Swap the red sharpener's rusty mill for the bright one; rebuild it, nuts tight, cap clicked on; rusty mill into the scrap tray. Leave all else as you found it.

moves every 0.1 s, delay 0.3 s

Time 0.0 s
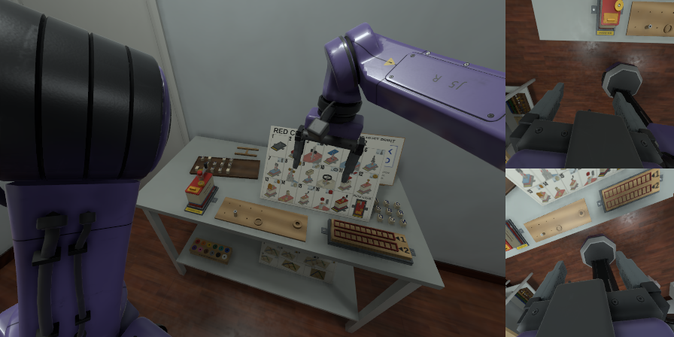C540 R539571332500600500590500457094e577532259 L420582344500600500590500457094e474513281

hold
B505500504
B518500514
B534501526
L501502504 B543501534
R501503507 B541501532
B528501522
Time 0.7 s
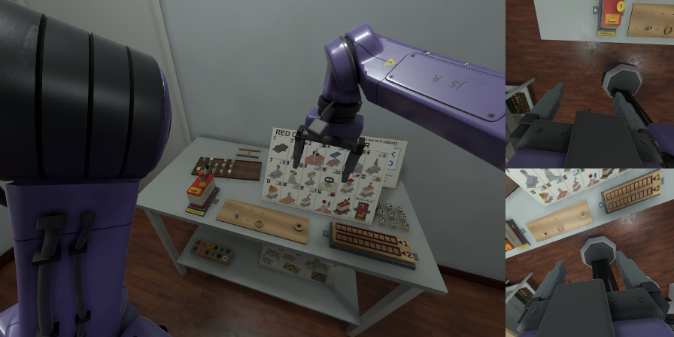C540 R539570332500600501590500457094e578532261 L421582345500600501590500457094e474514283

L498498496
R498496491
hold
hold
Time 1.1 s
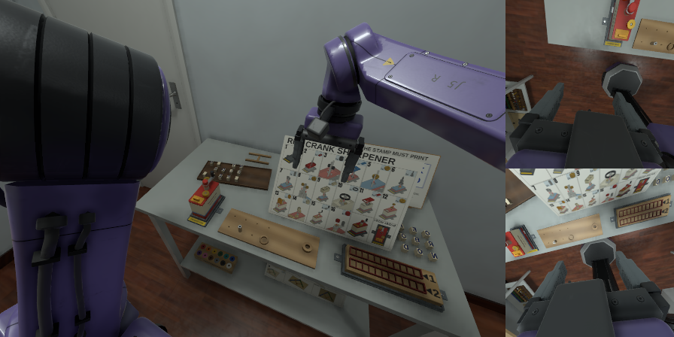C540 R538572331500600499590500457094e576531256 L420583343500600499590500457094e473513277

hold
hold
L500500500
hold
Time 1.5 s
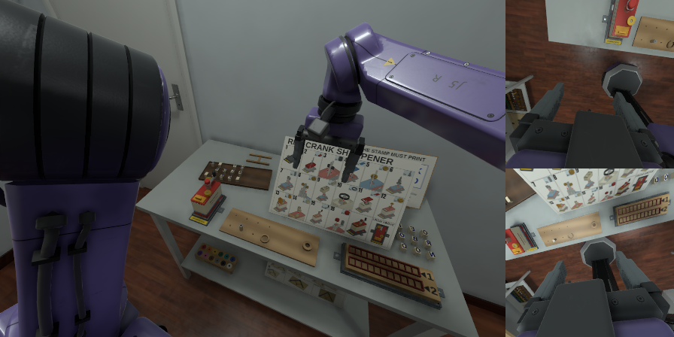C540 R539571332500600500590500457094e577532259 L420582344500600500590500457094e473513281

hold
R500500500
hold
hold
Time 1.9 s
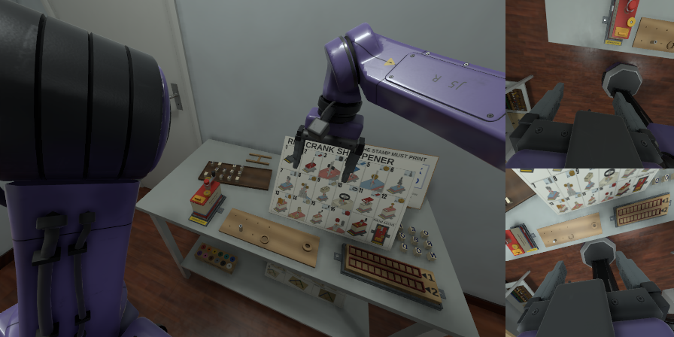C540 R539571332500600500590500457094e578532260 L420582344500600500590500457094e474513281

R508500492500503500500 L504503503500500500466
R519499483500506500500 L510508508
R533500473500510500500 L521516518500499500500
R542500467500512500500 L531523526
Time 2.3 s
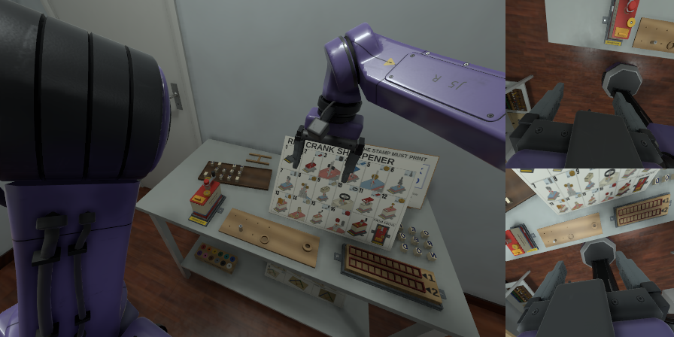C540 R539571332500600500590500457094e577532259 L420582344500600500590500457093e474513281

R546500462500513500500 L538528532500498500500e514514519
R547500460500514500500 L540531535500498500500
R547499459499514500500 L540533536e509514521
R547500459499515500500 L541533536501498500500e502511520
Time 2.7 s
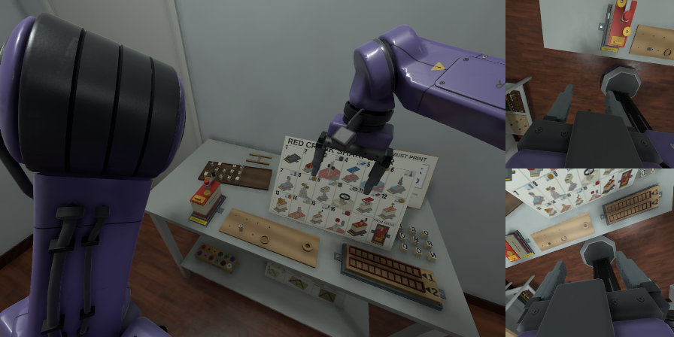C540 R551571321500600500583500445094e592530249 L429589352500600500591500458060e476516285

R547499459499515500500 L541533536e497510520
R547500460499515500500 L541532536501498500500e496511522
R548499460499514500500 L540532535e499516524
R548500460499514500500 L538530533501498499500e504519524
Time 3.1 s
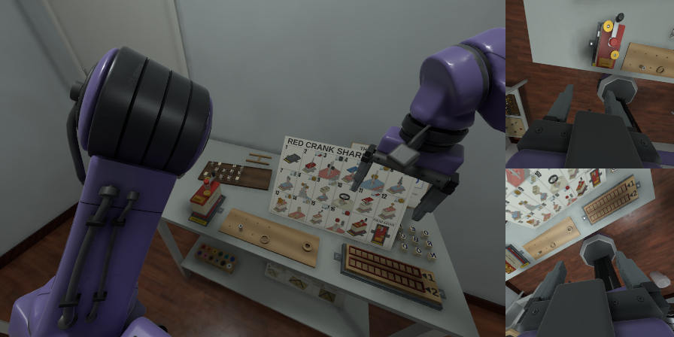C540 R568571307500600501573501431094e607530234 L443601365500600499592500460060e478521293

R548500459499514500500 L530524527
R548500459499515499500 L521516519
R547499459499515499500 L511508510501499500500
R545499460499514499500
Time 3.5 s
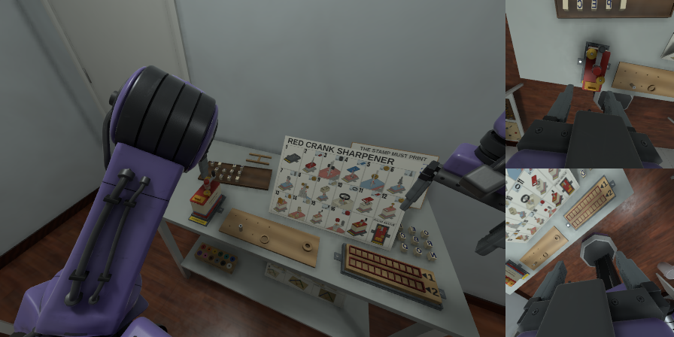C540 R584571294499600501560501420094e616534217 L456611376500600499592500462060e479527301

R539499465499512500500
R532500473499510500500
R520500484
hold
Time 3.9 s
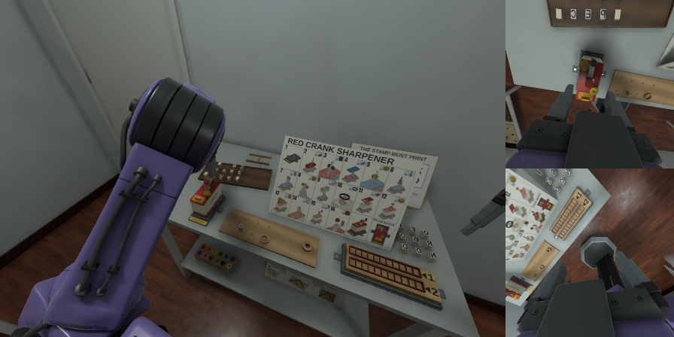C540 R598571282500600501548501412094e620539206 L459613379500600500593500462060e480529303

R502500498
hold
L500500500
L500501500500500500472
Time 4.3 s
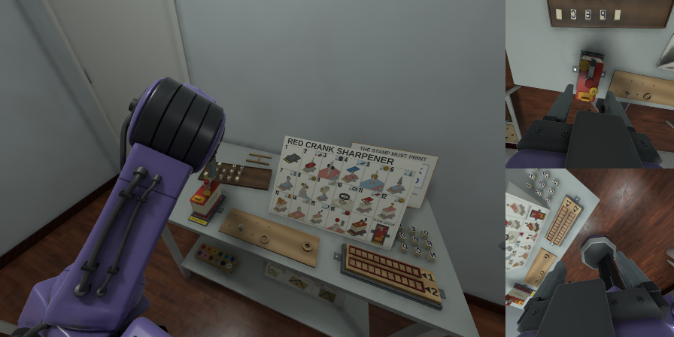C540 R605571276500600500541501409094e622542198 L459613379500600500593500463060e480529303

L500509500
L499517500
L499525500
L499528501
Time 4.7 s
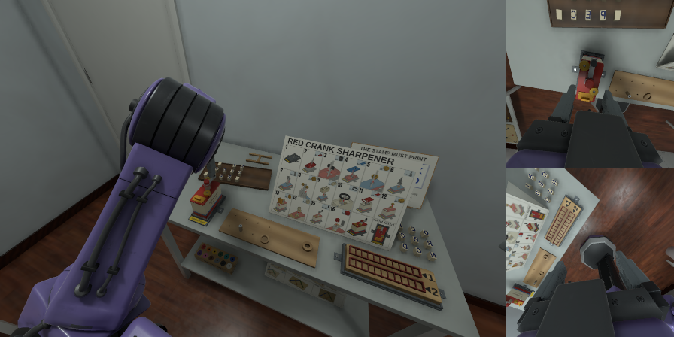C540 R605571276500600500541500409094e622542198 L459614379500600500593500463032e479529303

L500524500
L500517500
hold
L500503500
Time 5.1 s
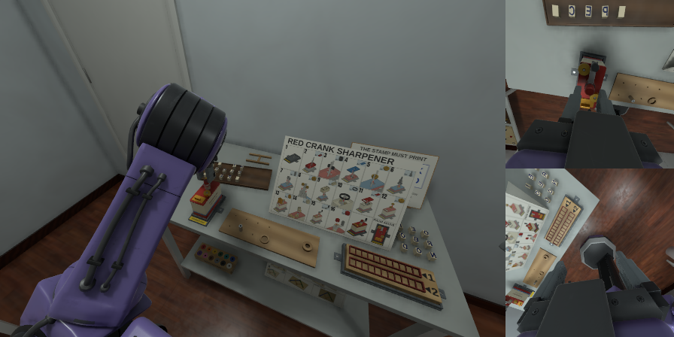C540 R605571276500600500541500409094e622542198 L459621379500600500593500463032e480531305

hold
L500500500500500500468
L500500500
hold
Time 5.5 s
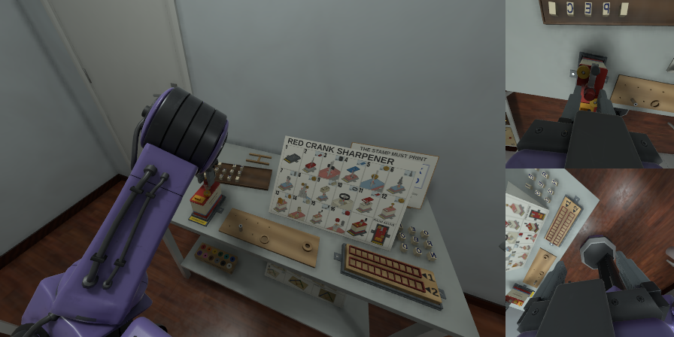C540 R605571276500600500541500409094e622542198 L459625379500600500593500463032e480532307

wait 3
L500497500
L500495500
L500494500
L500494500
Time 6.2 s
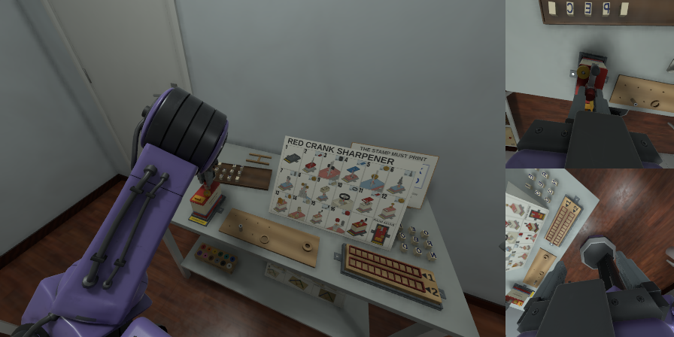C540 R605571276500600500541500409094e622542198 L459625379500600500593500463019e480532307

hold
L500498500
hold
hold
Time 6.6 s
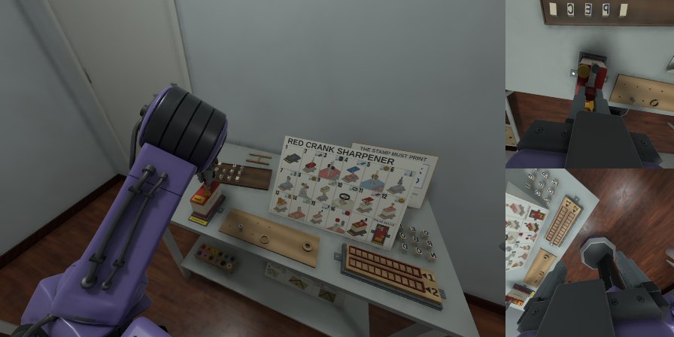C540 R605571276500600500541500409094e622542198 L459623379500600500593500463019e480532306

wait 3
L500497500
L499494501e501500500
L493491508e496502505
L485492518e489506513
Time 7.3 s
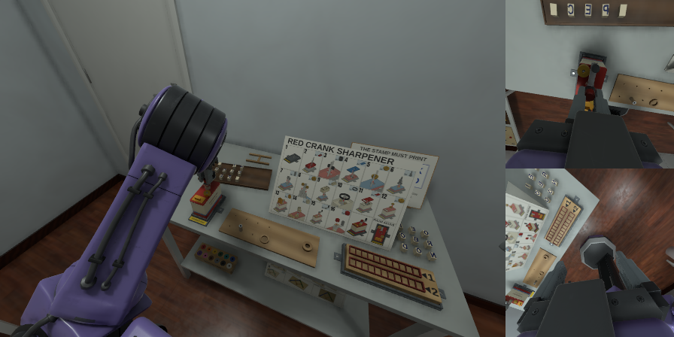C540 R605571276500600500541500409094e622542198 L459623379500600500593500463019e480532306

L477502528e480514525
L471516535e475523533
L471535536e475534537
L472549535e475541537
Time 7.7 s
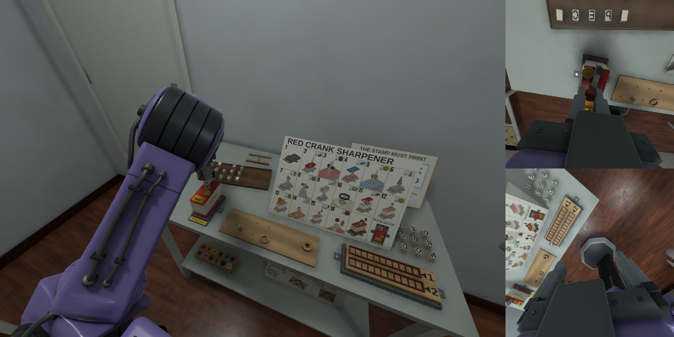C540 R604571276500600500541500409094e622542199 L456620383500600500593500462019e478532308

L475558531e476547535
L477560528e477550531
L482556522e481547524
L488549515
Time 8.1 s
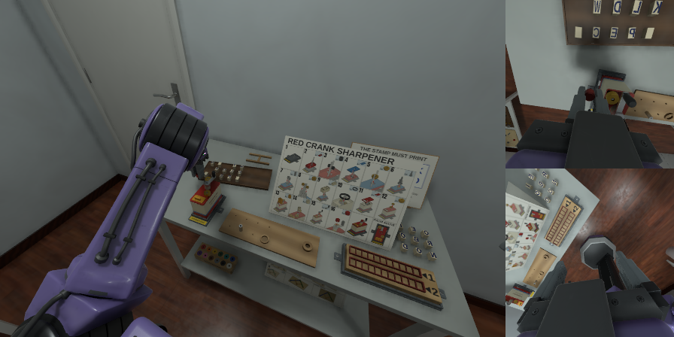C540 R605571276500600500541500409094e622542198 L446632394500600499593500462019e470542319

L494537508
L498525503
hold
L500505500
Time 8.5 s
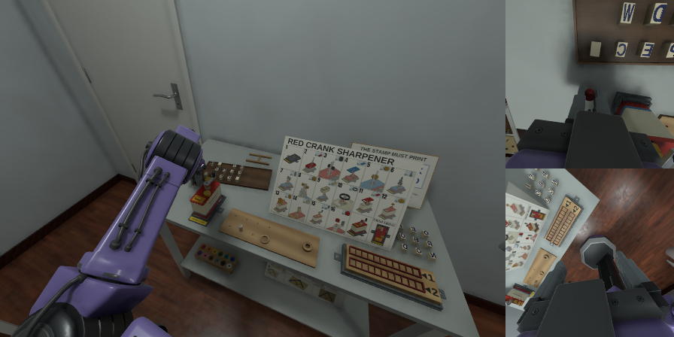C540 R605571276500600500541500409094e622542198 L440652402500600499593500462019e462561329

hold
hold
L500500500500500500513
hold
hold
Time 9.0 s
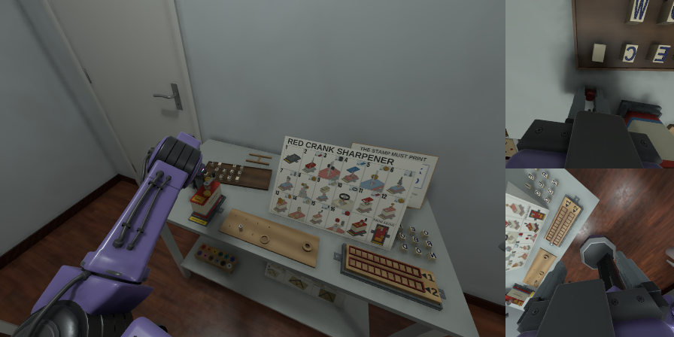C540 R605571276500600500541500409094e622542198 L440655402500600500593500463019e461563330

hold
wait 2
L500493500
L501484499500500500503
L503472496
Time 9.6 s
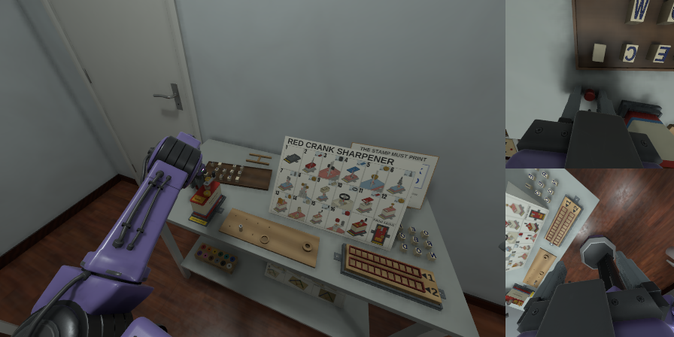C540 R605571276500600500541500409094e622542198 L440655402500600500593500463032e461563330

L506463492
L510454487e513465485
L513449484e516462481
L516446480e518460476
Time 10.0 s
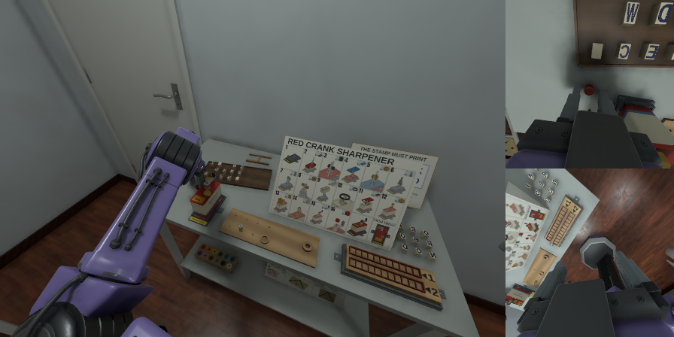C540 R605571276500600500541500409094e622542198 L441649401500600500593500462035e462560329

L518447478e517461474
L519452475e518464472
L521460472e519469471
L525475468e522474470
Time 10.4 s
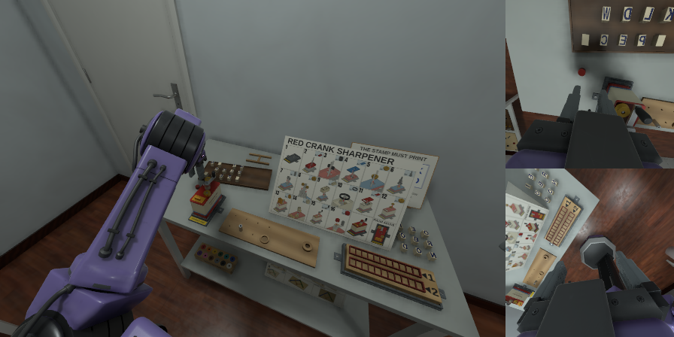C540 R605571276500600500541500409094e622542198 L445632396500600501593500463035e467546322

L528489466e524480470
L524499470e521486476
L518503478e515492484
L510503487e508497492
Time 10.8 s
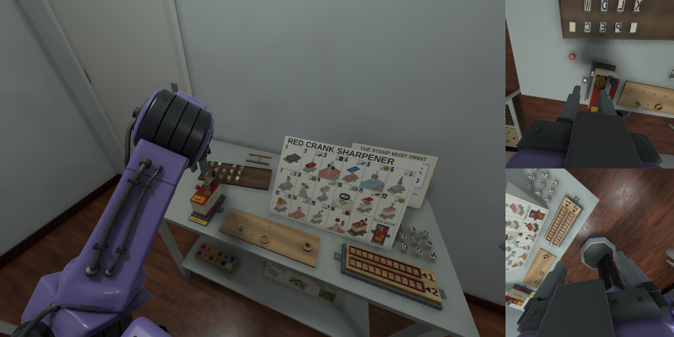C540 R605571276500600500541500409094e622542198 L453619386500600501593500462035e474535312

hold
hold
hold
hold
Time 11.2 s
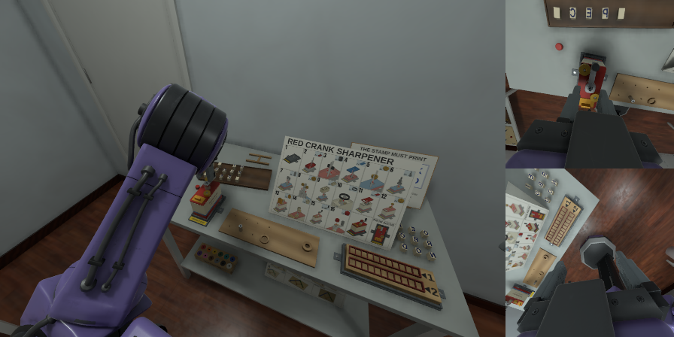C540 R605571276500600500541500409094e622542198 L459620379500600500593500463035e480531305

L500506500
L500513500
L500518500
L500519500
L500515500
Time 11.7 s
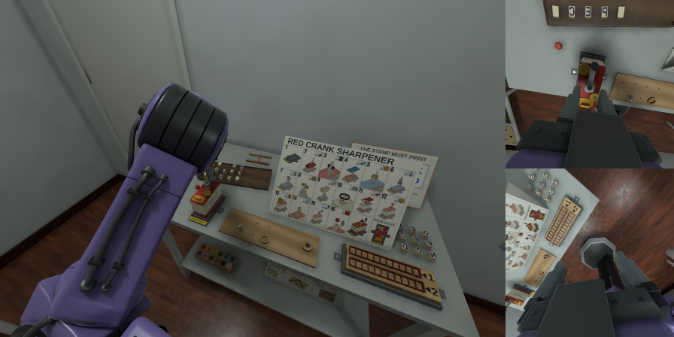C540 R605571276500600500541500409094e622542198 L459620379500600500593500463035e480531305

L500511500
hold
L500502500
hold
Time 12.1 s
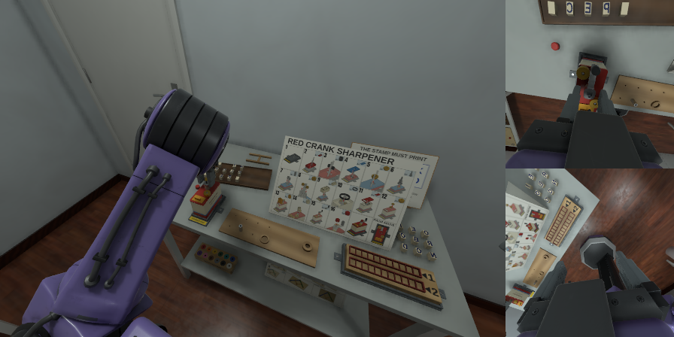C540 R605571276500600500541500409094e622542198 L459626379500600500593500463035e480533307

L500500500500500500465
hold
hold
hold
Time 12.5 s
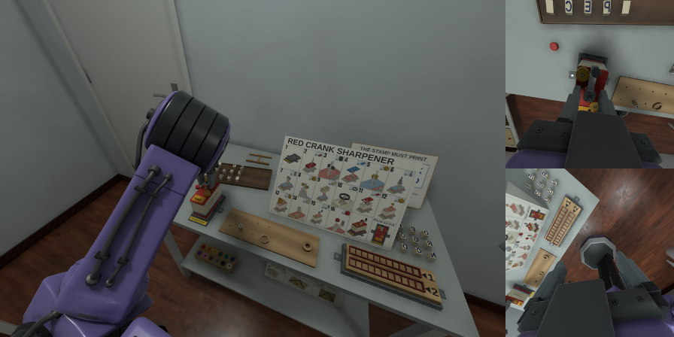C540 R605571276500600500541500409094e622542198 L459627379500600500593500463035e480534308

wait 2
L500495500
L500490500
L500482500
L502478500
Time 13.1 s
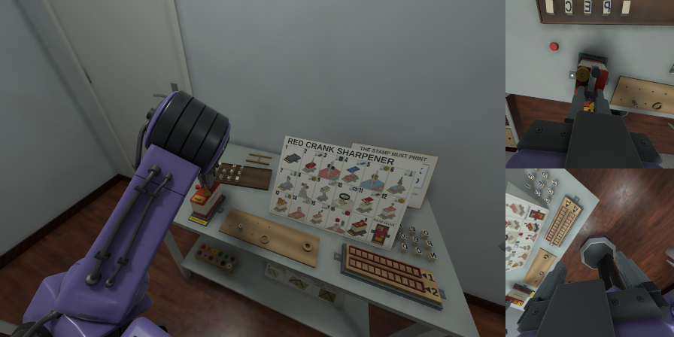C540 R605571276500600500541500409094e622542198 L459627379500600500593500462021e480534308

L511480500
L522487500
L534503500e506500496
L541519500e503503501
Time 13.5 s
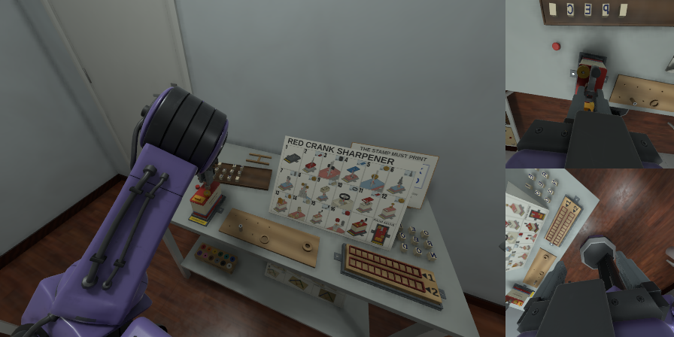C540 R605571276500600500541500409094e622542198 L459622379500600500593500463021e480531305

L543537500
L540549500e507518513
L537557499e508524516
L534559500e509528517
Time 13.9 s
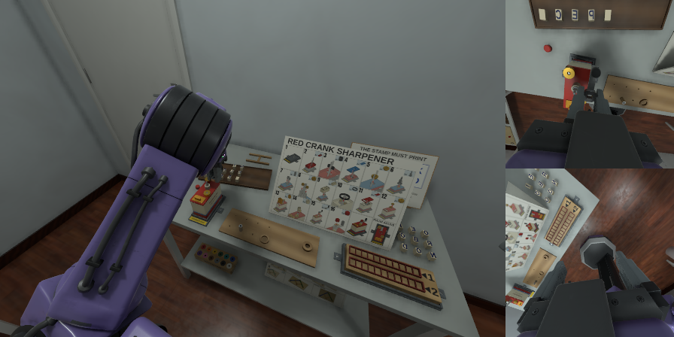C540 R605571276500600500541500409094e622542198 L469622379499600500593500462021e481531304

L528555500e510530515
L520547500e509528513
L511535499e506521509
L504523499
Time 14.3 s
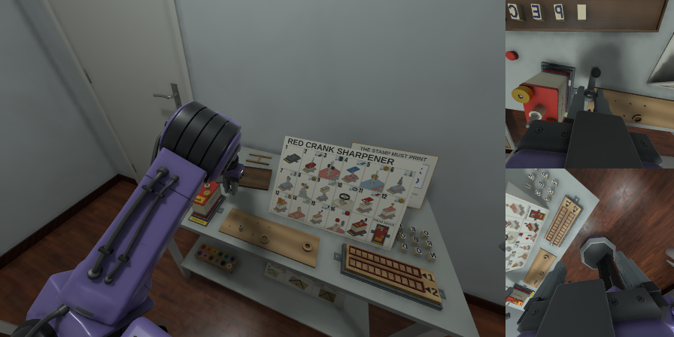C540 R605571276500600500541500409094e622542198 L482640379499600499593500463021e484539309

L501512500
hold
hold
hold
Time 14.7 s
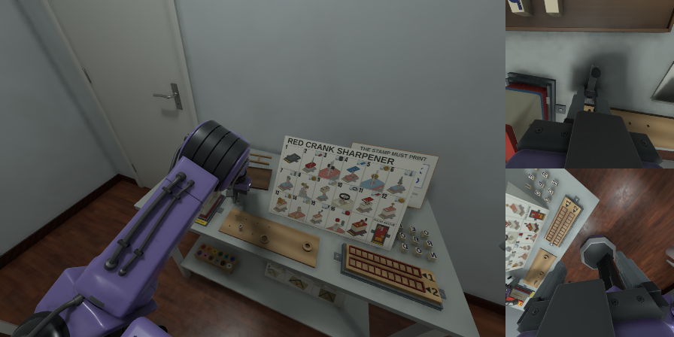C540 R605571276500600500541500409094e622542198 L487654379500600500593500462021e487547313

L500502500499500500514
hold
hold
hold
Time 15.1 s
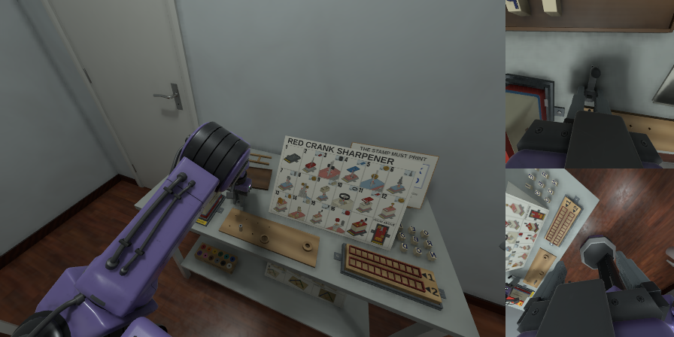C540 R605571276500600500541500409094e622542198 L487654379500600501593500463021e487547313

L499500499
hold
hold
hold
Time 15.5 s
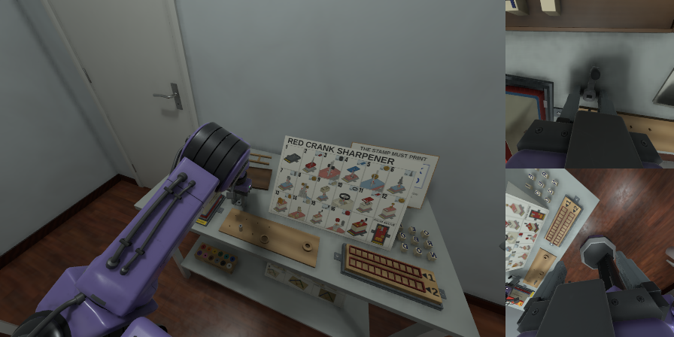C540 R605571276500600500541500409094e622542198 L487655379500600500593500463035e487547313

L500495500
L499487500500500500497
L494472500
L488458500
L480446500
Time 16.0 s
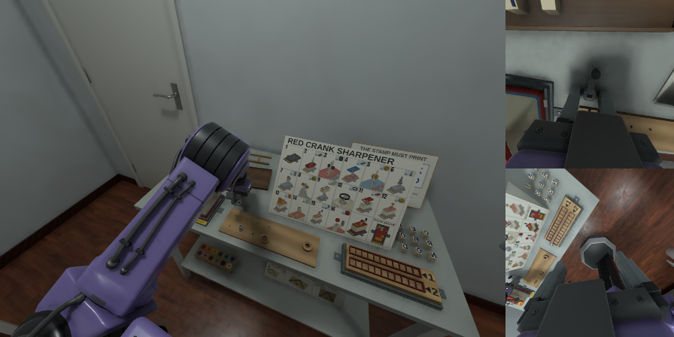C540 R605571276500600500541500409094e622542198 L487655379500600500593500463035e487547313

L475440500e487467483
L470439500e485468483
L466443500e484472485
L457457500
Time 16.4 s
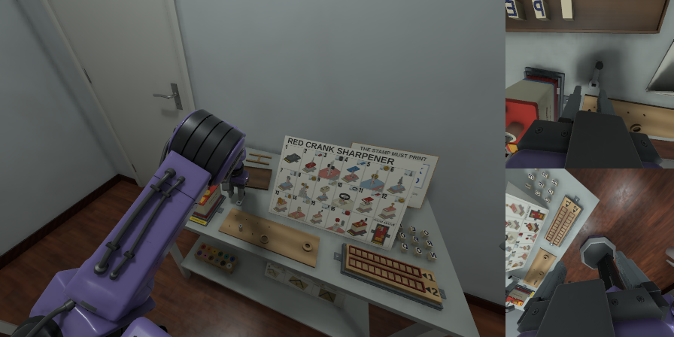C540 R605571276500600500541500409094e622542198 L484642379500600500593500463032e484540310

L451473499
L454488499
L464495500
L479499500
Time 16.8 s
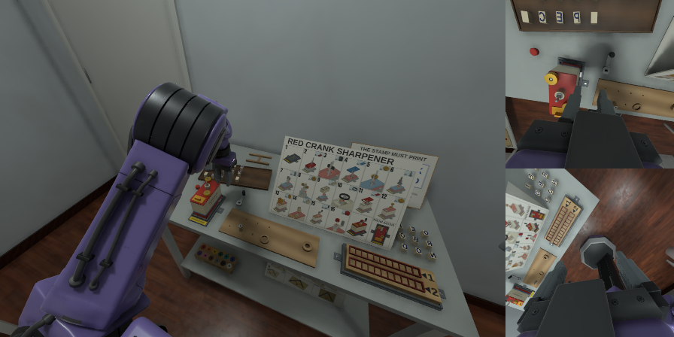C540 R605571276500600500541500409094e622542198 L473623379500600501593500463032e478530305

hold
hold
L500500500
hold
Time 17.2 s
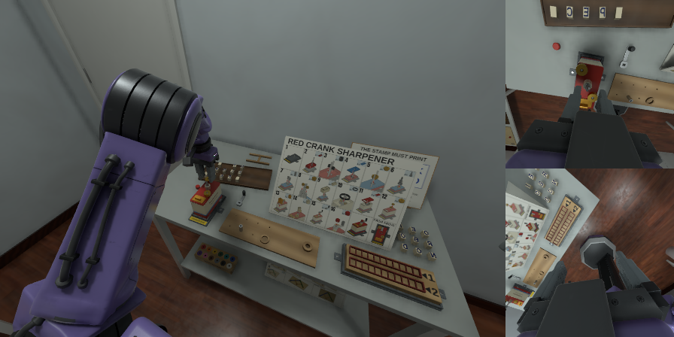C540 R605571276500600500541500409094e622542198 L459620379500600500593499463032e472527305

L500502500
L500508500
L500516500
L500523500
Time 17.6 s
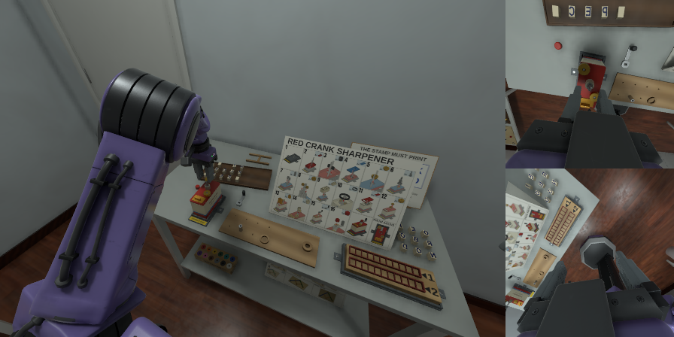C540 R605571276500600500541500409094e622542198 L459620379500600500593500463032e472527305

L500526500
L500522500
L500515500
L500508500e504504502
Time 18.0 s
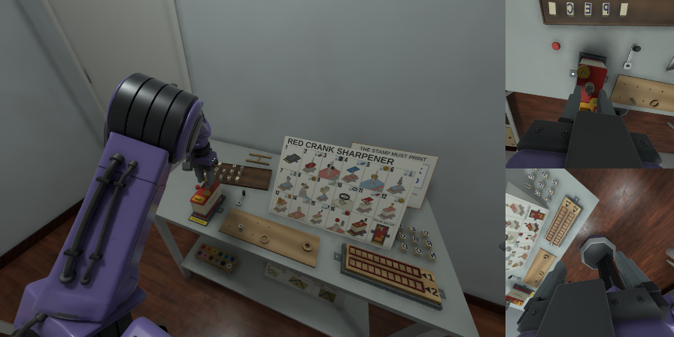C540 R605571276500600500541500409094e622542198 L459627379500600500593500463032e472529308

hold
hold
hold
hold
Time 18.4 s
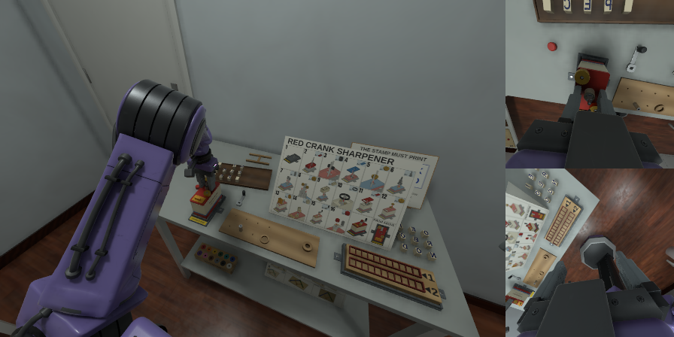C540 R605571276500600500541500409094e622542198 L459631379500600500593500463032e473531309

L500500500500500500468
hold
hold
hold
hold
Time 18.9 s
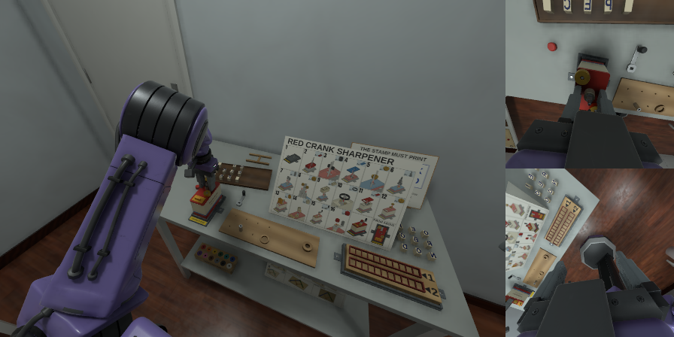C540 R605571276500600500541500409094e622542198 L459631379500600500593500463021e473531309

hold
L500492500
L500484500
L500474500
L498469499
L491473500
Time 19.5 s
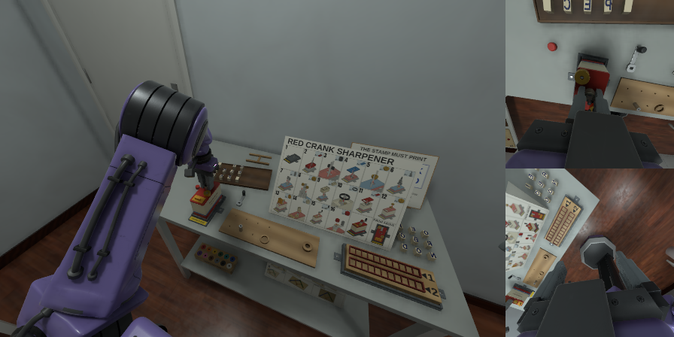C540 R605571276500600500541500409094e622542198 L459630379500600500593500463019e473531309

L482483501
L469500502
L459514503
L452525503e479510518
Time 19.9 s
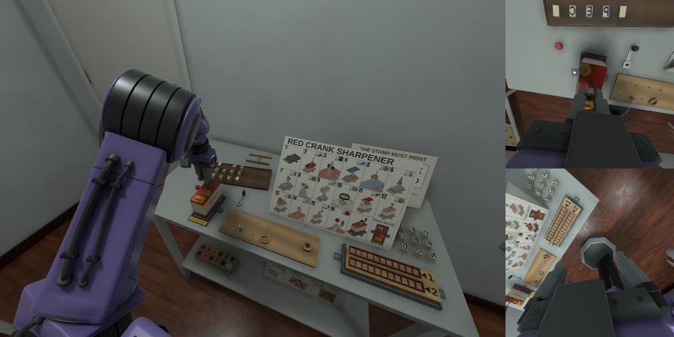C540 R604571276500600500541500409094e622542198 L457620379500600500593500463019e472527306

L449530503e477514521
L447533503e475517522
L447533503e472518522
L447533503
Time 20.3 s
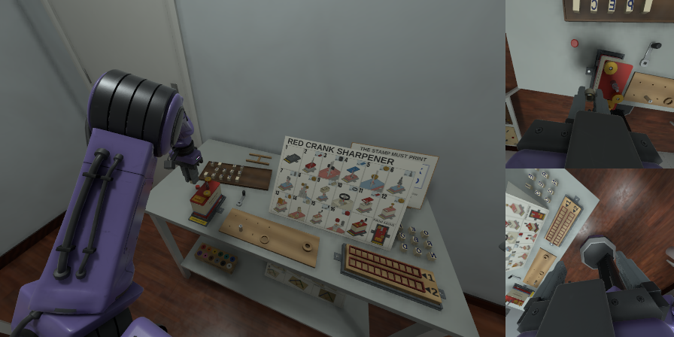C540 R605571276500600500541500409094e622542198 L442626380501600499593499463019e463529311

L447533504
L448534504
L451535503
L459534502
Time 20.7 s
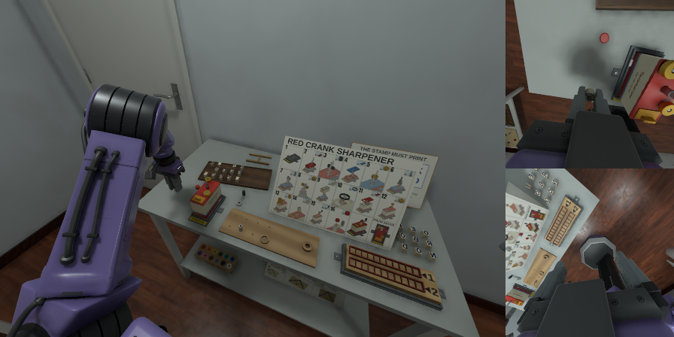C540 R605571276500600500541500409094e622542198 L425636381500600499593499463019e456534317

L470531502
L483525501
L493519501
hold
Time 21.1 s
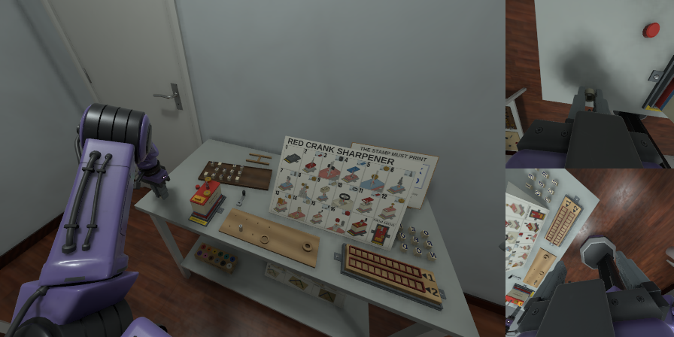C540 R605571276500600500541500409094e622542198 L409648382500600499593499463019e444542323

hold
hold
L500500500
hold
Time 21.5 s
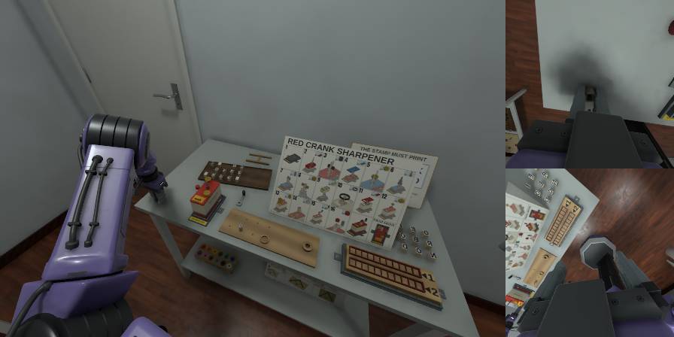C540 R605571276500600500541500409094e622542198 L406654382500600500593500463017e441548325

L500500500500500500514
hold
hold
hold
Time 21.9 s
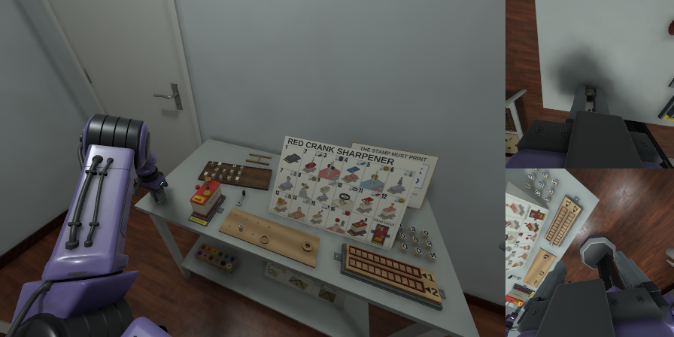C540 R605571276500600500541500409094e622542198 L406654382500600500593500463032e441548325

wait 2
L500493500
L501486500500503500500
L507479498500513500500e506485493
L515476496500528500500e507480490
L525473494500546500500e507474486
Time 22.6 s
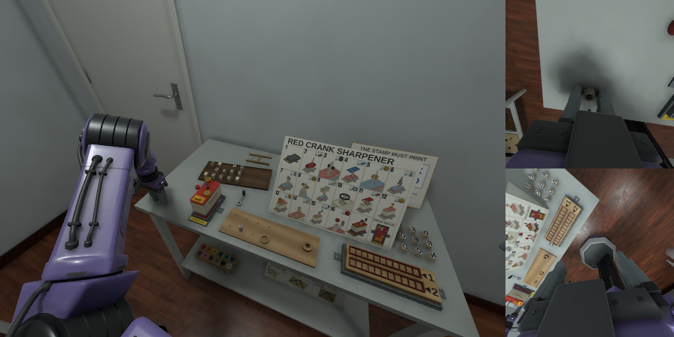C540 R605571276500600500541500409094e622542198 L406652382500600500593500462032e441547325

L532472493500560500500e504470482
L536472491499568500500e502469479
L538472491499570500500e500471478
L539472491499571500500e497473477
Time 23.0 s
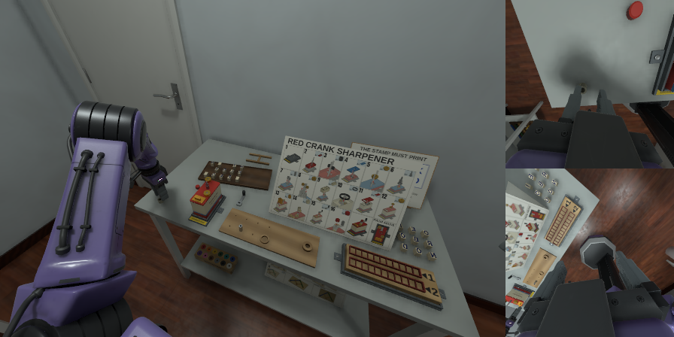C540 R605571276500600500541500409094e622542198 L412645381500600500573500432032e443541322

L539473491500571500500e494475477
L539473491500571500500e492478477
L540474491500571500500e489481479
L540474491499571500500e487485481
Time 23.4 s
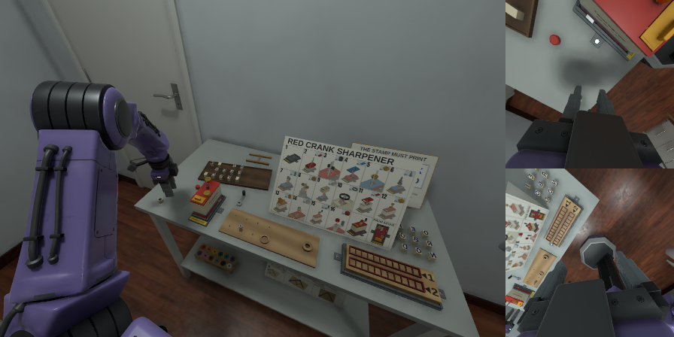C540 R605571276500600500541500409094e622542198 L425635378500600500498500400032e443531315

L541476490499571500500e485488483
L542479490499571500500e484492486
L543483490500571499500e483496490
L541488491500571499500e480501495
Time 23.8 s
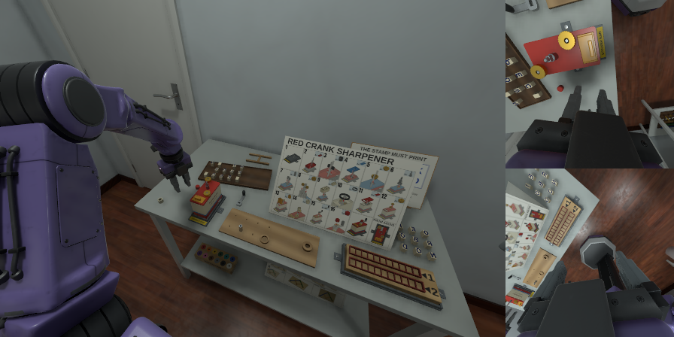C540 R605571276500600500541500409094e622542198 L441625374499600500417499445032e439522305

L537493491499569499500e465512502
L529497493499560500500e455522508
L519499496500548500500e453528510
L509499499501529499500e468522507
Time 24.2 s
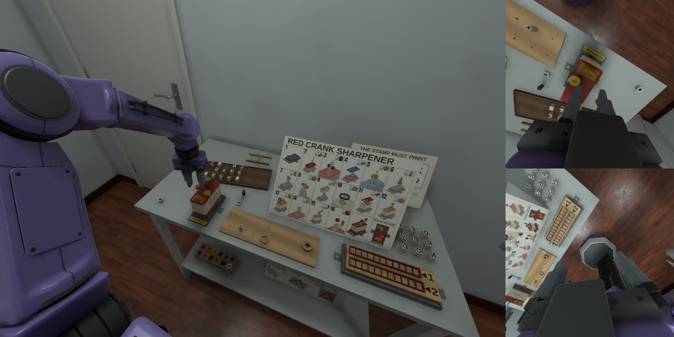C540 R605571276500600500541500409094e622542198 L453620372500600500401500517032e434521303

Le484512503
hold
L501500499500500500500
hold
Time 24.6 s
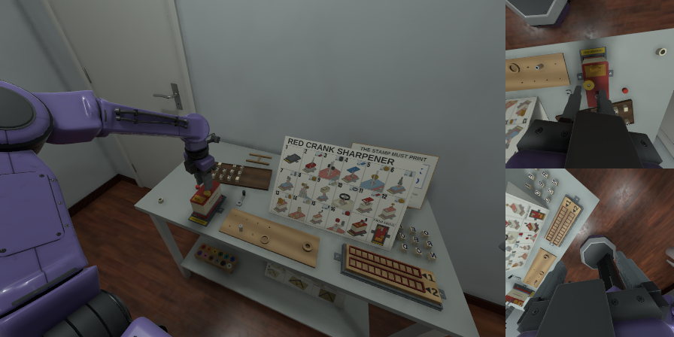C540 R605571276500600500541500409094e622542198 L460620370500600500424500565032e420529305

L500502500
L499508500e496507505
L500516501e491514508
L500523500e488520511
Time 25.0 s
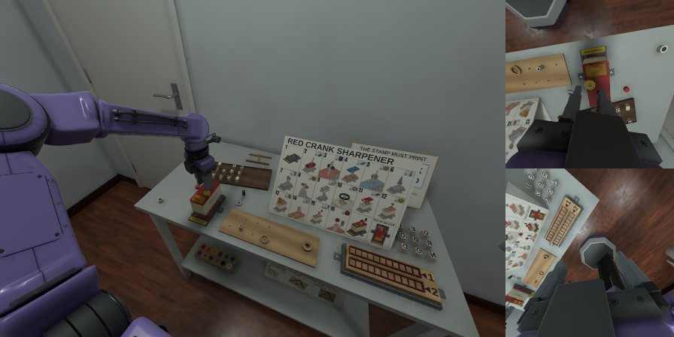C540 R605571276500600500541500409094e622542198 L460620370500600501425500566032e419530305

L500525501e489521512
L500521500e490518509
L500514500e492514507
L500507500500500500500
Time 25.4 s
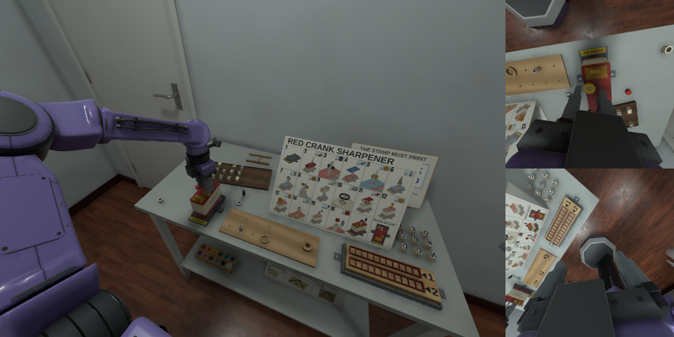C540 R605571276500600500541500409094e622542198 L460626370500600500425500566032e416535309

hold
hold
hold
L500500499500500500468
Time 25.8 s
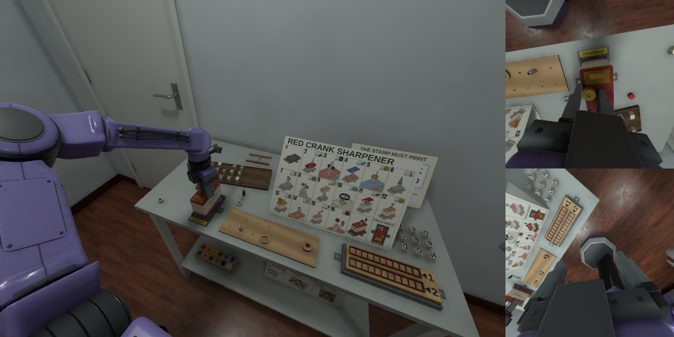C540 R605571276500600500541500409094e622542198 L460630370500600500425500566032e414539310

hold
hold
hold
hold
hold
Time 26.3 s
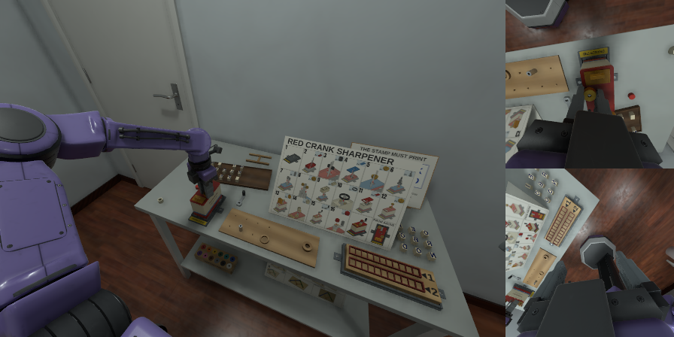C540 R605571276500600500541500409094e622542198 L460630370500600500425500566022e414539310

L500500500500481500500
L500500500500462500500
L500500500500443500500
L500500500500433500500
L500500500500428500500
L500500500500427501500
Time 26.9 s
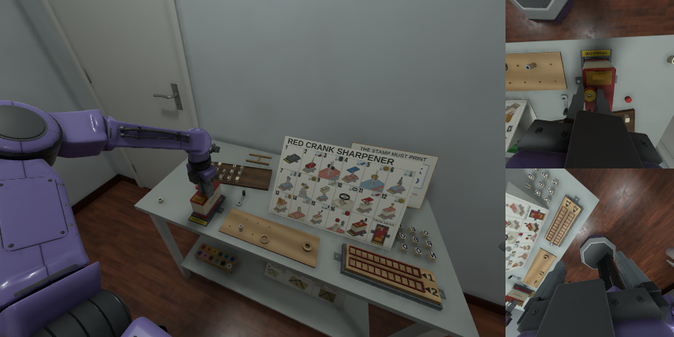C540 R605571276500600500541500409094e622542198 L460630370500600500410500544022e418535310

L500500500500427501500
L500500500500427501500
L500500500500426500500
L500500500500426500500
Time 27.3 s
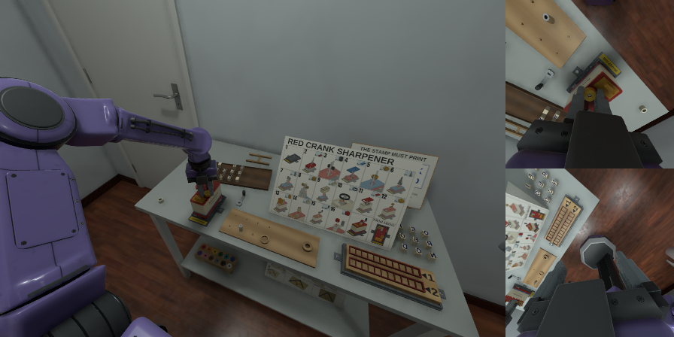C540 R605571276500600500541500409094e622542198 L460630370500600500408500461022e429528309

L500500500499426500500
L501500500499427501500
L501500500499427501500
L501500501500427501500
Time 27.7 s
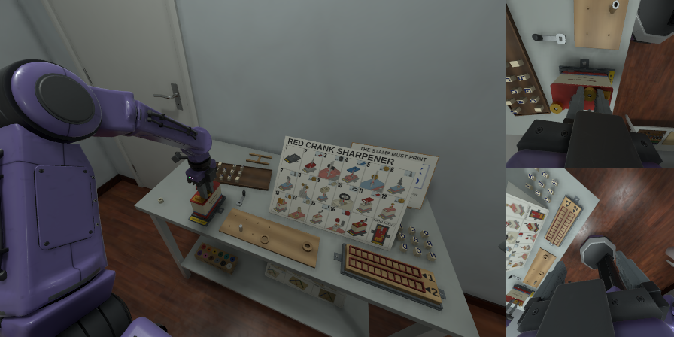C540 R605571276500600500541500409094e622542198 L460630370501600500461500408022e439524307

L501500501500427500500
L501500501500427500500
L500500501500427500500
L500500501500426500500
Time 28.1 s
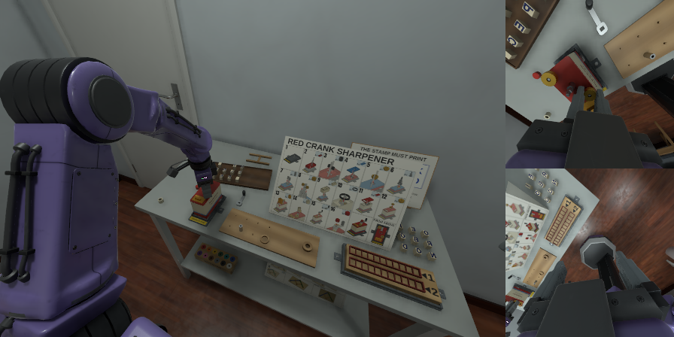C540 R605571276500600500541500409094e622542198 L460630370500600500547500412022e452522306

L500500501500426501500
L500500501500426501500
L500500501500427501500e532510497
L500500501500427501500
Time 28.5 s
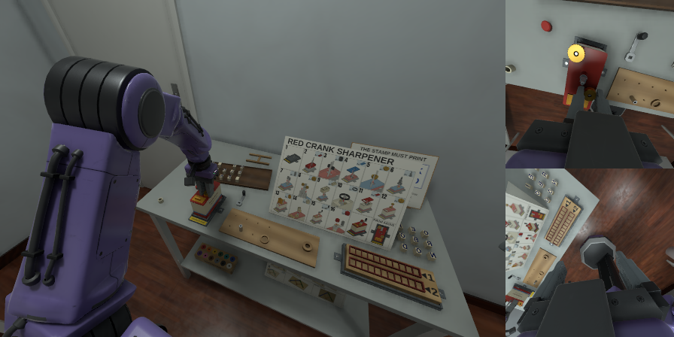C540 R605571276500600500541500409094e622542198 L460630370501600500600499491022e465523305

L500500501500427501500
L500500501500427501500
L500500501500427500500
L500500501500426500500e514508499
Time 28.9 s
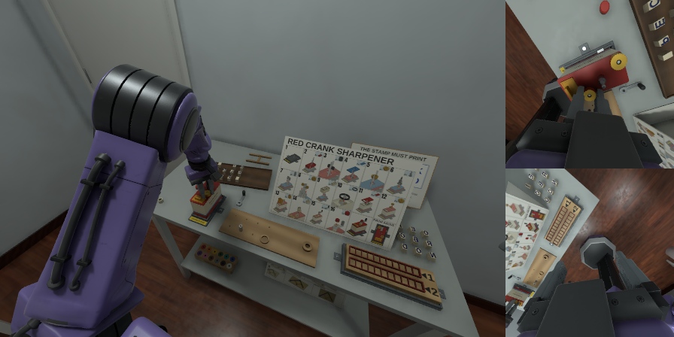C540 R605571276500600500541500409094e622542198 L460630370501600500578500563022e473526304

L500500501500426500500e508505499
L500500501500426501500e504503500
L500500501500427500500e500500500
L500500500500428500500
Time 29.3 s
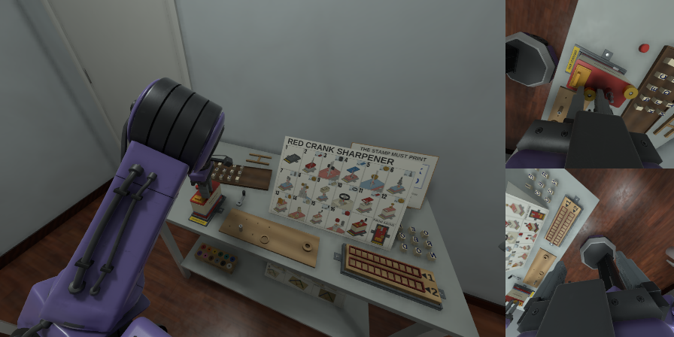C540 R605571276500600500541500409094e622542198 L460630370500600500490500599022e481529303

L500501500500433500500
L500501500500441500500
L500501500500461500500
hold
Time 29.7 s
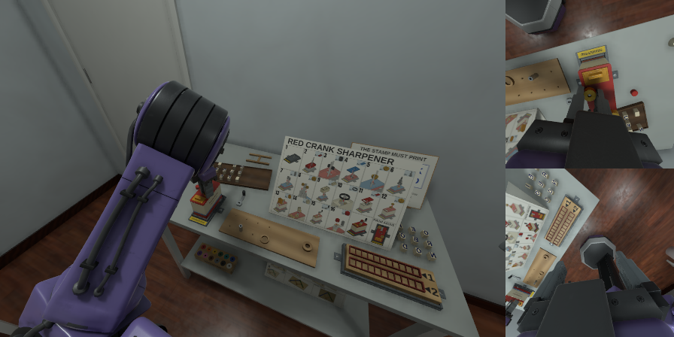C540 R605571276500600500541500409094e622542198 L460630370500600500423500564022e481530303

L500501500500495500500
hold
hold
L500501500500500500510
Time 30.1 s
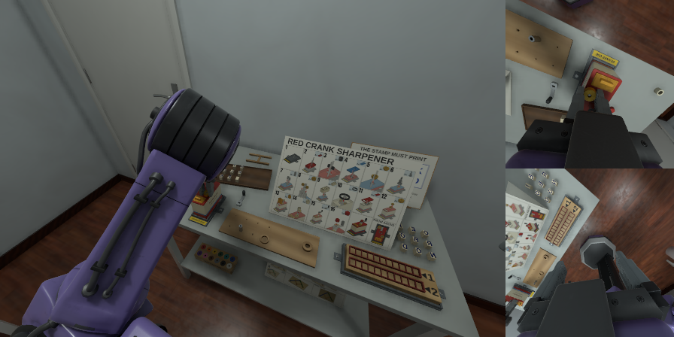C540 R605571276500600500541500409094e622542198 L460630370500600500401500515022e484532303

L500501500500500500507
L500500500500503500500
L500500500500518500500
L500499500500537500500
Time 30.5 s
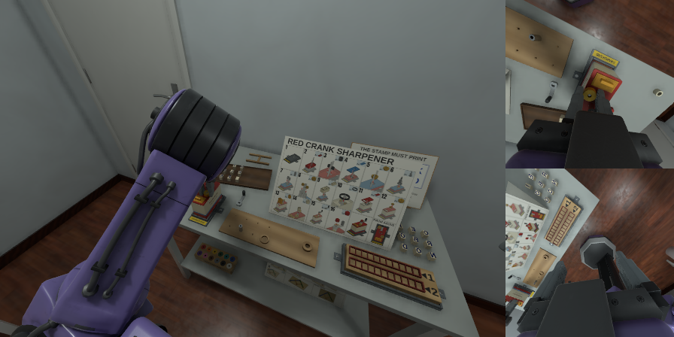C540 R605571276500600500541500409094e622542198 L460630370500600500401500515032e484532303

L500500500500556500500
L499499500500566500500
L500500500500572500500
L500499500500573500500e480490502
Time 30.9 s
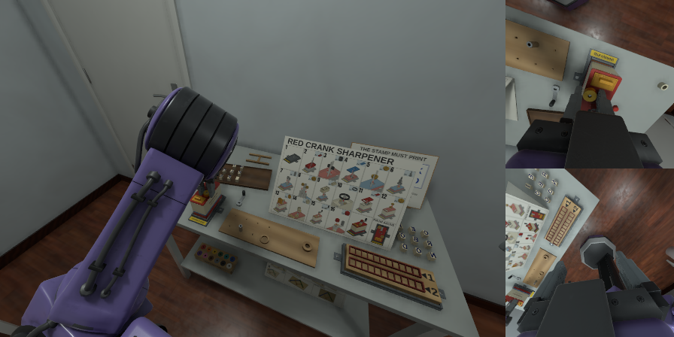C540 R605571276500600500541500409094e622542198 L460630370500600500405500532029e483531303

L500500500500574500500
L500499500500574500500
L500500500500574500500
L500499500500573500500
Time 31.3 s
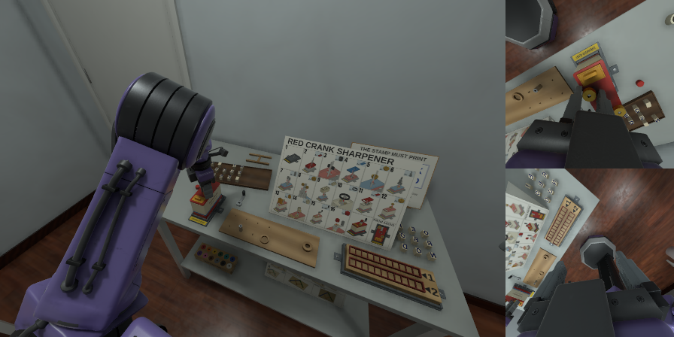C540 R605571276500600500541500409094e622542198 L460630370500600500469500595029e474526303

L500500500500573500500
L500499500500573500500
L500500500500574500500
L500499500500574500500
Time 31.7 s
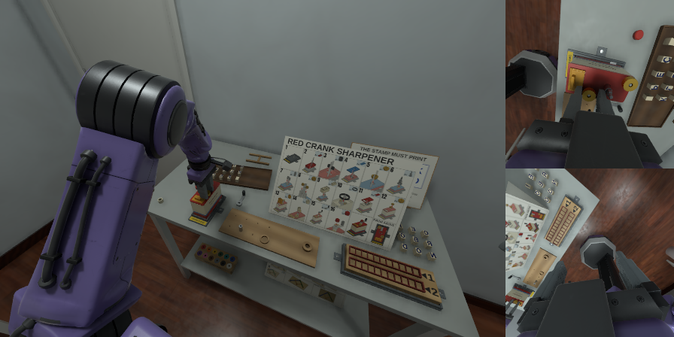C540 R605571276500600500541500409094e622542198 L460630370500600500545500589029e467524304

L499500500500574500500
L499500500500573500500
L500500500500573500500
L500500500500573501500
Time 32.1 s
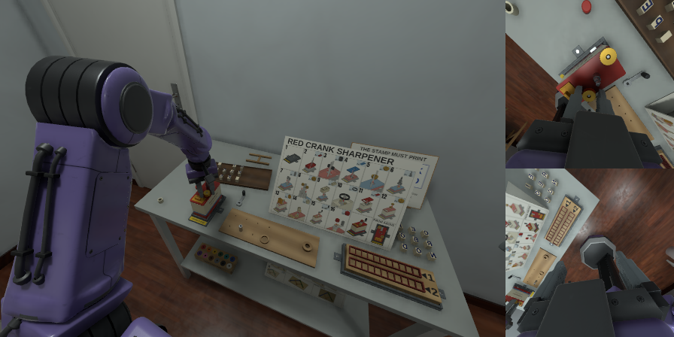C540 R605571276500600500541500409094e622542198 L460630370500600500598500522029e456522305

L500500500500573500500
L500500500500573500500
L500499500500573500500
L500499500500574500500
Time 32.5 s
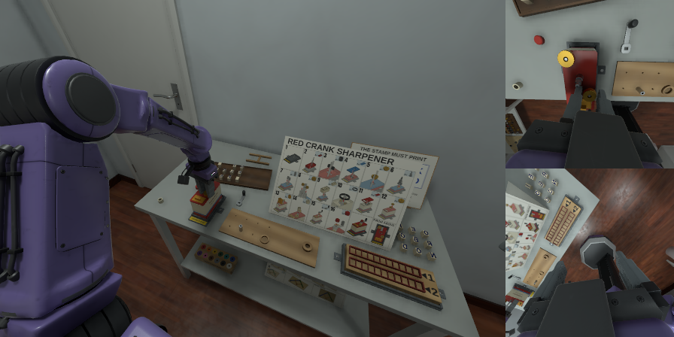C540 R605571276500600500541500409094e622542198 L460630370500600500572500430029e440524307

L500500500500574500500
L500500500500573500500
L500500500501573500500
L500500500500573500500
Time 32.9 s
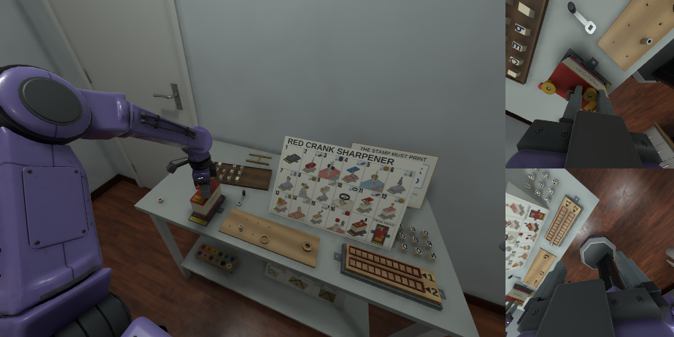C540 R605571276500600500541500409094e622542198 L460630370500600499491499400029e428528309

L500500500500574500500e469527504
L500500500500573500500
L500500500500573500500
L500500500500572500500
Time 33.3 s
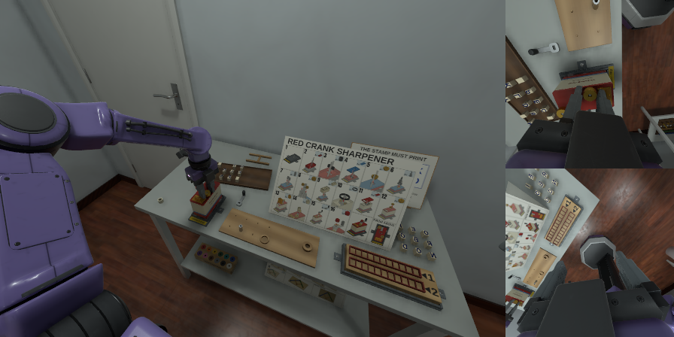C540 R605571276500600500541500409094e622542198 L460630370500600500418500443029e417536310

L500500500500567500500
L500500500500558500471
L500500500500539500500
hold
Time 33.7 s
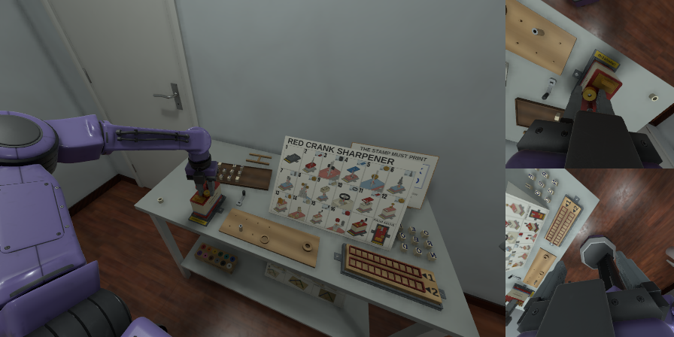C540 R605571276500600500541500409094e622542198 L460630370499600500404499527029e409545311

hold
L499500500500498500500
L499500500500482500500e500498499
L499500500500463500500
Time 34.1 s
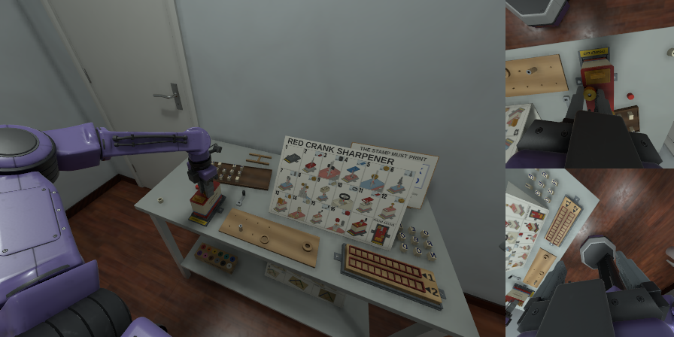C540 R605571276500600500541500409094e622542198 L460630370500600500424500566024e407548311

L500500500500444500500
L500500500500433500500
L500500500500428500500
L500500499500426500500
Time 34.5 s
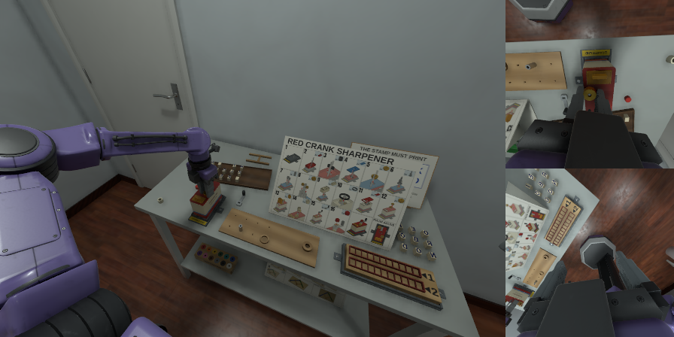C540 R605571276500600500541500409094e622542198 L460630370500600500414500551024e407547311

L500500499500426500500e525475496
L500500499500426500500
L500500500500427500500
L501500500500427500500
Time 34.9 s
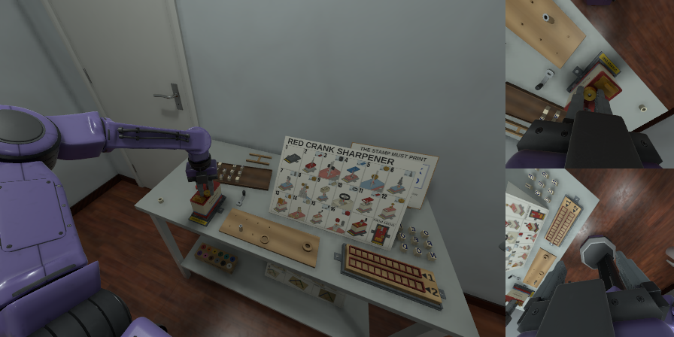C540 R605571276500600500541500409094e622542198 L460630370500600500404500472024e414538310

L501500500500426501500
L501500500500426501500
L501500500500426500500
L501500501500427500500
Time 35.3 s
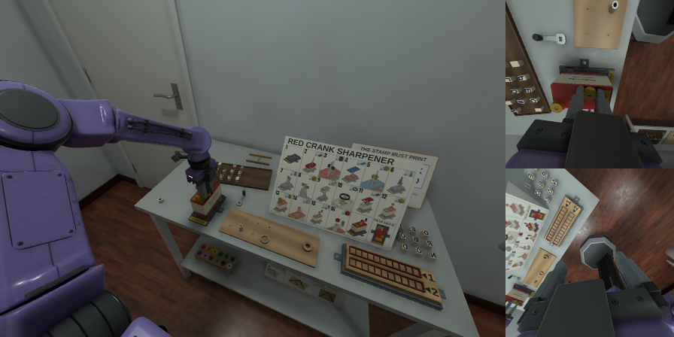C540 R605571276500600500541500409094e622542198 L460630370501600500461500408024e424530309

L501500501500427500500e536491497
L501501501500427500500
L501501501500426500500
L501501501500426500500
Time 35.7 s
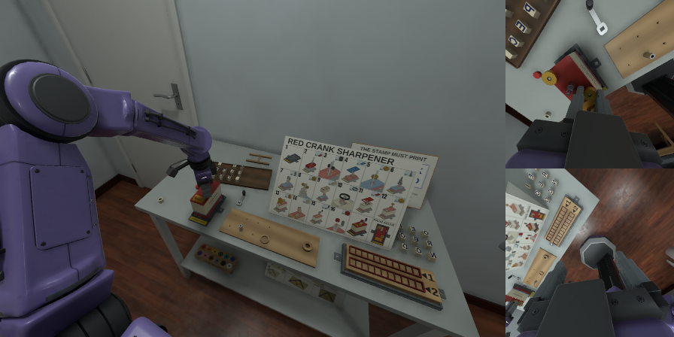C540 R605571276500600500541500409094e622542198 L460630370500600500547500412024e438524307

L501501502500426500500
L500501502500427500500
L500501502500427500500
L500501502500427500500
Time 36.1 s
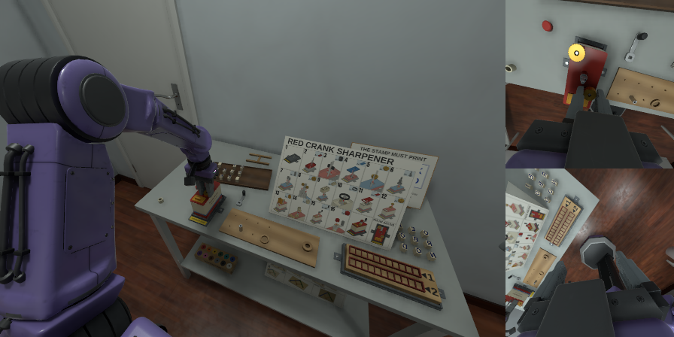C540 R605571276500600500541500409094e622542199 L460630370500600500600500491024e453522306

L500501502500427501500
L500501502500427501500
L499501501500427501500
L499501501500426501500
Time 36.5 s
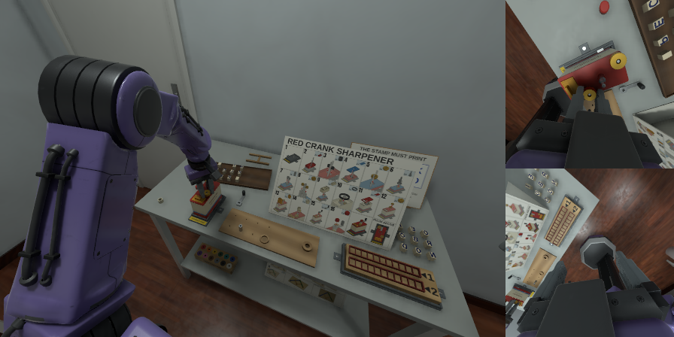C540 R605571276500600500541500409094e622542199 L460630370501600500570499571024e464523304

L499501501500426501500
L499501501500426501500
L499501500500427500500
L499501500500428500500
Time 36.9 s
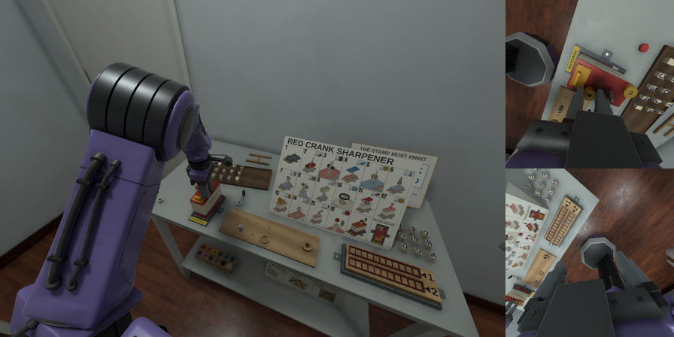C540 R604571276500600500541500409094e622542198 L460630370500600500490500599024e474526303

L499501500500433500500
L500501500500441500500
L500501500499461500500
hold
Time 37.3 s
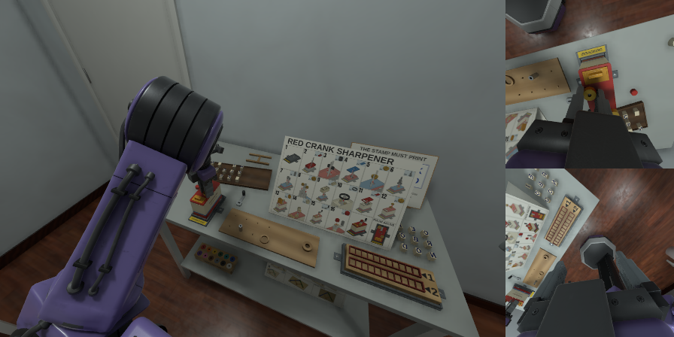C540 R605571276500600500541500409094e622542198 L460630370500600500423500564024e480529303

hold
hold
L500501500500500500500
hold
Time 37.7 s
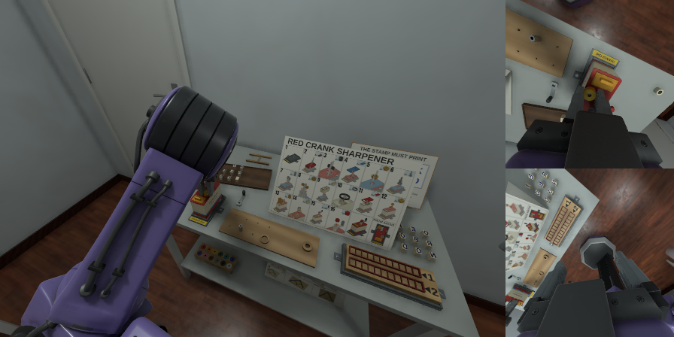C540 R605571276500600500541500409094e622542198 L460630370500600500401500515024e483531303

hold
L500501500500500500510
L500501500500500500505
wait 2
L500500499500504500500
L500500499500519500500e499499500
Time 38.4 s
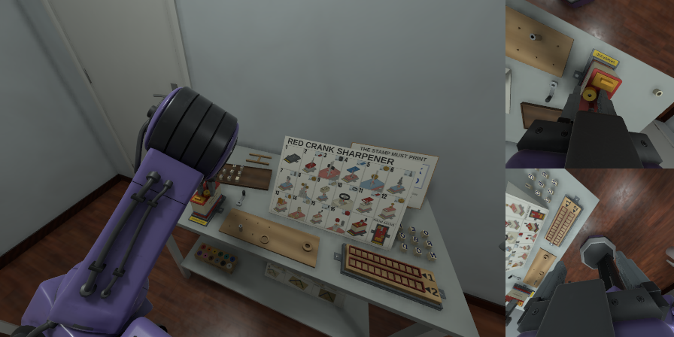C540 R605571276500600500541500409094e622542198 L460630370500600500401500514029e483531302

L500500500500537500500
L500500500500555500500
L500500500500566500500
L500500500500572500500
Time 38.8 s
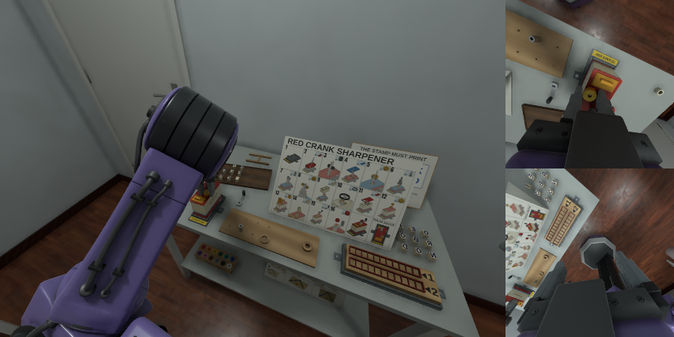C540 R605571276500600500541500409094e622542198 L460630370500600500402500520029e483531302

L499499500500573500500
L500499500500574500500e478490502
L500499500500574500500
L500500500500574500500
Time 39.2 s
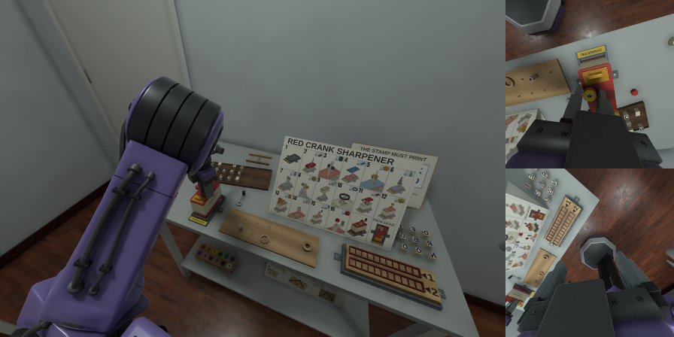C540 R605571276500600500541500409094e622542198 L460630370500600500440500580029e478528303

L500500500500573500500
L500500500500573500500
L500500500500574500500
L500500500500574500500
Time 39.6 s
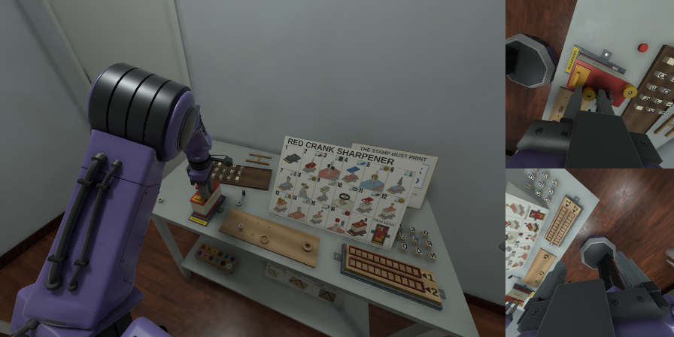C540 R605571276500600500541500409094e622542198 L460630370500600500524500597029e470524304

L500500500500574500500
L500499500500573500500
L500499500500573500500
L500500500500573500500
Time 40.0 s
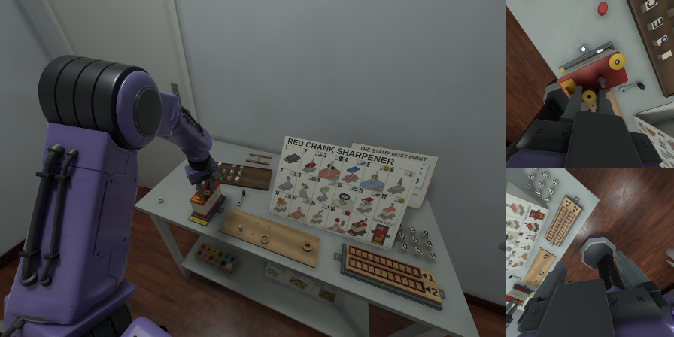C540 R605571276500600500541500409094e622542198 L460630370500600500590500543029e459522305

L500500500500573500500
L500500500500573500500
L500500500500573500500
L500500500500574500500
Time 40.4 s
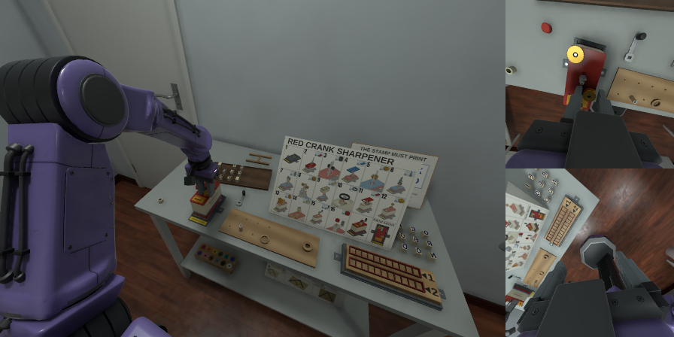C540 R605571276500600500541500409094e622542198 L460630370500600500591500457029e447522306

L500500500500574500500
L500500500501573500500
L500500500501573500500
L500500500500573500500
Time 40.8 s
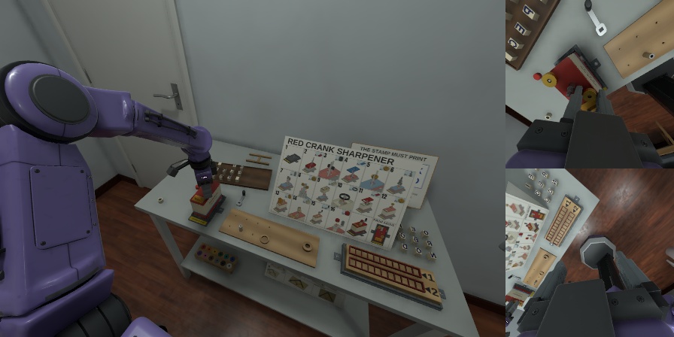C540 R605571276500600500541500409094e622542198 L460630370500600499525499403029e434525308

L499500500500574500500
L499500500500573500500
L500500500500573500500e471527503
L500500500500573500500
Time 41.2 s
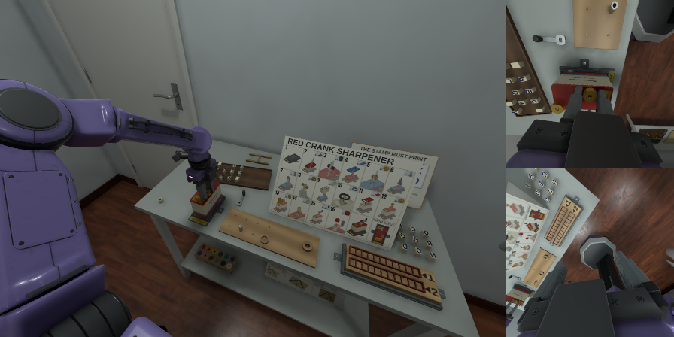C540 R605571276500600500541500409094e622542198 L460630370500600500441500420029e422532309

L500500500500572500500
L500500500500567500500
L500499500500559500471
L500500500500539500500
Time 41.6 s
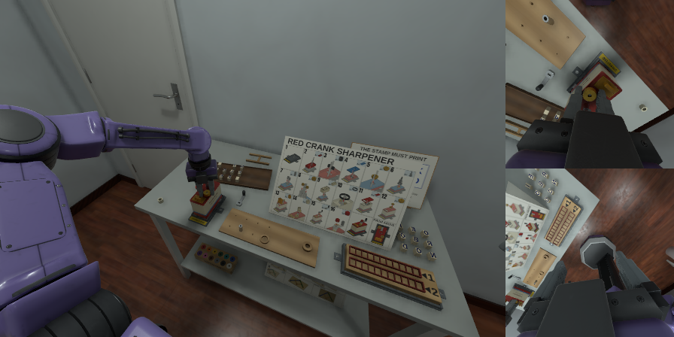C540 R605571276500600500541500409094e622542198 L460630370500600500400500506029e410543311

hold
hold
L500500500500497500500
L500500500500482500500
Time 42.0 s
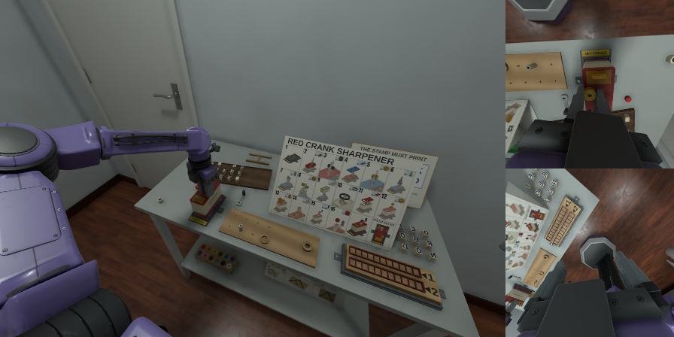C540 R605571276500600500541500409094e622542198 L460630370500600500423500564022e407548311

L500500500500463500500e505491498
L500500500500444500500
L500500500500434500500
L500500500501428500500
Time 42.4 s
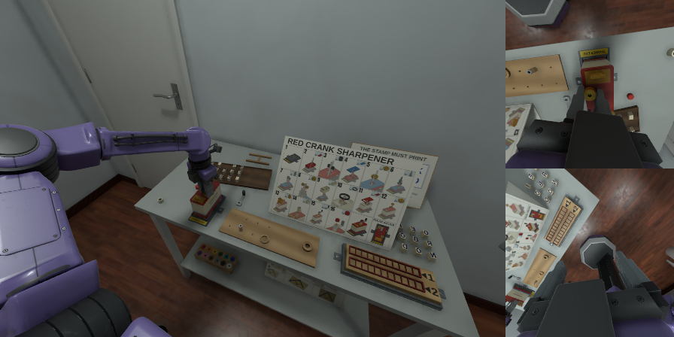C540 R605571276500600500541500409094e622542198 L460630370500600500418500557022e408546311

L500500500501427500500
L500500500500426500500
L500500500500427500500e528475496
L500500500500426500500
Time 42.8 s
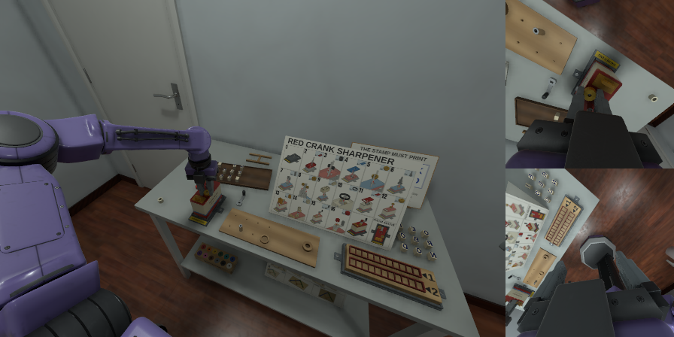C540 R605571276500600500541500409094e622542198 L460630370500600500400500494022e412541311

L501500500500426500500
L501500500500426501500
L501500500500427501500
L501500500500427501500
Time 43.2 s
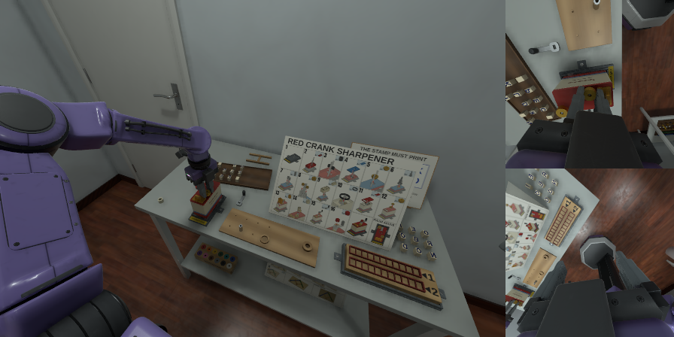C540 R605571276500600500541500409094e622542198 L460630370500600500451500413022e425530309

L501500501500427500500
L501500501500426500500e535491496
L501500501500426500500
L501500501500427500500
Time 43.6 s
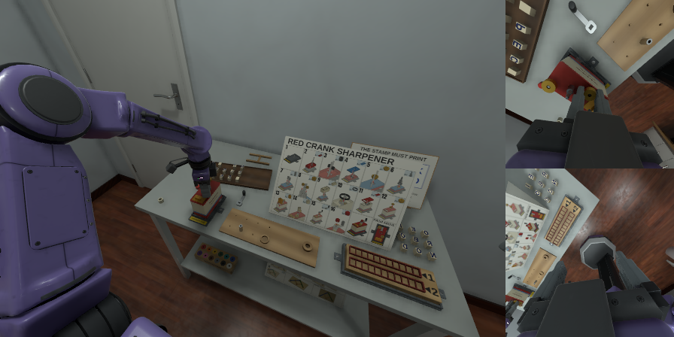C540 R605571276500600500541500409094e622542198 L460630370500600500526500403022e435525307

L501500501500427500500
L501500501500427500500
L500500501500426500500
L500500502500426500500
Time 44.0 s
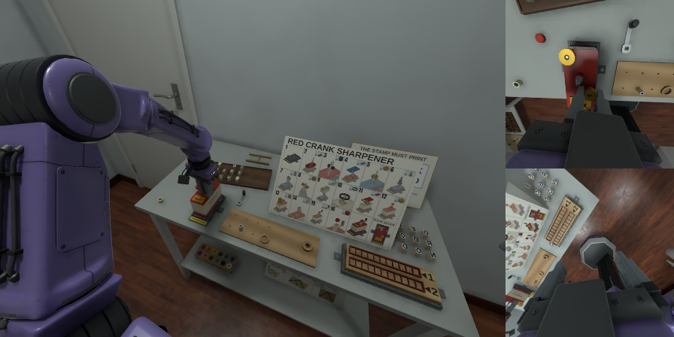C540 R605571276500600500541500409094e622542198 L460629370500600500591500459022e447522306

L500500502500427500500
L500501501500427500500
L500501501500427500500
L500501501500426500500
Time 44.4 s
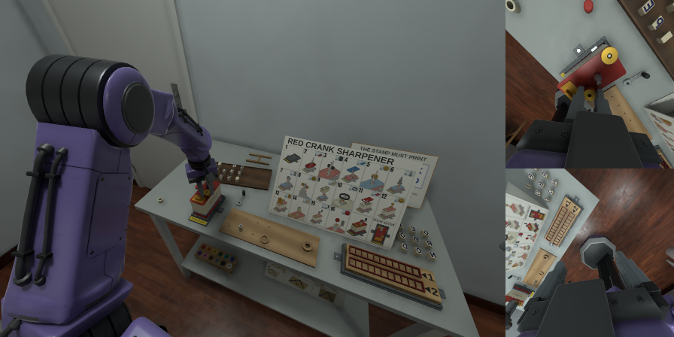C540 R605571276500600500541500409094e622542198 L460629370500600500584500554022e462522304

L500501500500427501500
L500501500500427501500
L500501500500427501500
L499501500500426500500
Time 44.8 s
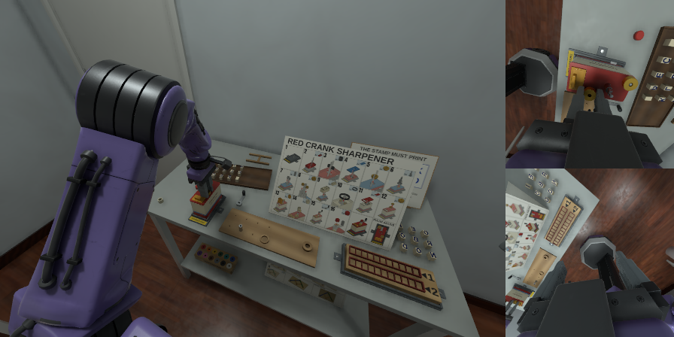C540 R605571276500600500541500409094e622542198 L460629370501600500522500597022e470524304

L499501500500427500500
L499501500500433500500
L500501500500442501500
L500501500500461500500
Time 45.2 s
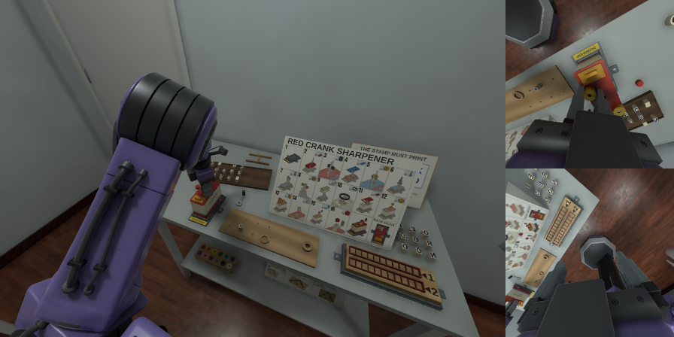C540 R605571276500600500541500409094e622542198 L460629370500600500439500579022e478528303

hold
hold
hold
hold
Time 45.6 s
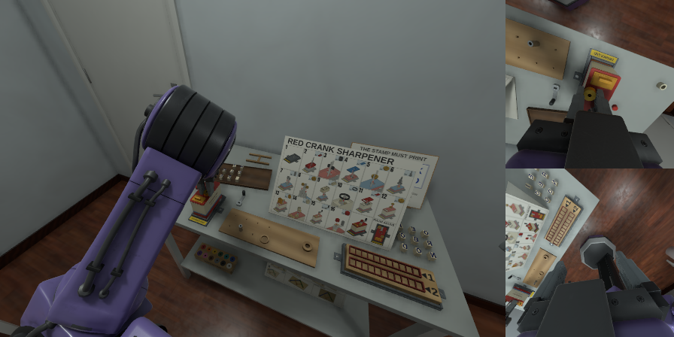C540 R605571276500600500541500409094e622542198 L460629370500600500401500517022e483531302

L500501499500500500510
L500501499500500500507e504502500
hold
hold
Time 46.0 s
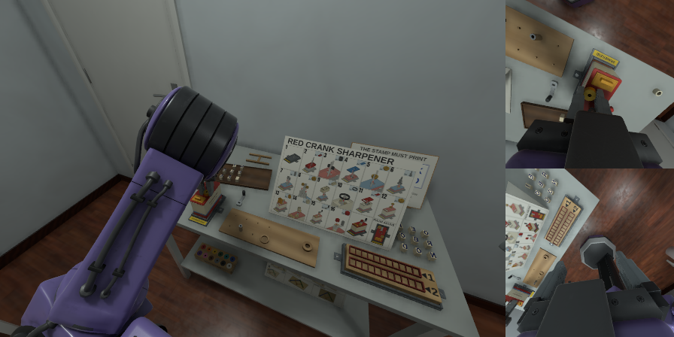C540 R605571276500600500541500409094e622542198 L460629370500600500401500514022e483531302

L500500500500511500500
L500500500500528500500
L500500500500548500500
L500500500500562500500
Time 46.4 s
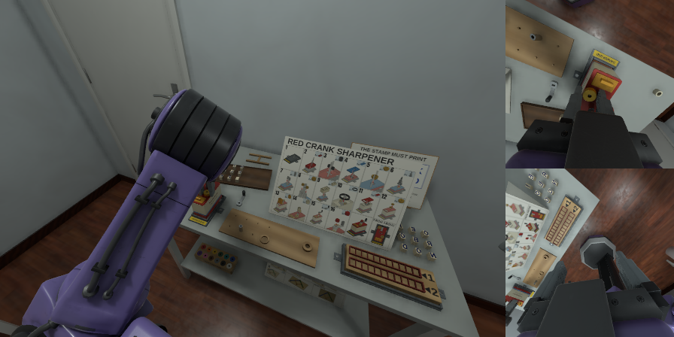C540 R605571276500600500541500409094e622542198 L460630370500600500401500514029e484532302

L499499500500569500500
L500499500500572500500e481491502
L500499500500573500500
L500500500500574500500
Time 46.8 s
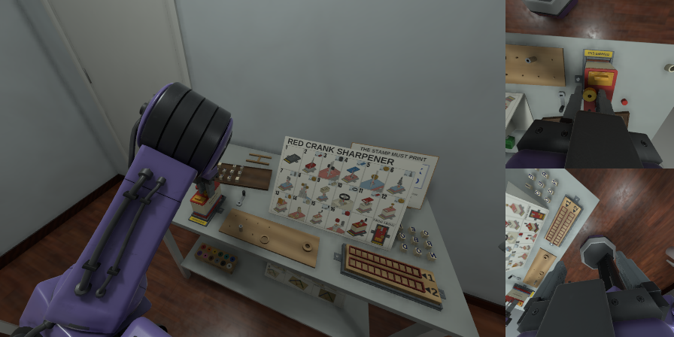C540 R605571276500600500541500409094e622542198 L460630370500600500418500557029e481529303

L500500500500574500500
L500500500500574500500
L500500500500574500500
L500499500500574500500
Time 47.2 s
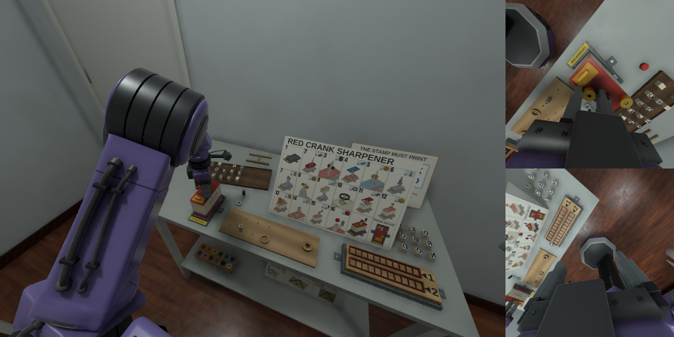C540 R605571276500600500541500409094e622542198 L460630370500600500502500600029e471525303

L500500500500573500500
L500499500500573500500
L500500500500573500500
L500499500500574500500
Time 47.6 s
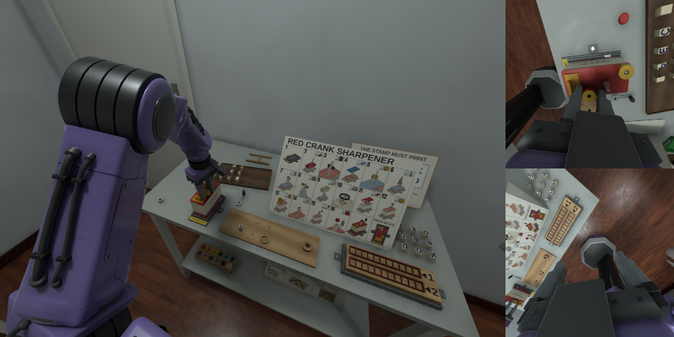C540 R605571276500600500541500409094e622542198 L460630370500600500579500562029e461522304

L500500500500574500500
L500500500500573500500
L500500500500573500500
L499500500500573500500
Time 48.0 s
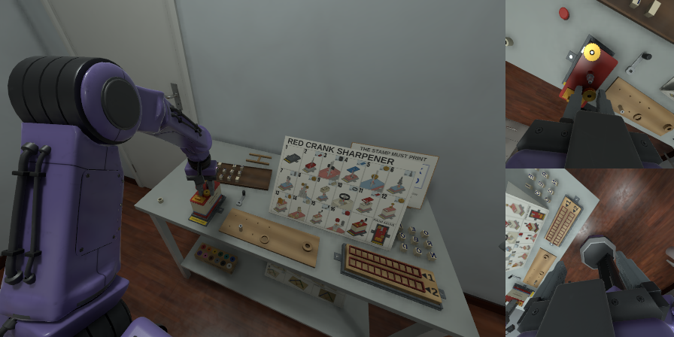C540 R605571276500600500541500409094e622542198 L460630370500600500599500489029e452522305

L499500500500573500500
L500500500500573500500
L500500500500573500500
L500500500500574500500
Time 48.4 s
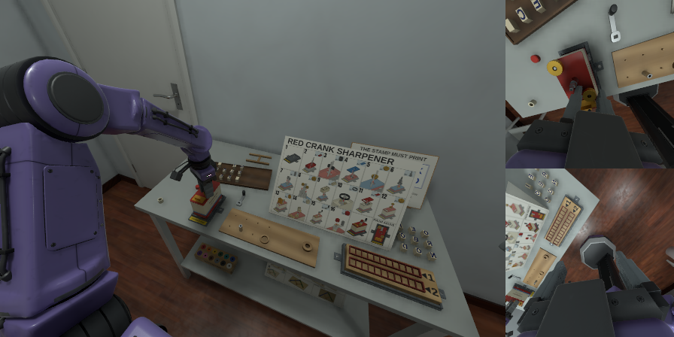C540 R605571276500600500541500409094e622542198 L460630370500600500555499416029e439524307

L500500500500574500500
L500500500501573500500
L500500500501573500500
L500500500500573500500e469527504
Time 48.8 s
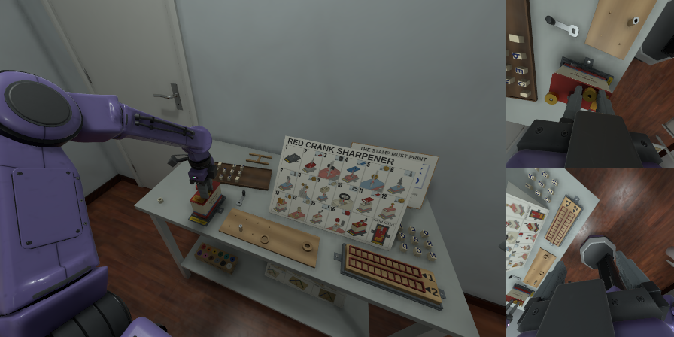C540 R605571276500600500541500409094e622542198 L460629370500600499459499409029e423531309

L500500500500574500500
L500500500500573500500
L499500500500570500500
L500500500500564500500
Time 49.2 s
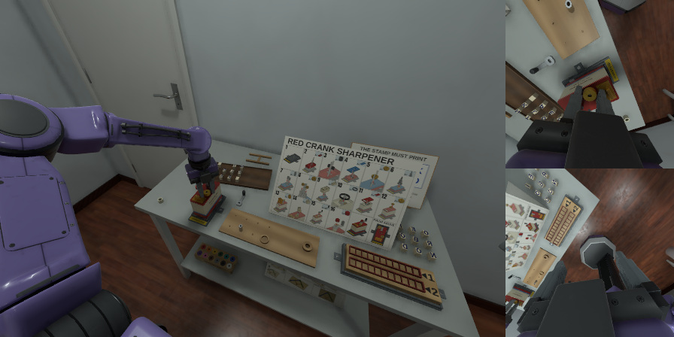C540 R605571276500600500541500409094e622542198 L460629370500600500407500463029e416537310

L500499500500549500471
L500500500500528500500
L500500500500511500500
hold
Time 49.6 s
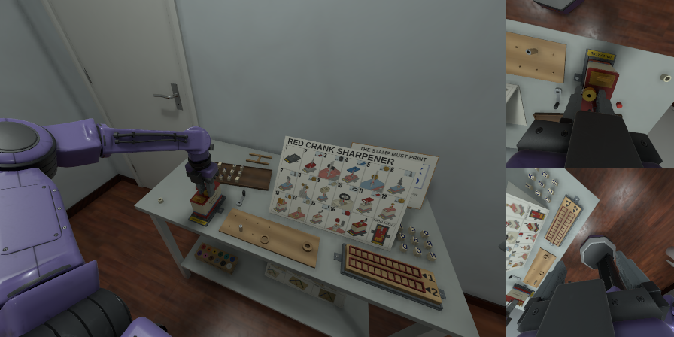C540 R605571276500600500541500409094e622542198 L460630370500600500415500552029e407547311

L500500500500490500500
L500500500500472500500
L500500500500453500500e509487498
L500500500500438500500
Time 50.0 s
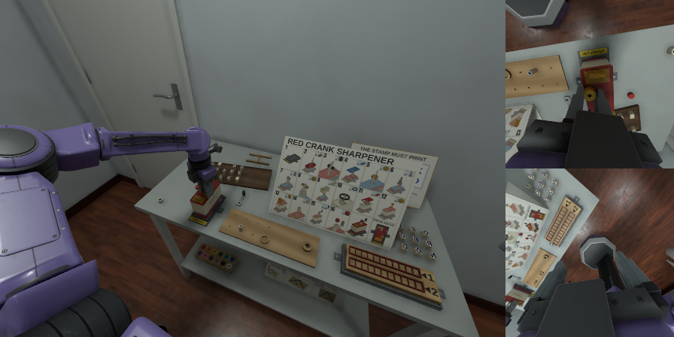C540 R605571276500600500541500409094e622542198 L460630370500600500425500566024e407548311

L500500500500431500500
L500500500500427500500
L500500500500427500500
L500500500500426500500e526475496
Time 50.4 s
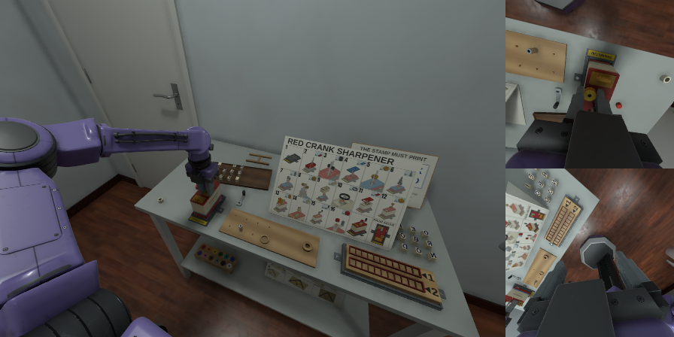C540 R605571276500600500541500409094e622542198 L460629370500600500403500526024e410544311

L500500500500426500500
L500500500500426500500
L500500500500427500500
L500500500500427500500
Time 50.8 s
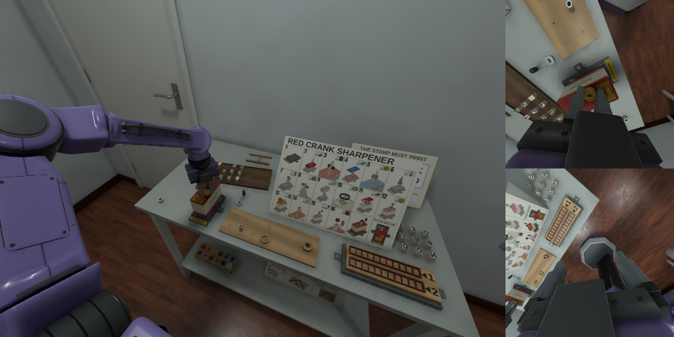C540 R605571276500600500541500409094e622542198 L460629370500600500418500442024e418534310

L500500500500427501500
L500500500500426501500
L500500500500426501500
L500500500500426500500
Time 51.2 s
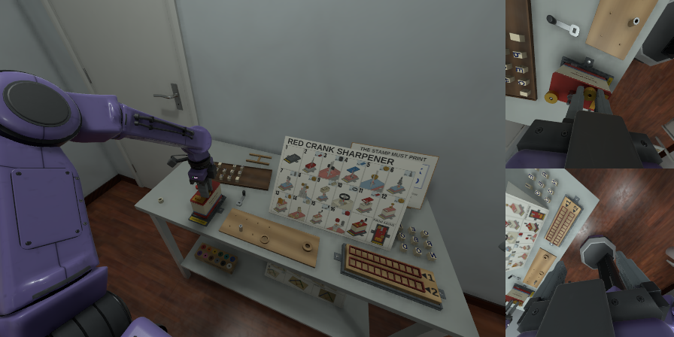C540 R605571276500600500541500409094e622542198 L460629370501600500504500400024e433526308

L500500501500427500500
L500500501500427500500
L500500501500427500500
L500500501500427500500
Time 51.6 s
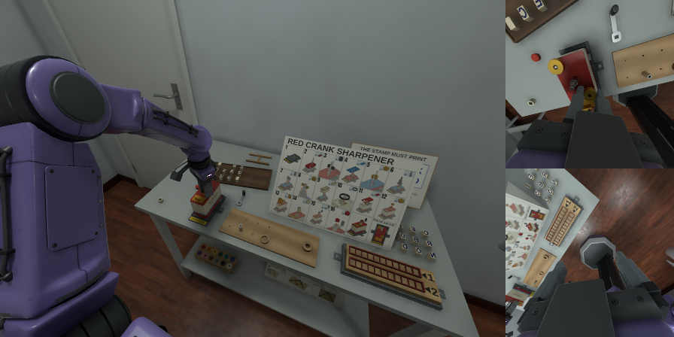C540 R605571276500600500541500409094e622542198 L460629370500600500573500432024e443522306

L500500501500427500500
L500500501500426500500
L500500501500426500500
L500500501500426500500
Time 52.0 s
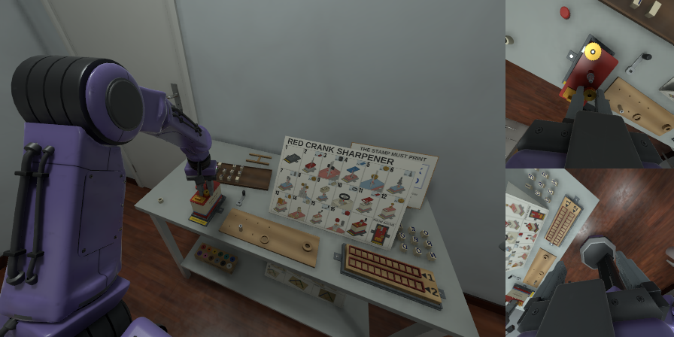C540 R605571276500600500541500409094e622542198 L460629370500600500597500523024e459522305

L500500501500427500500
L500501501500427501500
L500501500500427501500
L500501500500427500500
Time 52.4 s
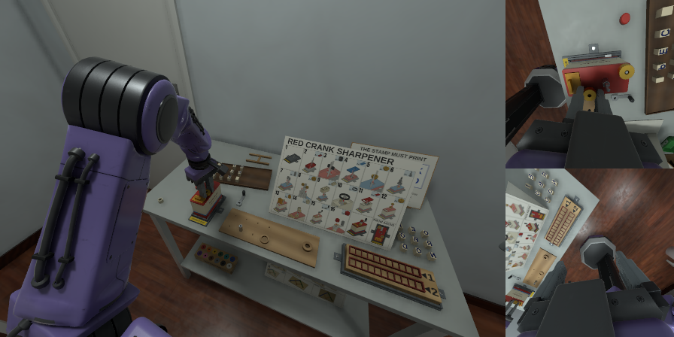C540 R605571276500600500541500409094e622542198 L460629370501600500553500585024e467523304

L499501500500427500500
L499501500500426500500
L499501500500430500500
L500501500500435500500
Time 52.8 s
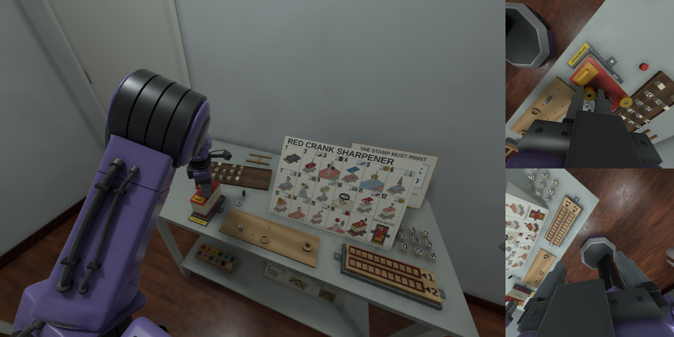C540 R605571276500600500541500409094e622542198 L460629370500600500458500591024e478528303

L500501500500451500500
L500501499499471500500
hold
hold
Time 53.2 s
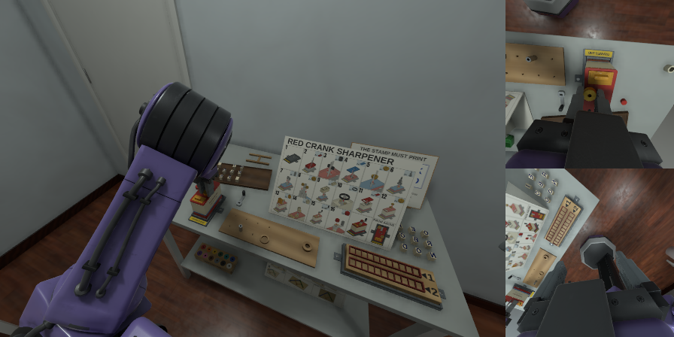C540 R605571276500600500541500409094e622542198 L460629370500600501408500539024e482530302

hold
hold
L500499500
L500498500
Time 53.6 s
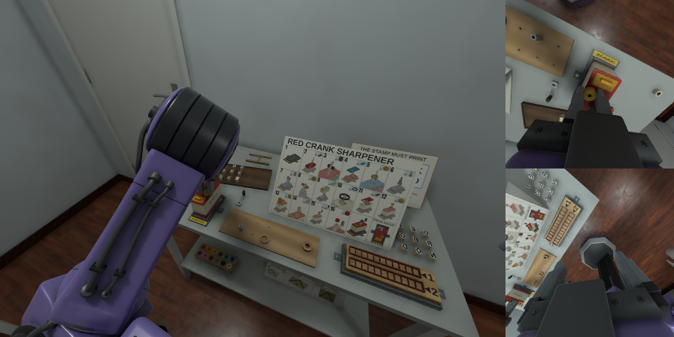C540 R605571276500600500541500409094e622542198 L460629370500600500401500514024e484531302

hold
L500498500
hold
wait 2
L500493500
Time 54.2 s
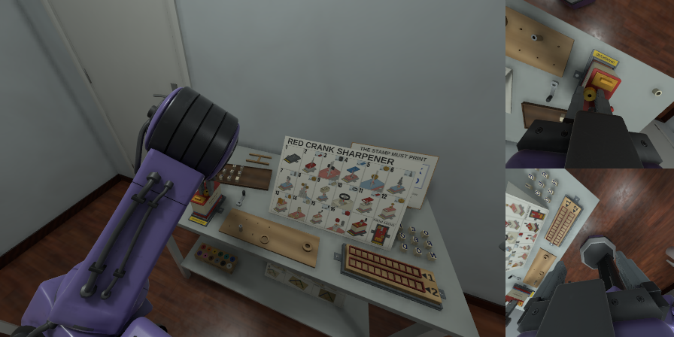C540 R605571276500600500541500409094e622542198 L460629370500600500401500515024e484531302

L499486500500502500500
L497480501501513500500e498493493
L494479502500527500500
L488483506500545500500
L482487509500558500500
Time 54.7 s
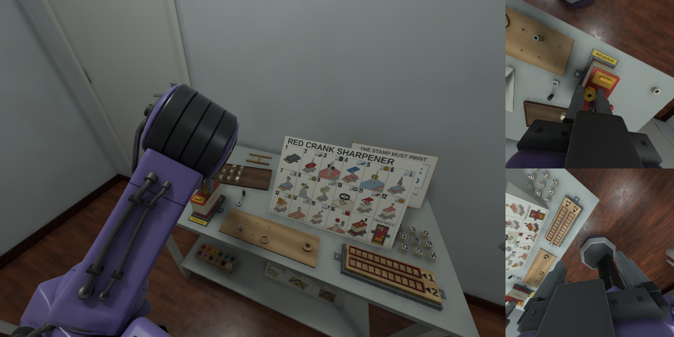C540 R605571276500600500541500409094e622542198 L460626370500600500401500516024e483530301

L474496513500566500500
L469502515500568500500
L467509515500569500500
L469514515500569500500
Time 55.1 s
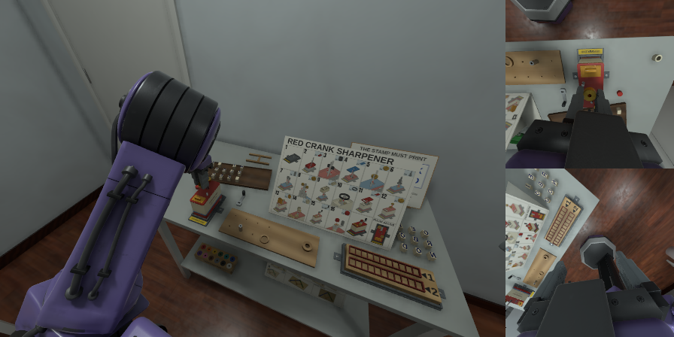C540 R605571276500600500541500409094e622542198 L456620372500600500424500565024e479527301

L475520512501569500500e465505518
L479524510501569500500
L483529508501570500500
L483533508500570500500
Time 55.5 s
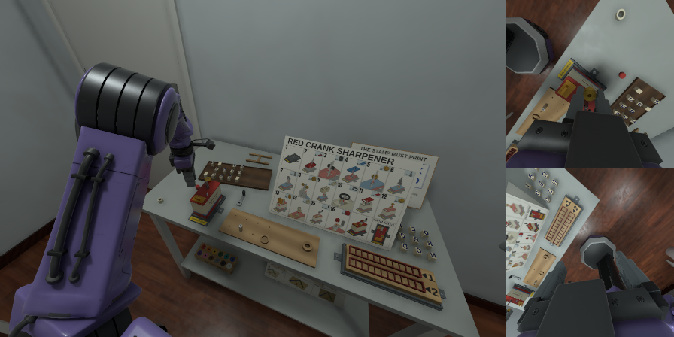C540 R605571276500600500541500409094e622542198 L445623377500600499496501600024e465525307

L484536508500570500500
L484537507500569500500
L486536507501569500500
L488534506501568500500
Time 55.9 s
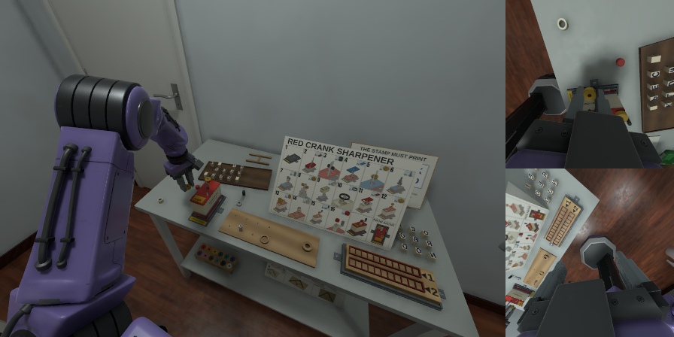C540 R605571276500600500541500409094e622542198 L438636381500600499578500562024e449531315

L491529504501559500500
L494524502501547500500
L497519501500528500500
L499515500500514500500
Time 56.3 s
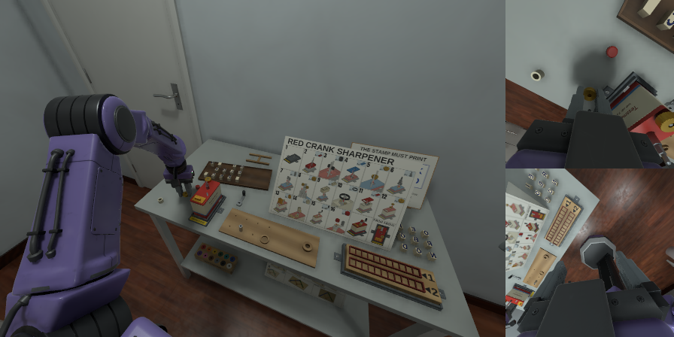C540 R605571276500600500541500409094e622542198 L434646383500600500600500495024e440536319

L500509500
hold
L500501500
hold
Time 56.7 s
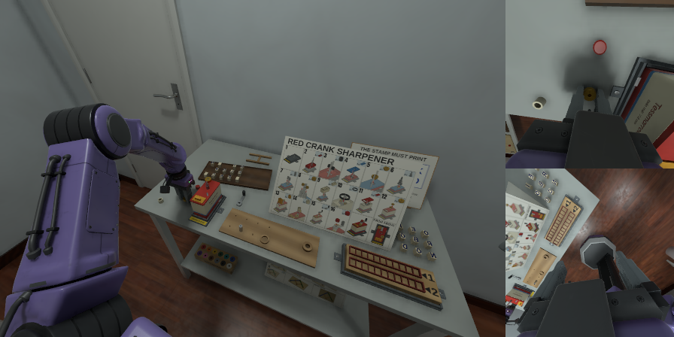C540 R605571276500600500541500409094e622542198 L433654383500600500593500462024e434542321

hold
L500500500500500500510
L500500500500500500506
hold
hold
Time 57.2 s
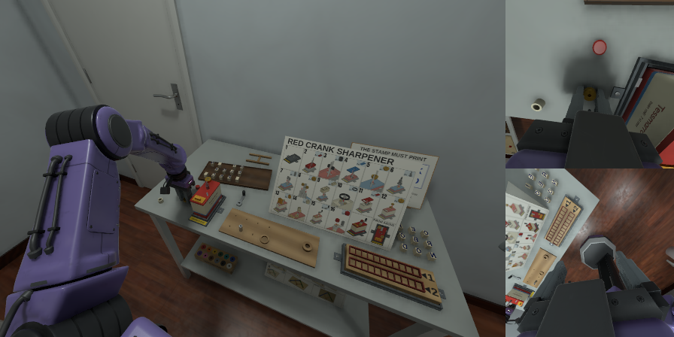C540 R605571276500600500541500409094e622542198 L433654383500600500593500462024e434542322

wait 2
L500495500
L500491500500502500500
L502485500500512500500
L503483500500525500500
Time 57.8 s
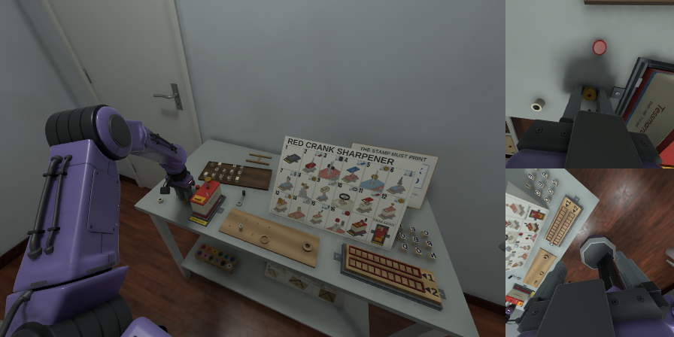C540 R605571276500600500541500409094e622542198 L433654383500600500593500462030e434542321

L507479501500542500500
L508476502500554500500
L511474502500562500500
L512473502500565500500
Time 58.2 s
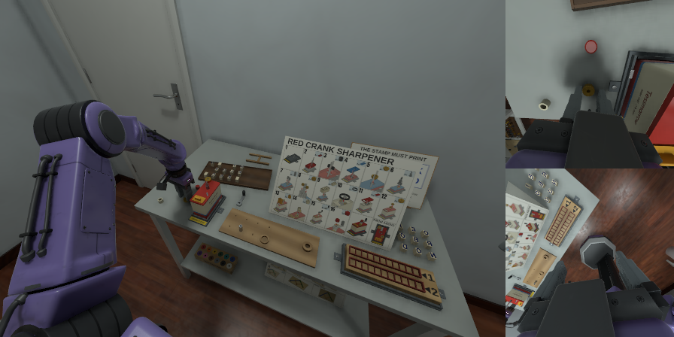C540 R605571276500600500541500409094e622542198 L433648383500600500580500441030e432539319

L514472502500565500500
L514472503500565500500
L515473503500565500500
L515473503500565500500
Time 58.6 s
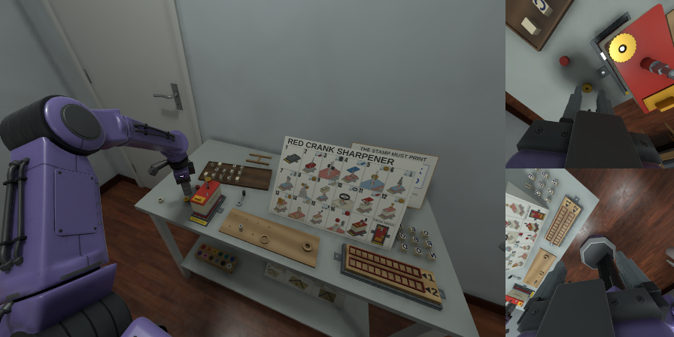C540 R605571276500600500541500409094e622542198 L437640384500600500527500404030e427538316

L517474503500565500500
L518475504500565500500
L521478504500565500500
L522481505500565500500
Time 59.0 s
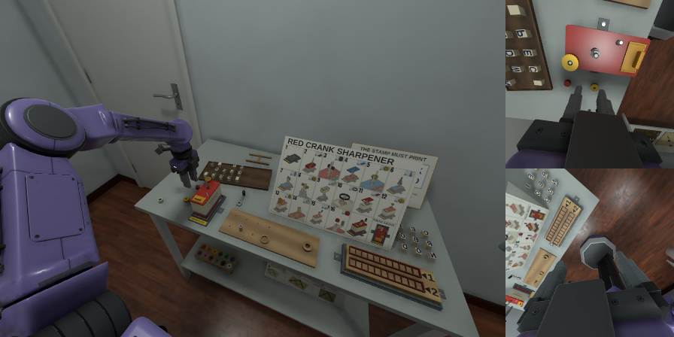C540 R605571276500600500541500409094e622542198 L443629385500600500443500418030e419539313

L523485505500565500500
L523488505500565500500e497515507
L520492504500566500500
L517496503500564500500
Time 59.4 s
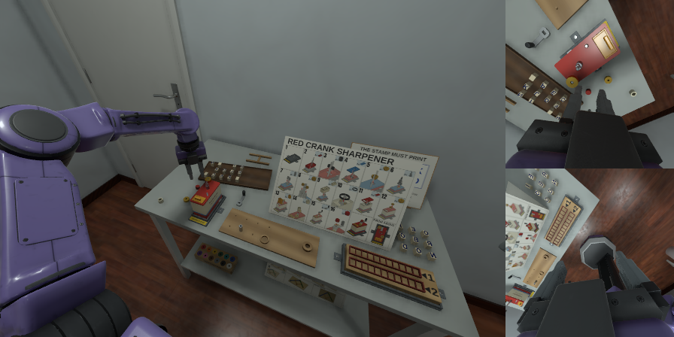C540 R605571276500600500541500409094e622542198 L450622387500600500402500482030e417542314

L512498502500555499500
L508499501500544499500
L504499500500527499500
L502500500500513500500
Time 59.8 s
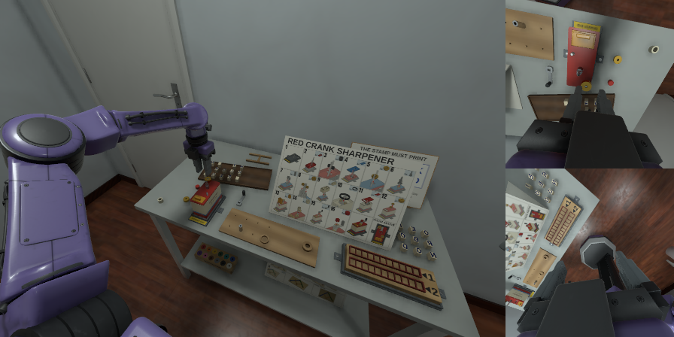C540 R605571276500600500541500409094e622542198 L457620388499600500416500555030e416547317

hold
hold
hold
L500508500
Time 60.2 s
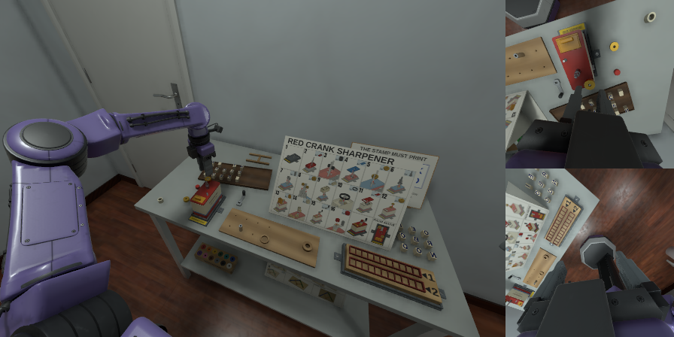C540 R605571276500600500541500409094e622542198 L458620388500600500432500573030e416548317

L500516500
L500523500
L500525500
L500521500
L500515500
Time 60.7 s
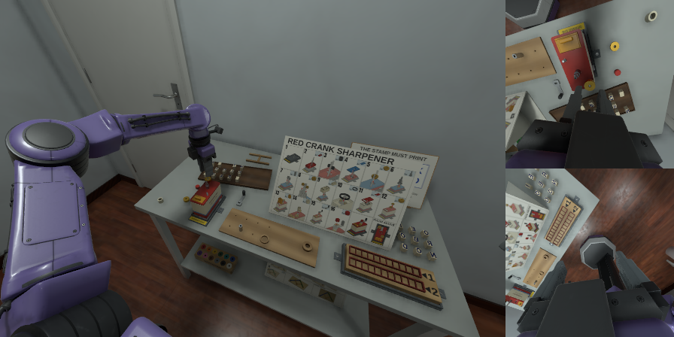C540 R605571276500600500541500409094e622542198 L458623388500600500432500573030e416549318

L500507500
hold
hold
hold
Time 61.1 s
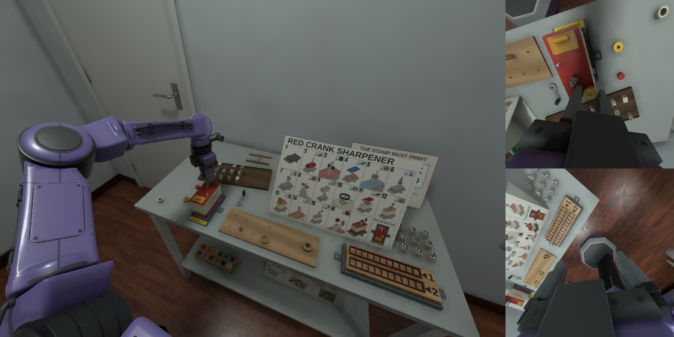C540 R605571276500600500541500409094e622542198 L458629388500600500432500573030e416551319

L500500500500500500470
hold
hold
hold
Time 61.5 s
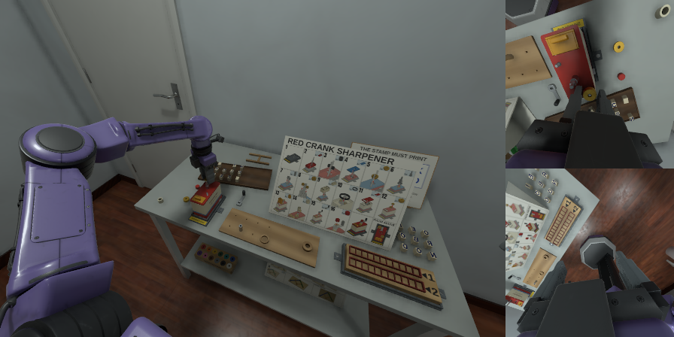C540 R605571276500600500541500409094e622542198 L458630388500600500432500573030e416551319

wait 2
L500500500500482500500
L500500500500462500500
L500500499500442500500
L500500499500433500500e511485498
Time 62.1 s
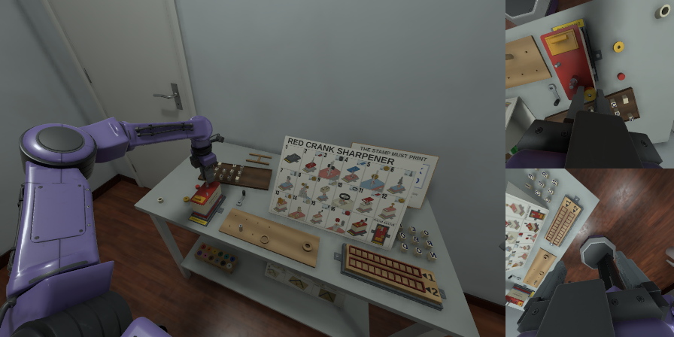C540 R605571276500600500541500409094e622542198 L458630388500600500432500573022e417551319

L500500499500428500500
L500500499500427500500
L501500499500426500500
L501500499500426501500
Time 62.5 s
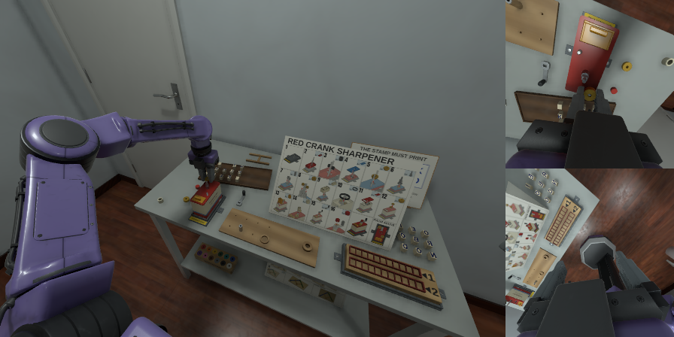C540 R605571276500600500541500409094e622542198 L458630388500600500401500515022e419547319

L501500499499426501500
L501500499499426500500
L501500499499426500500
L501500499500427500500e526488498
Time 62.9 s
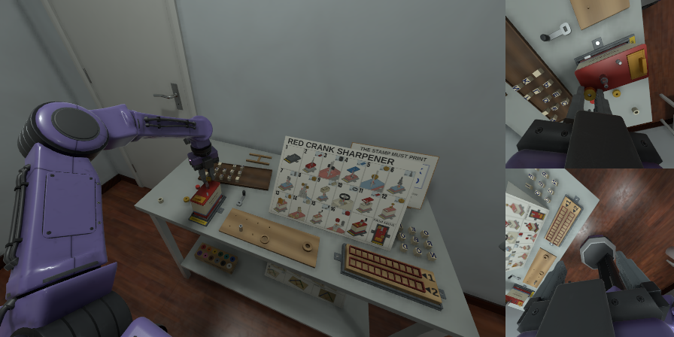C540 R605571276500600500541500409094e622542198 L458630388500600500426500433022e426541318

L501500500500427500500
L501500500500427500500
L501500500499426500500
L501500500499426500500
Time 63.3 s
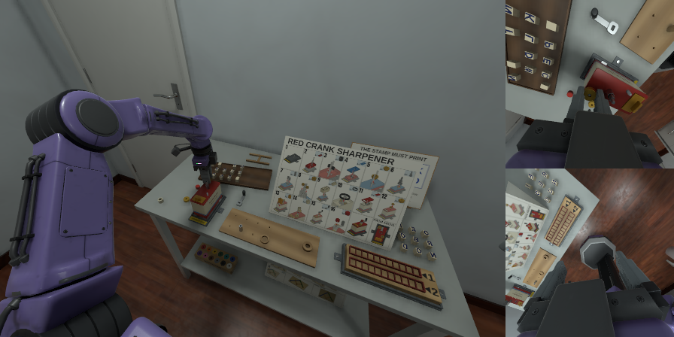C540 R605571276500600500541500409094e622542198 L458630388500600500504500400022e435536318

L501500500499426500500
L501500501500426500500
L501500501500427501500
L501500501500427501500
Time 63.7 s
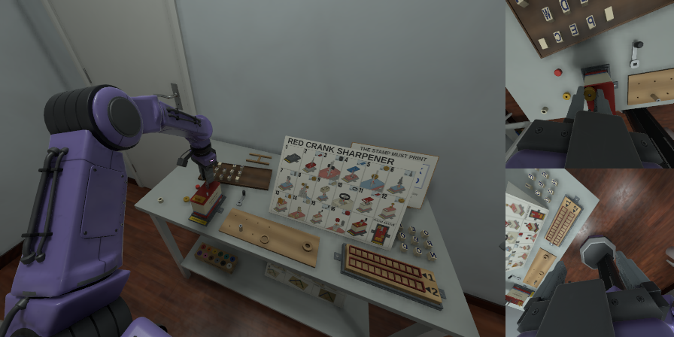C540 R605571276500600500541500409094e622542198 L458630388501600500580499440022e444533317

L501501501500427500500
L501501501500426500500
L500501501500426500500
L500501501500426500500
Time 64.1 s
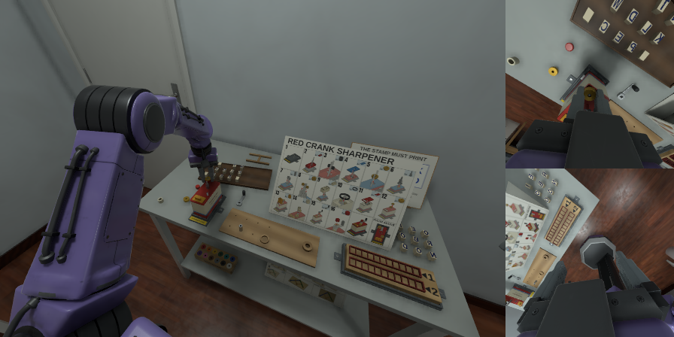C540 R605571276500600500541500409094e622542198 L458630388500600500597500524022e455532316

L500501501500427500500
L500501500500427501500
L500501500500427501500
L500501500500426501500
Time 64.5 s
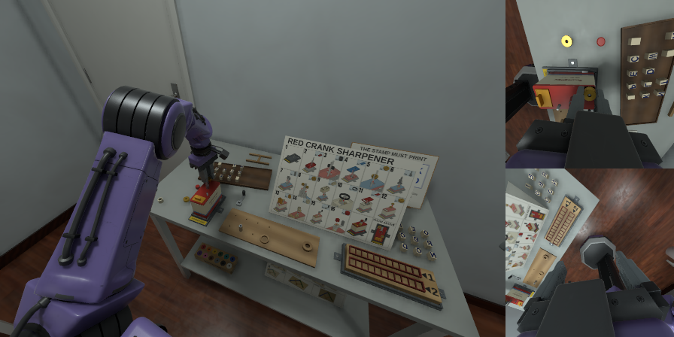C540 R605571276500600500541500409094e622542198 L458630388501600500533500595022e465534315

L500501500500426500500
L500501500500427500500
L500501500500433500500
L500501500500442500500
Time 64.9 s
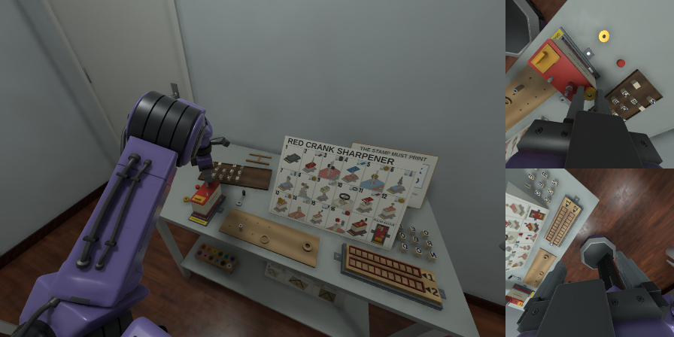C540 R605571276500600500541500409094e622542198 L458630388500600500448500585022e471537315

L500501499500461500500
hold
hold
hold
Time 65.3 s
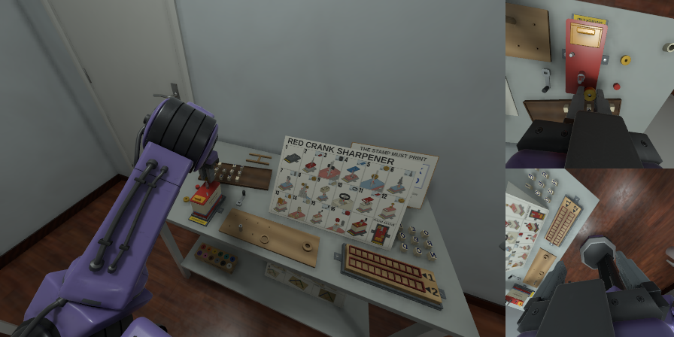C540 R605571276500600500541500409094e622542198 L458630388500600501406500535022e475538314

hold
L501501499499501500510
L501501499499501500507
hold
L499500500500500500500
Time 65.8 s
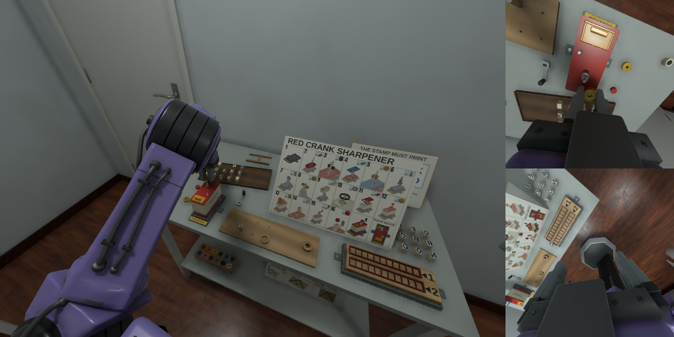C540 R605571276500600500541500409094e622542198 L458630388500600501403500525022e476539314

L499500500500510500500
L499500500500527500500e498498500
L500500500500547500500
L500499500500562500500
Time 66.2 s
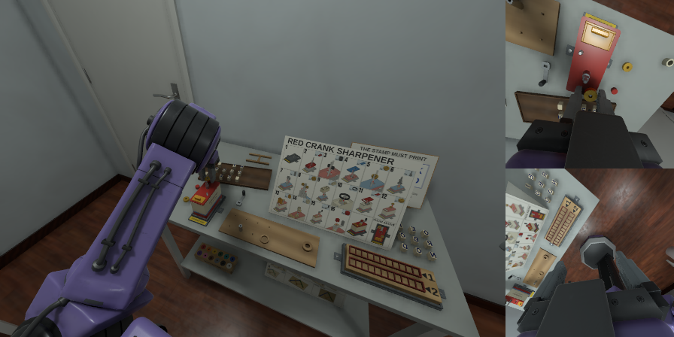C540 R605571276500600500541500409094e622542198 L458630388500600500403500525029e475539315

L500499500500570500500
L500499500500573500500
L500500500500573500500
L500500500500574500500
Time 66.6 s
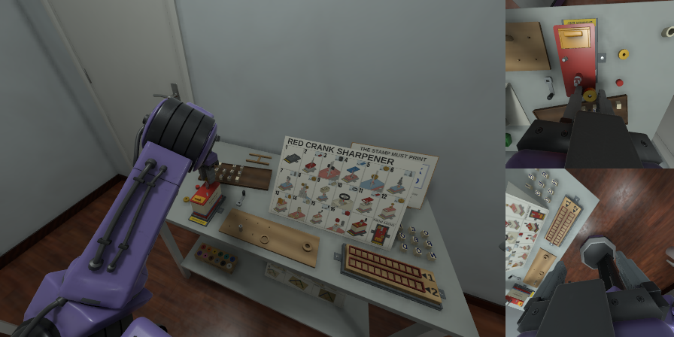C540 R605571276500600500541500409094e622542198 L458630388500600500431500573029e472537315

L500500500500574500500e481494501
L500500500500574499500
L500500500500573500500
L500499500500573500500
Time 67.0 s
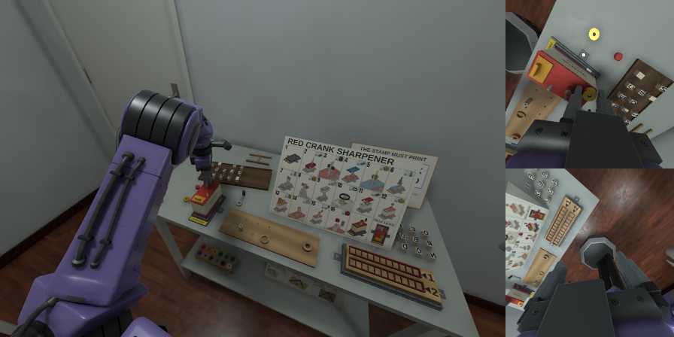C540 R605571276500600500541500409094e622542198 L458630388500600500512500599029e465534315

L500500500500574500500
L500499500500574500500
L500500500500574500500
L500499500500573500500
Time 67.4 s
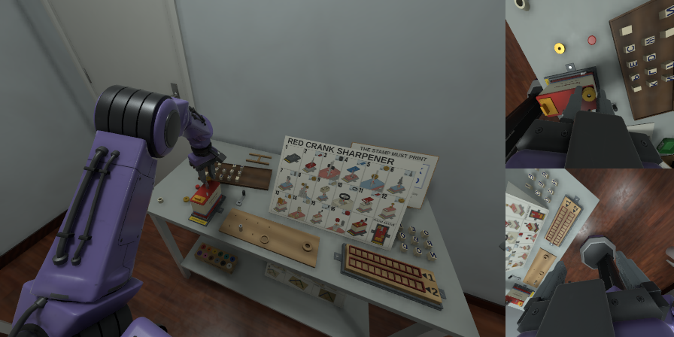C540 R605571276500600500541500409094e622542198 L458630388500600500578500563029e460533316

L500500499500573500500
L500500500500573500500
L500500500500574500500
L500500500500574500500
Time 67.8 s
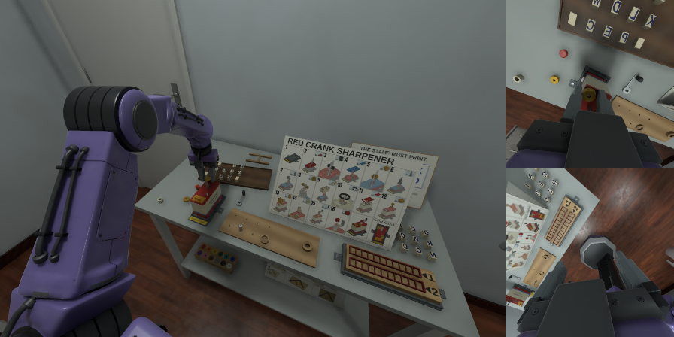C540 R605571276500600500541500409094e622542198 L458630388500600500598500479029e450532316

L499500500500573500500
L499500500500573500500
L500500500500573500500
L500500500500574500500
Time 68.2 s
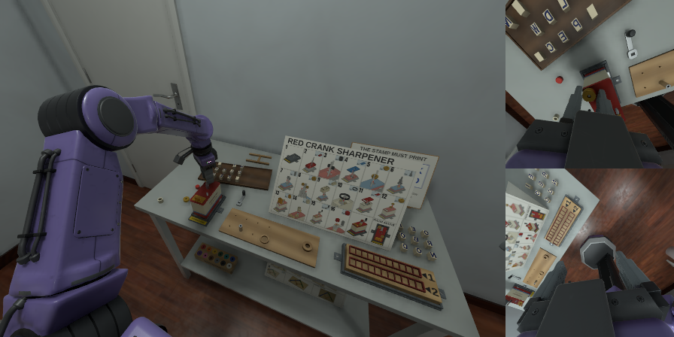C540 R605571276500600500541500409094e622542198 L458630388500600500546500411029e440534317

L500500500500574500500
L500500500501573500500
L500500500501573500500
L500500500500573500500
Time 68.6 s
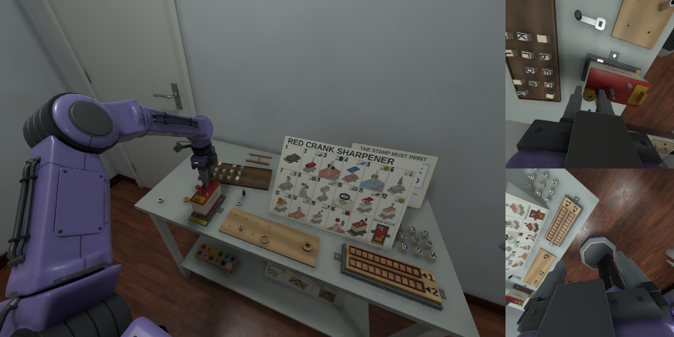C540 R605571276500600500541500409094e622542198 L458630388500600499460499408029e431538318

L500500500500574500500
L500500500500574500500
L500500500500570500500
L500500500500564500500
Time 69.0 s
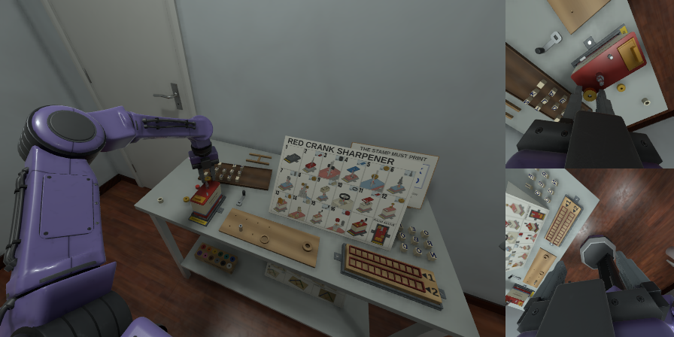C540 R605571276500600500541500409094e622542198 L458630388500600500401500483029e422545319

L500499500500549500471
L500500500500529500500
hold
hold
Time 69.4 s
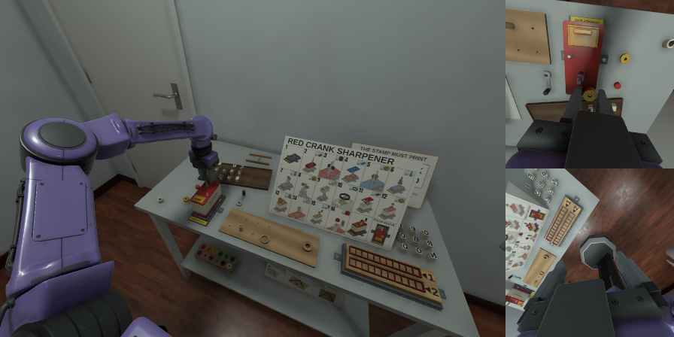C540 R605571276500600500541500409094e622542198 L458630388500600500421500561028e417550319

L500500500500490500500
L500500500500472500500
L500500500500452500500e506491499
L500500500500438500500
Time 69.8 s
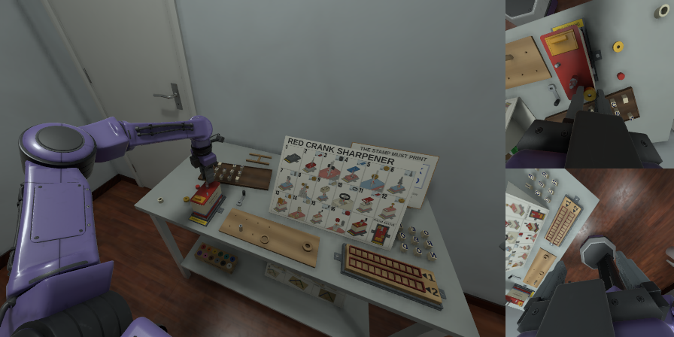C540 R605571276500600500541500409094e622542198 L458630388500600500432500574024e417551319

L500500499500430500500
L500500499500427500500
L501500499500426500500
L501500499500427500500
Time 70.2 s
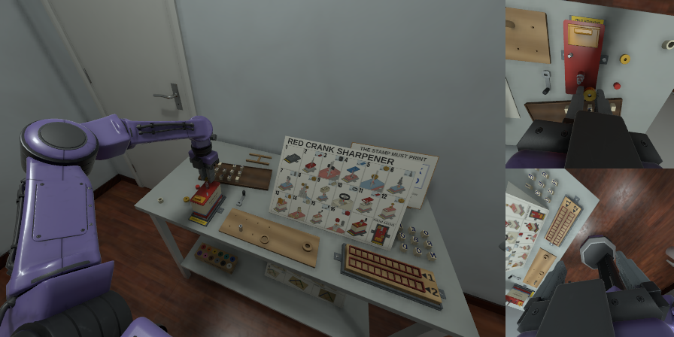C540 R605571276500600500541500409094e622542198 L458630388500600500407500535024e419548319

L501500499500427500500
L501500499500427500500
L501500499500426500500
L501500500500426500500
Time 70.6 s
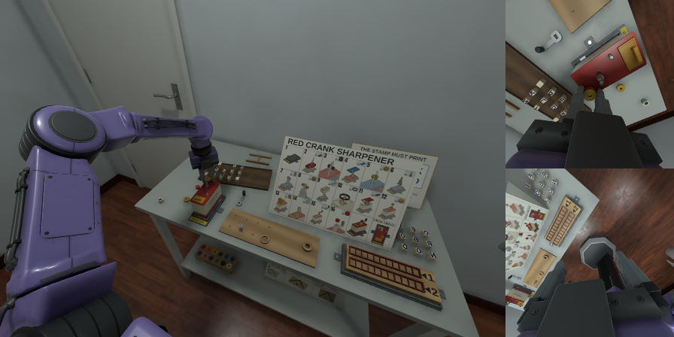C540 R605571276500600500541500409094e622542198 L458630388500600500413500451024e425542319

L501500500500426500500
L501500500500426500500
L501500500500426501500
L501500500500427501500
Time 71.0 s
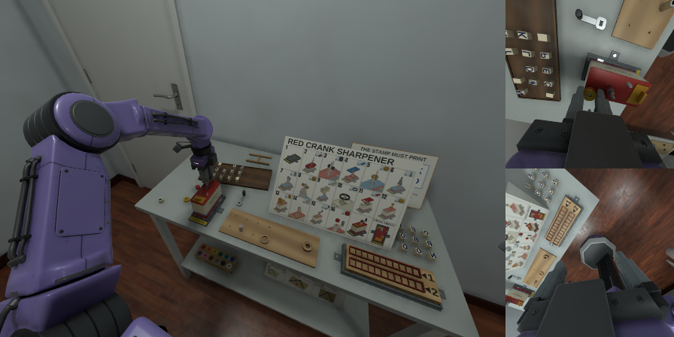C540 R605571276500600500541500409094e622542198 L458630388500600500483500402024e434537318

L501500500500427500500
L501500500500427500500
L501500500500426500500
L501500501500426500500
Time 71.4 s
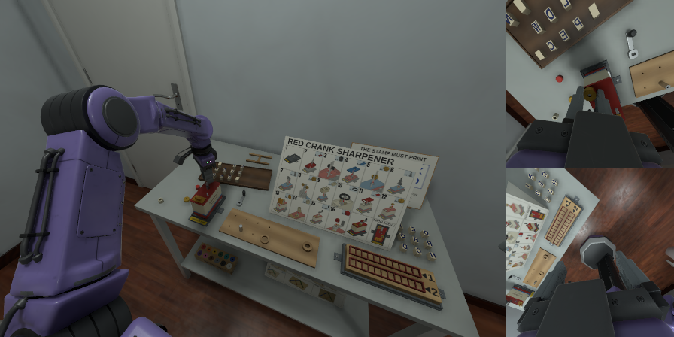C540 R605571276500600500541500409094e622542198 L458630388500600500565500424024e444533317

L501500501500426500500
L501500501500427500500
L501500501500427500500
L500500501500427500500
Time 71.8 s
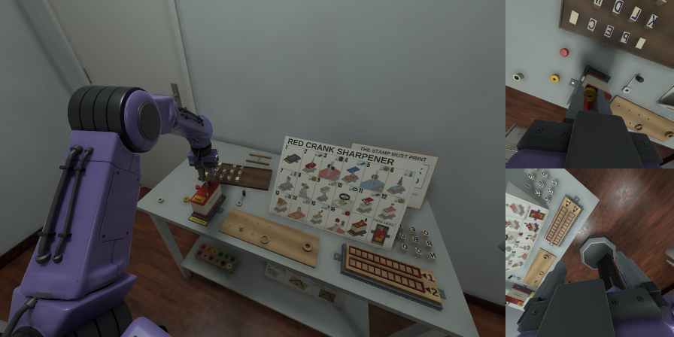C540 R605571276500600500541500409094e622542198 L458630388500600500599500513024e456533316

L500500501500426500500
L500500500500426501500
L500500500500426501500
L500501500500427501500
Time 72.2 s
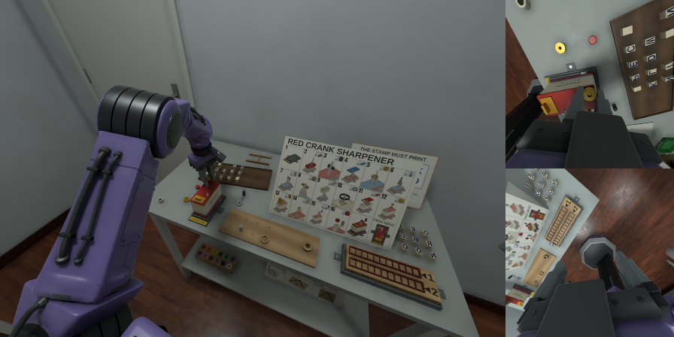C540 R605571276500600500541500409094e622542198 L458630388501600500553500585024e464534315

L500501500500427500500
L500501500500427500500
L500501500500429500500
L500501500500435500500
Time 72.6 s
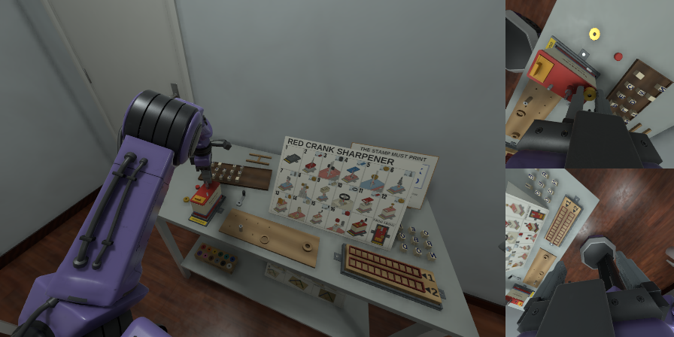C540 R605571276500600500541500409094e622542198 L458630388500600500468500595024e471536315

L501501500500451500500
L501501500500472500500
hold
L501501499500497500500
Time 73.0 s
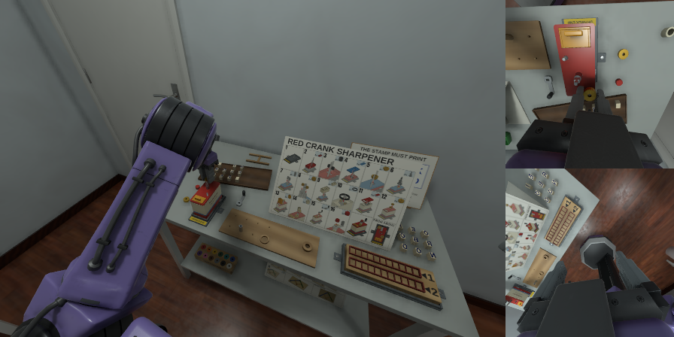C540 R605571276500600500541500409094e622542198 L458630388500600501409500541024e475539314

hold
hold
hold
L501501499499501500510
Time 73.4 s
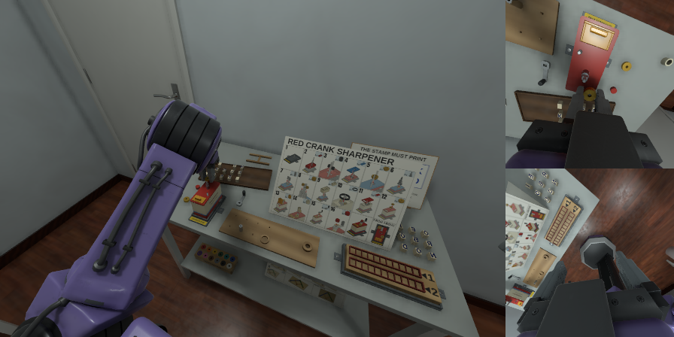C540 R605571276500600500541500409094e622542198 L458630389500600501403500525024e476539315

L501501499499501500505
L500500500
hold
L499500500500510500500
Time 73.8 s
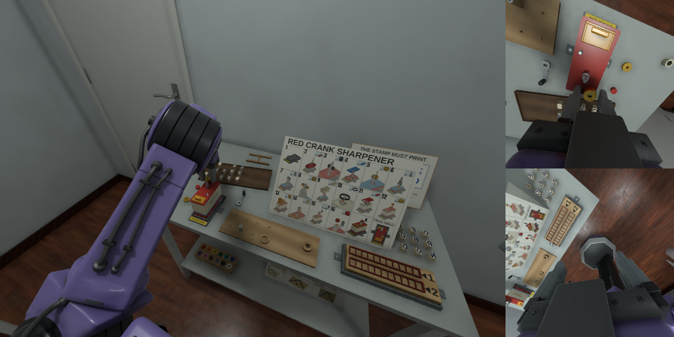C540 R605571276500600500541500409094e622542198 L458630388500600500403500525032e476539315

L499500500500528500500e497498499
L500500500500547500500
L500500500500562500500
L500499500500570500500
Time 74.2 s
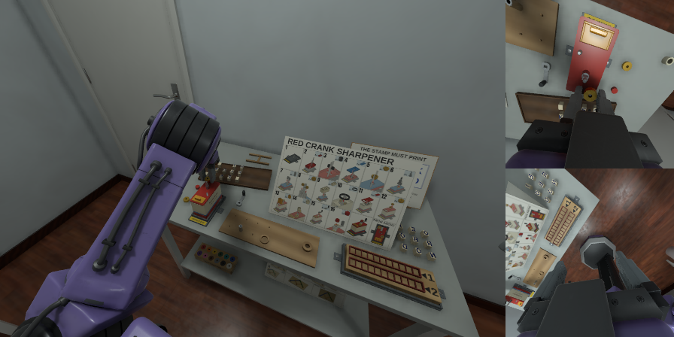C540 R605571276500600500541500409094e622542198 L458630388500600500405500530029e476539315

L499500500500573500500
L500499500500573500500
L500500500500573500500e483493501
L500499500500574499500
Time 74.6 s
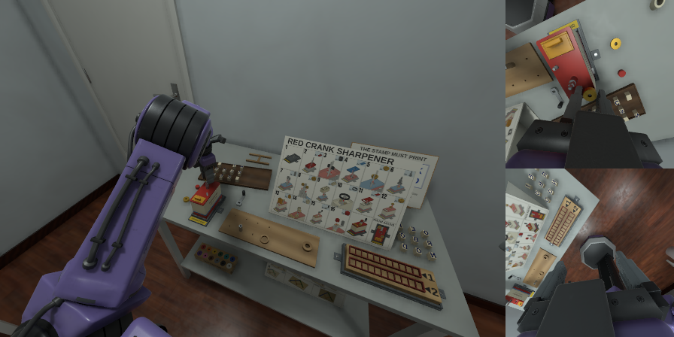C540 R605571276500600500541500409094e622542198 L458630388500600500459500591029e471536315

L500500500500574500500
L500500500500574500500
L500500500500574500500
L500500499500574500500
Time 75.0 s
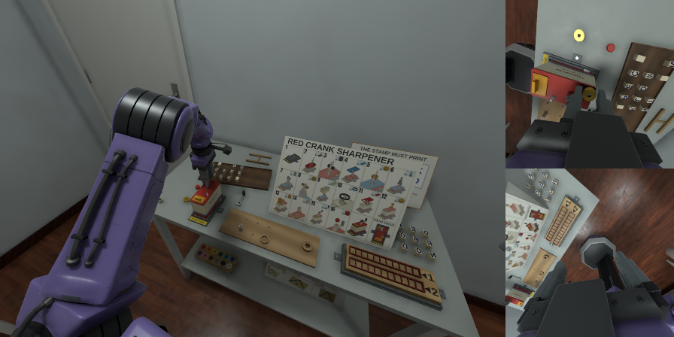C540 R605571276500600500541500409094e622542198 L458630388500600500534500594029e466534315

L500499500500573500500
L500500499500573500500
L500499500500573500500
L500500500500574500500
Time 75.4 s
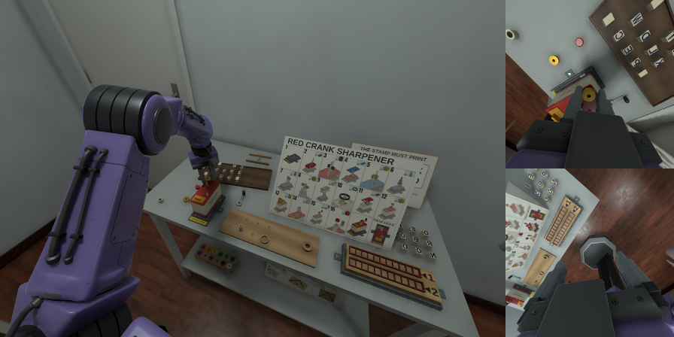C540 R605571276500600500541500409094e622542198 L458630388500600500594500533029e457533316

L500500500500574500500
L500500500500574500500
L500499500500573500500
L500499500500573501500
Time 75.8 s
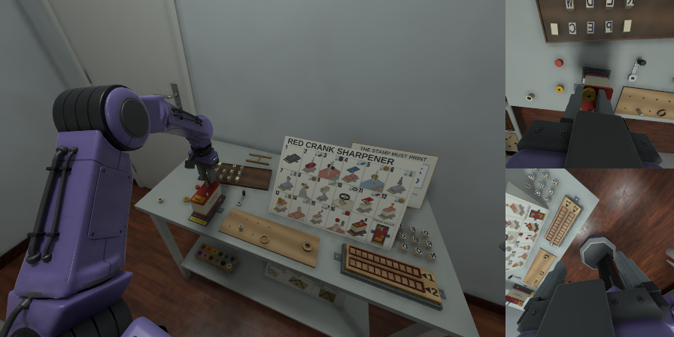C540 R605571276500600500541500409094e622542198 L458630388500600500579500439029e445533317

L500500500500573501500
L500500500500573500500
L500500500500573500500
L499500500500574500500
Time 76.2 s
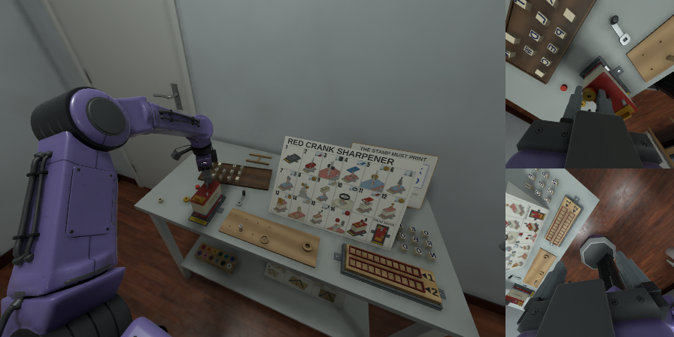C540 R605571276500600500541500409094e622542198 L458630388500600500503500400029e436536317

L500500500500574500500
L500500500500574500500
L500500500500573500500
L500500500500573500500
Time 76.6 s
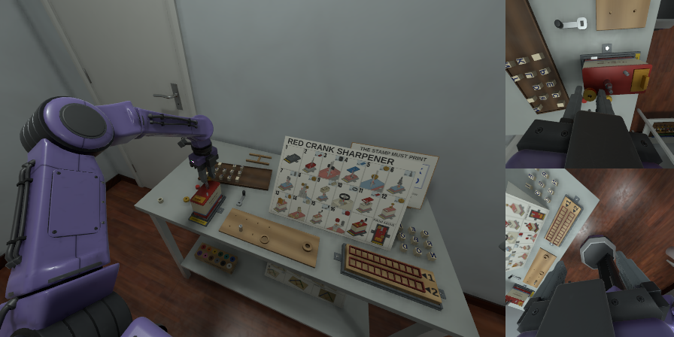C540 R605571276500600500541500409094e622542198 L458630388500600500432500426029e429539318

L500500500500573500500
L500500500500570499500
L500500500500564500500
L500500500500549500471
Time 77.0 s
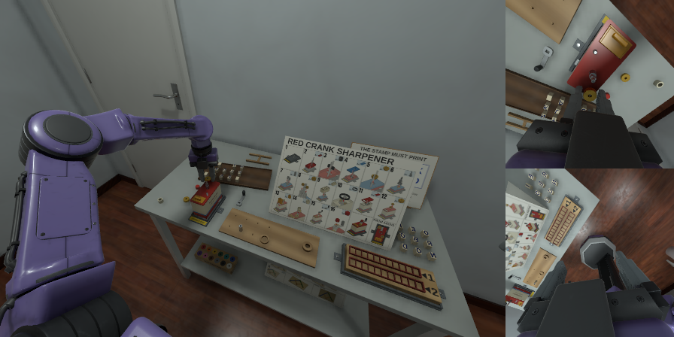C540 R605571276500600500541500409094e622542198 L458630388499600500401499516029e420546319

L500500500500529500500
hold
hold
L500500500500490500500
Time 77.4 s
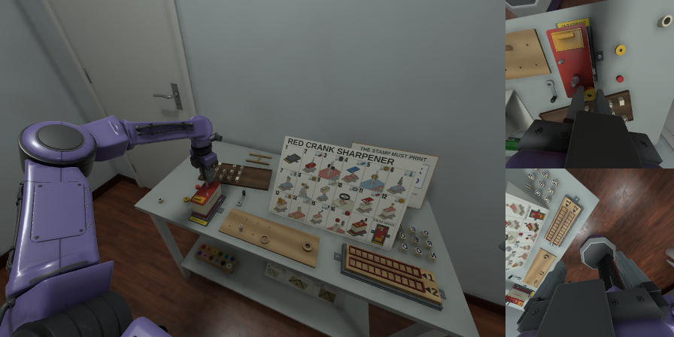C540 R605571276500600500541500409094e622542198 L458630388500600500428499569023e417550319

L500500500500472500500
L500500500500453500500e507491499
L500500500500438500500
L500500499500430500500
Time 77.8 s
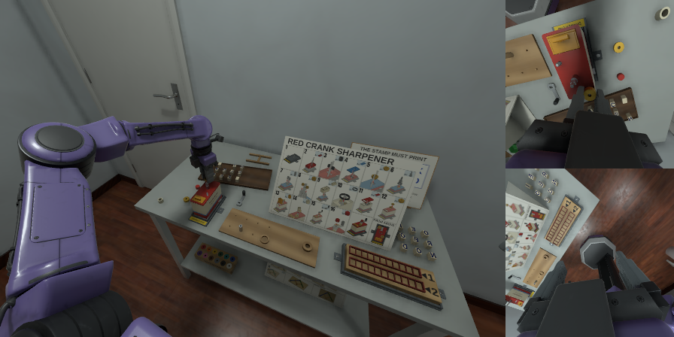C540 R605571276500600500541500409094e622542198 L458630388500600500424500565022e417550319

L500500499500427500500
L501500499500427500500
L501500499500427500500
L501500499500426500500
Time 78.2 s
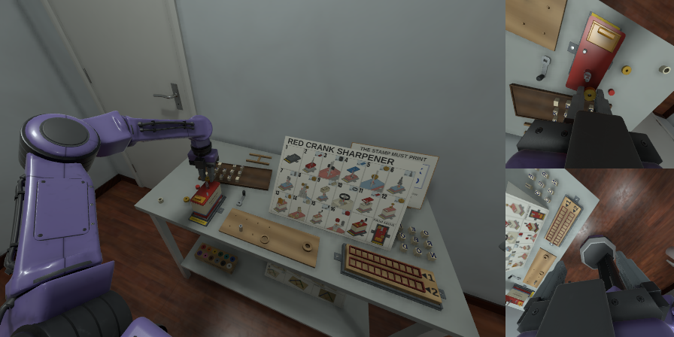C540 R605571276500600500541500409094e622542198 L458630388500600500400500504022e420546319

L501500499499426500500
L501500499499426500500
L501500500499426500500e526489499
L501500500499427500500
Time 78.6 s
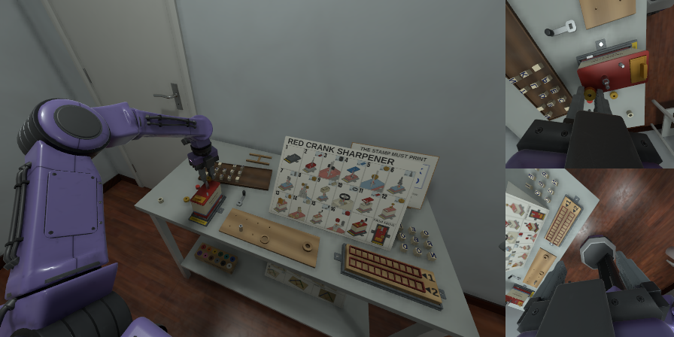C540 R605571276500600500541500409094e622542198 L458630388500600500433500425022e427540318

L501500500500427500500
L501500500500427500500
L501500500499426501500
L501500500499426500500
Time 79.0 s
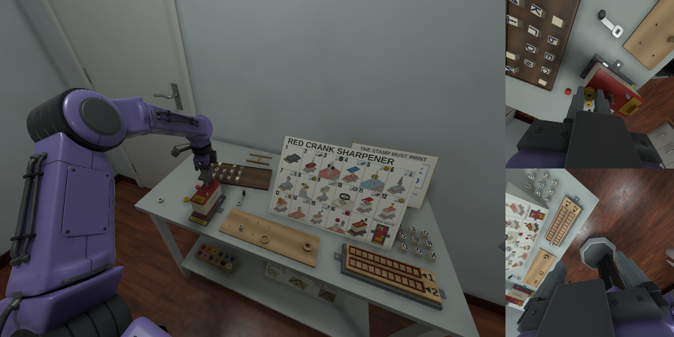C540 R605571276500600500541500409094e622542198 L458630388501600500515500401022e436535317

L501500500500426500500
L501500500500426500500
L501501501500426500500
L501501501500427500500
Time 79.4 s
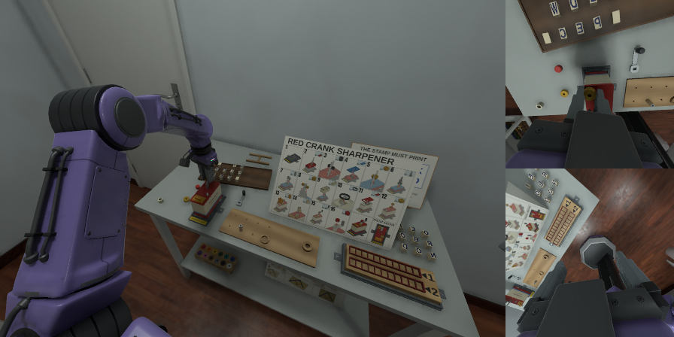C540 R605571276500600500541500409094e622542198 L458629388500600500591500459022e449532316

L501501501500427500500
L501501501500427500500
L501501501500426500500
L500501500500426500500
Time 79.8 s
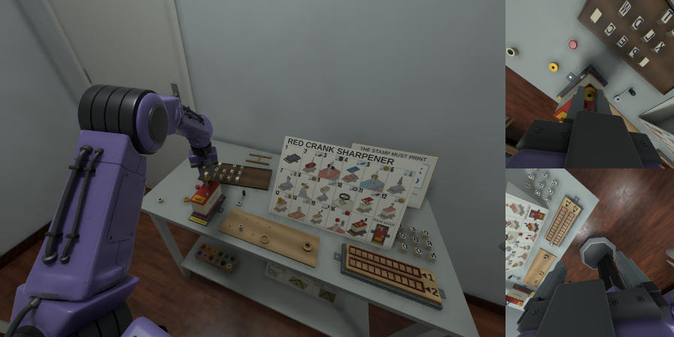C540 R605571276500600500541500409094e622542198 L458629388500600500589500545022e458533316

L500501500500426500500
L500501500500427500500
L500501500500427500500
L500501500500427500500
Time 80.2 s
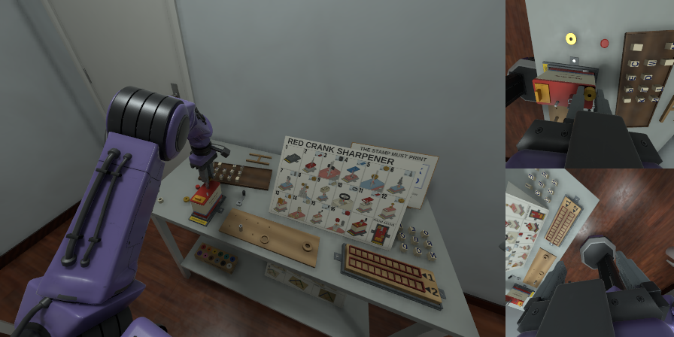C540 R605571276500600500541500409094e622542198 L458629388500600500522500598022e466534315

L500501500500426500500
L500501500500429500500
L500501500500435500500
L501501500500451500500
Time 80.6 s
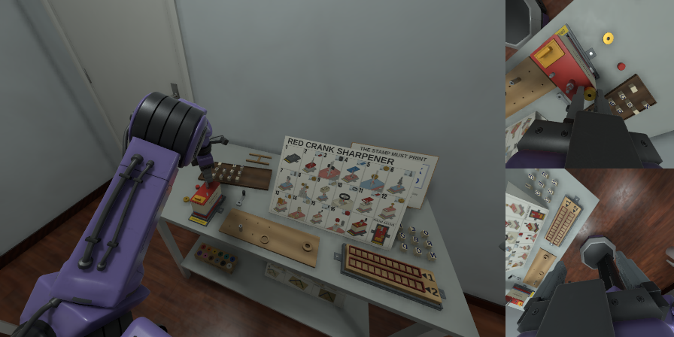C540 R605571276500600500541500409094e622542198 L458629388500600500439500579022e472537315

L501501500500472500500
hold
hold
hold
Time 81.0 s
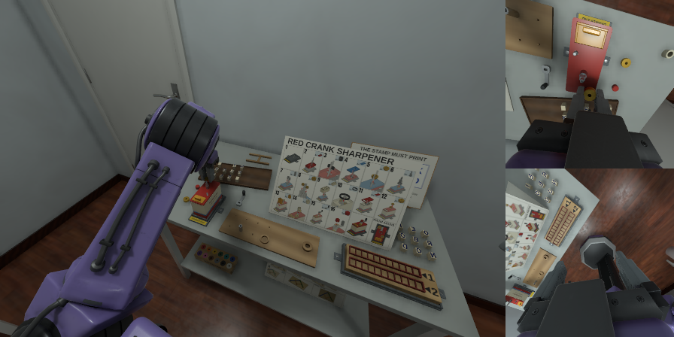C540 R605571276500600500541500409094e622542198 L458629388500600501404500527022e476539314

L501501499500500500510
L500501499500500500507
hold
hold
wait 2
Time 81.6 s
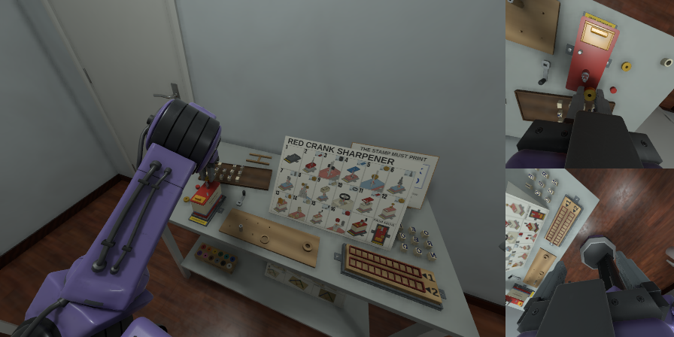C540 R605571276500600500541500409094e622542198 L458629388500600501403500524022e476539314

L500500500500504500500
L500500500500519500500e500500501
L500500500500538500500
L500500500500556500500
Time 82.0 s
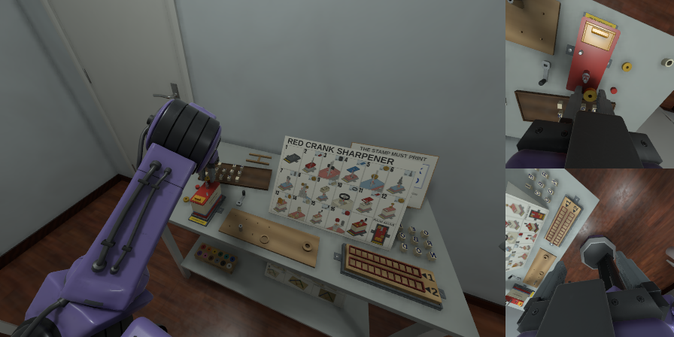C540 R605571276500600500541500409094e622542198 L458630388500600500403500525029e476539314

L500499500500566500500
L500499500500571500500
L500499500500573500500
L500500500500574500500
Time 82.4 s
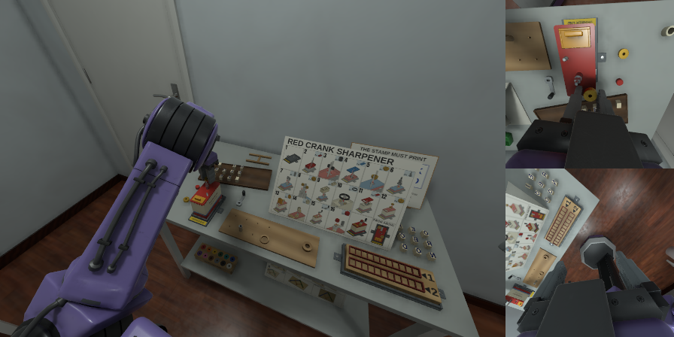C540 R605571276500600500541500409094e622542198 L458630388500600500424500565029e475538314

L500500500500574500500
L499500500500574500500e482495501
L500500500500574500500
L500500500500574500500
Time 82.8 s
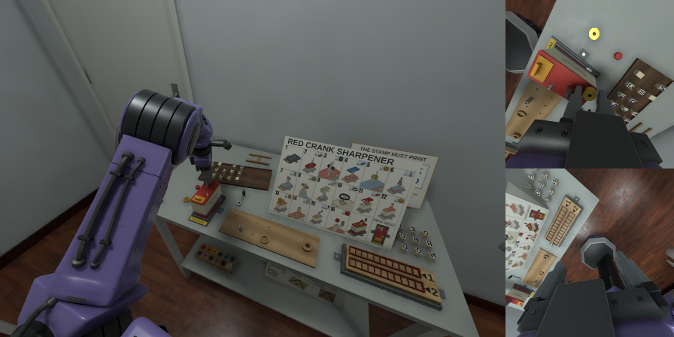C540 R605571276500600500541500409094e622542198 L458630388500600500512500599029e466534315

L500500500500573500500
L500499500500573500500
L500499500500573500500
L500500500500574500500
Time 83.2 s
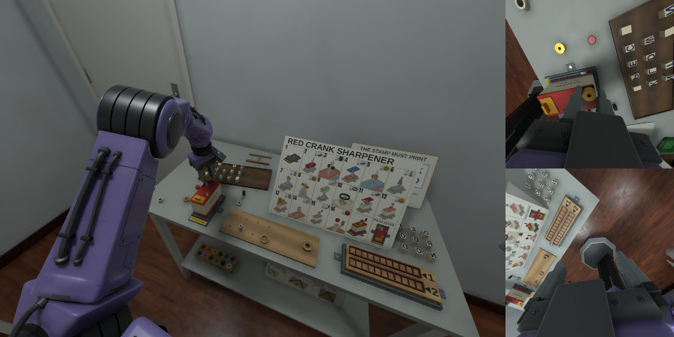C540 R605571276500600500541500409094e622542198 L458630388500600500578500562029e461533315

L500500500500574500500
L499500500500574500500
L500500500500573500500
L500499500500573500500
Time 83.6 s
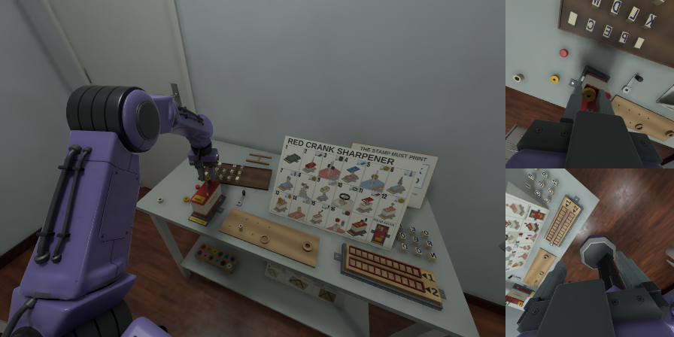C540 R605571276500600500541500409094e622542198 L458630388500600500595500468029e450532316

L500500500500573500500
L500500500500574500500
L500500500500573500500
L500500500500573500500
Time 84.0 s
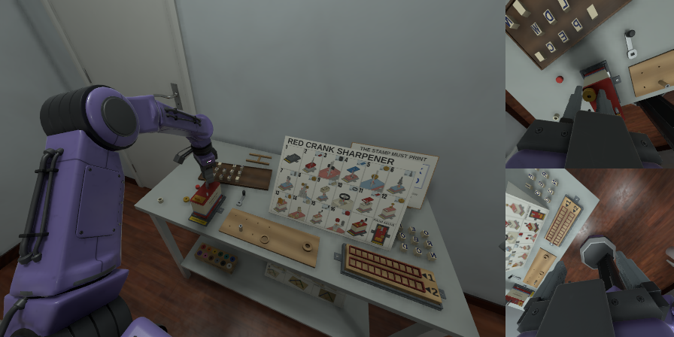C540 R605571276500600500541500409094e622542198 L458629388500600500546500411029e443533317

L499500500500573500500
L500500499500574500500
L500500500500574500500
L500500500500574500500
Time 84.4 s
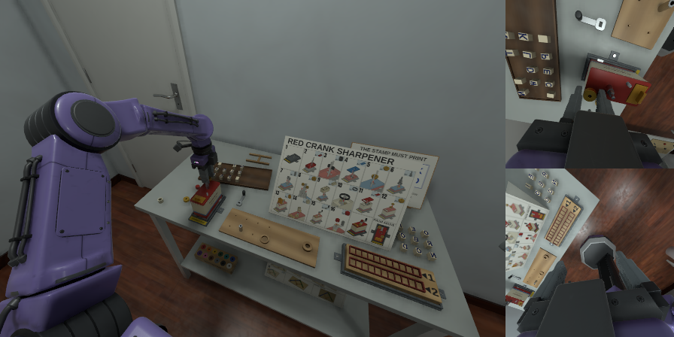C540 R605571276500600500541500409094e622542198 L458629388500600499451499413029e431538318

L500500500500573500500
L500500500500573499500
L500500500500572499500
L499500500500567499500
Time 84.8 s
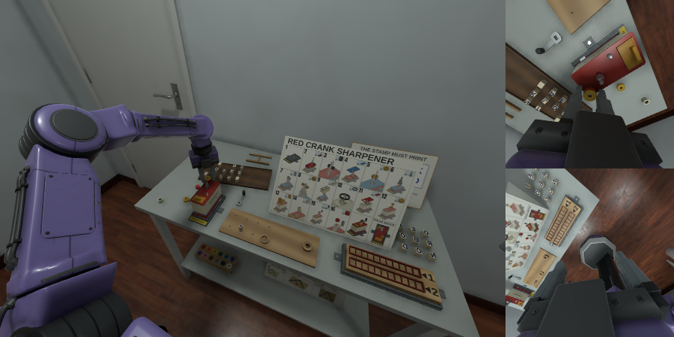C540 R605571276500600500541500409094e622542198 L458629388499600500401499484029e423544319

L500500500500559500471
L500500500500539500500
hold
hold
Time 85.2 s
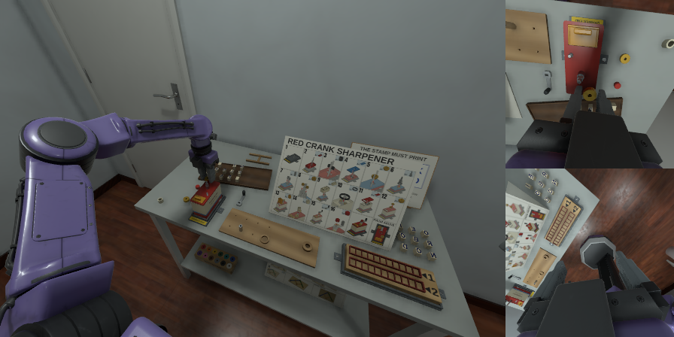C540 R605571276500600500541500409094e622542198 L458629388500600500420500560027e418549319

L500500500500498500500
L500500500500482500500e500498499
L500500500500463500500
L500500500500444500500
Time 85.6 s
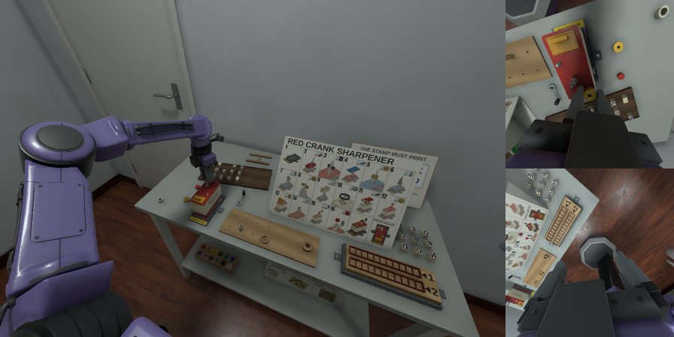C540 R605571276500600500541500409094e622542198 L458629388500600500432500573024e417550319

L500500500500433500500
L500500500500428500500
L501500500500427500500
L501500499500426500500
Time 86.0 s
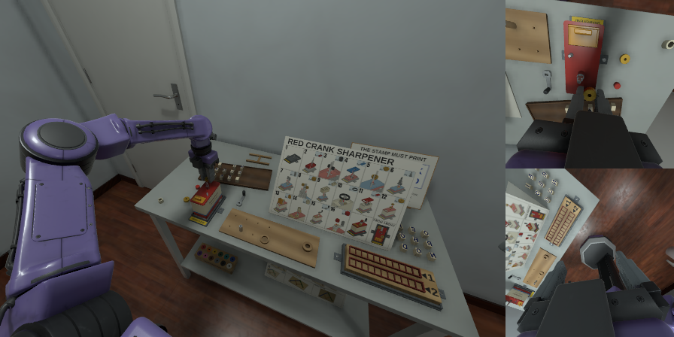C540 R605571276500600500541500409094e622542198 L458630388500600500407500536024e418549319

L501500499500426500500
L501500499500426500500e522485498
L501500500500427500500
L501500500500427500500
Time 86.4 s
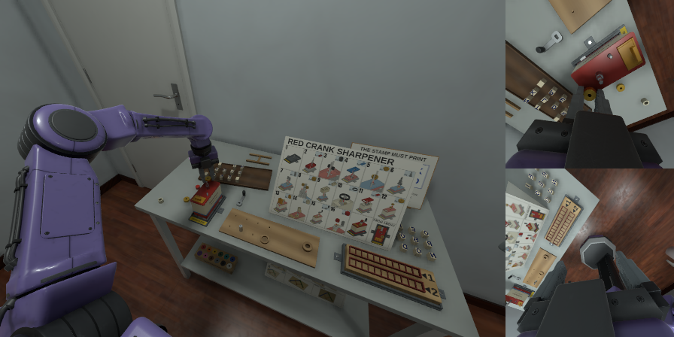C540 R605571276500600500541500409094e622542198 L458630388500600500413500451024e425542318

L501500500500427500500
L501500500500426500500
L501500500500426500500
L501500500500426500500
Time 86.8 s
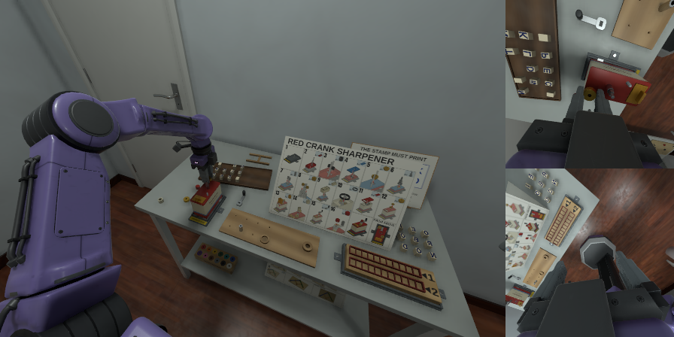C540 R605571276500600500541500409094e622542198 L458629388500600500482500402024e433537318

L501500500500427500500
L501500500500427500500
L501500500500427500500
L501500500500426500500
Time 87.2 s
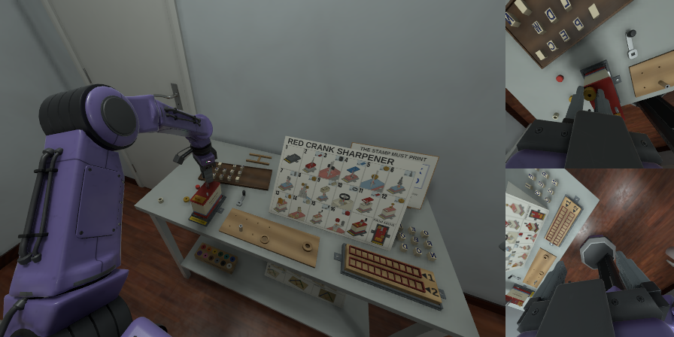C540 R605571276500600500541500409094e622542198 L458629388500600500573500432024e445533316

L501500500500426500500
L501501501500426500500
L501501501500427500500
L501501501500427500500
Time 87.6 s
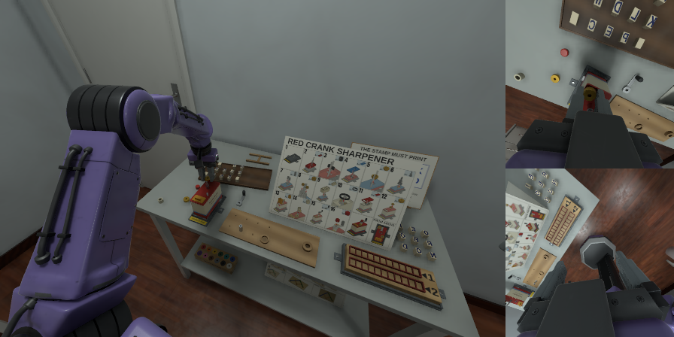C540 R605571276500600500541500409094e622542198 L458629388500600500600500502024e453532316

L501501500500427500500
L500501500500426500500
L500501500500426500500
L500501500500426500500
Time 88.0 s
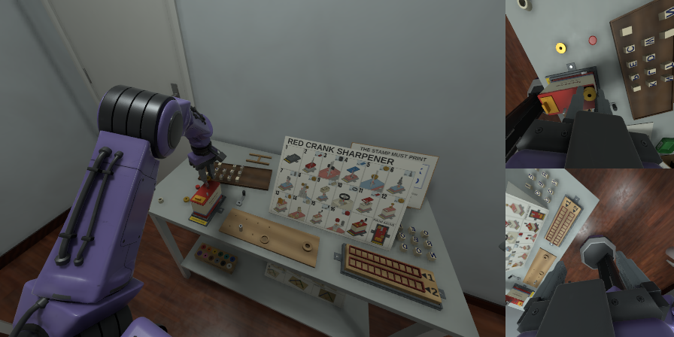C540 R605571276500600500541500409094e622542198 L458629388500600500562500579024e462533315

L500501500500426500500
L500501500500427500500
L500501500500428500500
L500501500500433500500
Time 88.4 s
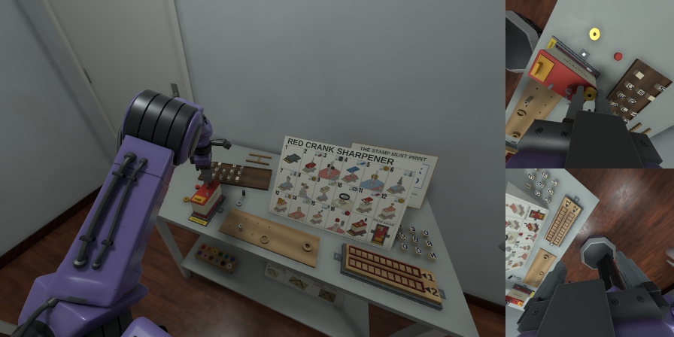C540 R605571276500600500541500409094e622542198 L458629388500600500468500595024e470536315

L500501500500441500500
L500501500500461500500
hold
hold
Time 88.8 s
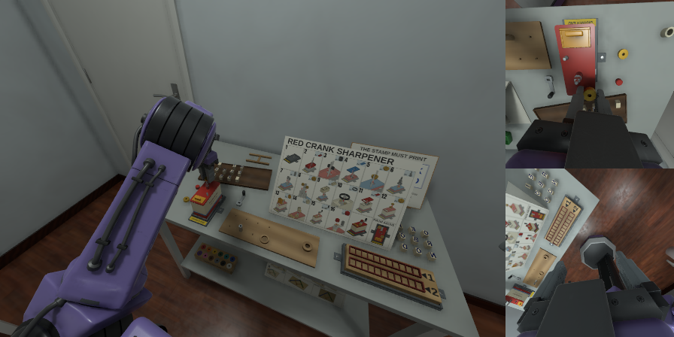C540 R605571276500600500541500409094e622542198 L458629388500600500413500549024e474538314

L500501500500499500500
hold
hold
L500499500
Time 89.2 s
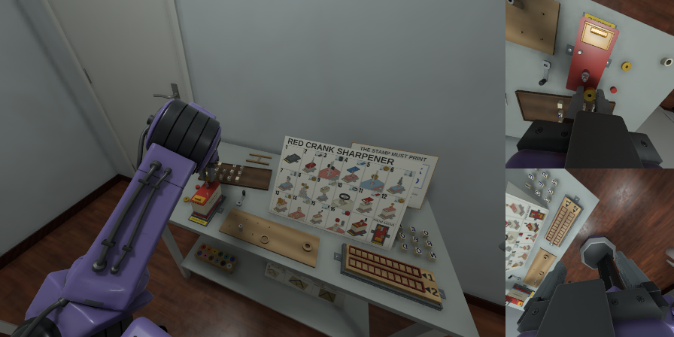C540 R605571276500600500541500409094e622542198 L458629388500600500403500525024e476539314

L500498500
hold
hold
hold
hold
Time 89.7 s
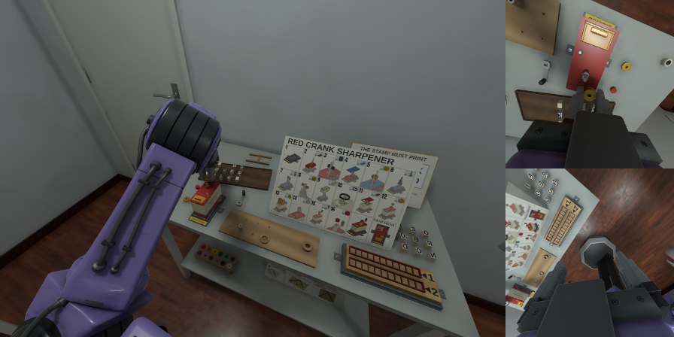C540 R605571276500600500541500409094e622542198 L458629388500600500403500525024e476539314

L500499500
hold
hold
hold
L500499499
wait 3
L500493500e503500498
L500487500500502500500
L498481500500513500500
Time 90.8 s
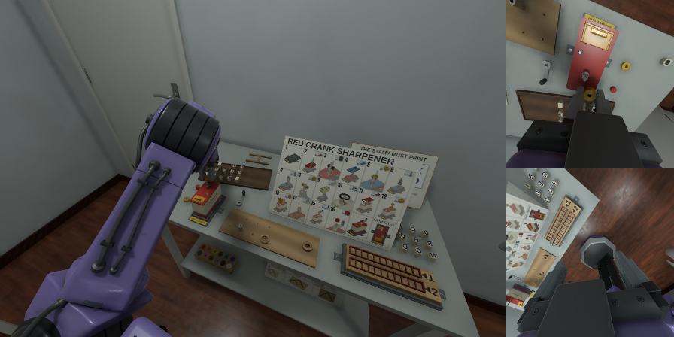C540 R605571276500600500541500409094e622542198 L458628388500600500403500525024e476538314

L496481500500526500500
L492485502500543500500
L489491503500556500500
L485499504500564500500
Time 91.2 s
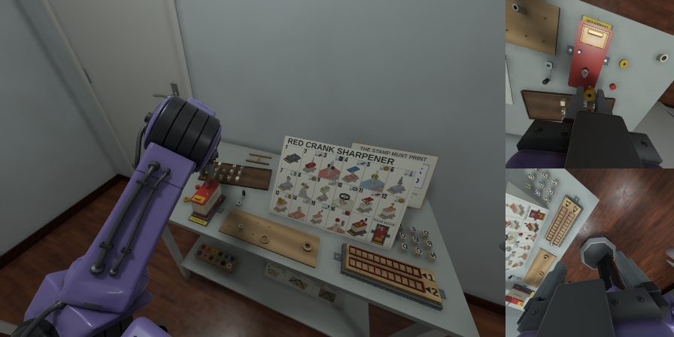C540 R605571276500600500541500409094e622542198 L457624388500600500405500532024e476537313

L482505504500566500500
L479513505500567500500
L478520505500567500500e475505512
L479526505500567500500
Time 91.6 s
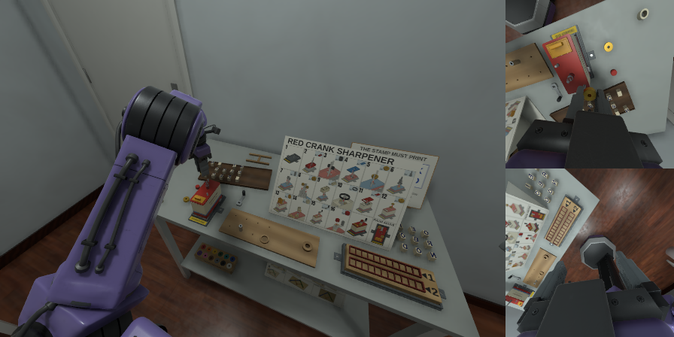C540 R605571276500600500541500409094e622542198 L454621389500600500445500583024e470534313

L480529504500567500500
L483530504500568500500
L484531504501568500500
L485531503501567500500
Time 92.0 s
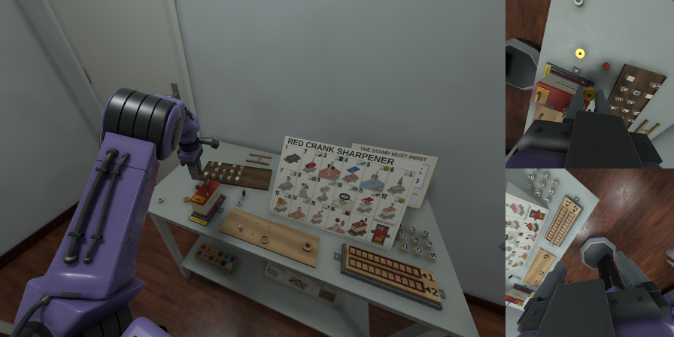C540 R605571276500600500541500409094e622542198 L446629391500600500522500598024e461535317

L485531503501567500500
L487530503500567500500
L489529502500566500500
L492524502500557500500
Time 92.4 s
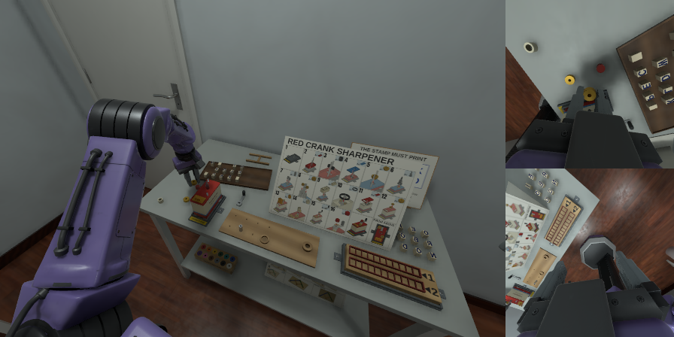C540 R605571276500600500541500409094e622542198 L440641392500600500590500543024e449541322

L495520501501546500500
L498516501501528500500
L500514499
L500509500
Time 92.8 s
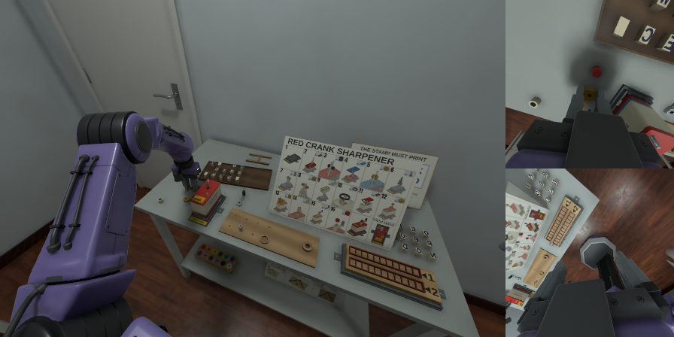C540 R605571276500600500541500409094e622542198 L437650393500600499596500474024e441546325

hold
hold
hold
L500500499500500500510
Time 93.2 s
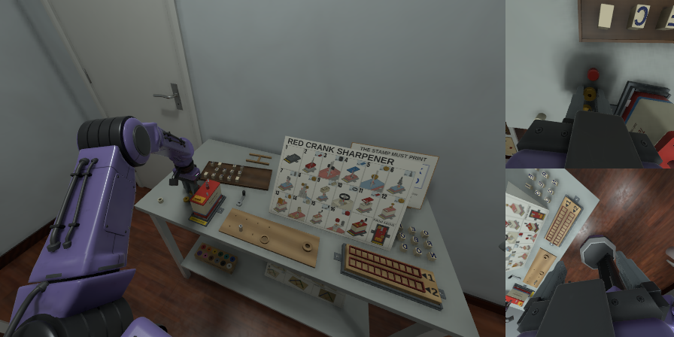C540 R605571276500600500541500409094e622542198 L437654393500600500593500463024e439549326

L500500499500500500506
hold
hold
hold
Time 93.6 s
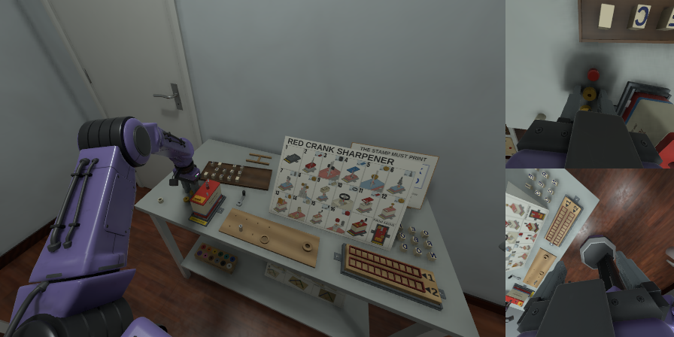C540 R605571276500600500541500409094e622542198 L437654393500600500593500463033e439549326

hold
L500495500
L500489500
L501476500
L502464498
L505453496
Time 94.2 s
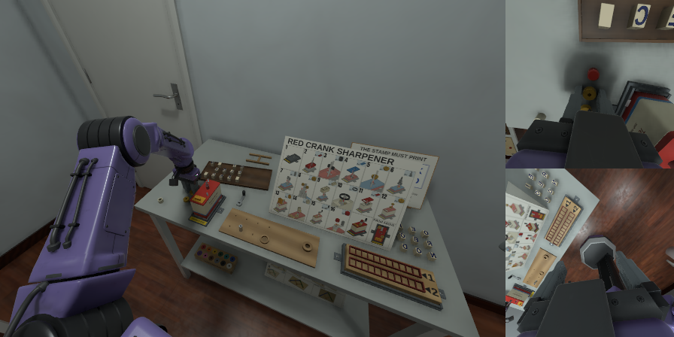C540 R605571276500600500541500409094e622542198 L437653393500600500593500463030e439548325

L507446492499500500540
L513444489499500500540
L517446485499500500530
L523457480
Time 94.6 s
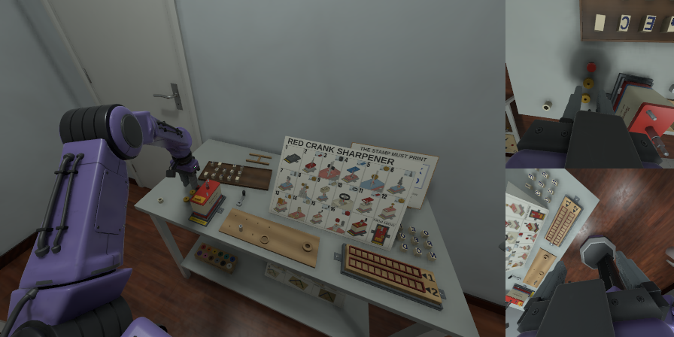C540 R605571276500600500541500409094e622542198 L438641392500600500593500463030e439542322

L529469474
L535482470
L537490468
L532496473
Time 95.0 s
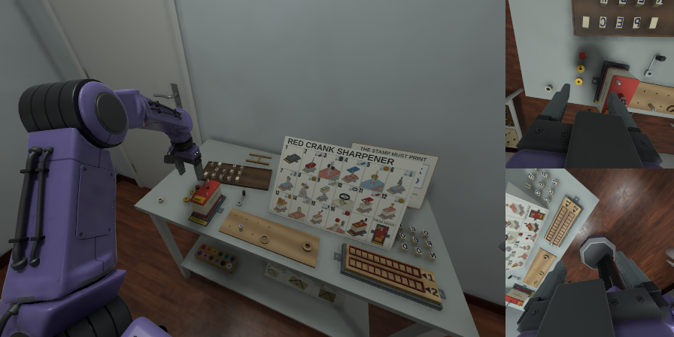C540 R605571276500600500541500409094e622542198 L444623387500600500593500463072e441530314

L523499480
L512500489
hold
L501500499500500500500
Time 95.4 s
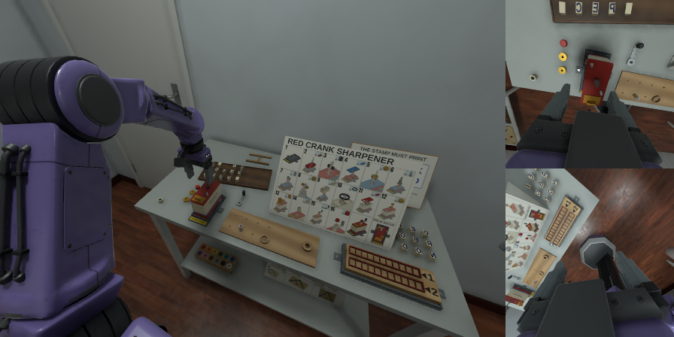C540 R604571276500600500541500409094e622542198 L456620376500600500593500463072e447521305

hold
hold
L500506500
L499513500
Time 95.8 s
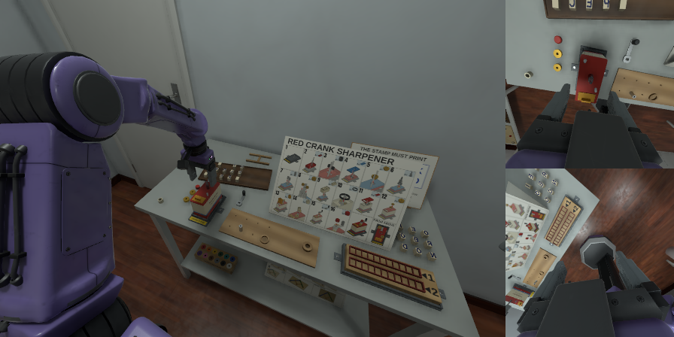C540 R605571276500600500541500409094e622542198 L458620375500600500593500463072e448521304

L499522500
L499526500
L500526500
L500523500
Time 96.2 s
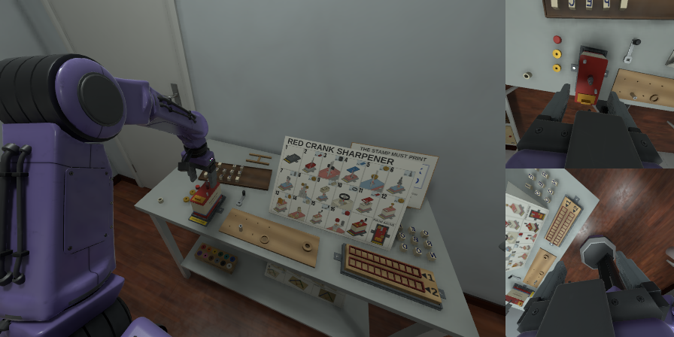C540 R605571276500600500541500409094e622542198 L457623375500600500593500463072e448522306

L500517500
L500511499
hold
L500502499
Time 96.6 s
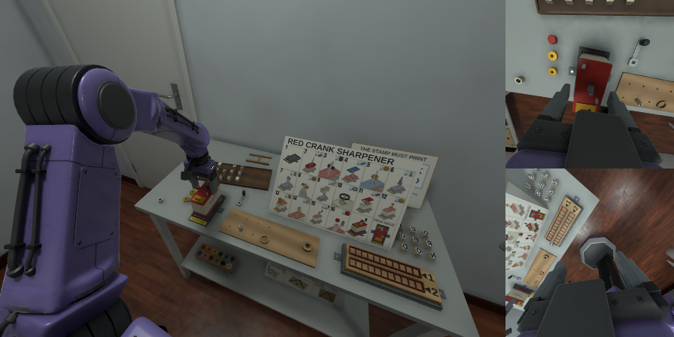C540 R605571276500600500541500409094e622542198 L457632375500600500593500463072e449525310

hold
L500500500500500500460
L500500500500500500460
L500500500500500500460
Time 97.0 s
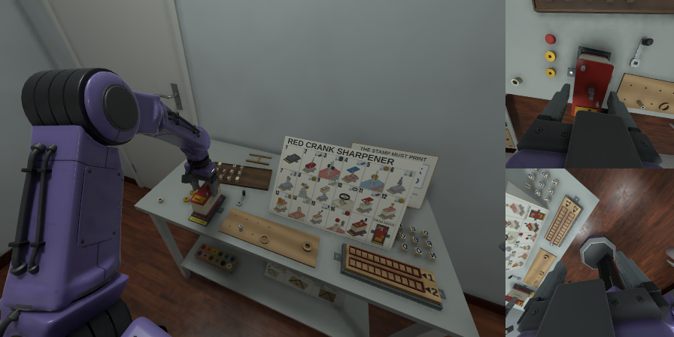C540 R605571276500600500541500409094e622542198 L457633375500600500593500463072e449526310

L500500500500500500490
L500500500500500500490
L500500500500500500490
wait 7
L500501500
hold
hold
L500492500
L500482500
L500469500
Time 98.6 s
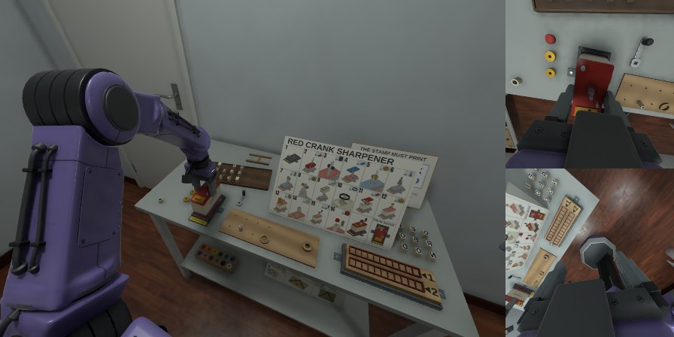C540 R605571276500600500541500409094e622542198 L457633375500600500593500463057e449526310

L498464501
L490469506
L479480513
L467495522
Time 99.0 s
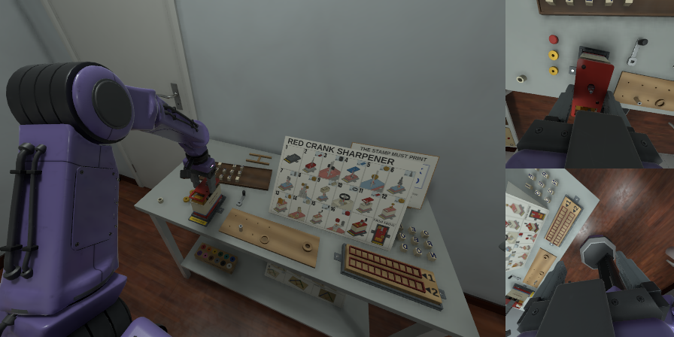C540 R605571276500600500541500409094e622542198 L457625375500600500593500463057e448522306

L459509527
L455524530
L454535530
L454543530
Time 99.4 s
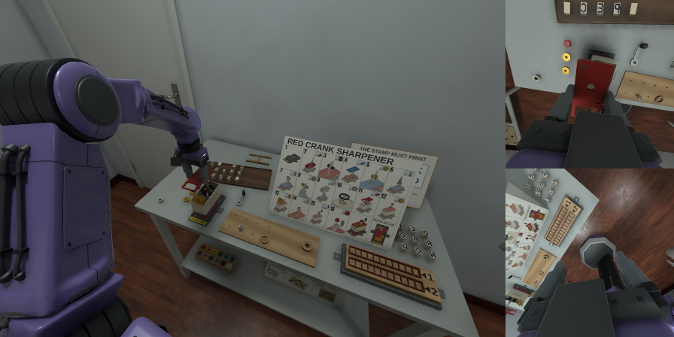C540 R605571276500600500541500409094e622542198 L448621381500600499593499463057e443525309

L454546530
L454547530
L455546529
L462544524
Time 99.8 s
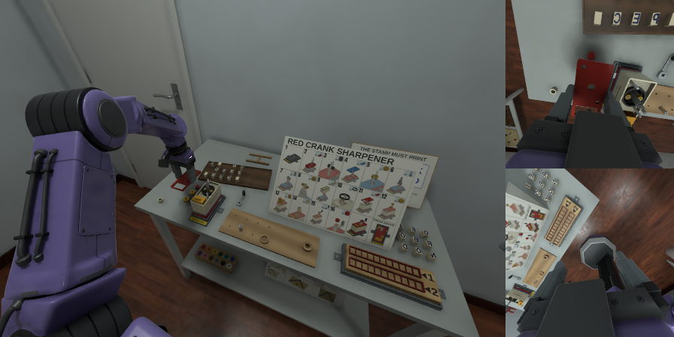C540 R605571276500600500541500409094e622542198 L434632390500600499593499463057e438534316

L471540518
L484532511
L494522505
L500512501
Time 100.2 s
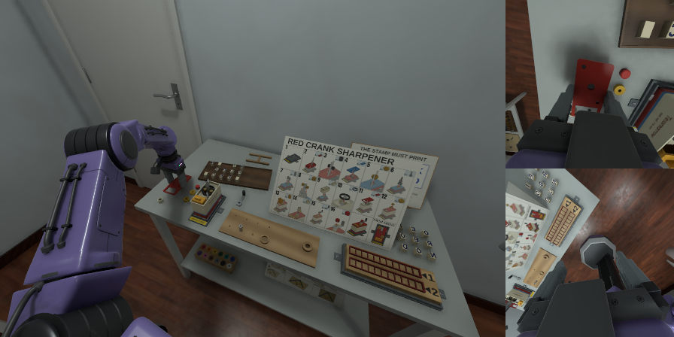C540 R605571276500600500541500409094e622542198 L419649400500600499593499463057e431556327

hold
hold
hold
hold
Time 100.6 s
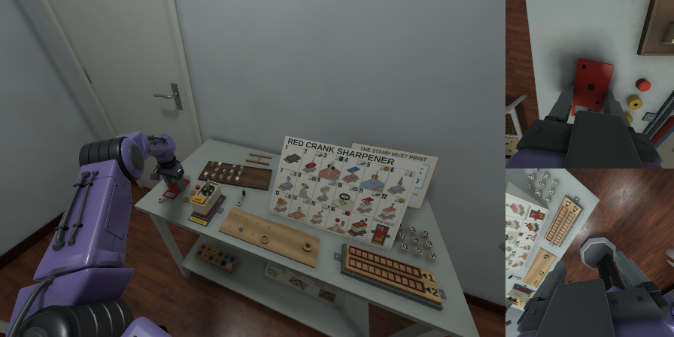C540 R605571276500600500541500409094e622542198 L417655401500600500593500463057e431561328

hold
L500500501500500500515
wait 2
L500500500
hold
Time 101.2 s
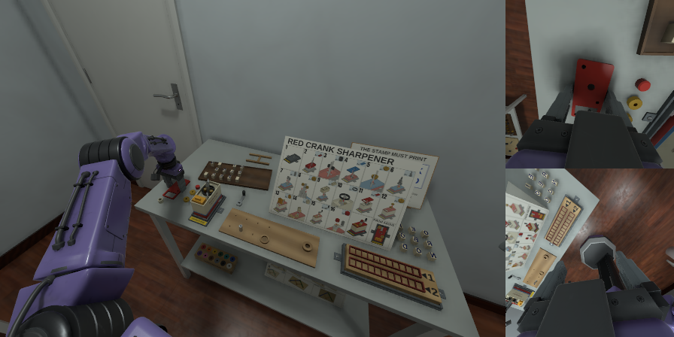C540 R605571276500600500541500409094e622542198 L417655401500600500593500463072e431561328

hold
L500497500
L501492499
L509479495
L520466489
L532456483
L539452478500500500460
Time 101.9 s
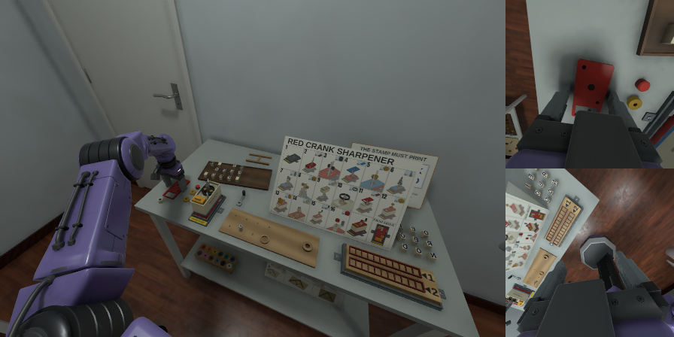C540 R605571276500600500541500409094e622542198 L417654401500600500593500463072e431561328

L543451476500500500460
L544451475499500500460
L545453475499500500487
L546457474
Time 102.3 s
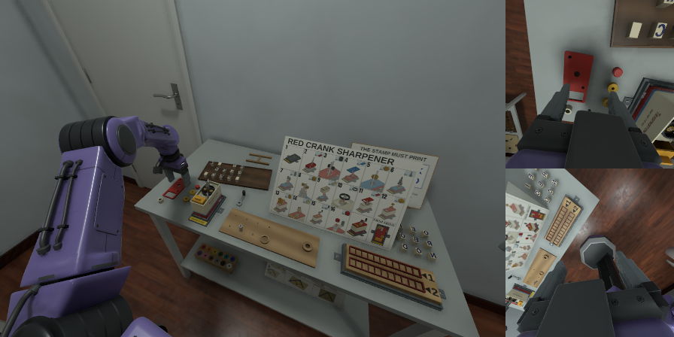C540 R605571276500600500541500409094e622542198 L428639396500600501593500463051e435541321

L549468472
L551479471
L545490476
L534496482
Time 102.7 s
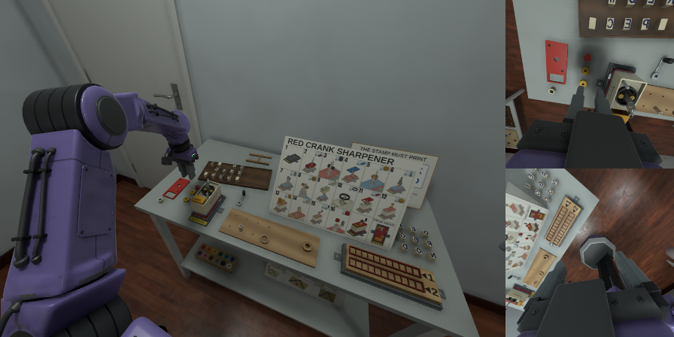C540 R605571276500600500541500409094e622542198 L441625388500600501593500463023e440530314

L519499490
hold
hold
hold
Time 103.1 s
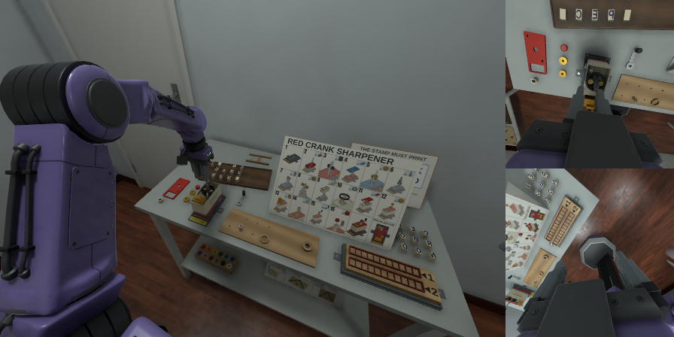C540 R604571276500600500541500409094e622542198 L456620380500600501593500463023e447523308

hold
L500501500500512500500
L500503500500525500500
L500507500500542500500
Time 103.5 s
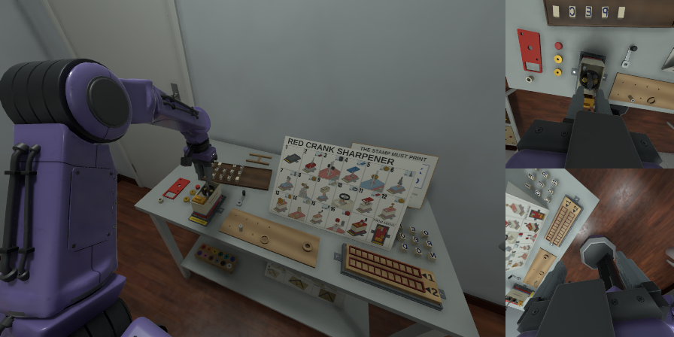C540 R605571276500600500541500409094e622542198 L459620379500600500593500463023e449523307

L500510500500553500500
L500513500500560500500
L500515500500562500500
L500515500500563500500
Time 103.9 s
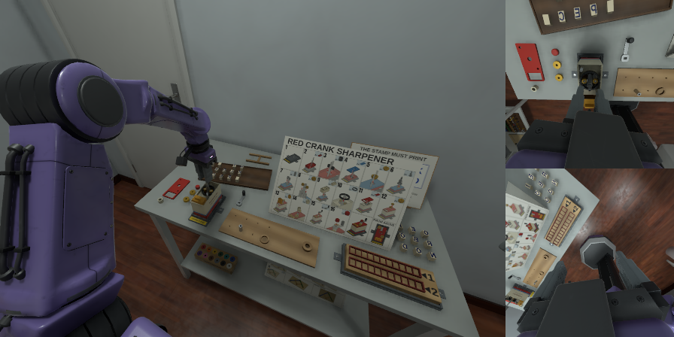C540 R605571276500600500541500409094e622542198 L459621379500600500581500441023e445523308

L500514500500562500500
L500511500500554500500
L500509500500543500500
L500509500501526500500
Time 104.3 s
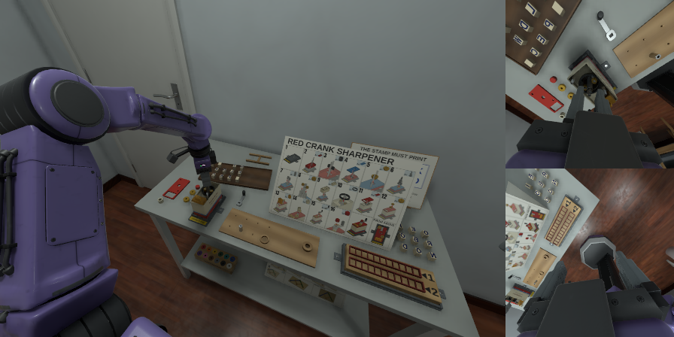C540 R605571276500600500541500409094e622542198 L459626379500600500512500401023e434529311

L500510500
L500510500500503500500
L500507500
hold
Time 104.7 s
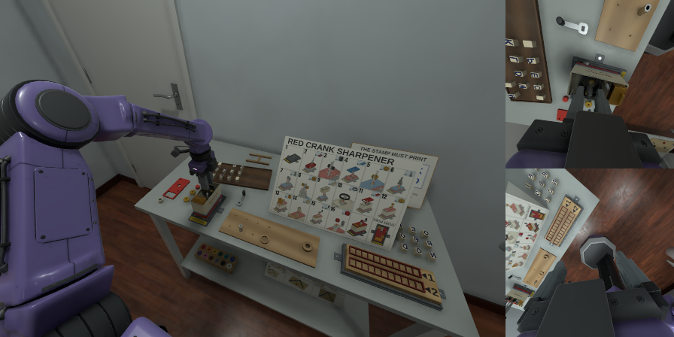C540 R605571276500600500541500409094e622542198 L459629379500600500466500406023e429532313

L500501500500500500477
hold
hold
hold
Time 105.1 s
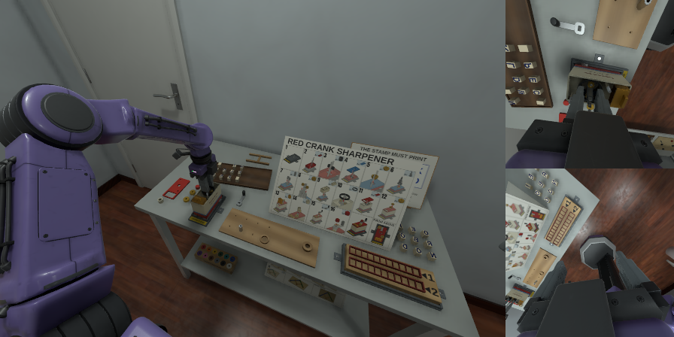C540 R605571276500600500541500409094e622542198 L459632379500600500463499407021e429533314

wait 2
L500494500
L500487500
L500480500
L500477499
L500475499
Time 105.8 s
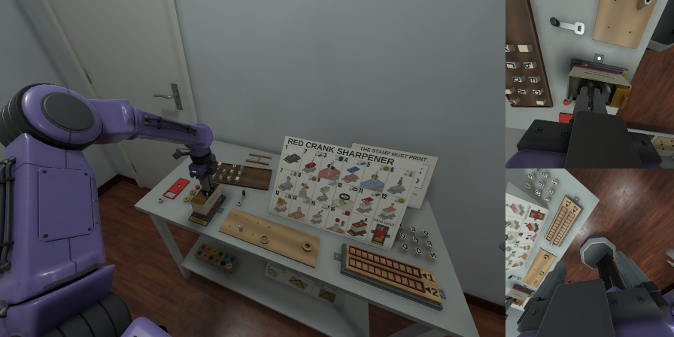C540 R605571276500600500541500409094e622542198 L459631379500600499463499407011e429533313

L500473500
L500467500
L499461501500498500500
L493466503500488500500
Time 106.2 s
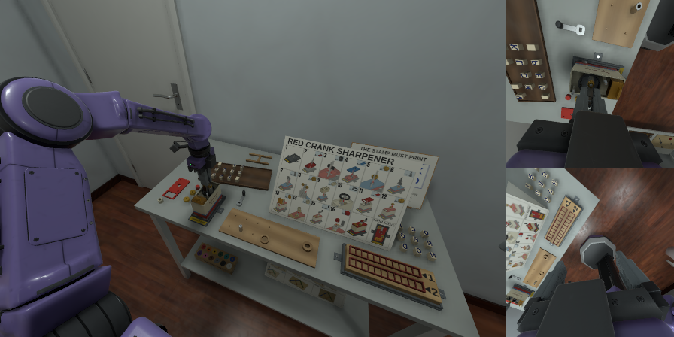C540 R605571276500600500541500409094e622542198 L459622379500600500463500407011e429530310

L484477507500476500500
L473492513500459500500
L466502517500447500500
L468515516500440500500
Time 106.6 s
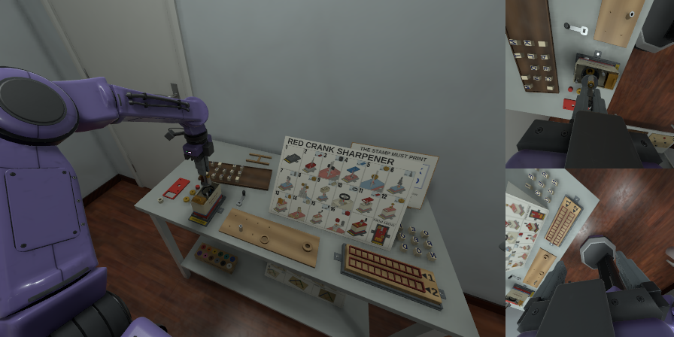C540 R605571276500600500541500409094e622542198 L457611380500600500475500403011e429526307

L475526512500438500500
L484538508500437501500
L489543505500438501500
L493538504500446501500
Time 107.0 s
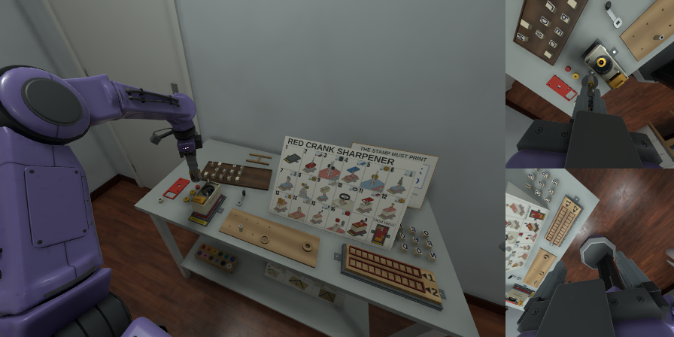C540 R605571276500600500541500409094e622542198 L447613385501600500531499405011e432526308

L495528502501458500500
L498514501501474500500
hold
hold
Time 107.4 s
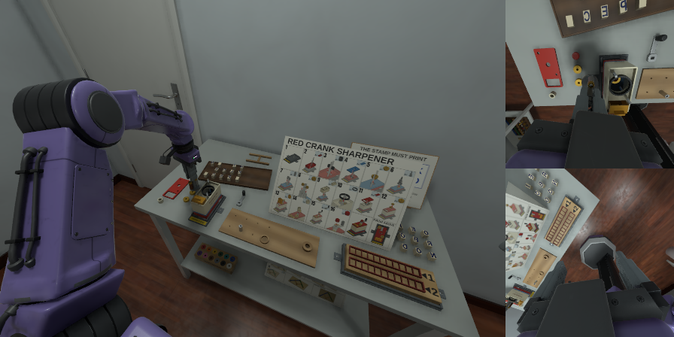C540 R605571276500600500541500409094e622542198 L443627386500600499585500448011e440530313

hold
hold
L491505502500500500500
L483510503
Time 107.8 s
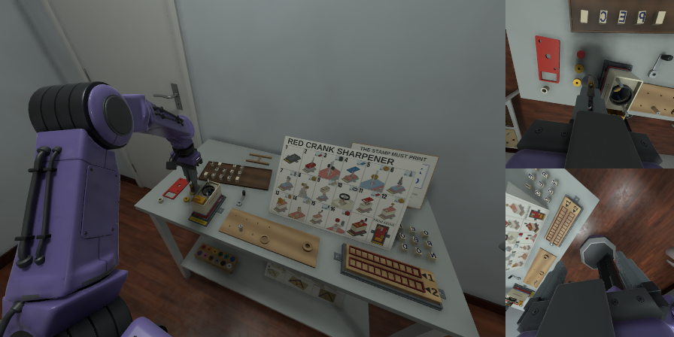C540 R605571276500600500541500409094e622542198 L443630387500600500593500463011e442531315

L476516504500499500500
L477519505
L484519503500499500500
L493516502
L499511500
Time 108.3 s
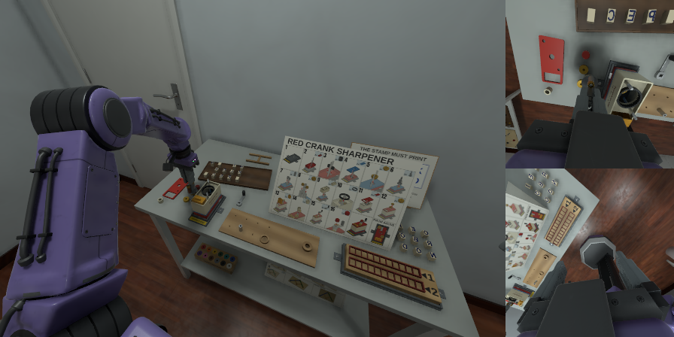C540 R605571276500600500541500409094e622542198 L438633388500600500593500463011e440533316

L501506499
L500503499
hold
hold
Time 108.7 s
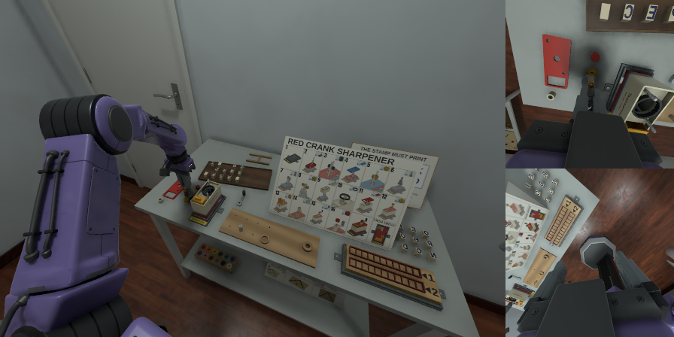C540 R605571276500600500541500409094e622542198 L435639388500600500593500464011e438537319

L500500500
hold
L500500500500500500512
hold
hold
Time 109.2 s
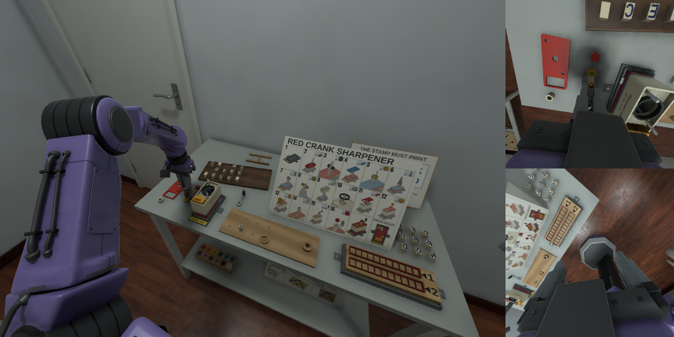C540 R605571276500600500541500409094e622542198 L435639388500600500593500464011e438537319

L500500500
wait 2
L497502492
L495505485
L495509485
L497511491
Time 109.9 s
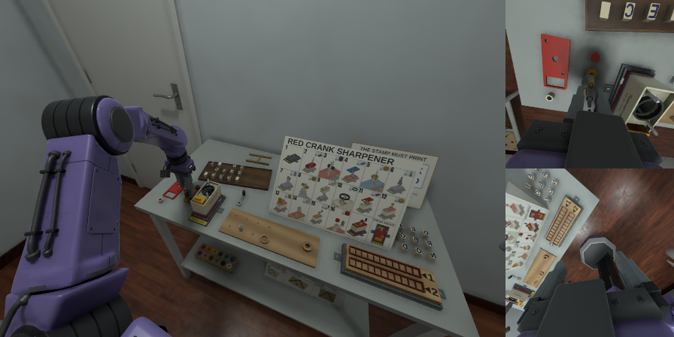C540 R605571276500600500541500409094e622542198 L435640388500600500593500464023e438537319

L498509497
L499506500
hold
L500500500
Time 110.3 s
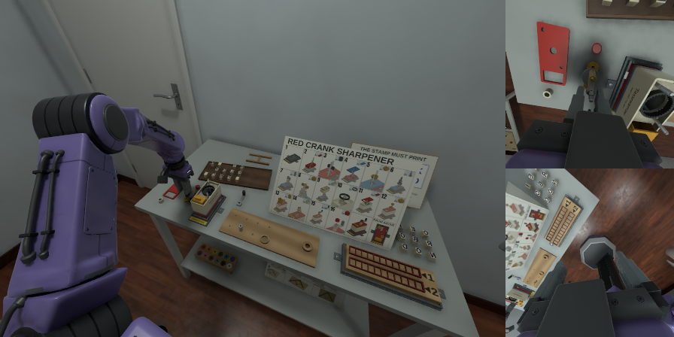C540 R605571276500600500541500409094e622542198 L433643384500600500593500464023e437536318

hold
L500499500500500500477
hold
L500500500
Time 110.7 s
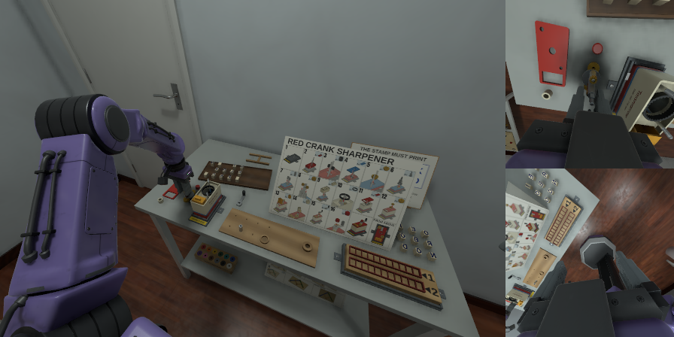C540 R605571276500600500541500409094e622542198 L433643384500600500593500464023e437537319

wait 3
L500491500
L500483499
L497480492
L494487484
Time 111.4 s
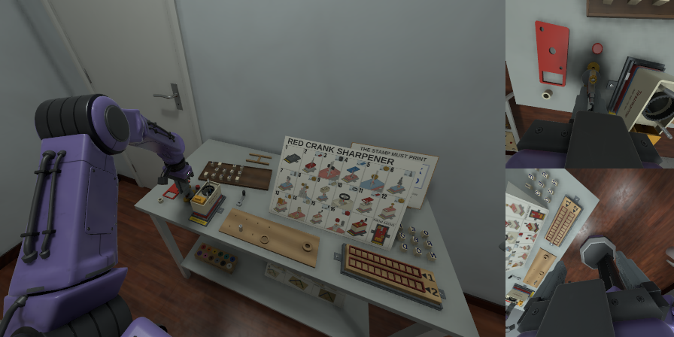C540 R605571276500600500541500409094e622542198 L433643384500600500593500464012e437537318

L490507476
L489527473500501500500
L490541476499501500500
L493543483
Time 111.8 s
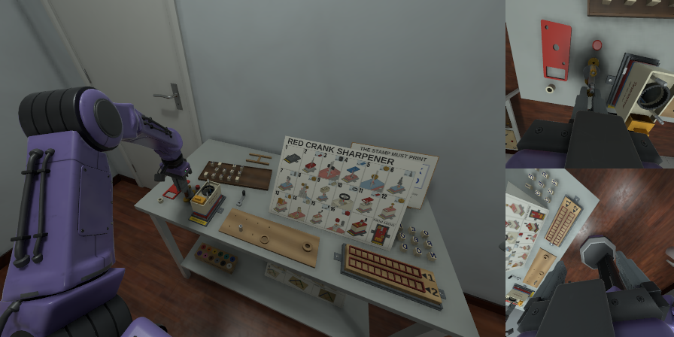C540 R605571276500600500541500409094e622542198 L432638381500600500593500464012e436532314

L496534491
L498524496
L500512499
hold
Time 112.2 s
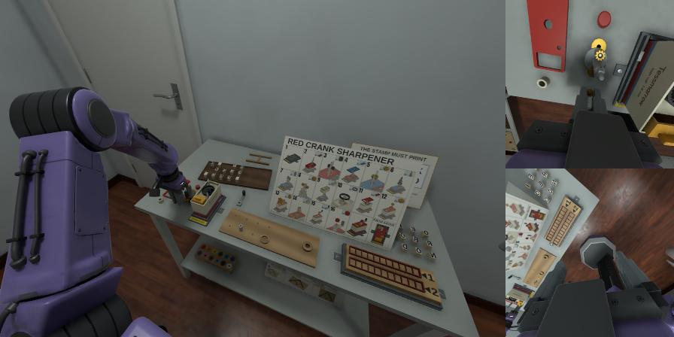C540 R605571276500600500541500409094e622542198 L429651374500600499593500463012e434536317

hold
hold
L500500500500500500511
hold
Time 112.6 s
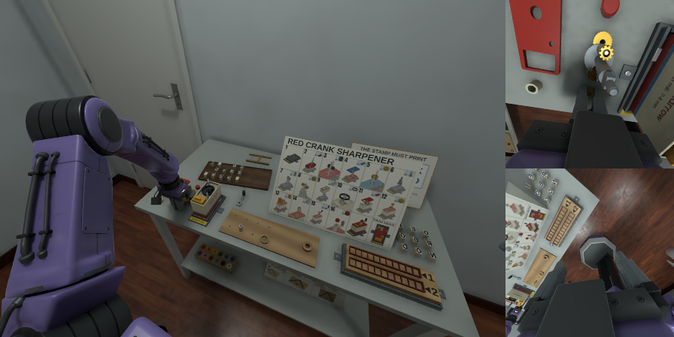C540 R605571276500600500541500409094e622542198 L429655373500600500593500463012e434537318

hold
hold
hold
hold
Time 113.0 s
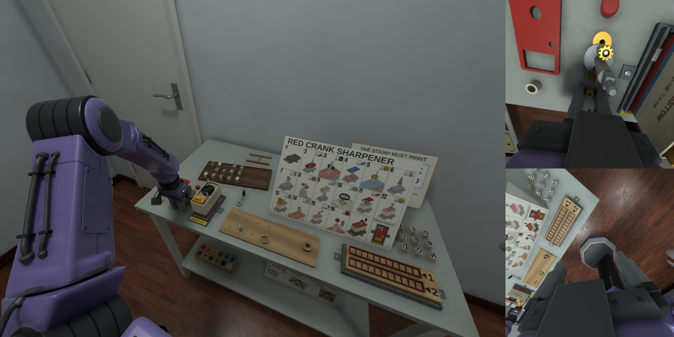C540 R605571276500600500541500409094e622542198 L429655373500600500593500463023e434537318

L500495500
L500488501
L502475504
L504465510
L508460518
L510464525
L511475526
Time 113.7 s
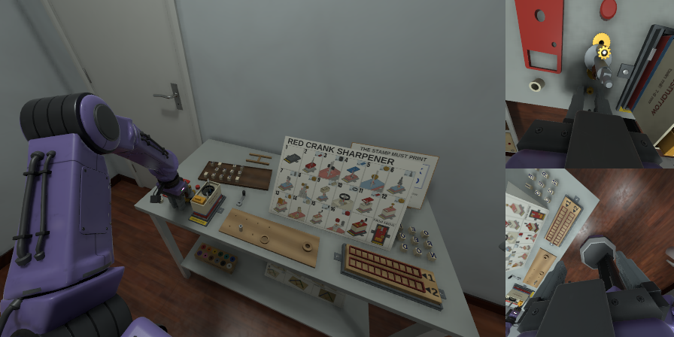C540 R605571276500600500541500409094e622542198 L429650374500600500593500463023e435534316

L509488522
L506497514
L502500507500499500500
hold
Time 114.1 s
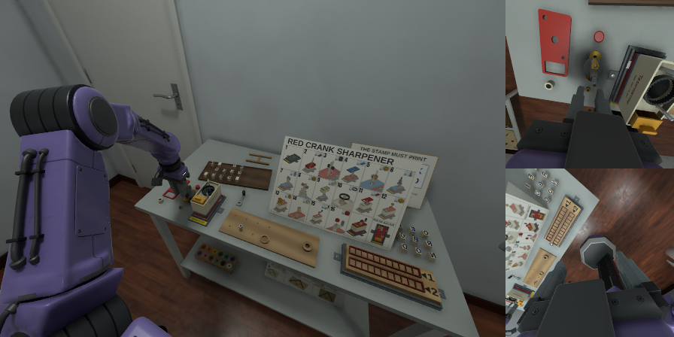C540 R605571276500600500541500409094e622542198 L432639381500600500593500463023e436532315

hold
hold
L500507500
L500514500
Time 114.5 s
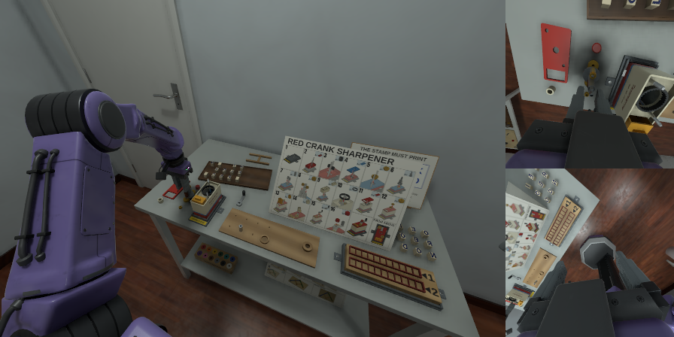C540 R605571276500600500541500409094e622542198 L433638384500600499593500464023e437534317

L500520500
L500521500
L500517500
L500512499
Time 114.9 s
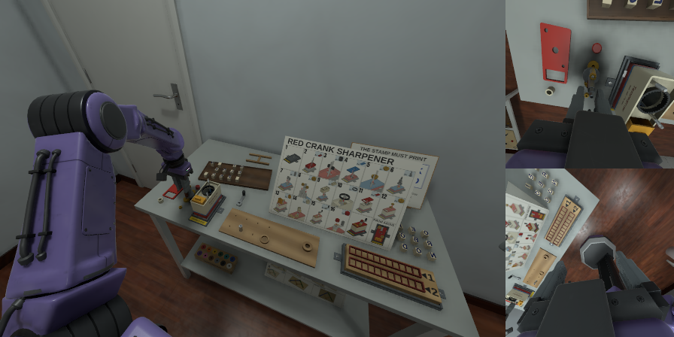C540 R605571276500600500541500409094e622542198 L433641384500600499593500464023e437536318

L500506500
hold
hold
hold
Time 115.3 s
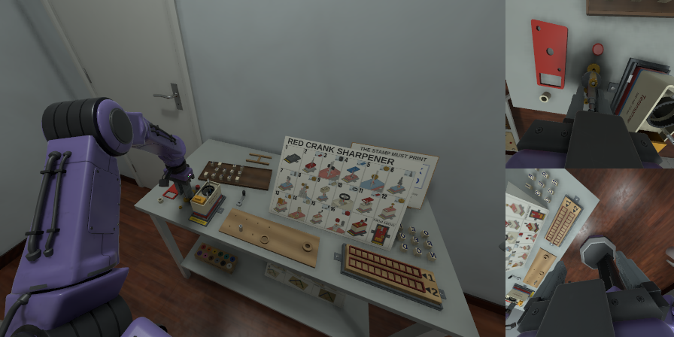C540 R605571276500600500541500409094e622542198 L433647384500600499593500464023e437538320

L500500499500500500477
hold
hold
L500500500
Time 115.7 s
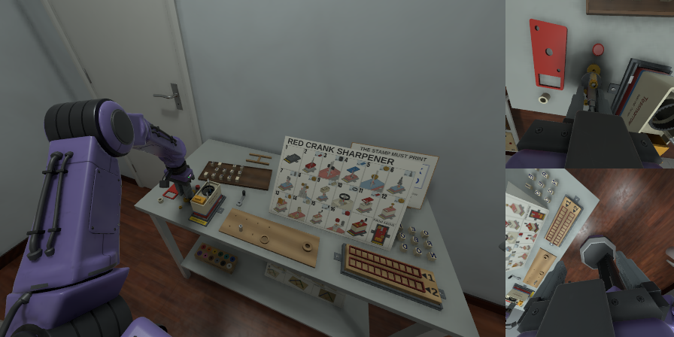C540 R605571276500600500541500409094e622542198 L433647384500600500593500464022e437539320

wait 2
L500494500
L500488500
L500481500
L500477500
L500475500
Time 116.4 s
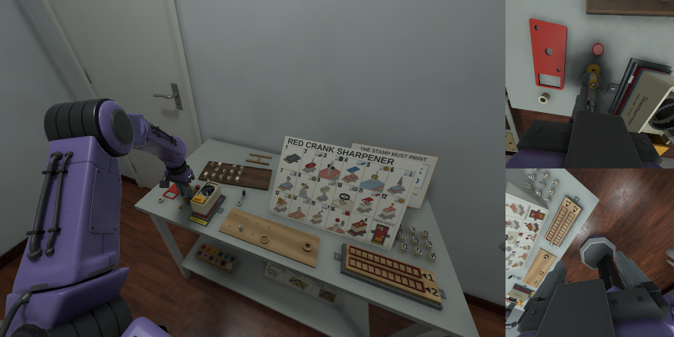C540 R605571276500600500541500409094e622542198 L433646384500600500593500464012e437538319

L499475498
L496480491
L491489484
L477508481500501500500
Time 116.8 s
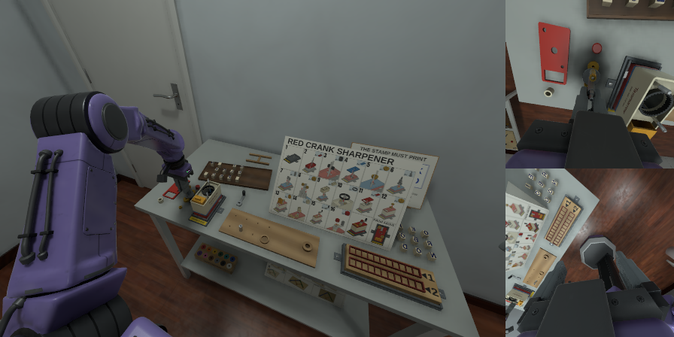C540 R605571276500600500541500409094e622542198 L433639384500600500593500464012e437534316

L465526484
L461540489
L467544494
L480536497
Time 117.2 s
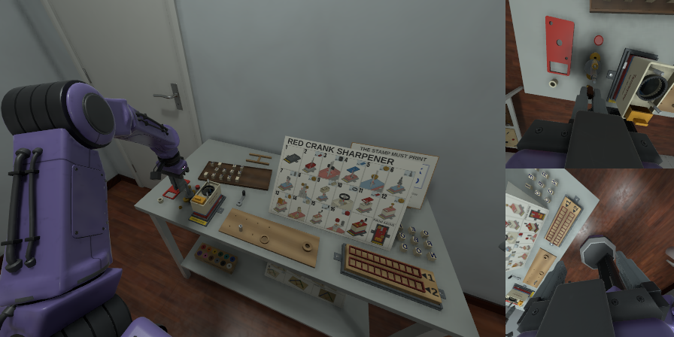C540 R604571276500600500541500409094e622542199 L428636380500600500593500463012e433531314

L491524498
L498511499
hold
hold
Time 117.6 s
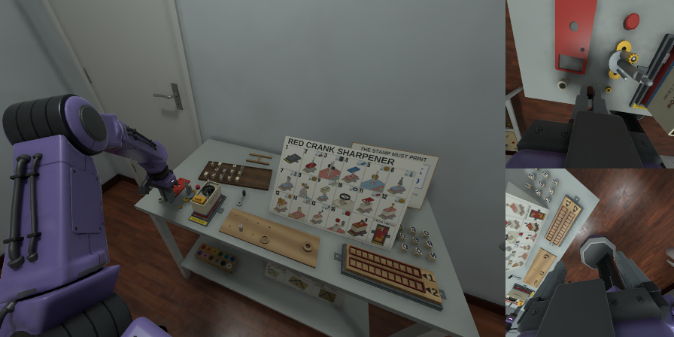C540 R605571276500600500541500409094e622542198 L419649377500600499593499463012e429537316

hold
L500500500500500500511
hold
hold
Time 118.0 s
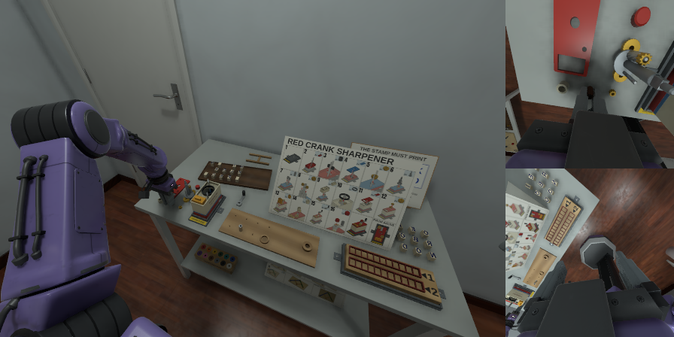C540 R605571276500600500541500409094e622542198 L418652377500600500593500463012e428539318

hold
L500492500
L502483499
L509471496
L519464492
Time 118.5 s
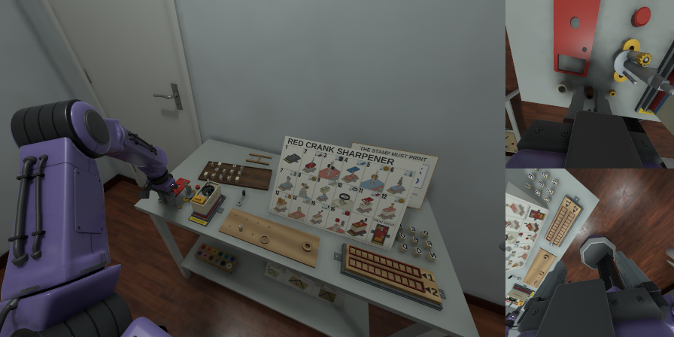C540 R605571276500600500541500409094e622542198 L418652377500600500593500463023e428539318

L531459487
L540458483
L546460481
L550464479
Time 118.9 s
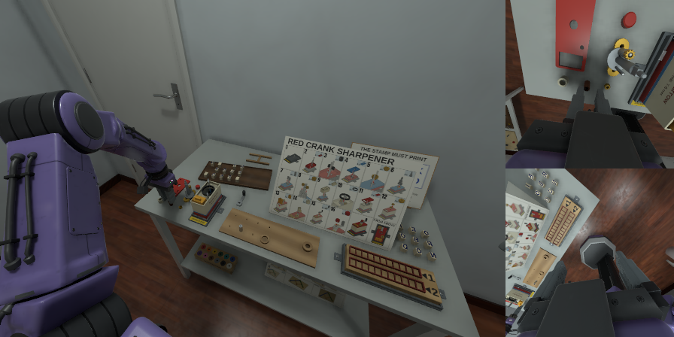C540 R605571276500600500541500409094e622542198 L421644376500600500593500463023e430533314

L554472478
L557481476
L560491475
L561499474
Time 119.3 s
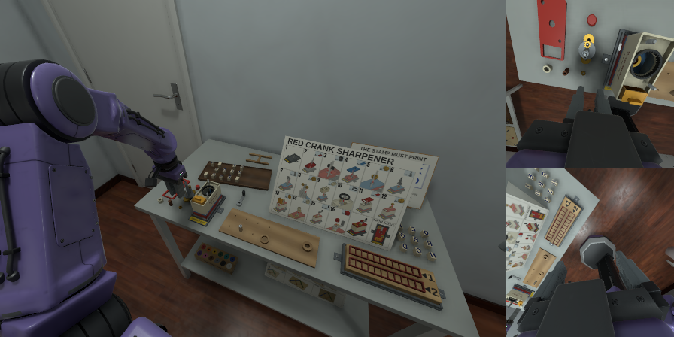C540 R605571276500600500541500409094e622542198 L435630370500600501593501463023e438522305

L561507475
L559515475
L557523476
L554530477499501499500
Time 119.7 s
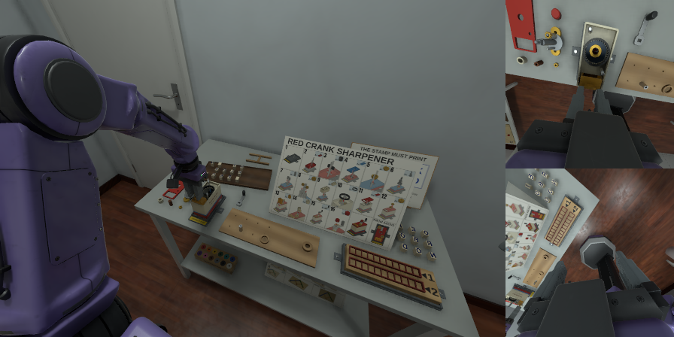C540 R605571276500600500541500409094e622542198 L458626361499600501593501463023e452516297

L551533479
L547533480
L538527484
L527519488
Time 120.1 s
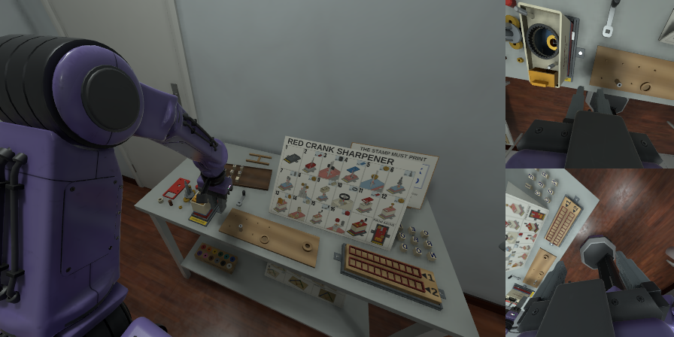C540 R605571276500600500541500409094e622542198 L477634353499600500593501463023e463518298

L515510494
hold
hold
hold
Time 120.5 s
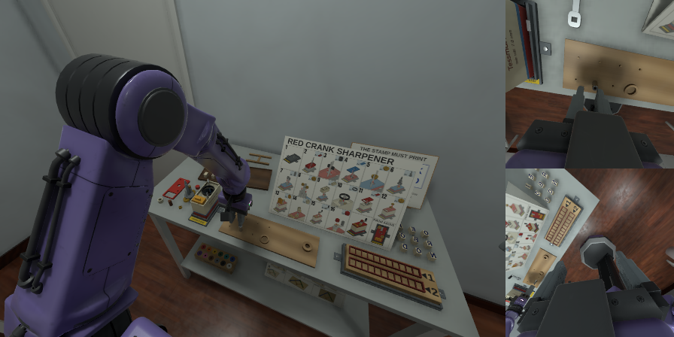C540 R604571276500600500541500409094e622542198 L489642348499600500593500462023e470521299

hold
L500505499
L499510498
L499516498
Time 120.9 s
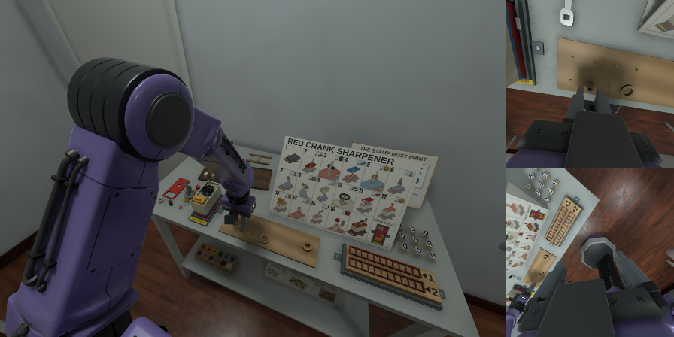C540 R605571276500600500541500409094e622542198 L491643347500600500593500462023e471522300

L499517499
L500514500
L500510499
hold
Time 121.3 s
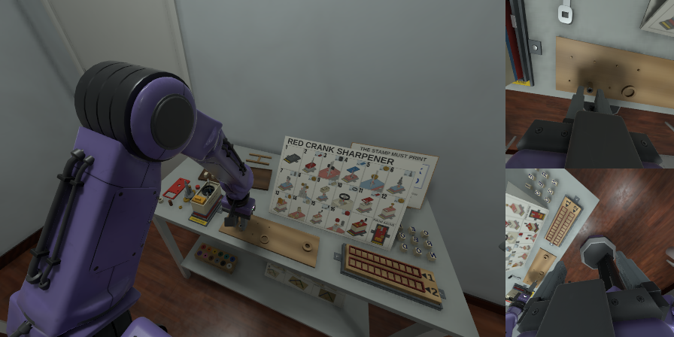C540 R605571276500600500541500409094e622542198 L490646347500600500593500462023e472523301

hold
L500500500
L500500500500500500477
hold
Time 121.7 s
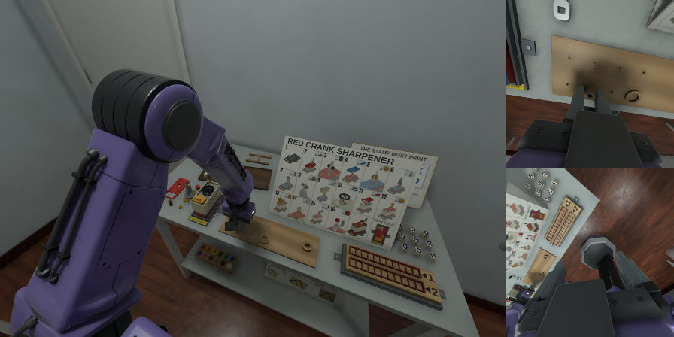C540 R605571276500600500541500409094e622542198 L490650346500600500593500462023e472525303

hold
L500500500
hold
hold
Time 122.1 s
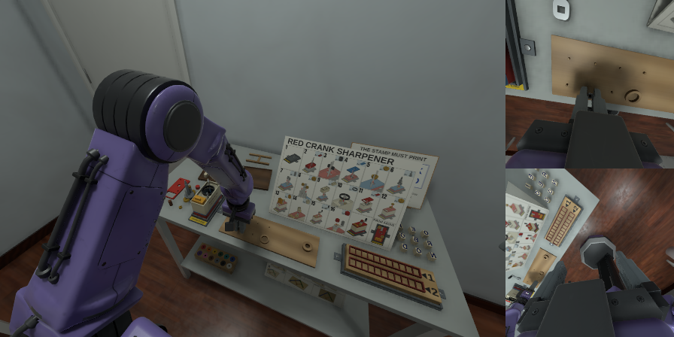C540 R605571276500600500541500409094e622542198 L490650346500600500593500462012e473525303

L500494500
L498487501
L490478505
L480471511
L467465517500499500500
L459461522
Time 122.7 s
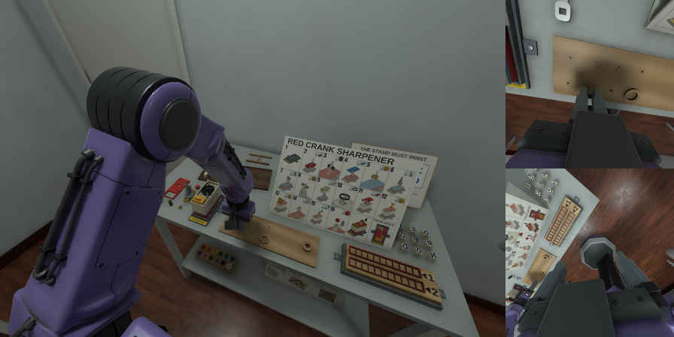C540 R605571276500600500541500409094e622542198 L490647347500600500593500462012e472524302

L453460525
L451460526500499501500
L448465527500499501500
L447470528
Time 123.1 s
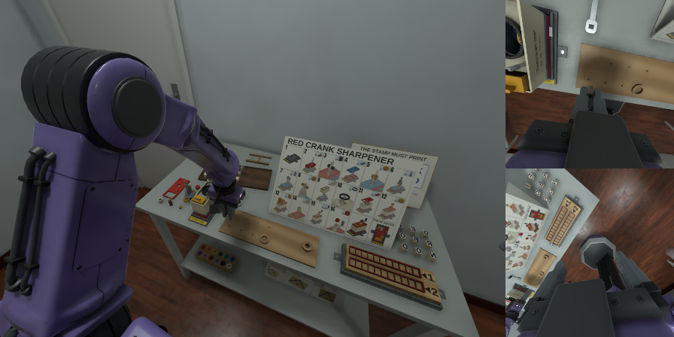C540 R605571276500600500541500409094e622542198 L479635352501600500593499463012e464519299

L444481530
L442491531500499500500
L440505532
L442514532
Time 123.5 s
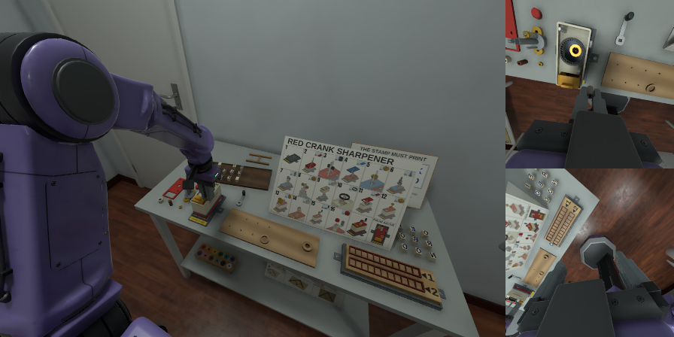C540 R605571276500600500541500409094e622542198 L459623363501600500593499464012e450516298

L449523532501499501500
L458525533501499501500
L475521530
L489513526
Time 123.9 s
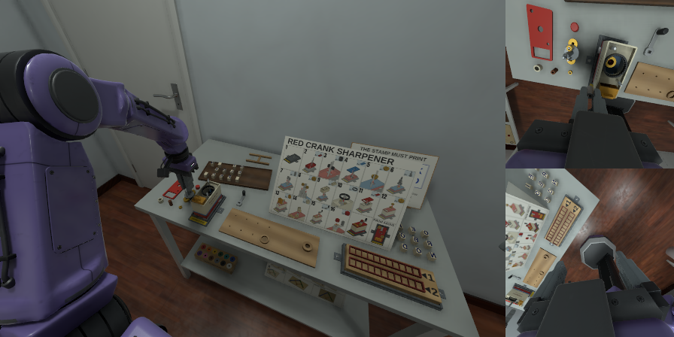C540 R605571276500600500541500409094e622542198 L441625373501600499594499465012e442520303

L499506517
hold
hold
hold
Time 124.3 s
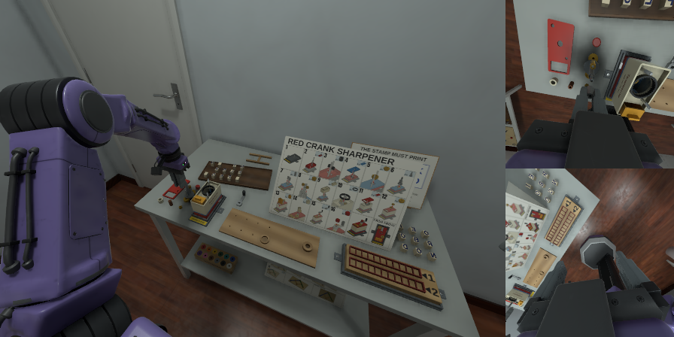C540 R605571276500600500541500409094e622542198 L433631382500600499594499465012e437529312

L500500500500499500500
L500500500
hold
L500501500
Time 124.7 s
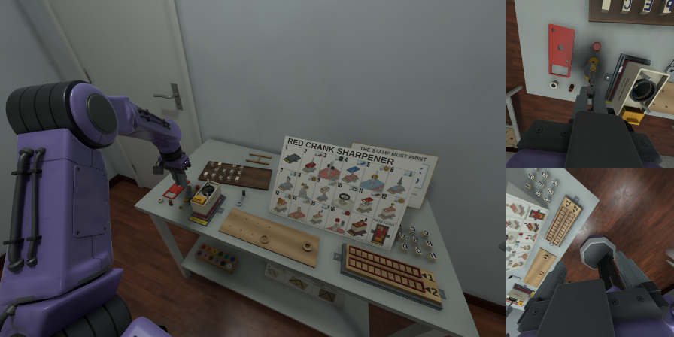C540 R605571276500600500541500409094e622542198 L433632384500600500594500466012e437531314

L500506500
L501512501
L501516501
L500517501
L500513500
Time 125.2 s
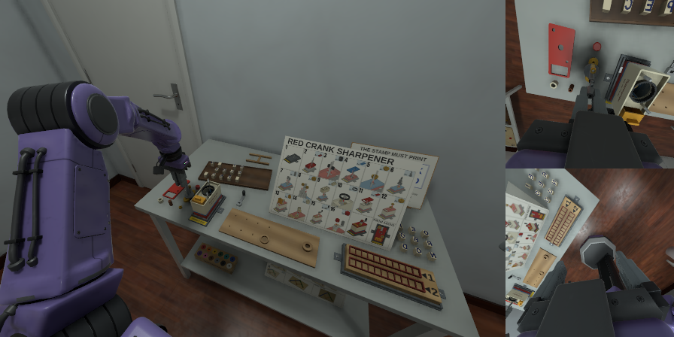C540 R605571276500600500541500409094e622542198 L433632384500600500594500466012e437531314

L500509499
hold
L500502500
hold
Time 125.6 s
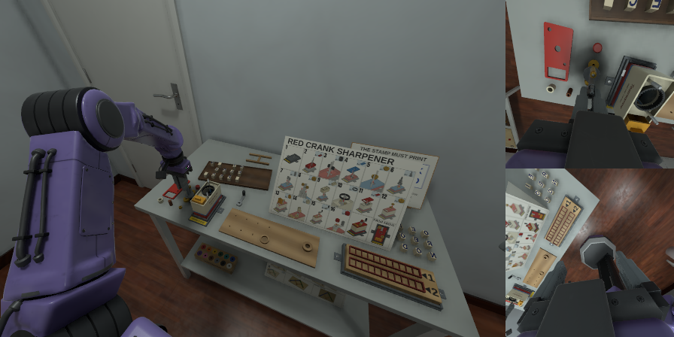C540 R605571276500600500541500409094e622542198 L433638384500600500594500466012e437534316

L500500500
hold
L500500500
L500506500
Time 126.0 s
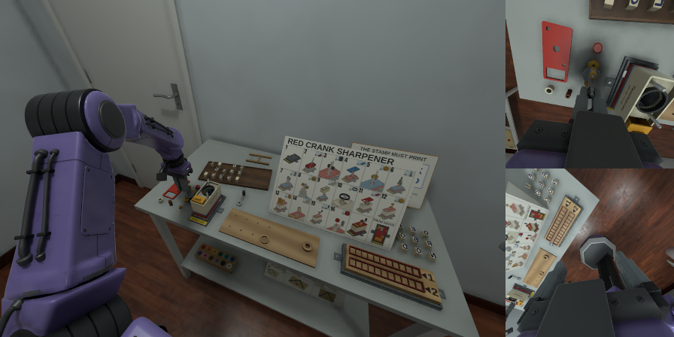C540 R605571276500600500541500409094e622542198 L433639384500600500594500466012e437534317

L500513500
L500519500
L500521500
L500517500
L500512500
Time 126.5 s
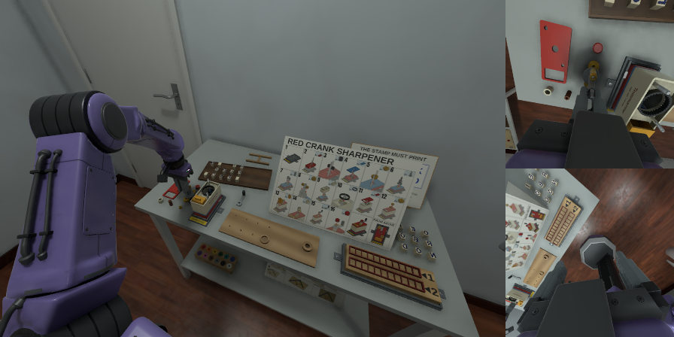C540 R605571276500600500541500409094e622542198 L433642384500600500594500466012e437536318

L500505500
hold
hold
L500501500500500500511
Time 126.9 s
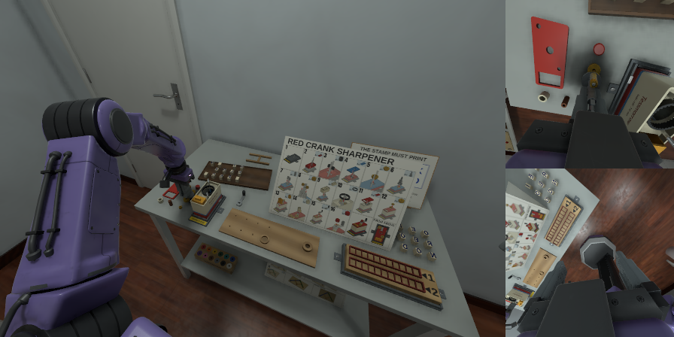C540 R605571276500600500541500409094e622542198 L433647384500600500594500466012e437539320

hold
hold
hold
L500499500
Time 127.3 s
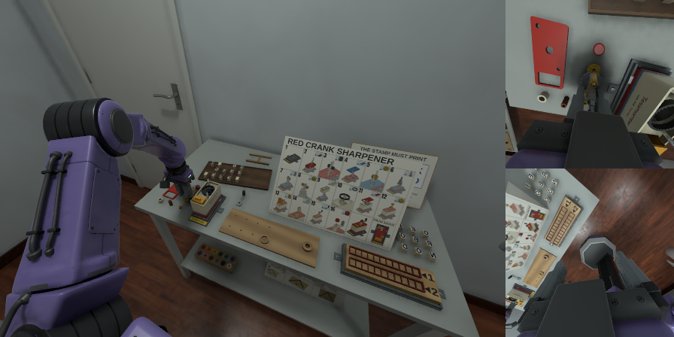C540 R605571276500600500541500409094e622542198 L433647384500600500594500466023e437539320

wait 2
L500494500
L500488500
L500481500
L499479498
L497481492500501500500
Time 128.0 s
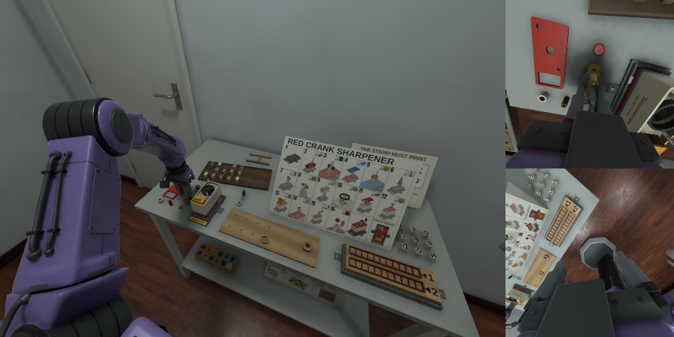C540 R605571276500600500541500409094e622542198 L433646384500600500594500466023e437538319

L494488484
L491506477500502500500
L489523473500503500500
L490531476
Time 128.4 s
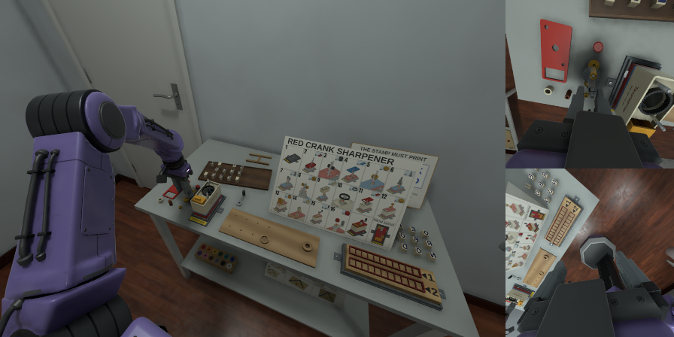C540 R605571276500600500541500409094e622542198 L432640382500600500594500466023e437533316

L492528483499502500500
L495517491
hold
hold
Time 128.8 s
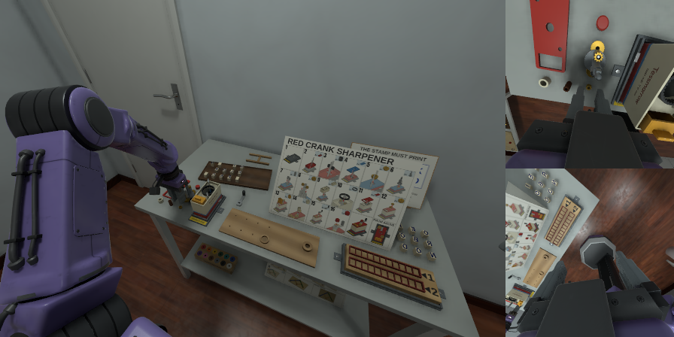C540 R605571276500600500541500409094e622542198 L429647375500600500593500463023e435532315

hold
hold
L501507500
L501514500
L501517500
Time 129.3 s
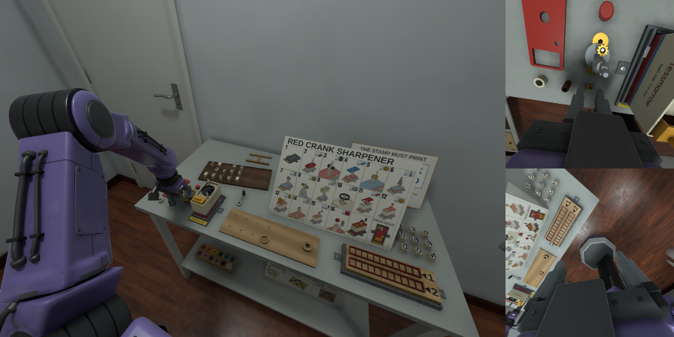C540 R605571276500600500541500409094e622542198 L428650373500600500593500463023e434534316

L500513500
L500507500
hold
hold
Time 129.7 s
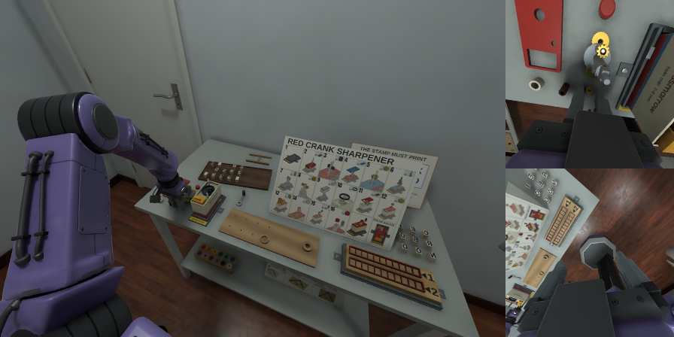C540 R605571276500600500541500409094e622542198 L429653373500600500593500463023e434536317

hold
L500500500500500500477
hold
hold
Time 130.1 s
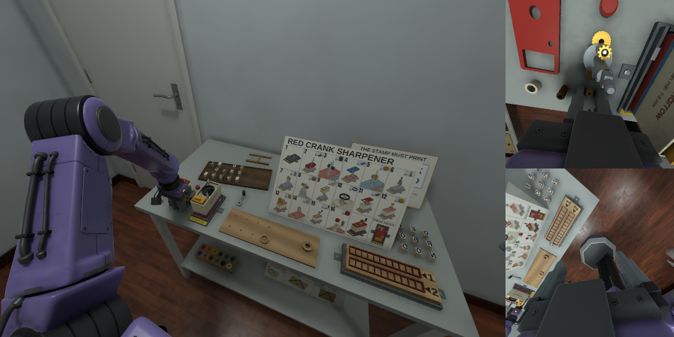C540 R605571276500600500541500409094e622542198 L429655373500600500593500463023e434537318

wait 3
L500497500
L501492501
L502477504
L504463509500499500500
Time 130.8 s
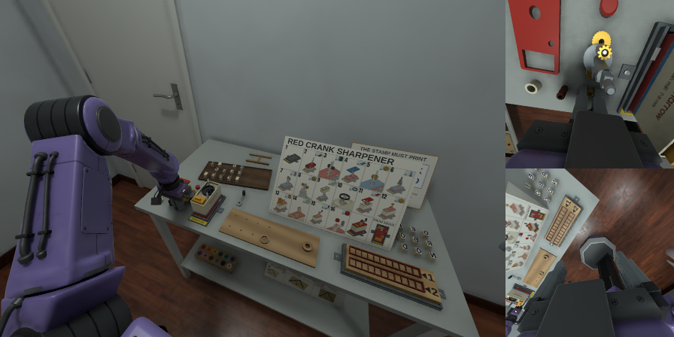C540 R605571276500600500541500409094e622542198 L429655373500600500593500463012e434537318

L506452516
L509451522500498500500
L509464524
L509480523500498500500
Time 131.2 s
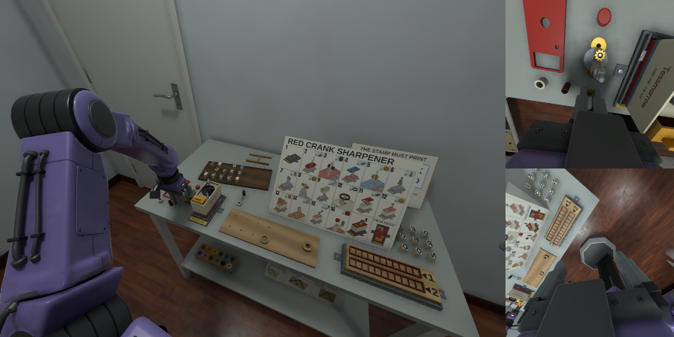C540 R605571276500600500541500409094e622542198 L430647375500600500593500463012e434534316

L505494515
L503498508
hold
hold
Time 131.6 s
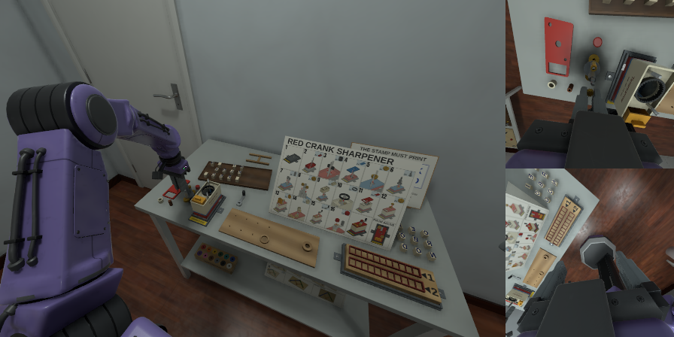C540 R605571276500600500541500409094e622542198 L433635383500600500594500465012e437532315

hold
L500508500
L500516501
L500519501
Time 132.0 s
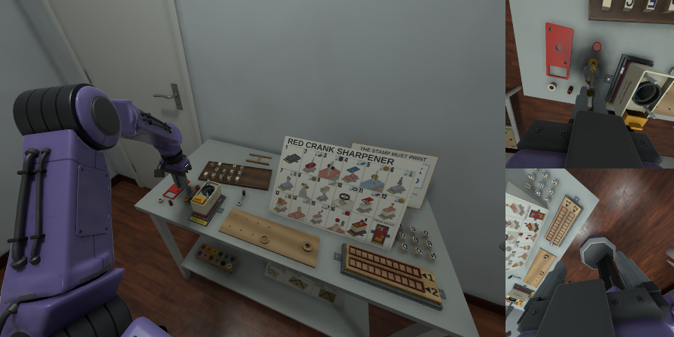C540 R605571276500600500541500409094e622542198 L433635384500600500594500465012e437532315

L500516501
L501511500
L501507500
L500504500
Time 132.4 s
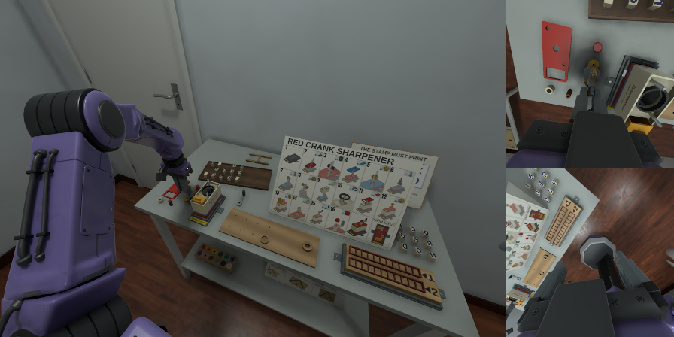C540 R605571276500600500541500409094e622542198 L433640384500600500594500465012e437535317

hold
hold
hold
hold
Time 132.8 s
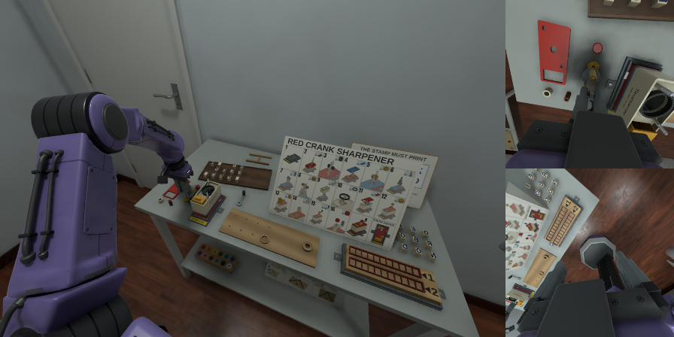C540 R605571276500600500541500409094e622542198 L433642384500600500594500465012e437536318

L500502500
L500505500
L500505500
L500503500
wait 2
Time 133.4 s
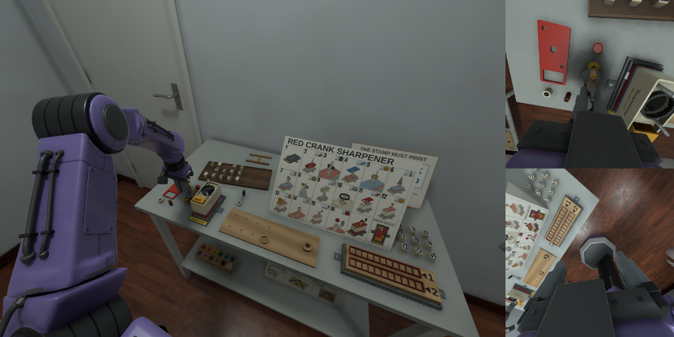C540 R605571276500600500541500409094e622542198 L433643384500600500594500465012e437536318

L500500500500500500511
hold
hold
hold
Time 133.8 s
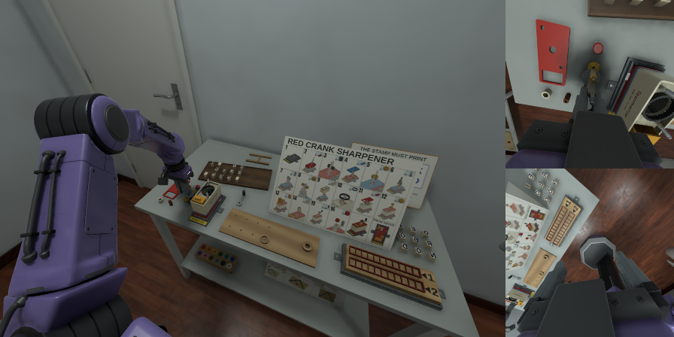C540 R605571276500600500541500409094e622542198 L433643384500600500594500465015e437536318

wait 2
L501493501
L501487503
L503486510500501500500
L504491514
L504497513
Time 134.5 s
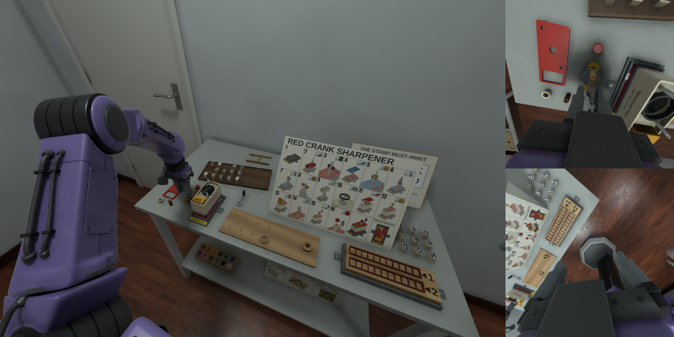C540 R605571276500600500541500409094e622542198 L433643384500600500594500465023e437536318

hold
hold
hold
L500499499500500500477
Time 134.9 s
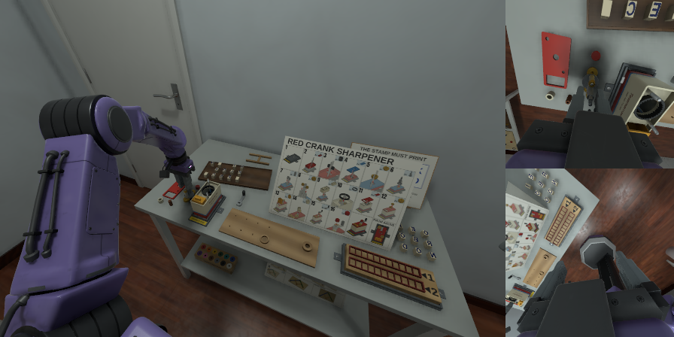C540 R605571276500600500541500409094e622542198 L434640388500600500593500464023e438537319

hold
hold
hold
hold
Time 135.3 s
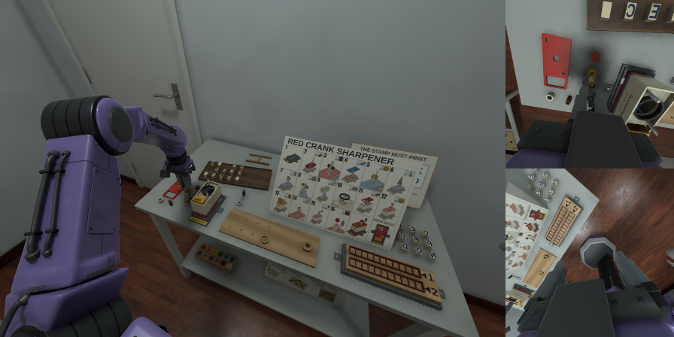C540 R605571276500600500541500409094e622542198 L434639388500600500593500464011e438537319

hold
L500497501
L501492500500502500500
L505476499500512500500
L511460495500525500500
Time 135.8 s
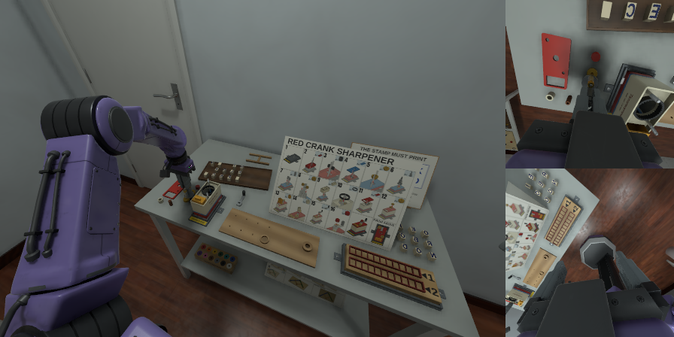C540 R605571276500600500541500409094e622542198 L434639388500600500593500464011e438537319

L519446492500542500500
L525441489500554500500
L529444488500561500500
L533453487500564500500
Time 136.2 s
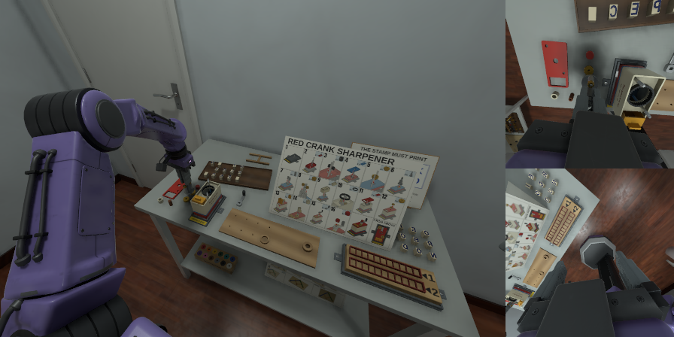C540 R605571276500600500541500409094e622542198 L438628387500600500582500443011e437532314

L541470484500565500500
L548483481500563500500
L544494482500555500500
L534497486500543500500
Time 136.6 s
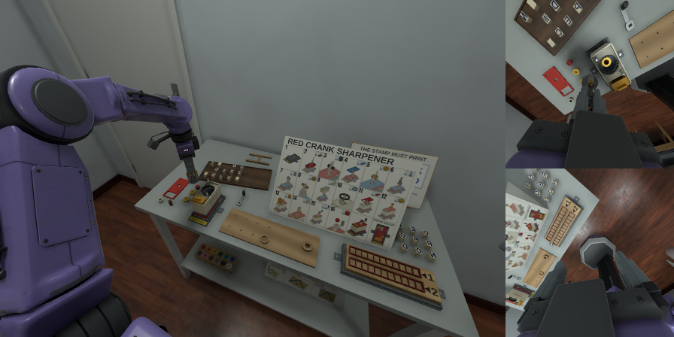C540 R605571276500600500541500409094e622542198 L449612383500600500521500402011e432525307

L519499492500527500500
hold
hold
hold
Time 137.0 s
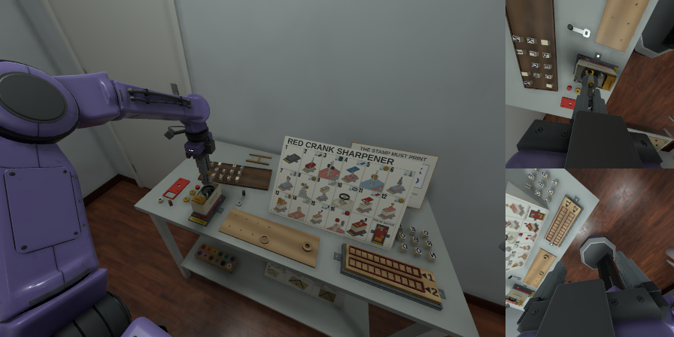C540 R604571276500600500541500409094e622542198 L461610378500600500466500406011e430525306

hold
L497505501500499500500
L494511503
L491518504500498500500
L492521504
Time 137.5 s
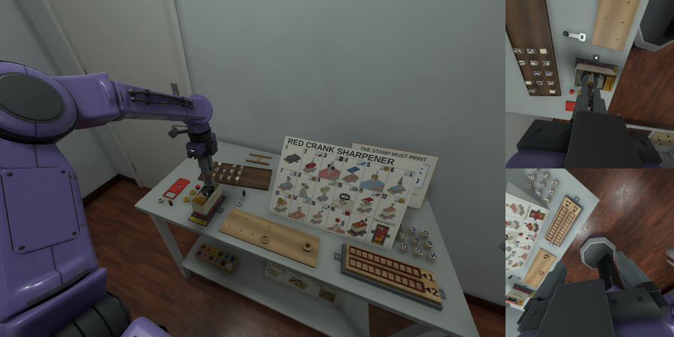C540 R605571276500600500541500409094e622542198 L462610378500600500463500407011e430525306

L494522502
L497520501e497509508
L499516500
L500511499
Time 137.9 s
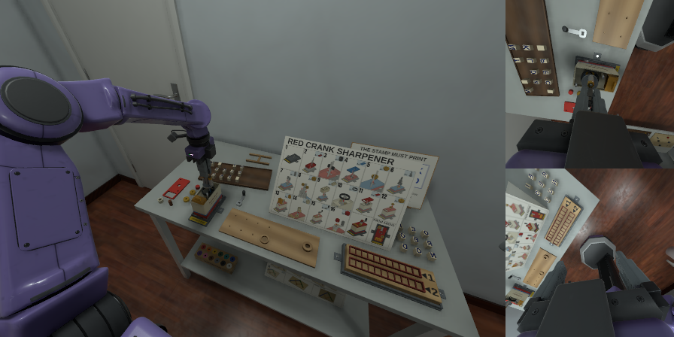C540 R605571276500600500541500409094e622542198 L459616379500600500464500407011e430528308

hold
hold
hold
hold
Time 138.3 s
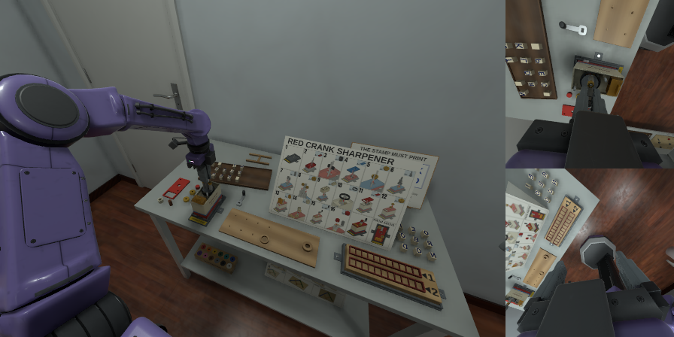C540 R605571276500600500541500409094e622542198 L459622379500600500464500407011e429529310

L500506500
L500513500
L500519500
L500518500
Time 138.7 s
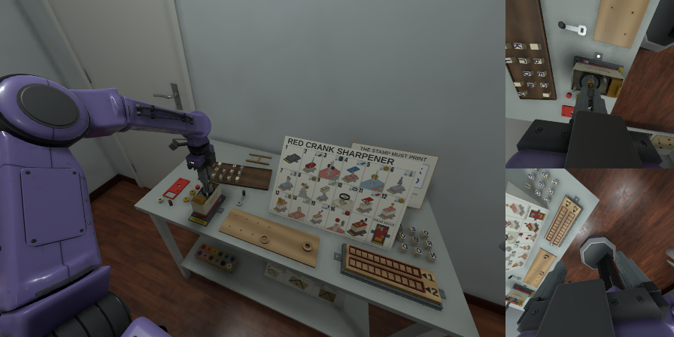C540 R605571276500600500541500409094e622542198 L459623379500600500464500407011e429530310

L500514500
L500509500
hold
L500502500
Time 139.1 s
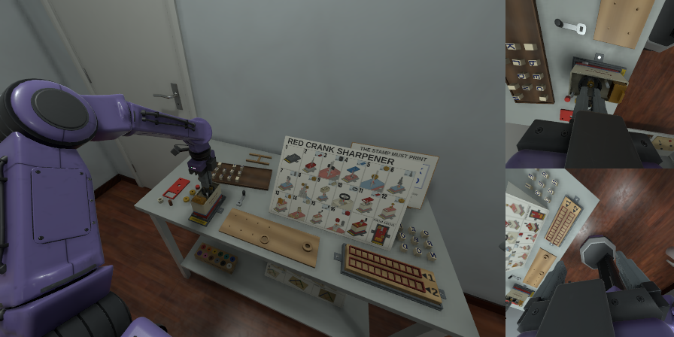C540 R605571276500600500541500409094e622542198 L459629379500600500464500407011e430532312

hold
hold
hold
L500502500
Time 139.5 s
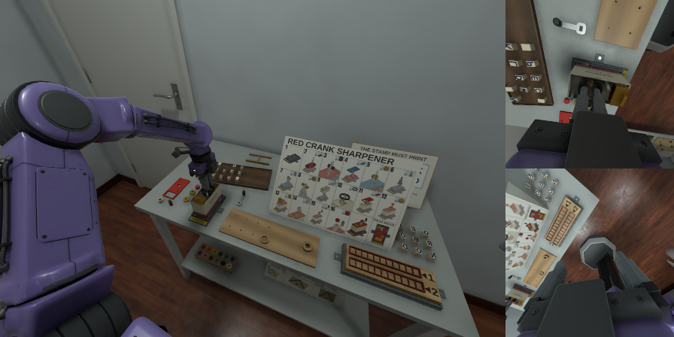C540 R605571276500600500541500409094e622542198 L459630379500600500464500407011e430532313

L500505500
L500506500
hold
hold
L500501500500500500512
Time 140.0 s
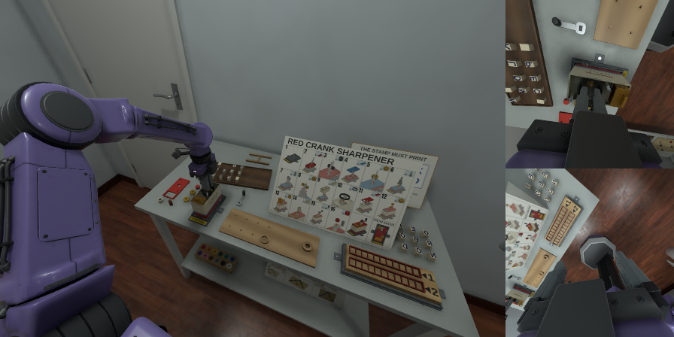C540 R605571276500600500541500409094e622542198 L459631379500600500464500407011e430533313

hold
hold
hold
hold
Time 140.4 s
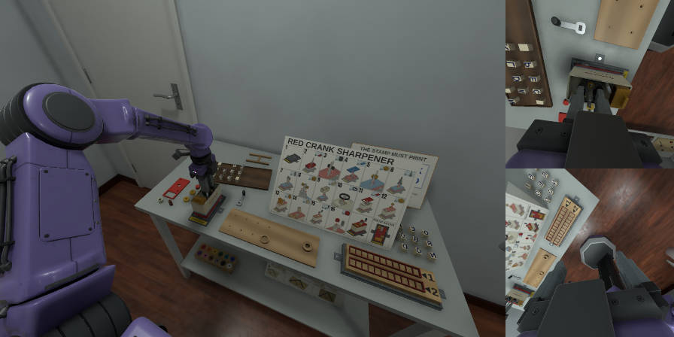C540 R605571276500600500541500409094e622542198 L459632379500600500464500407023e430533314

L500493500
L500485500
L500476500
L499471500500498500500
L491473504500490500500
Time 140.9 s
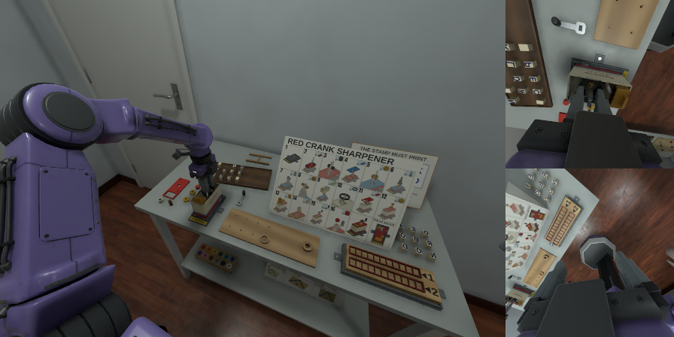C540 R605571276500600500541500409094e622542198 L459630379500600500464500407023e430532313

L480480510500480500500
L464495519500467500500
L452509526499458500540
L447525529499452500540
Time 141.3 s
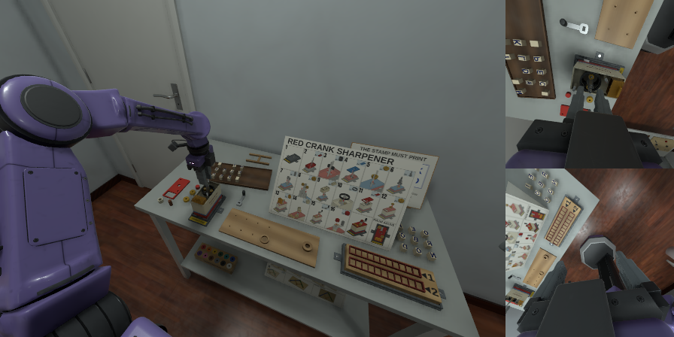C540 R605571276500600500541500409094e622542198 L457622380500600500470500405023e429530311

L448535529500450500534
L451543526501450500500
L453546525501449501500
L454548523500449501500
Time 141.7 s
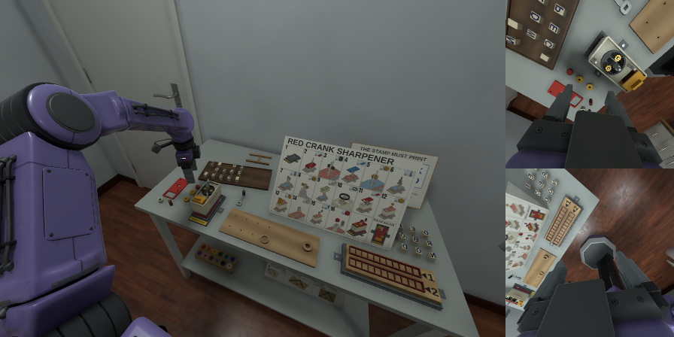C540 R605571276500600500541500409094e622542198 L442625388500600499519499402072e429533313

L457547523500451501500
L465539518501457500500
L475528513501466500500
L486514507501479500500
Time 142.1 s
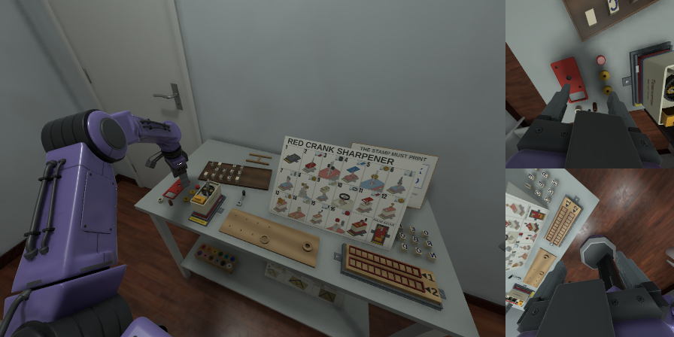C540 R605571276500600500541500409094e622542198 L424643398500600499577499436072e431549324

L494506503
hold
hold
hold
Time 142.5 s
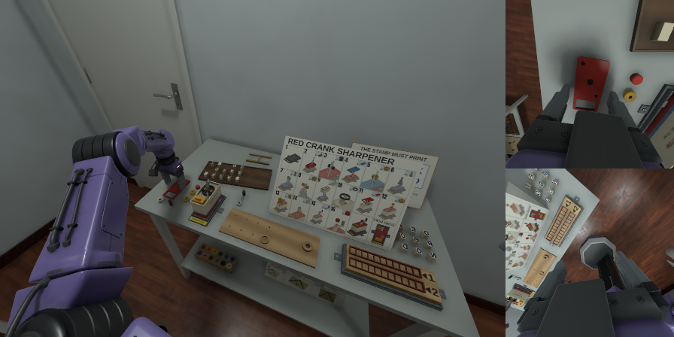C540 R605571276500600500541500409094e622542198 L417650401500600499593499462072e431558327

L500506500
L501511500
L501514500
L500512500
hold
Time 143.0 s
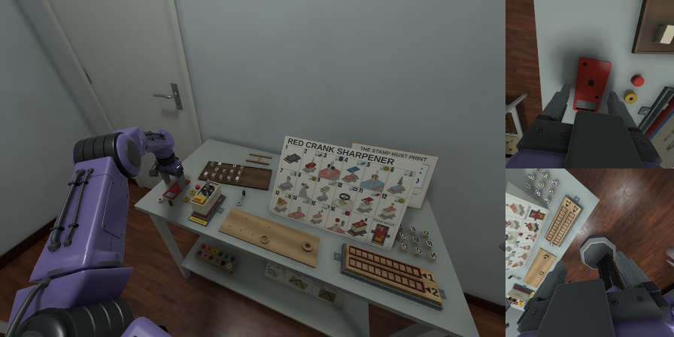C540 R605571276500600500541500409094e622542198 L417651401500600500593500463072e431559328

hold
L500500500
L500500500501500500460
L500500500501500500460
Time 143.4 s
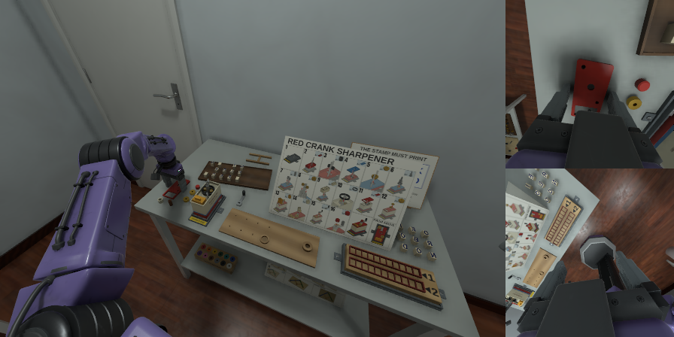C540 R605571276500600500541500409094e622542198 L417655401500600499593500463072e431561328

L500500500500500500460
L500500500500500500490
L500500500500500500490
L500500500500500500490
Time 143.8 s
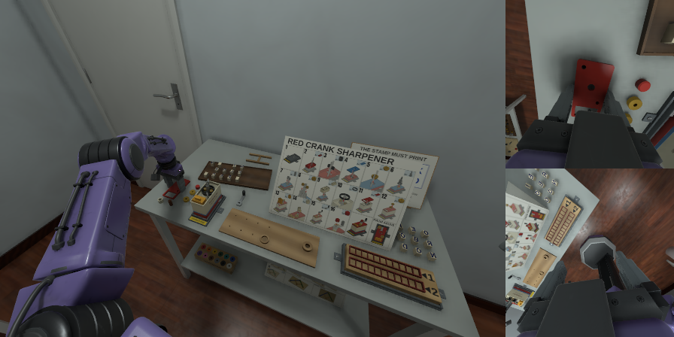C540 R605571276500600500541500409094e622542198 L417655401500600500593500463057e430561328

hold
hold
hold
hold
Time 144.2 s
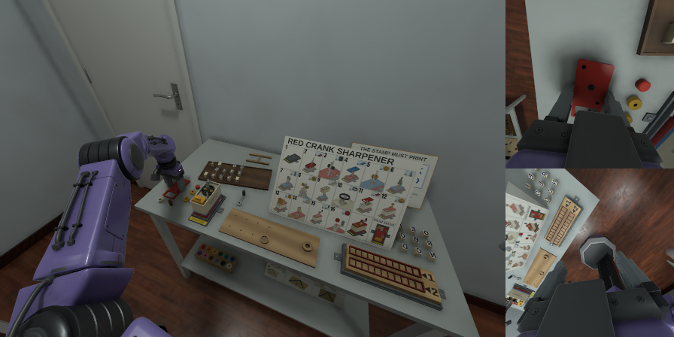C540 R605571276500600500541500409094e622542198 L417655401500600500593500463057e431561328

hold
L500497500
L502493499
L508483495
L516473489
L526463483
L532459478
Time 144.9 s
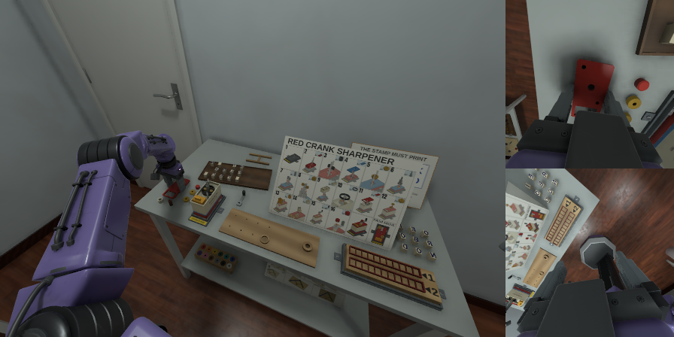C540 R605571276500600500541500409094e622542198 L418653401500600500593500463057e431559328

L537457476
L538457475
L538457474
L538458474
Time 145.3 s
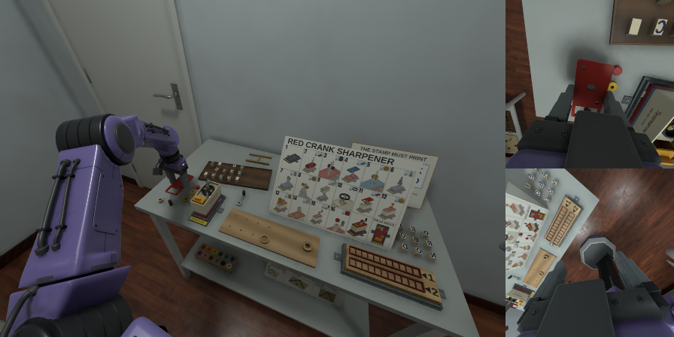C540 R605571276500600500541500409094e622542198 L426642396500600501593500463057e433547324

L538460474
L539465475
L540476474
L540487474
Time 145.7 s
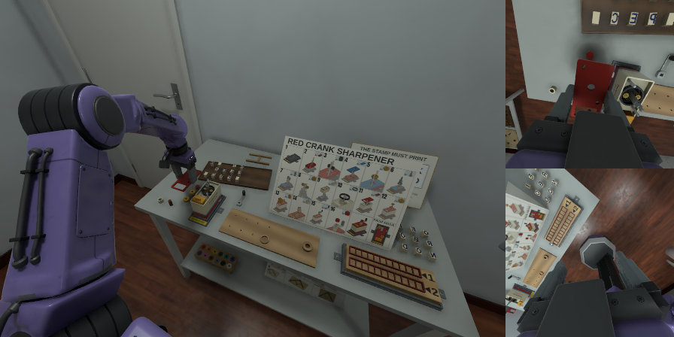C540 R605571276500600500541500409094e622542198 L439627387500600501593500463057e439532315

L533496478
L525499484
L514500491
hold
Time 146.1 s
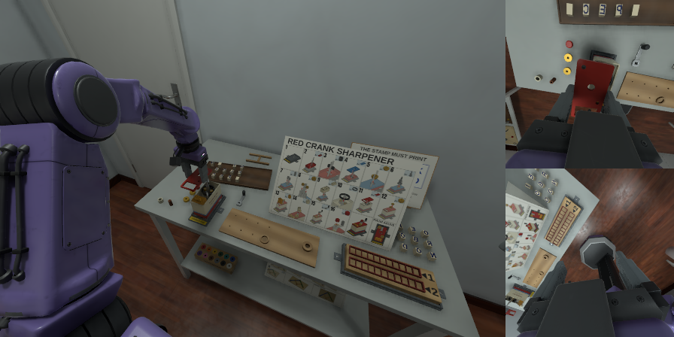C540 R605571276500600500541500409094e622542198 L452620378500600500593500463057e445523307

hold
hold
hold
L500505500
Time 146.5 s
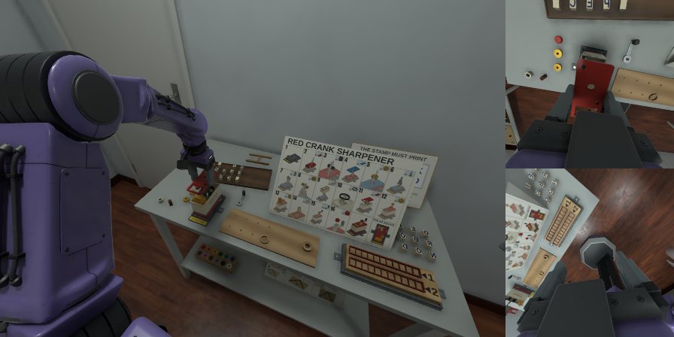C540 R605571276500600500541500409094e622542198 L457619375500600500593500463057e448521304

L500511500
L500518500
L500520500
L500519500
L500515500
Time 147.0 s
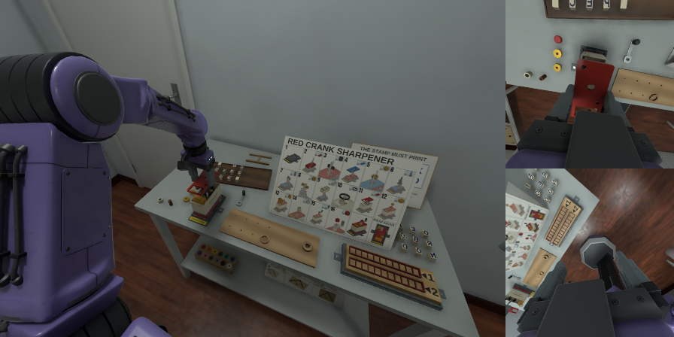C540 R605571276500600500541500409094e622542198 L457622375500600500593500463057e448522306

L500510500
L500506500
L500503500
hold
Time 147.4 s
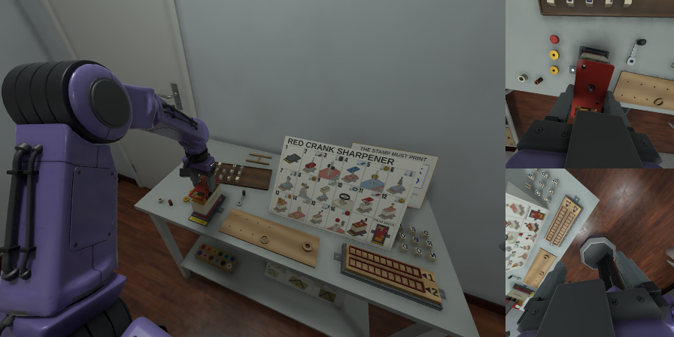C540 R605571276500600500541500409094e622542198 L457627375500600500593500463057e448523307

hold
hold
L500500500
L500502500
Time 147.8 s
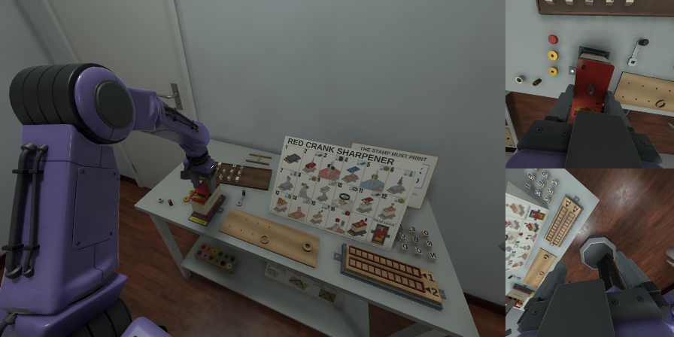C540 R605571276500600500541500409094e622542198 L457629375500600500593500463057e449524308

L500505500
L500507500
L500507500
L500506500
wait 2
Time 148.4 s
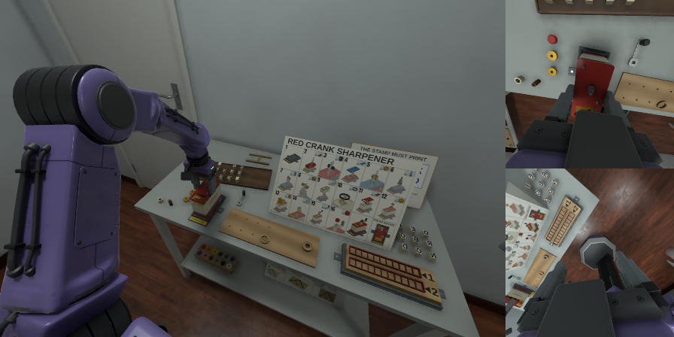C540 R605571276500600500541500409094e622542198 L457631375500600500593500463057e449525309

hold
L500502500
L500504500
hold
hold
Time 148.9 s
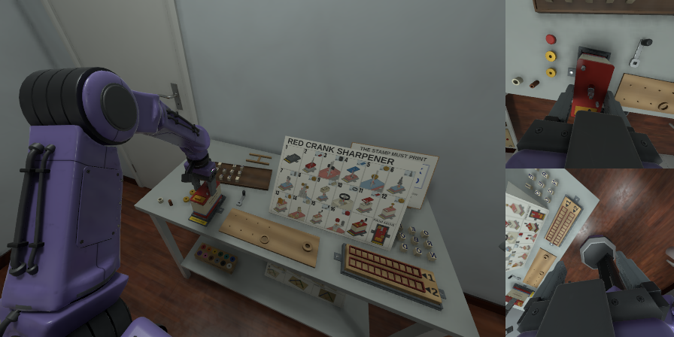C540 R605571276500600500541500409094e622542198 L457632375500600500593500463057e449525310

hold
L500500500500500500515
hold
hold
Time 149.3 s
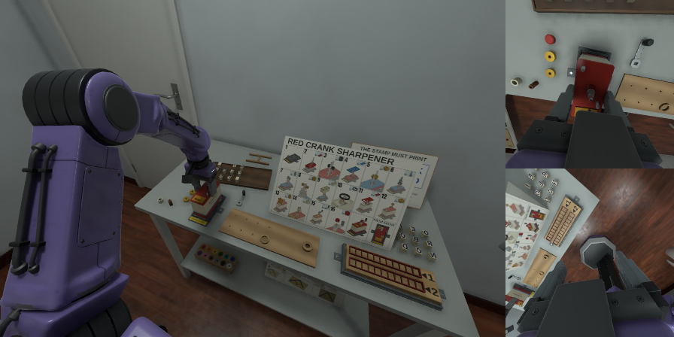C540 R605571276500600500541500409094e622542198 L457633375500600500593500463057e449526310

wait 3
L500492499
L500484499
L500473500
L498468501
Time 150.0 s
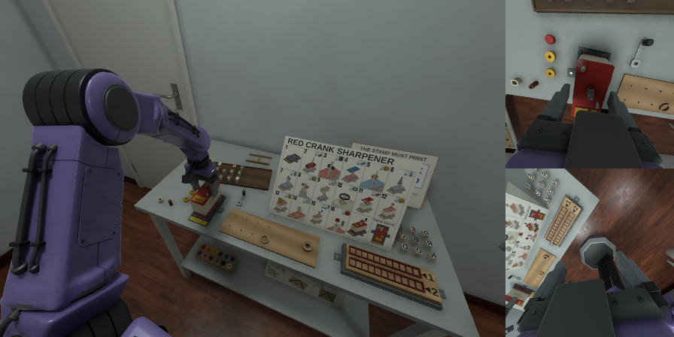C540 R605571276500600500541500409094e622542198 L457633375500600500593500463072e449526310

L490470508
L480478517
L467492530
L458507537500500500460
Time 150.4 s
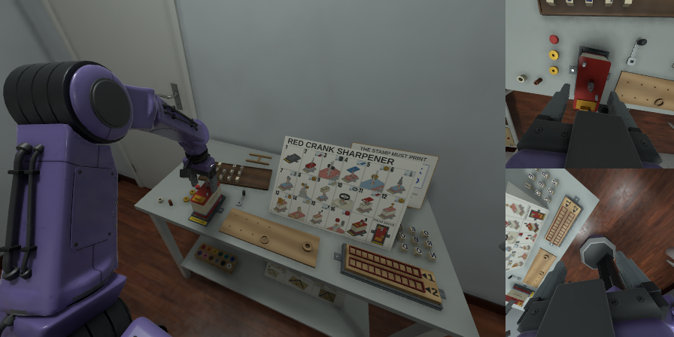C540 R605571276500600500541500409094e622542198 L457626375500600500593500463072e448523307

L459527536500500500460
L466543530500500500463
L476557521
L484561515501500501500
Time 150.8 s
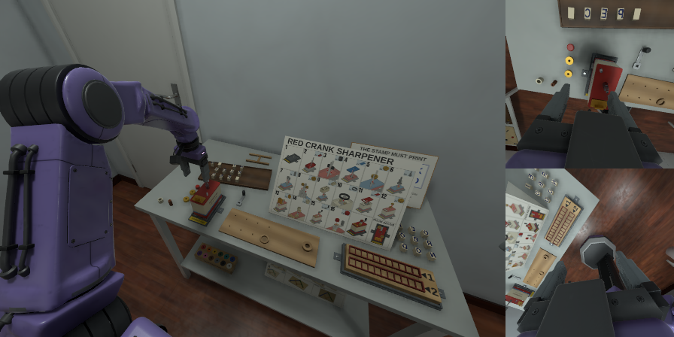C540 R605571276500600500541500409094e622542198 L446622385500600500593499463051e442529313

L490554509
L495540505
L498522502
hold
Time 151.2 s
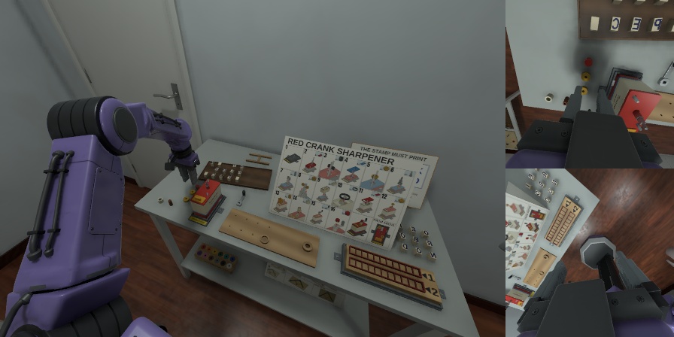C540 R605571276500600500541500409094e622542198 L438638392500600499593499463030e440540321

hold
hold
hold
L500507500
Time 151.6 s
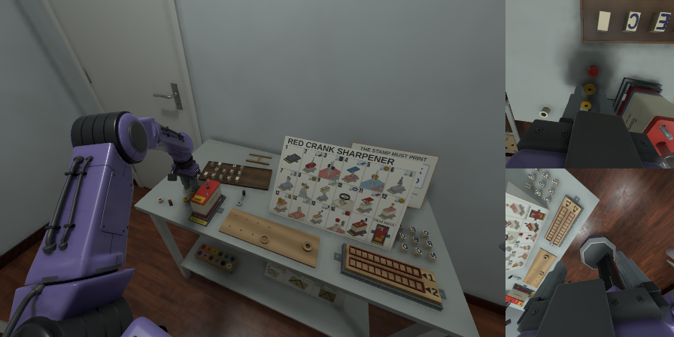C540 R605571276500600500541500409094e622542198 L437648393500600500593500463030e439546324

L500513500
L500516500
L500513500
L501508500
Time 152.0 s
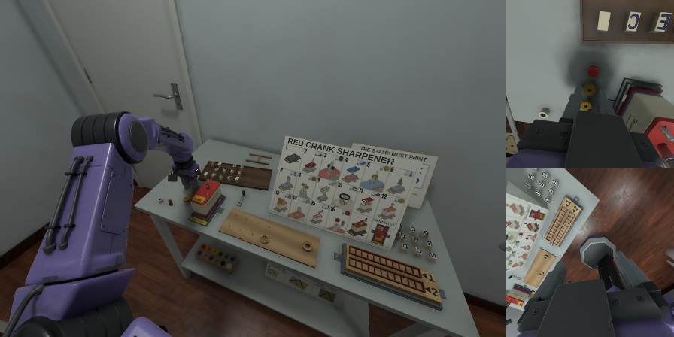C540 R605571276500600500541500409094e622542198 L437650393500600500593500463030e440547325

hold
hold
hold
L500500500500500500470
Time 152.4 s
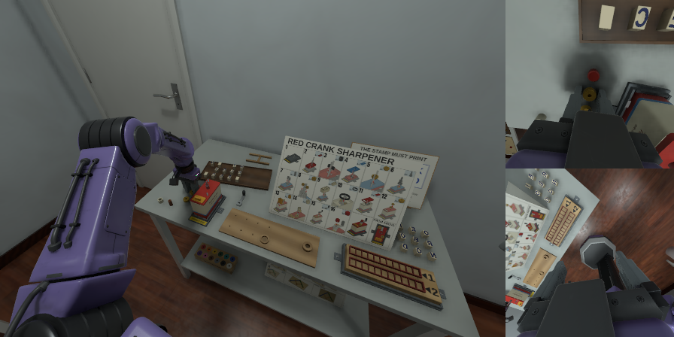C540 R605571276500600500541500409094e622542198 L437654393500600500593500463030e440549326

hold
hold
hold
hold
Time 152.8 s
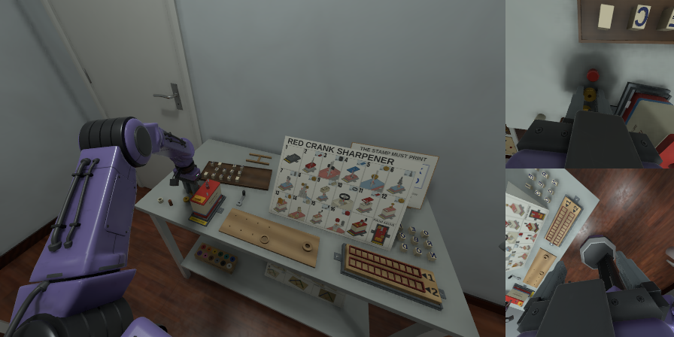C540 R605571276500600500541500409094e622542198 L437654393500600500593500463024e440549326

hold
L500497500
L500493500500498500500
L501487500500488500500
L503481499500474500500
L506475497500457500500
L510471496500444500500
L512468495500436500500
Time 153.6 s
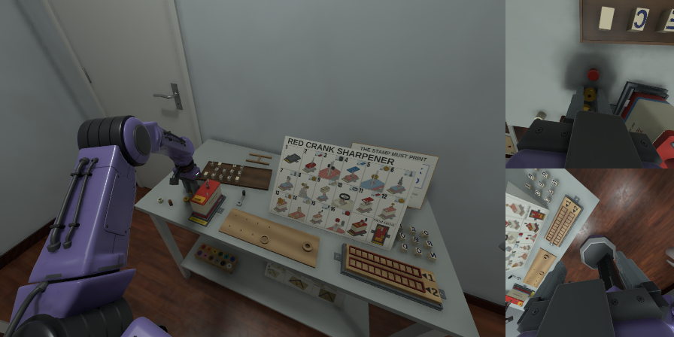C540 R605571276500600500541500409094e622542198 L437652393500600500594500466024e440548325

L513467495500434500500
L513466495500433500500
L514467494500433499500
L514467495500433499500
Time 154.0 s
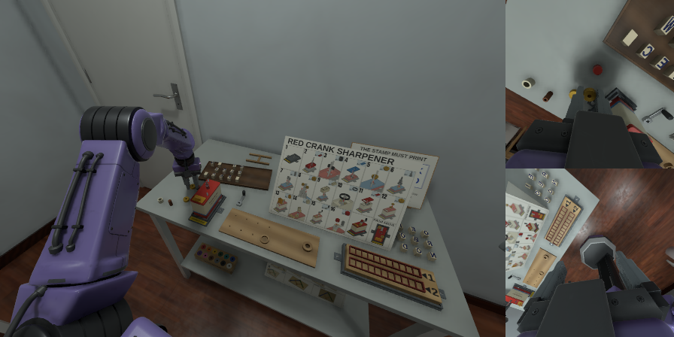C540 R605571276500600500541500409094e622542198 L440641392500600500594500534024e449540321

L514469495500433500500
L515472495499432500500
L517476494500432500500
L520480493500432500500
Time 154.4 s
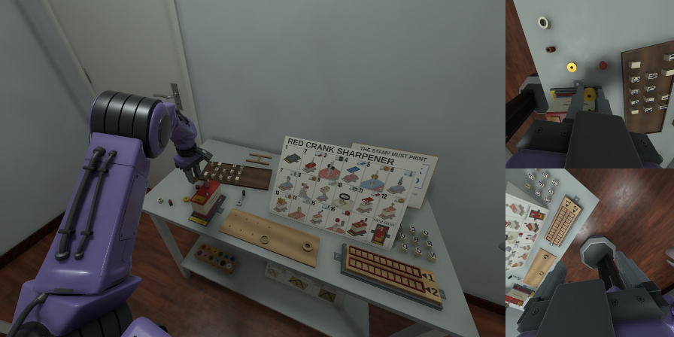C540 R605571276500600500541500409094e622542198 L444631390500600501549499587024e457535318

L520483492500433500500
L519488492500433500500
L516493493500435500500
L512499495500443500500
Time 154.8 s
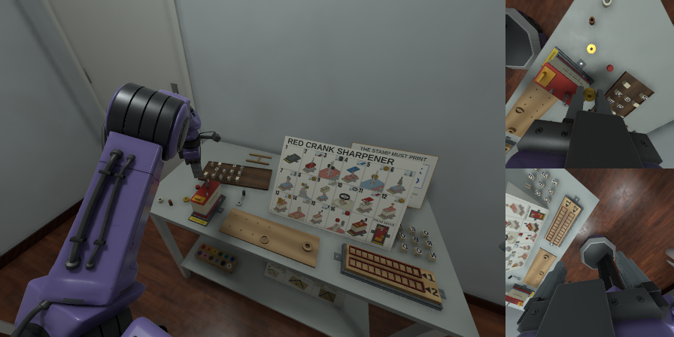C540 R605571276500600500541500409094e622542198 L451622388500600500461500592024e469532312

L508502497500454500500
L504503499500472500500
hold
hold
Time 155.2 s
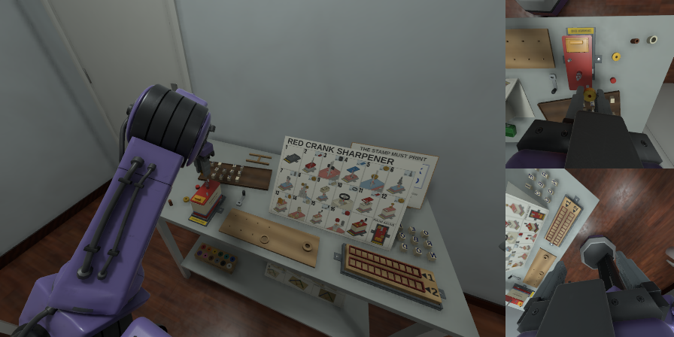C540 R605571276500600500541500409094e622542198 L456619386500600500412499548024e474533310

hold
hold
L500503502
L501507505
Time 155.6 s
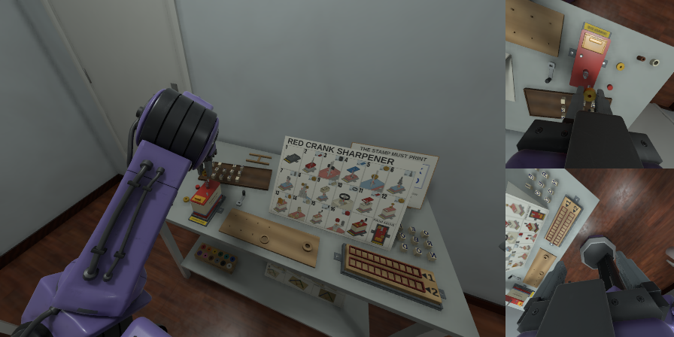C540 R605571276500600500541500409094e622542198 L457620386499600500403499525024e476534310

L501512507
L502515507
L501516504
L501514502
L500510500
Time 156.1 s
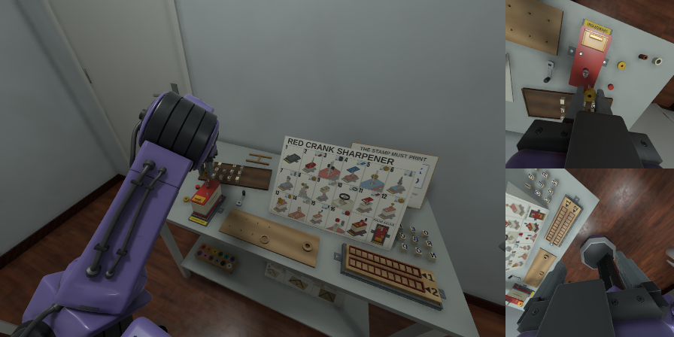C540 R605571276500600500541500409094e622542198 L457623388499600500403499525024e476536312

L500507500
L500504499500499500500
hold
L500500500
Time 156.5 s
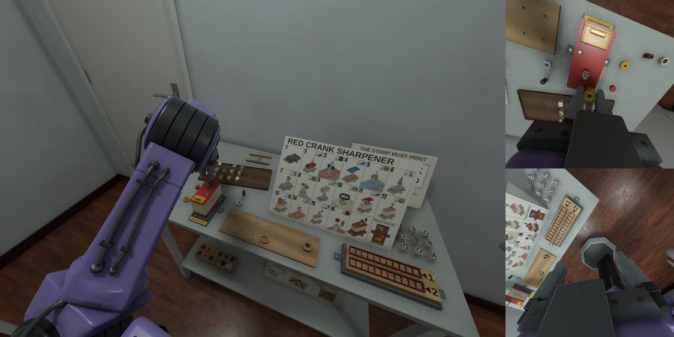C540 R605571276500600500541500409094e622542198 L458627388499600500403499526024e476538314

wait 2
L499503500
L500506500500503500500e502504502
L500506500500519500500e499502502
L500503500500538500500e495498501
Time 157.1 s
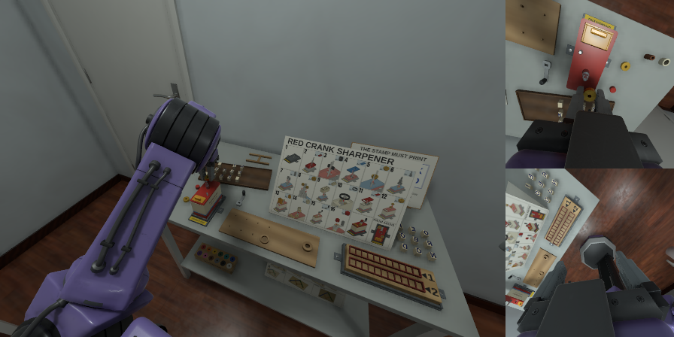C540 R605571276500600500541500409094e622542198 L458628388499600500403499525024e476538314

L500501500500556500500
L500501500500567500500
L500501500500572500500
L500501500500574500500e484493501
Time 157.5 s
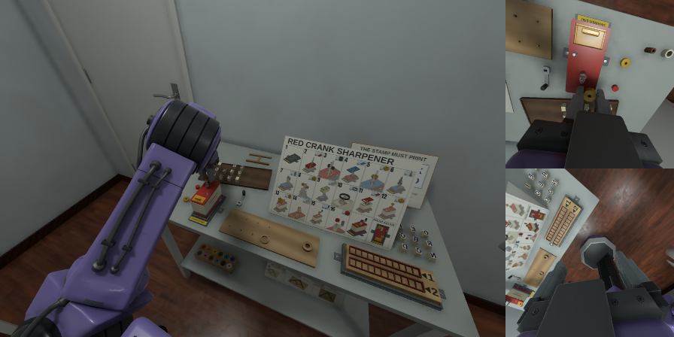C540 R605571276500600500541500409094e622542198 L458629388499600500409500542024e475539315

L500501500499574500500
L500501500499574500500
L500501500499574500500
L500501500499574499500
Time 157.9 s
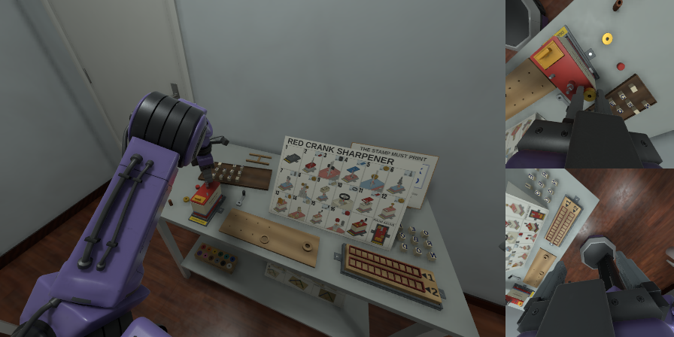C540 R605571276500600500541500409094e622542198 L458629388500600500469499595024e470536315

L500501500499575499500
L500501500499575500500
L500501500500574500500
L500501500500574500500
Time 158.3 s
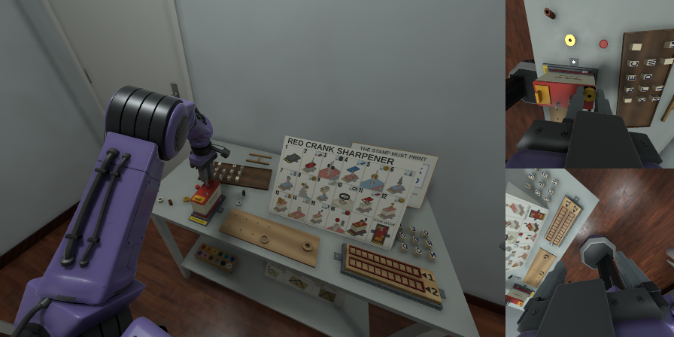C540 R605571276500600500541500409094e622542198 L458629388500600500563500577024e461533315

L500501500499574500500
L500501500499574500500
L500501500500574500500
L500501500500574500500
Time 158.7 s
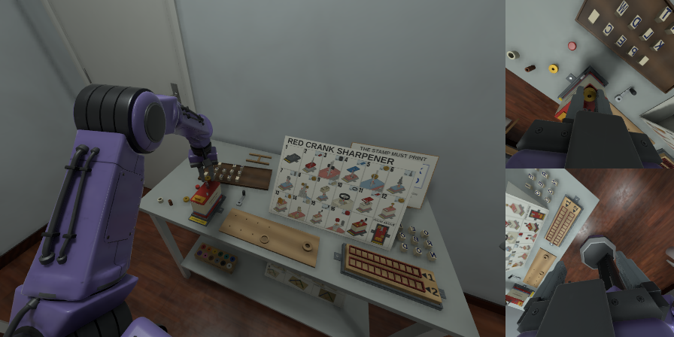C540 R605571276500600500541500409094e622542198 L458629388500600501599500510024e454532316

L500501500500574500500
L500501500500574500500
L500501500500574500500
L500501500500574500500
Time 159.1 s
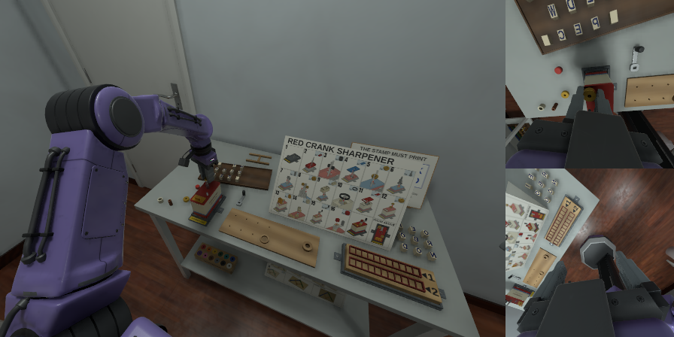C540 R605571276500600500541500409094e622542198 L458629388500600500571500429024e444533317

L500501500500575500500
L500501500500574500500
L500501500500574500500
L500501500500574500500
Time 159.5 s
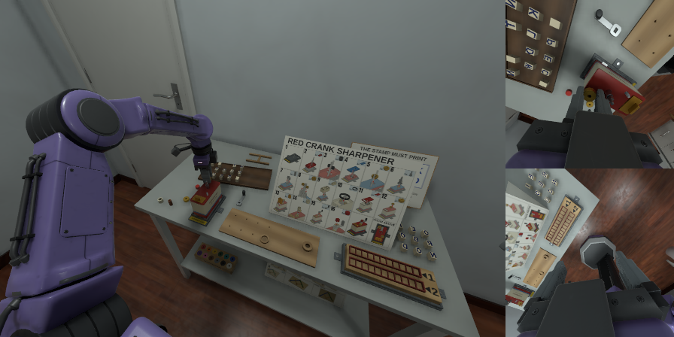C540 R605571276500600500541500409094e622542198 L458629388500600500489500401024e434536317

L500501500499574500500
L500501500499574500500
L500501500499574500500
L500501500500573500500
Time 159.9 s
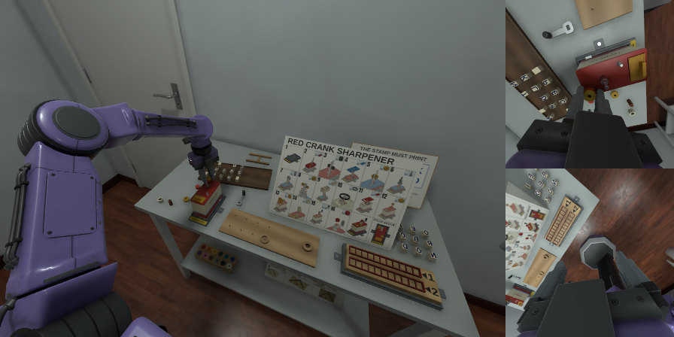C540 R605571276500600500541500409094e622542198 L458629388500600500416500446024e425541318

L500501500500568500500
L500501500500559500500
L500501500500539500500
L500501500500520500500
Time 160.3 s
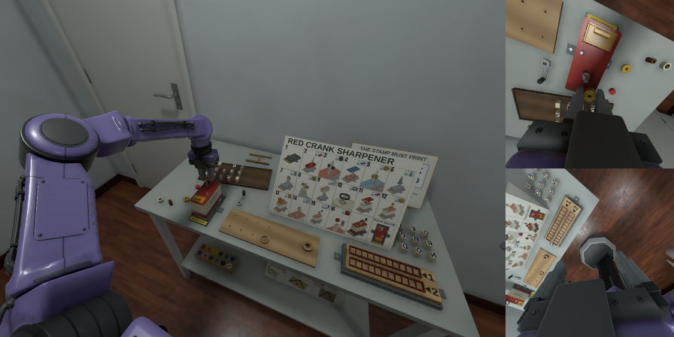C540 R605571276500600500541500409094e622542198 L458629388500600500405500531024e419547319

hold
hold
hold
L500501500500500500510
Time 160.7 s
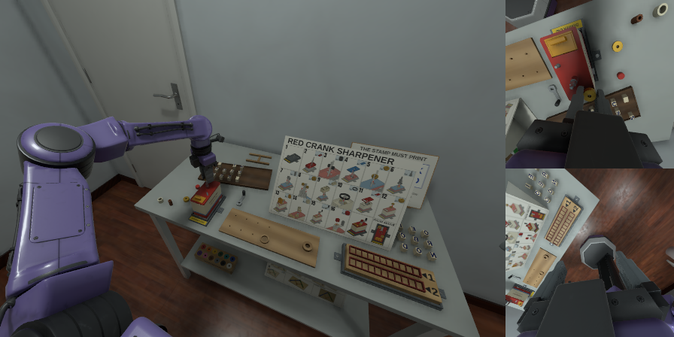C540 R605571276500600500541500409094e622542198 L458629388500600500435500576024e416551319

L500501500500500500505
hold
hold
L500499500500496500500
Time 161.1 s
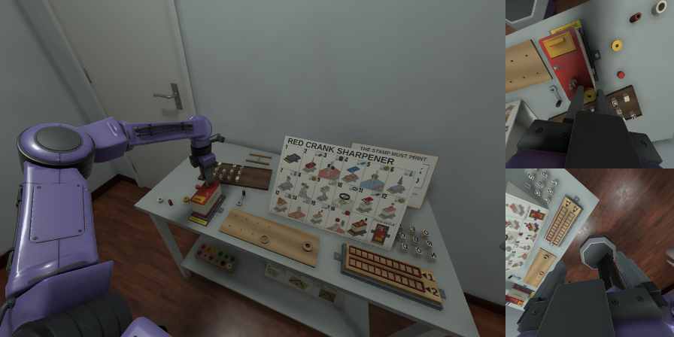C540 R605571276500600500541500409094e622542198 L458630388500600500436500577029e416551319

L500499500500481500500
L500499500500462500500
L500500500500444500500
L500500500500434500500e512486499
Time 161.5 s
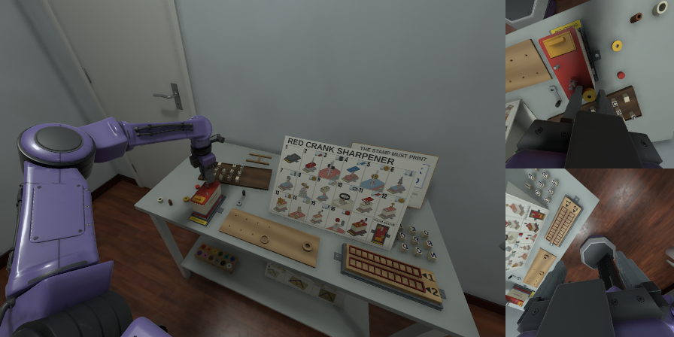C540 R605571276500600500541500409094e622542198 L458630388500600500431500573029e417551319

L500500500500428500500
L500499500500426500500
L500499500500426500500
L500499500500426500500
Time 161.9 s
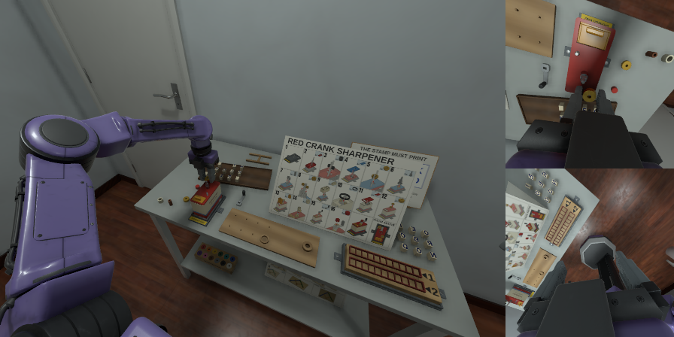C540 R605571276500600500541500409094e622542198 L458630388500600500400500509029e420546319

L500500500500426500500
L500500500500426500500
L500499500500426500500
L500499500500426500500
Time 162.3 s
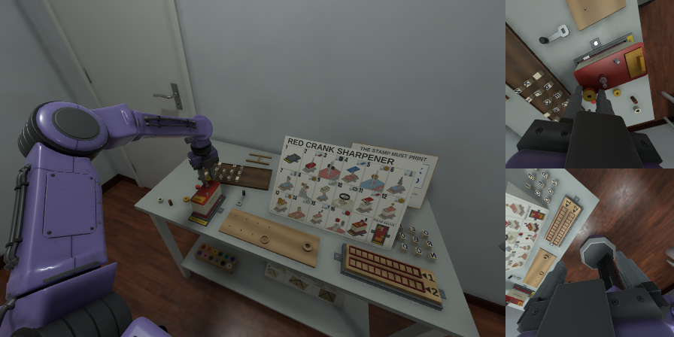C540 R605571276500600500541500409094e622542198 L458630388500600500431500428029e428540318

L500499500500426500500
L500500500500426500500
L500500500500426500500
L500500500499426500500
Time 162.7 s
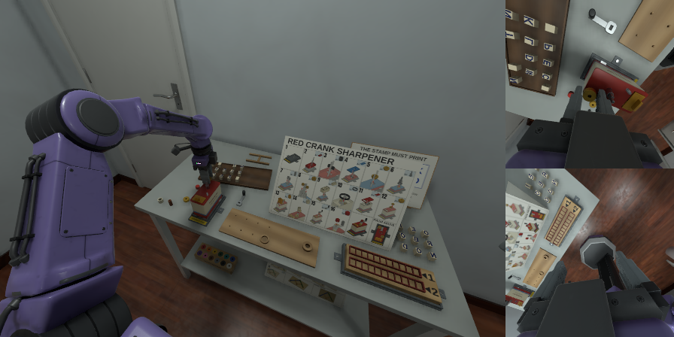C540 R605571276500600500541500409094e622542198 L458630388500600500513500401029e438535317

L500500500500426500500
L500500500500426500500
L500500500500426500500
L500500500500426500500
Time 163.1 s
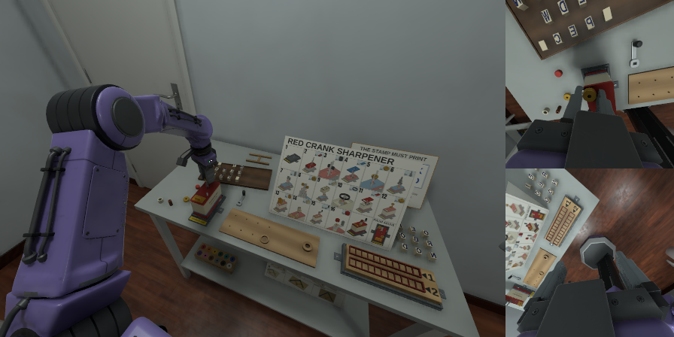C540 R605571276500600500541500409094e622542198 L458630388500600500585500447029e448532316

L500500500500426500500
L500499500500426500500
L500499499500426500500
L500499500500426500500
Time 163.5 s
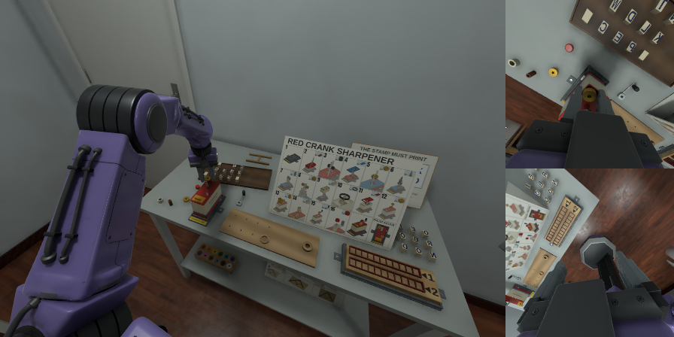C540 R605571276500600500541500409094e622542198 L458630388500600500594500533029e458533316

L500500500500426500500
L500500500500426500500
L500500500500426500500
L500500500500426500500
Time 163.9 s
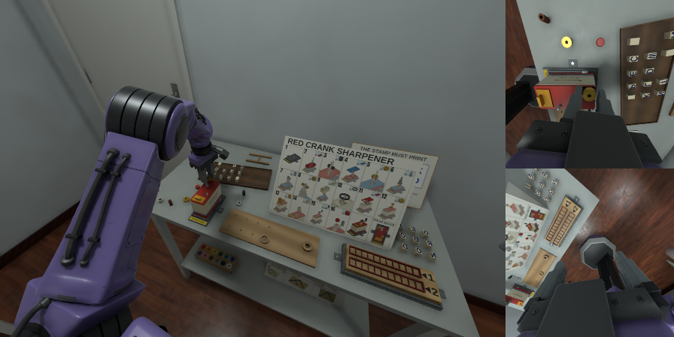C540 R605571276500600500541500409094e622542198 L458630388500600500534500594029e466534315

L500500500500426500500
L500500500501427500500
L500500499500432500500
L500500500500441500471
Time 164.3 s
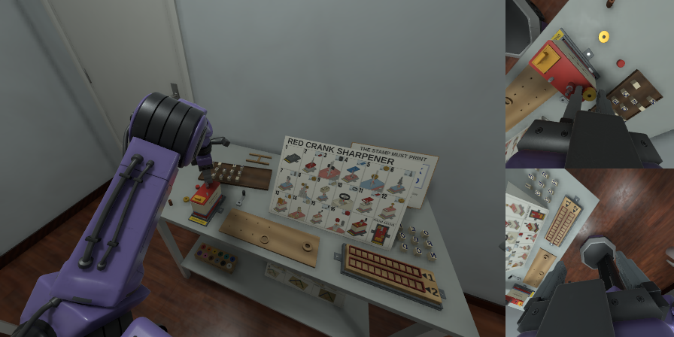C540 R605571276500600500541500409094e622542198 L458629388500600500458500591029e471536315

L500500500500461500500
L500500500
L500500500500494500500
L500500500500502500500
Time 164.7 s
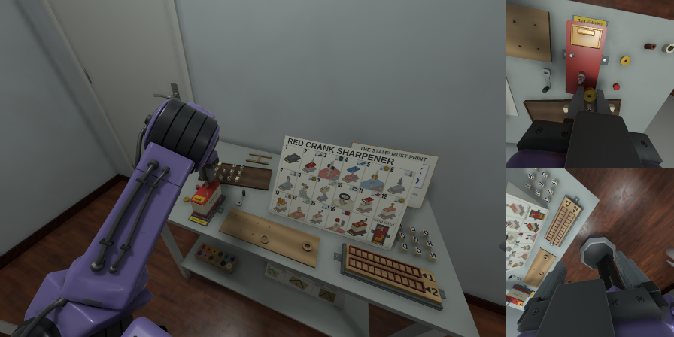C540 R605571276500600500541500409094e622542198 L458629388500600500406500534022e475539314

L500500500500518500500
L500500500500538500500e496497500
L500500500500556500500
L500500500500567500500
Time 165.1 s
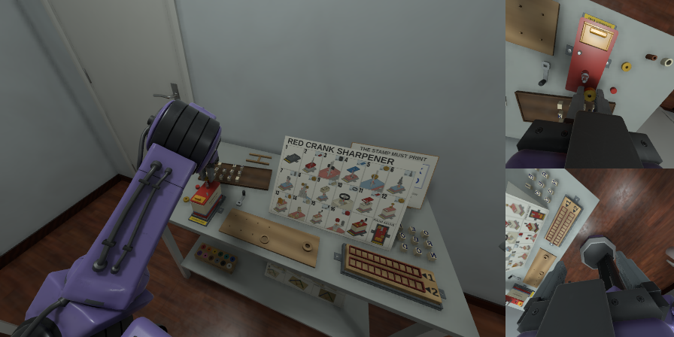C540 R605571276500600500541500409094e622542198 L458629388500600500405500530022e476539314

L500500500500572500500
L500500500500574500500
L500500500500574500500
L500500500500574500500
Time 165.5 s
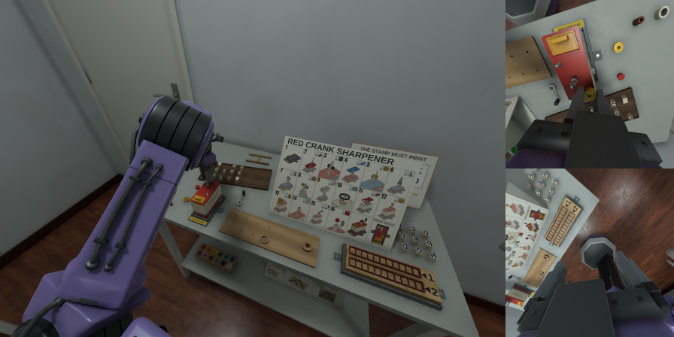C540 R605571276500600500541500409094e622542198 L458630388500600500449500586022e472537315

L500500500500574500500e481494501
L500500500500575500500
L500500500500575500500
L500500500499574500500
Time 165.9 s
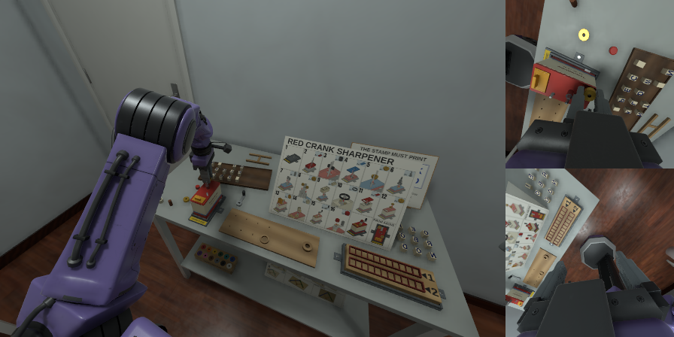C540 R605571276500600500541500409094e622542198 L458630388500600500535500594022e465534315

L500500500499574500500
L500500500499574500500
L500500500500574500500
L500500500500574500500
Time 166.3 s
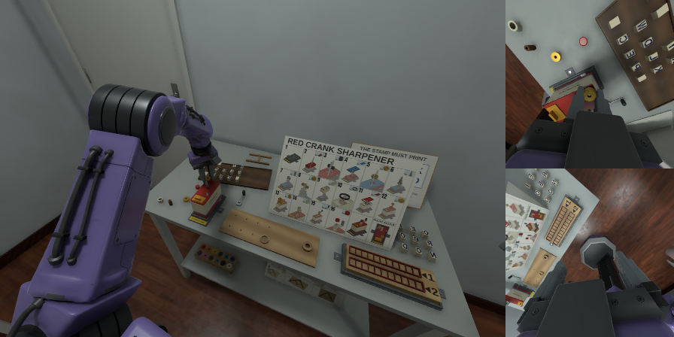C540 R605571276500600500541500409094e622542198 L458630388500600500591500542022e459533315

L500500500500574500500
L500500500500574500500
L500500500499574500500
L500500500499574500500
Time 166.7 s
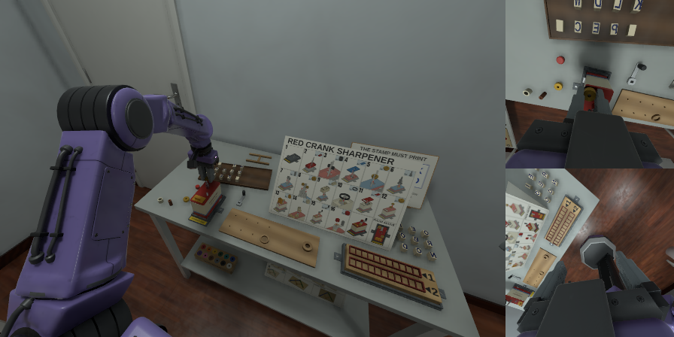C540 R605571276500600500541500409094e622542198 L458630388500600500584500446022e447532316

L500500500499574500500
L500500500500574499500
L500500500499574499500
L500500500499574499500
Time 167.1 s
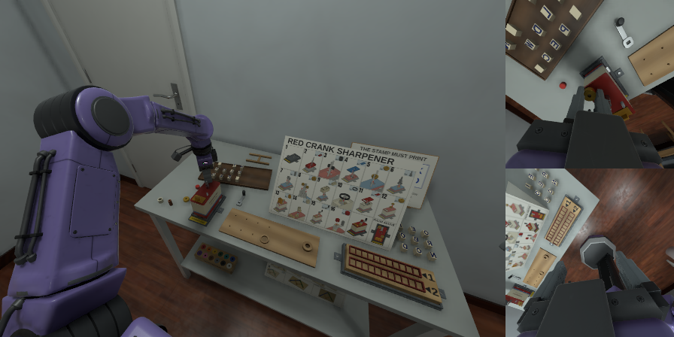C540 R605571276500600500541500409094e622542198 L458630388499600500522500403022e440534317

L500501500500574500500
L500501500500574500500
L500501500500574500500
L500501500500574499500
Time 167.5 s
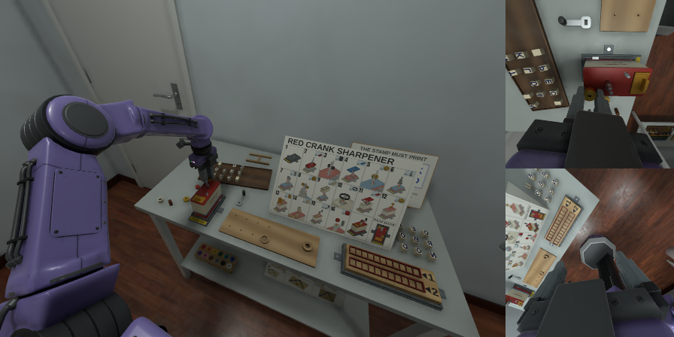C540 R605571276500600500541500409094e622542198 L458630388500600500438500421022e430538318

L500501500500574500500
L500501500500573500500
L500501500499568500500
L500501500499559500500
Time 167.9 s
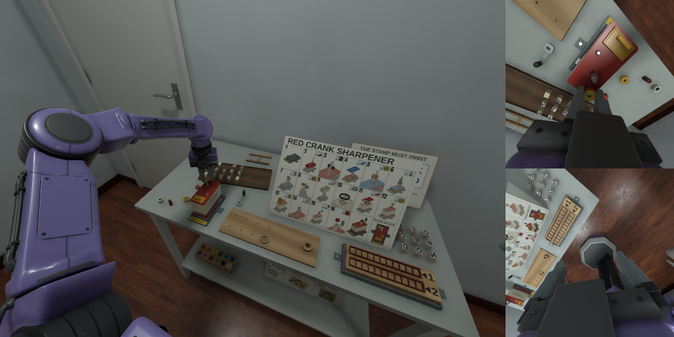C540 R605571276500600500541500409094e622542198 L458630388499600500400499498022e422544319

L500501500499540500500
hold
hold
hold
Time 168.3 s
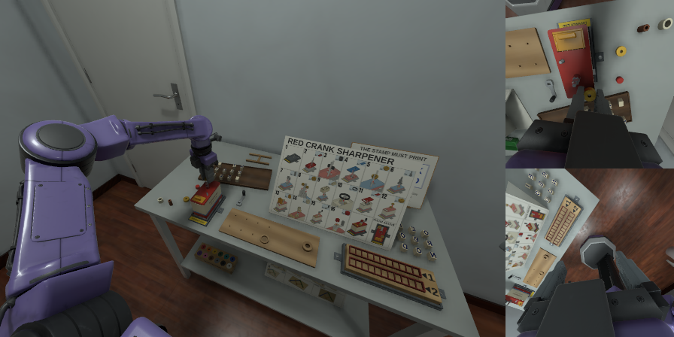C540 R605571276500600500541500409094e622542198 L458630388499600500428499569022e417550319

hold
L500500500500500499510
L500500500500500499507
L500500500
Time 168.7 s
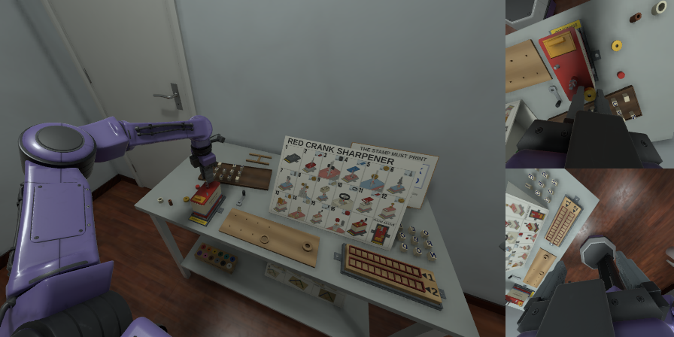C540 R605571276500600500541500409094e622542198 L458630388499600500436499576022e417551319

hold
L500500500500490500500
L500500500500472500500
L500500500500452500500e508491500
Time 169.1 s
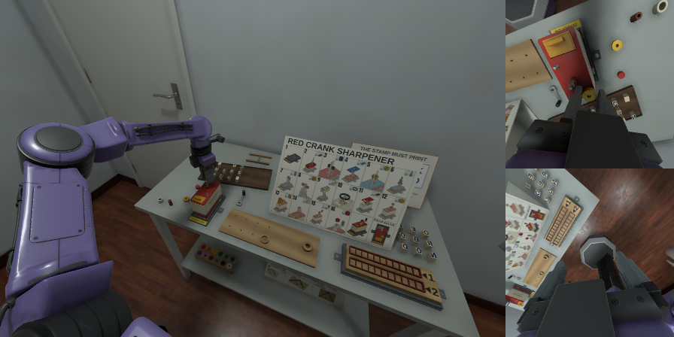C540 R605571276500600500541500409094e622542198 L458630388500600500436500577029e416551319

L500499500500438500500
L500500499500430500500
L500499500500427500500
L500500500500426500500
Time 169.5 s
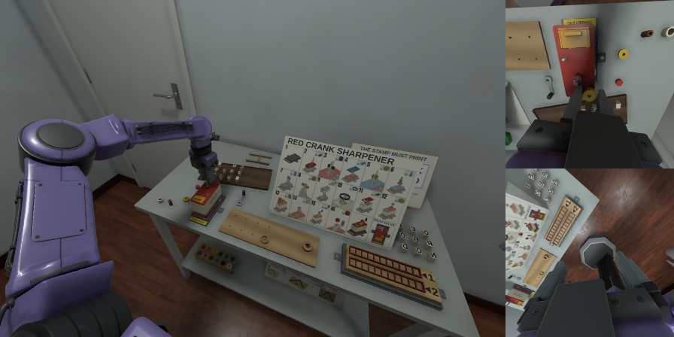C540 R605571276500600500541500409094e622542198 L458630388500600500413500549029e418549319

L500499500500426500500
L500500500500426500500
L500500500500426500500
L500500500500426500500e524486499
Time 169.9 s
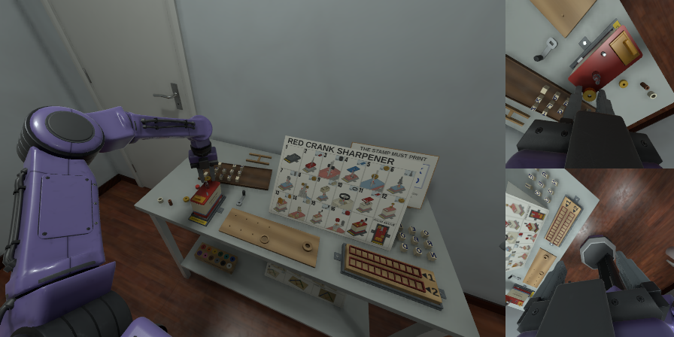C540 R605571276500600500541500409094e622542198 L458630388500600500411500455029e425542318

L500499500499426500500
L500499500499426500500
L500500500500426500500
L500500500500426500500
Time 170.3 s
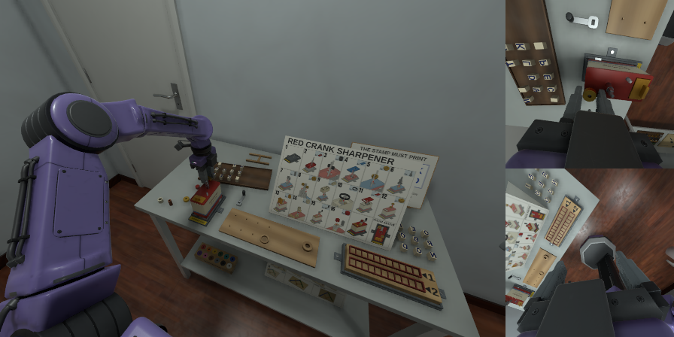C540 R605571276500600500541500409094e622542198 L458630388500600500468500405029e432537318

L500500499500426500500
L500500500500426500500
L500500500500426500500
L500500500500426500500
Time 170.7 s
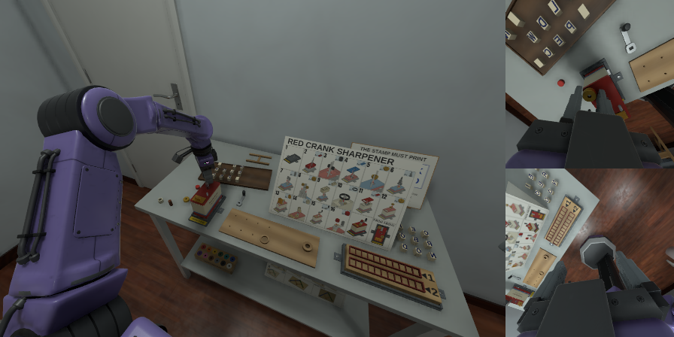C540 R605571276500600500541500409094e622542198 L458630388500600500563500422029e444533317

L500499500500426500500
L500500500500426500500
L500500500500426500500
L500500500500426500500
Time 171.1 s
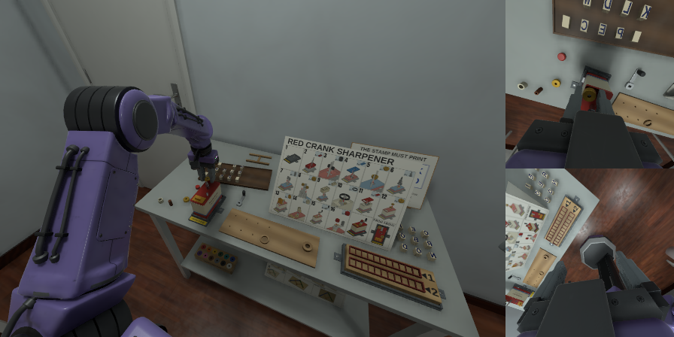C540 R605571276500600500541500409094e622542198 L458630388500600500600500500029e454532316

L500500500500426500500
L500499500500426500500
L500500500500426500500
L500500500500426500500
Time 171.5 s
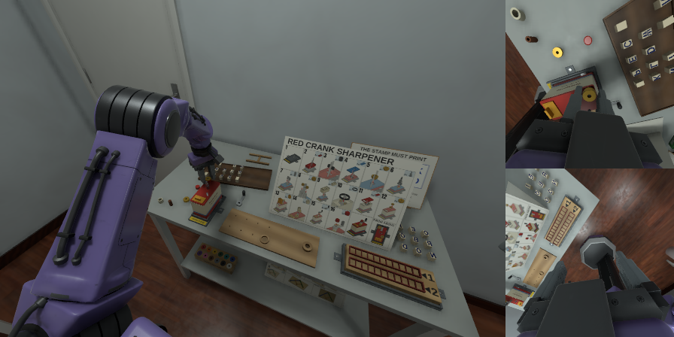C540 R605571276500600500541500409094e622542198 L458630388500600500571500570029e461533315

L500500500500426500500
L500500500500426500500
L499500500500426500500
L499500500500429500500
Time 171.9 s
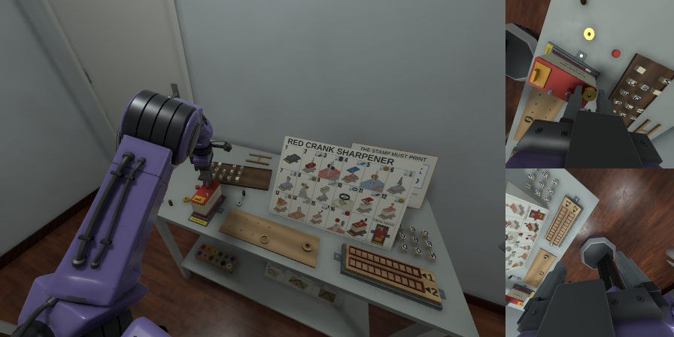C540 R605571276500600500541500409094e622542198 L458630388500600500490500599029e468535315

L500500500500435500500
L500500500500450500471e513507498
L500500499500471501500
hold
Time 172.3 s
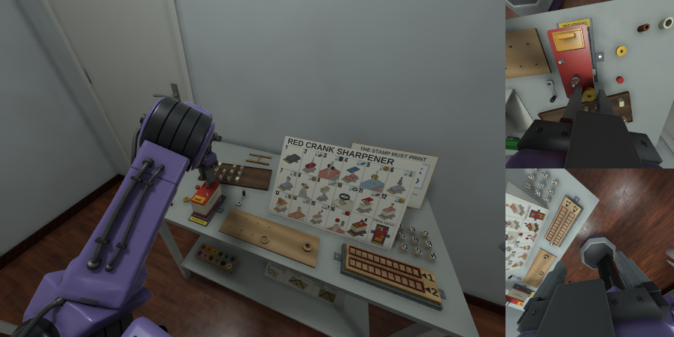C540 R605571276500600500541500409094e622542198 L458630388500600500413500548029e474539315

hold
L500500500500510500500
L500500500500528500500
L500500500500548500500
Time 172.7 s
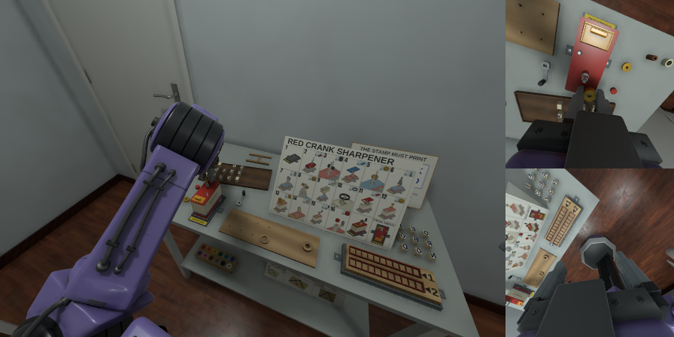C540 R605571276500600500541500409094e622542198 L458630388500600500403500525024e477540314

L500500500500562500500
L500500500500570500500
L500500500500573500500
L500500500500574500500
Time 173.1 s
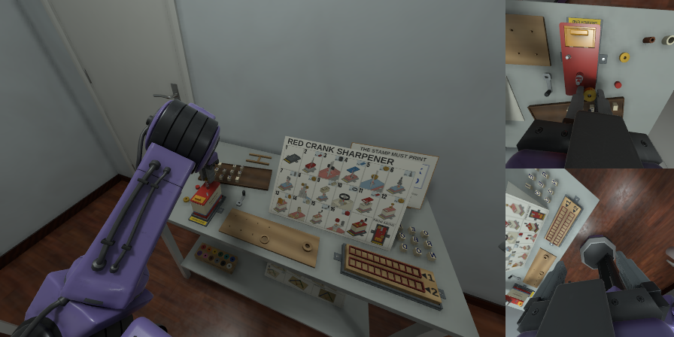C540 R605571276500600500541500409094e622542198 L458630388500600500424500565024e474538315

L500500500500574499500
L500500500500574499500e481493501
L500500500500574499500
L500500500500575500500
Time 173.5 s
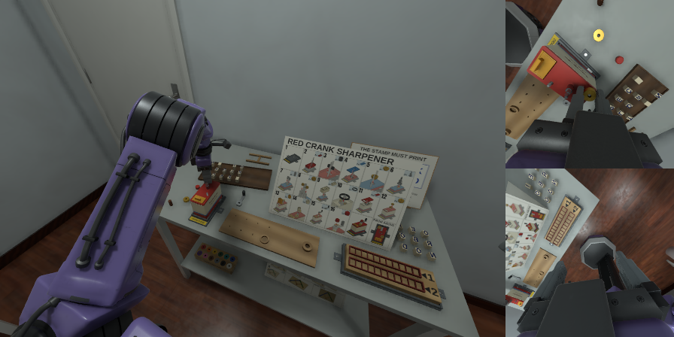C540 R605571276500600500541500409094e622542198 L458630388499600500491500600024e470536315

L500500500500575500500
L500500500500575500500
L500500500499574500500
L500500500499574500500
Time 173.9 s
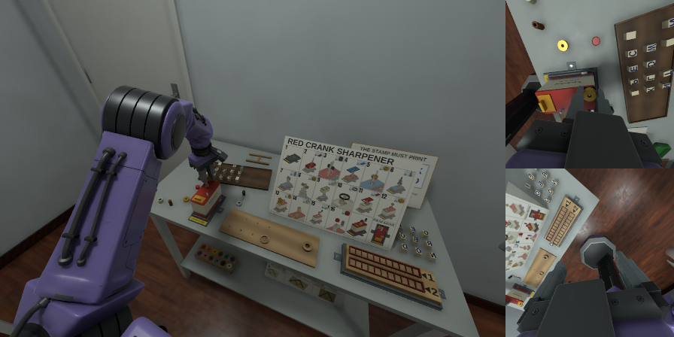C540 R605571276500600500541500409094e622542198 L458630388500600501572500570024e463534315

L500500500499574500500
L500500500500574500500
L500500500500574500500
L500500500500574500500
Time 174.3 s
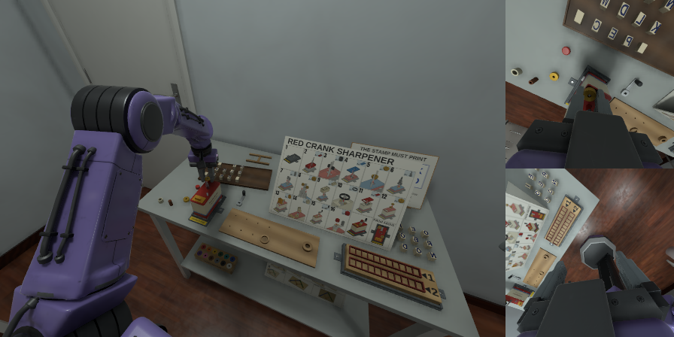C540 R605571276500600500541500409094e622542198 L458630388500600500597500477024e451532316

L500500500499574500500
L500500500499574500500
L500500500499574499500
L500500500499574499500
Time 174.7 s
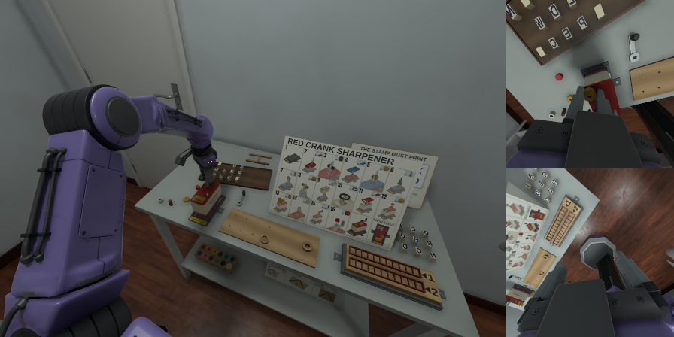C540 R605571276500600500541500409094e622542198 L458630388500600500553500415024e444533317

L500500500499574499500
L500500500500574500500
L500500500500574500500
L500500500500574500500
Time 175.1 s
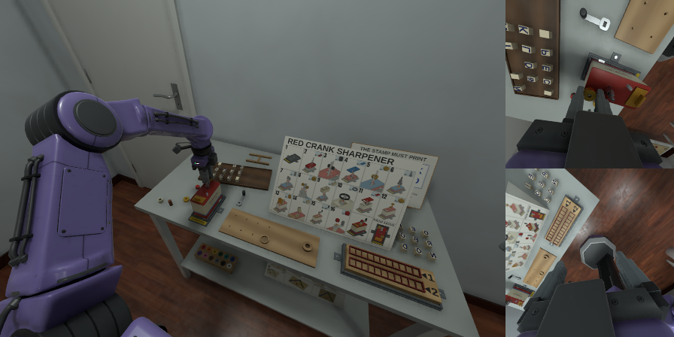C540 R605571276500600500541500409094e622542198 L458630388500600500467500405024e434537318

L500500500500574500500
L500500500500574500500
L500500500500574500500
L500500500499571500500
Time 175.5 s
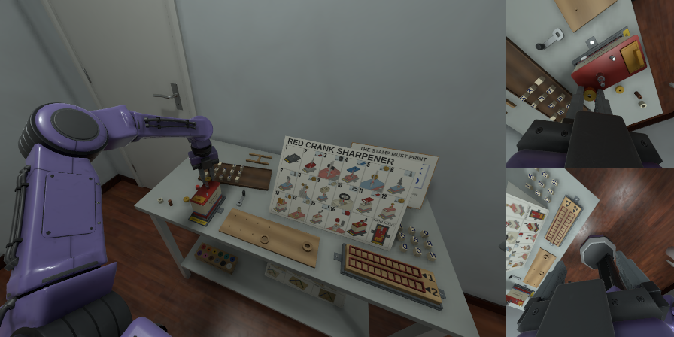C540 R605571276500600500541500409094e622542198 L458630388499600500403499476024e423543319

L500500500499565500500
L500500500499550500500
L500500500500529499500
hold
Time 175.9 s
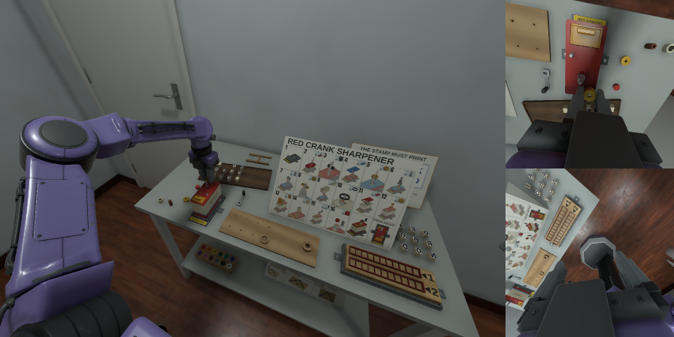C540 R605571276500600500541500409094e622542198 L458630388499600500413499550024e419548319

hold
hold
L500500500500500500510
L500500500500500500505
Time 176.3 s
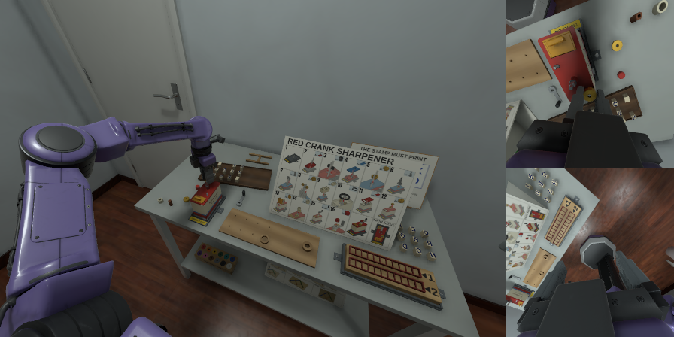C540 R605571276500600500541500409094e622542198 L458630388500600500436500576024e417551319

L500500500500497500500
L500500499500481500500
L500500499500462500500e505493499
L500500500500444500500
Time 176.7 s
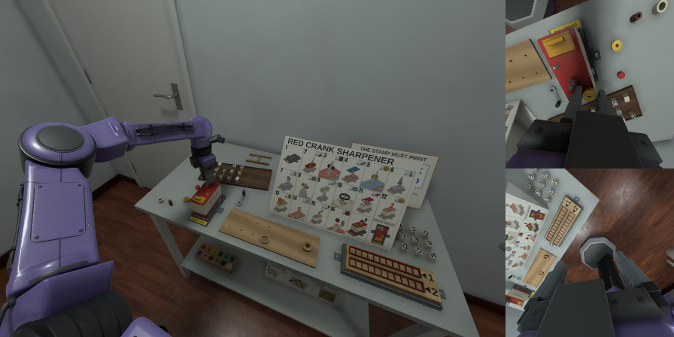C540 R605571276500600500541500409094e622542198 L458630388500600500435500576029e417551319

L500500500500434500500
L500500500500428500500
L500499500500426500500
L500499500500426500500
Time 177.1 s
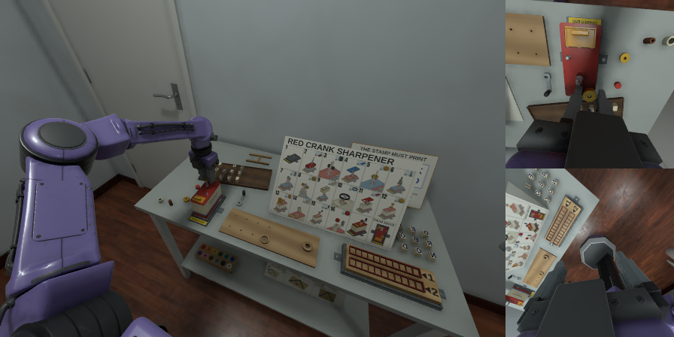C540 R605571276500600500541500409094e622542198 L458630388500600500405500530029e420547319

L500499500500426500500
L500500500500426500500e521485498
L500500500500426500500
L500500500500426500500
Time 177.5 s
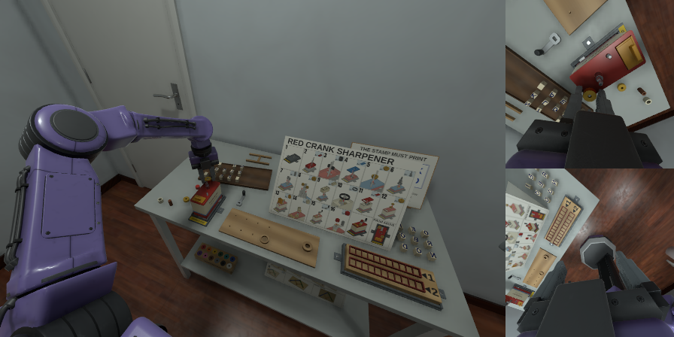C540 R605571276500600500541500409094e622542198 L458630388500600500416500445029e427541318

L500499500500426500500
L500499500500426500500
L500499500500426500500
L500500500500426500500
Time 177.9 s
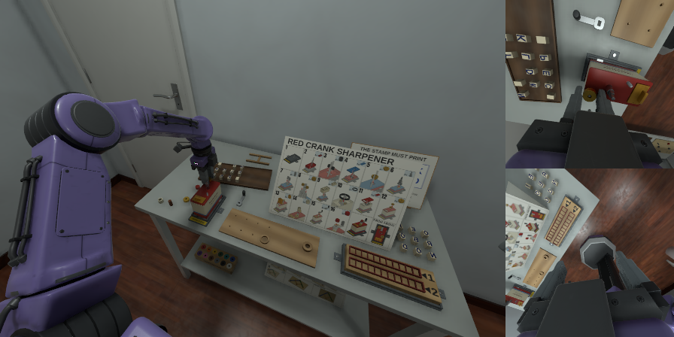C540 R605571276500600500541500409094e622542198 L458631388500600500490500400029e435536318

L499500500500426500500
L500500500500426500500
L500500500500426500500
L500500500500426500500
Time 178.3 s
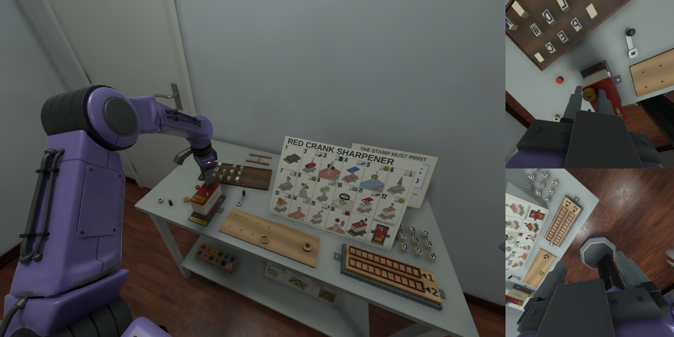C540 R605571276500600500541500409094e622542198 L458630388500600500563500422029e443533317

L500500500500426500500
L500500500500426500500
L500499500500426500500
L500500499500426500500
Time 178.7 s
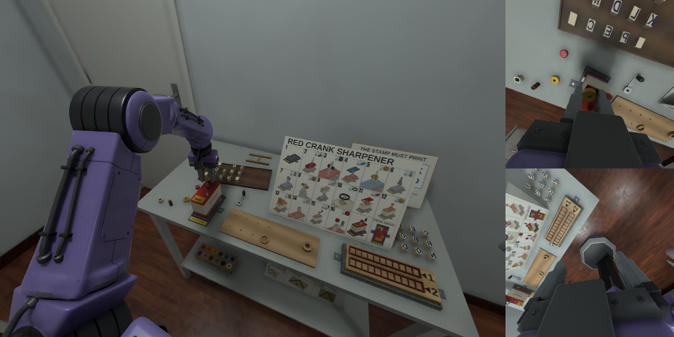C540 R605571276500600500541500409094e622542198 L458630388500600500600500500029e453532316

L500500500500426500500
L500500500500426500500
L500500500500426500500
L500500500500426500500
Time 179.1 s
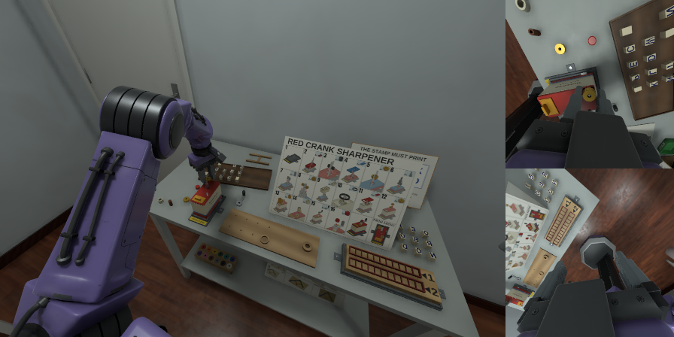C540 R605571276500600500541500409094e622542198 L458630388500600500554500584029e464534315

L500500500501426500500
L499500500501426500500
L500500500500427500500
L500500500500432500500
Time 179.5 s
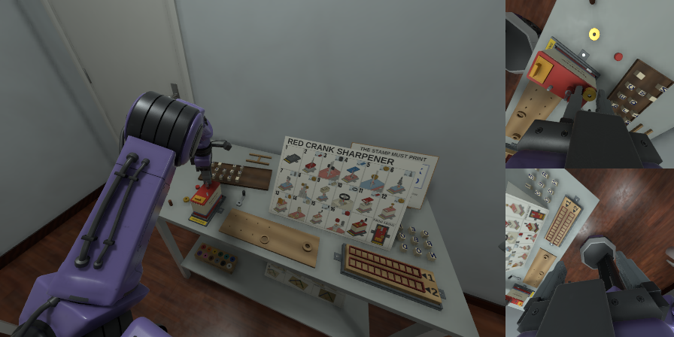C540 R605571276500600500541500409094e622542198 L458630388500600500468500595029e471537315

L500500500500441500471e513508499
L500500500500461500500
L500500499500480500500
hold
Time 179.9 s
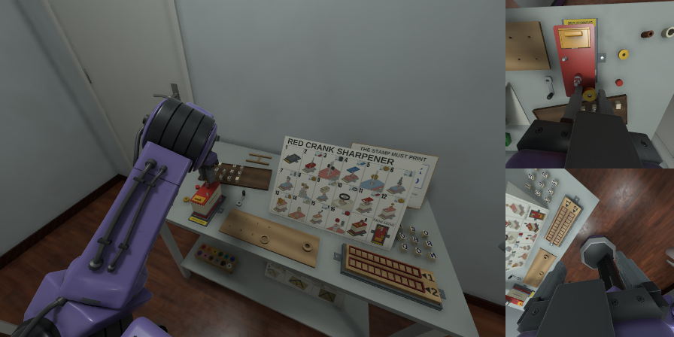C540 R605571276500600500541500409094e622542198 L458630388500600500413500549029e474538315

L500500499500502500500
L500500499500519500500
L500500499500538500500
L500500500500556500500
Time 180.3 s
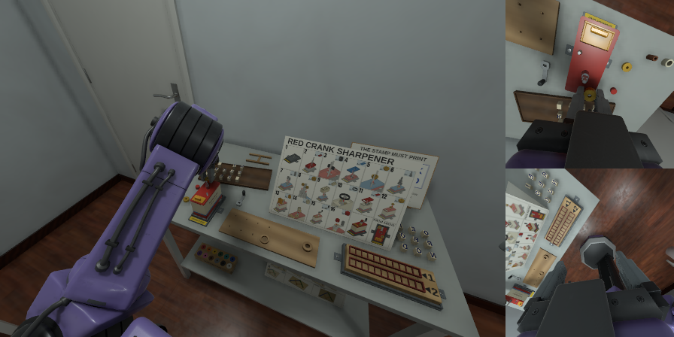C540 R605571276500600500541500409094e622542198 L458630388500600500403500525023e477540314

L500500500500567500500
L500500500500572500500e486493501
L500500500500574500500
L500500500500574500500
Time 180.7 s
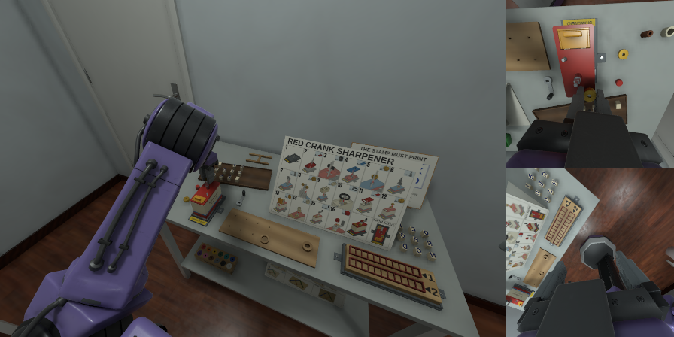C540 R605571276500600500541500409094e622542198 L458630388500600500424500565022e475538315

L500500500500574500500
L500500500499574500500
L500500500499575500500
L500500500499575500500
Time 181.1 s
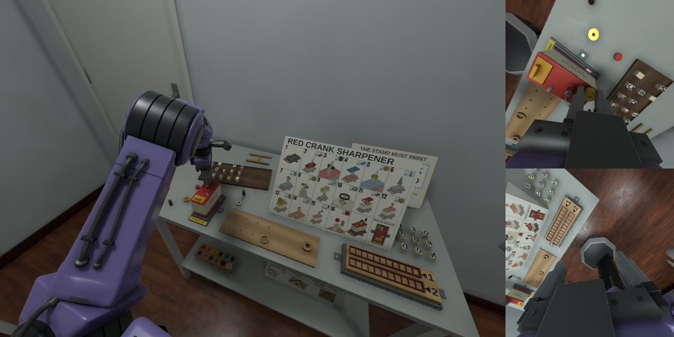C540 R605571276500600500541500409094e622542198 L458630388500600501502499600022e469536315

L500500500499574500500
L500500500499574500500
L500500500499574500500
L500500500499574500500e475499502
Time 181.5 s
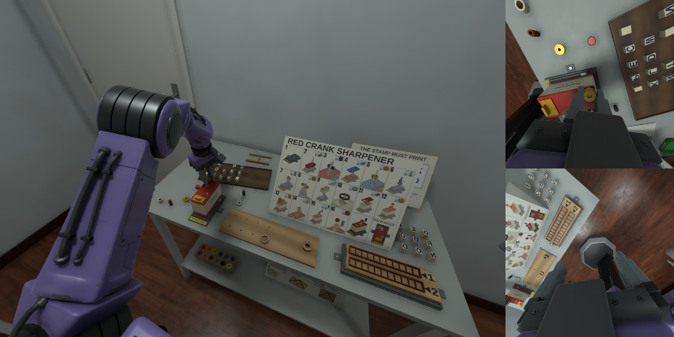C540 R605571276500600500541500409094e622542198 L458630388499600501579500561022e461533315

L500500500499574500500
L500500500500574500500
L500500500500574499500
L500500500500574499500
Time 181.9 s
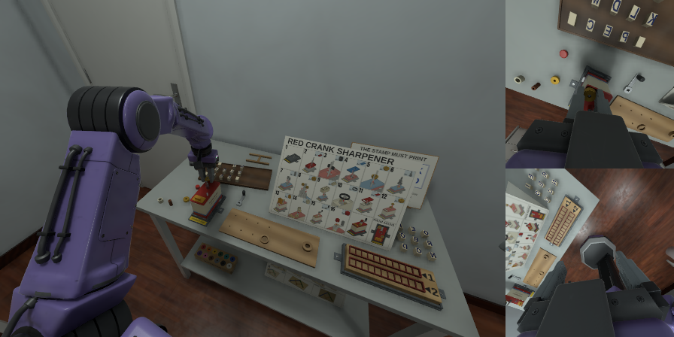C540 R605571276500600500541500409094e622542198 L458630388500600500594500467022e450533316

L500500500499574500500
L500500500499574500500
L500500500499574500500
L500500500500575499500
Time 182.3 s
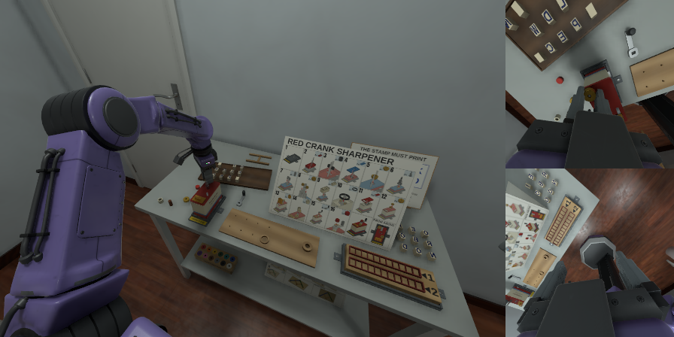C540 R605571276500600500541500409094e622542198 L458631388500600500533500406022e440534317

L500500500500575499500
L500500500500574499500
L500500500500574500500
L500500500500574500500
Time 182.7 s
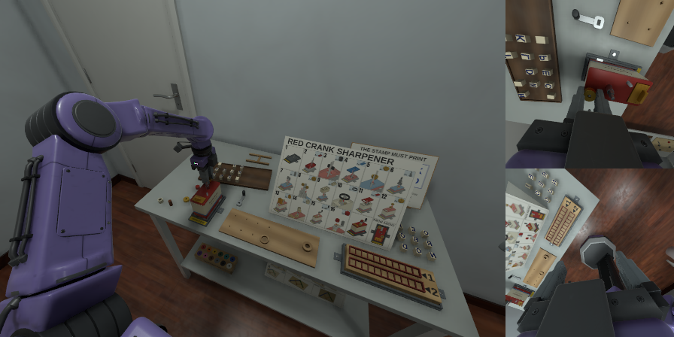C540 R605571276500600500541500409094e622542198 L458631388500600500457500410022e433537318

L500500500500575500500
L500500500500575500500
L500500500499574500500
L500500500499569500500
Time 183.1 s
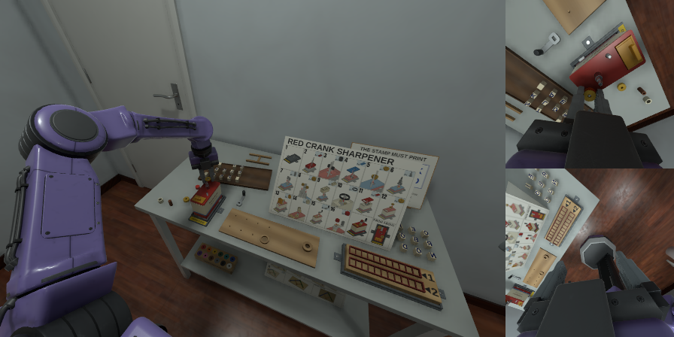C540 R605571276500600500541500409094e622542198 L458631388499600500403500476022e425542319

L500500499500561500500
L500500500500541499500
hold
L500500500
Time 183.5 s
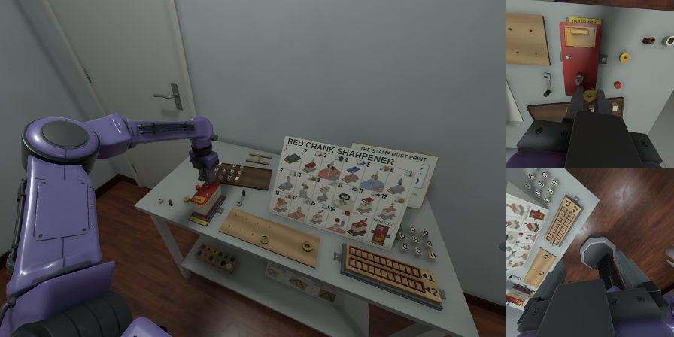C540 R605571276500600500541500409094e622542198 L458630388499600500418500557024e419548319

hold
hold
L500500500500502500510
L500500500500502500507
L500500500500501500500
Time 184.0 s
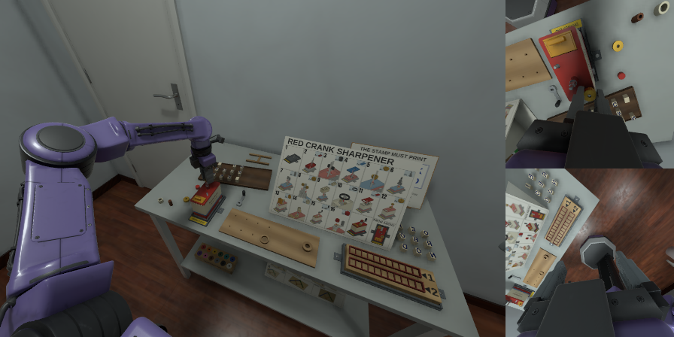C540 R605571276500600500541500409094e622542198 L458630388500600500434500575022e417551319

hold
hold
hold
L500495500
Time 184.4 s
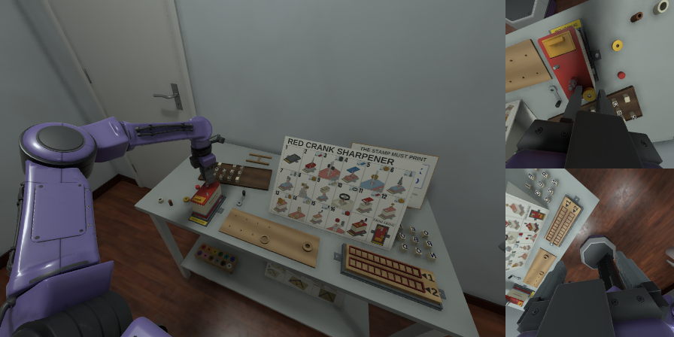C540 R605571276500600500541500409094e622542198 L458631388500600500435500576029e417551319

L500490500500498500500
L500483500500488500500e499494496
L499479499500475500500e501490495
L497478499500458500500e504485494
L495480499500445500500e507481493
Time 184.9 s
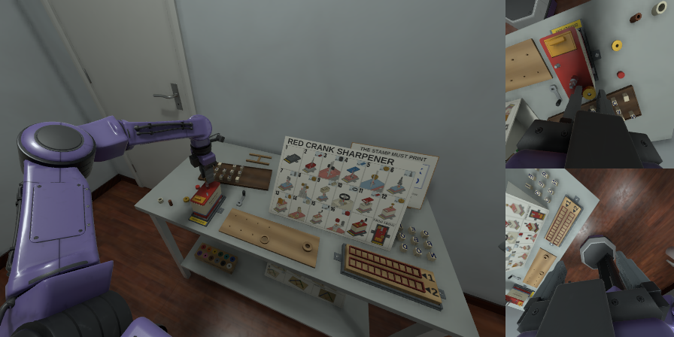C540 R605571276500600500541500409094e622542198 L458628388500600500433500574029e417550319

L491486498500437500500e507480493
L487494497500434500500e507481492
L481502496500433500500e504484492
L477509496499433500500
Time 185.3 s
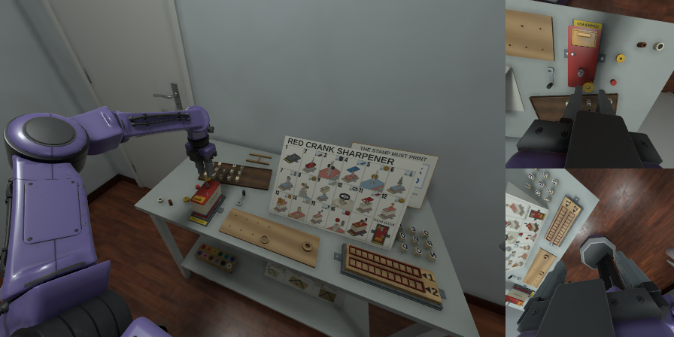C540 R605571276500600500541500409094e622542198 L457621388500600500406500534029e417545317

L474516495499434500500
L474522495499434500500
L475526495500434501500
L478529495500434501500
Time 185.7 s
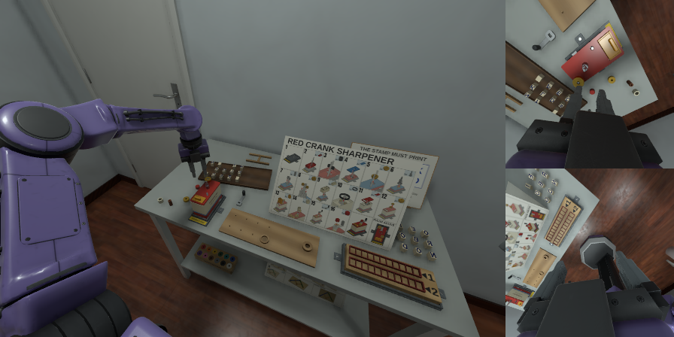C540 R605571276500600500541500409094e622542198 L449623387500600500415500447029e420539314

L480531496500434501500
L481532496500434500500
L482532497500434500500
L483532497500434500500
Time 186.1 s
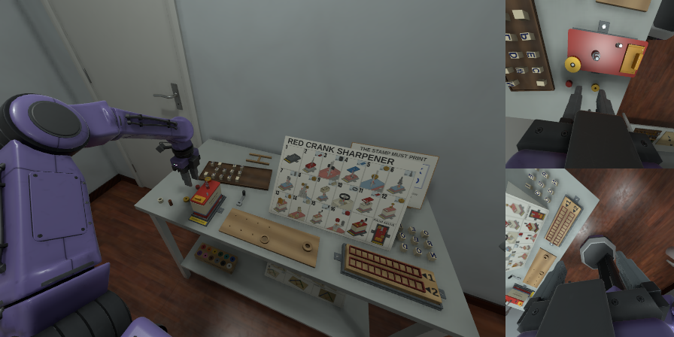C540 R605571276500600500541500409094e622542198 L441633385500600500478500402029e424536314

L486528497500434500500
L488523498500435500500
L492516498500444500500
L494510499500455500500
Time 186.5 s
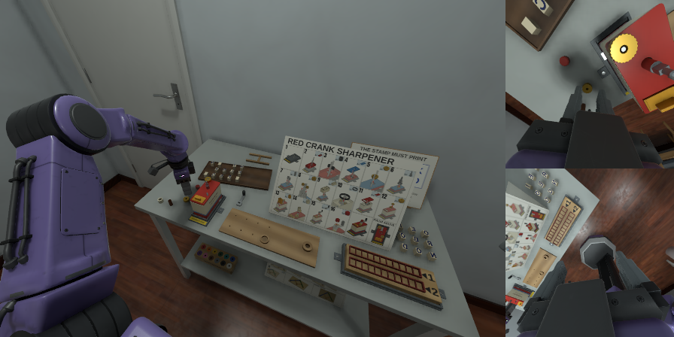C540 R605571276500600500541500409094e622542198 L436643384500600500546499411029e429537317

L497505499500473500500
hold
hold
hold
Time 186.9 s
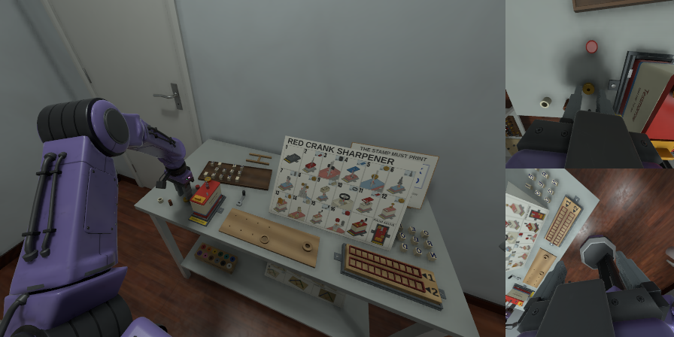C540 R605571276500600500541500409094e622542198 L433648383500600500592499460029e436539320

L500506500
L500513500
L500516500
L500513500
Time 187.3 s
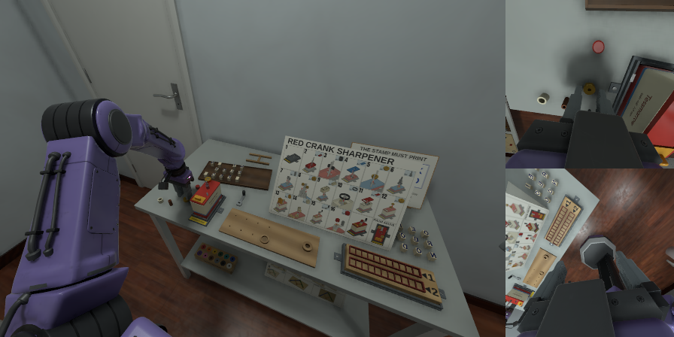C540 R605571276500600500541500409094e622542198 L433649383500600500593499463029e437539320

L500507500
hold
hold
L500500500500500501471
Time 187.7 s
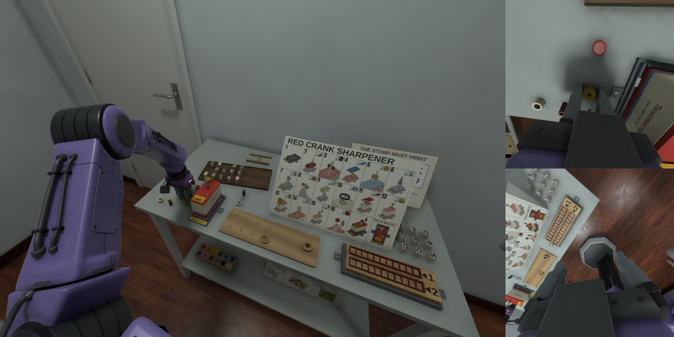C540 R605571276500600500541500409094e622542198 L433653383501600500593499462029e437542322

hold
hold
hold
hold
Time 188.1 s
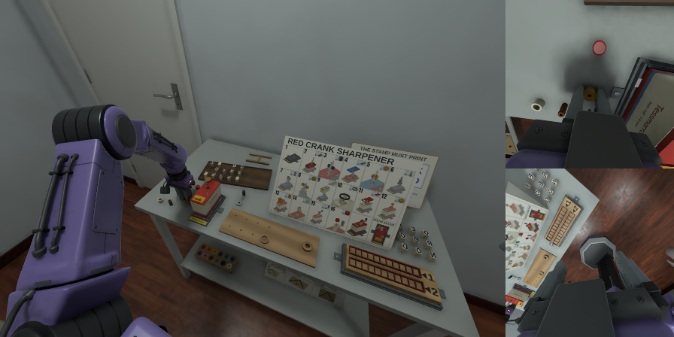C540 R605571276500600500541500409094e622542198 L433654384500600500593500462024e437542322

hold
L499497499
L500493499500498500500
L502485499500487500500
L504477498500473500500
L508469496500455500500
L511464493500442500500
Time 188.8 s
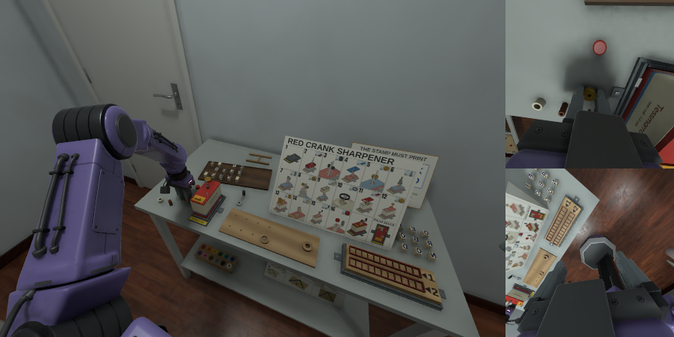C540 R605571276500600500541500409094e622542198 L433652383500600500593500464024e438540321

L514461492500434500500
L515461491500431500500
L515461491500431500500
L515463491500431500500
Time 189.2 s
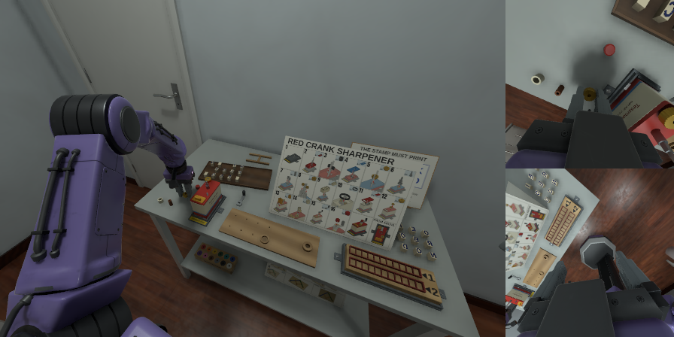C540 R605571276500600500541500409094e622542198 L435644382500600500600500507024e444535318

L515468491500431500500
L517474490500431500500
L522481487500430499500
L527485485500430499500
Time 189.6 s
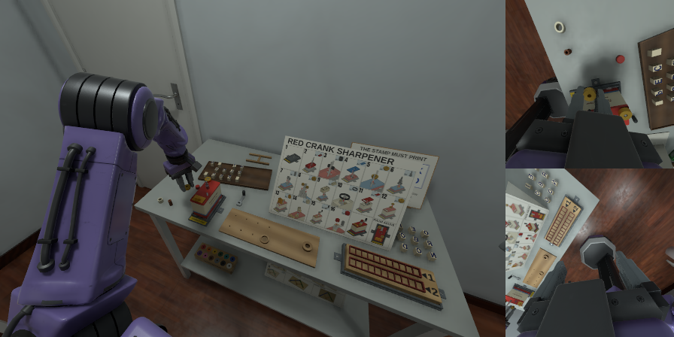C540 R605571276500600500541500409094e622542198 L440630379500600500563500578024e456528311

L530488483500430500500
L529491483499431500500
L527496484499431500500
L523502486500433499500
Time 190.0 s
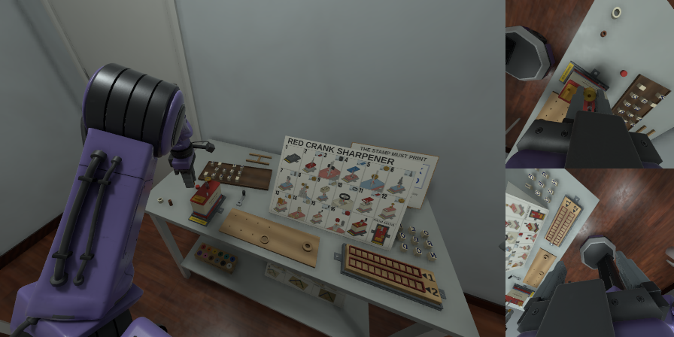C540 R605571276500600500541500409094e622542198 L448622374500600500474500597024e472525303

L517505489500441500500
L512505493500453500500
L506503497500471500500
L503501499
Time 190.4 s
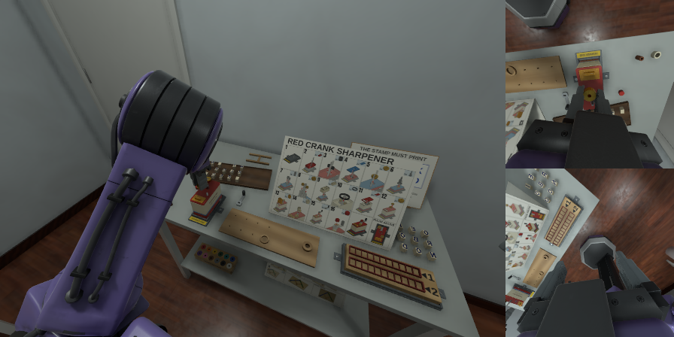C540 R605571276500600500541500409094e622542198 L457620370500600500417500555024e481526299

hold
hold
hold
L500505504
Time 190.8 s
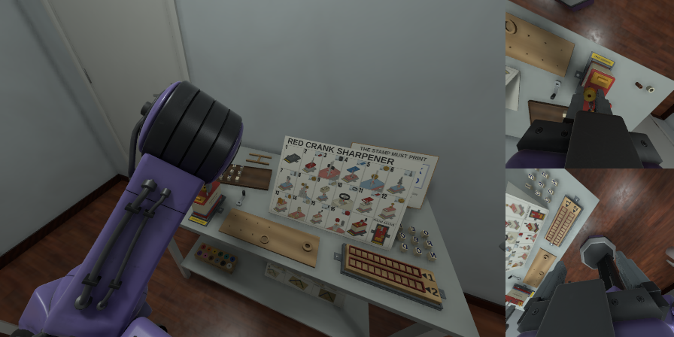C540 R605571276500600500541500409094e622542198 L460622368500600500401500515024e485528297

L501510508
L501514508e501510511
L500514505e503509508
L500511501
L500507499
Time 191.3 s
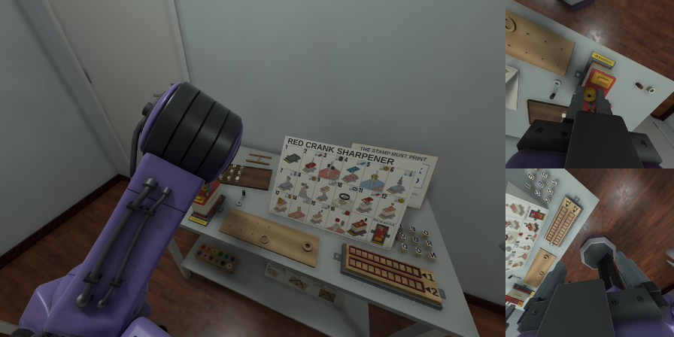C540 R605571276500600500541500409094e622542198 L460623369500600500401500515024e485529299

hold
L500501500
hold
hold
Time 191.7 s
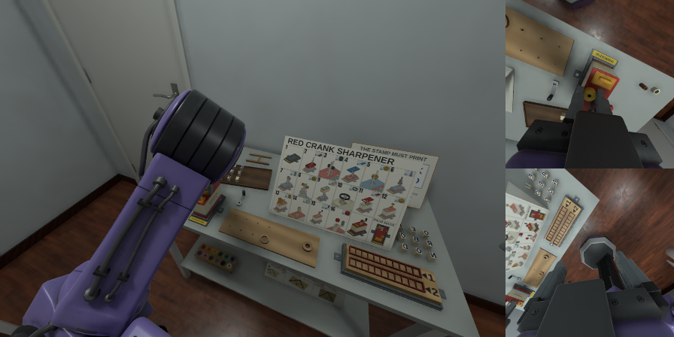C540 R605571276500600500541500409094e622542198 L460627370500600500401500515024e486531301

hold
L500503500
L500506500500503500500
L500506500500518500500
L500503500500537500500
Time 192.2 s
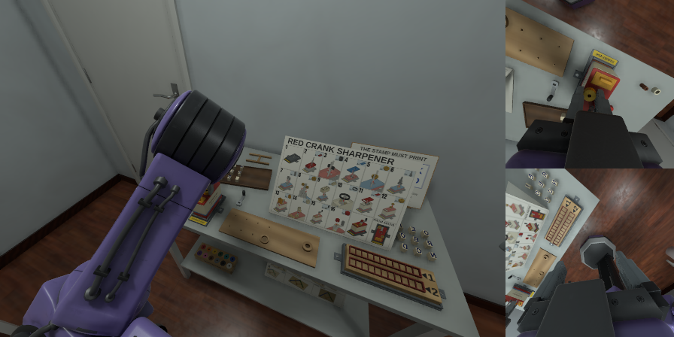C540 R605571276500600500541500409094e622542198 L460628370500600500401500515024e486532301

L500501500500556500500e479487502
L500501500500567500500
L500501500499572500500
L500501500499574500500
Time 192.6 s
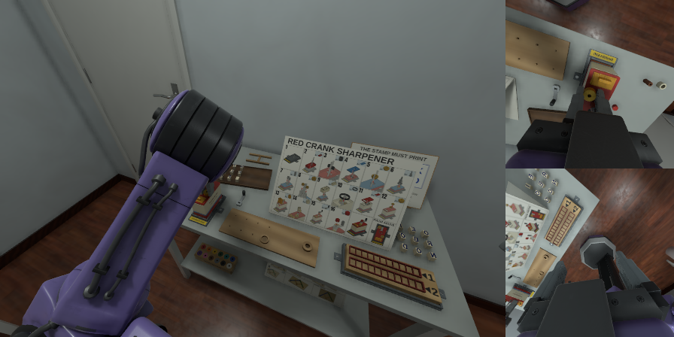C540 R605571276500600500541500409094e622542198 L460629370500600500408500540024e483530302

L500501500499574500500
L500501500499574499500
L500501500499574499500e474491503
L500501500499574499500
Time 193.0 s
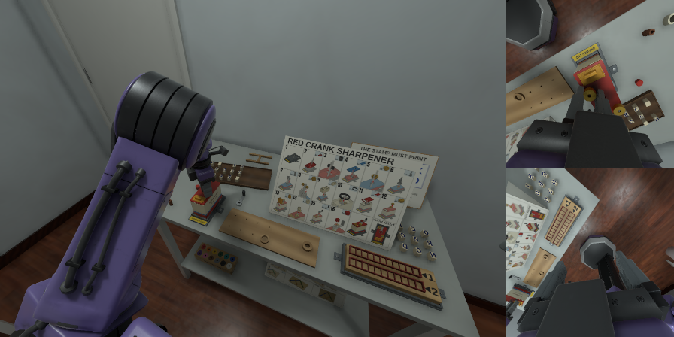C540 R605571276500600500541500409094e622542198 L460629370499600500460500592024e476527303

L500501500499574500500
L500501500499574500500
L500501500499574500500
L500501499499574500500
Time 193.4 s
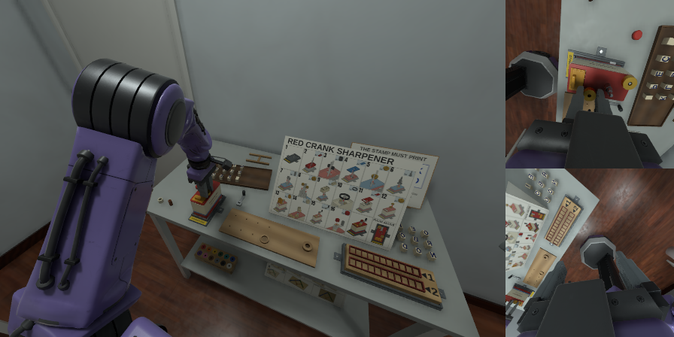C540 R605571276500600500541500409094e622542198 L460629370500600501546500589024e467523304

L500501499499575500500
L500501499499575500500
L500501499499574500500
L500501499499574500500
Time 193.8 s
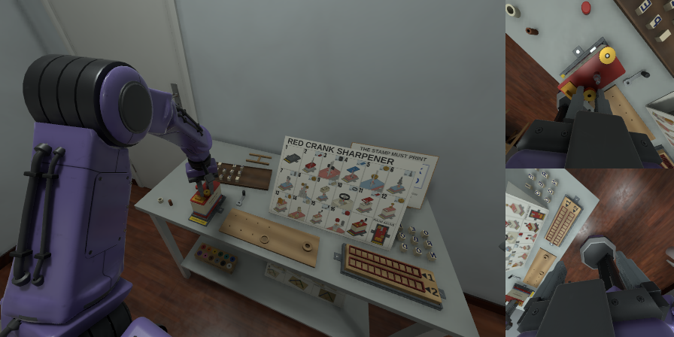C540 R605571276500600500541500409094e622542198 L460629370500600501598500521024e456522305

L500501500500574500500
L500501500500574500500
L500501500500574500500
L500501500500574500500
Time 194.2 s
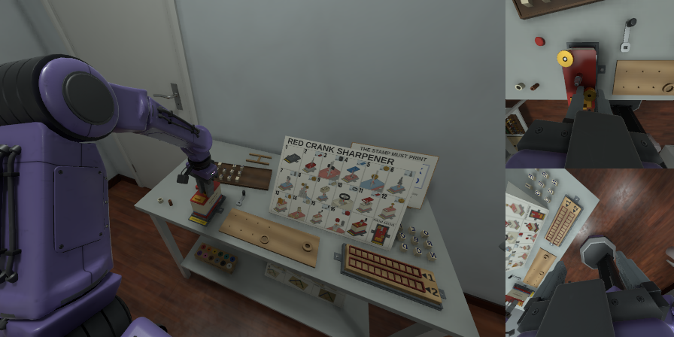C540 R605571276500600500541500409094e622542198 L460629370500600500577500437024e443522306

L500501500500574500500
L500501499499574500500e460524506
L500501500499574500500
L500501500499574500500
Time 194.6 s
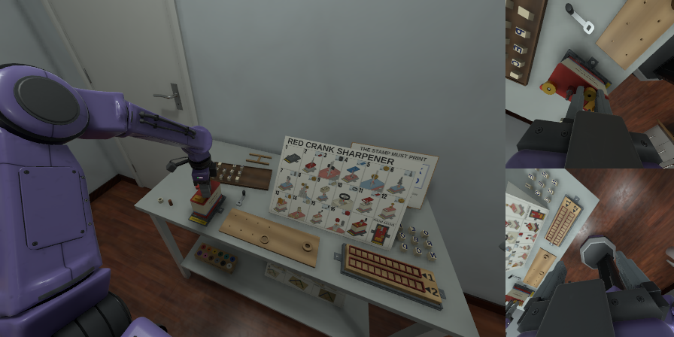C540 R605571276500600500541500409094e622542198 L460629370500600500488500401024e427528308

L500501500499574499500
L500501500500574499500e471530504
L500501500500574500500
L500501500500573500500
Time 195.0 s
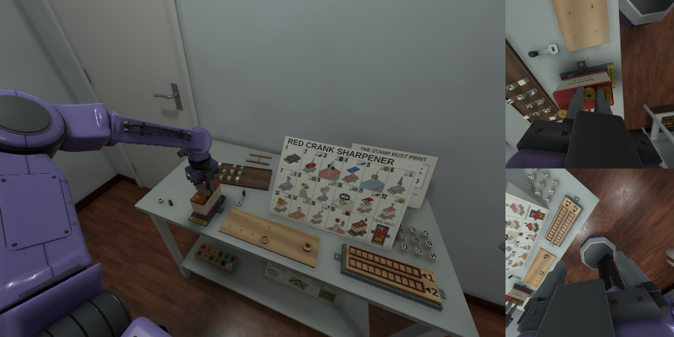C540 R605571276500600500541500409094e622542198 L460630370500600500415500447024e415537310

L500501500500568500500
L500501500500559500500
L500501500500539500500
hold
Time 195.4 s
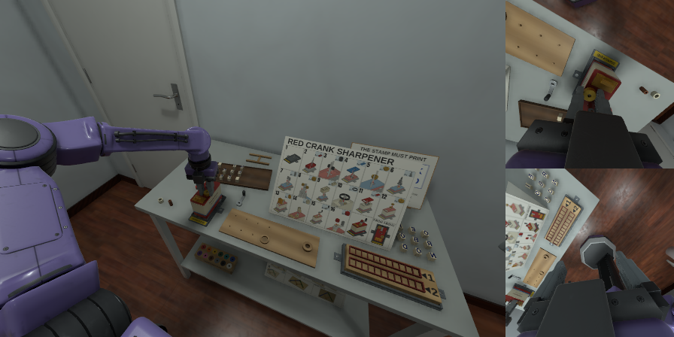C540 R605571276500600500541500409094e622542198 L460630370500600500405500531024e408546311

hold
L500501500500501500500
hold
hold
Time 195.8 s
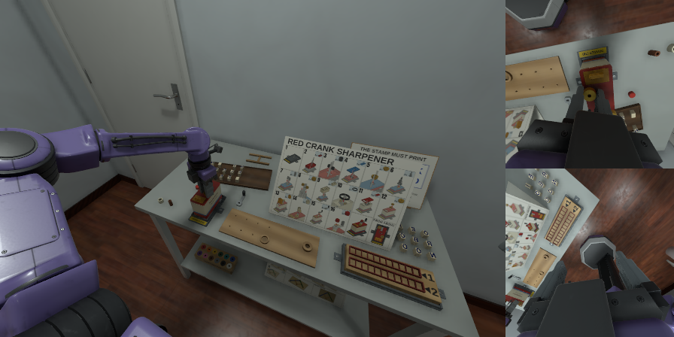C540 R605571276500600500541500409094e622542198 L460630370500600500427500569024e406549311

L500501500500500500510
L500501500500500500505
hold
hold
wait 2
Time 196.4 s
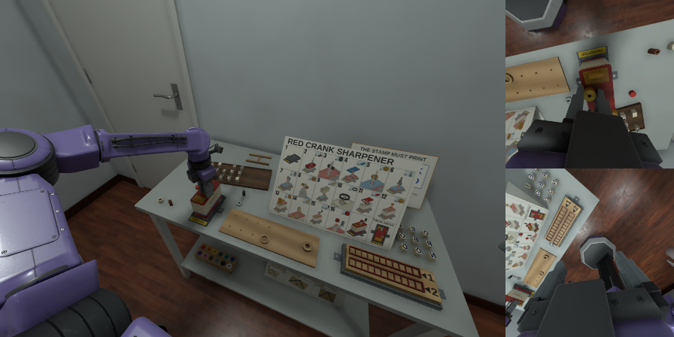C540 R605571276500600500541500409094e622542198 L460630370500600500428500569024e406549311

L500499499500497500500
L500499499500481500500e502498500
L500500500500462500500
L500500500500444500500
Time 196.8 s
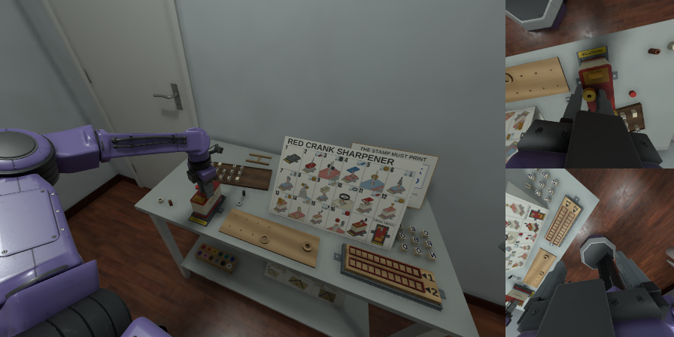C540 R605571276500600500541500409094e622542198 L460630370500600500428500569029e406549311

L500500500500434500500
L500499500500428500500
L500499500500426500500
L500499500500426500500e524475497
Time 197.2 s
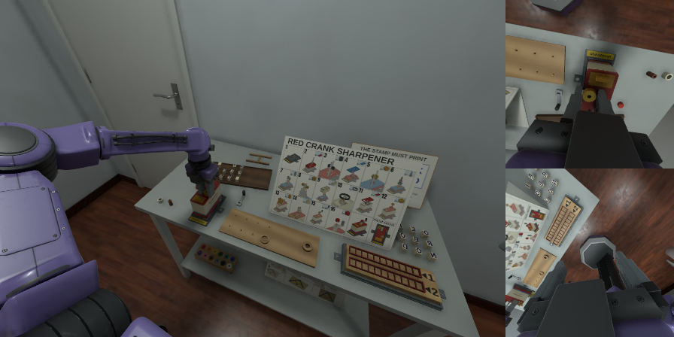C540 R605571276500600500541500409094e622542198 L460630370500600500405500530029e408546311

L500499500500426500500
L500500500500426500500
L500500500500426500500
L500500500500426500500
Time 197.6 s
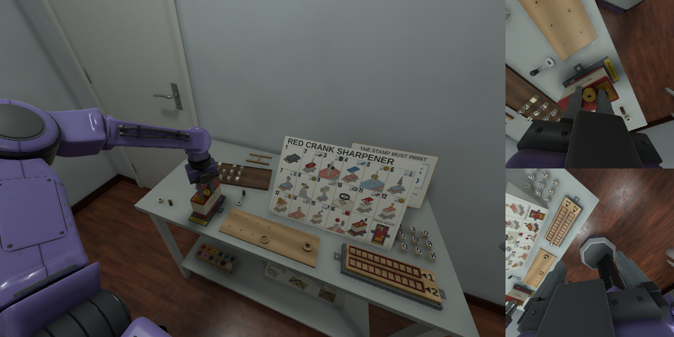C540 R605571276500600500541500409094e622542198 L460630370500600500423500437029e417535310

L500499500500426500500
L500499500500426500500e535484495
L500499500500426500500
L500500500500426500500
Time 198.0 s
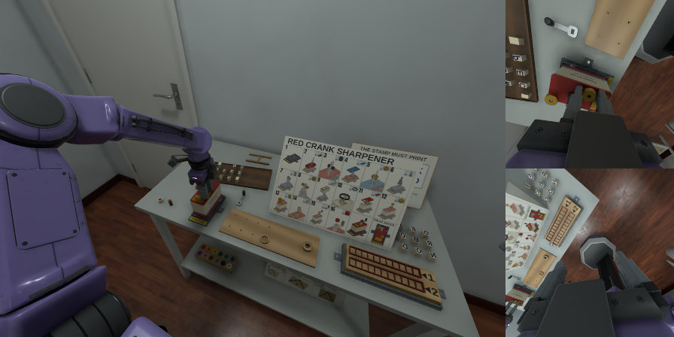C540 R605571276500600500541500409094e622542198 L460630370500600500490500401029e426529308

L499500500500426500500
L500500500500426500500
L500500500500426500500
L500500500500426500500
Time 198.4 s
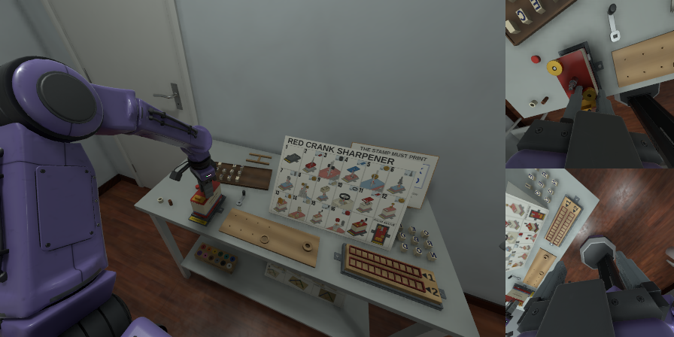C540 R605571276500600500541500409094e622542198 L460629370500600500578500438029e442523306

L500500500500426500500
L500499500500426500500
L500499500500426500500
L500500500500426500500
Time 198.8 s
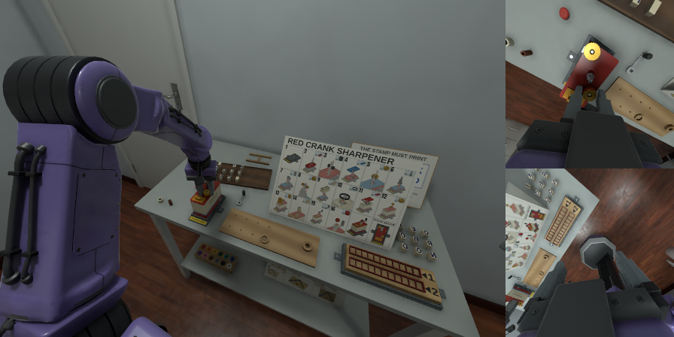C540 R605571276500600500541500409094e622542198 L460629370500600500598500522029e456522305

L500500500500427500500
L500500500500427500500
L500500500501426500500
L500500500501426500500
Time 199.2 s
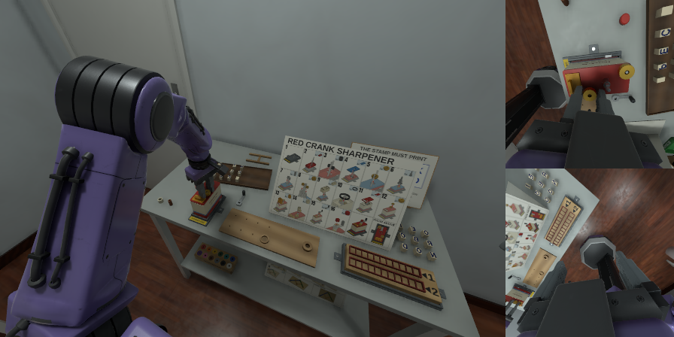C540 R605571276500600500541500409094e622542198 L460629370499600500554501584029e464523304

L500500500501426500500
L500500500500426500500
L500500500500427500500
L500500500500432500500
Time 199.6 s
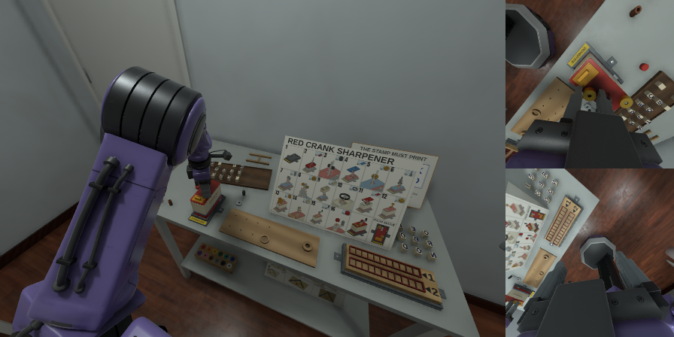C540 R605571276500600500541500409094e622542198 L460629370500600500469500595029e474526303

L500500500500441500471
L500500500500461500500
hold
L500500500500495500500
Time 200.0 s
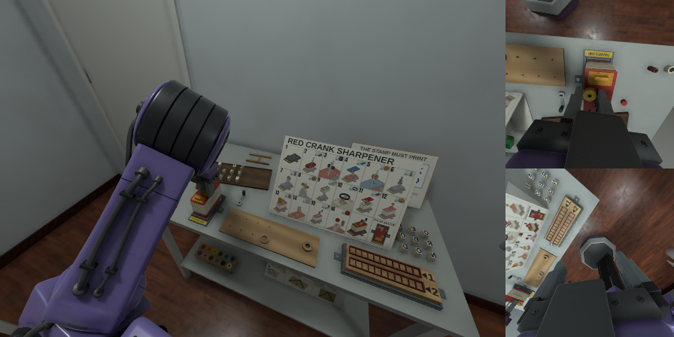C540 R605571276500600500541500409094e622542198 L460629370500600500405500531023e482530302

L500500500500502500500
L500500500500518500500
L500500500500537500500
L500500499500556500500e488492501
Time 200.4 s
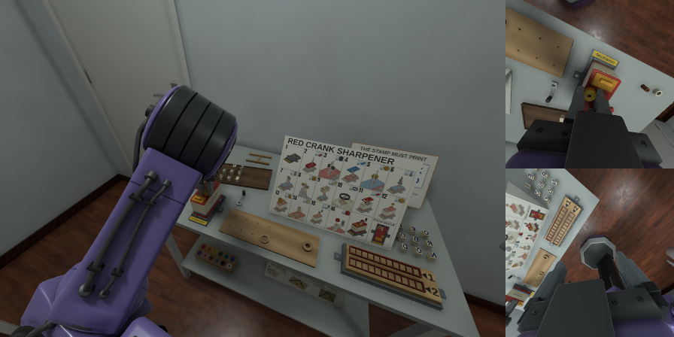C540 R605571276500600500541500409094e622542198 L460629370500600500401500515022e483531302

L500500499500567500500
L500500500500572500500
L500500500500574500500
L500500500499574500500
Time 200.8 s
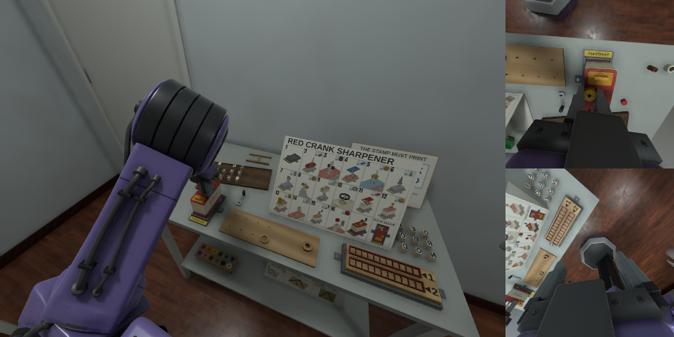C540 R605571276500600500541500409094e622542198 L460629370500600500418500557022e481529302

L500500500499574500500
L500500500499574500500e474491503
L500500500499575499500
L500500500499575499500
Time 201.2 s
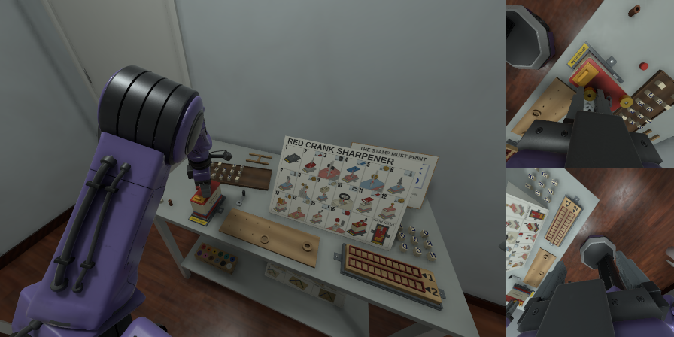C540 R605571276500600500541500409094e622542198 L460629370499600500492500600022e473526303

L500500500499574500500
L500500500499574500500
L500500500499574500500
L500500500499574500500
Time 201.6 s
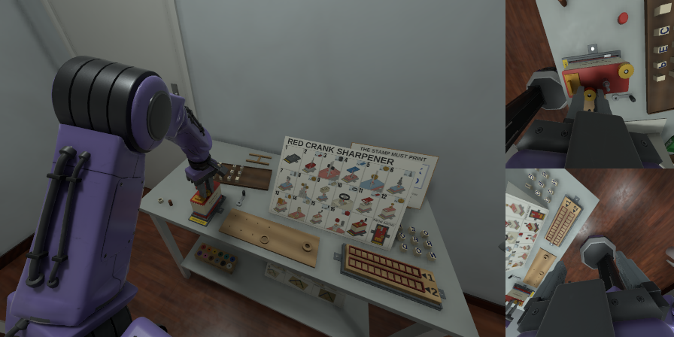C540 R605571276500600500541500409094e622542198 L460630370500600500580500560022e461522304

L500500500500574500500
L500500500500574500500
L500500500500574500500
L500500500500574500500
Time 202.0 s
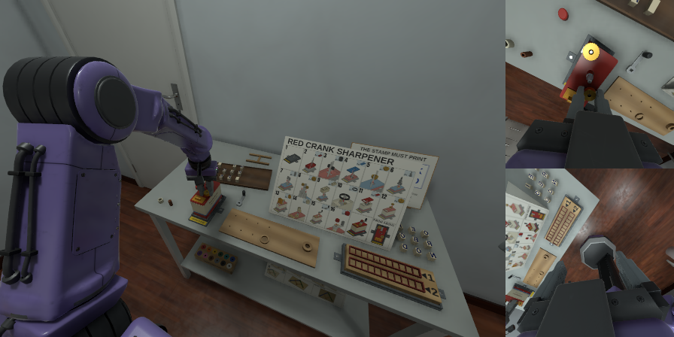C540 R605571276500600500541500409094e622542198 L460630370500600500599500487022e452522305

L500500500499574500500
L500500500499574499500
L500500500499574499500
L500500500499574499500
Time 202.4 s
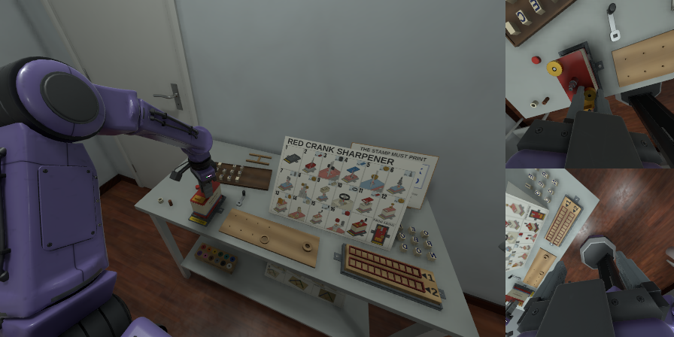C540 R605571276500600500541500409094e622542198 L460630370499600501552501415022e439523307

L500500500500574500500
L500500500500574500500
L500500500500574500500e467527504
L500500500500574499500
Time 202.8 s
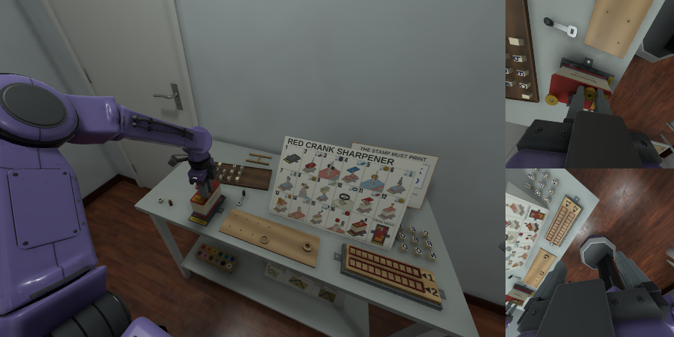C540 R605571276500600500541500409094e622542198 L460630370500600500456500410022e423531309

L500500500499574499500
L500500500499574499500
L500500500500573500500
L500500500500568499500
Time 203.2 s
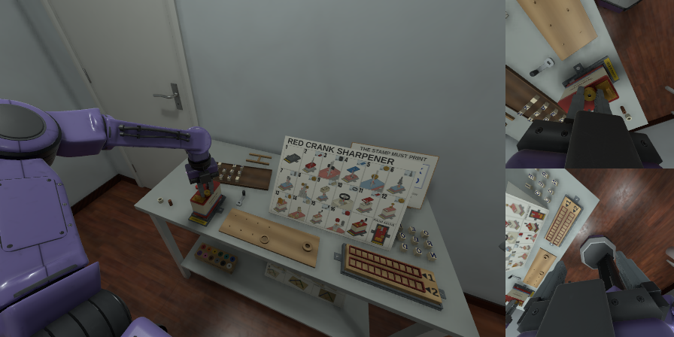C540 R605571276500600500541500409094e622542198 L460629370500600500403500477022e413540310

L500500500500559499500
L500500500500539499500
hold
hold
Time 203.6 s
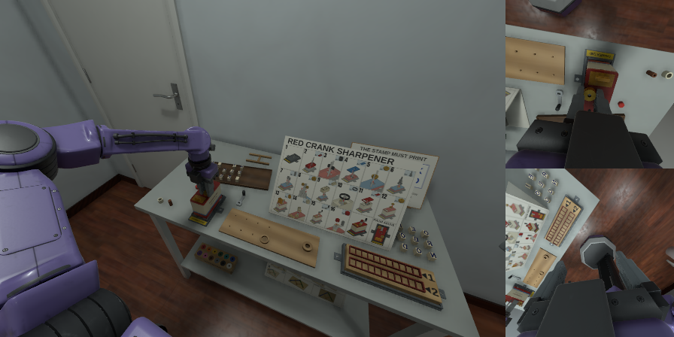C540 R605571276500600500541500409094e622542198 L460630370500600500417500556022e407547311

hold
L500500500500500500500
L500500500500500500510
L500500500500500500507
L500500499500497500500e498503500
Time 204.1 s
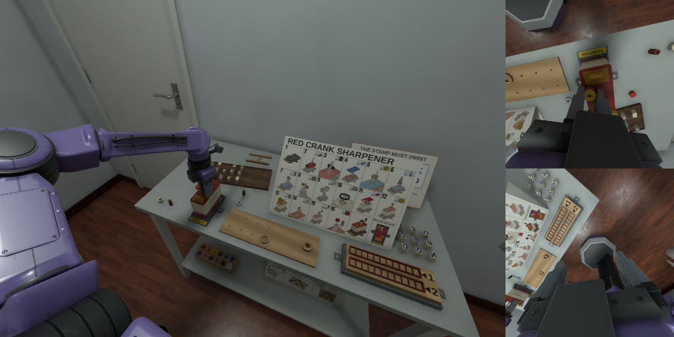C540 R605571276500600500541500409094e622542198 L460630370500600500428500569022e406549311

L500500499500481500500
L500500499500463500500
L500500500500444500500
L500500500500434500500
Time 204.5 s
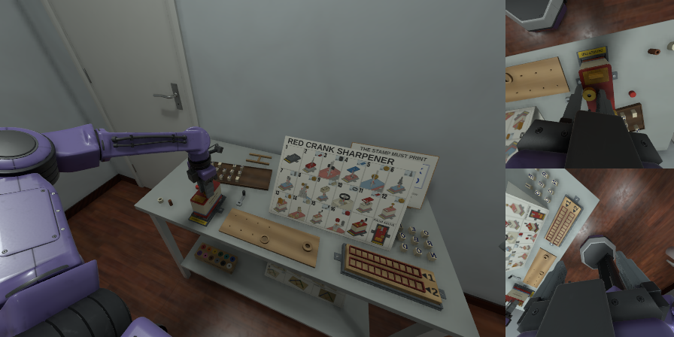C540 R605571276500600500541500409094e622542198 L460630370500600500427500568029e406549311

L500499500500428500500
L500499500500426500500e520476497
L500499500500426500500
L500500500500426500500
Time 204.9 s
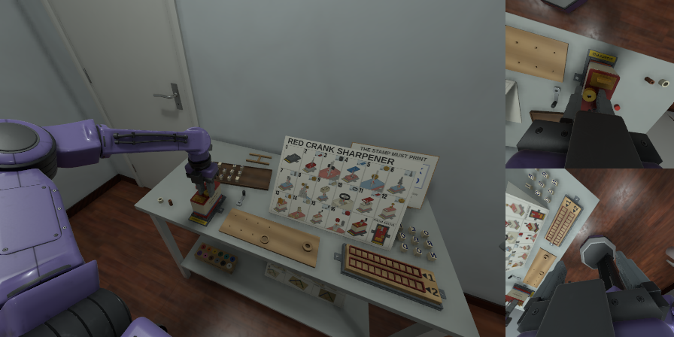C540 R605571276500600500541500409094e622542198 L460630370500600500400500509029e411542311

L500500500500426500500
L500500500500425500500
L500499500500426500500
L500499500500426500500
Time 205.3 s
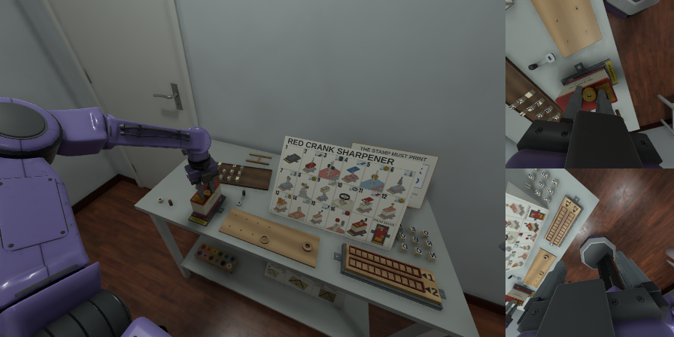C540 R605571276500600500541500409094e622542198 L460630370500600500430500429029e420533309

L500499500500426500500
L500500500500426500500e537486496
L500500500500426500500
L500500500500426500500
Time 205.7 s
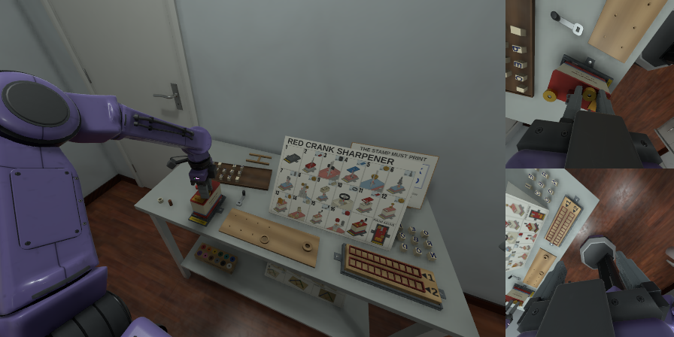C540 R605571276500600500541500409094e622542198 L460630370500600500512500401029e433526307

L500500500500426500500
L500500500500426500500
L500500500500427500500
L500500500500427500500
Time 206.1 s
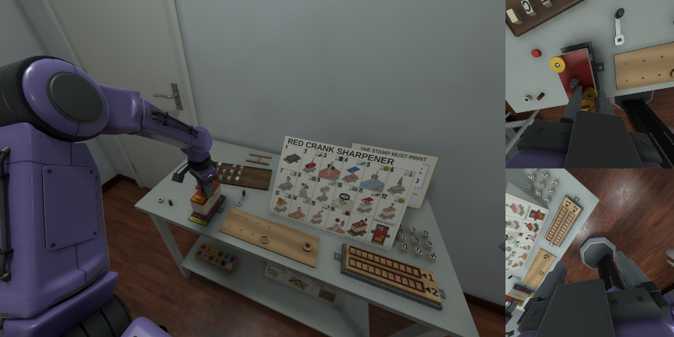C540 R605571276500600500541500409094e622542198 L460630370500600500585500447029e446522306

L500499500500426500500
L500500500500426500500
L500500500500426499500
L500500500500426500500
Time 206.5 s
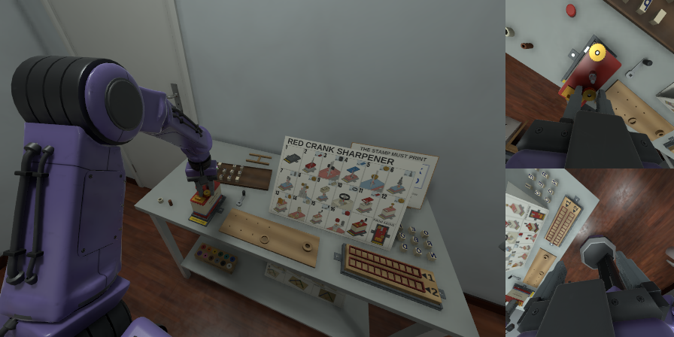C540 R605571276500600500541500409094e622542198 L460630370500600500598500522029e456522305

L500500500500426500500
L500500500500426500500
L500500500500426500500
L500500500500426500500
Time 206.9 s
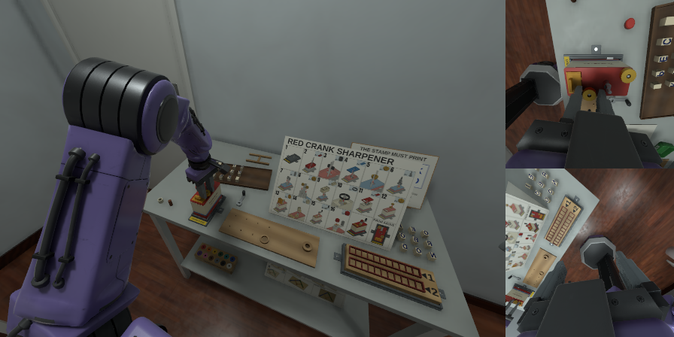C540 R605571276500600500541500409094e622542198 L460630370500600500544500590029e467524304

L500500500500426500500
L500500500501427500500
L500500500501432500500
L500500499500441500471
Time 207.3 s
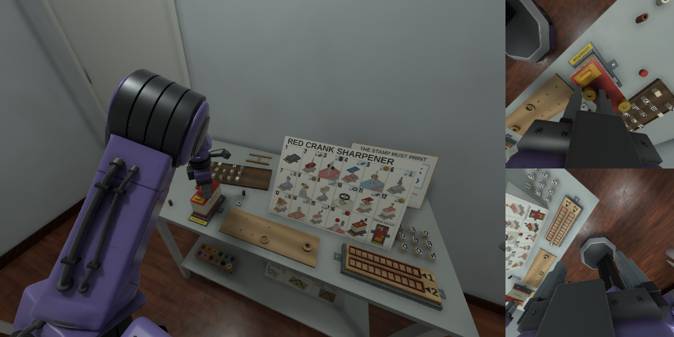C540 R605571276500600500541500409094e622542198 L460630370500600499448501586029e478528303

L500499499500461500500
L500500500
hold
L500500500500502500500
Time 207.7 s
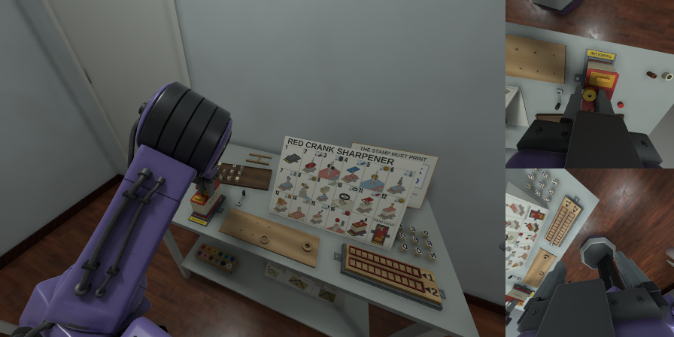C540 R605571276500600500541500409094e622542198 L460630370500600500403500524024e483530302

L500500500500519500500
L500500500500538500500e494496500
L500500500500556500500
L500500500500566500500
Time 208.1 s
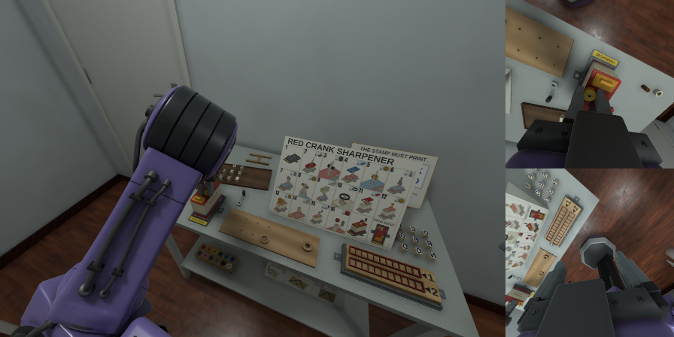C540 R605571276500600500541500409094e622542198 L460630370500600500401500515024e483531302

L500500500500572500500
L500500500500574500500
L500500500500574500500
L500500500500574500500
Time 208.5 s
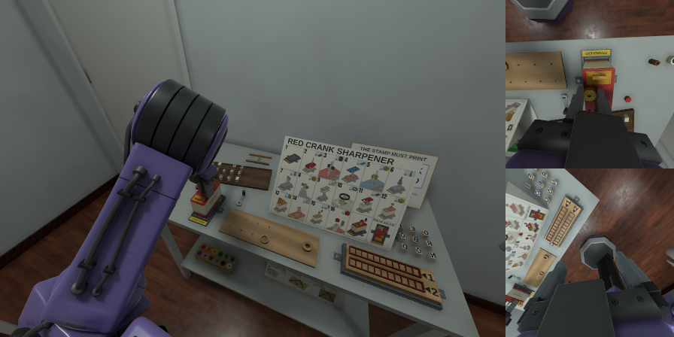C540 R605571276500600500541500409094e622542198 L460630370500600500424500565024e480529303

L500500500500574500500
L500500500499574500500
L500500500499574499500
L500500500499575499500
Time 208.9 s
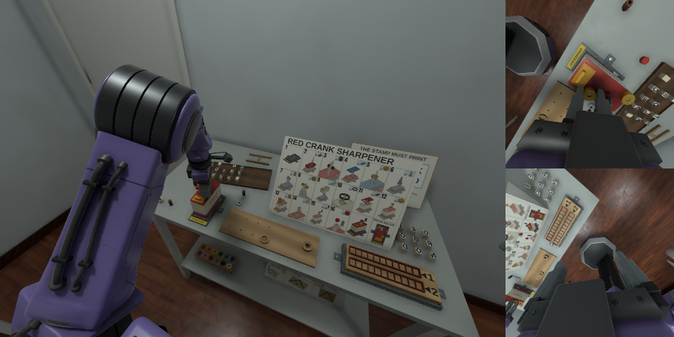C540 R605571276500600500541500409094e622542198 L460630370499600500503500600024e471525303

L500500500499575500500
L500500500500574500500
L500500500500574500500
L500500500499574500500
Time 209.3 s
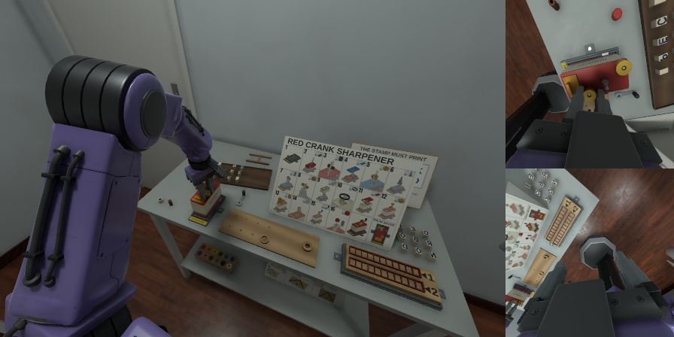C540 R605571276500600500541500409094e622542198 L460630370500600500579500561024e460522304

L500500500499574500500
L500500500499574500500
L500500500500574499500
L500500500500574499500
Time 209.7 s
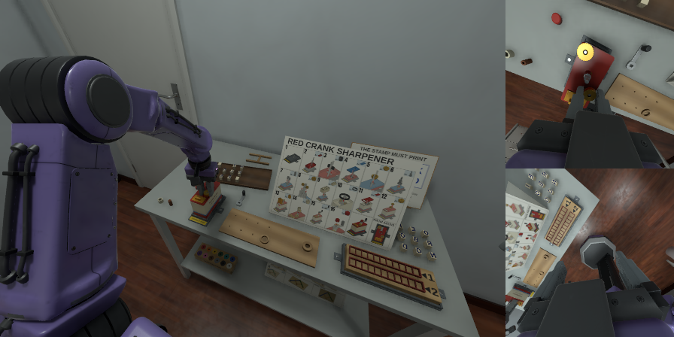C540 R605571276500600500541500409094e622542198 L460630370500600500597501476024e448522306

L500500500500574499500
L500500500499574500500
L500500500499574500500
L500500500499574500500
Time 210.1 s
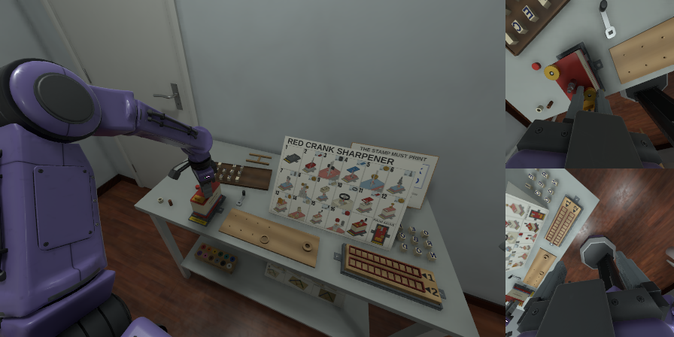C540 R605571276500600500541500409094e622542198 L460630370500600500542501409024e435525307

L500500500499574499500
L500500500500574499500
L500500500500574499500
L500500500500574500500
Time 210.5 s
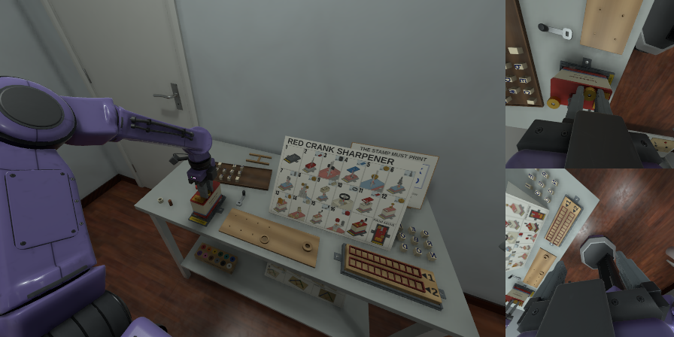C540 R605571276500600500541500409094e622542198 L460630370500600500446500416024e420533309

L500500500500574500500e475529504
L500500500500573500500
L500500500500567499500
L500500500500558499500
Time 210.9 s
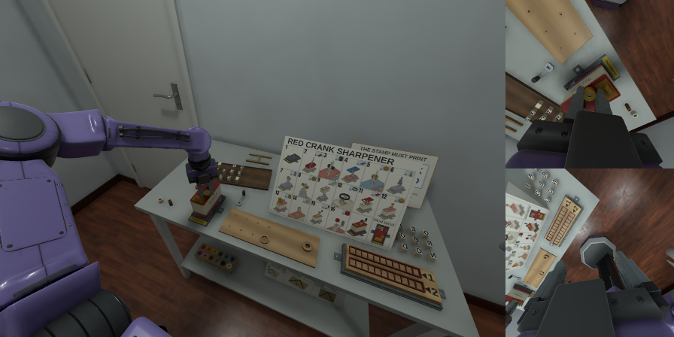C540 R605571276500600500541500409094e622542198 L460630370500600500401500489024e411542311

L500500500500539499500
hold
hold
hold
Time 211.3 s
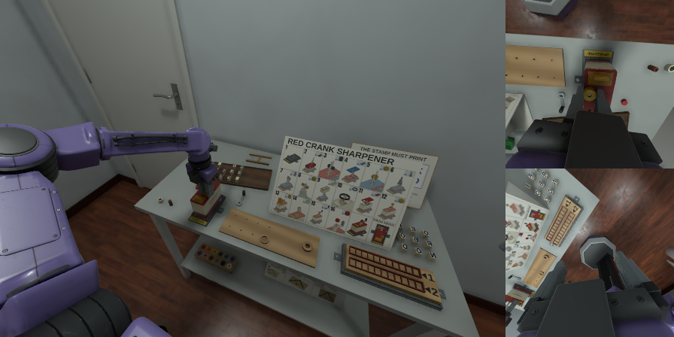C540 R605571276500600500541500409094e622542198 L460630370500600500417500556024e407548311

hold
L500500500499500500510
L500500500499500500505
hold
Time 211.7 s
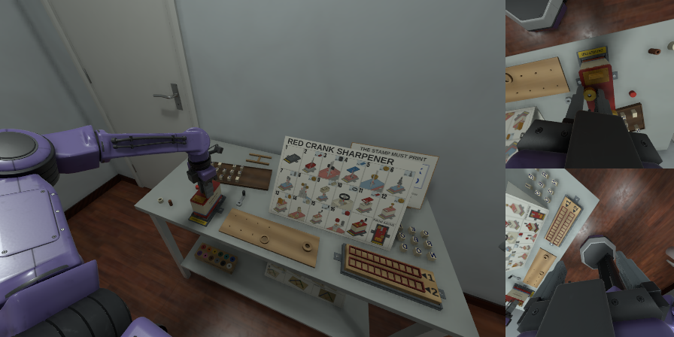C540 R605571276500600500541500409094e622542198 L460630370500600500428500569024e406549311

hold
L500500499500490500500
L500500499500472500500
L500500500500452500500
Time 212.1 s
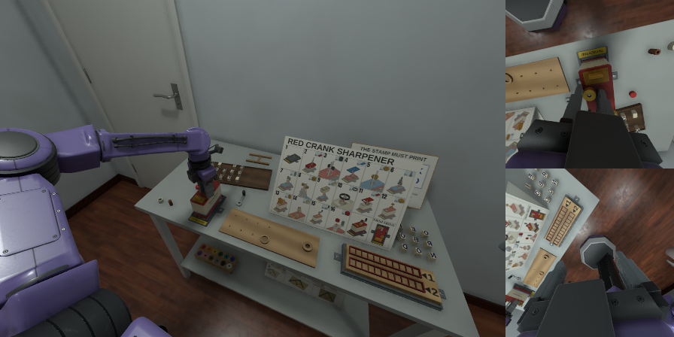C540 R605571276500600500541500409094e622542198 L460630370500600499428500569029e406549312

L500500500500438500500e512481497
L500500500500430500500
L500500500500427500500
L500499500500426500500
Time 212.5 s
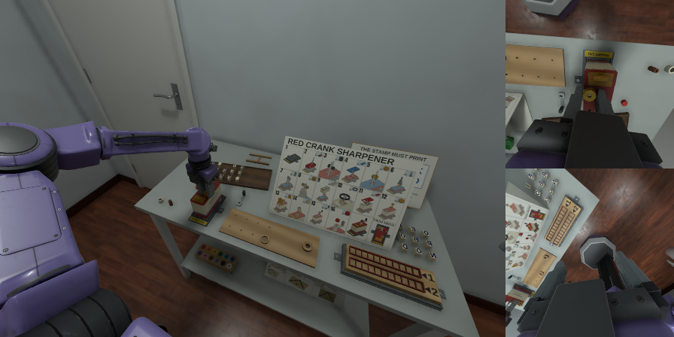C540 R605571276500600500541500409094e622542198 L460630370500600499405500530029e409545311

L500499500500426501500e525474496
L500499500500426501500
L500500500500426500500
L500500500500426500500
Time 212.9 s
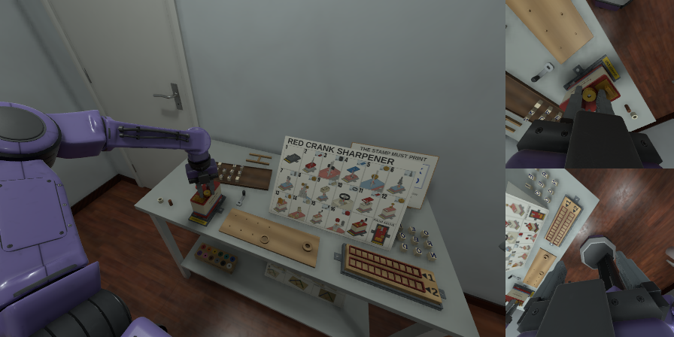C540 R605571276500600500541500409094e622542198 L460630370501600500411500455029e414538310

L500500500500426500500
L500499500500426500500
L500500500500426500500
L500500500500426500500
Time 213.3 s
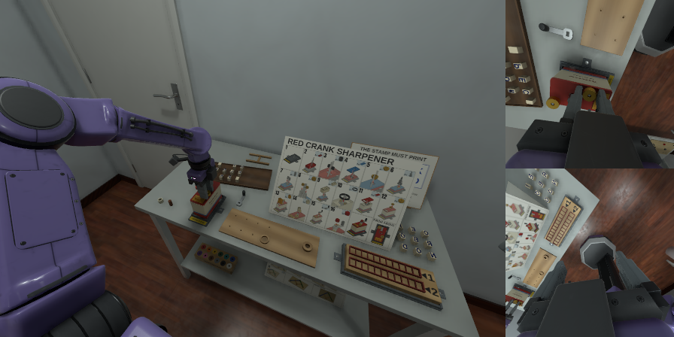C540 R605571276500600500541500409094e622542198 L460630370501600500479500402029e424530309

L499500500500426500500
L499500500500426500500
L500499500500426500500e535496496
L500500499500426500500
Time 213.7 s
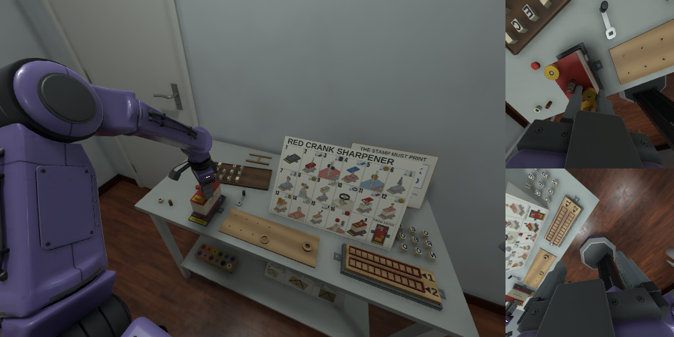C540 R605571276500600500541500409094e622542198 L460630370500600500563500422029e438524307

L500500500500426500500
L500500500500426500500
L500500500500426500500
L500500500500426500500
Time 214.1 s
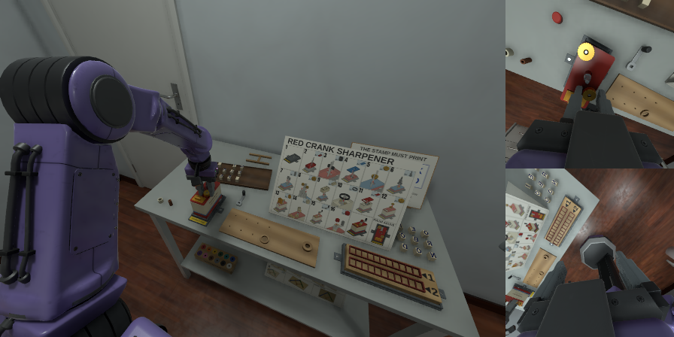C540 R605571276500600500541500409094e622542198 L460630370500600500599500511029e454522305

L500500500500426500500
L500500500500426499500
L500500500500427500500
L500499500500426500500
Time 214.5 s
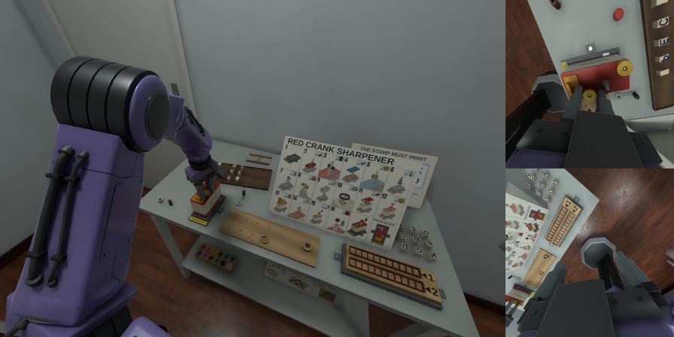C540 R605571276500600500541500409094e622542198 L460630370499600500563500578029e463523304

L500500500500426500500
L500500500501426500500
L500500500500426500500
L500500500500430500500
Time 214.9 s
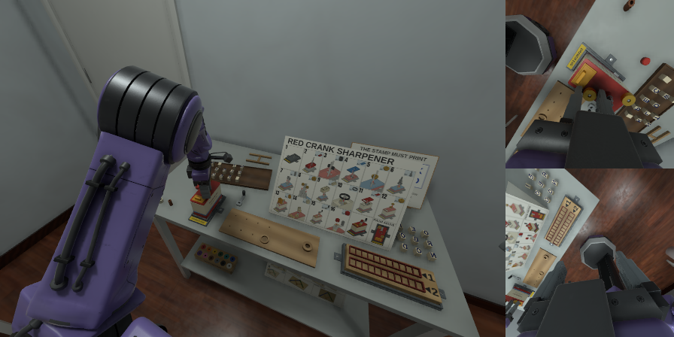C540 R605571276500600500541500409094e622542198 L460630370500600499479501598029e473526303

L500500500500435500500
L500500500500451500471
L499500500500471500500
hold
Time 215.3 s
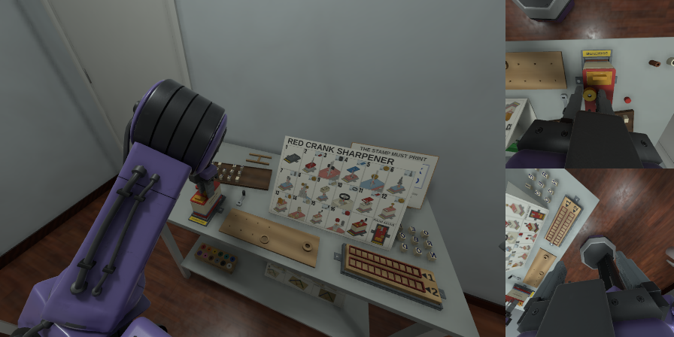C540 R605571276500600500541500409094e622542198 L460630370500600500412500548029e480529303

hold
L500500500500510500500
L500500500500528500500e497498500
L500500500500548500500
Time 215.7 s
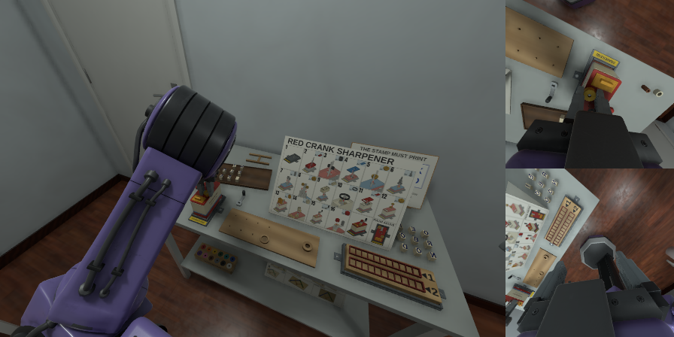C540 R605571276500600500541500409094e622542198 L460630370500600500401500515023e483531303

L500500500500562500500
L500500500500570500500
L500500500500573500500
L500500500500574500500
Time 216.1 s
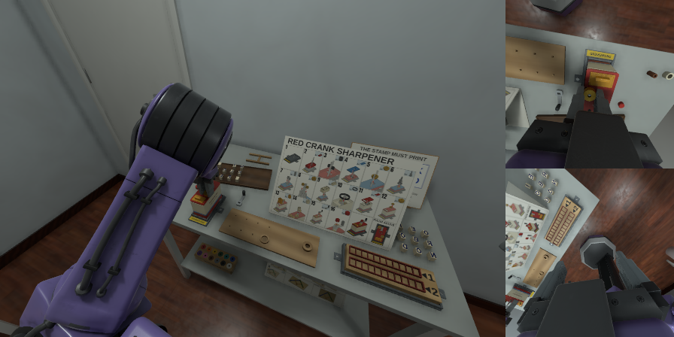C540 R605571276500600500541500409094e622542198 L460630370500600500418500557022e480529303

L500500500500574500500
L500500500499574499500e475491503
L500500500499574499500
L500500500499574499500
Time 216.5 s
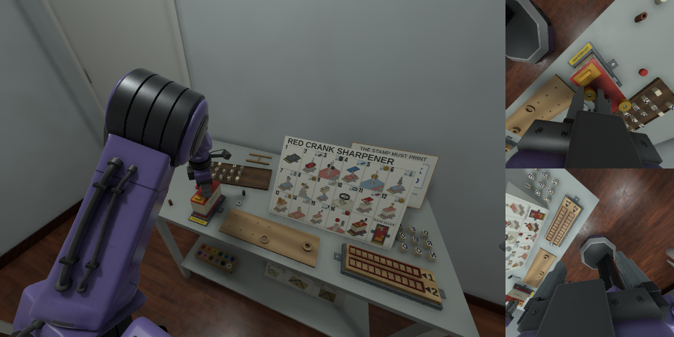C540 R605571276500600500541500409094e622542198 L460630370499600500481500598022e475526303

L500500500500575500500
L500500500500575500500
L500500500499574500500
L500500500499574500500
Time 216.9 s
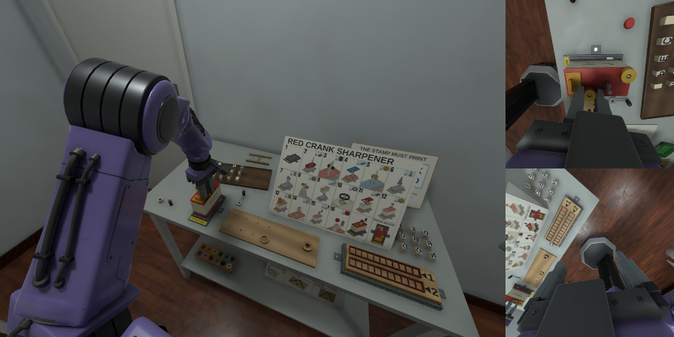C540 R605571276500600500541500409094e622542198 L460630370500600500564500577022e466523304

L500500500499574500500
L500500500500574500500
L500500500500574500500
L500500500499574500500
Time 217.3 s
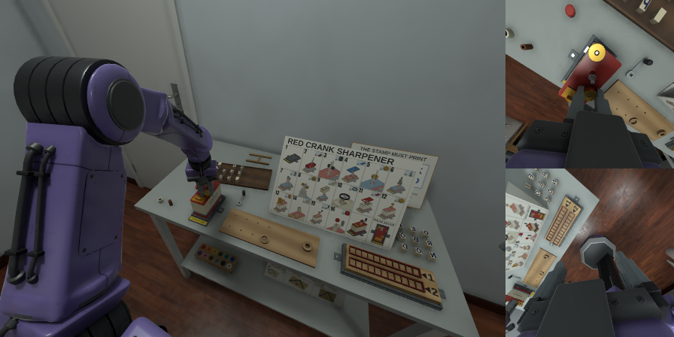C540 R605571276500600500541500409094e622542198 L460630370499600500600501498022e454522305

L500500500499574500500
L500500500499574499500
L500500500500574499500
L500500500500574499500
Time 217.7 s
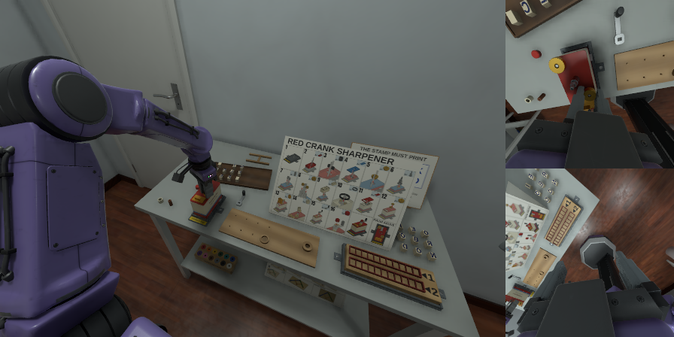C540 R605571276500600500541500409094e622542198 L460630370499600500552501415022e439524307

L500500500500574499500e460522505
L500500500500574500500
L500500500500574500500
L500500500500574500500
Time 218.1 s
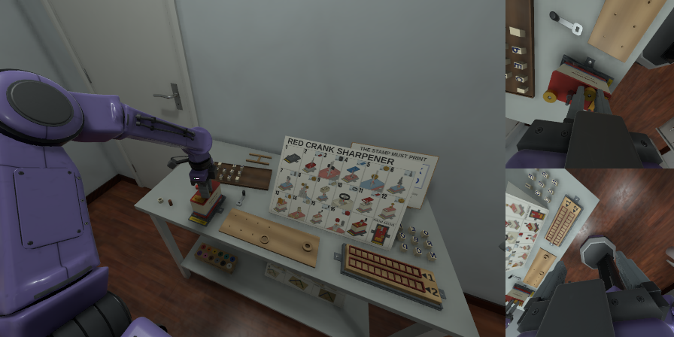C540 R605571276500600500541500409094e622542198 L460630370500600500466500406022e425529309

L500500500499574500500
L500500500499574500500e473530504
L500500500500575499500
L500500499500572499500
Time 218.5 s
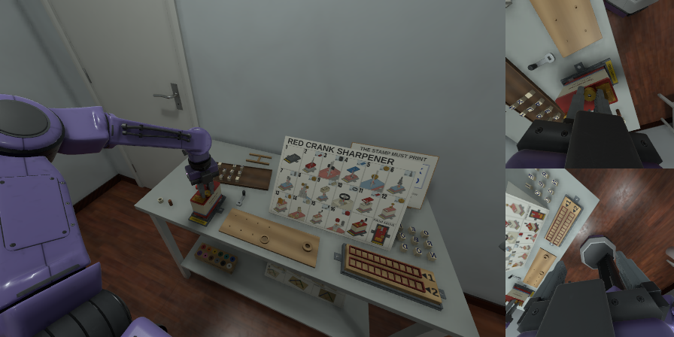C540 R605571276500600500541500409094e622542198 L460630370500600500410500456022e417536310

L500500499500567499500
L500501499500551500500
L500501500500530500500
hold
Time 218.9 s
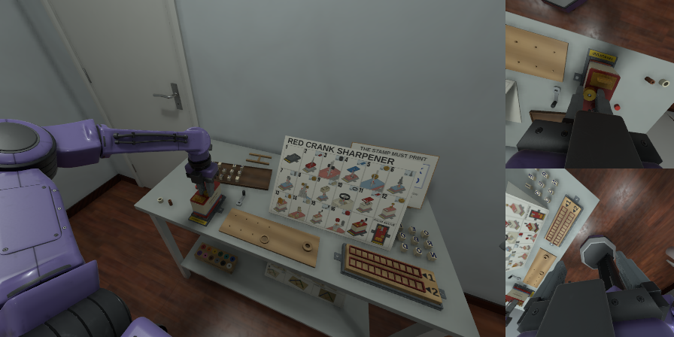C540 R605571276500600500541500409094e622542198 L460630370500600500412500548024e407547311

hold
hold
L500501500500501500510
L500501500500501500506
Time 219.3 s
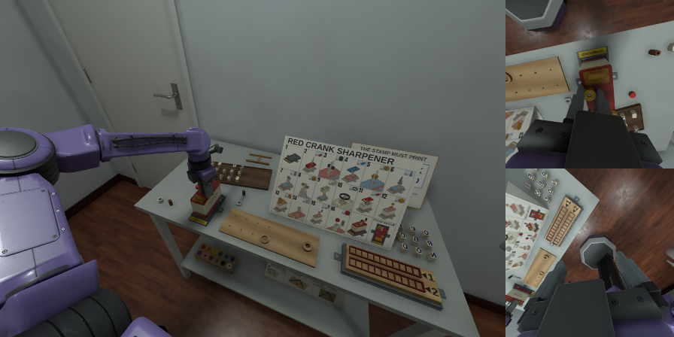C540 R605571276500600500541500409094e622542198 L460630370500600500427500569023e406549311

L500500500
hold
hold
hold
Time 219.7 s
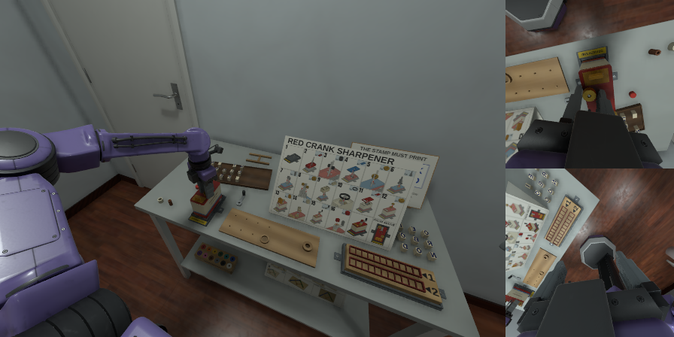C540 R605571276500600500541500409094e622542198 L460630370500600500428500569029e406549311

hold
L500496500
L500490500500498500503
L498480500500487500500
L495474501500472500500
L488475503500453500500
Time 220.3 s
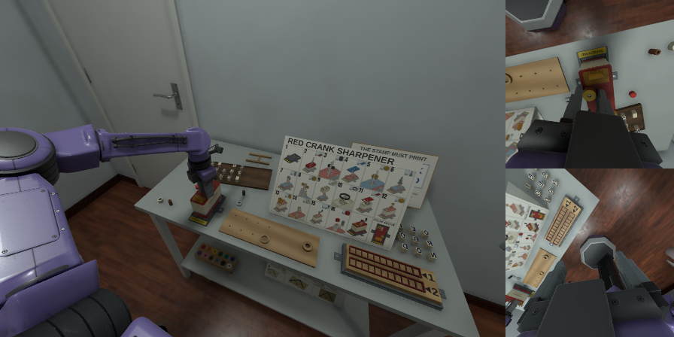C540 R605571276500600500541500409094e622542198 L460629370500600500428500569029e406548311

L480482505500439500500e501482488
L468495507500431500500
L459505509500429500500
L453516510499428500500
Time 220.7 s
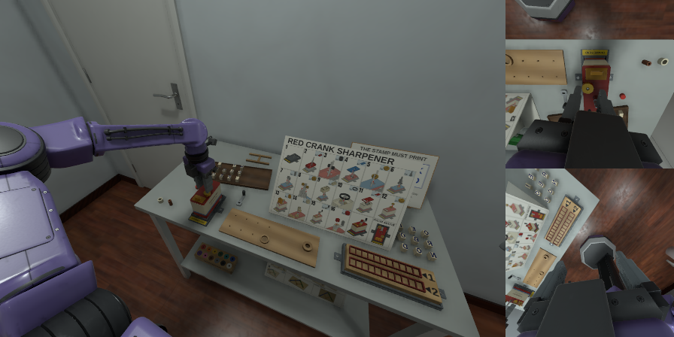C540 R605571276500600500541500409094e622542198 L458622371500600500408500539032e406543308

L453521511500428500500
L453525511500427500500e506493500
L454526511500428501500e508495504
L454528510500428501500
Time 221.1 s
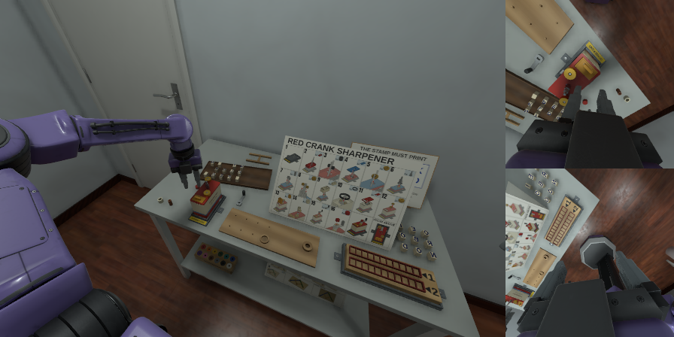C540 R605571276500600500541500409094e622542198 L444624374501600500410500456032e407539305

L455528510500428501500
L455529510500428500500
L456528511500428500500
L458527510500428500500
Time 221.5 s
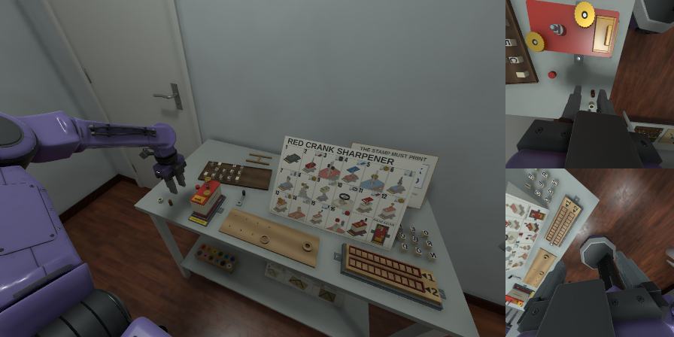C540 R605571276500600500541500409094e622542198 L430632377501600500466500406032e409538306

L462525509500430501500e512512516
L471521506500439501500
L481515504501451501500
L490508502501470501500
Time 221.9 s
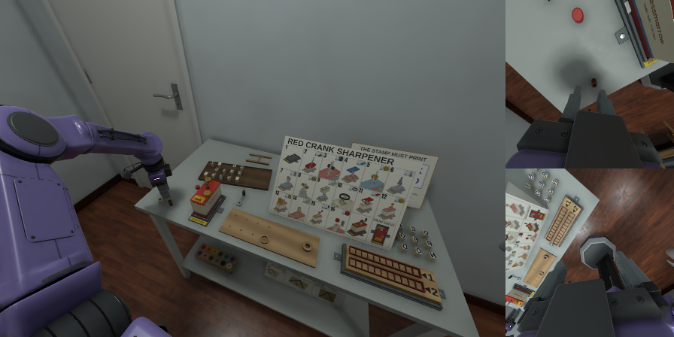C540 R605571276500600500541500409094e622542198 L413643381501600500559499419032e415541313

hold
hold
hold
hold
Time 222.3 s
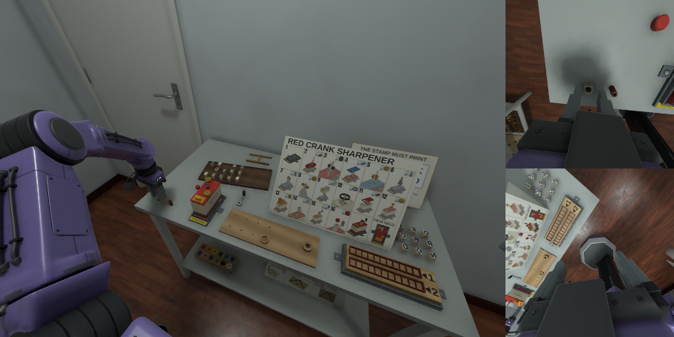C540 R605571276500600500541500409094e622542198 L407648382500600500592500460032e417543315

L500507500
L500515500
L500518499
L500516500
hold
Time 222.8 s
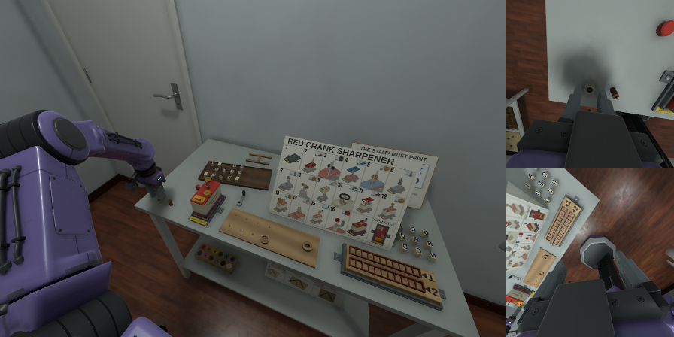C540 R605571276500600500541500409094e622542198 L406649382500600500593500462032e417544316

hold
hold
L500500499500500499468
hold
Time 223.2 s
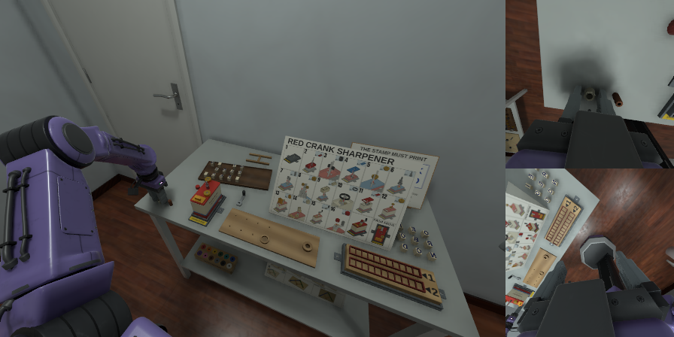C540 R605571276500600500541500409094e622542198 L406654382500600500593500462032e417546317

hold
hold
hold
hold
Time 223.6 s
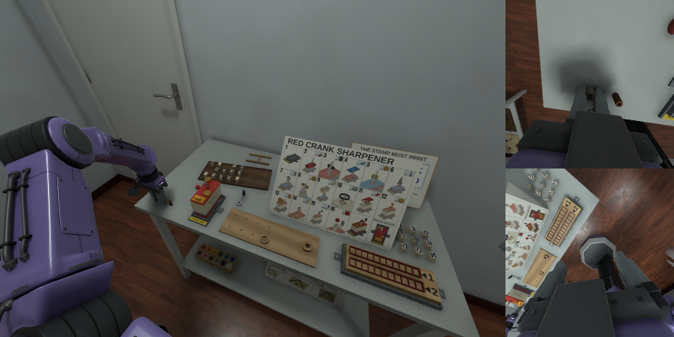C540 R605571276500600500541500409094e622542198 L406654382500600500593500462018e417546317

L500497500
L502492500
L509482500
L520472499
L533465498
L544463497
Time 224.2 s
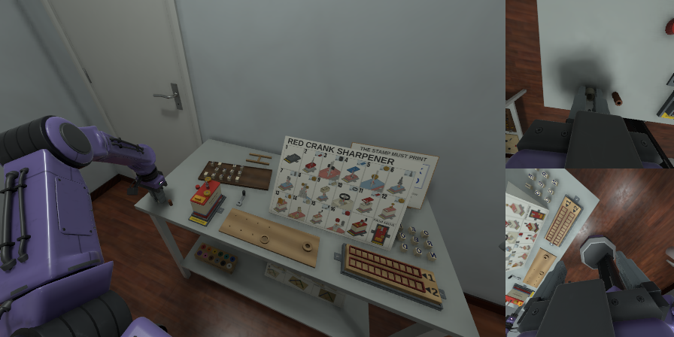C540 R605571276500600500541500409094e622542198 L407652382501600500593500462018e417545316

L550464497
L552466498
L552467497499500500500
L553467497
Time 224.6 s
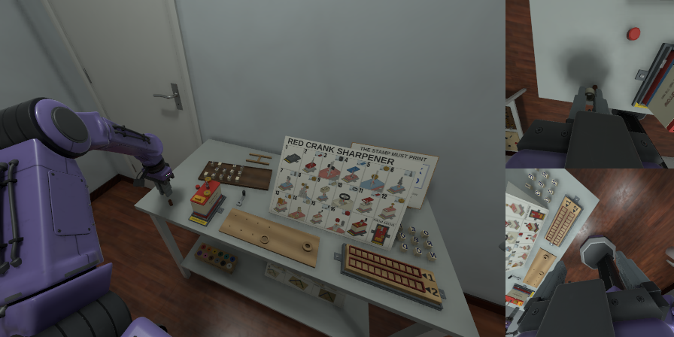C540 R605571276500600500541500409094e622542198 L418641382500600501593500462018e422538314

L553466497
L553467497
L551471498
L548476498
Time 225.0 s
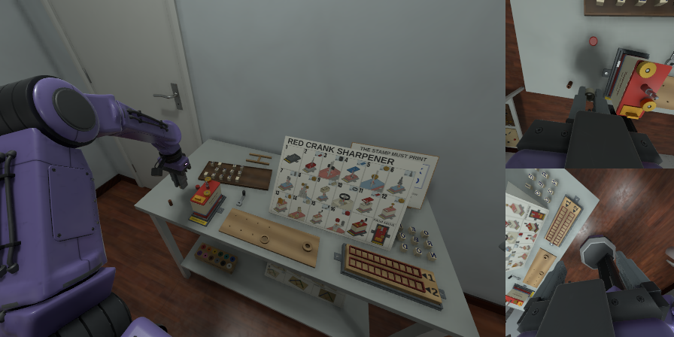C540 R605571276500600500541500409094e622542198 L436629381500600500593500462018e432529311

L539485498
L528492499
L515498499
hold
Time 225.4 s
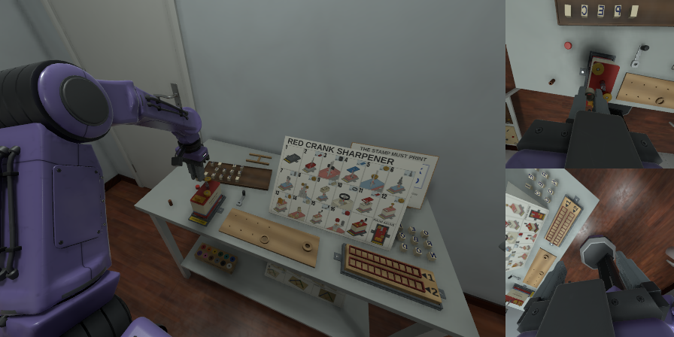C540 R605571276500600500541500409094e622542198 L455619380500600500593500462018e443523307

L502500500
hold
hold
L499504499
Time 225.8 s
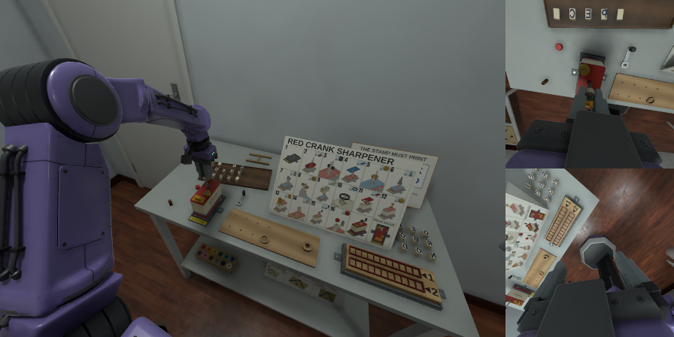C540 R605571276500600500541500409094e622542198 L459619380500600500593500462018e445523307

L499510497
L499516497
L499518498
L500517500
L500515500
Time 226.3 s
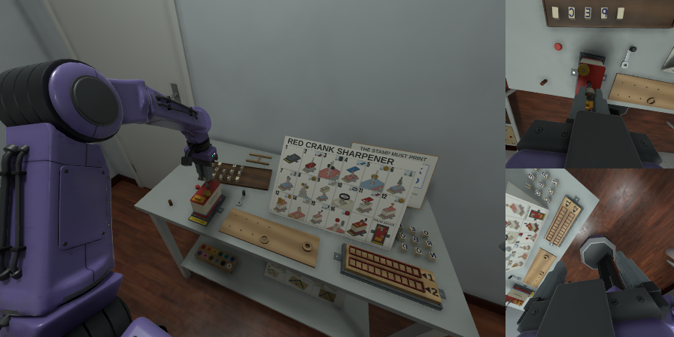C540 R605571276500600500541500409094e622542198 L459620379500600500593500462018e445524308

L500511500
L500507500
L500504500
L500504500500499500500
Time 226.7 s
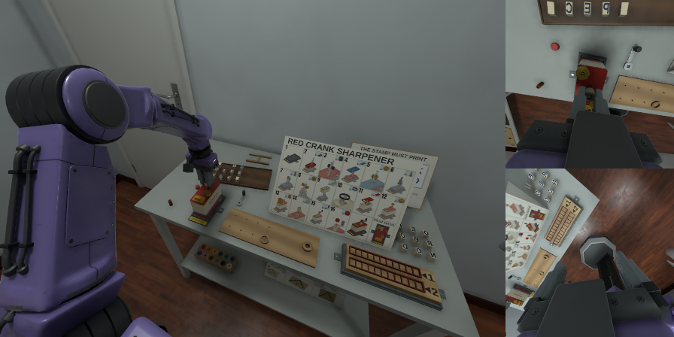C540 R605571276500600500541500409094e622542198 L459626379500600500593500462018e445525310

hold
hold
hold
L500501500
L500499500
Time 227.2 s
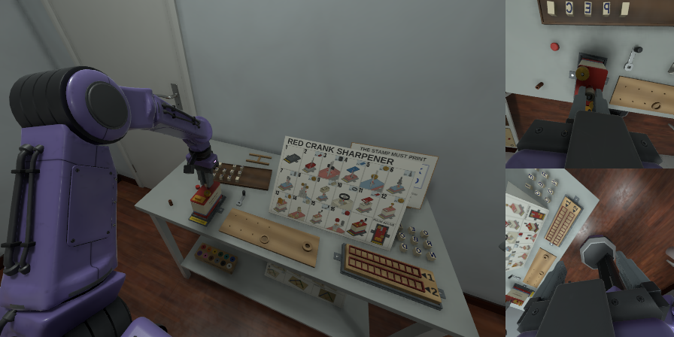C540 R605571276500600500541500409094e622542199 L459627379500600501593500463018e445526310

L499498500
hold
L499501499
L500504499
L500505499
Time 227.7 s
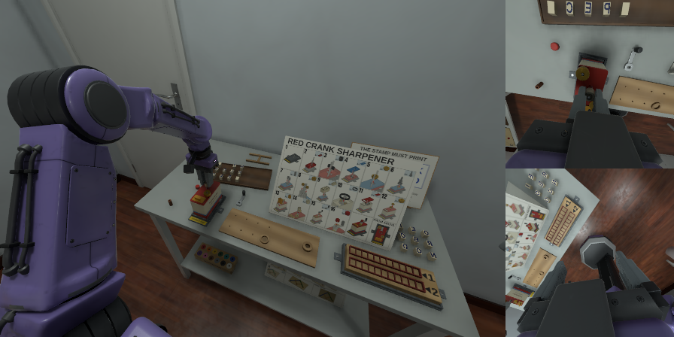C540 R605571276500600500541500409094e622542198 L459626379500600500593500463018e445525310

hold
hold
L500500500
hold
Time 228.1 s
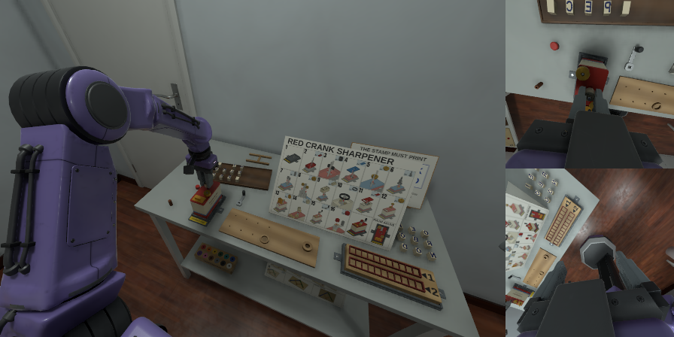C540 R605571276500600500541500409094e622542198 L459627379500600500593500463018e445526310

L500501500
L500504500
L500508500
L500509500
L500507500
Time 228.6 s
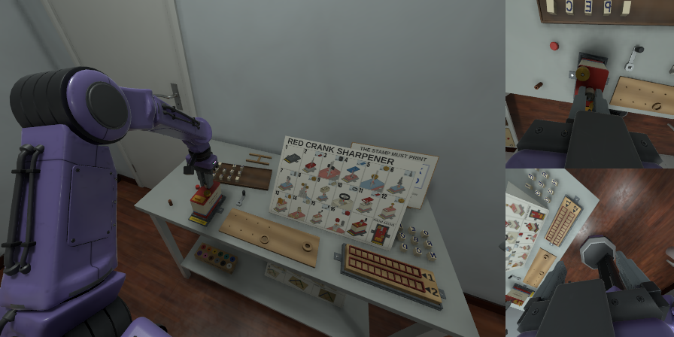C540 R605571276500600500541500409094e622542198 L459628379500600500593500463018e445526310

L500504500
hold
hold
L500500500500500500514
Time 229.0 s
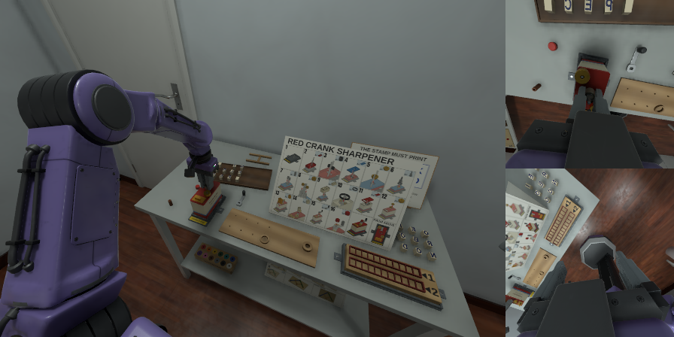C540 R605571276500600500541500409094e622542198 L459630379500600500593500463018e446527311

hold
hold
hold
hold
hold
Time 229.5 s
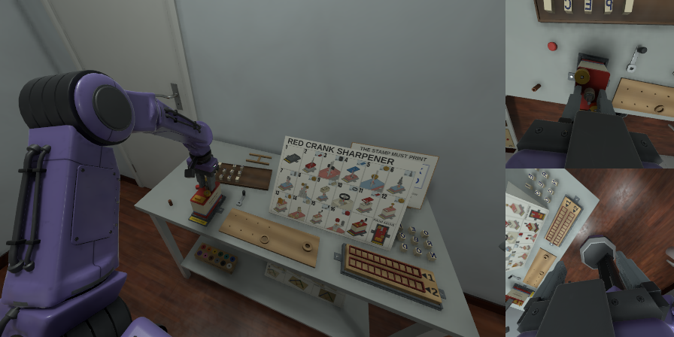C540 R605571276500600500541500409094e622542198 L459631379500600500593500463032e446527311

L500495500e495499498
L500489500e495496496
L500480500
L502475500500500500503
L512475500
L525481500
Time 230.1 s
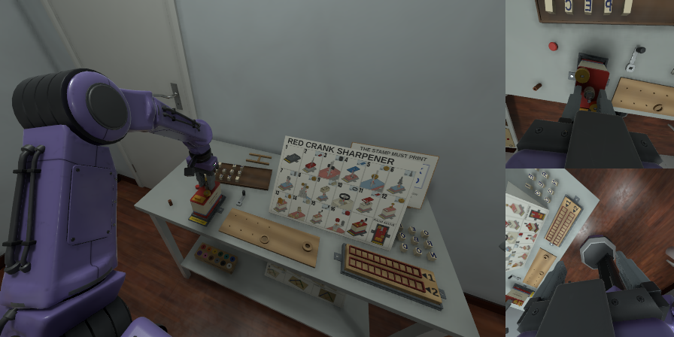C540 R605571276500600500541500409094e622542198 L459628379500600500593500463032e444526310

L539495500
L548511500
L547532500
L542548500
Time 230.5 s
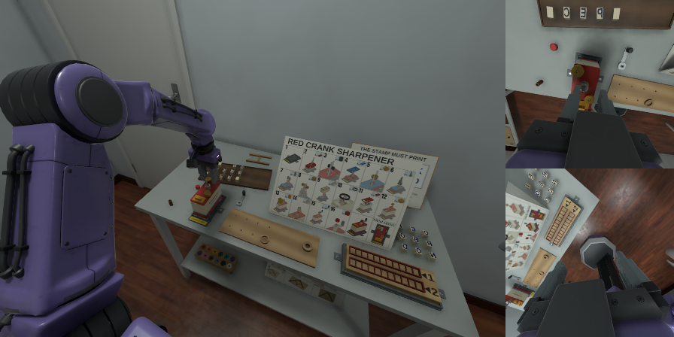C540 R605571276500600500541500409094e622542198 L466621379500600500593500463035e448524308

L534559500
L529561501
L522551500
L517537500501501499500
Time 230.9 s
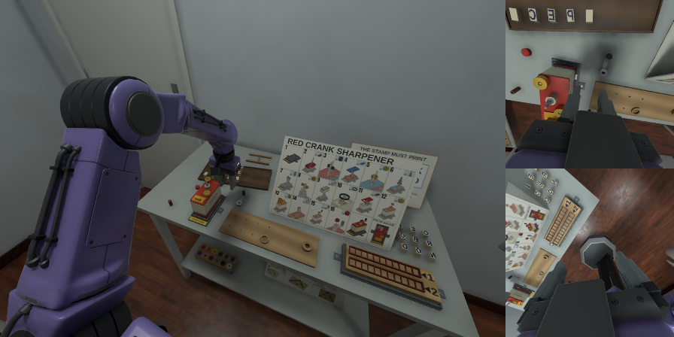C540 R604571276500600500541500409094e622542198 L481634379499600500593500463035e458531314

L509520500
hold
hold
L500500499500500500500
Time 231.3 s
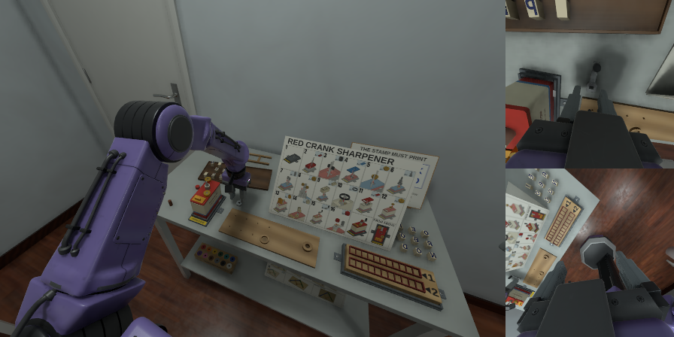C540 R604571276500600500541500409094e622542198 L487649379500600500593500463035e464540319

hold
L500501500
L500507500
L499514500
L499517499500501500500
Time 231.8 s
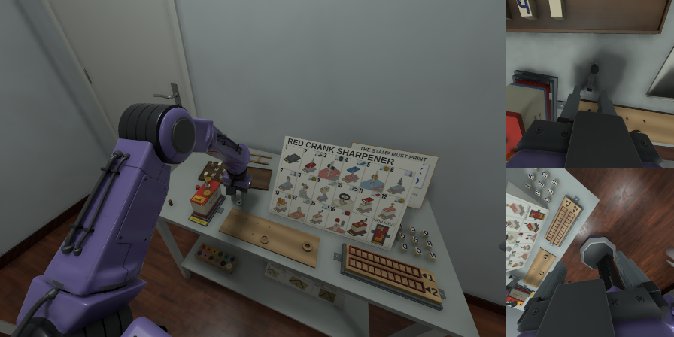C540 R605571276500600500541500409094e622542198 L488649379500600500593500463035e464540319

L500514500
L500508500
hold
L500500500
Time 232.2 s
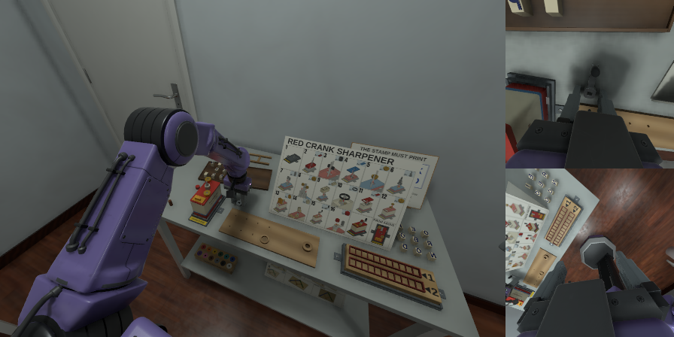C540 R605571276500600500541500409094e622542198 L487654379500600500593500462035e464542321

hold
L500500500500500500465
hold
hold
hold
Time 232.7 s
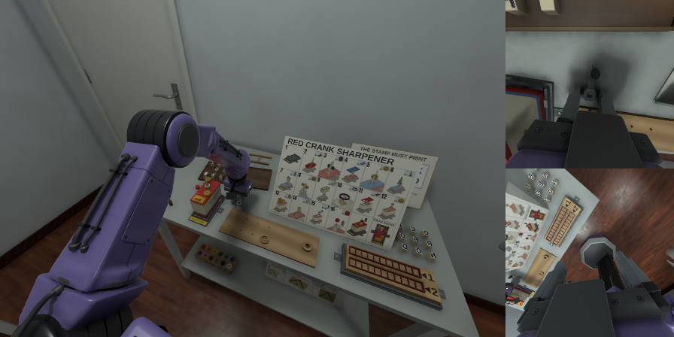C540 R605571276500600500541500409094e622542198 L487655379500600500592500462035e465543321

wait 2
L500496500
L499489500
L493475500
L485461500
L477448500
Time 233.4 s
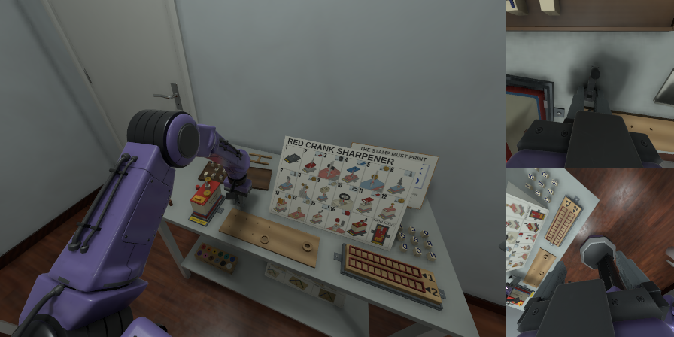C540 R605571276500600500541500409094e622542198 L487655379500600500592500462021e465542321

L471442500
L466439501499499500500
L463442500
L459452501
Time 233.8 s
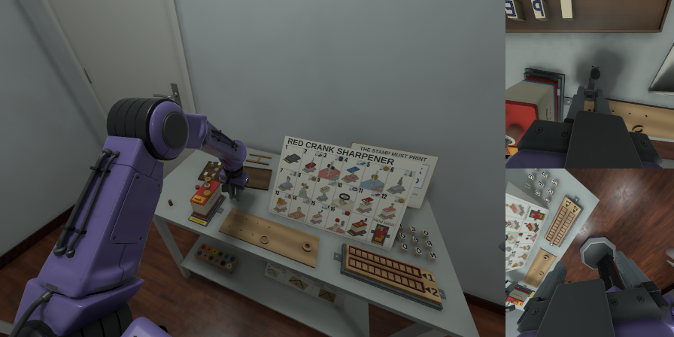C540 R605571276500600500541500409094e622542198 L483644379500600501592500462021e461536317

L457466500
L460481501
L468491501
L481498501500499501500
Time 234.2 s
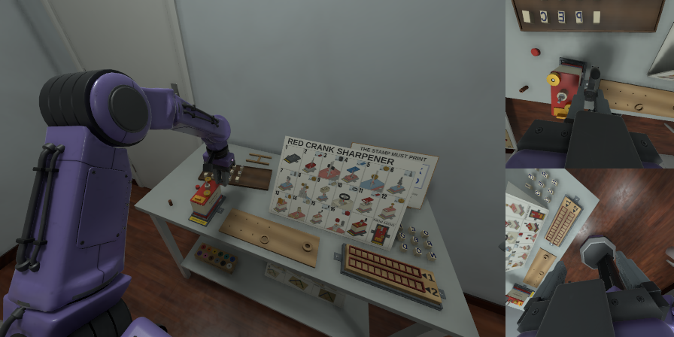C540 R605571276500600500541500409094e622542198 L470622379501600500593500462021e449524309

L491500500
hold
hold
hold
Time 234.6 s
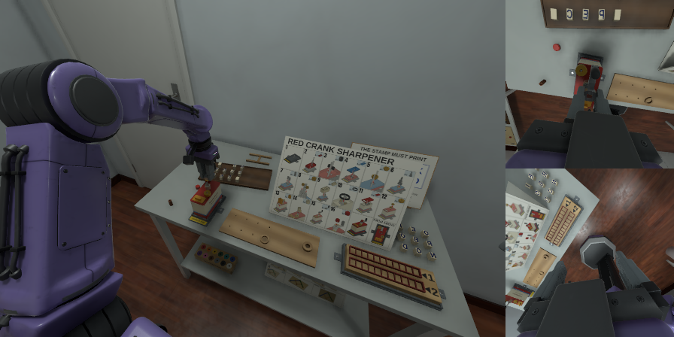C540 R605571276500600500541500409094e622542198 L460619379501600500593499463021e445524308

L499506499
L499512498
L499517497
L500516498
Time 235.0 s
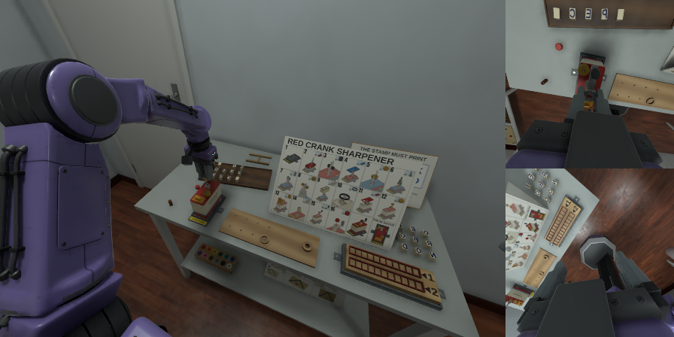C540 R605571276500600500541500409094e622542198 L459619379500600500593500463021e444523308

L500513499
L500509500
hold
hold
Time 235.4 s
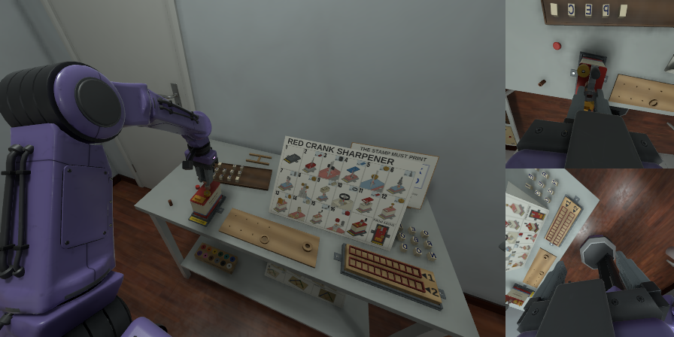C540 R605571276500600500541500409094e622542198 L459624379500600500593500463021e445525309

hold
hold
hold
L499501501
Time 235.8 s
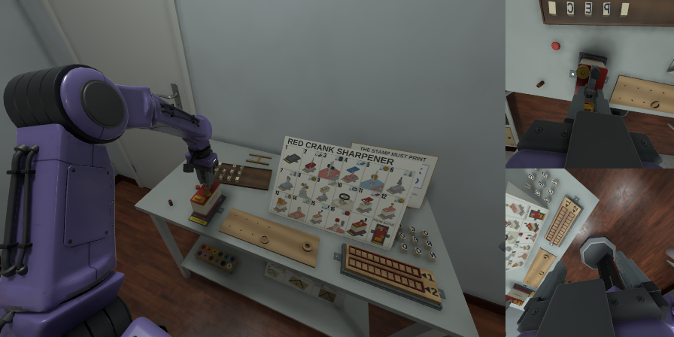C540 R605571276500600500541500409094e622542198 L459625379500600500593501463021e445525310

L499501501500498500500
L499501502500496500500
L499501501
hold
L499500499500504500500
L500500499500508500500
L501500499500508500500
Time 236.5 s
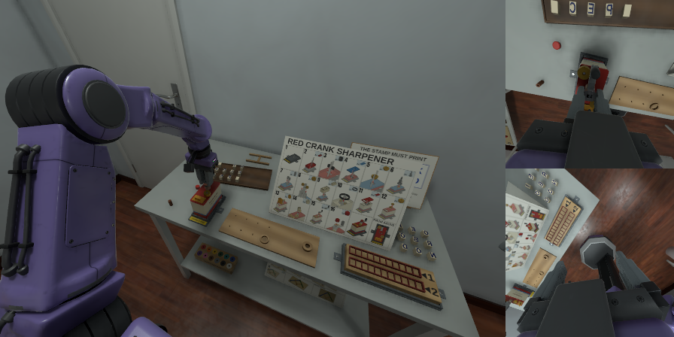C540 R605571276500600500541500409094e622542198 L459626379500600500594500466021e445525310

L501500500500504500500
L500500500500499500500
L500501500500496500500
hold
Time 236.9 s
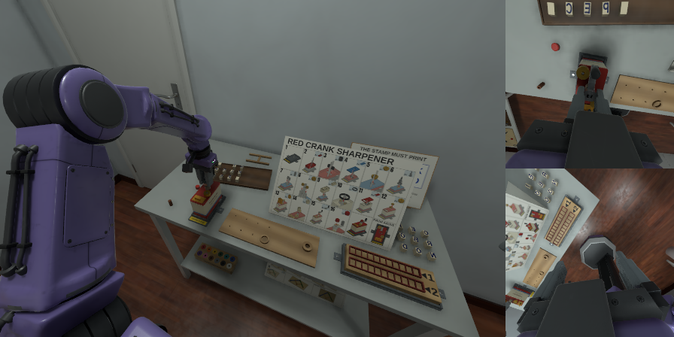C540 R605571276500600500541500409094e622542198 L459626379500600500592500460021e444525310

hold
hold
L499503500
L500506500
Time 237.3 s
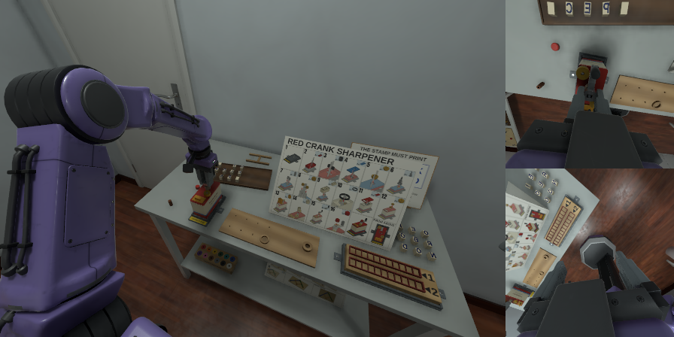C540 R605571276500600500541500409094e622542198 L459626379500600500593500462021e445525310

L500506500
L500504500
hold
hold
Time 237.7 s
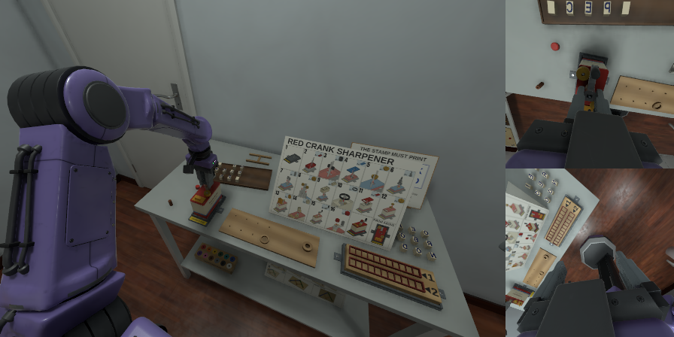C540 R605571276500600500541500409094e622542198 L459627379500600500593500462021e445526310

L500500500500499500514
hold
hold
hold
hold
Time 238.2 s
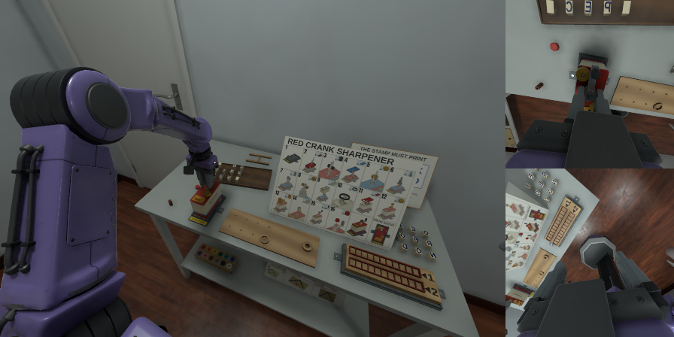C540 R605571276500600500541500409094e622542198 L459628379500600500593500463021e445526310

hold
L500490500
L499481501500500500497
L494474507
L488475514
L480485524
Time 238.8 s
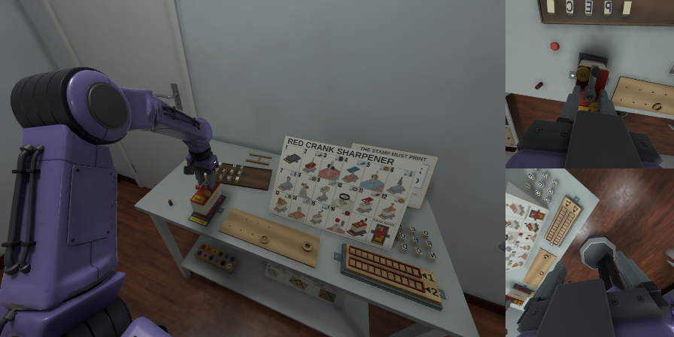C540 R605571276500600500541500409094e622542198 L459627379500600500593500463035e445526310

L476498530
L474518531
L476533529500501500500
L479546526
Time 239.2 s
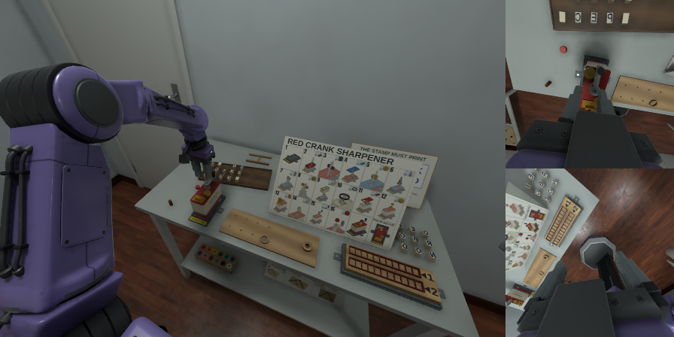C540 R605571276500600500541500409094e622542199 L454619385500600500593500463032e442527312

L481551524
L482553523
L483550521
L487540516
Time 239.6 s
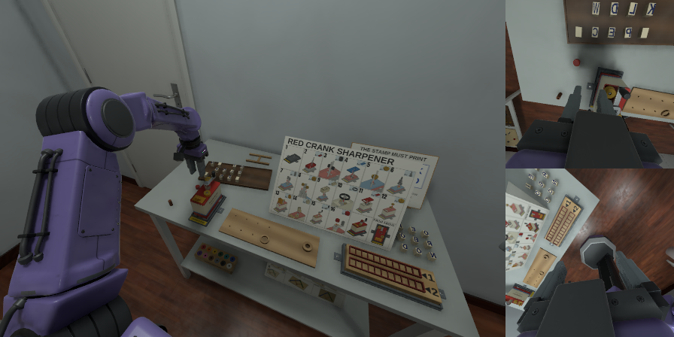C540 R605571276500600500541500409094e622542198 L446630394500600499593500462032e440539321

L491528511
L496515506
hold
hold
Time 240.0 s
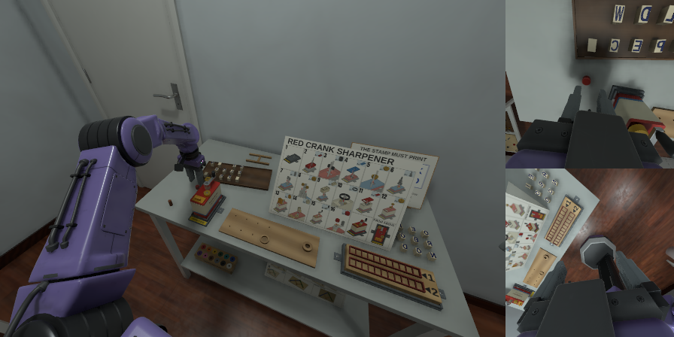C540 R605571276500600500541500409094e622542198 L441645400500600499593500462032e440550326

hold
L500505500
L500511500
L500516500
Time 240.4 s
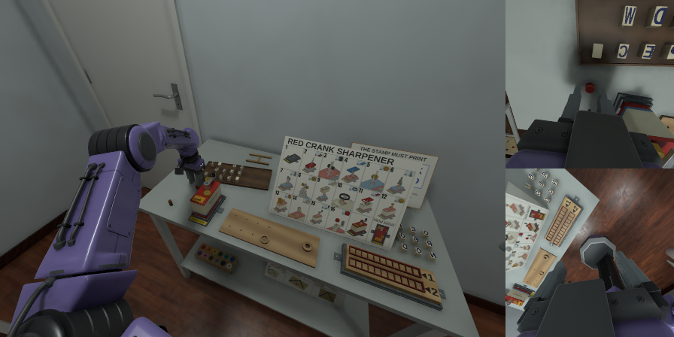C540 R605571276500600500541500409094e622542198 L440648402500600500593500462032e440554328

L500516500
L500513500
L500509500
hold
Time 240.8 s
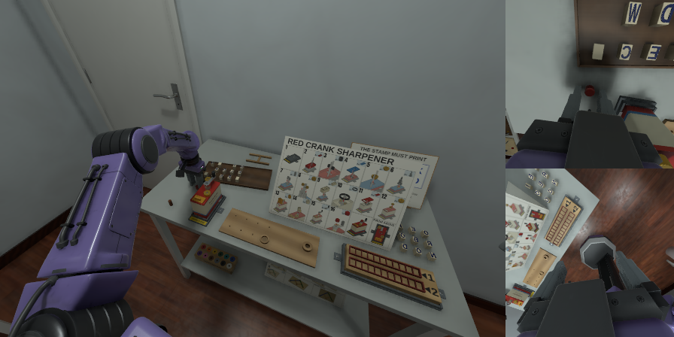C540 R605571276500600500541500409094e622542198 L440652402500600500593500462032e440556328

hold
hold
L500500500500500500468
hold
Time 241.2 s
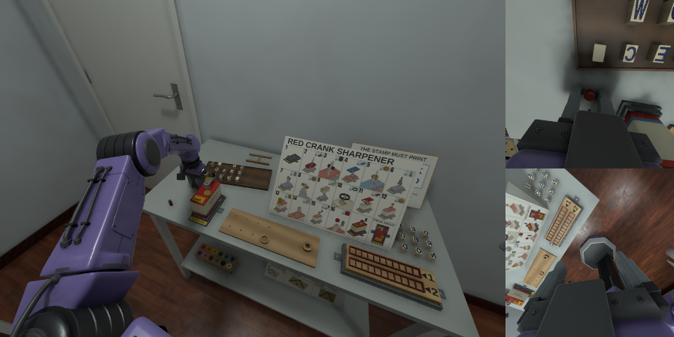C540 R605571276500600500541500409094e622542198 L440655402500600500593500462032e440558329

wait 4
L500497499
L501492499
L503479497
L506466493
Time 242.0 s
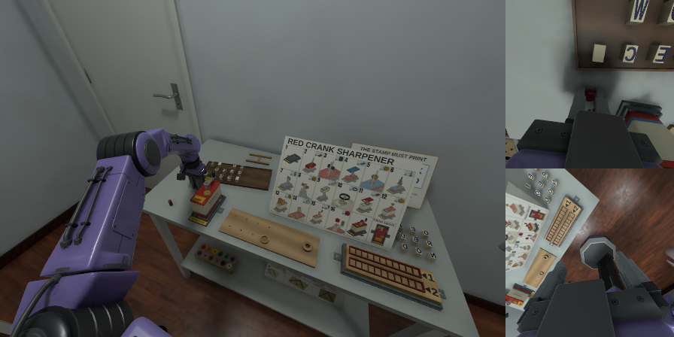C540 R605571276500600500541500409094e622542198 L440655402500600500593500462019e440558329

L511454487
L515449481
L518446478
L519447476
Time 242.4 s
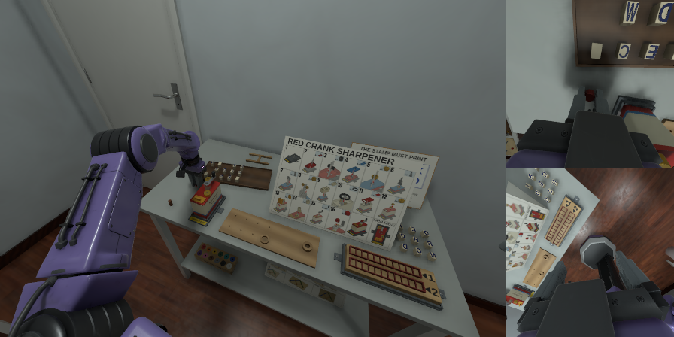C540 R605571276500600500541500409094e622542198 L441649401500600500593500462019e440553327

L520450475
L521455474
L524468471e503471475
L527482469
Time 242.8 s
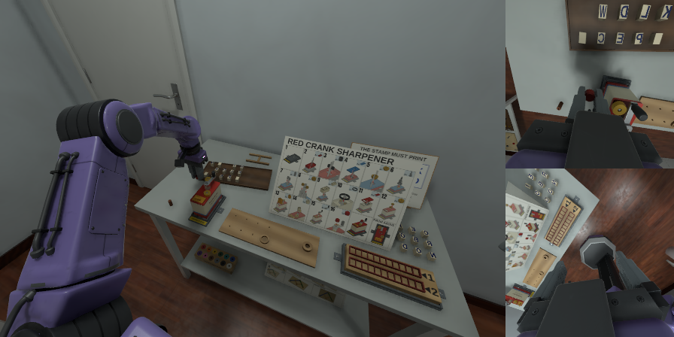C540 R605571276500600500541500409094e622542198 L447629394500600501593501462019e441534317

L524495472
L518501479
L510502488
L504502495
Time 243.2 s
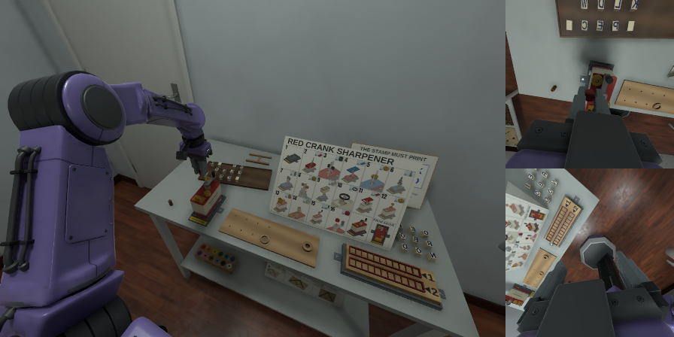C540 R605571276500600500541500409094e622542198 L454619385500600501593501462019e442527311

hold
hold
hold
L500503499500499500500
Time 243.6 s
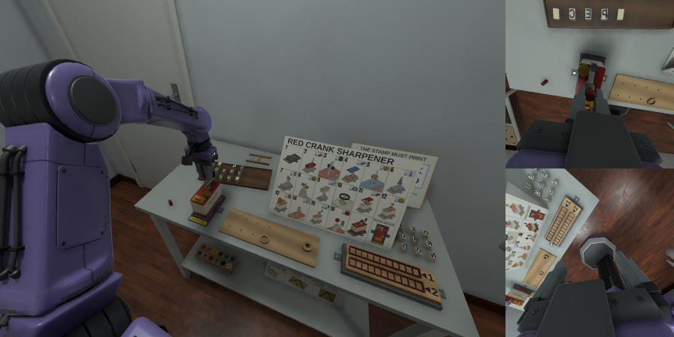C540 R605571276500600500541500409094e622542198 L459619380500600500593500462019e444524308

L499506498
L499509498
L499510499
L500508499
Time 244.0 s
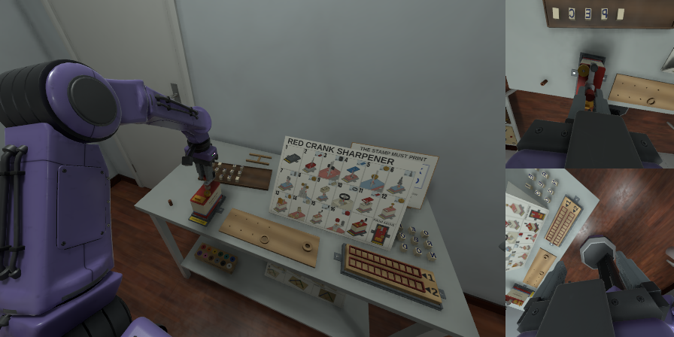C540 R605571276500600500541500409094e622542198 L459620380500600500593500463019e444524308

L500506499
hold
hold
hold
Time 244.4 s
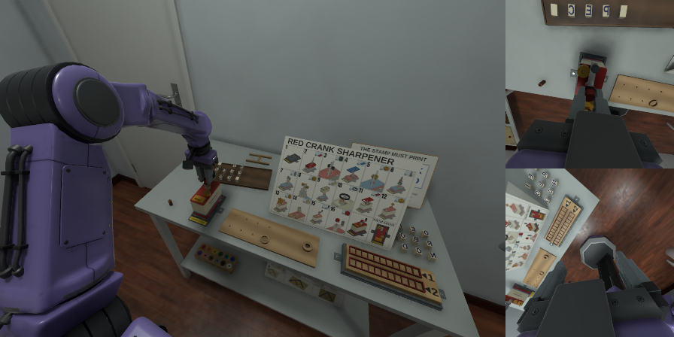C540 R605571276500600500541500409094e622542198 L459623379500600500593500463019e444525309

L500505500
L500509500
L500511500
L500509500
L500509500
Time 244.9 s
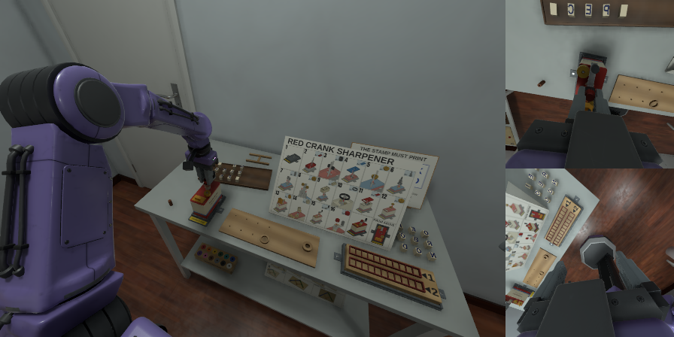C540 R605571276500600500541500409094e622542198 L459624379500600500593500463019e444525309

hold
L500509500499500499500
hold
hold
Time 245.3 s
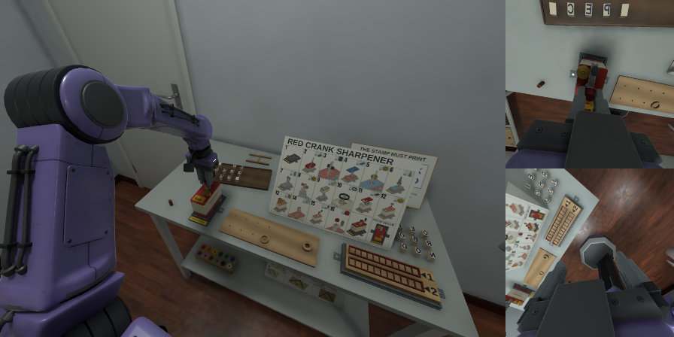C540 R605571276500600500541500409094e622543199 L459625380499600501593501463019e444526311

L500505500
L500501500
L500498500
L500496500
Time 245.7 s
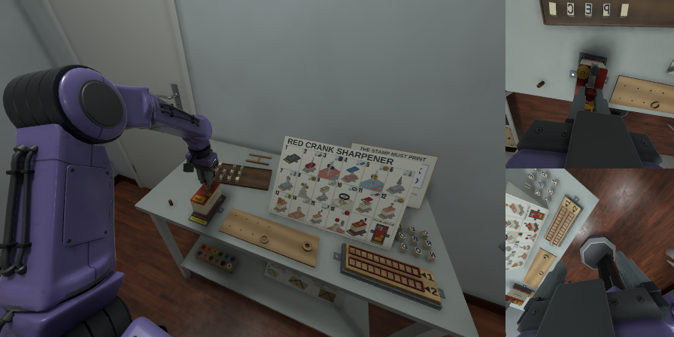C540 R605571276500600500541500409094e622543199 L459625380500600501593501463019e444526311

hold
L500496500
hold
hold
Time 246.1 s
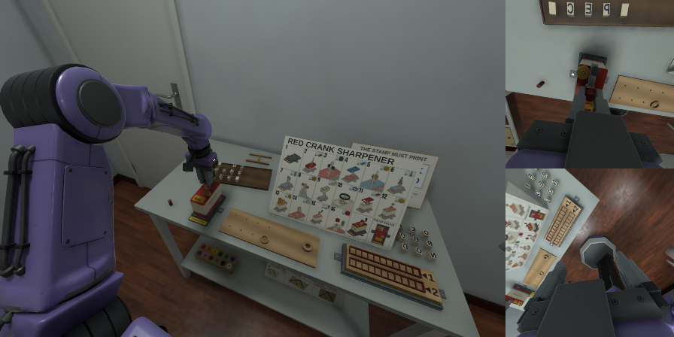C540 R605571276500600500541500409094e622542198 L459625379500600500593500463019e444525309

L500498500
L500500500501500500513
hold
L500501499500500500500
hold
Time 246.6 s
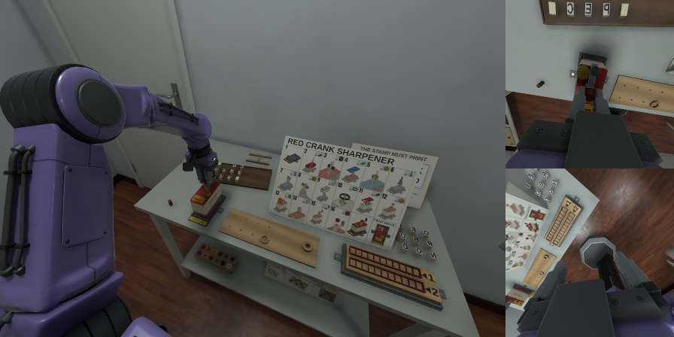C540 R605571276500600500541500409094e622542198 L459625379500600500593500463032e444525309

hold
hold
hold
L500493500
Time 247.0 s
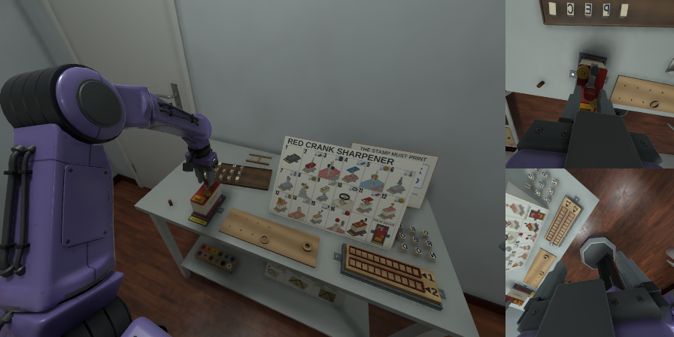C540 R605571276500600500541500409094e622542198 L459625379500600500593500463032e444525309

L499486500500500500491
L491482500
L480485498
L465495498
L454508498
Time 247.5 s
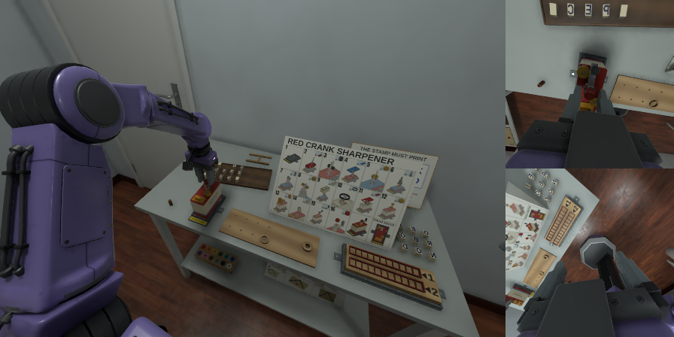C540 R605571276500600500541500409094e622542198 L459623379500600500593500463024e444525309

L449522498
L449533498
L451539497
L453541497
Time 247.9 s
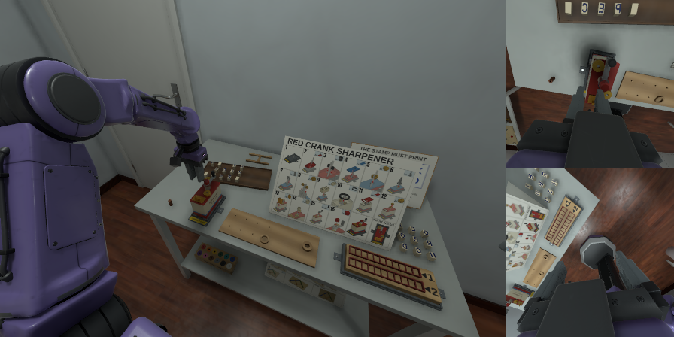C540 R605571276500600500541500409094e622542198 L449620379500600500593500463023e438523307

L455540498
L458538498
L466530499
L476522498
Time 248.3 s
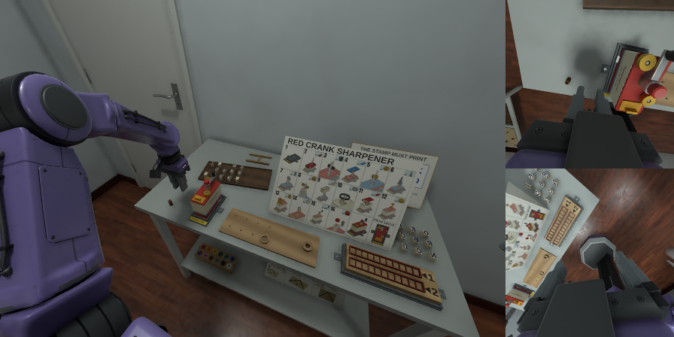C540 R605571276500600500541500409094e622542198 L432632378501600500593499463023e429529310

L487511499
hold
hold
hold
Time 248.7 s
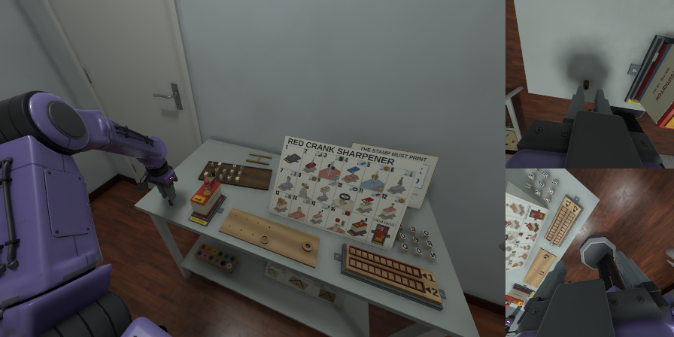C540 R605571276500600500541500409094e622542198 L420644377501600500593499463023e423535313

hold
L500505500
L500511499
L500516499
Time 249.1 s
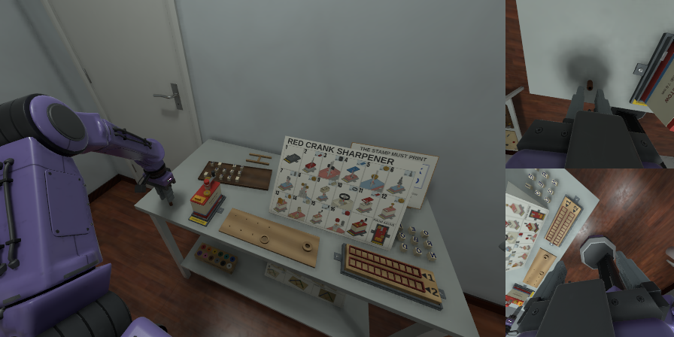C540 R605571276500600500541500409094e622542198 L418645377500600500593500463023e422536313

L500517499
L500514500500501500500
L501509500
hold
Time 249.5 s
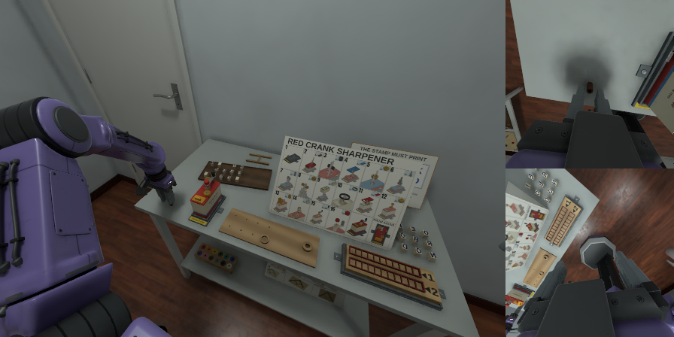C540 R605571276500600500541500409094e622542198 L418649377500600500593500463023e422538315

hold
L500500500
L500500500500500500477
hold
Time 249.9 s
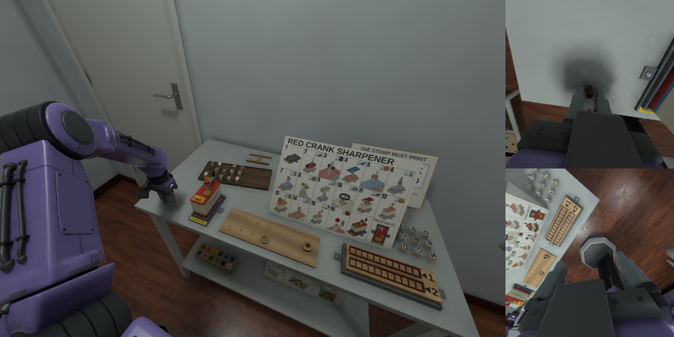C540 R605571276500600500541500409094e622542198 L418652377500600500593500462023e422539316

hold
hold
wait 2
L500497500
L500491500
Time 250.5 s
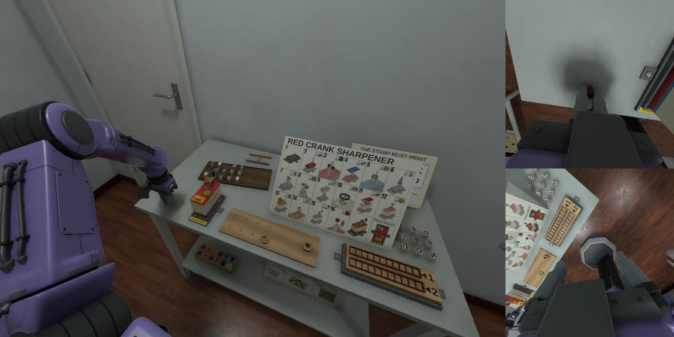C540 R605571276500600500541500409094e622542198 L418652377500600500593500462012e422539316

L500476500
L500460500
L500444500
L500435499
L500431499e501473473
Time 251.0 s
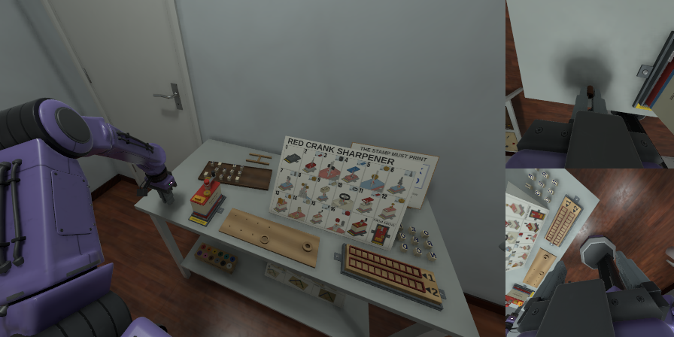C540 R605571276500600500541500409094e622542198 L418647377500600500593500462012e422538314

L500430499e501476473
L500430500e502479475
L500430500e504481478
L500430500
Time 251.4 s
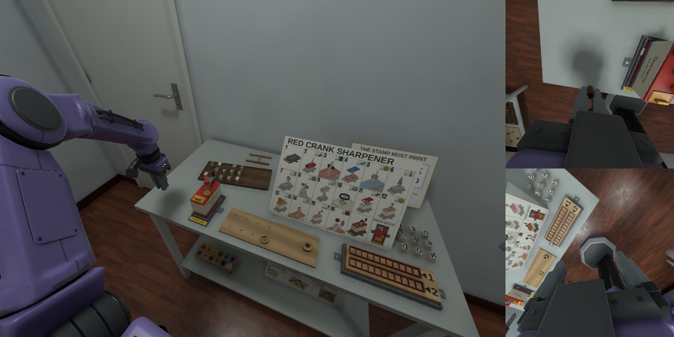C540 R605571276500600500541500409094e622542198 L418625377500600501593500462011e423528306

L500431500e512485484
L500432500e517487488
L500435500
L500447501
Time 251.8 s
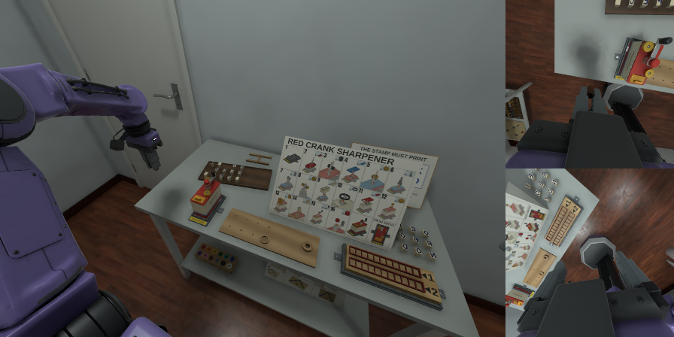C540 R605571276500600500541500409094e622542198 L418601377500600500593500462011e424521298

L500462500
L500480500
hold
L500498501
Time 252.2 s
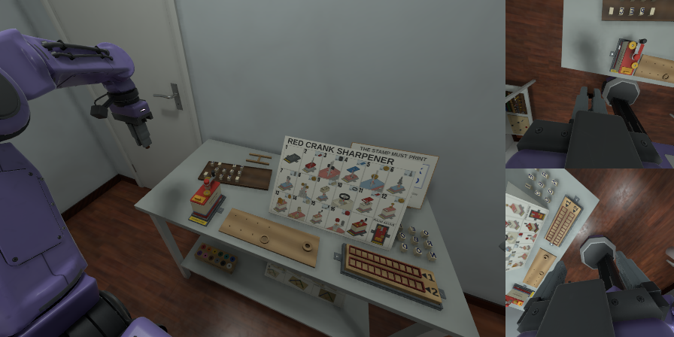C540 R604571276500600500541500409094e622542198 L418580377500600500593500462011e428517294

hold
hold
hold
B502500495
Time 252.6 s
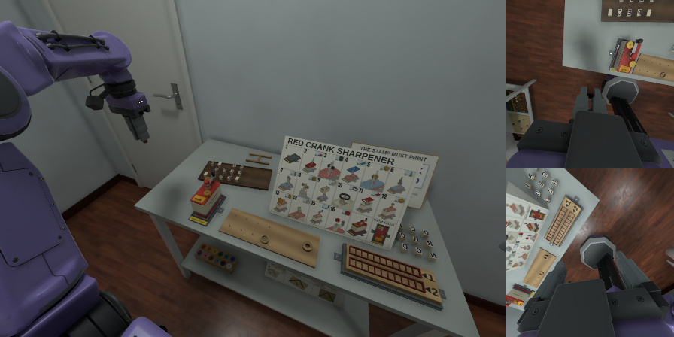C540 R605571276500600500541500409094e622542198 L418577377500600500593500462011e429517294

B504500485
B508500472
R502501500 L503500501 B511500460
B514499449
B516499438
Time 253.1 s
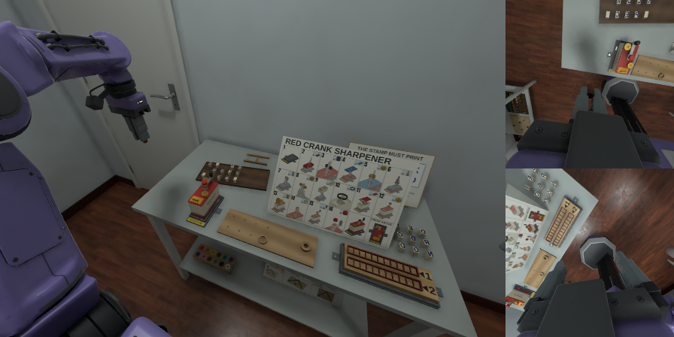C540 R605571276500600500541500409094e622542199 L418577377501600500593499462011e429517293

R501500499500501500500 L502499500 B519499430
B522498423
R501500499 B524498416
L502500501 B524498411
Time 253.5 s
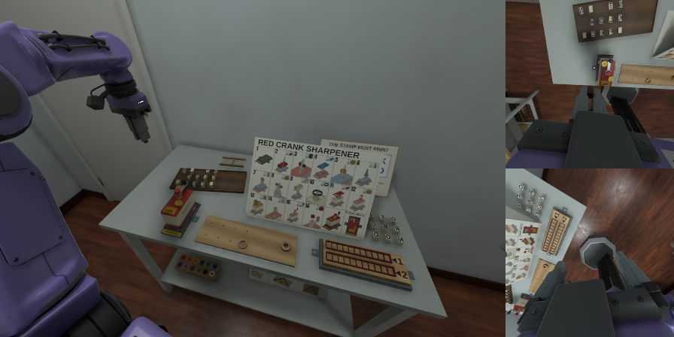C540 R605571276500600500541500409094e622542200 L418577377500600500593500462011e427517292

B525497409
B526497407
B526497408
B525497411
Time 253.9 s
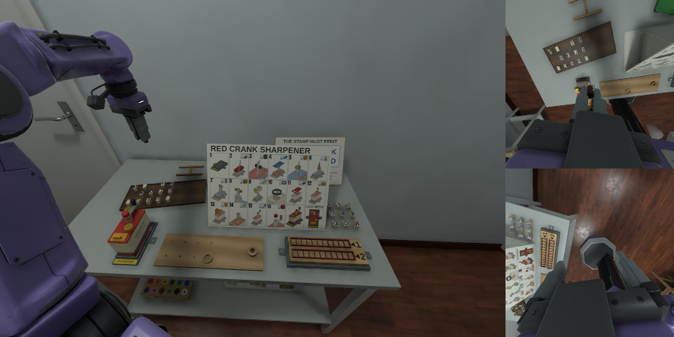C540 R605571276500600500541500409094e622542200 L419577377500600500593500462011e427517290

B524497415
B523497422
B520498430
B518498439
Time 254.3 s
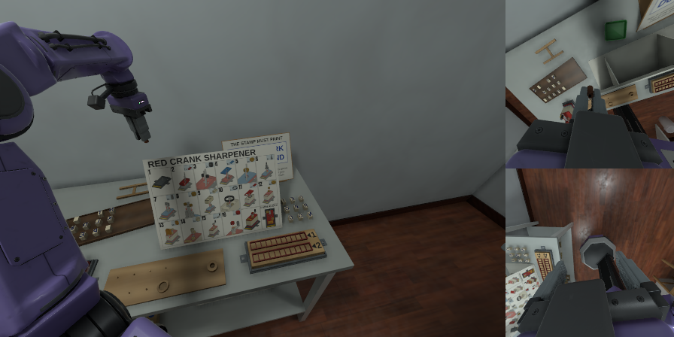C540 R605571276500600500541500409094e622543200 L419577377500600500593500462011e427517291

L498500499 B515498448
R498499500 B513498458
L498500499 B509498470
B506499482
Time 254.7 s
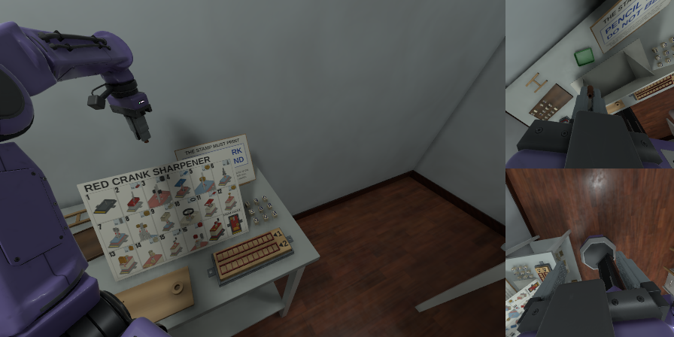C540 R605571276500600500541500409094e622543198 L419577377500600500593500462011e429517294

hold
R498499500500499500500 L497499498
hold
hold
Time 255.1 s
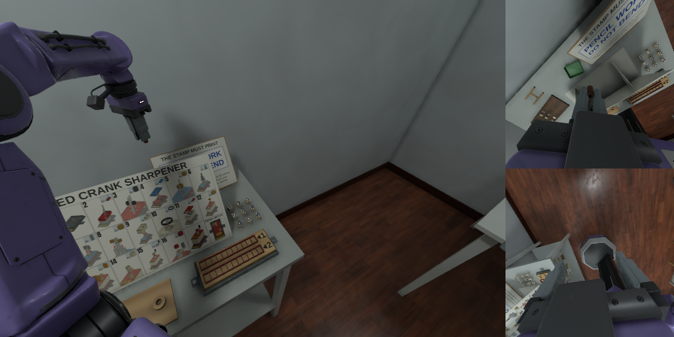C540 R605571276500600500541500409094e622542198 L418577377500600500593500462011e429517293

hold
hold
hold
hold
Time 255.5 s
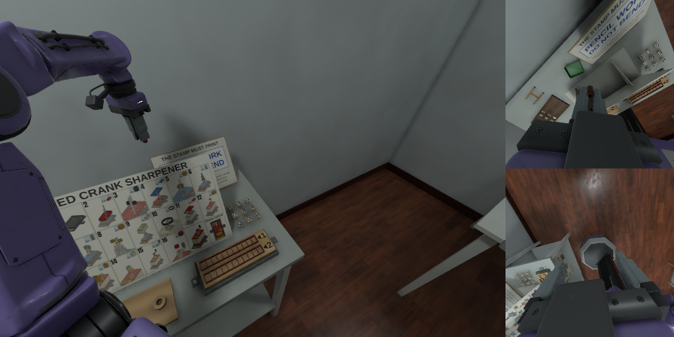C540 R604571276500600500541500409094e622542198 L418577377500600500593500462011e429517294

L496508499500501500500e503499500 B500500500
L492517497500502500500e506499501
L484534495500504500500e510500504
L477547494500505500500e513501508
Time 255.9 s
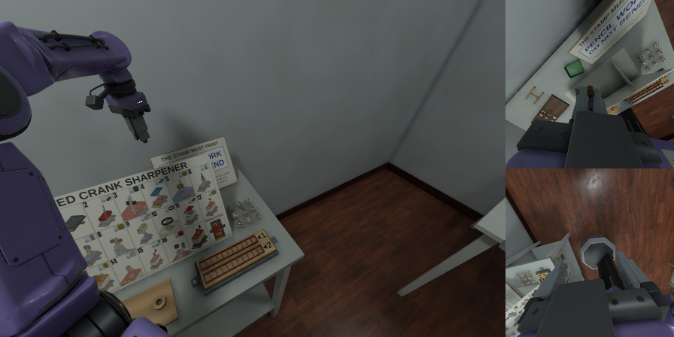C540 R604571276500600500541500409094e622542198 L418577377500600500593500462011e429517294

L472557492500505500500e513504513
L470561492500505500500e504508515
L471563492501505501500
L474564492501506501500
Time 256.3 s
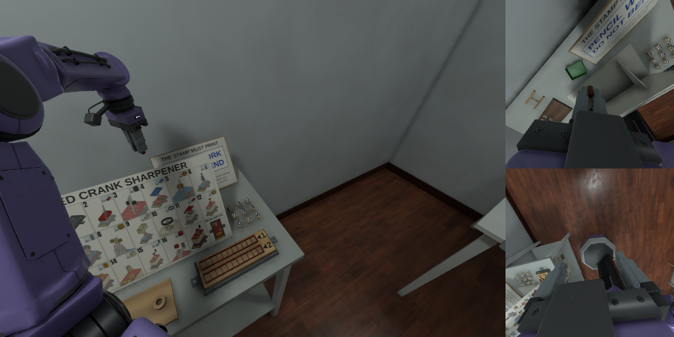C540 R604571276500600500541500409094e622542198 L412589375500600500591499458011e432517295

L477565493501506501500
L480566494500506500500
L482566495500506500500
L485563496501505500500
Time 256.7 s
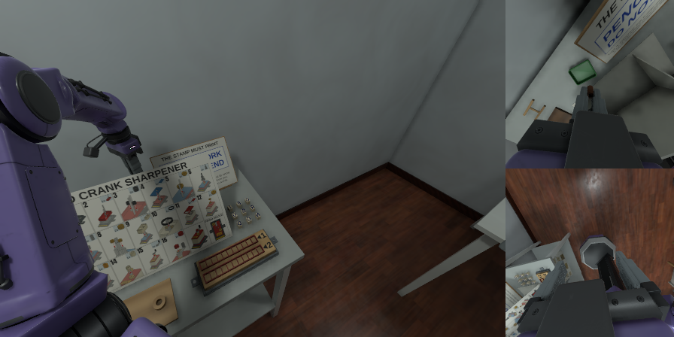C540 R604571276500600500541500409094e622542198 L403611372500600500588500452011e431520300

L488551496501505501500
L492537497
L496520498
L499508499500501500500
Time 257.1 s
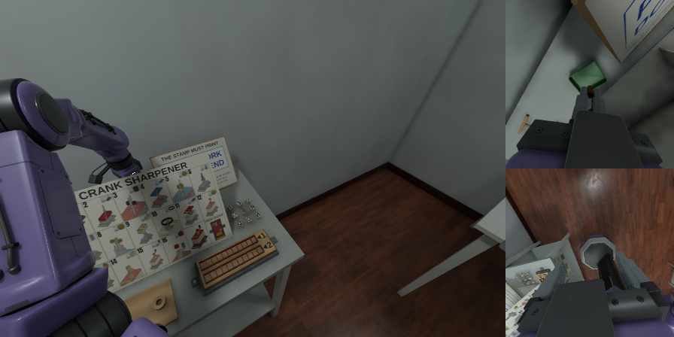C540 R605571276500600500541500409094e622542198 L396635370500600500584500446011e423530308

hold
hold
hold
L500508499
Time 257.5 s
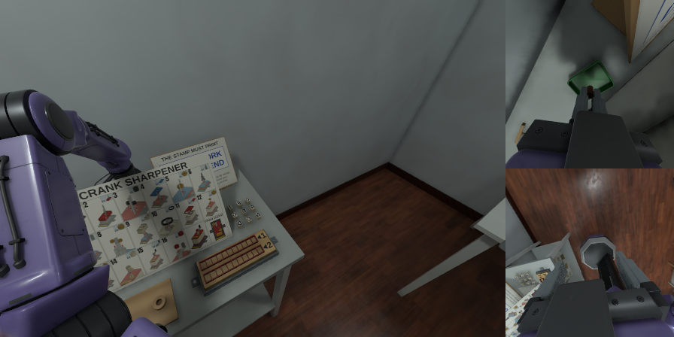C540 R604571276500600500541500409094e622542198 L395641370500600500583500444011e421533310

L500516498
L500523498
L500524499
L500520500
L500514500
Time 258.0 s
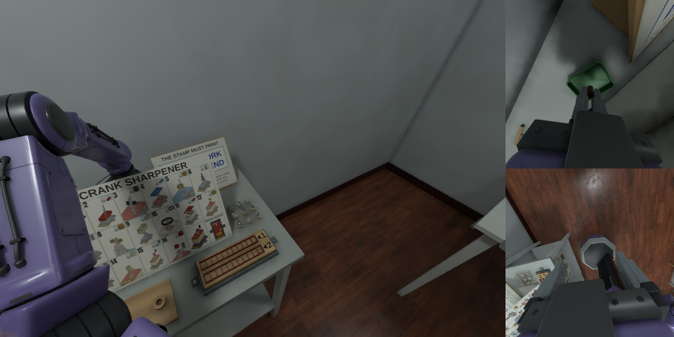C540 R604571276500600500541500409094e622542198 L395644370500600500583500444011e421535311

L500507500501500500500
hold
hold
hold
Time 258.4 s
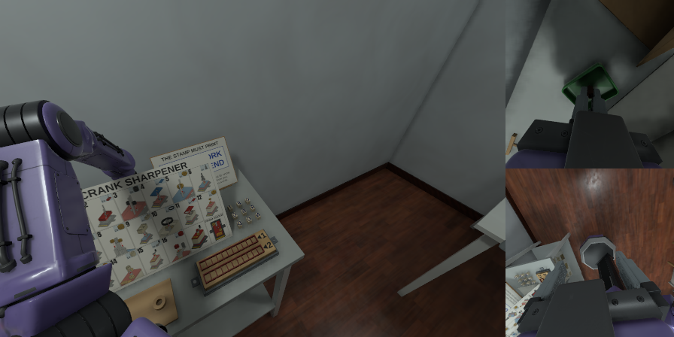C540 R605571276500600500541500409094e622542198 L395650369500600500583500444011e420538313

hold
L500500500500500500511
hold
hold
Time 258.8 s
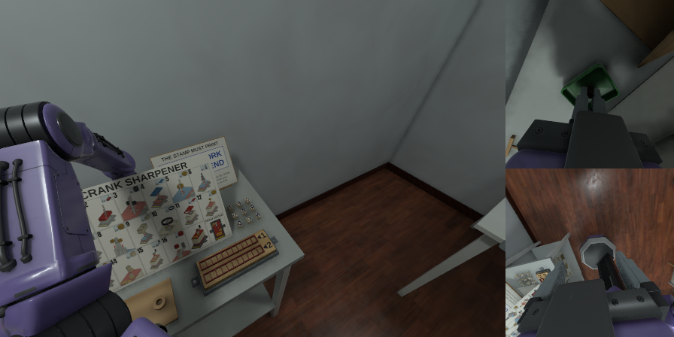C540 R604571276500600500541500409094e622542198 L395651369500600500583500444011e420538313

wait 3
L500487500
L500473500
L500459500
L500453499
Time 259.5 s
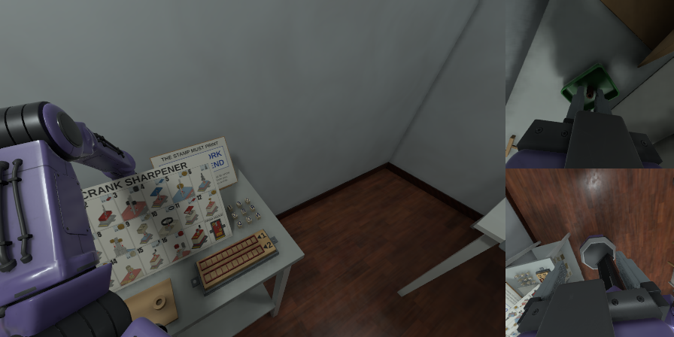C540 R604571276500600500541500409094e622542198 L395651369500600500583500444022e420538313

L500447499
L500442500499500500538
L500438500
L500436500e516479482
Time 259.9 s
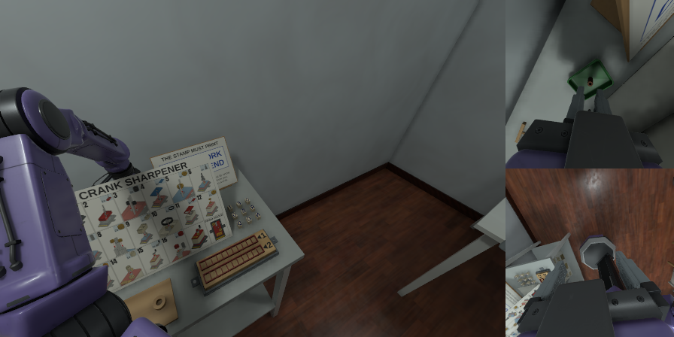C540 R604571276500600500541500409094e622542198 L395637369500600501583501444022e421532309

L500436500e521481485
L500436500e526484490
L500436500e526487493
L500437500e523489494
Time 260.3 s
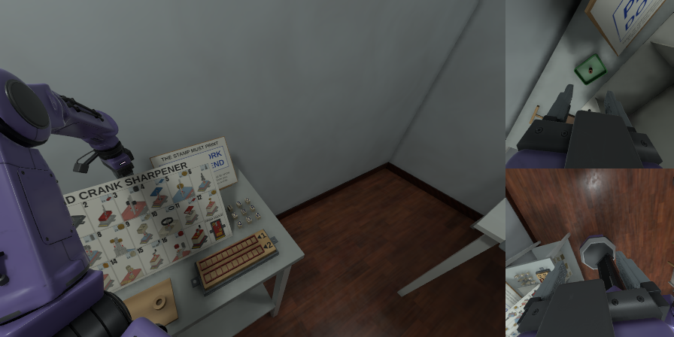C540 R605571276500600500541500409094e622542198 L395616369500600500583501444060e425523302

L500439500e520492496
L501442500e515495497
L500454500e509497498
L500468501e503499498
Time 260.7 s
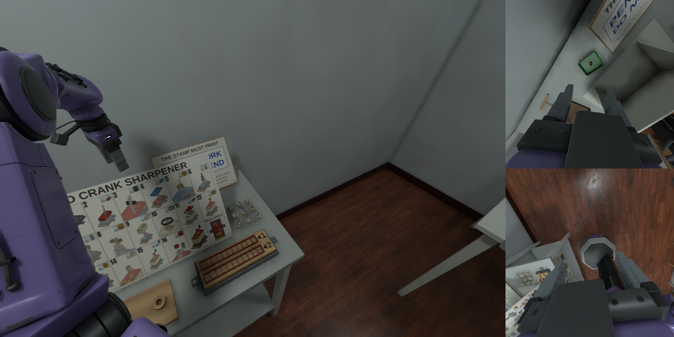C540 R604571276500600500541500409094e622542198 L395594369500600500583501444060e433518298

L500483501
hold
hold
hold
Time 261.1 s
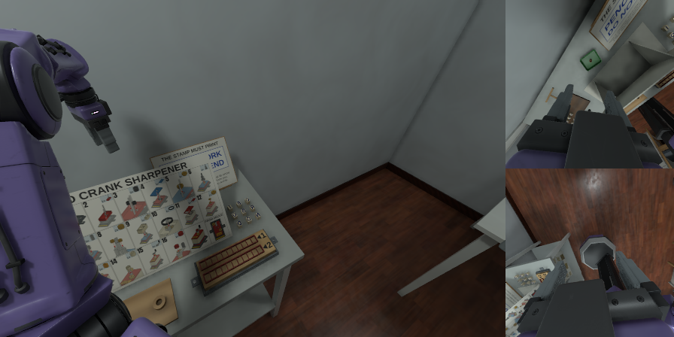C540 R604571276500600500541500409094e622542198 L395578369500600500583500444060e437517297

hold
hold
hold
hold
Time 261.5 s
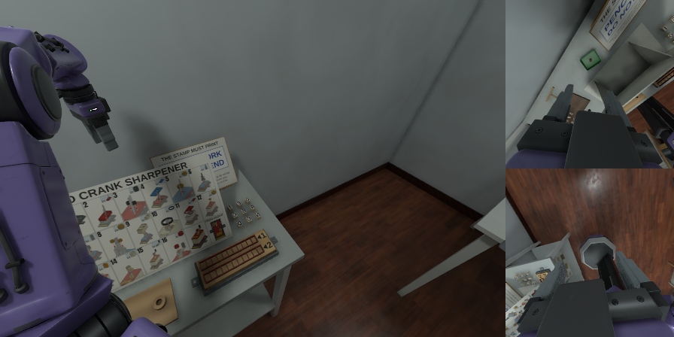C540 R604571276500600500541500409094e622542198 L395578369500600500583500444060e437517297

hold
hold
hold
hold
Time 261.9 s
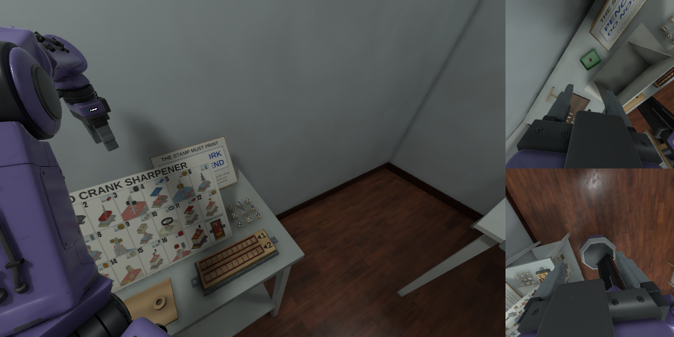C540 R604571276500600500541500409094e622542198 L395578369500600500583500444060e437517297

done
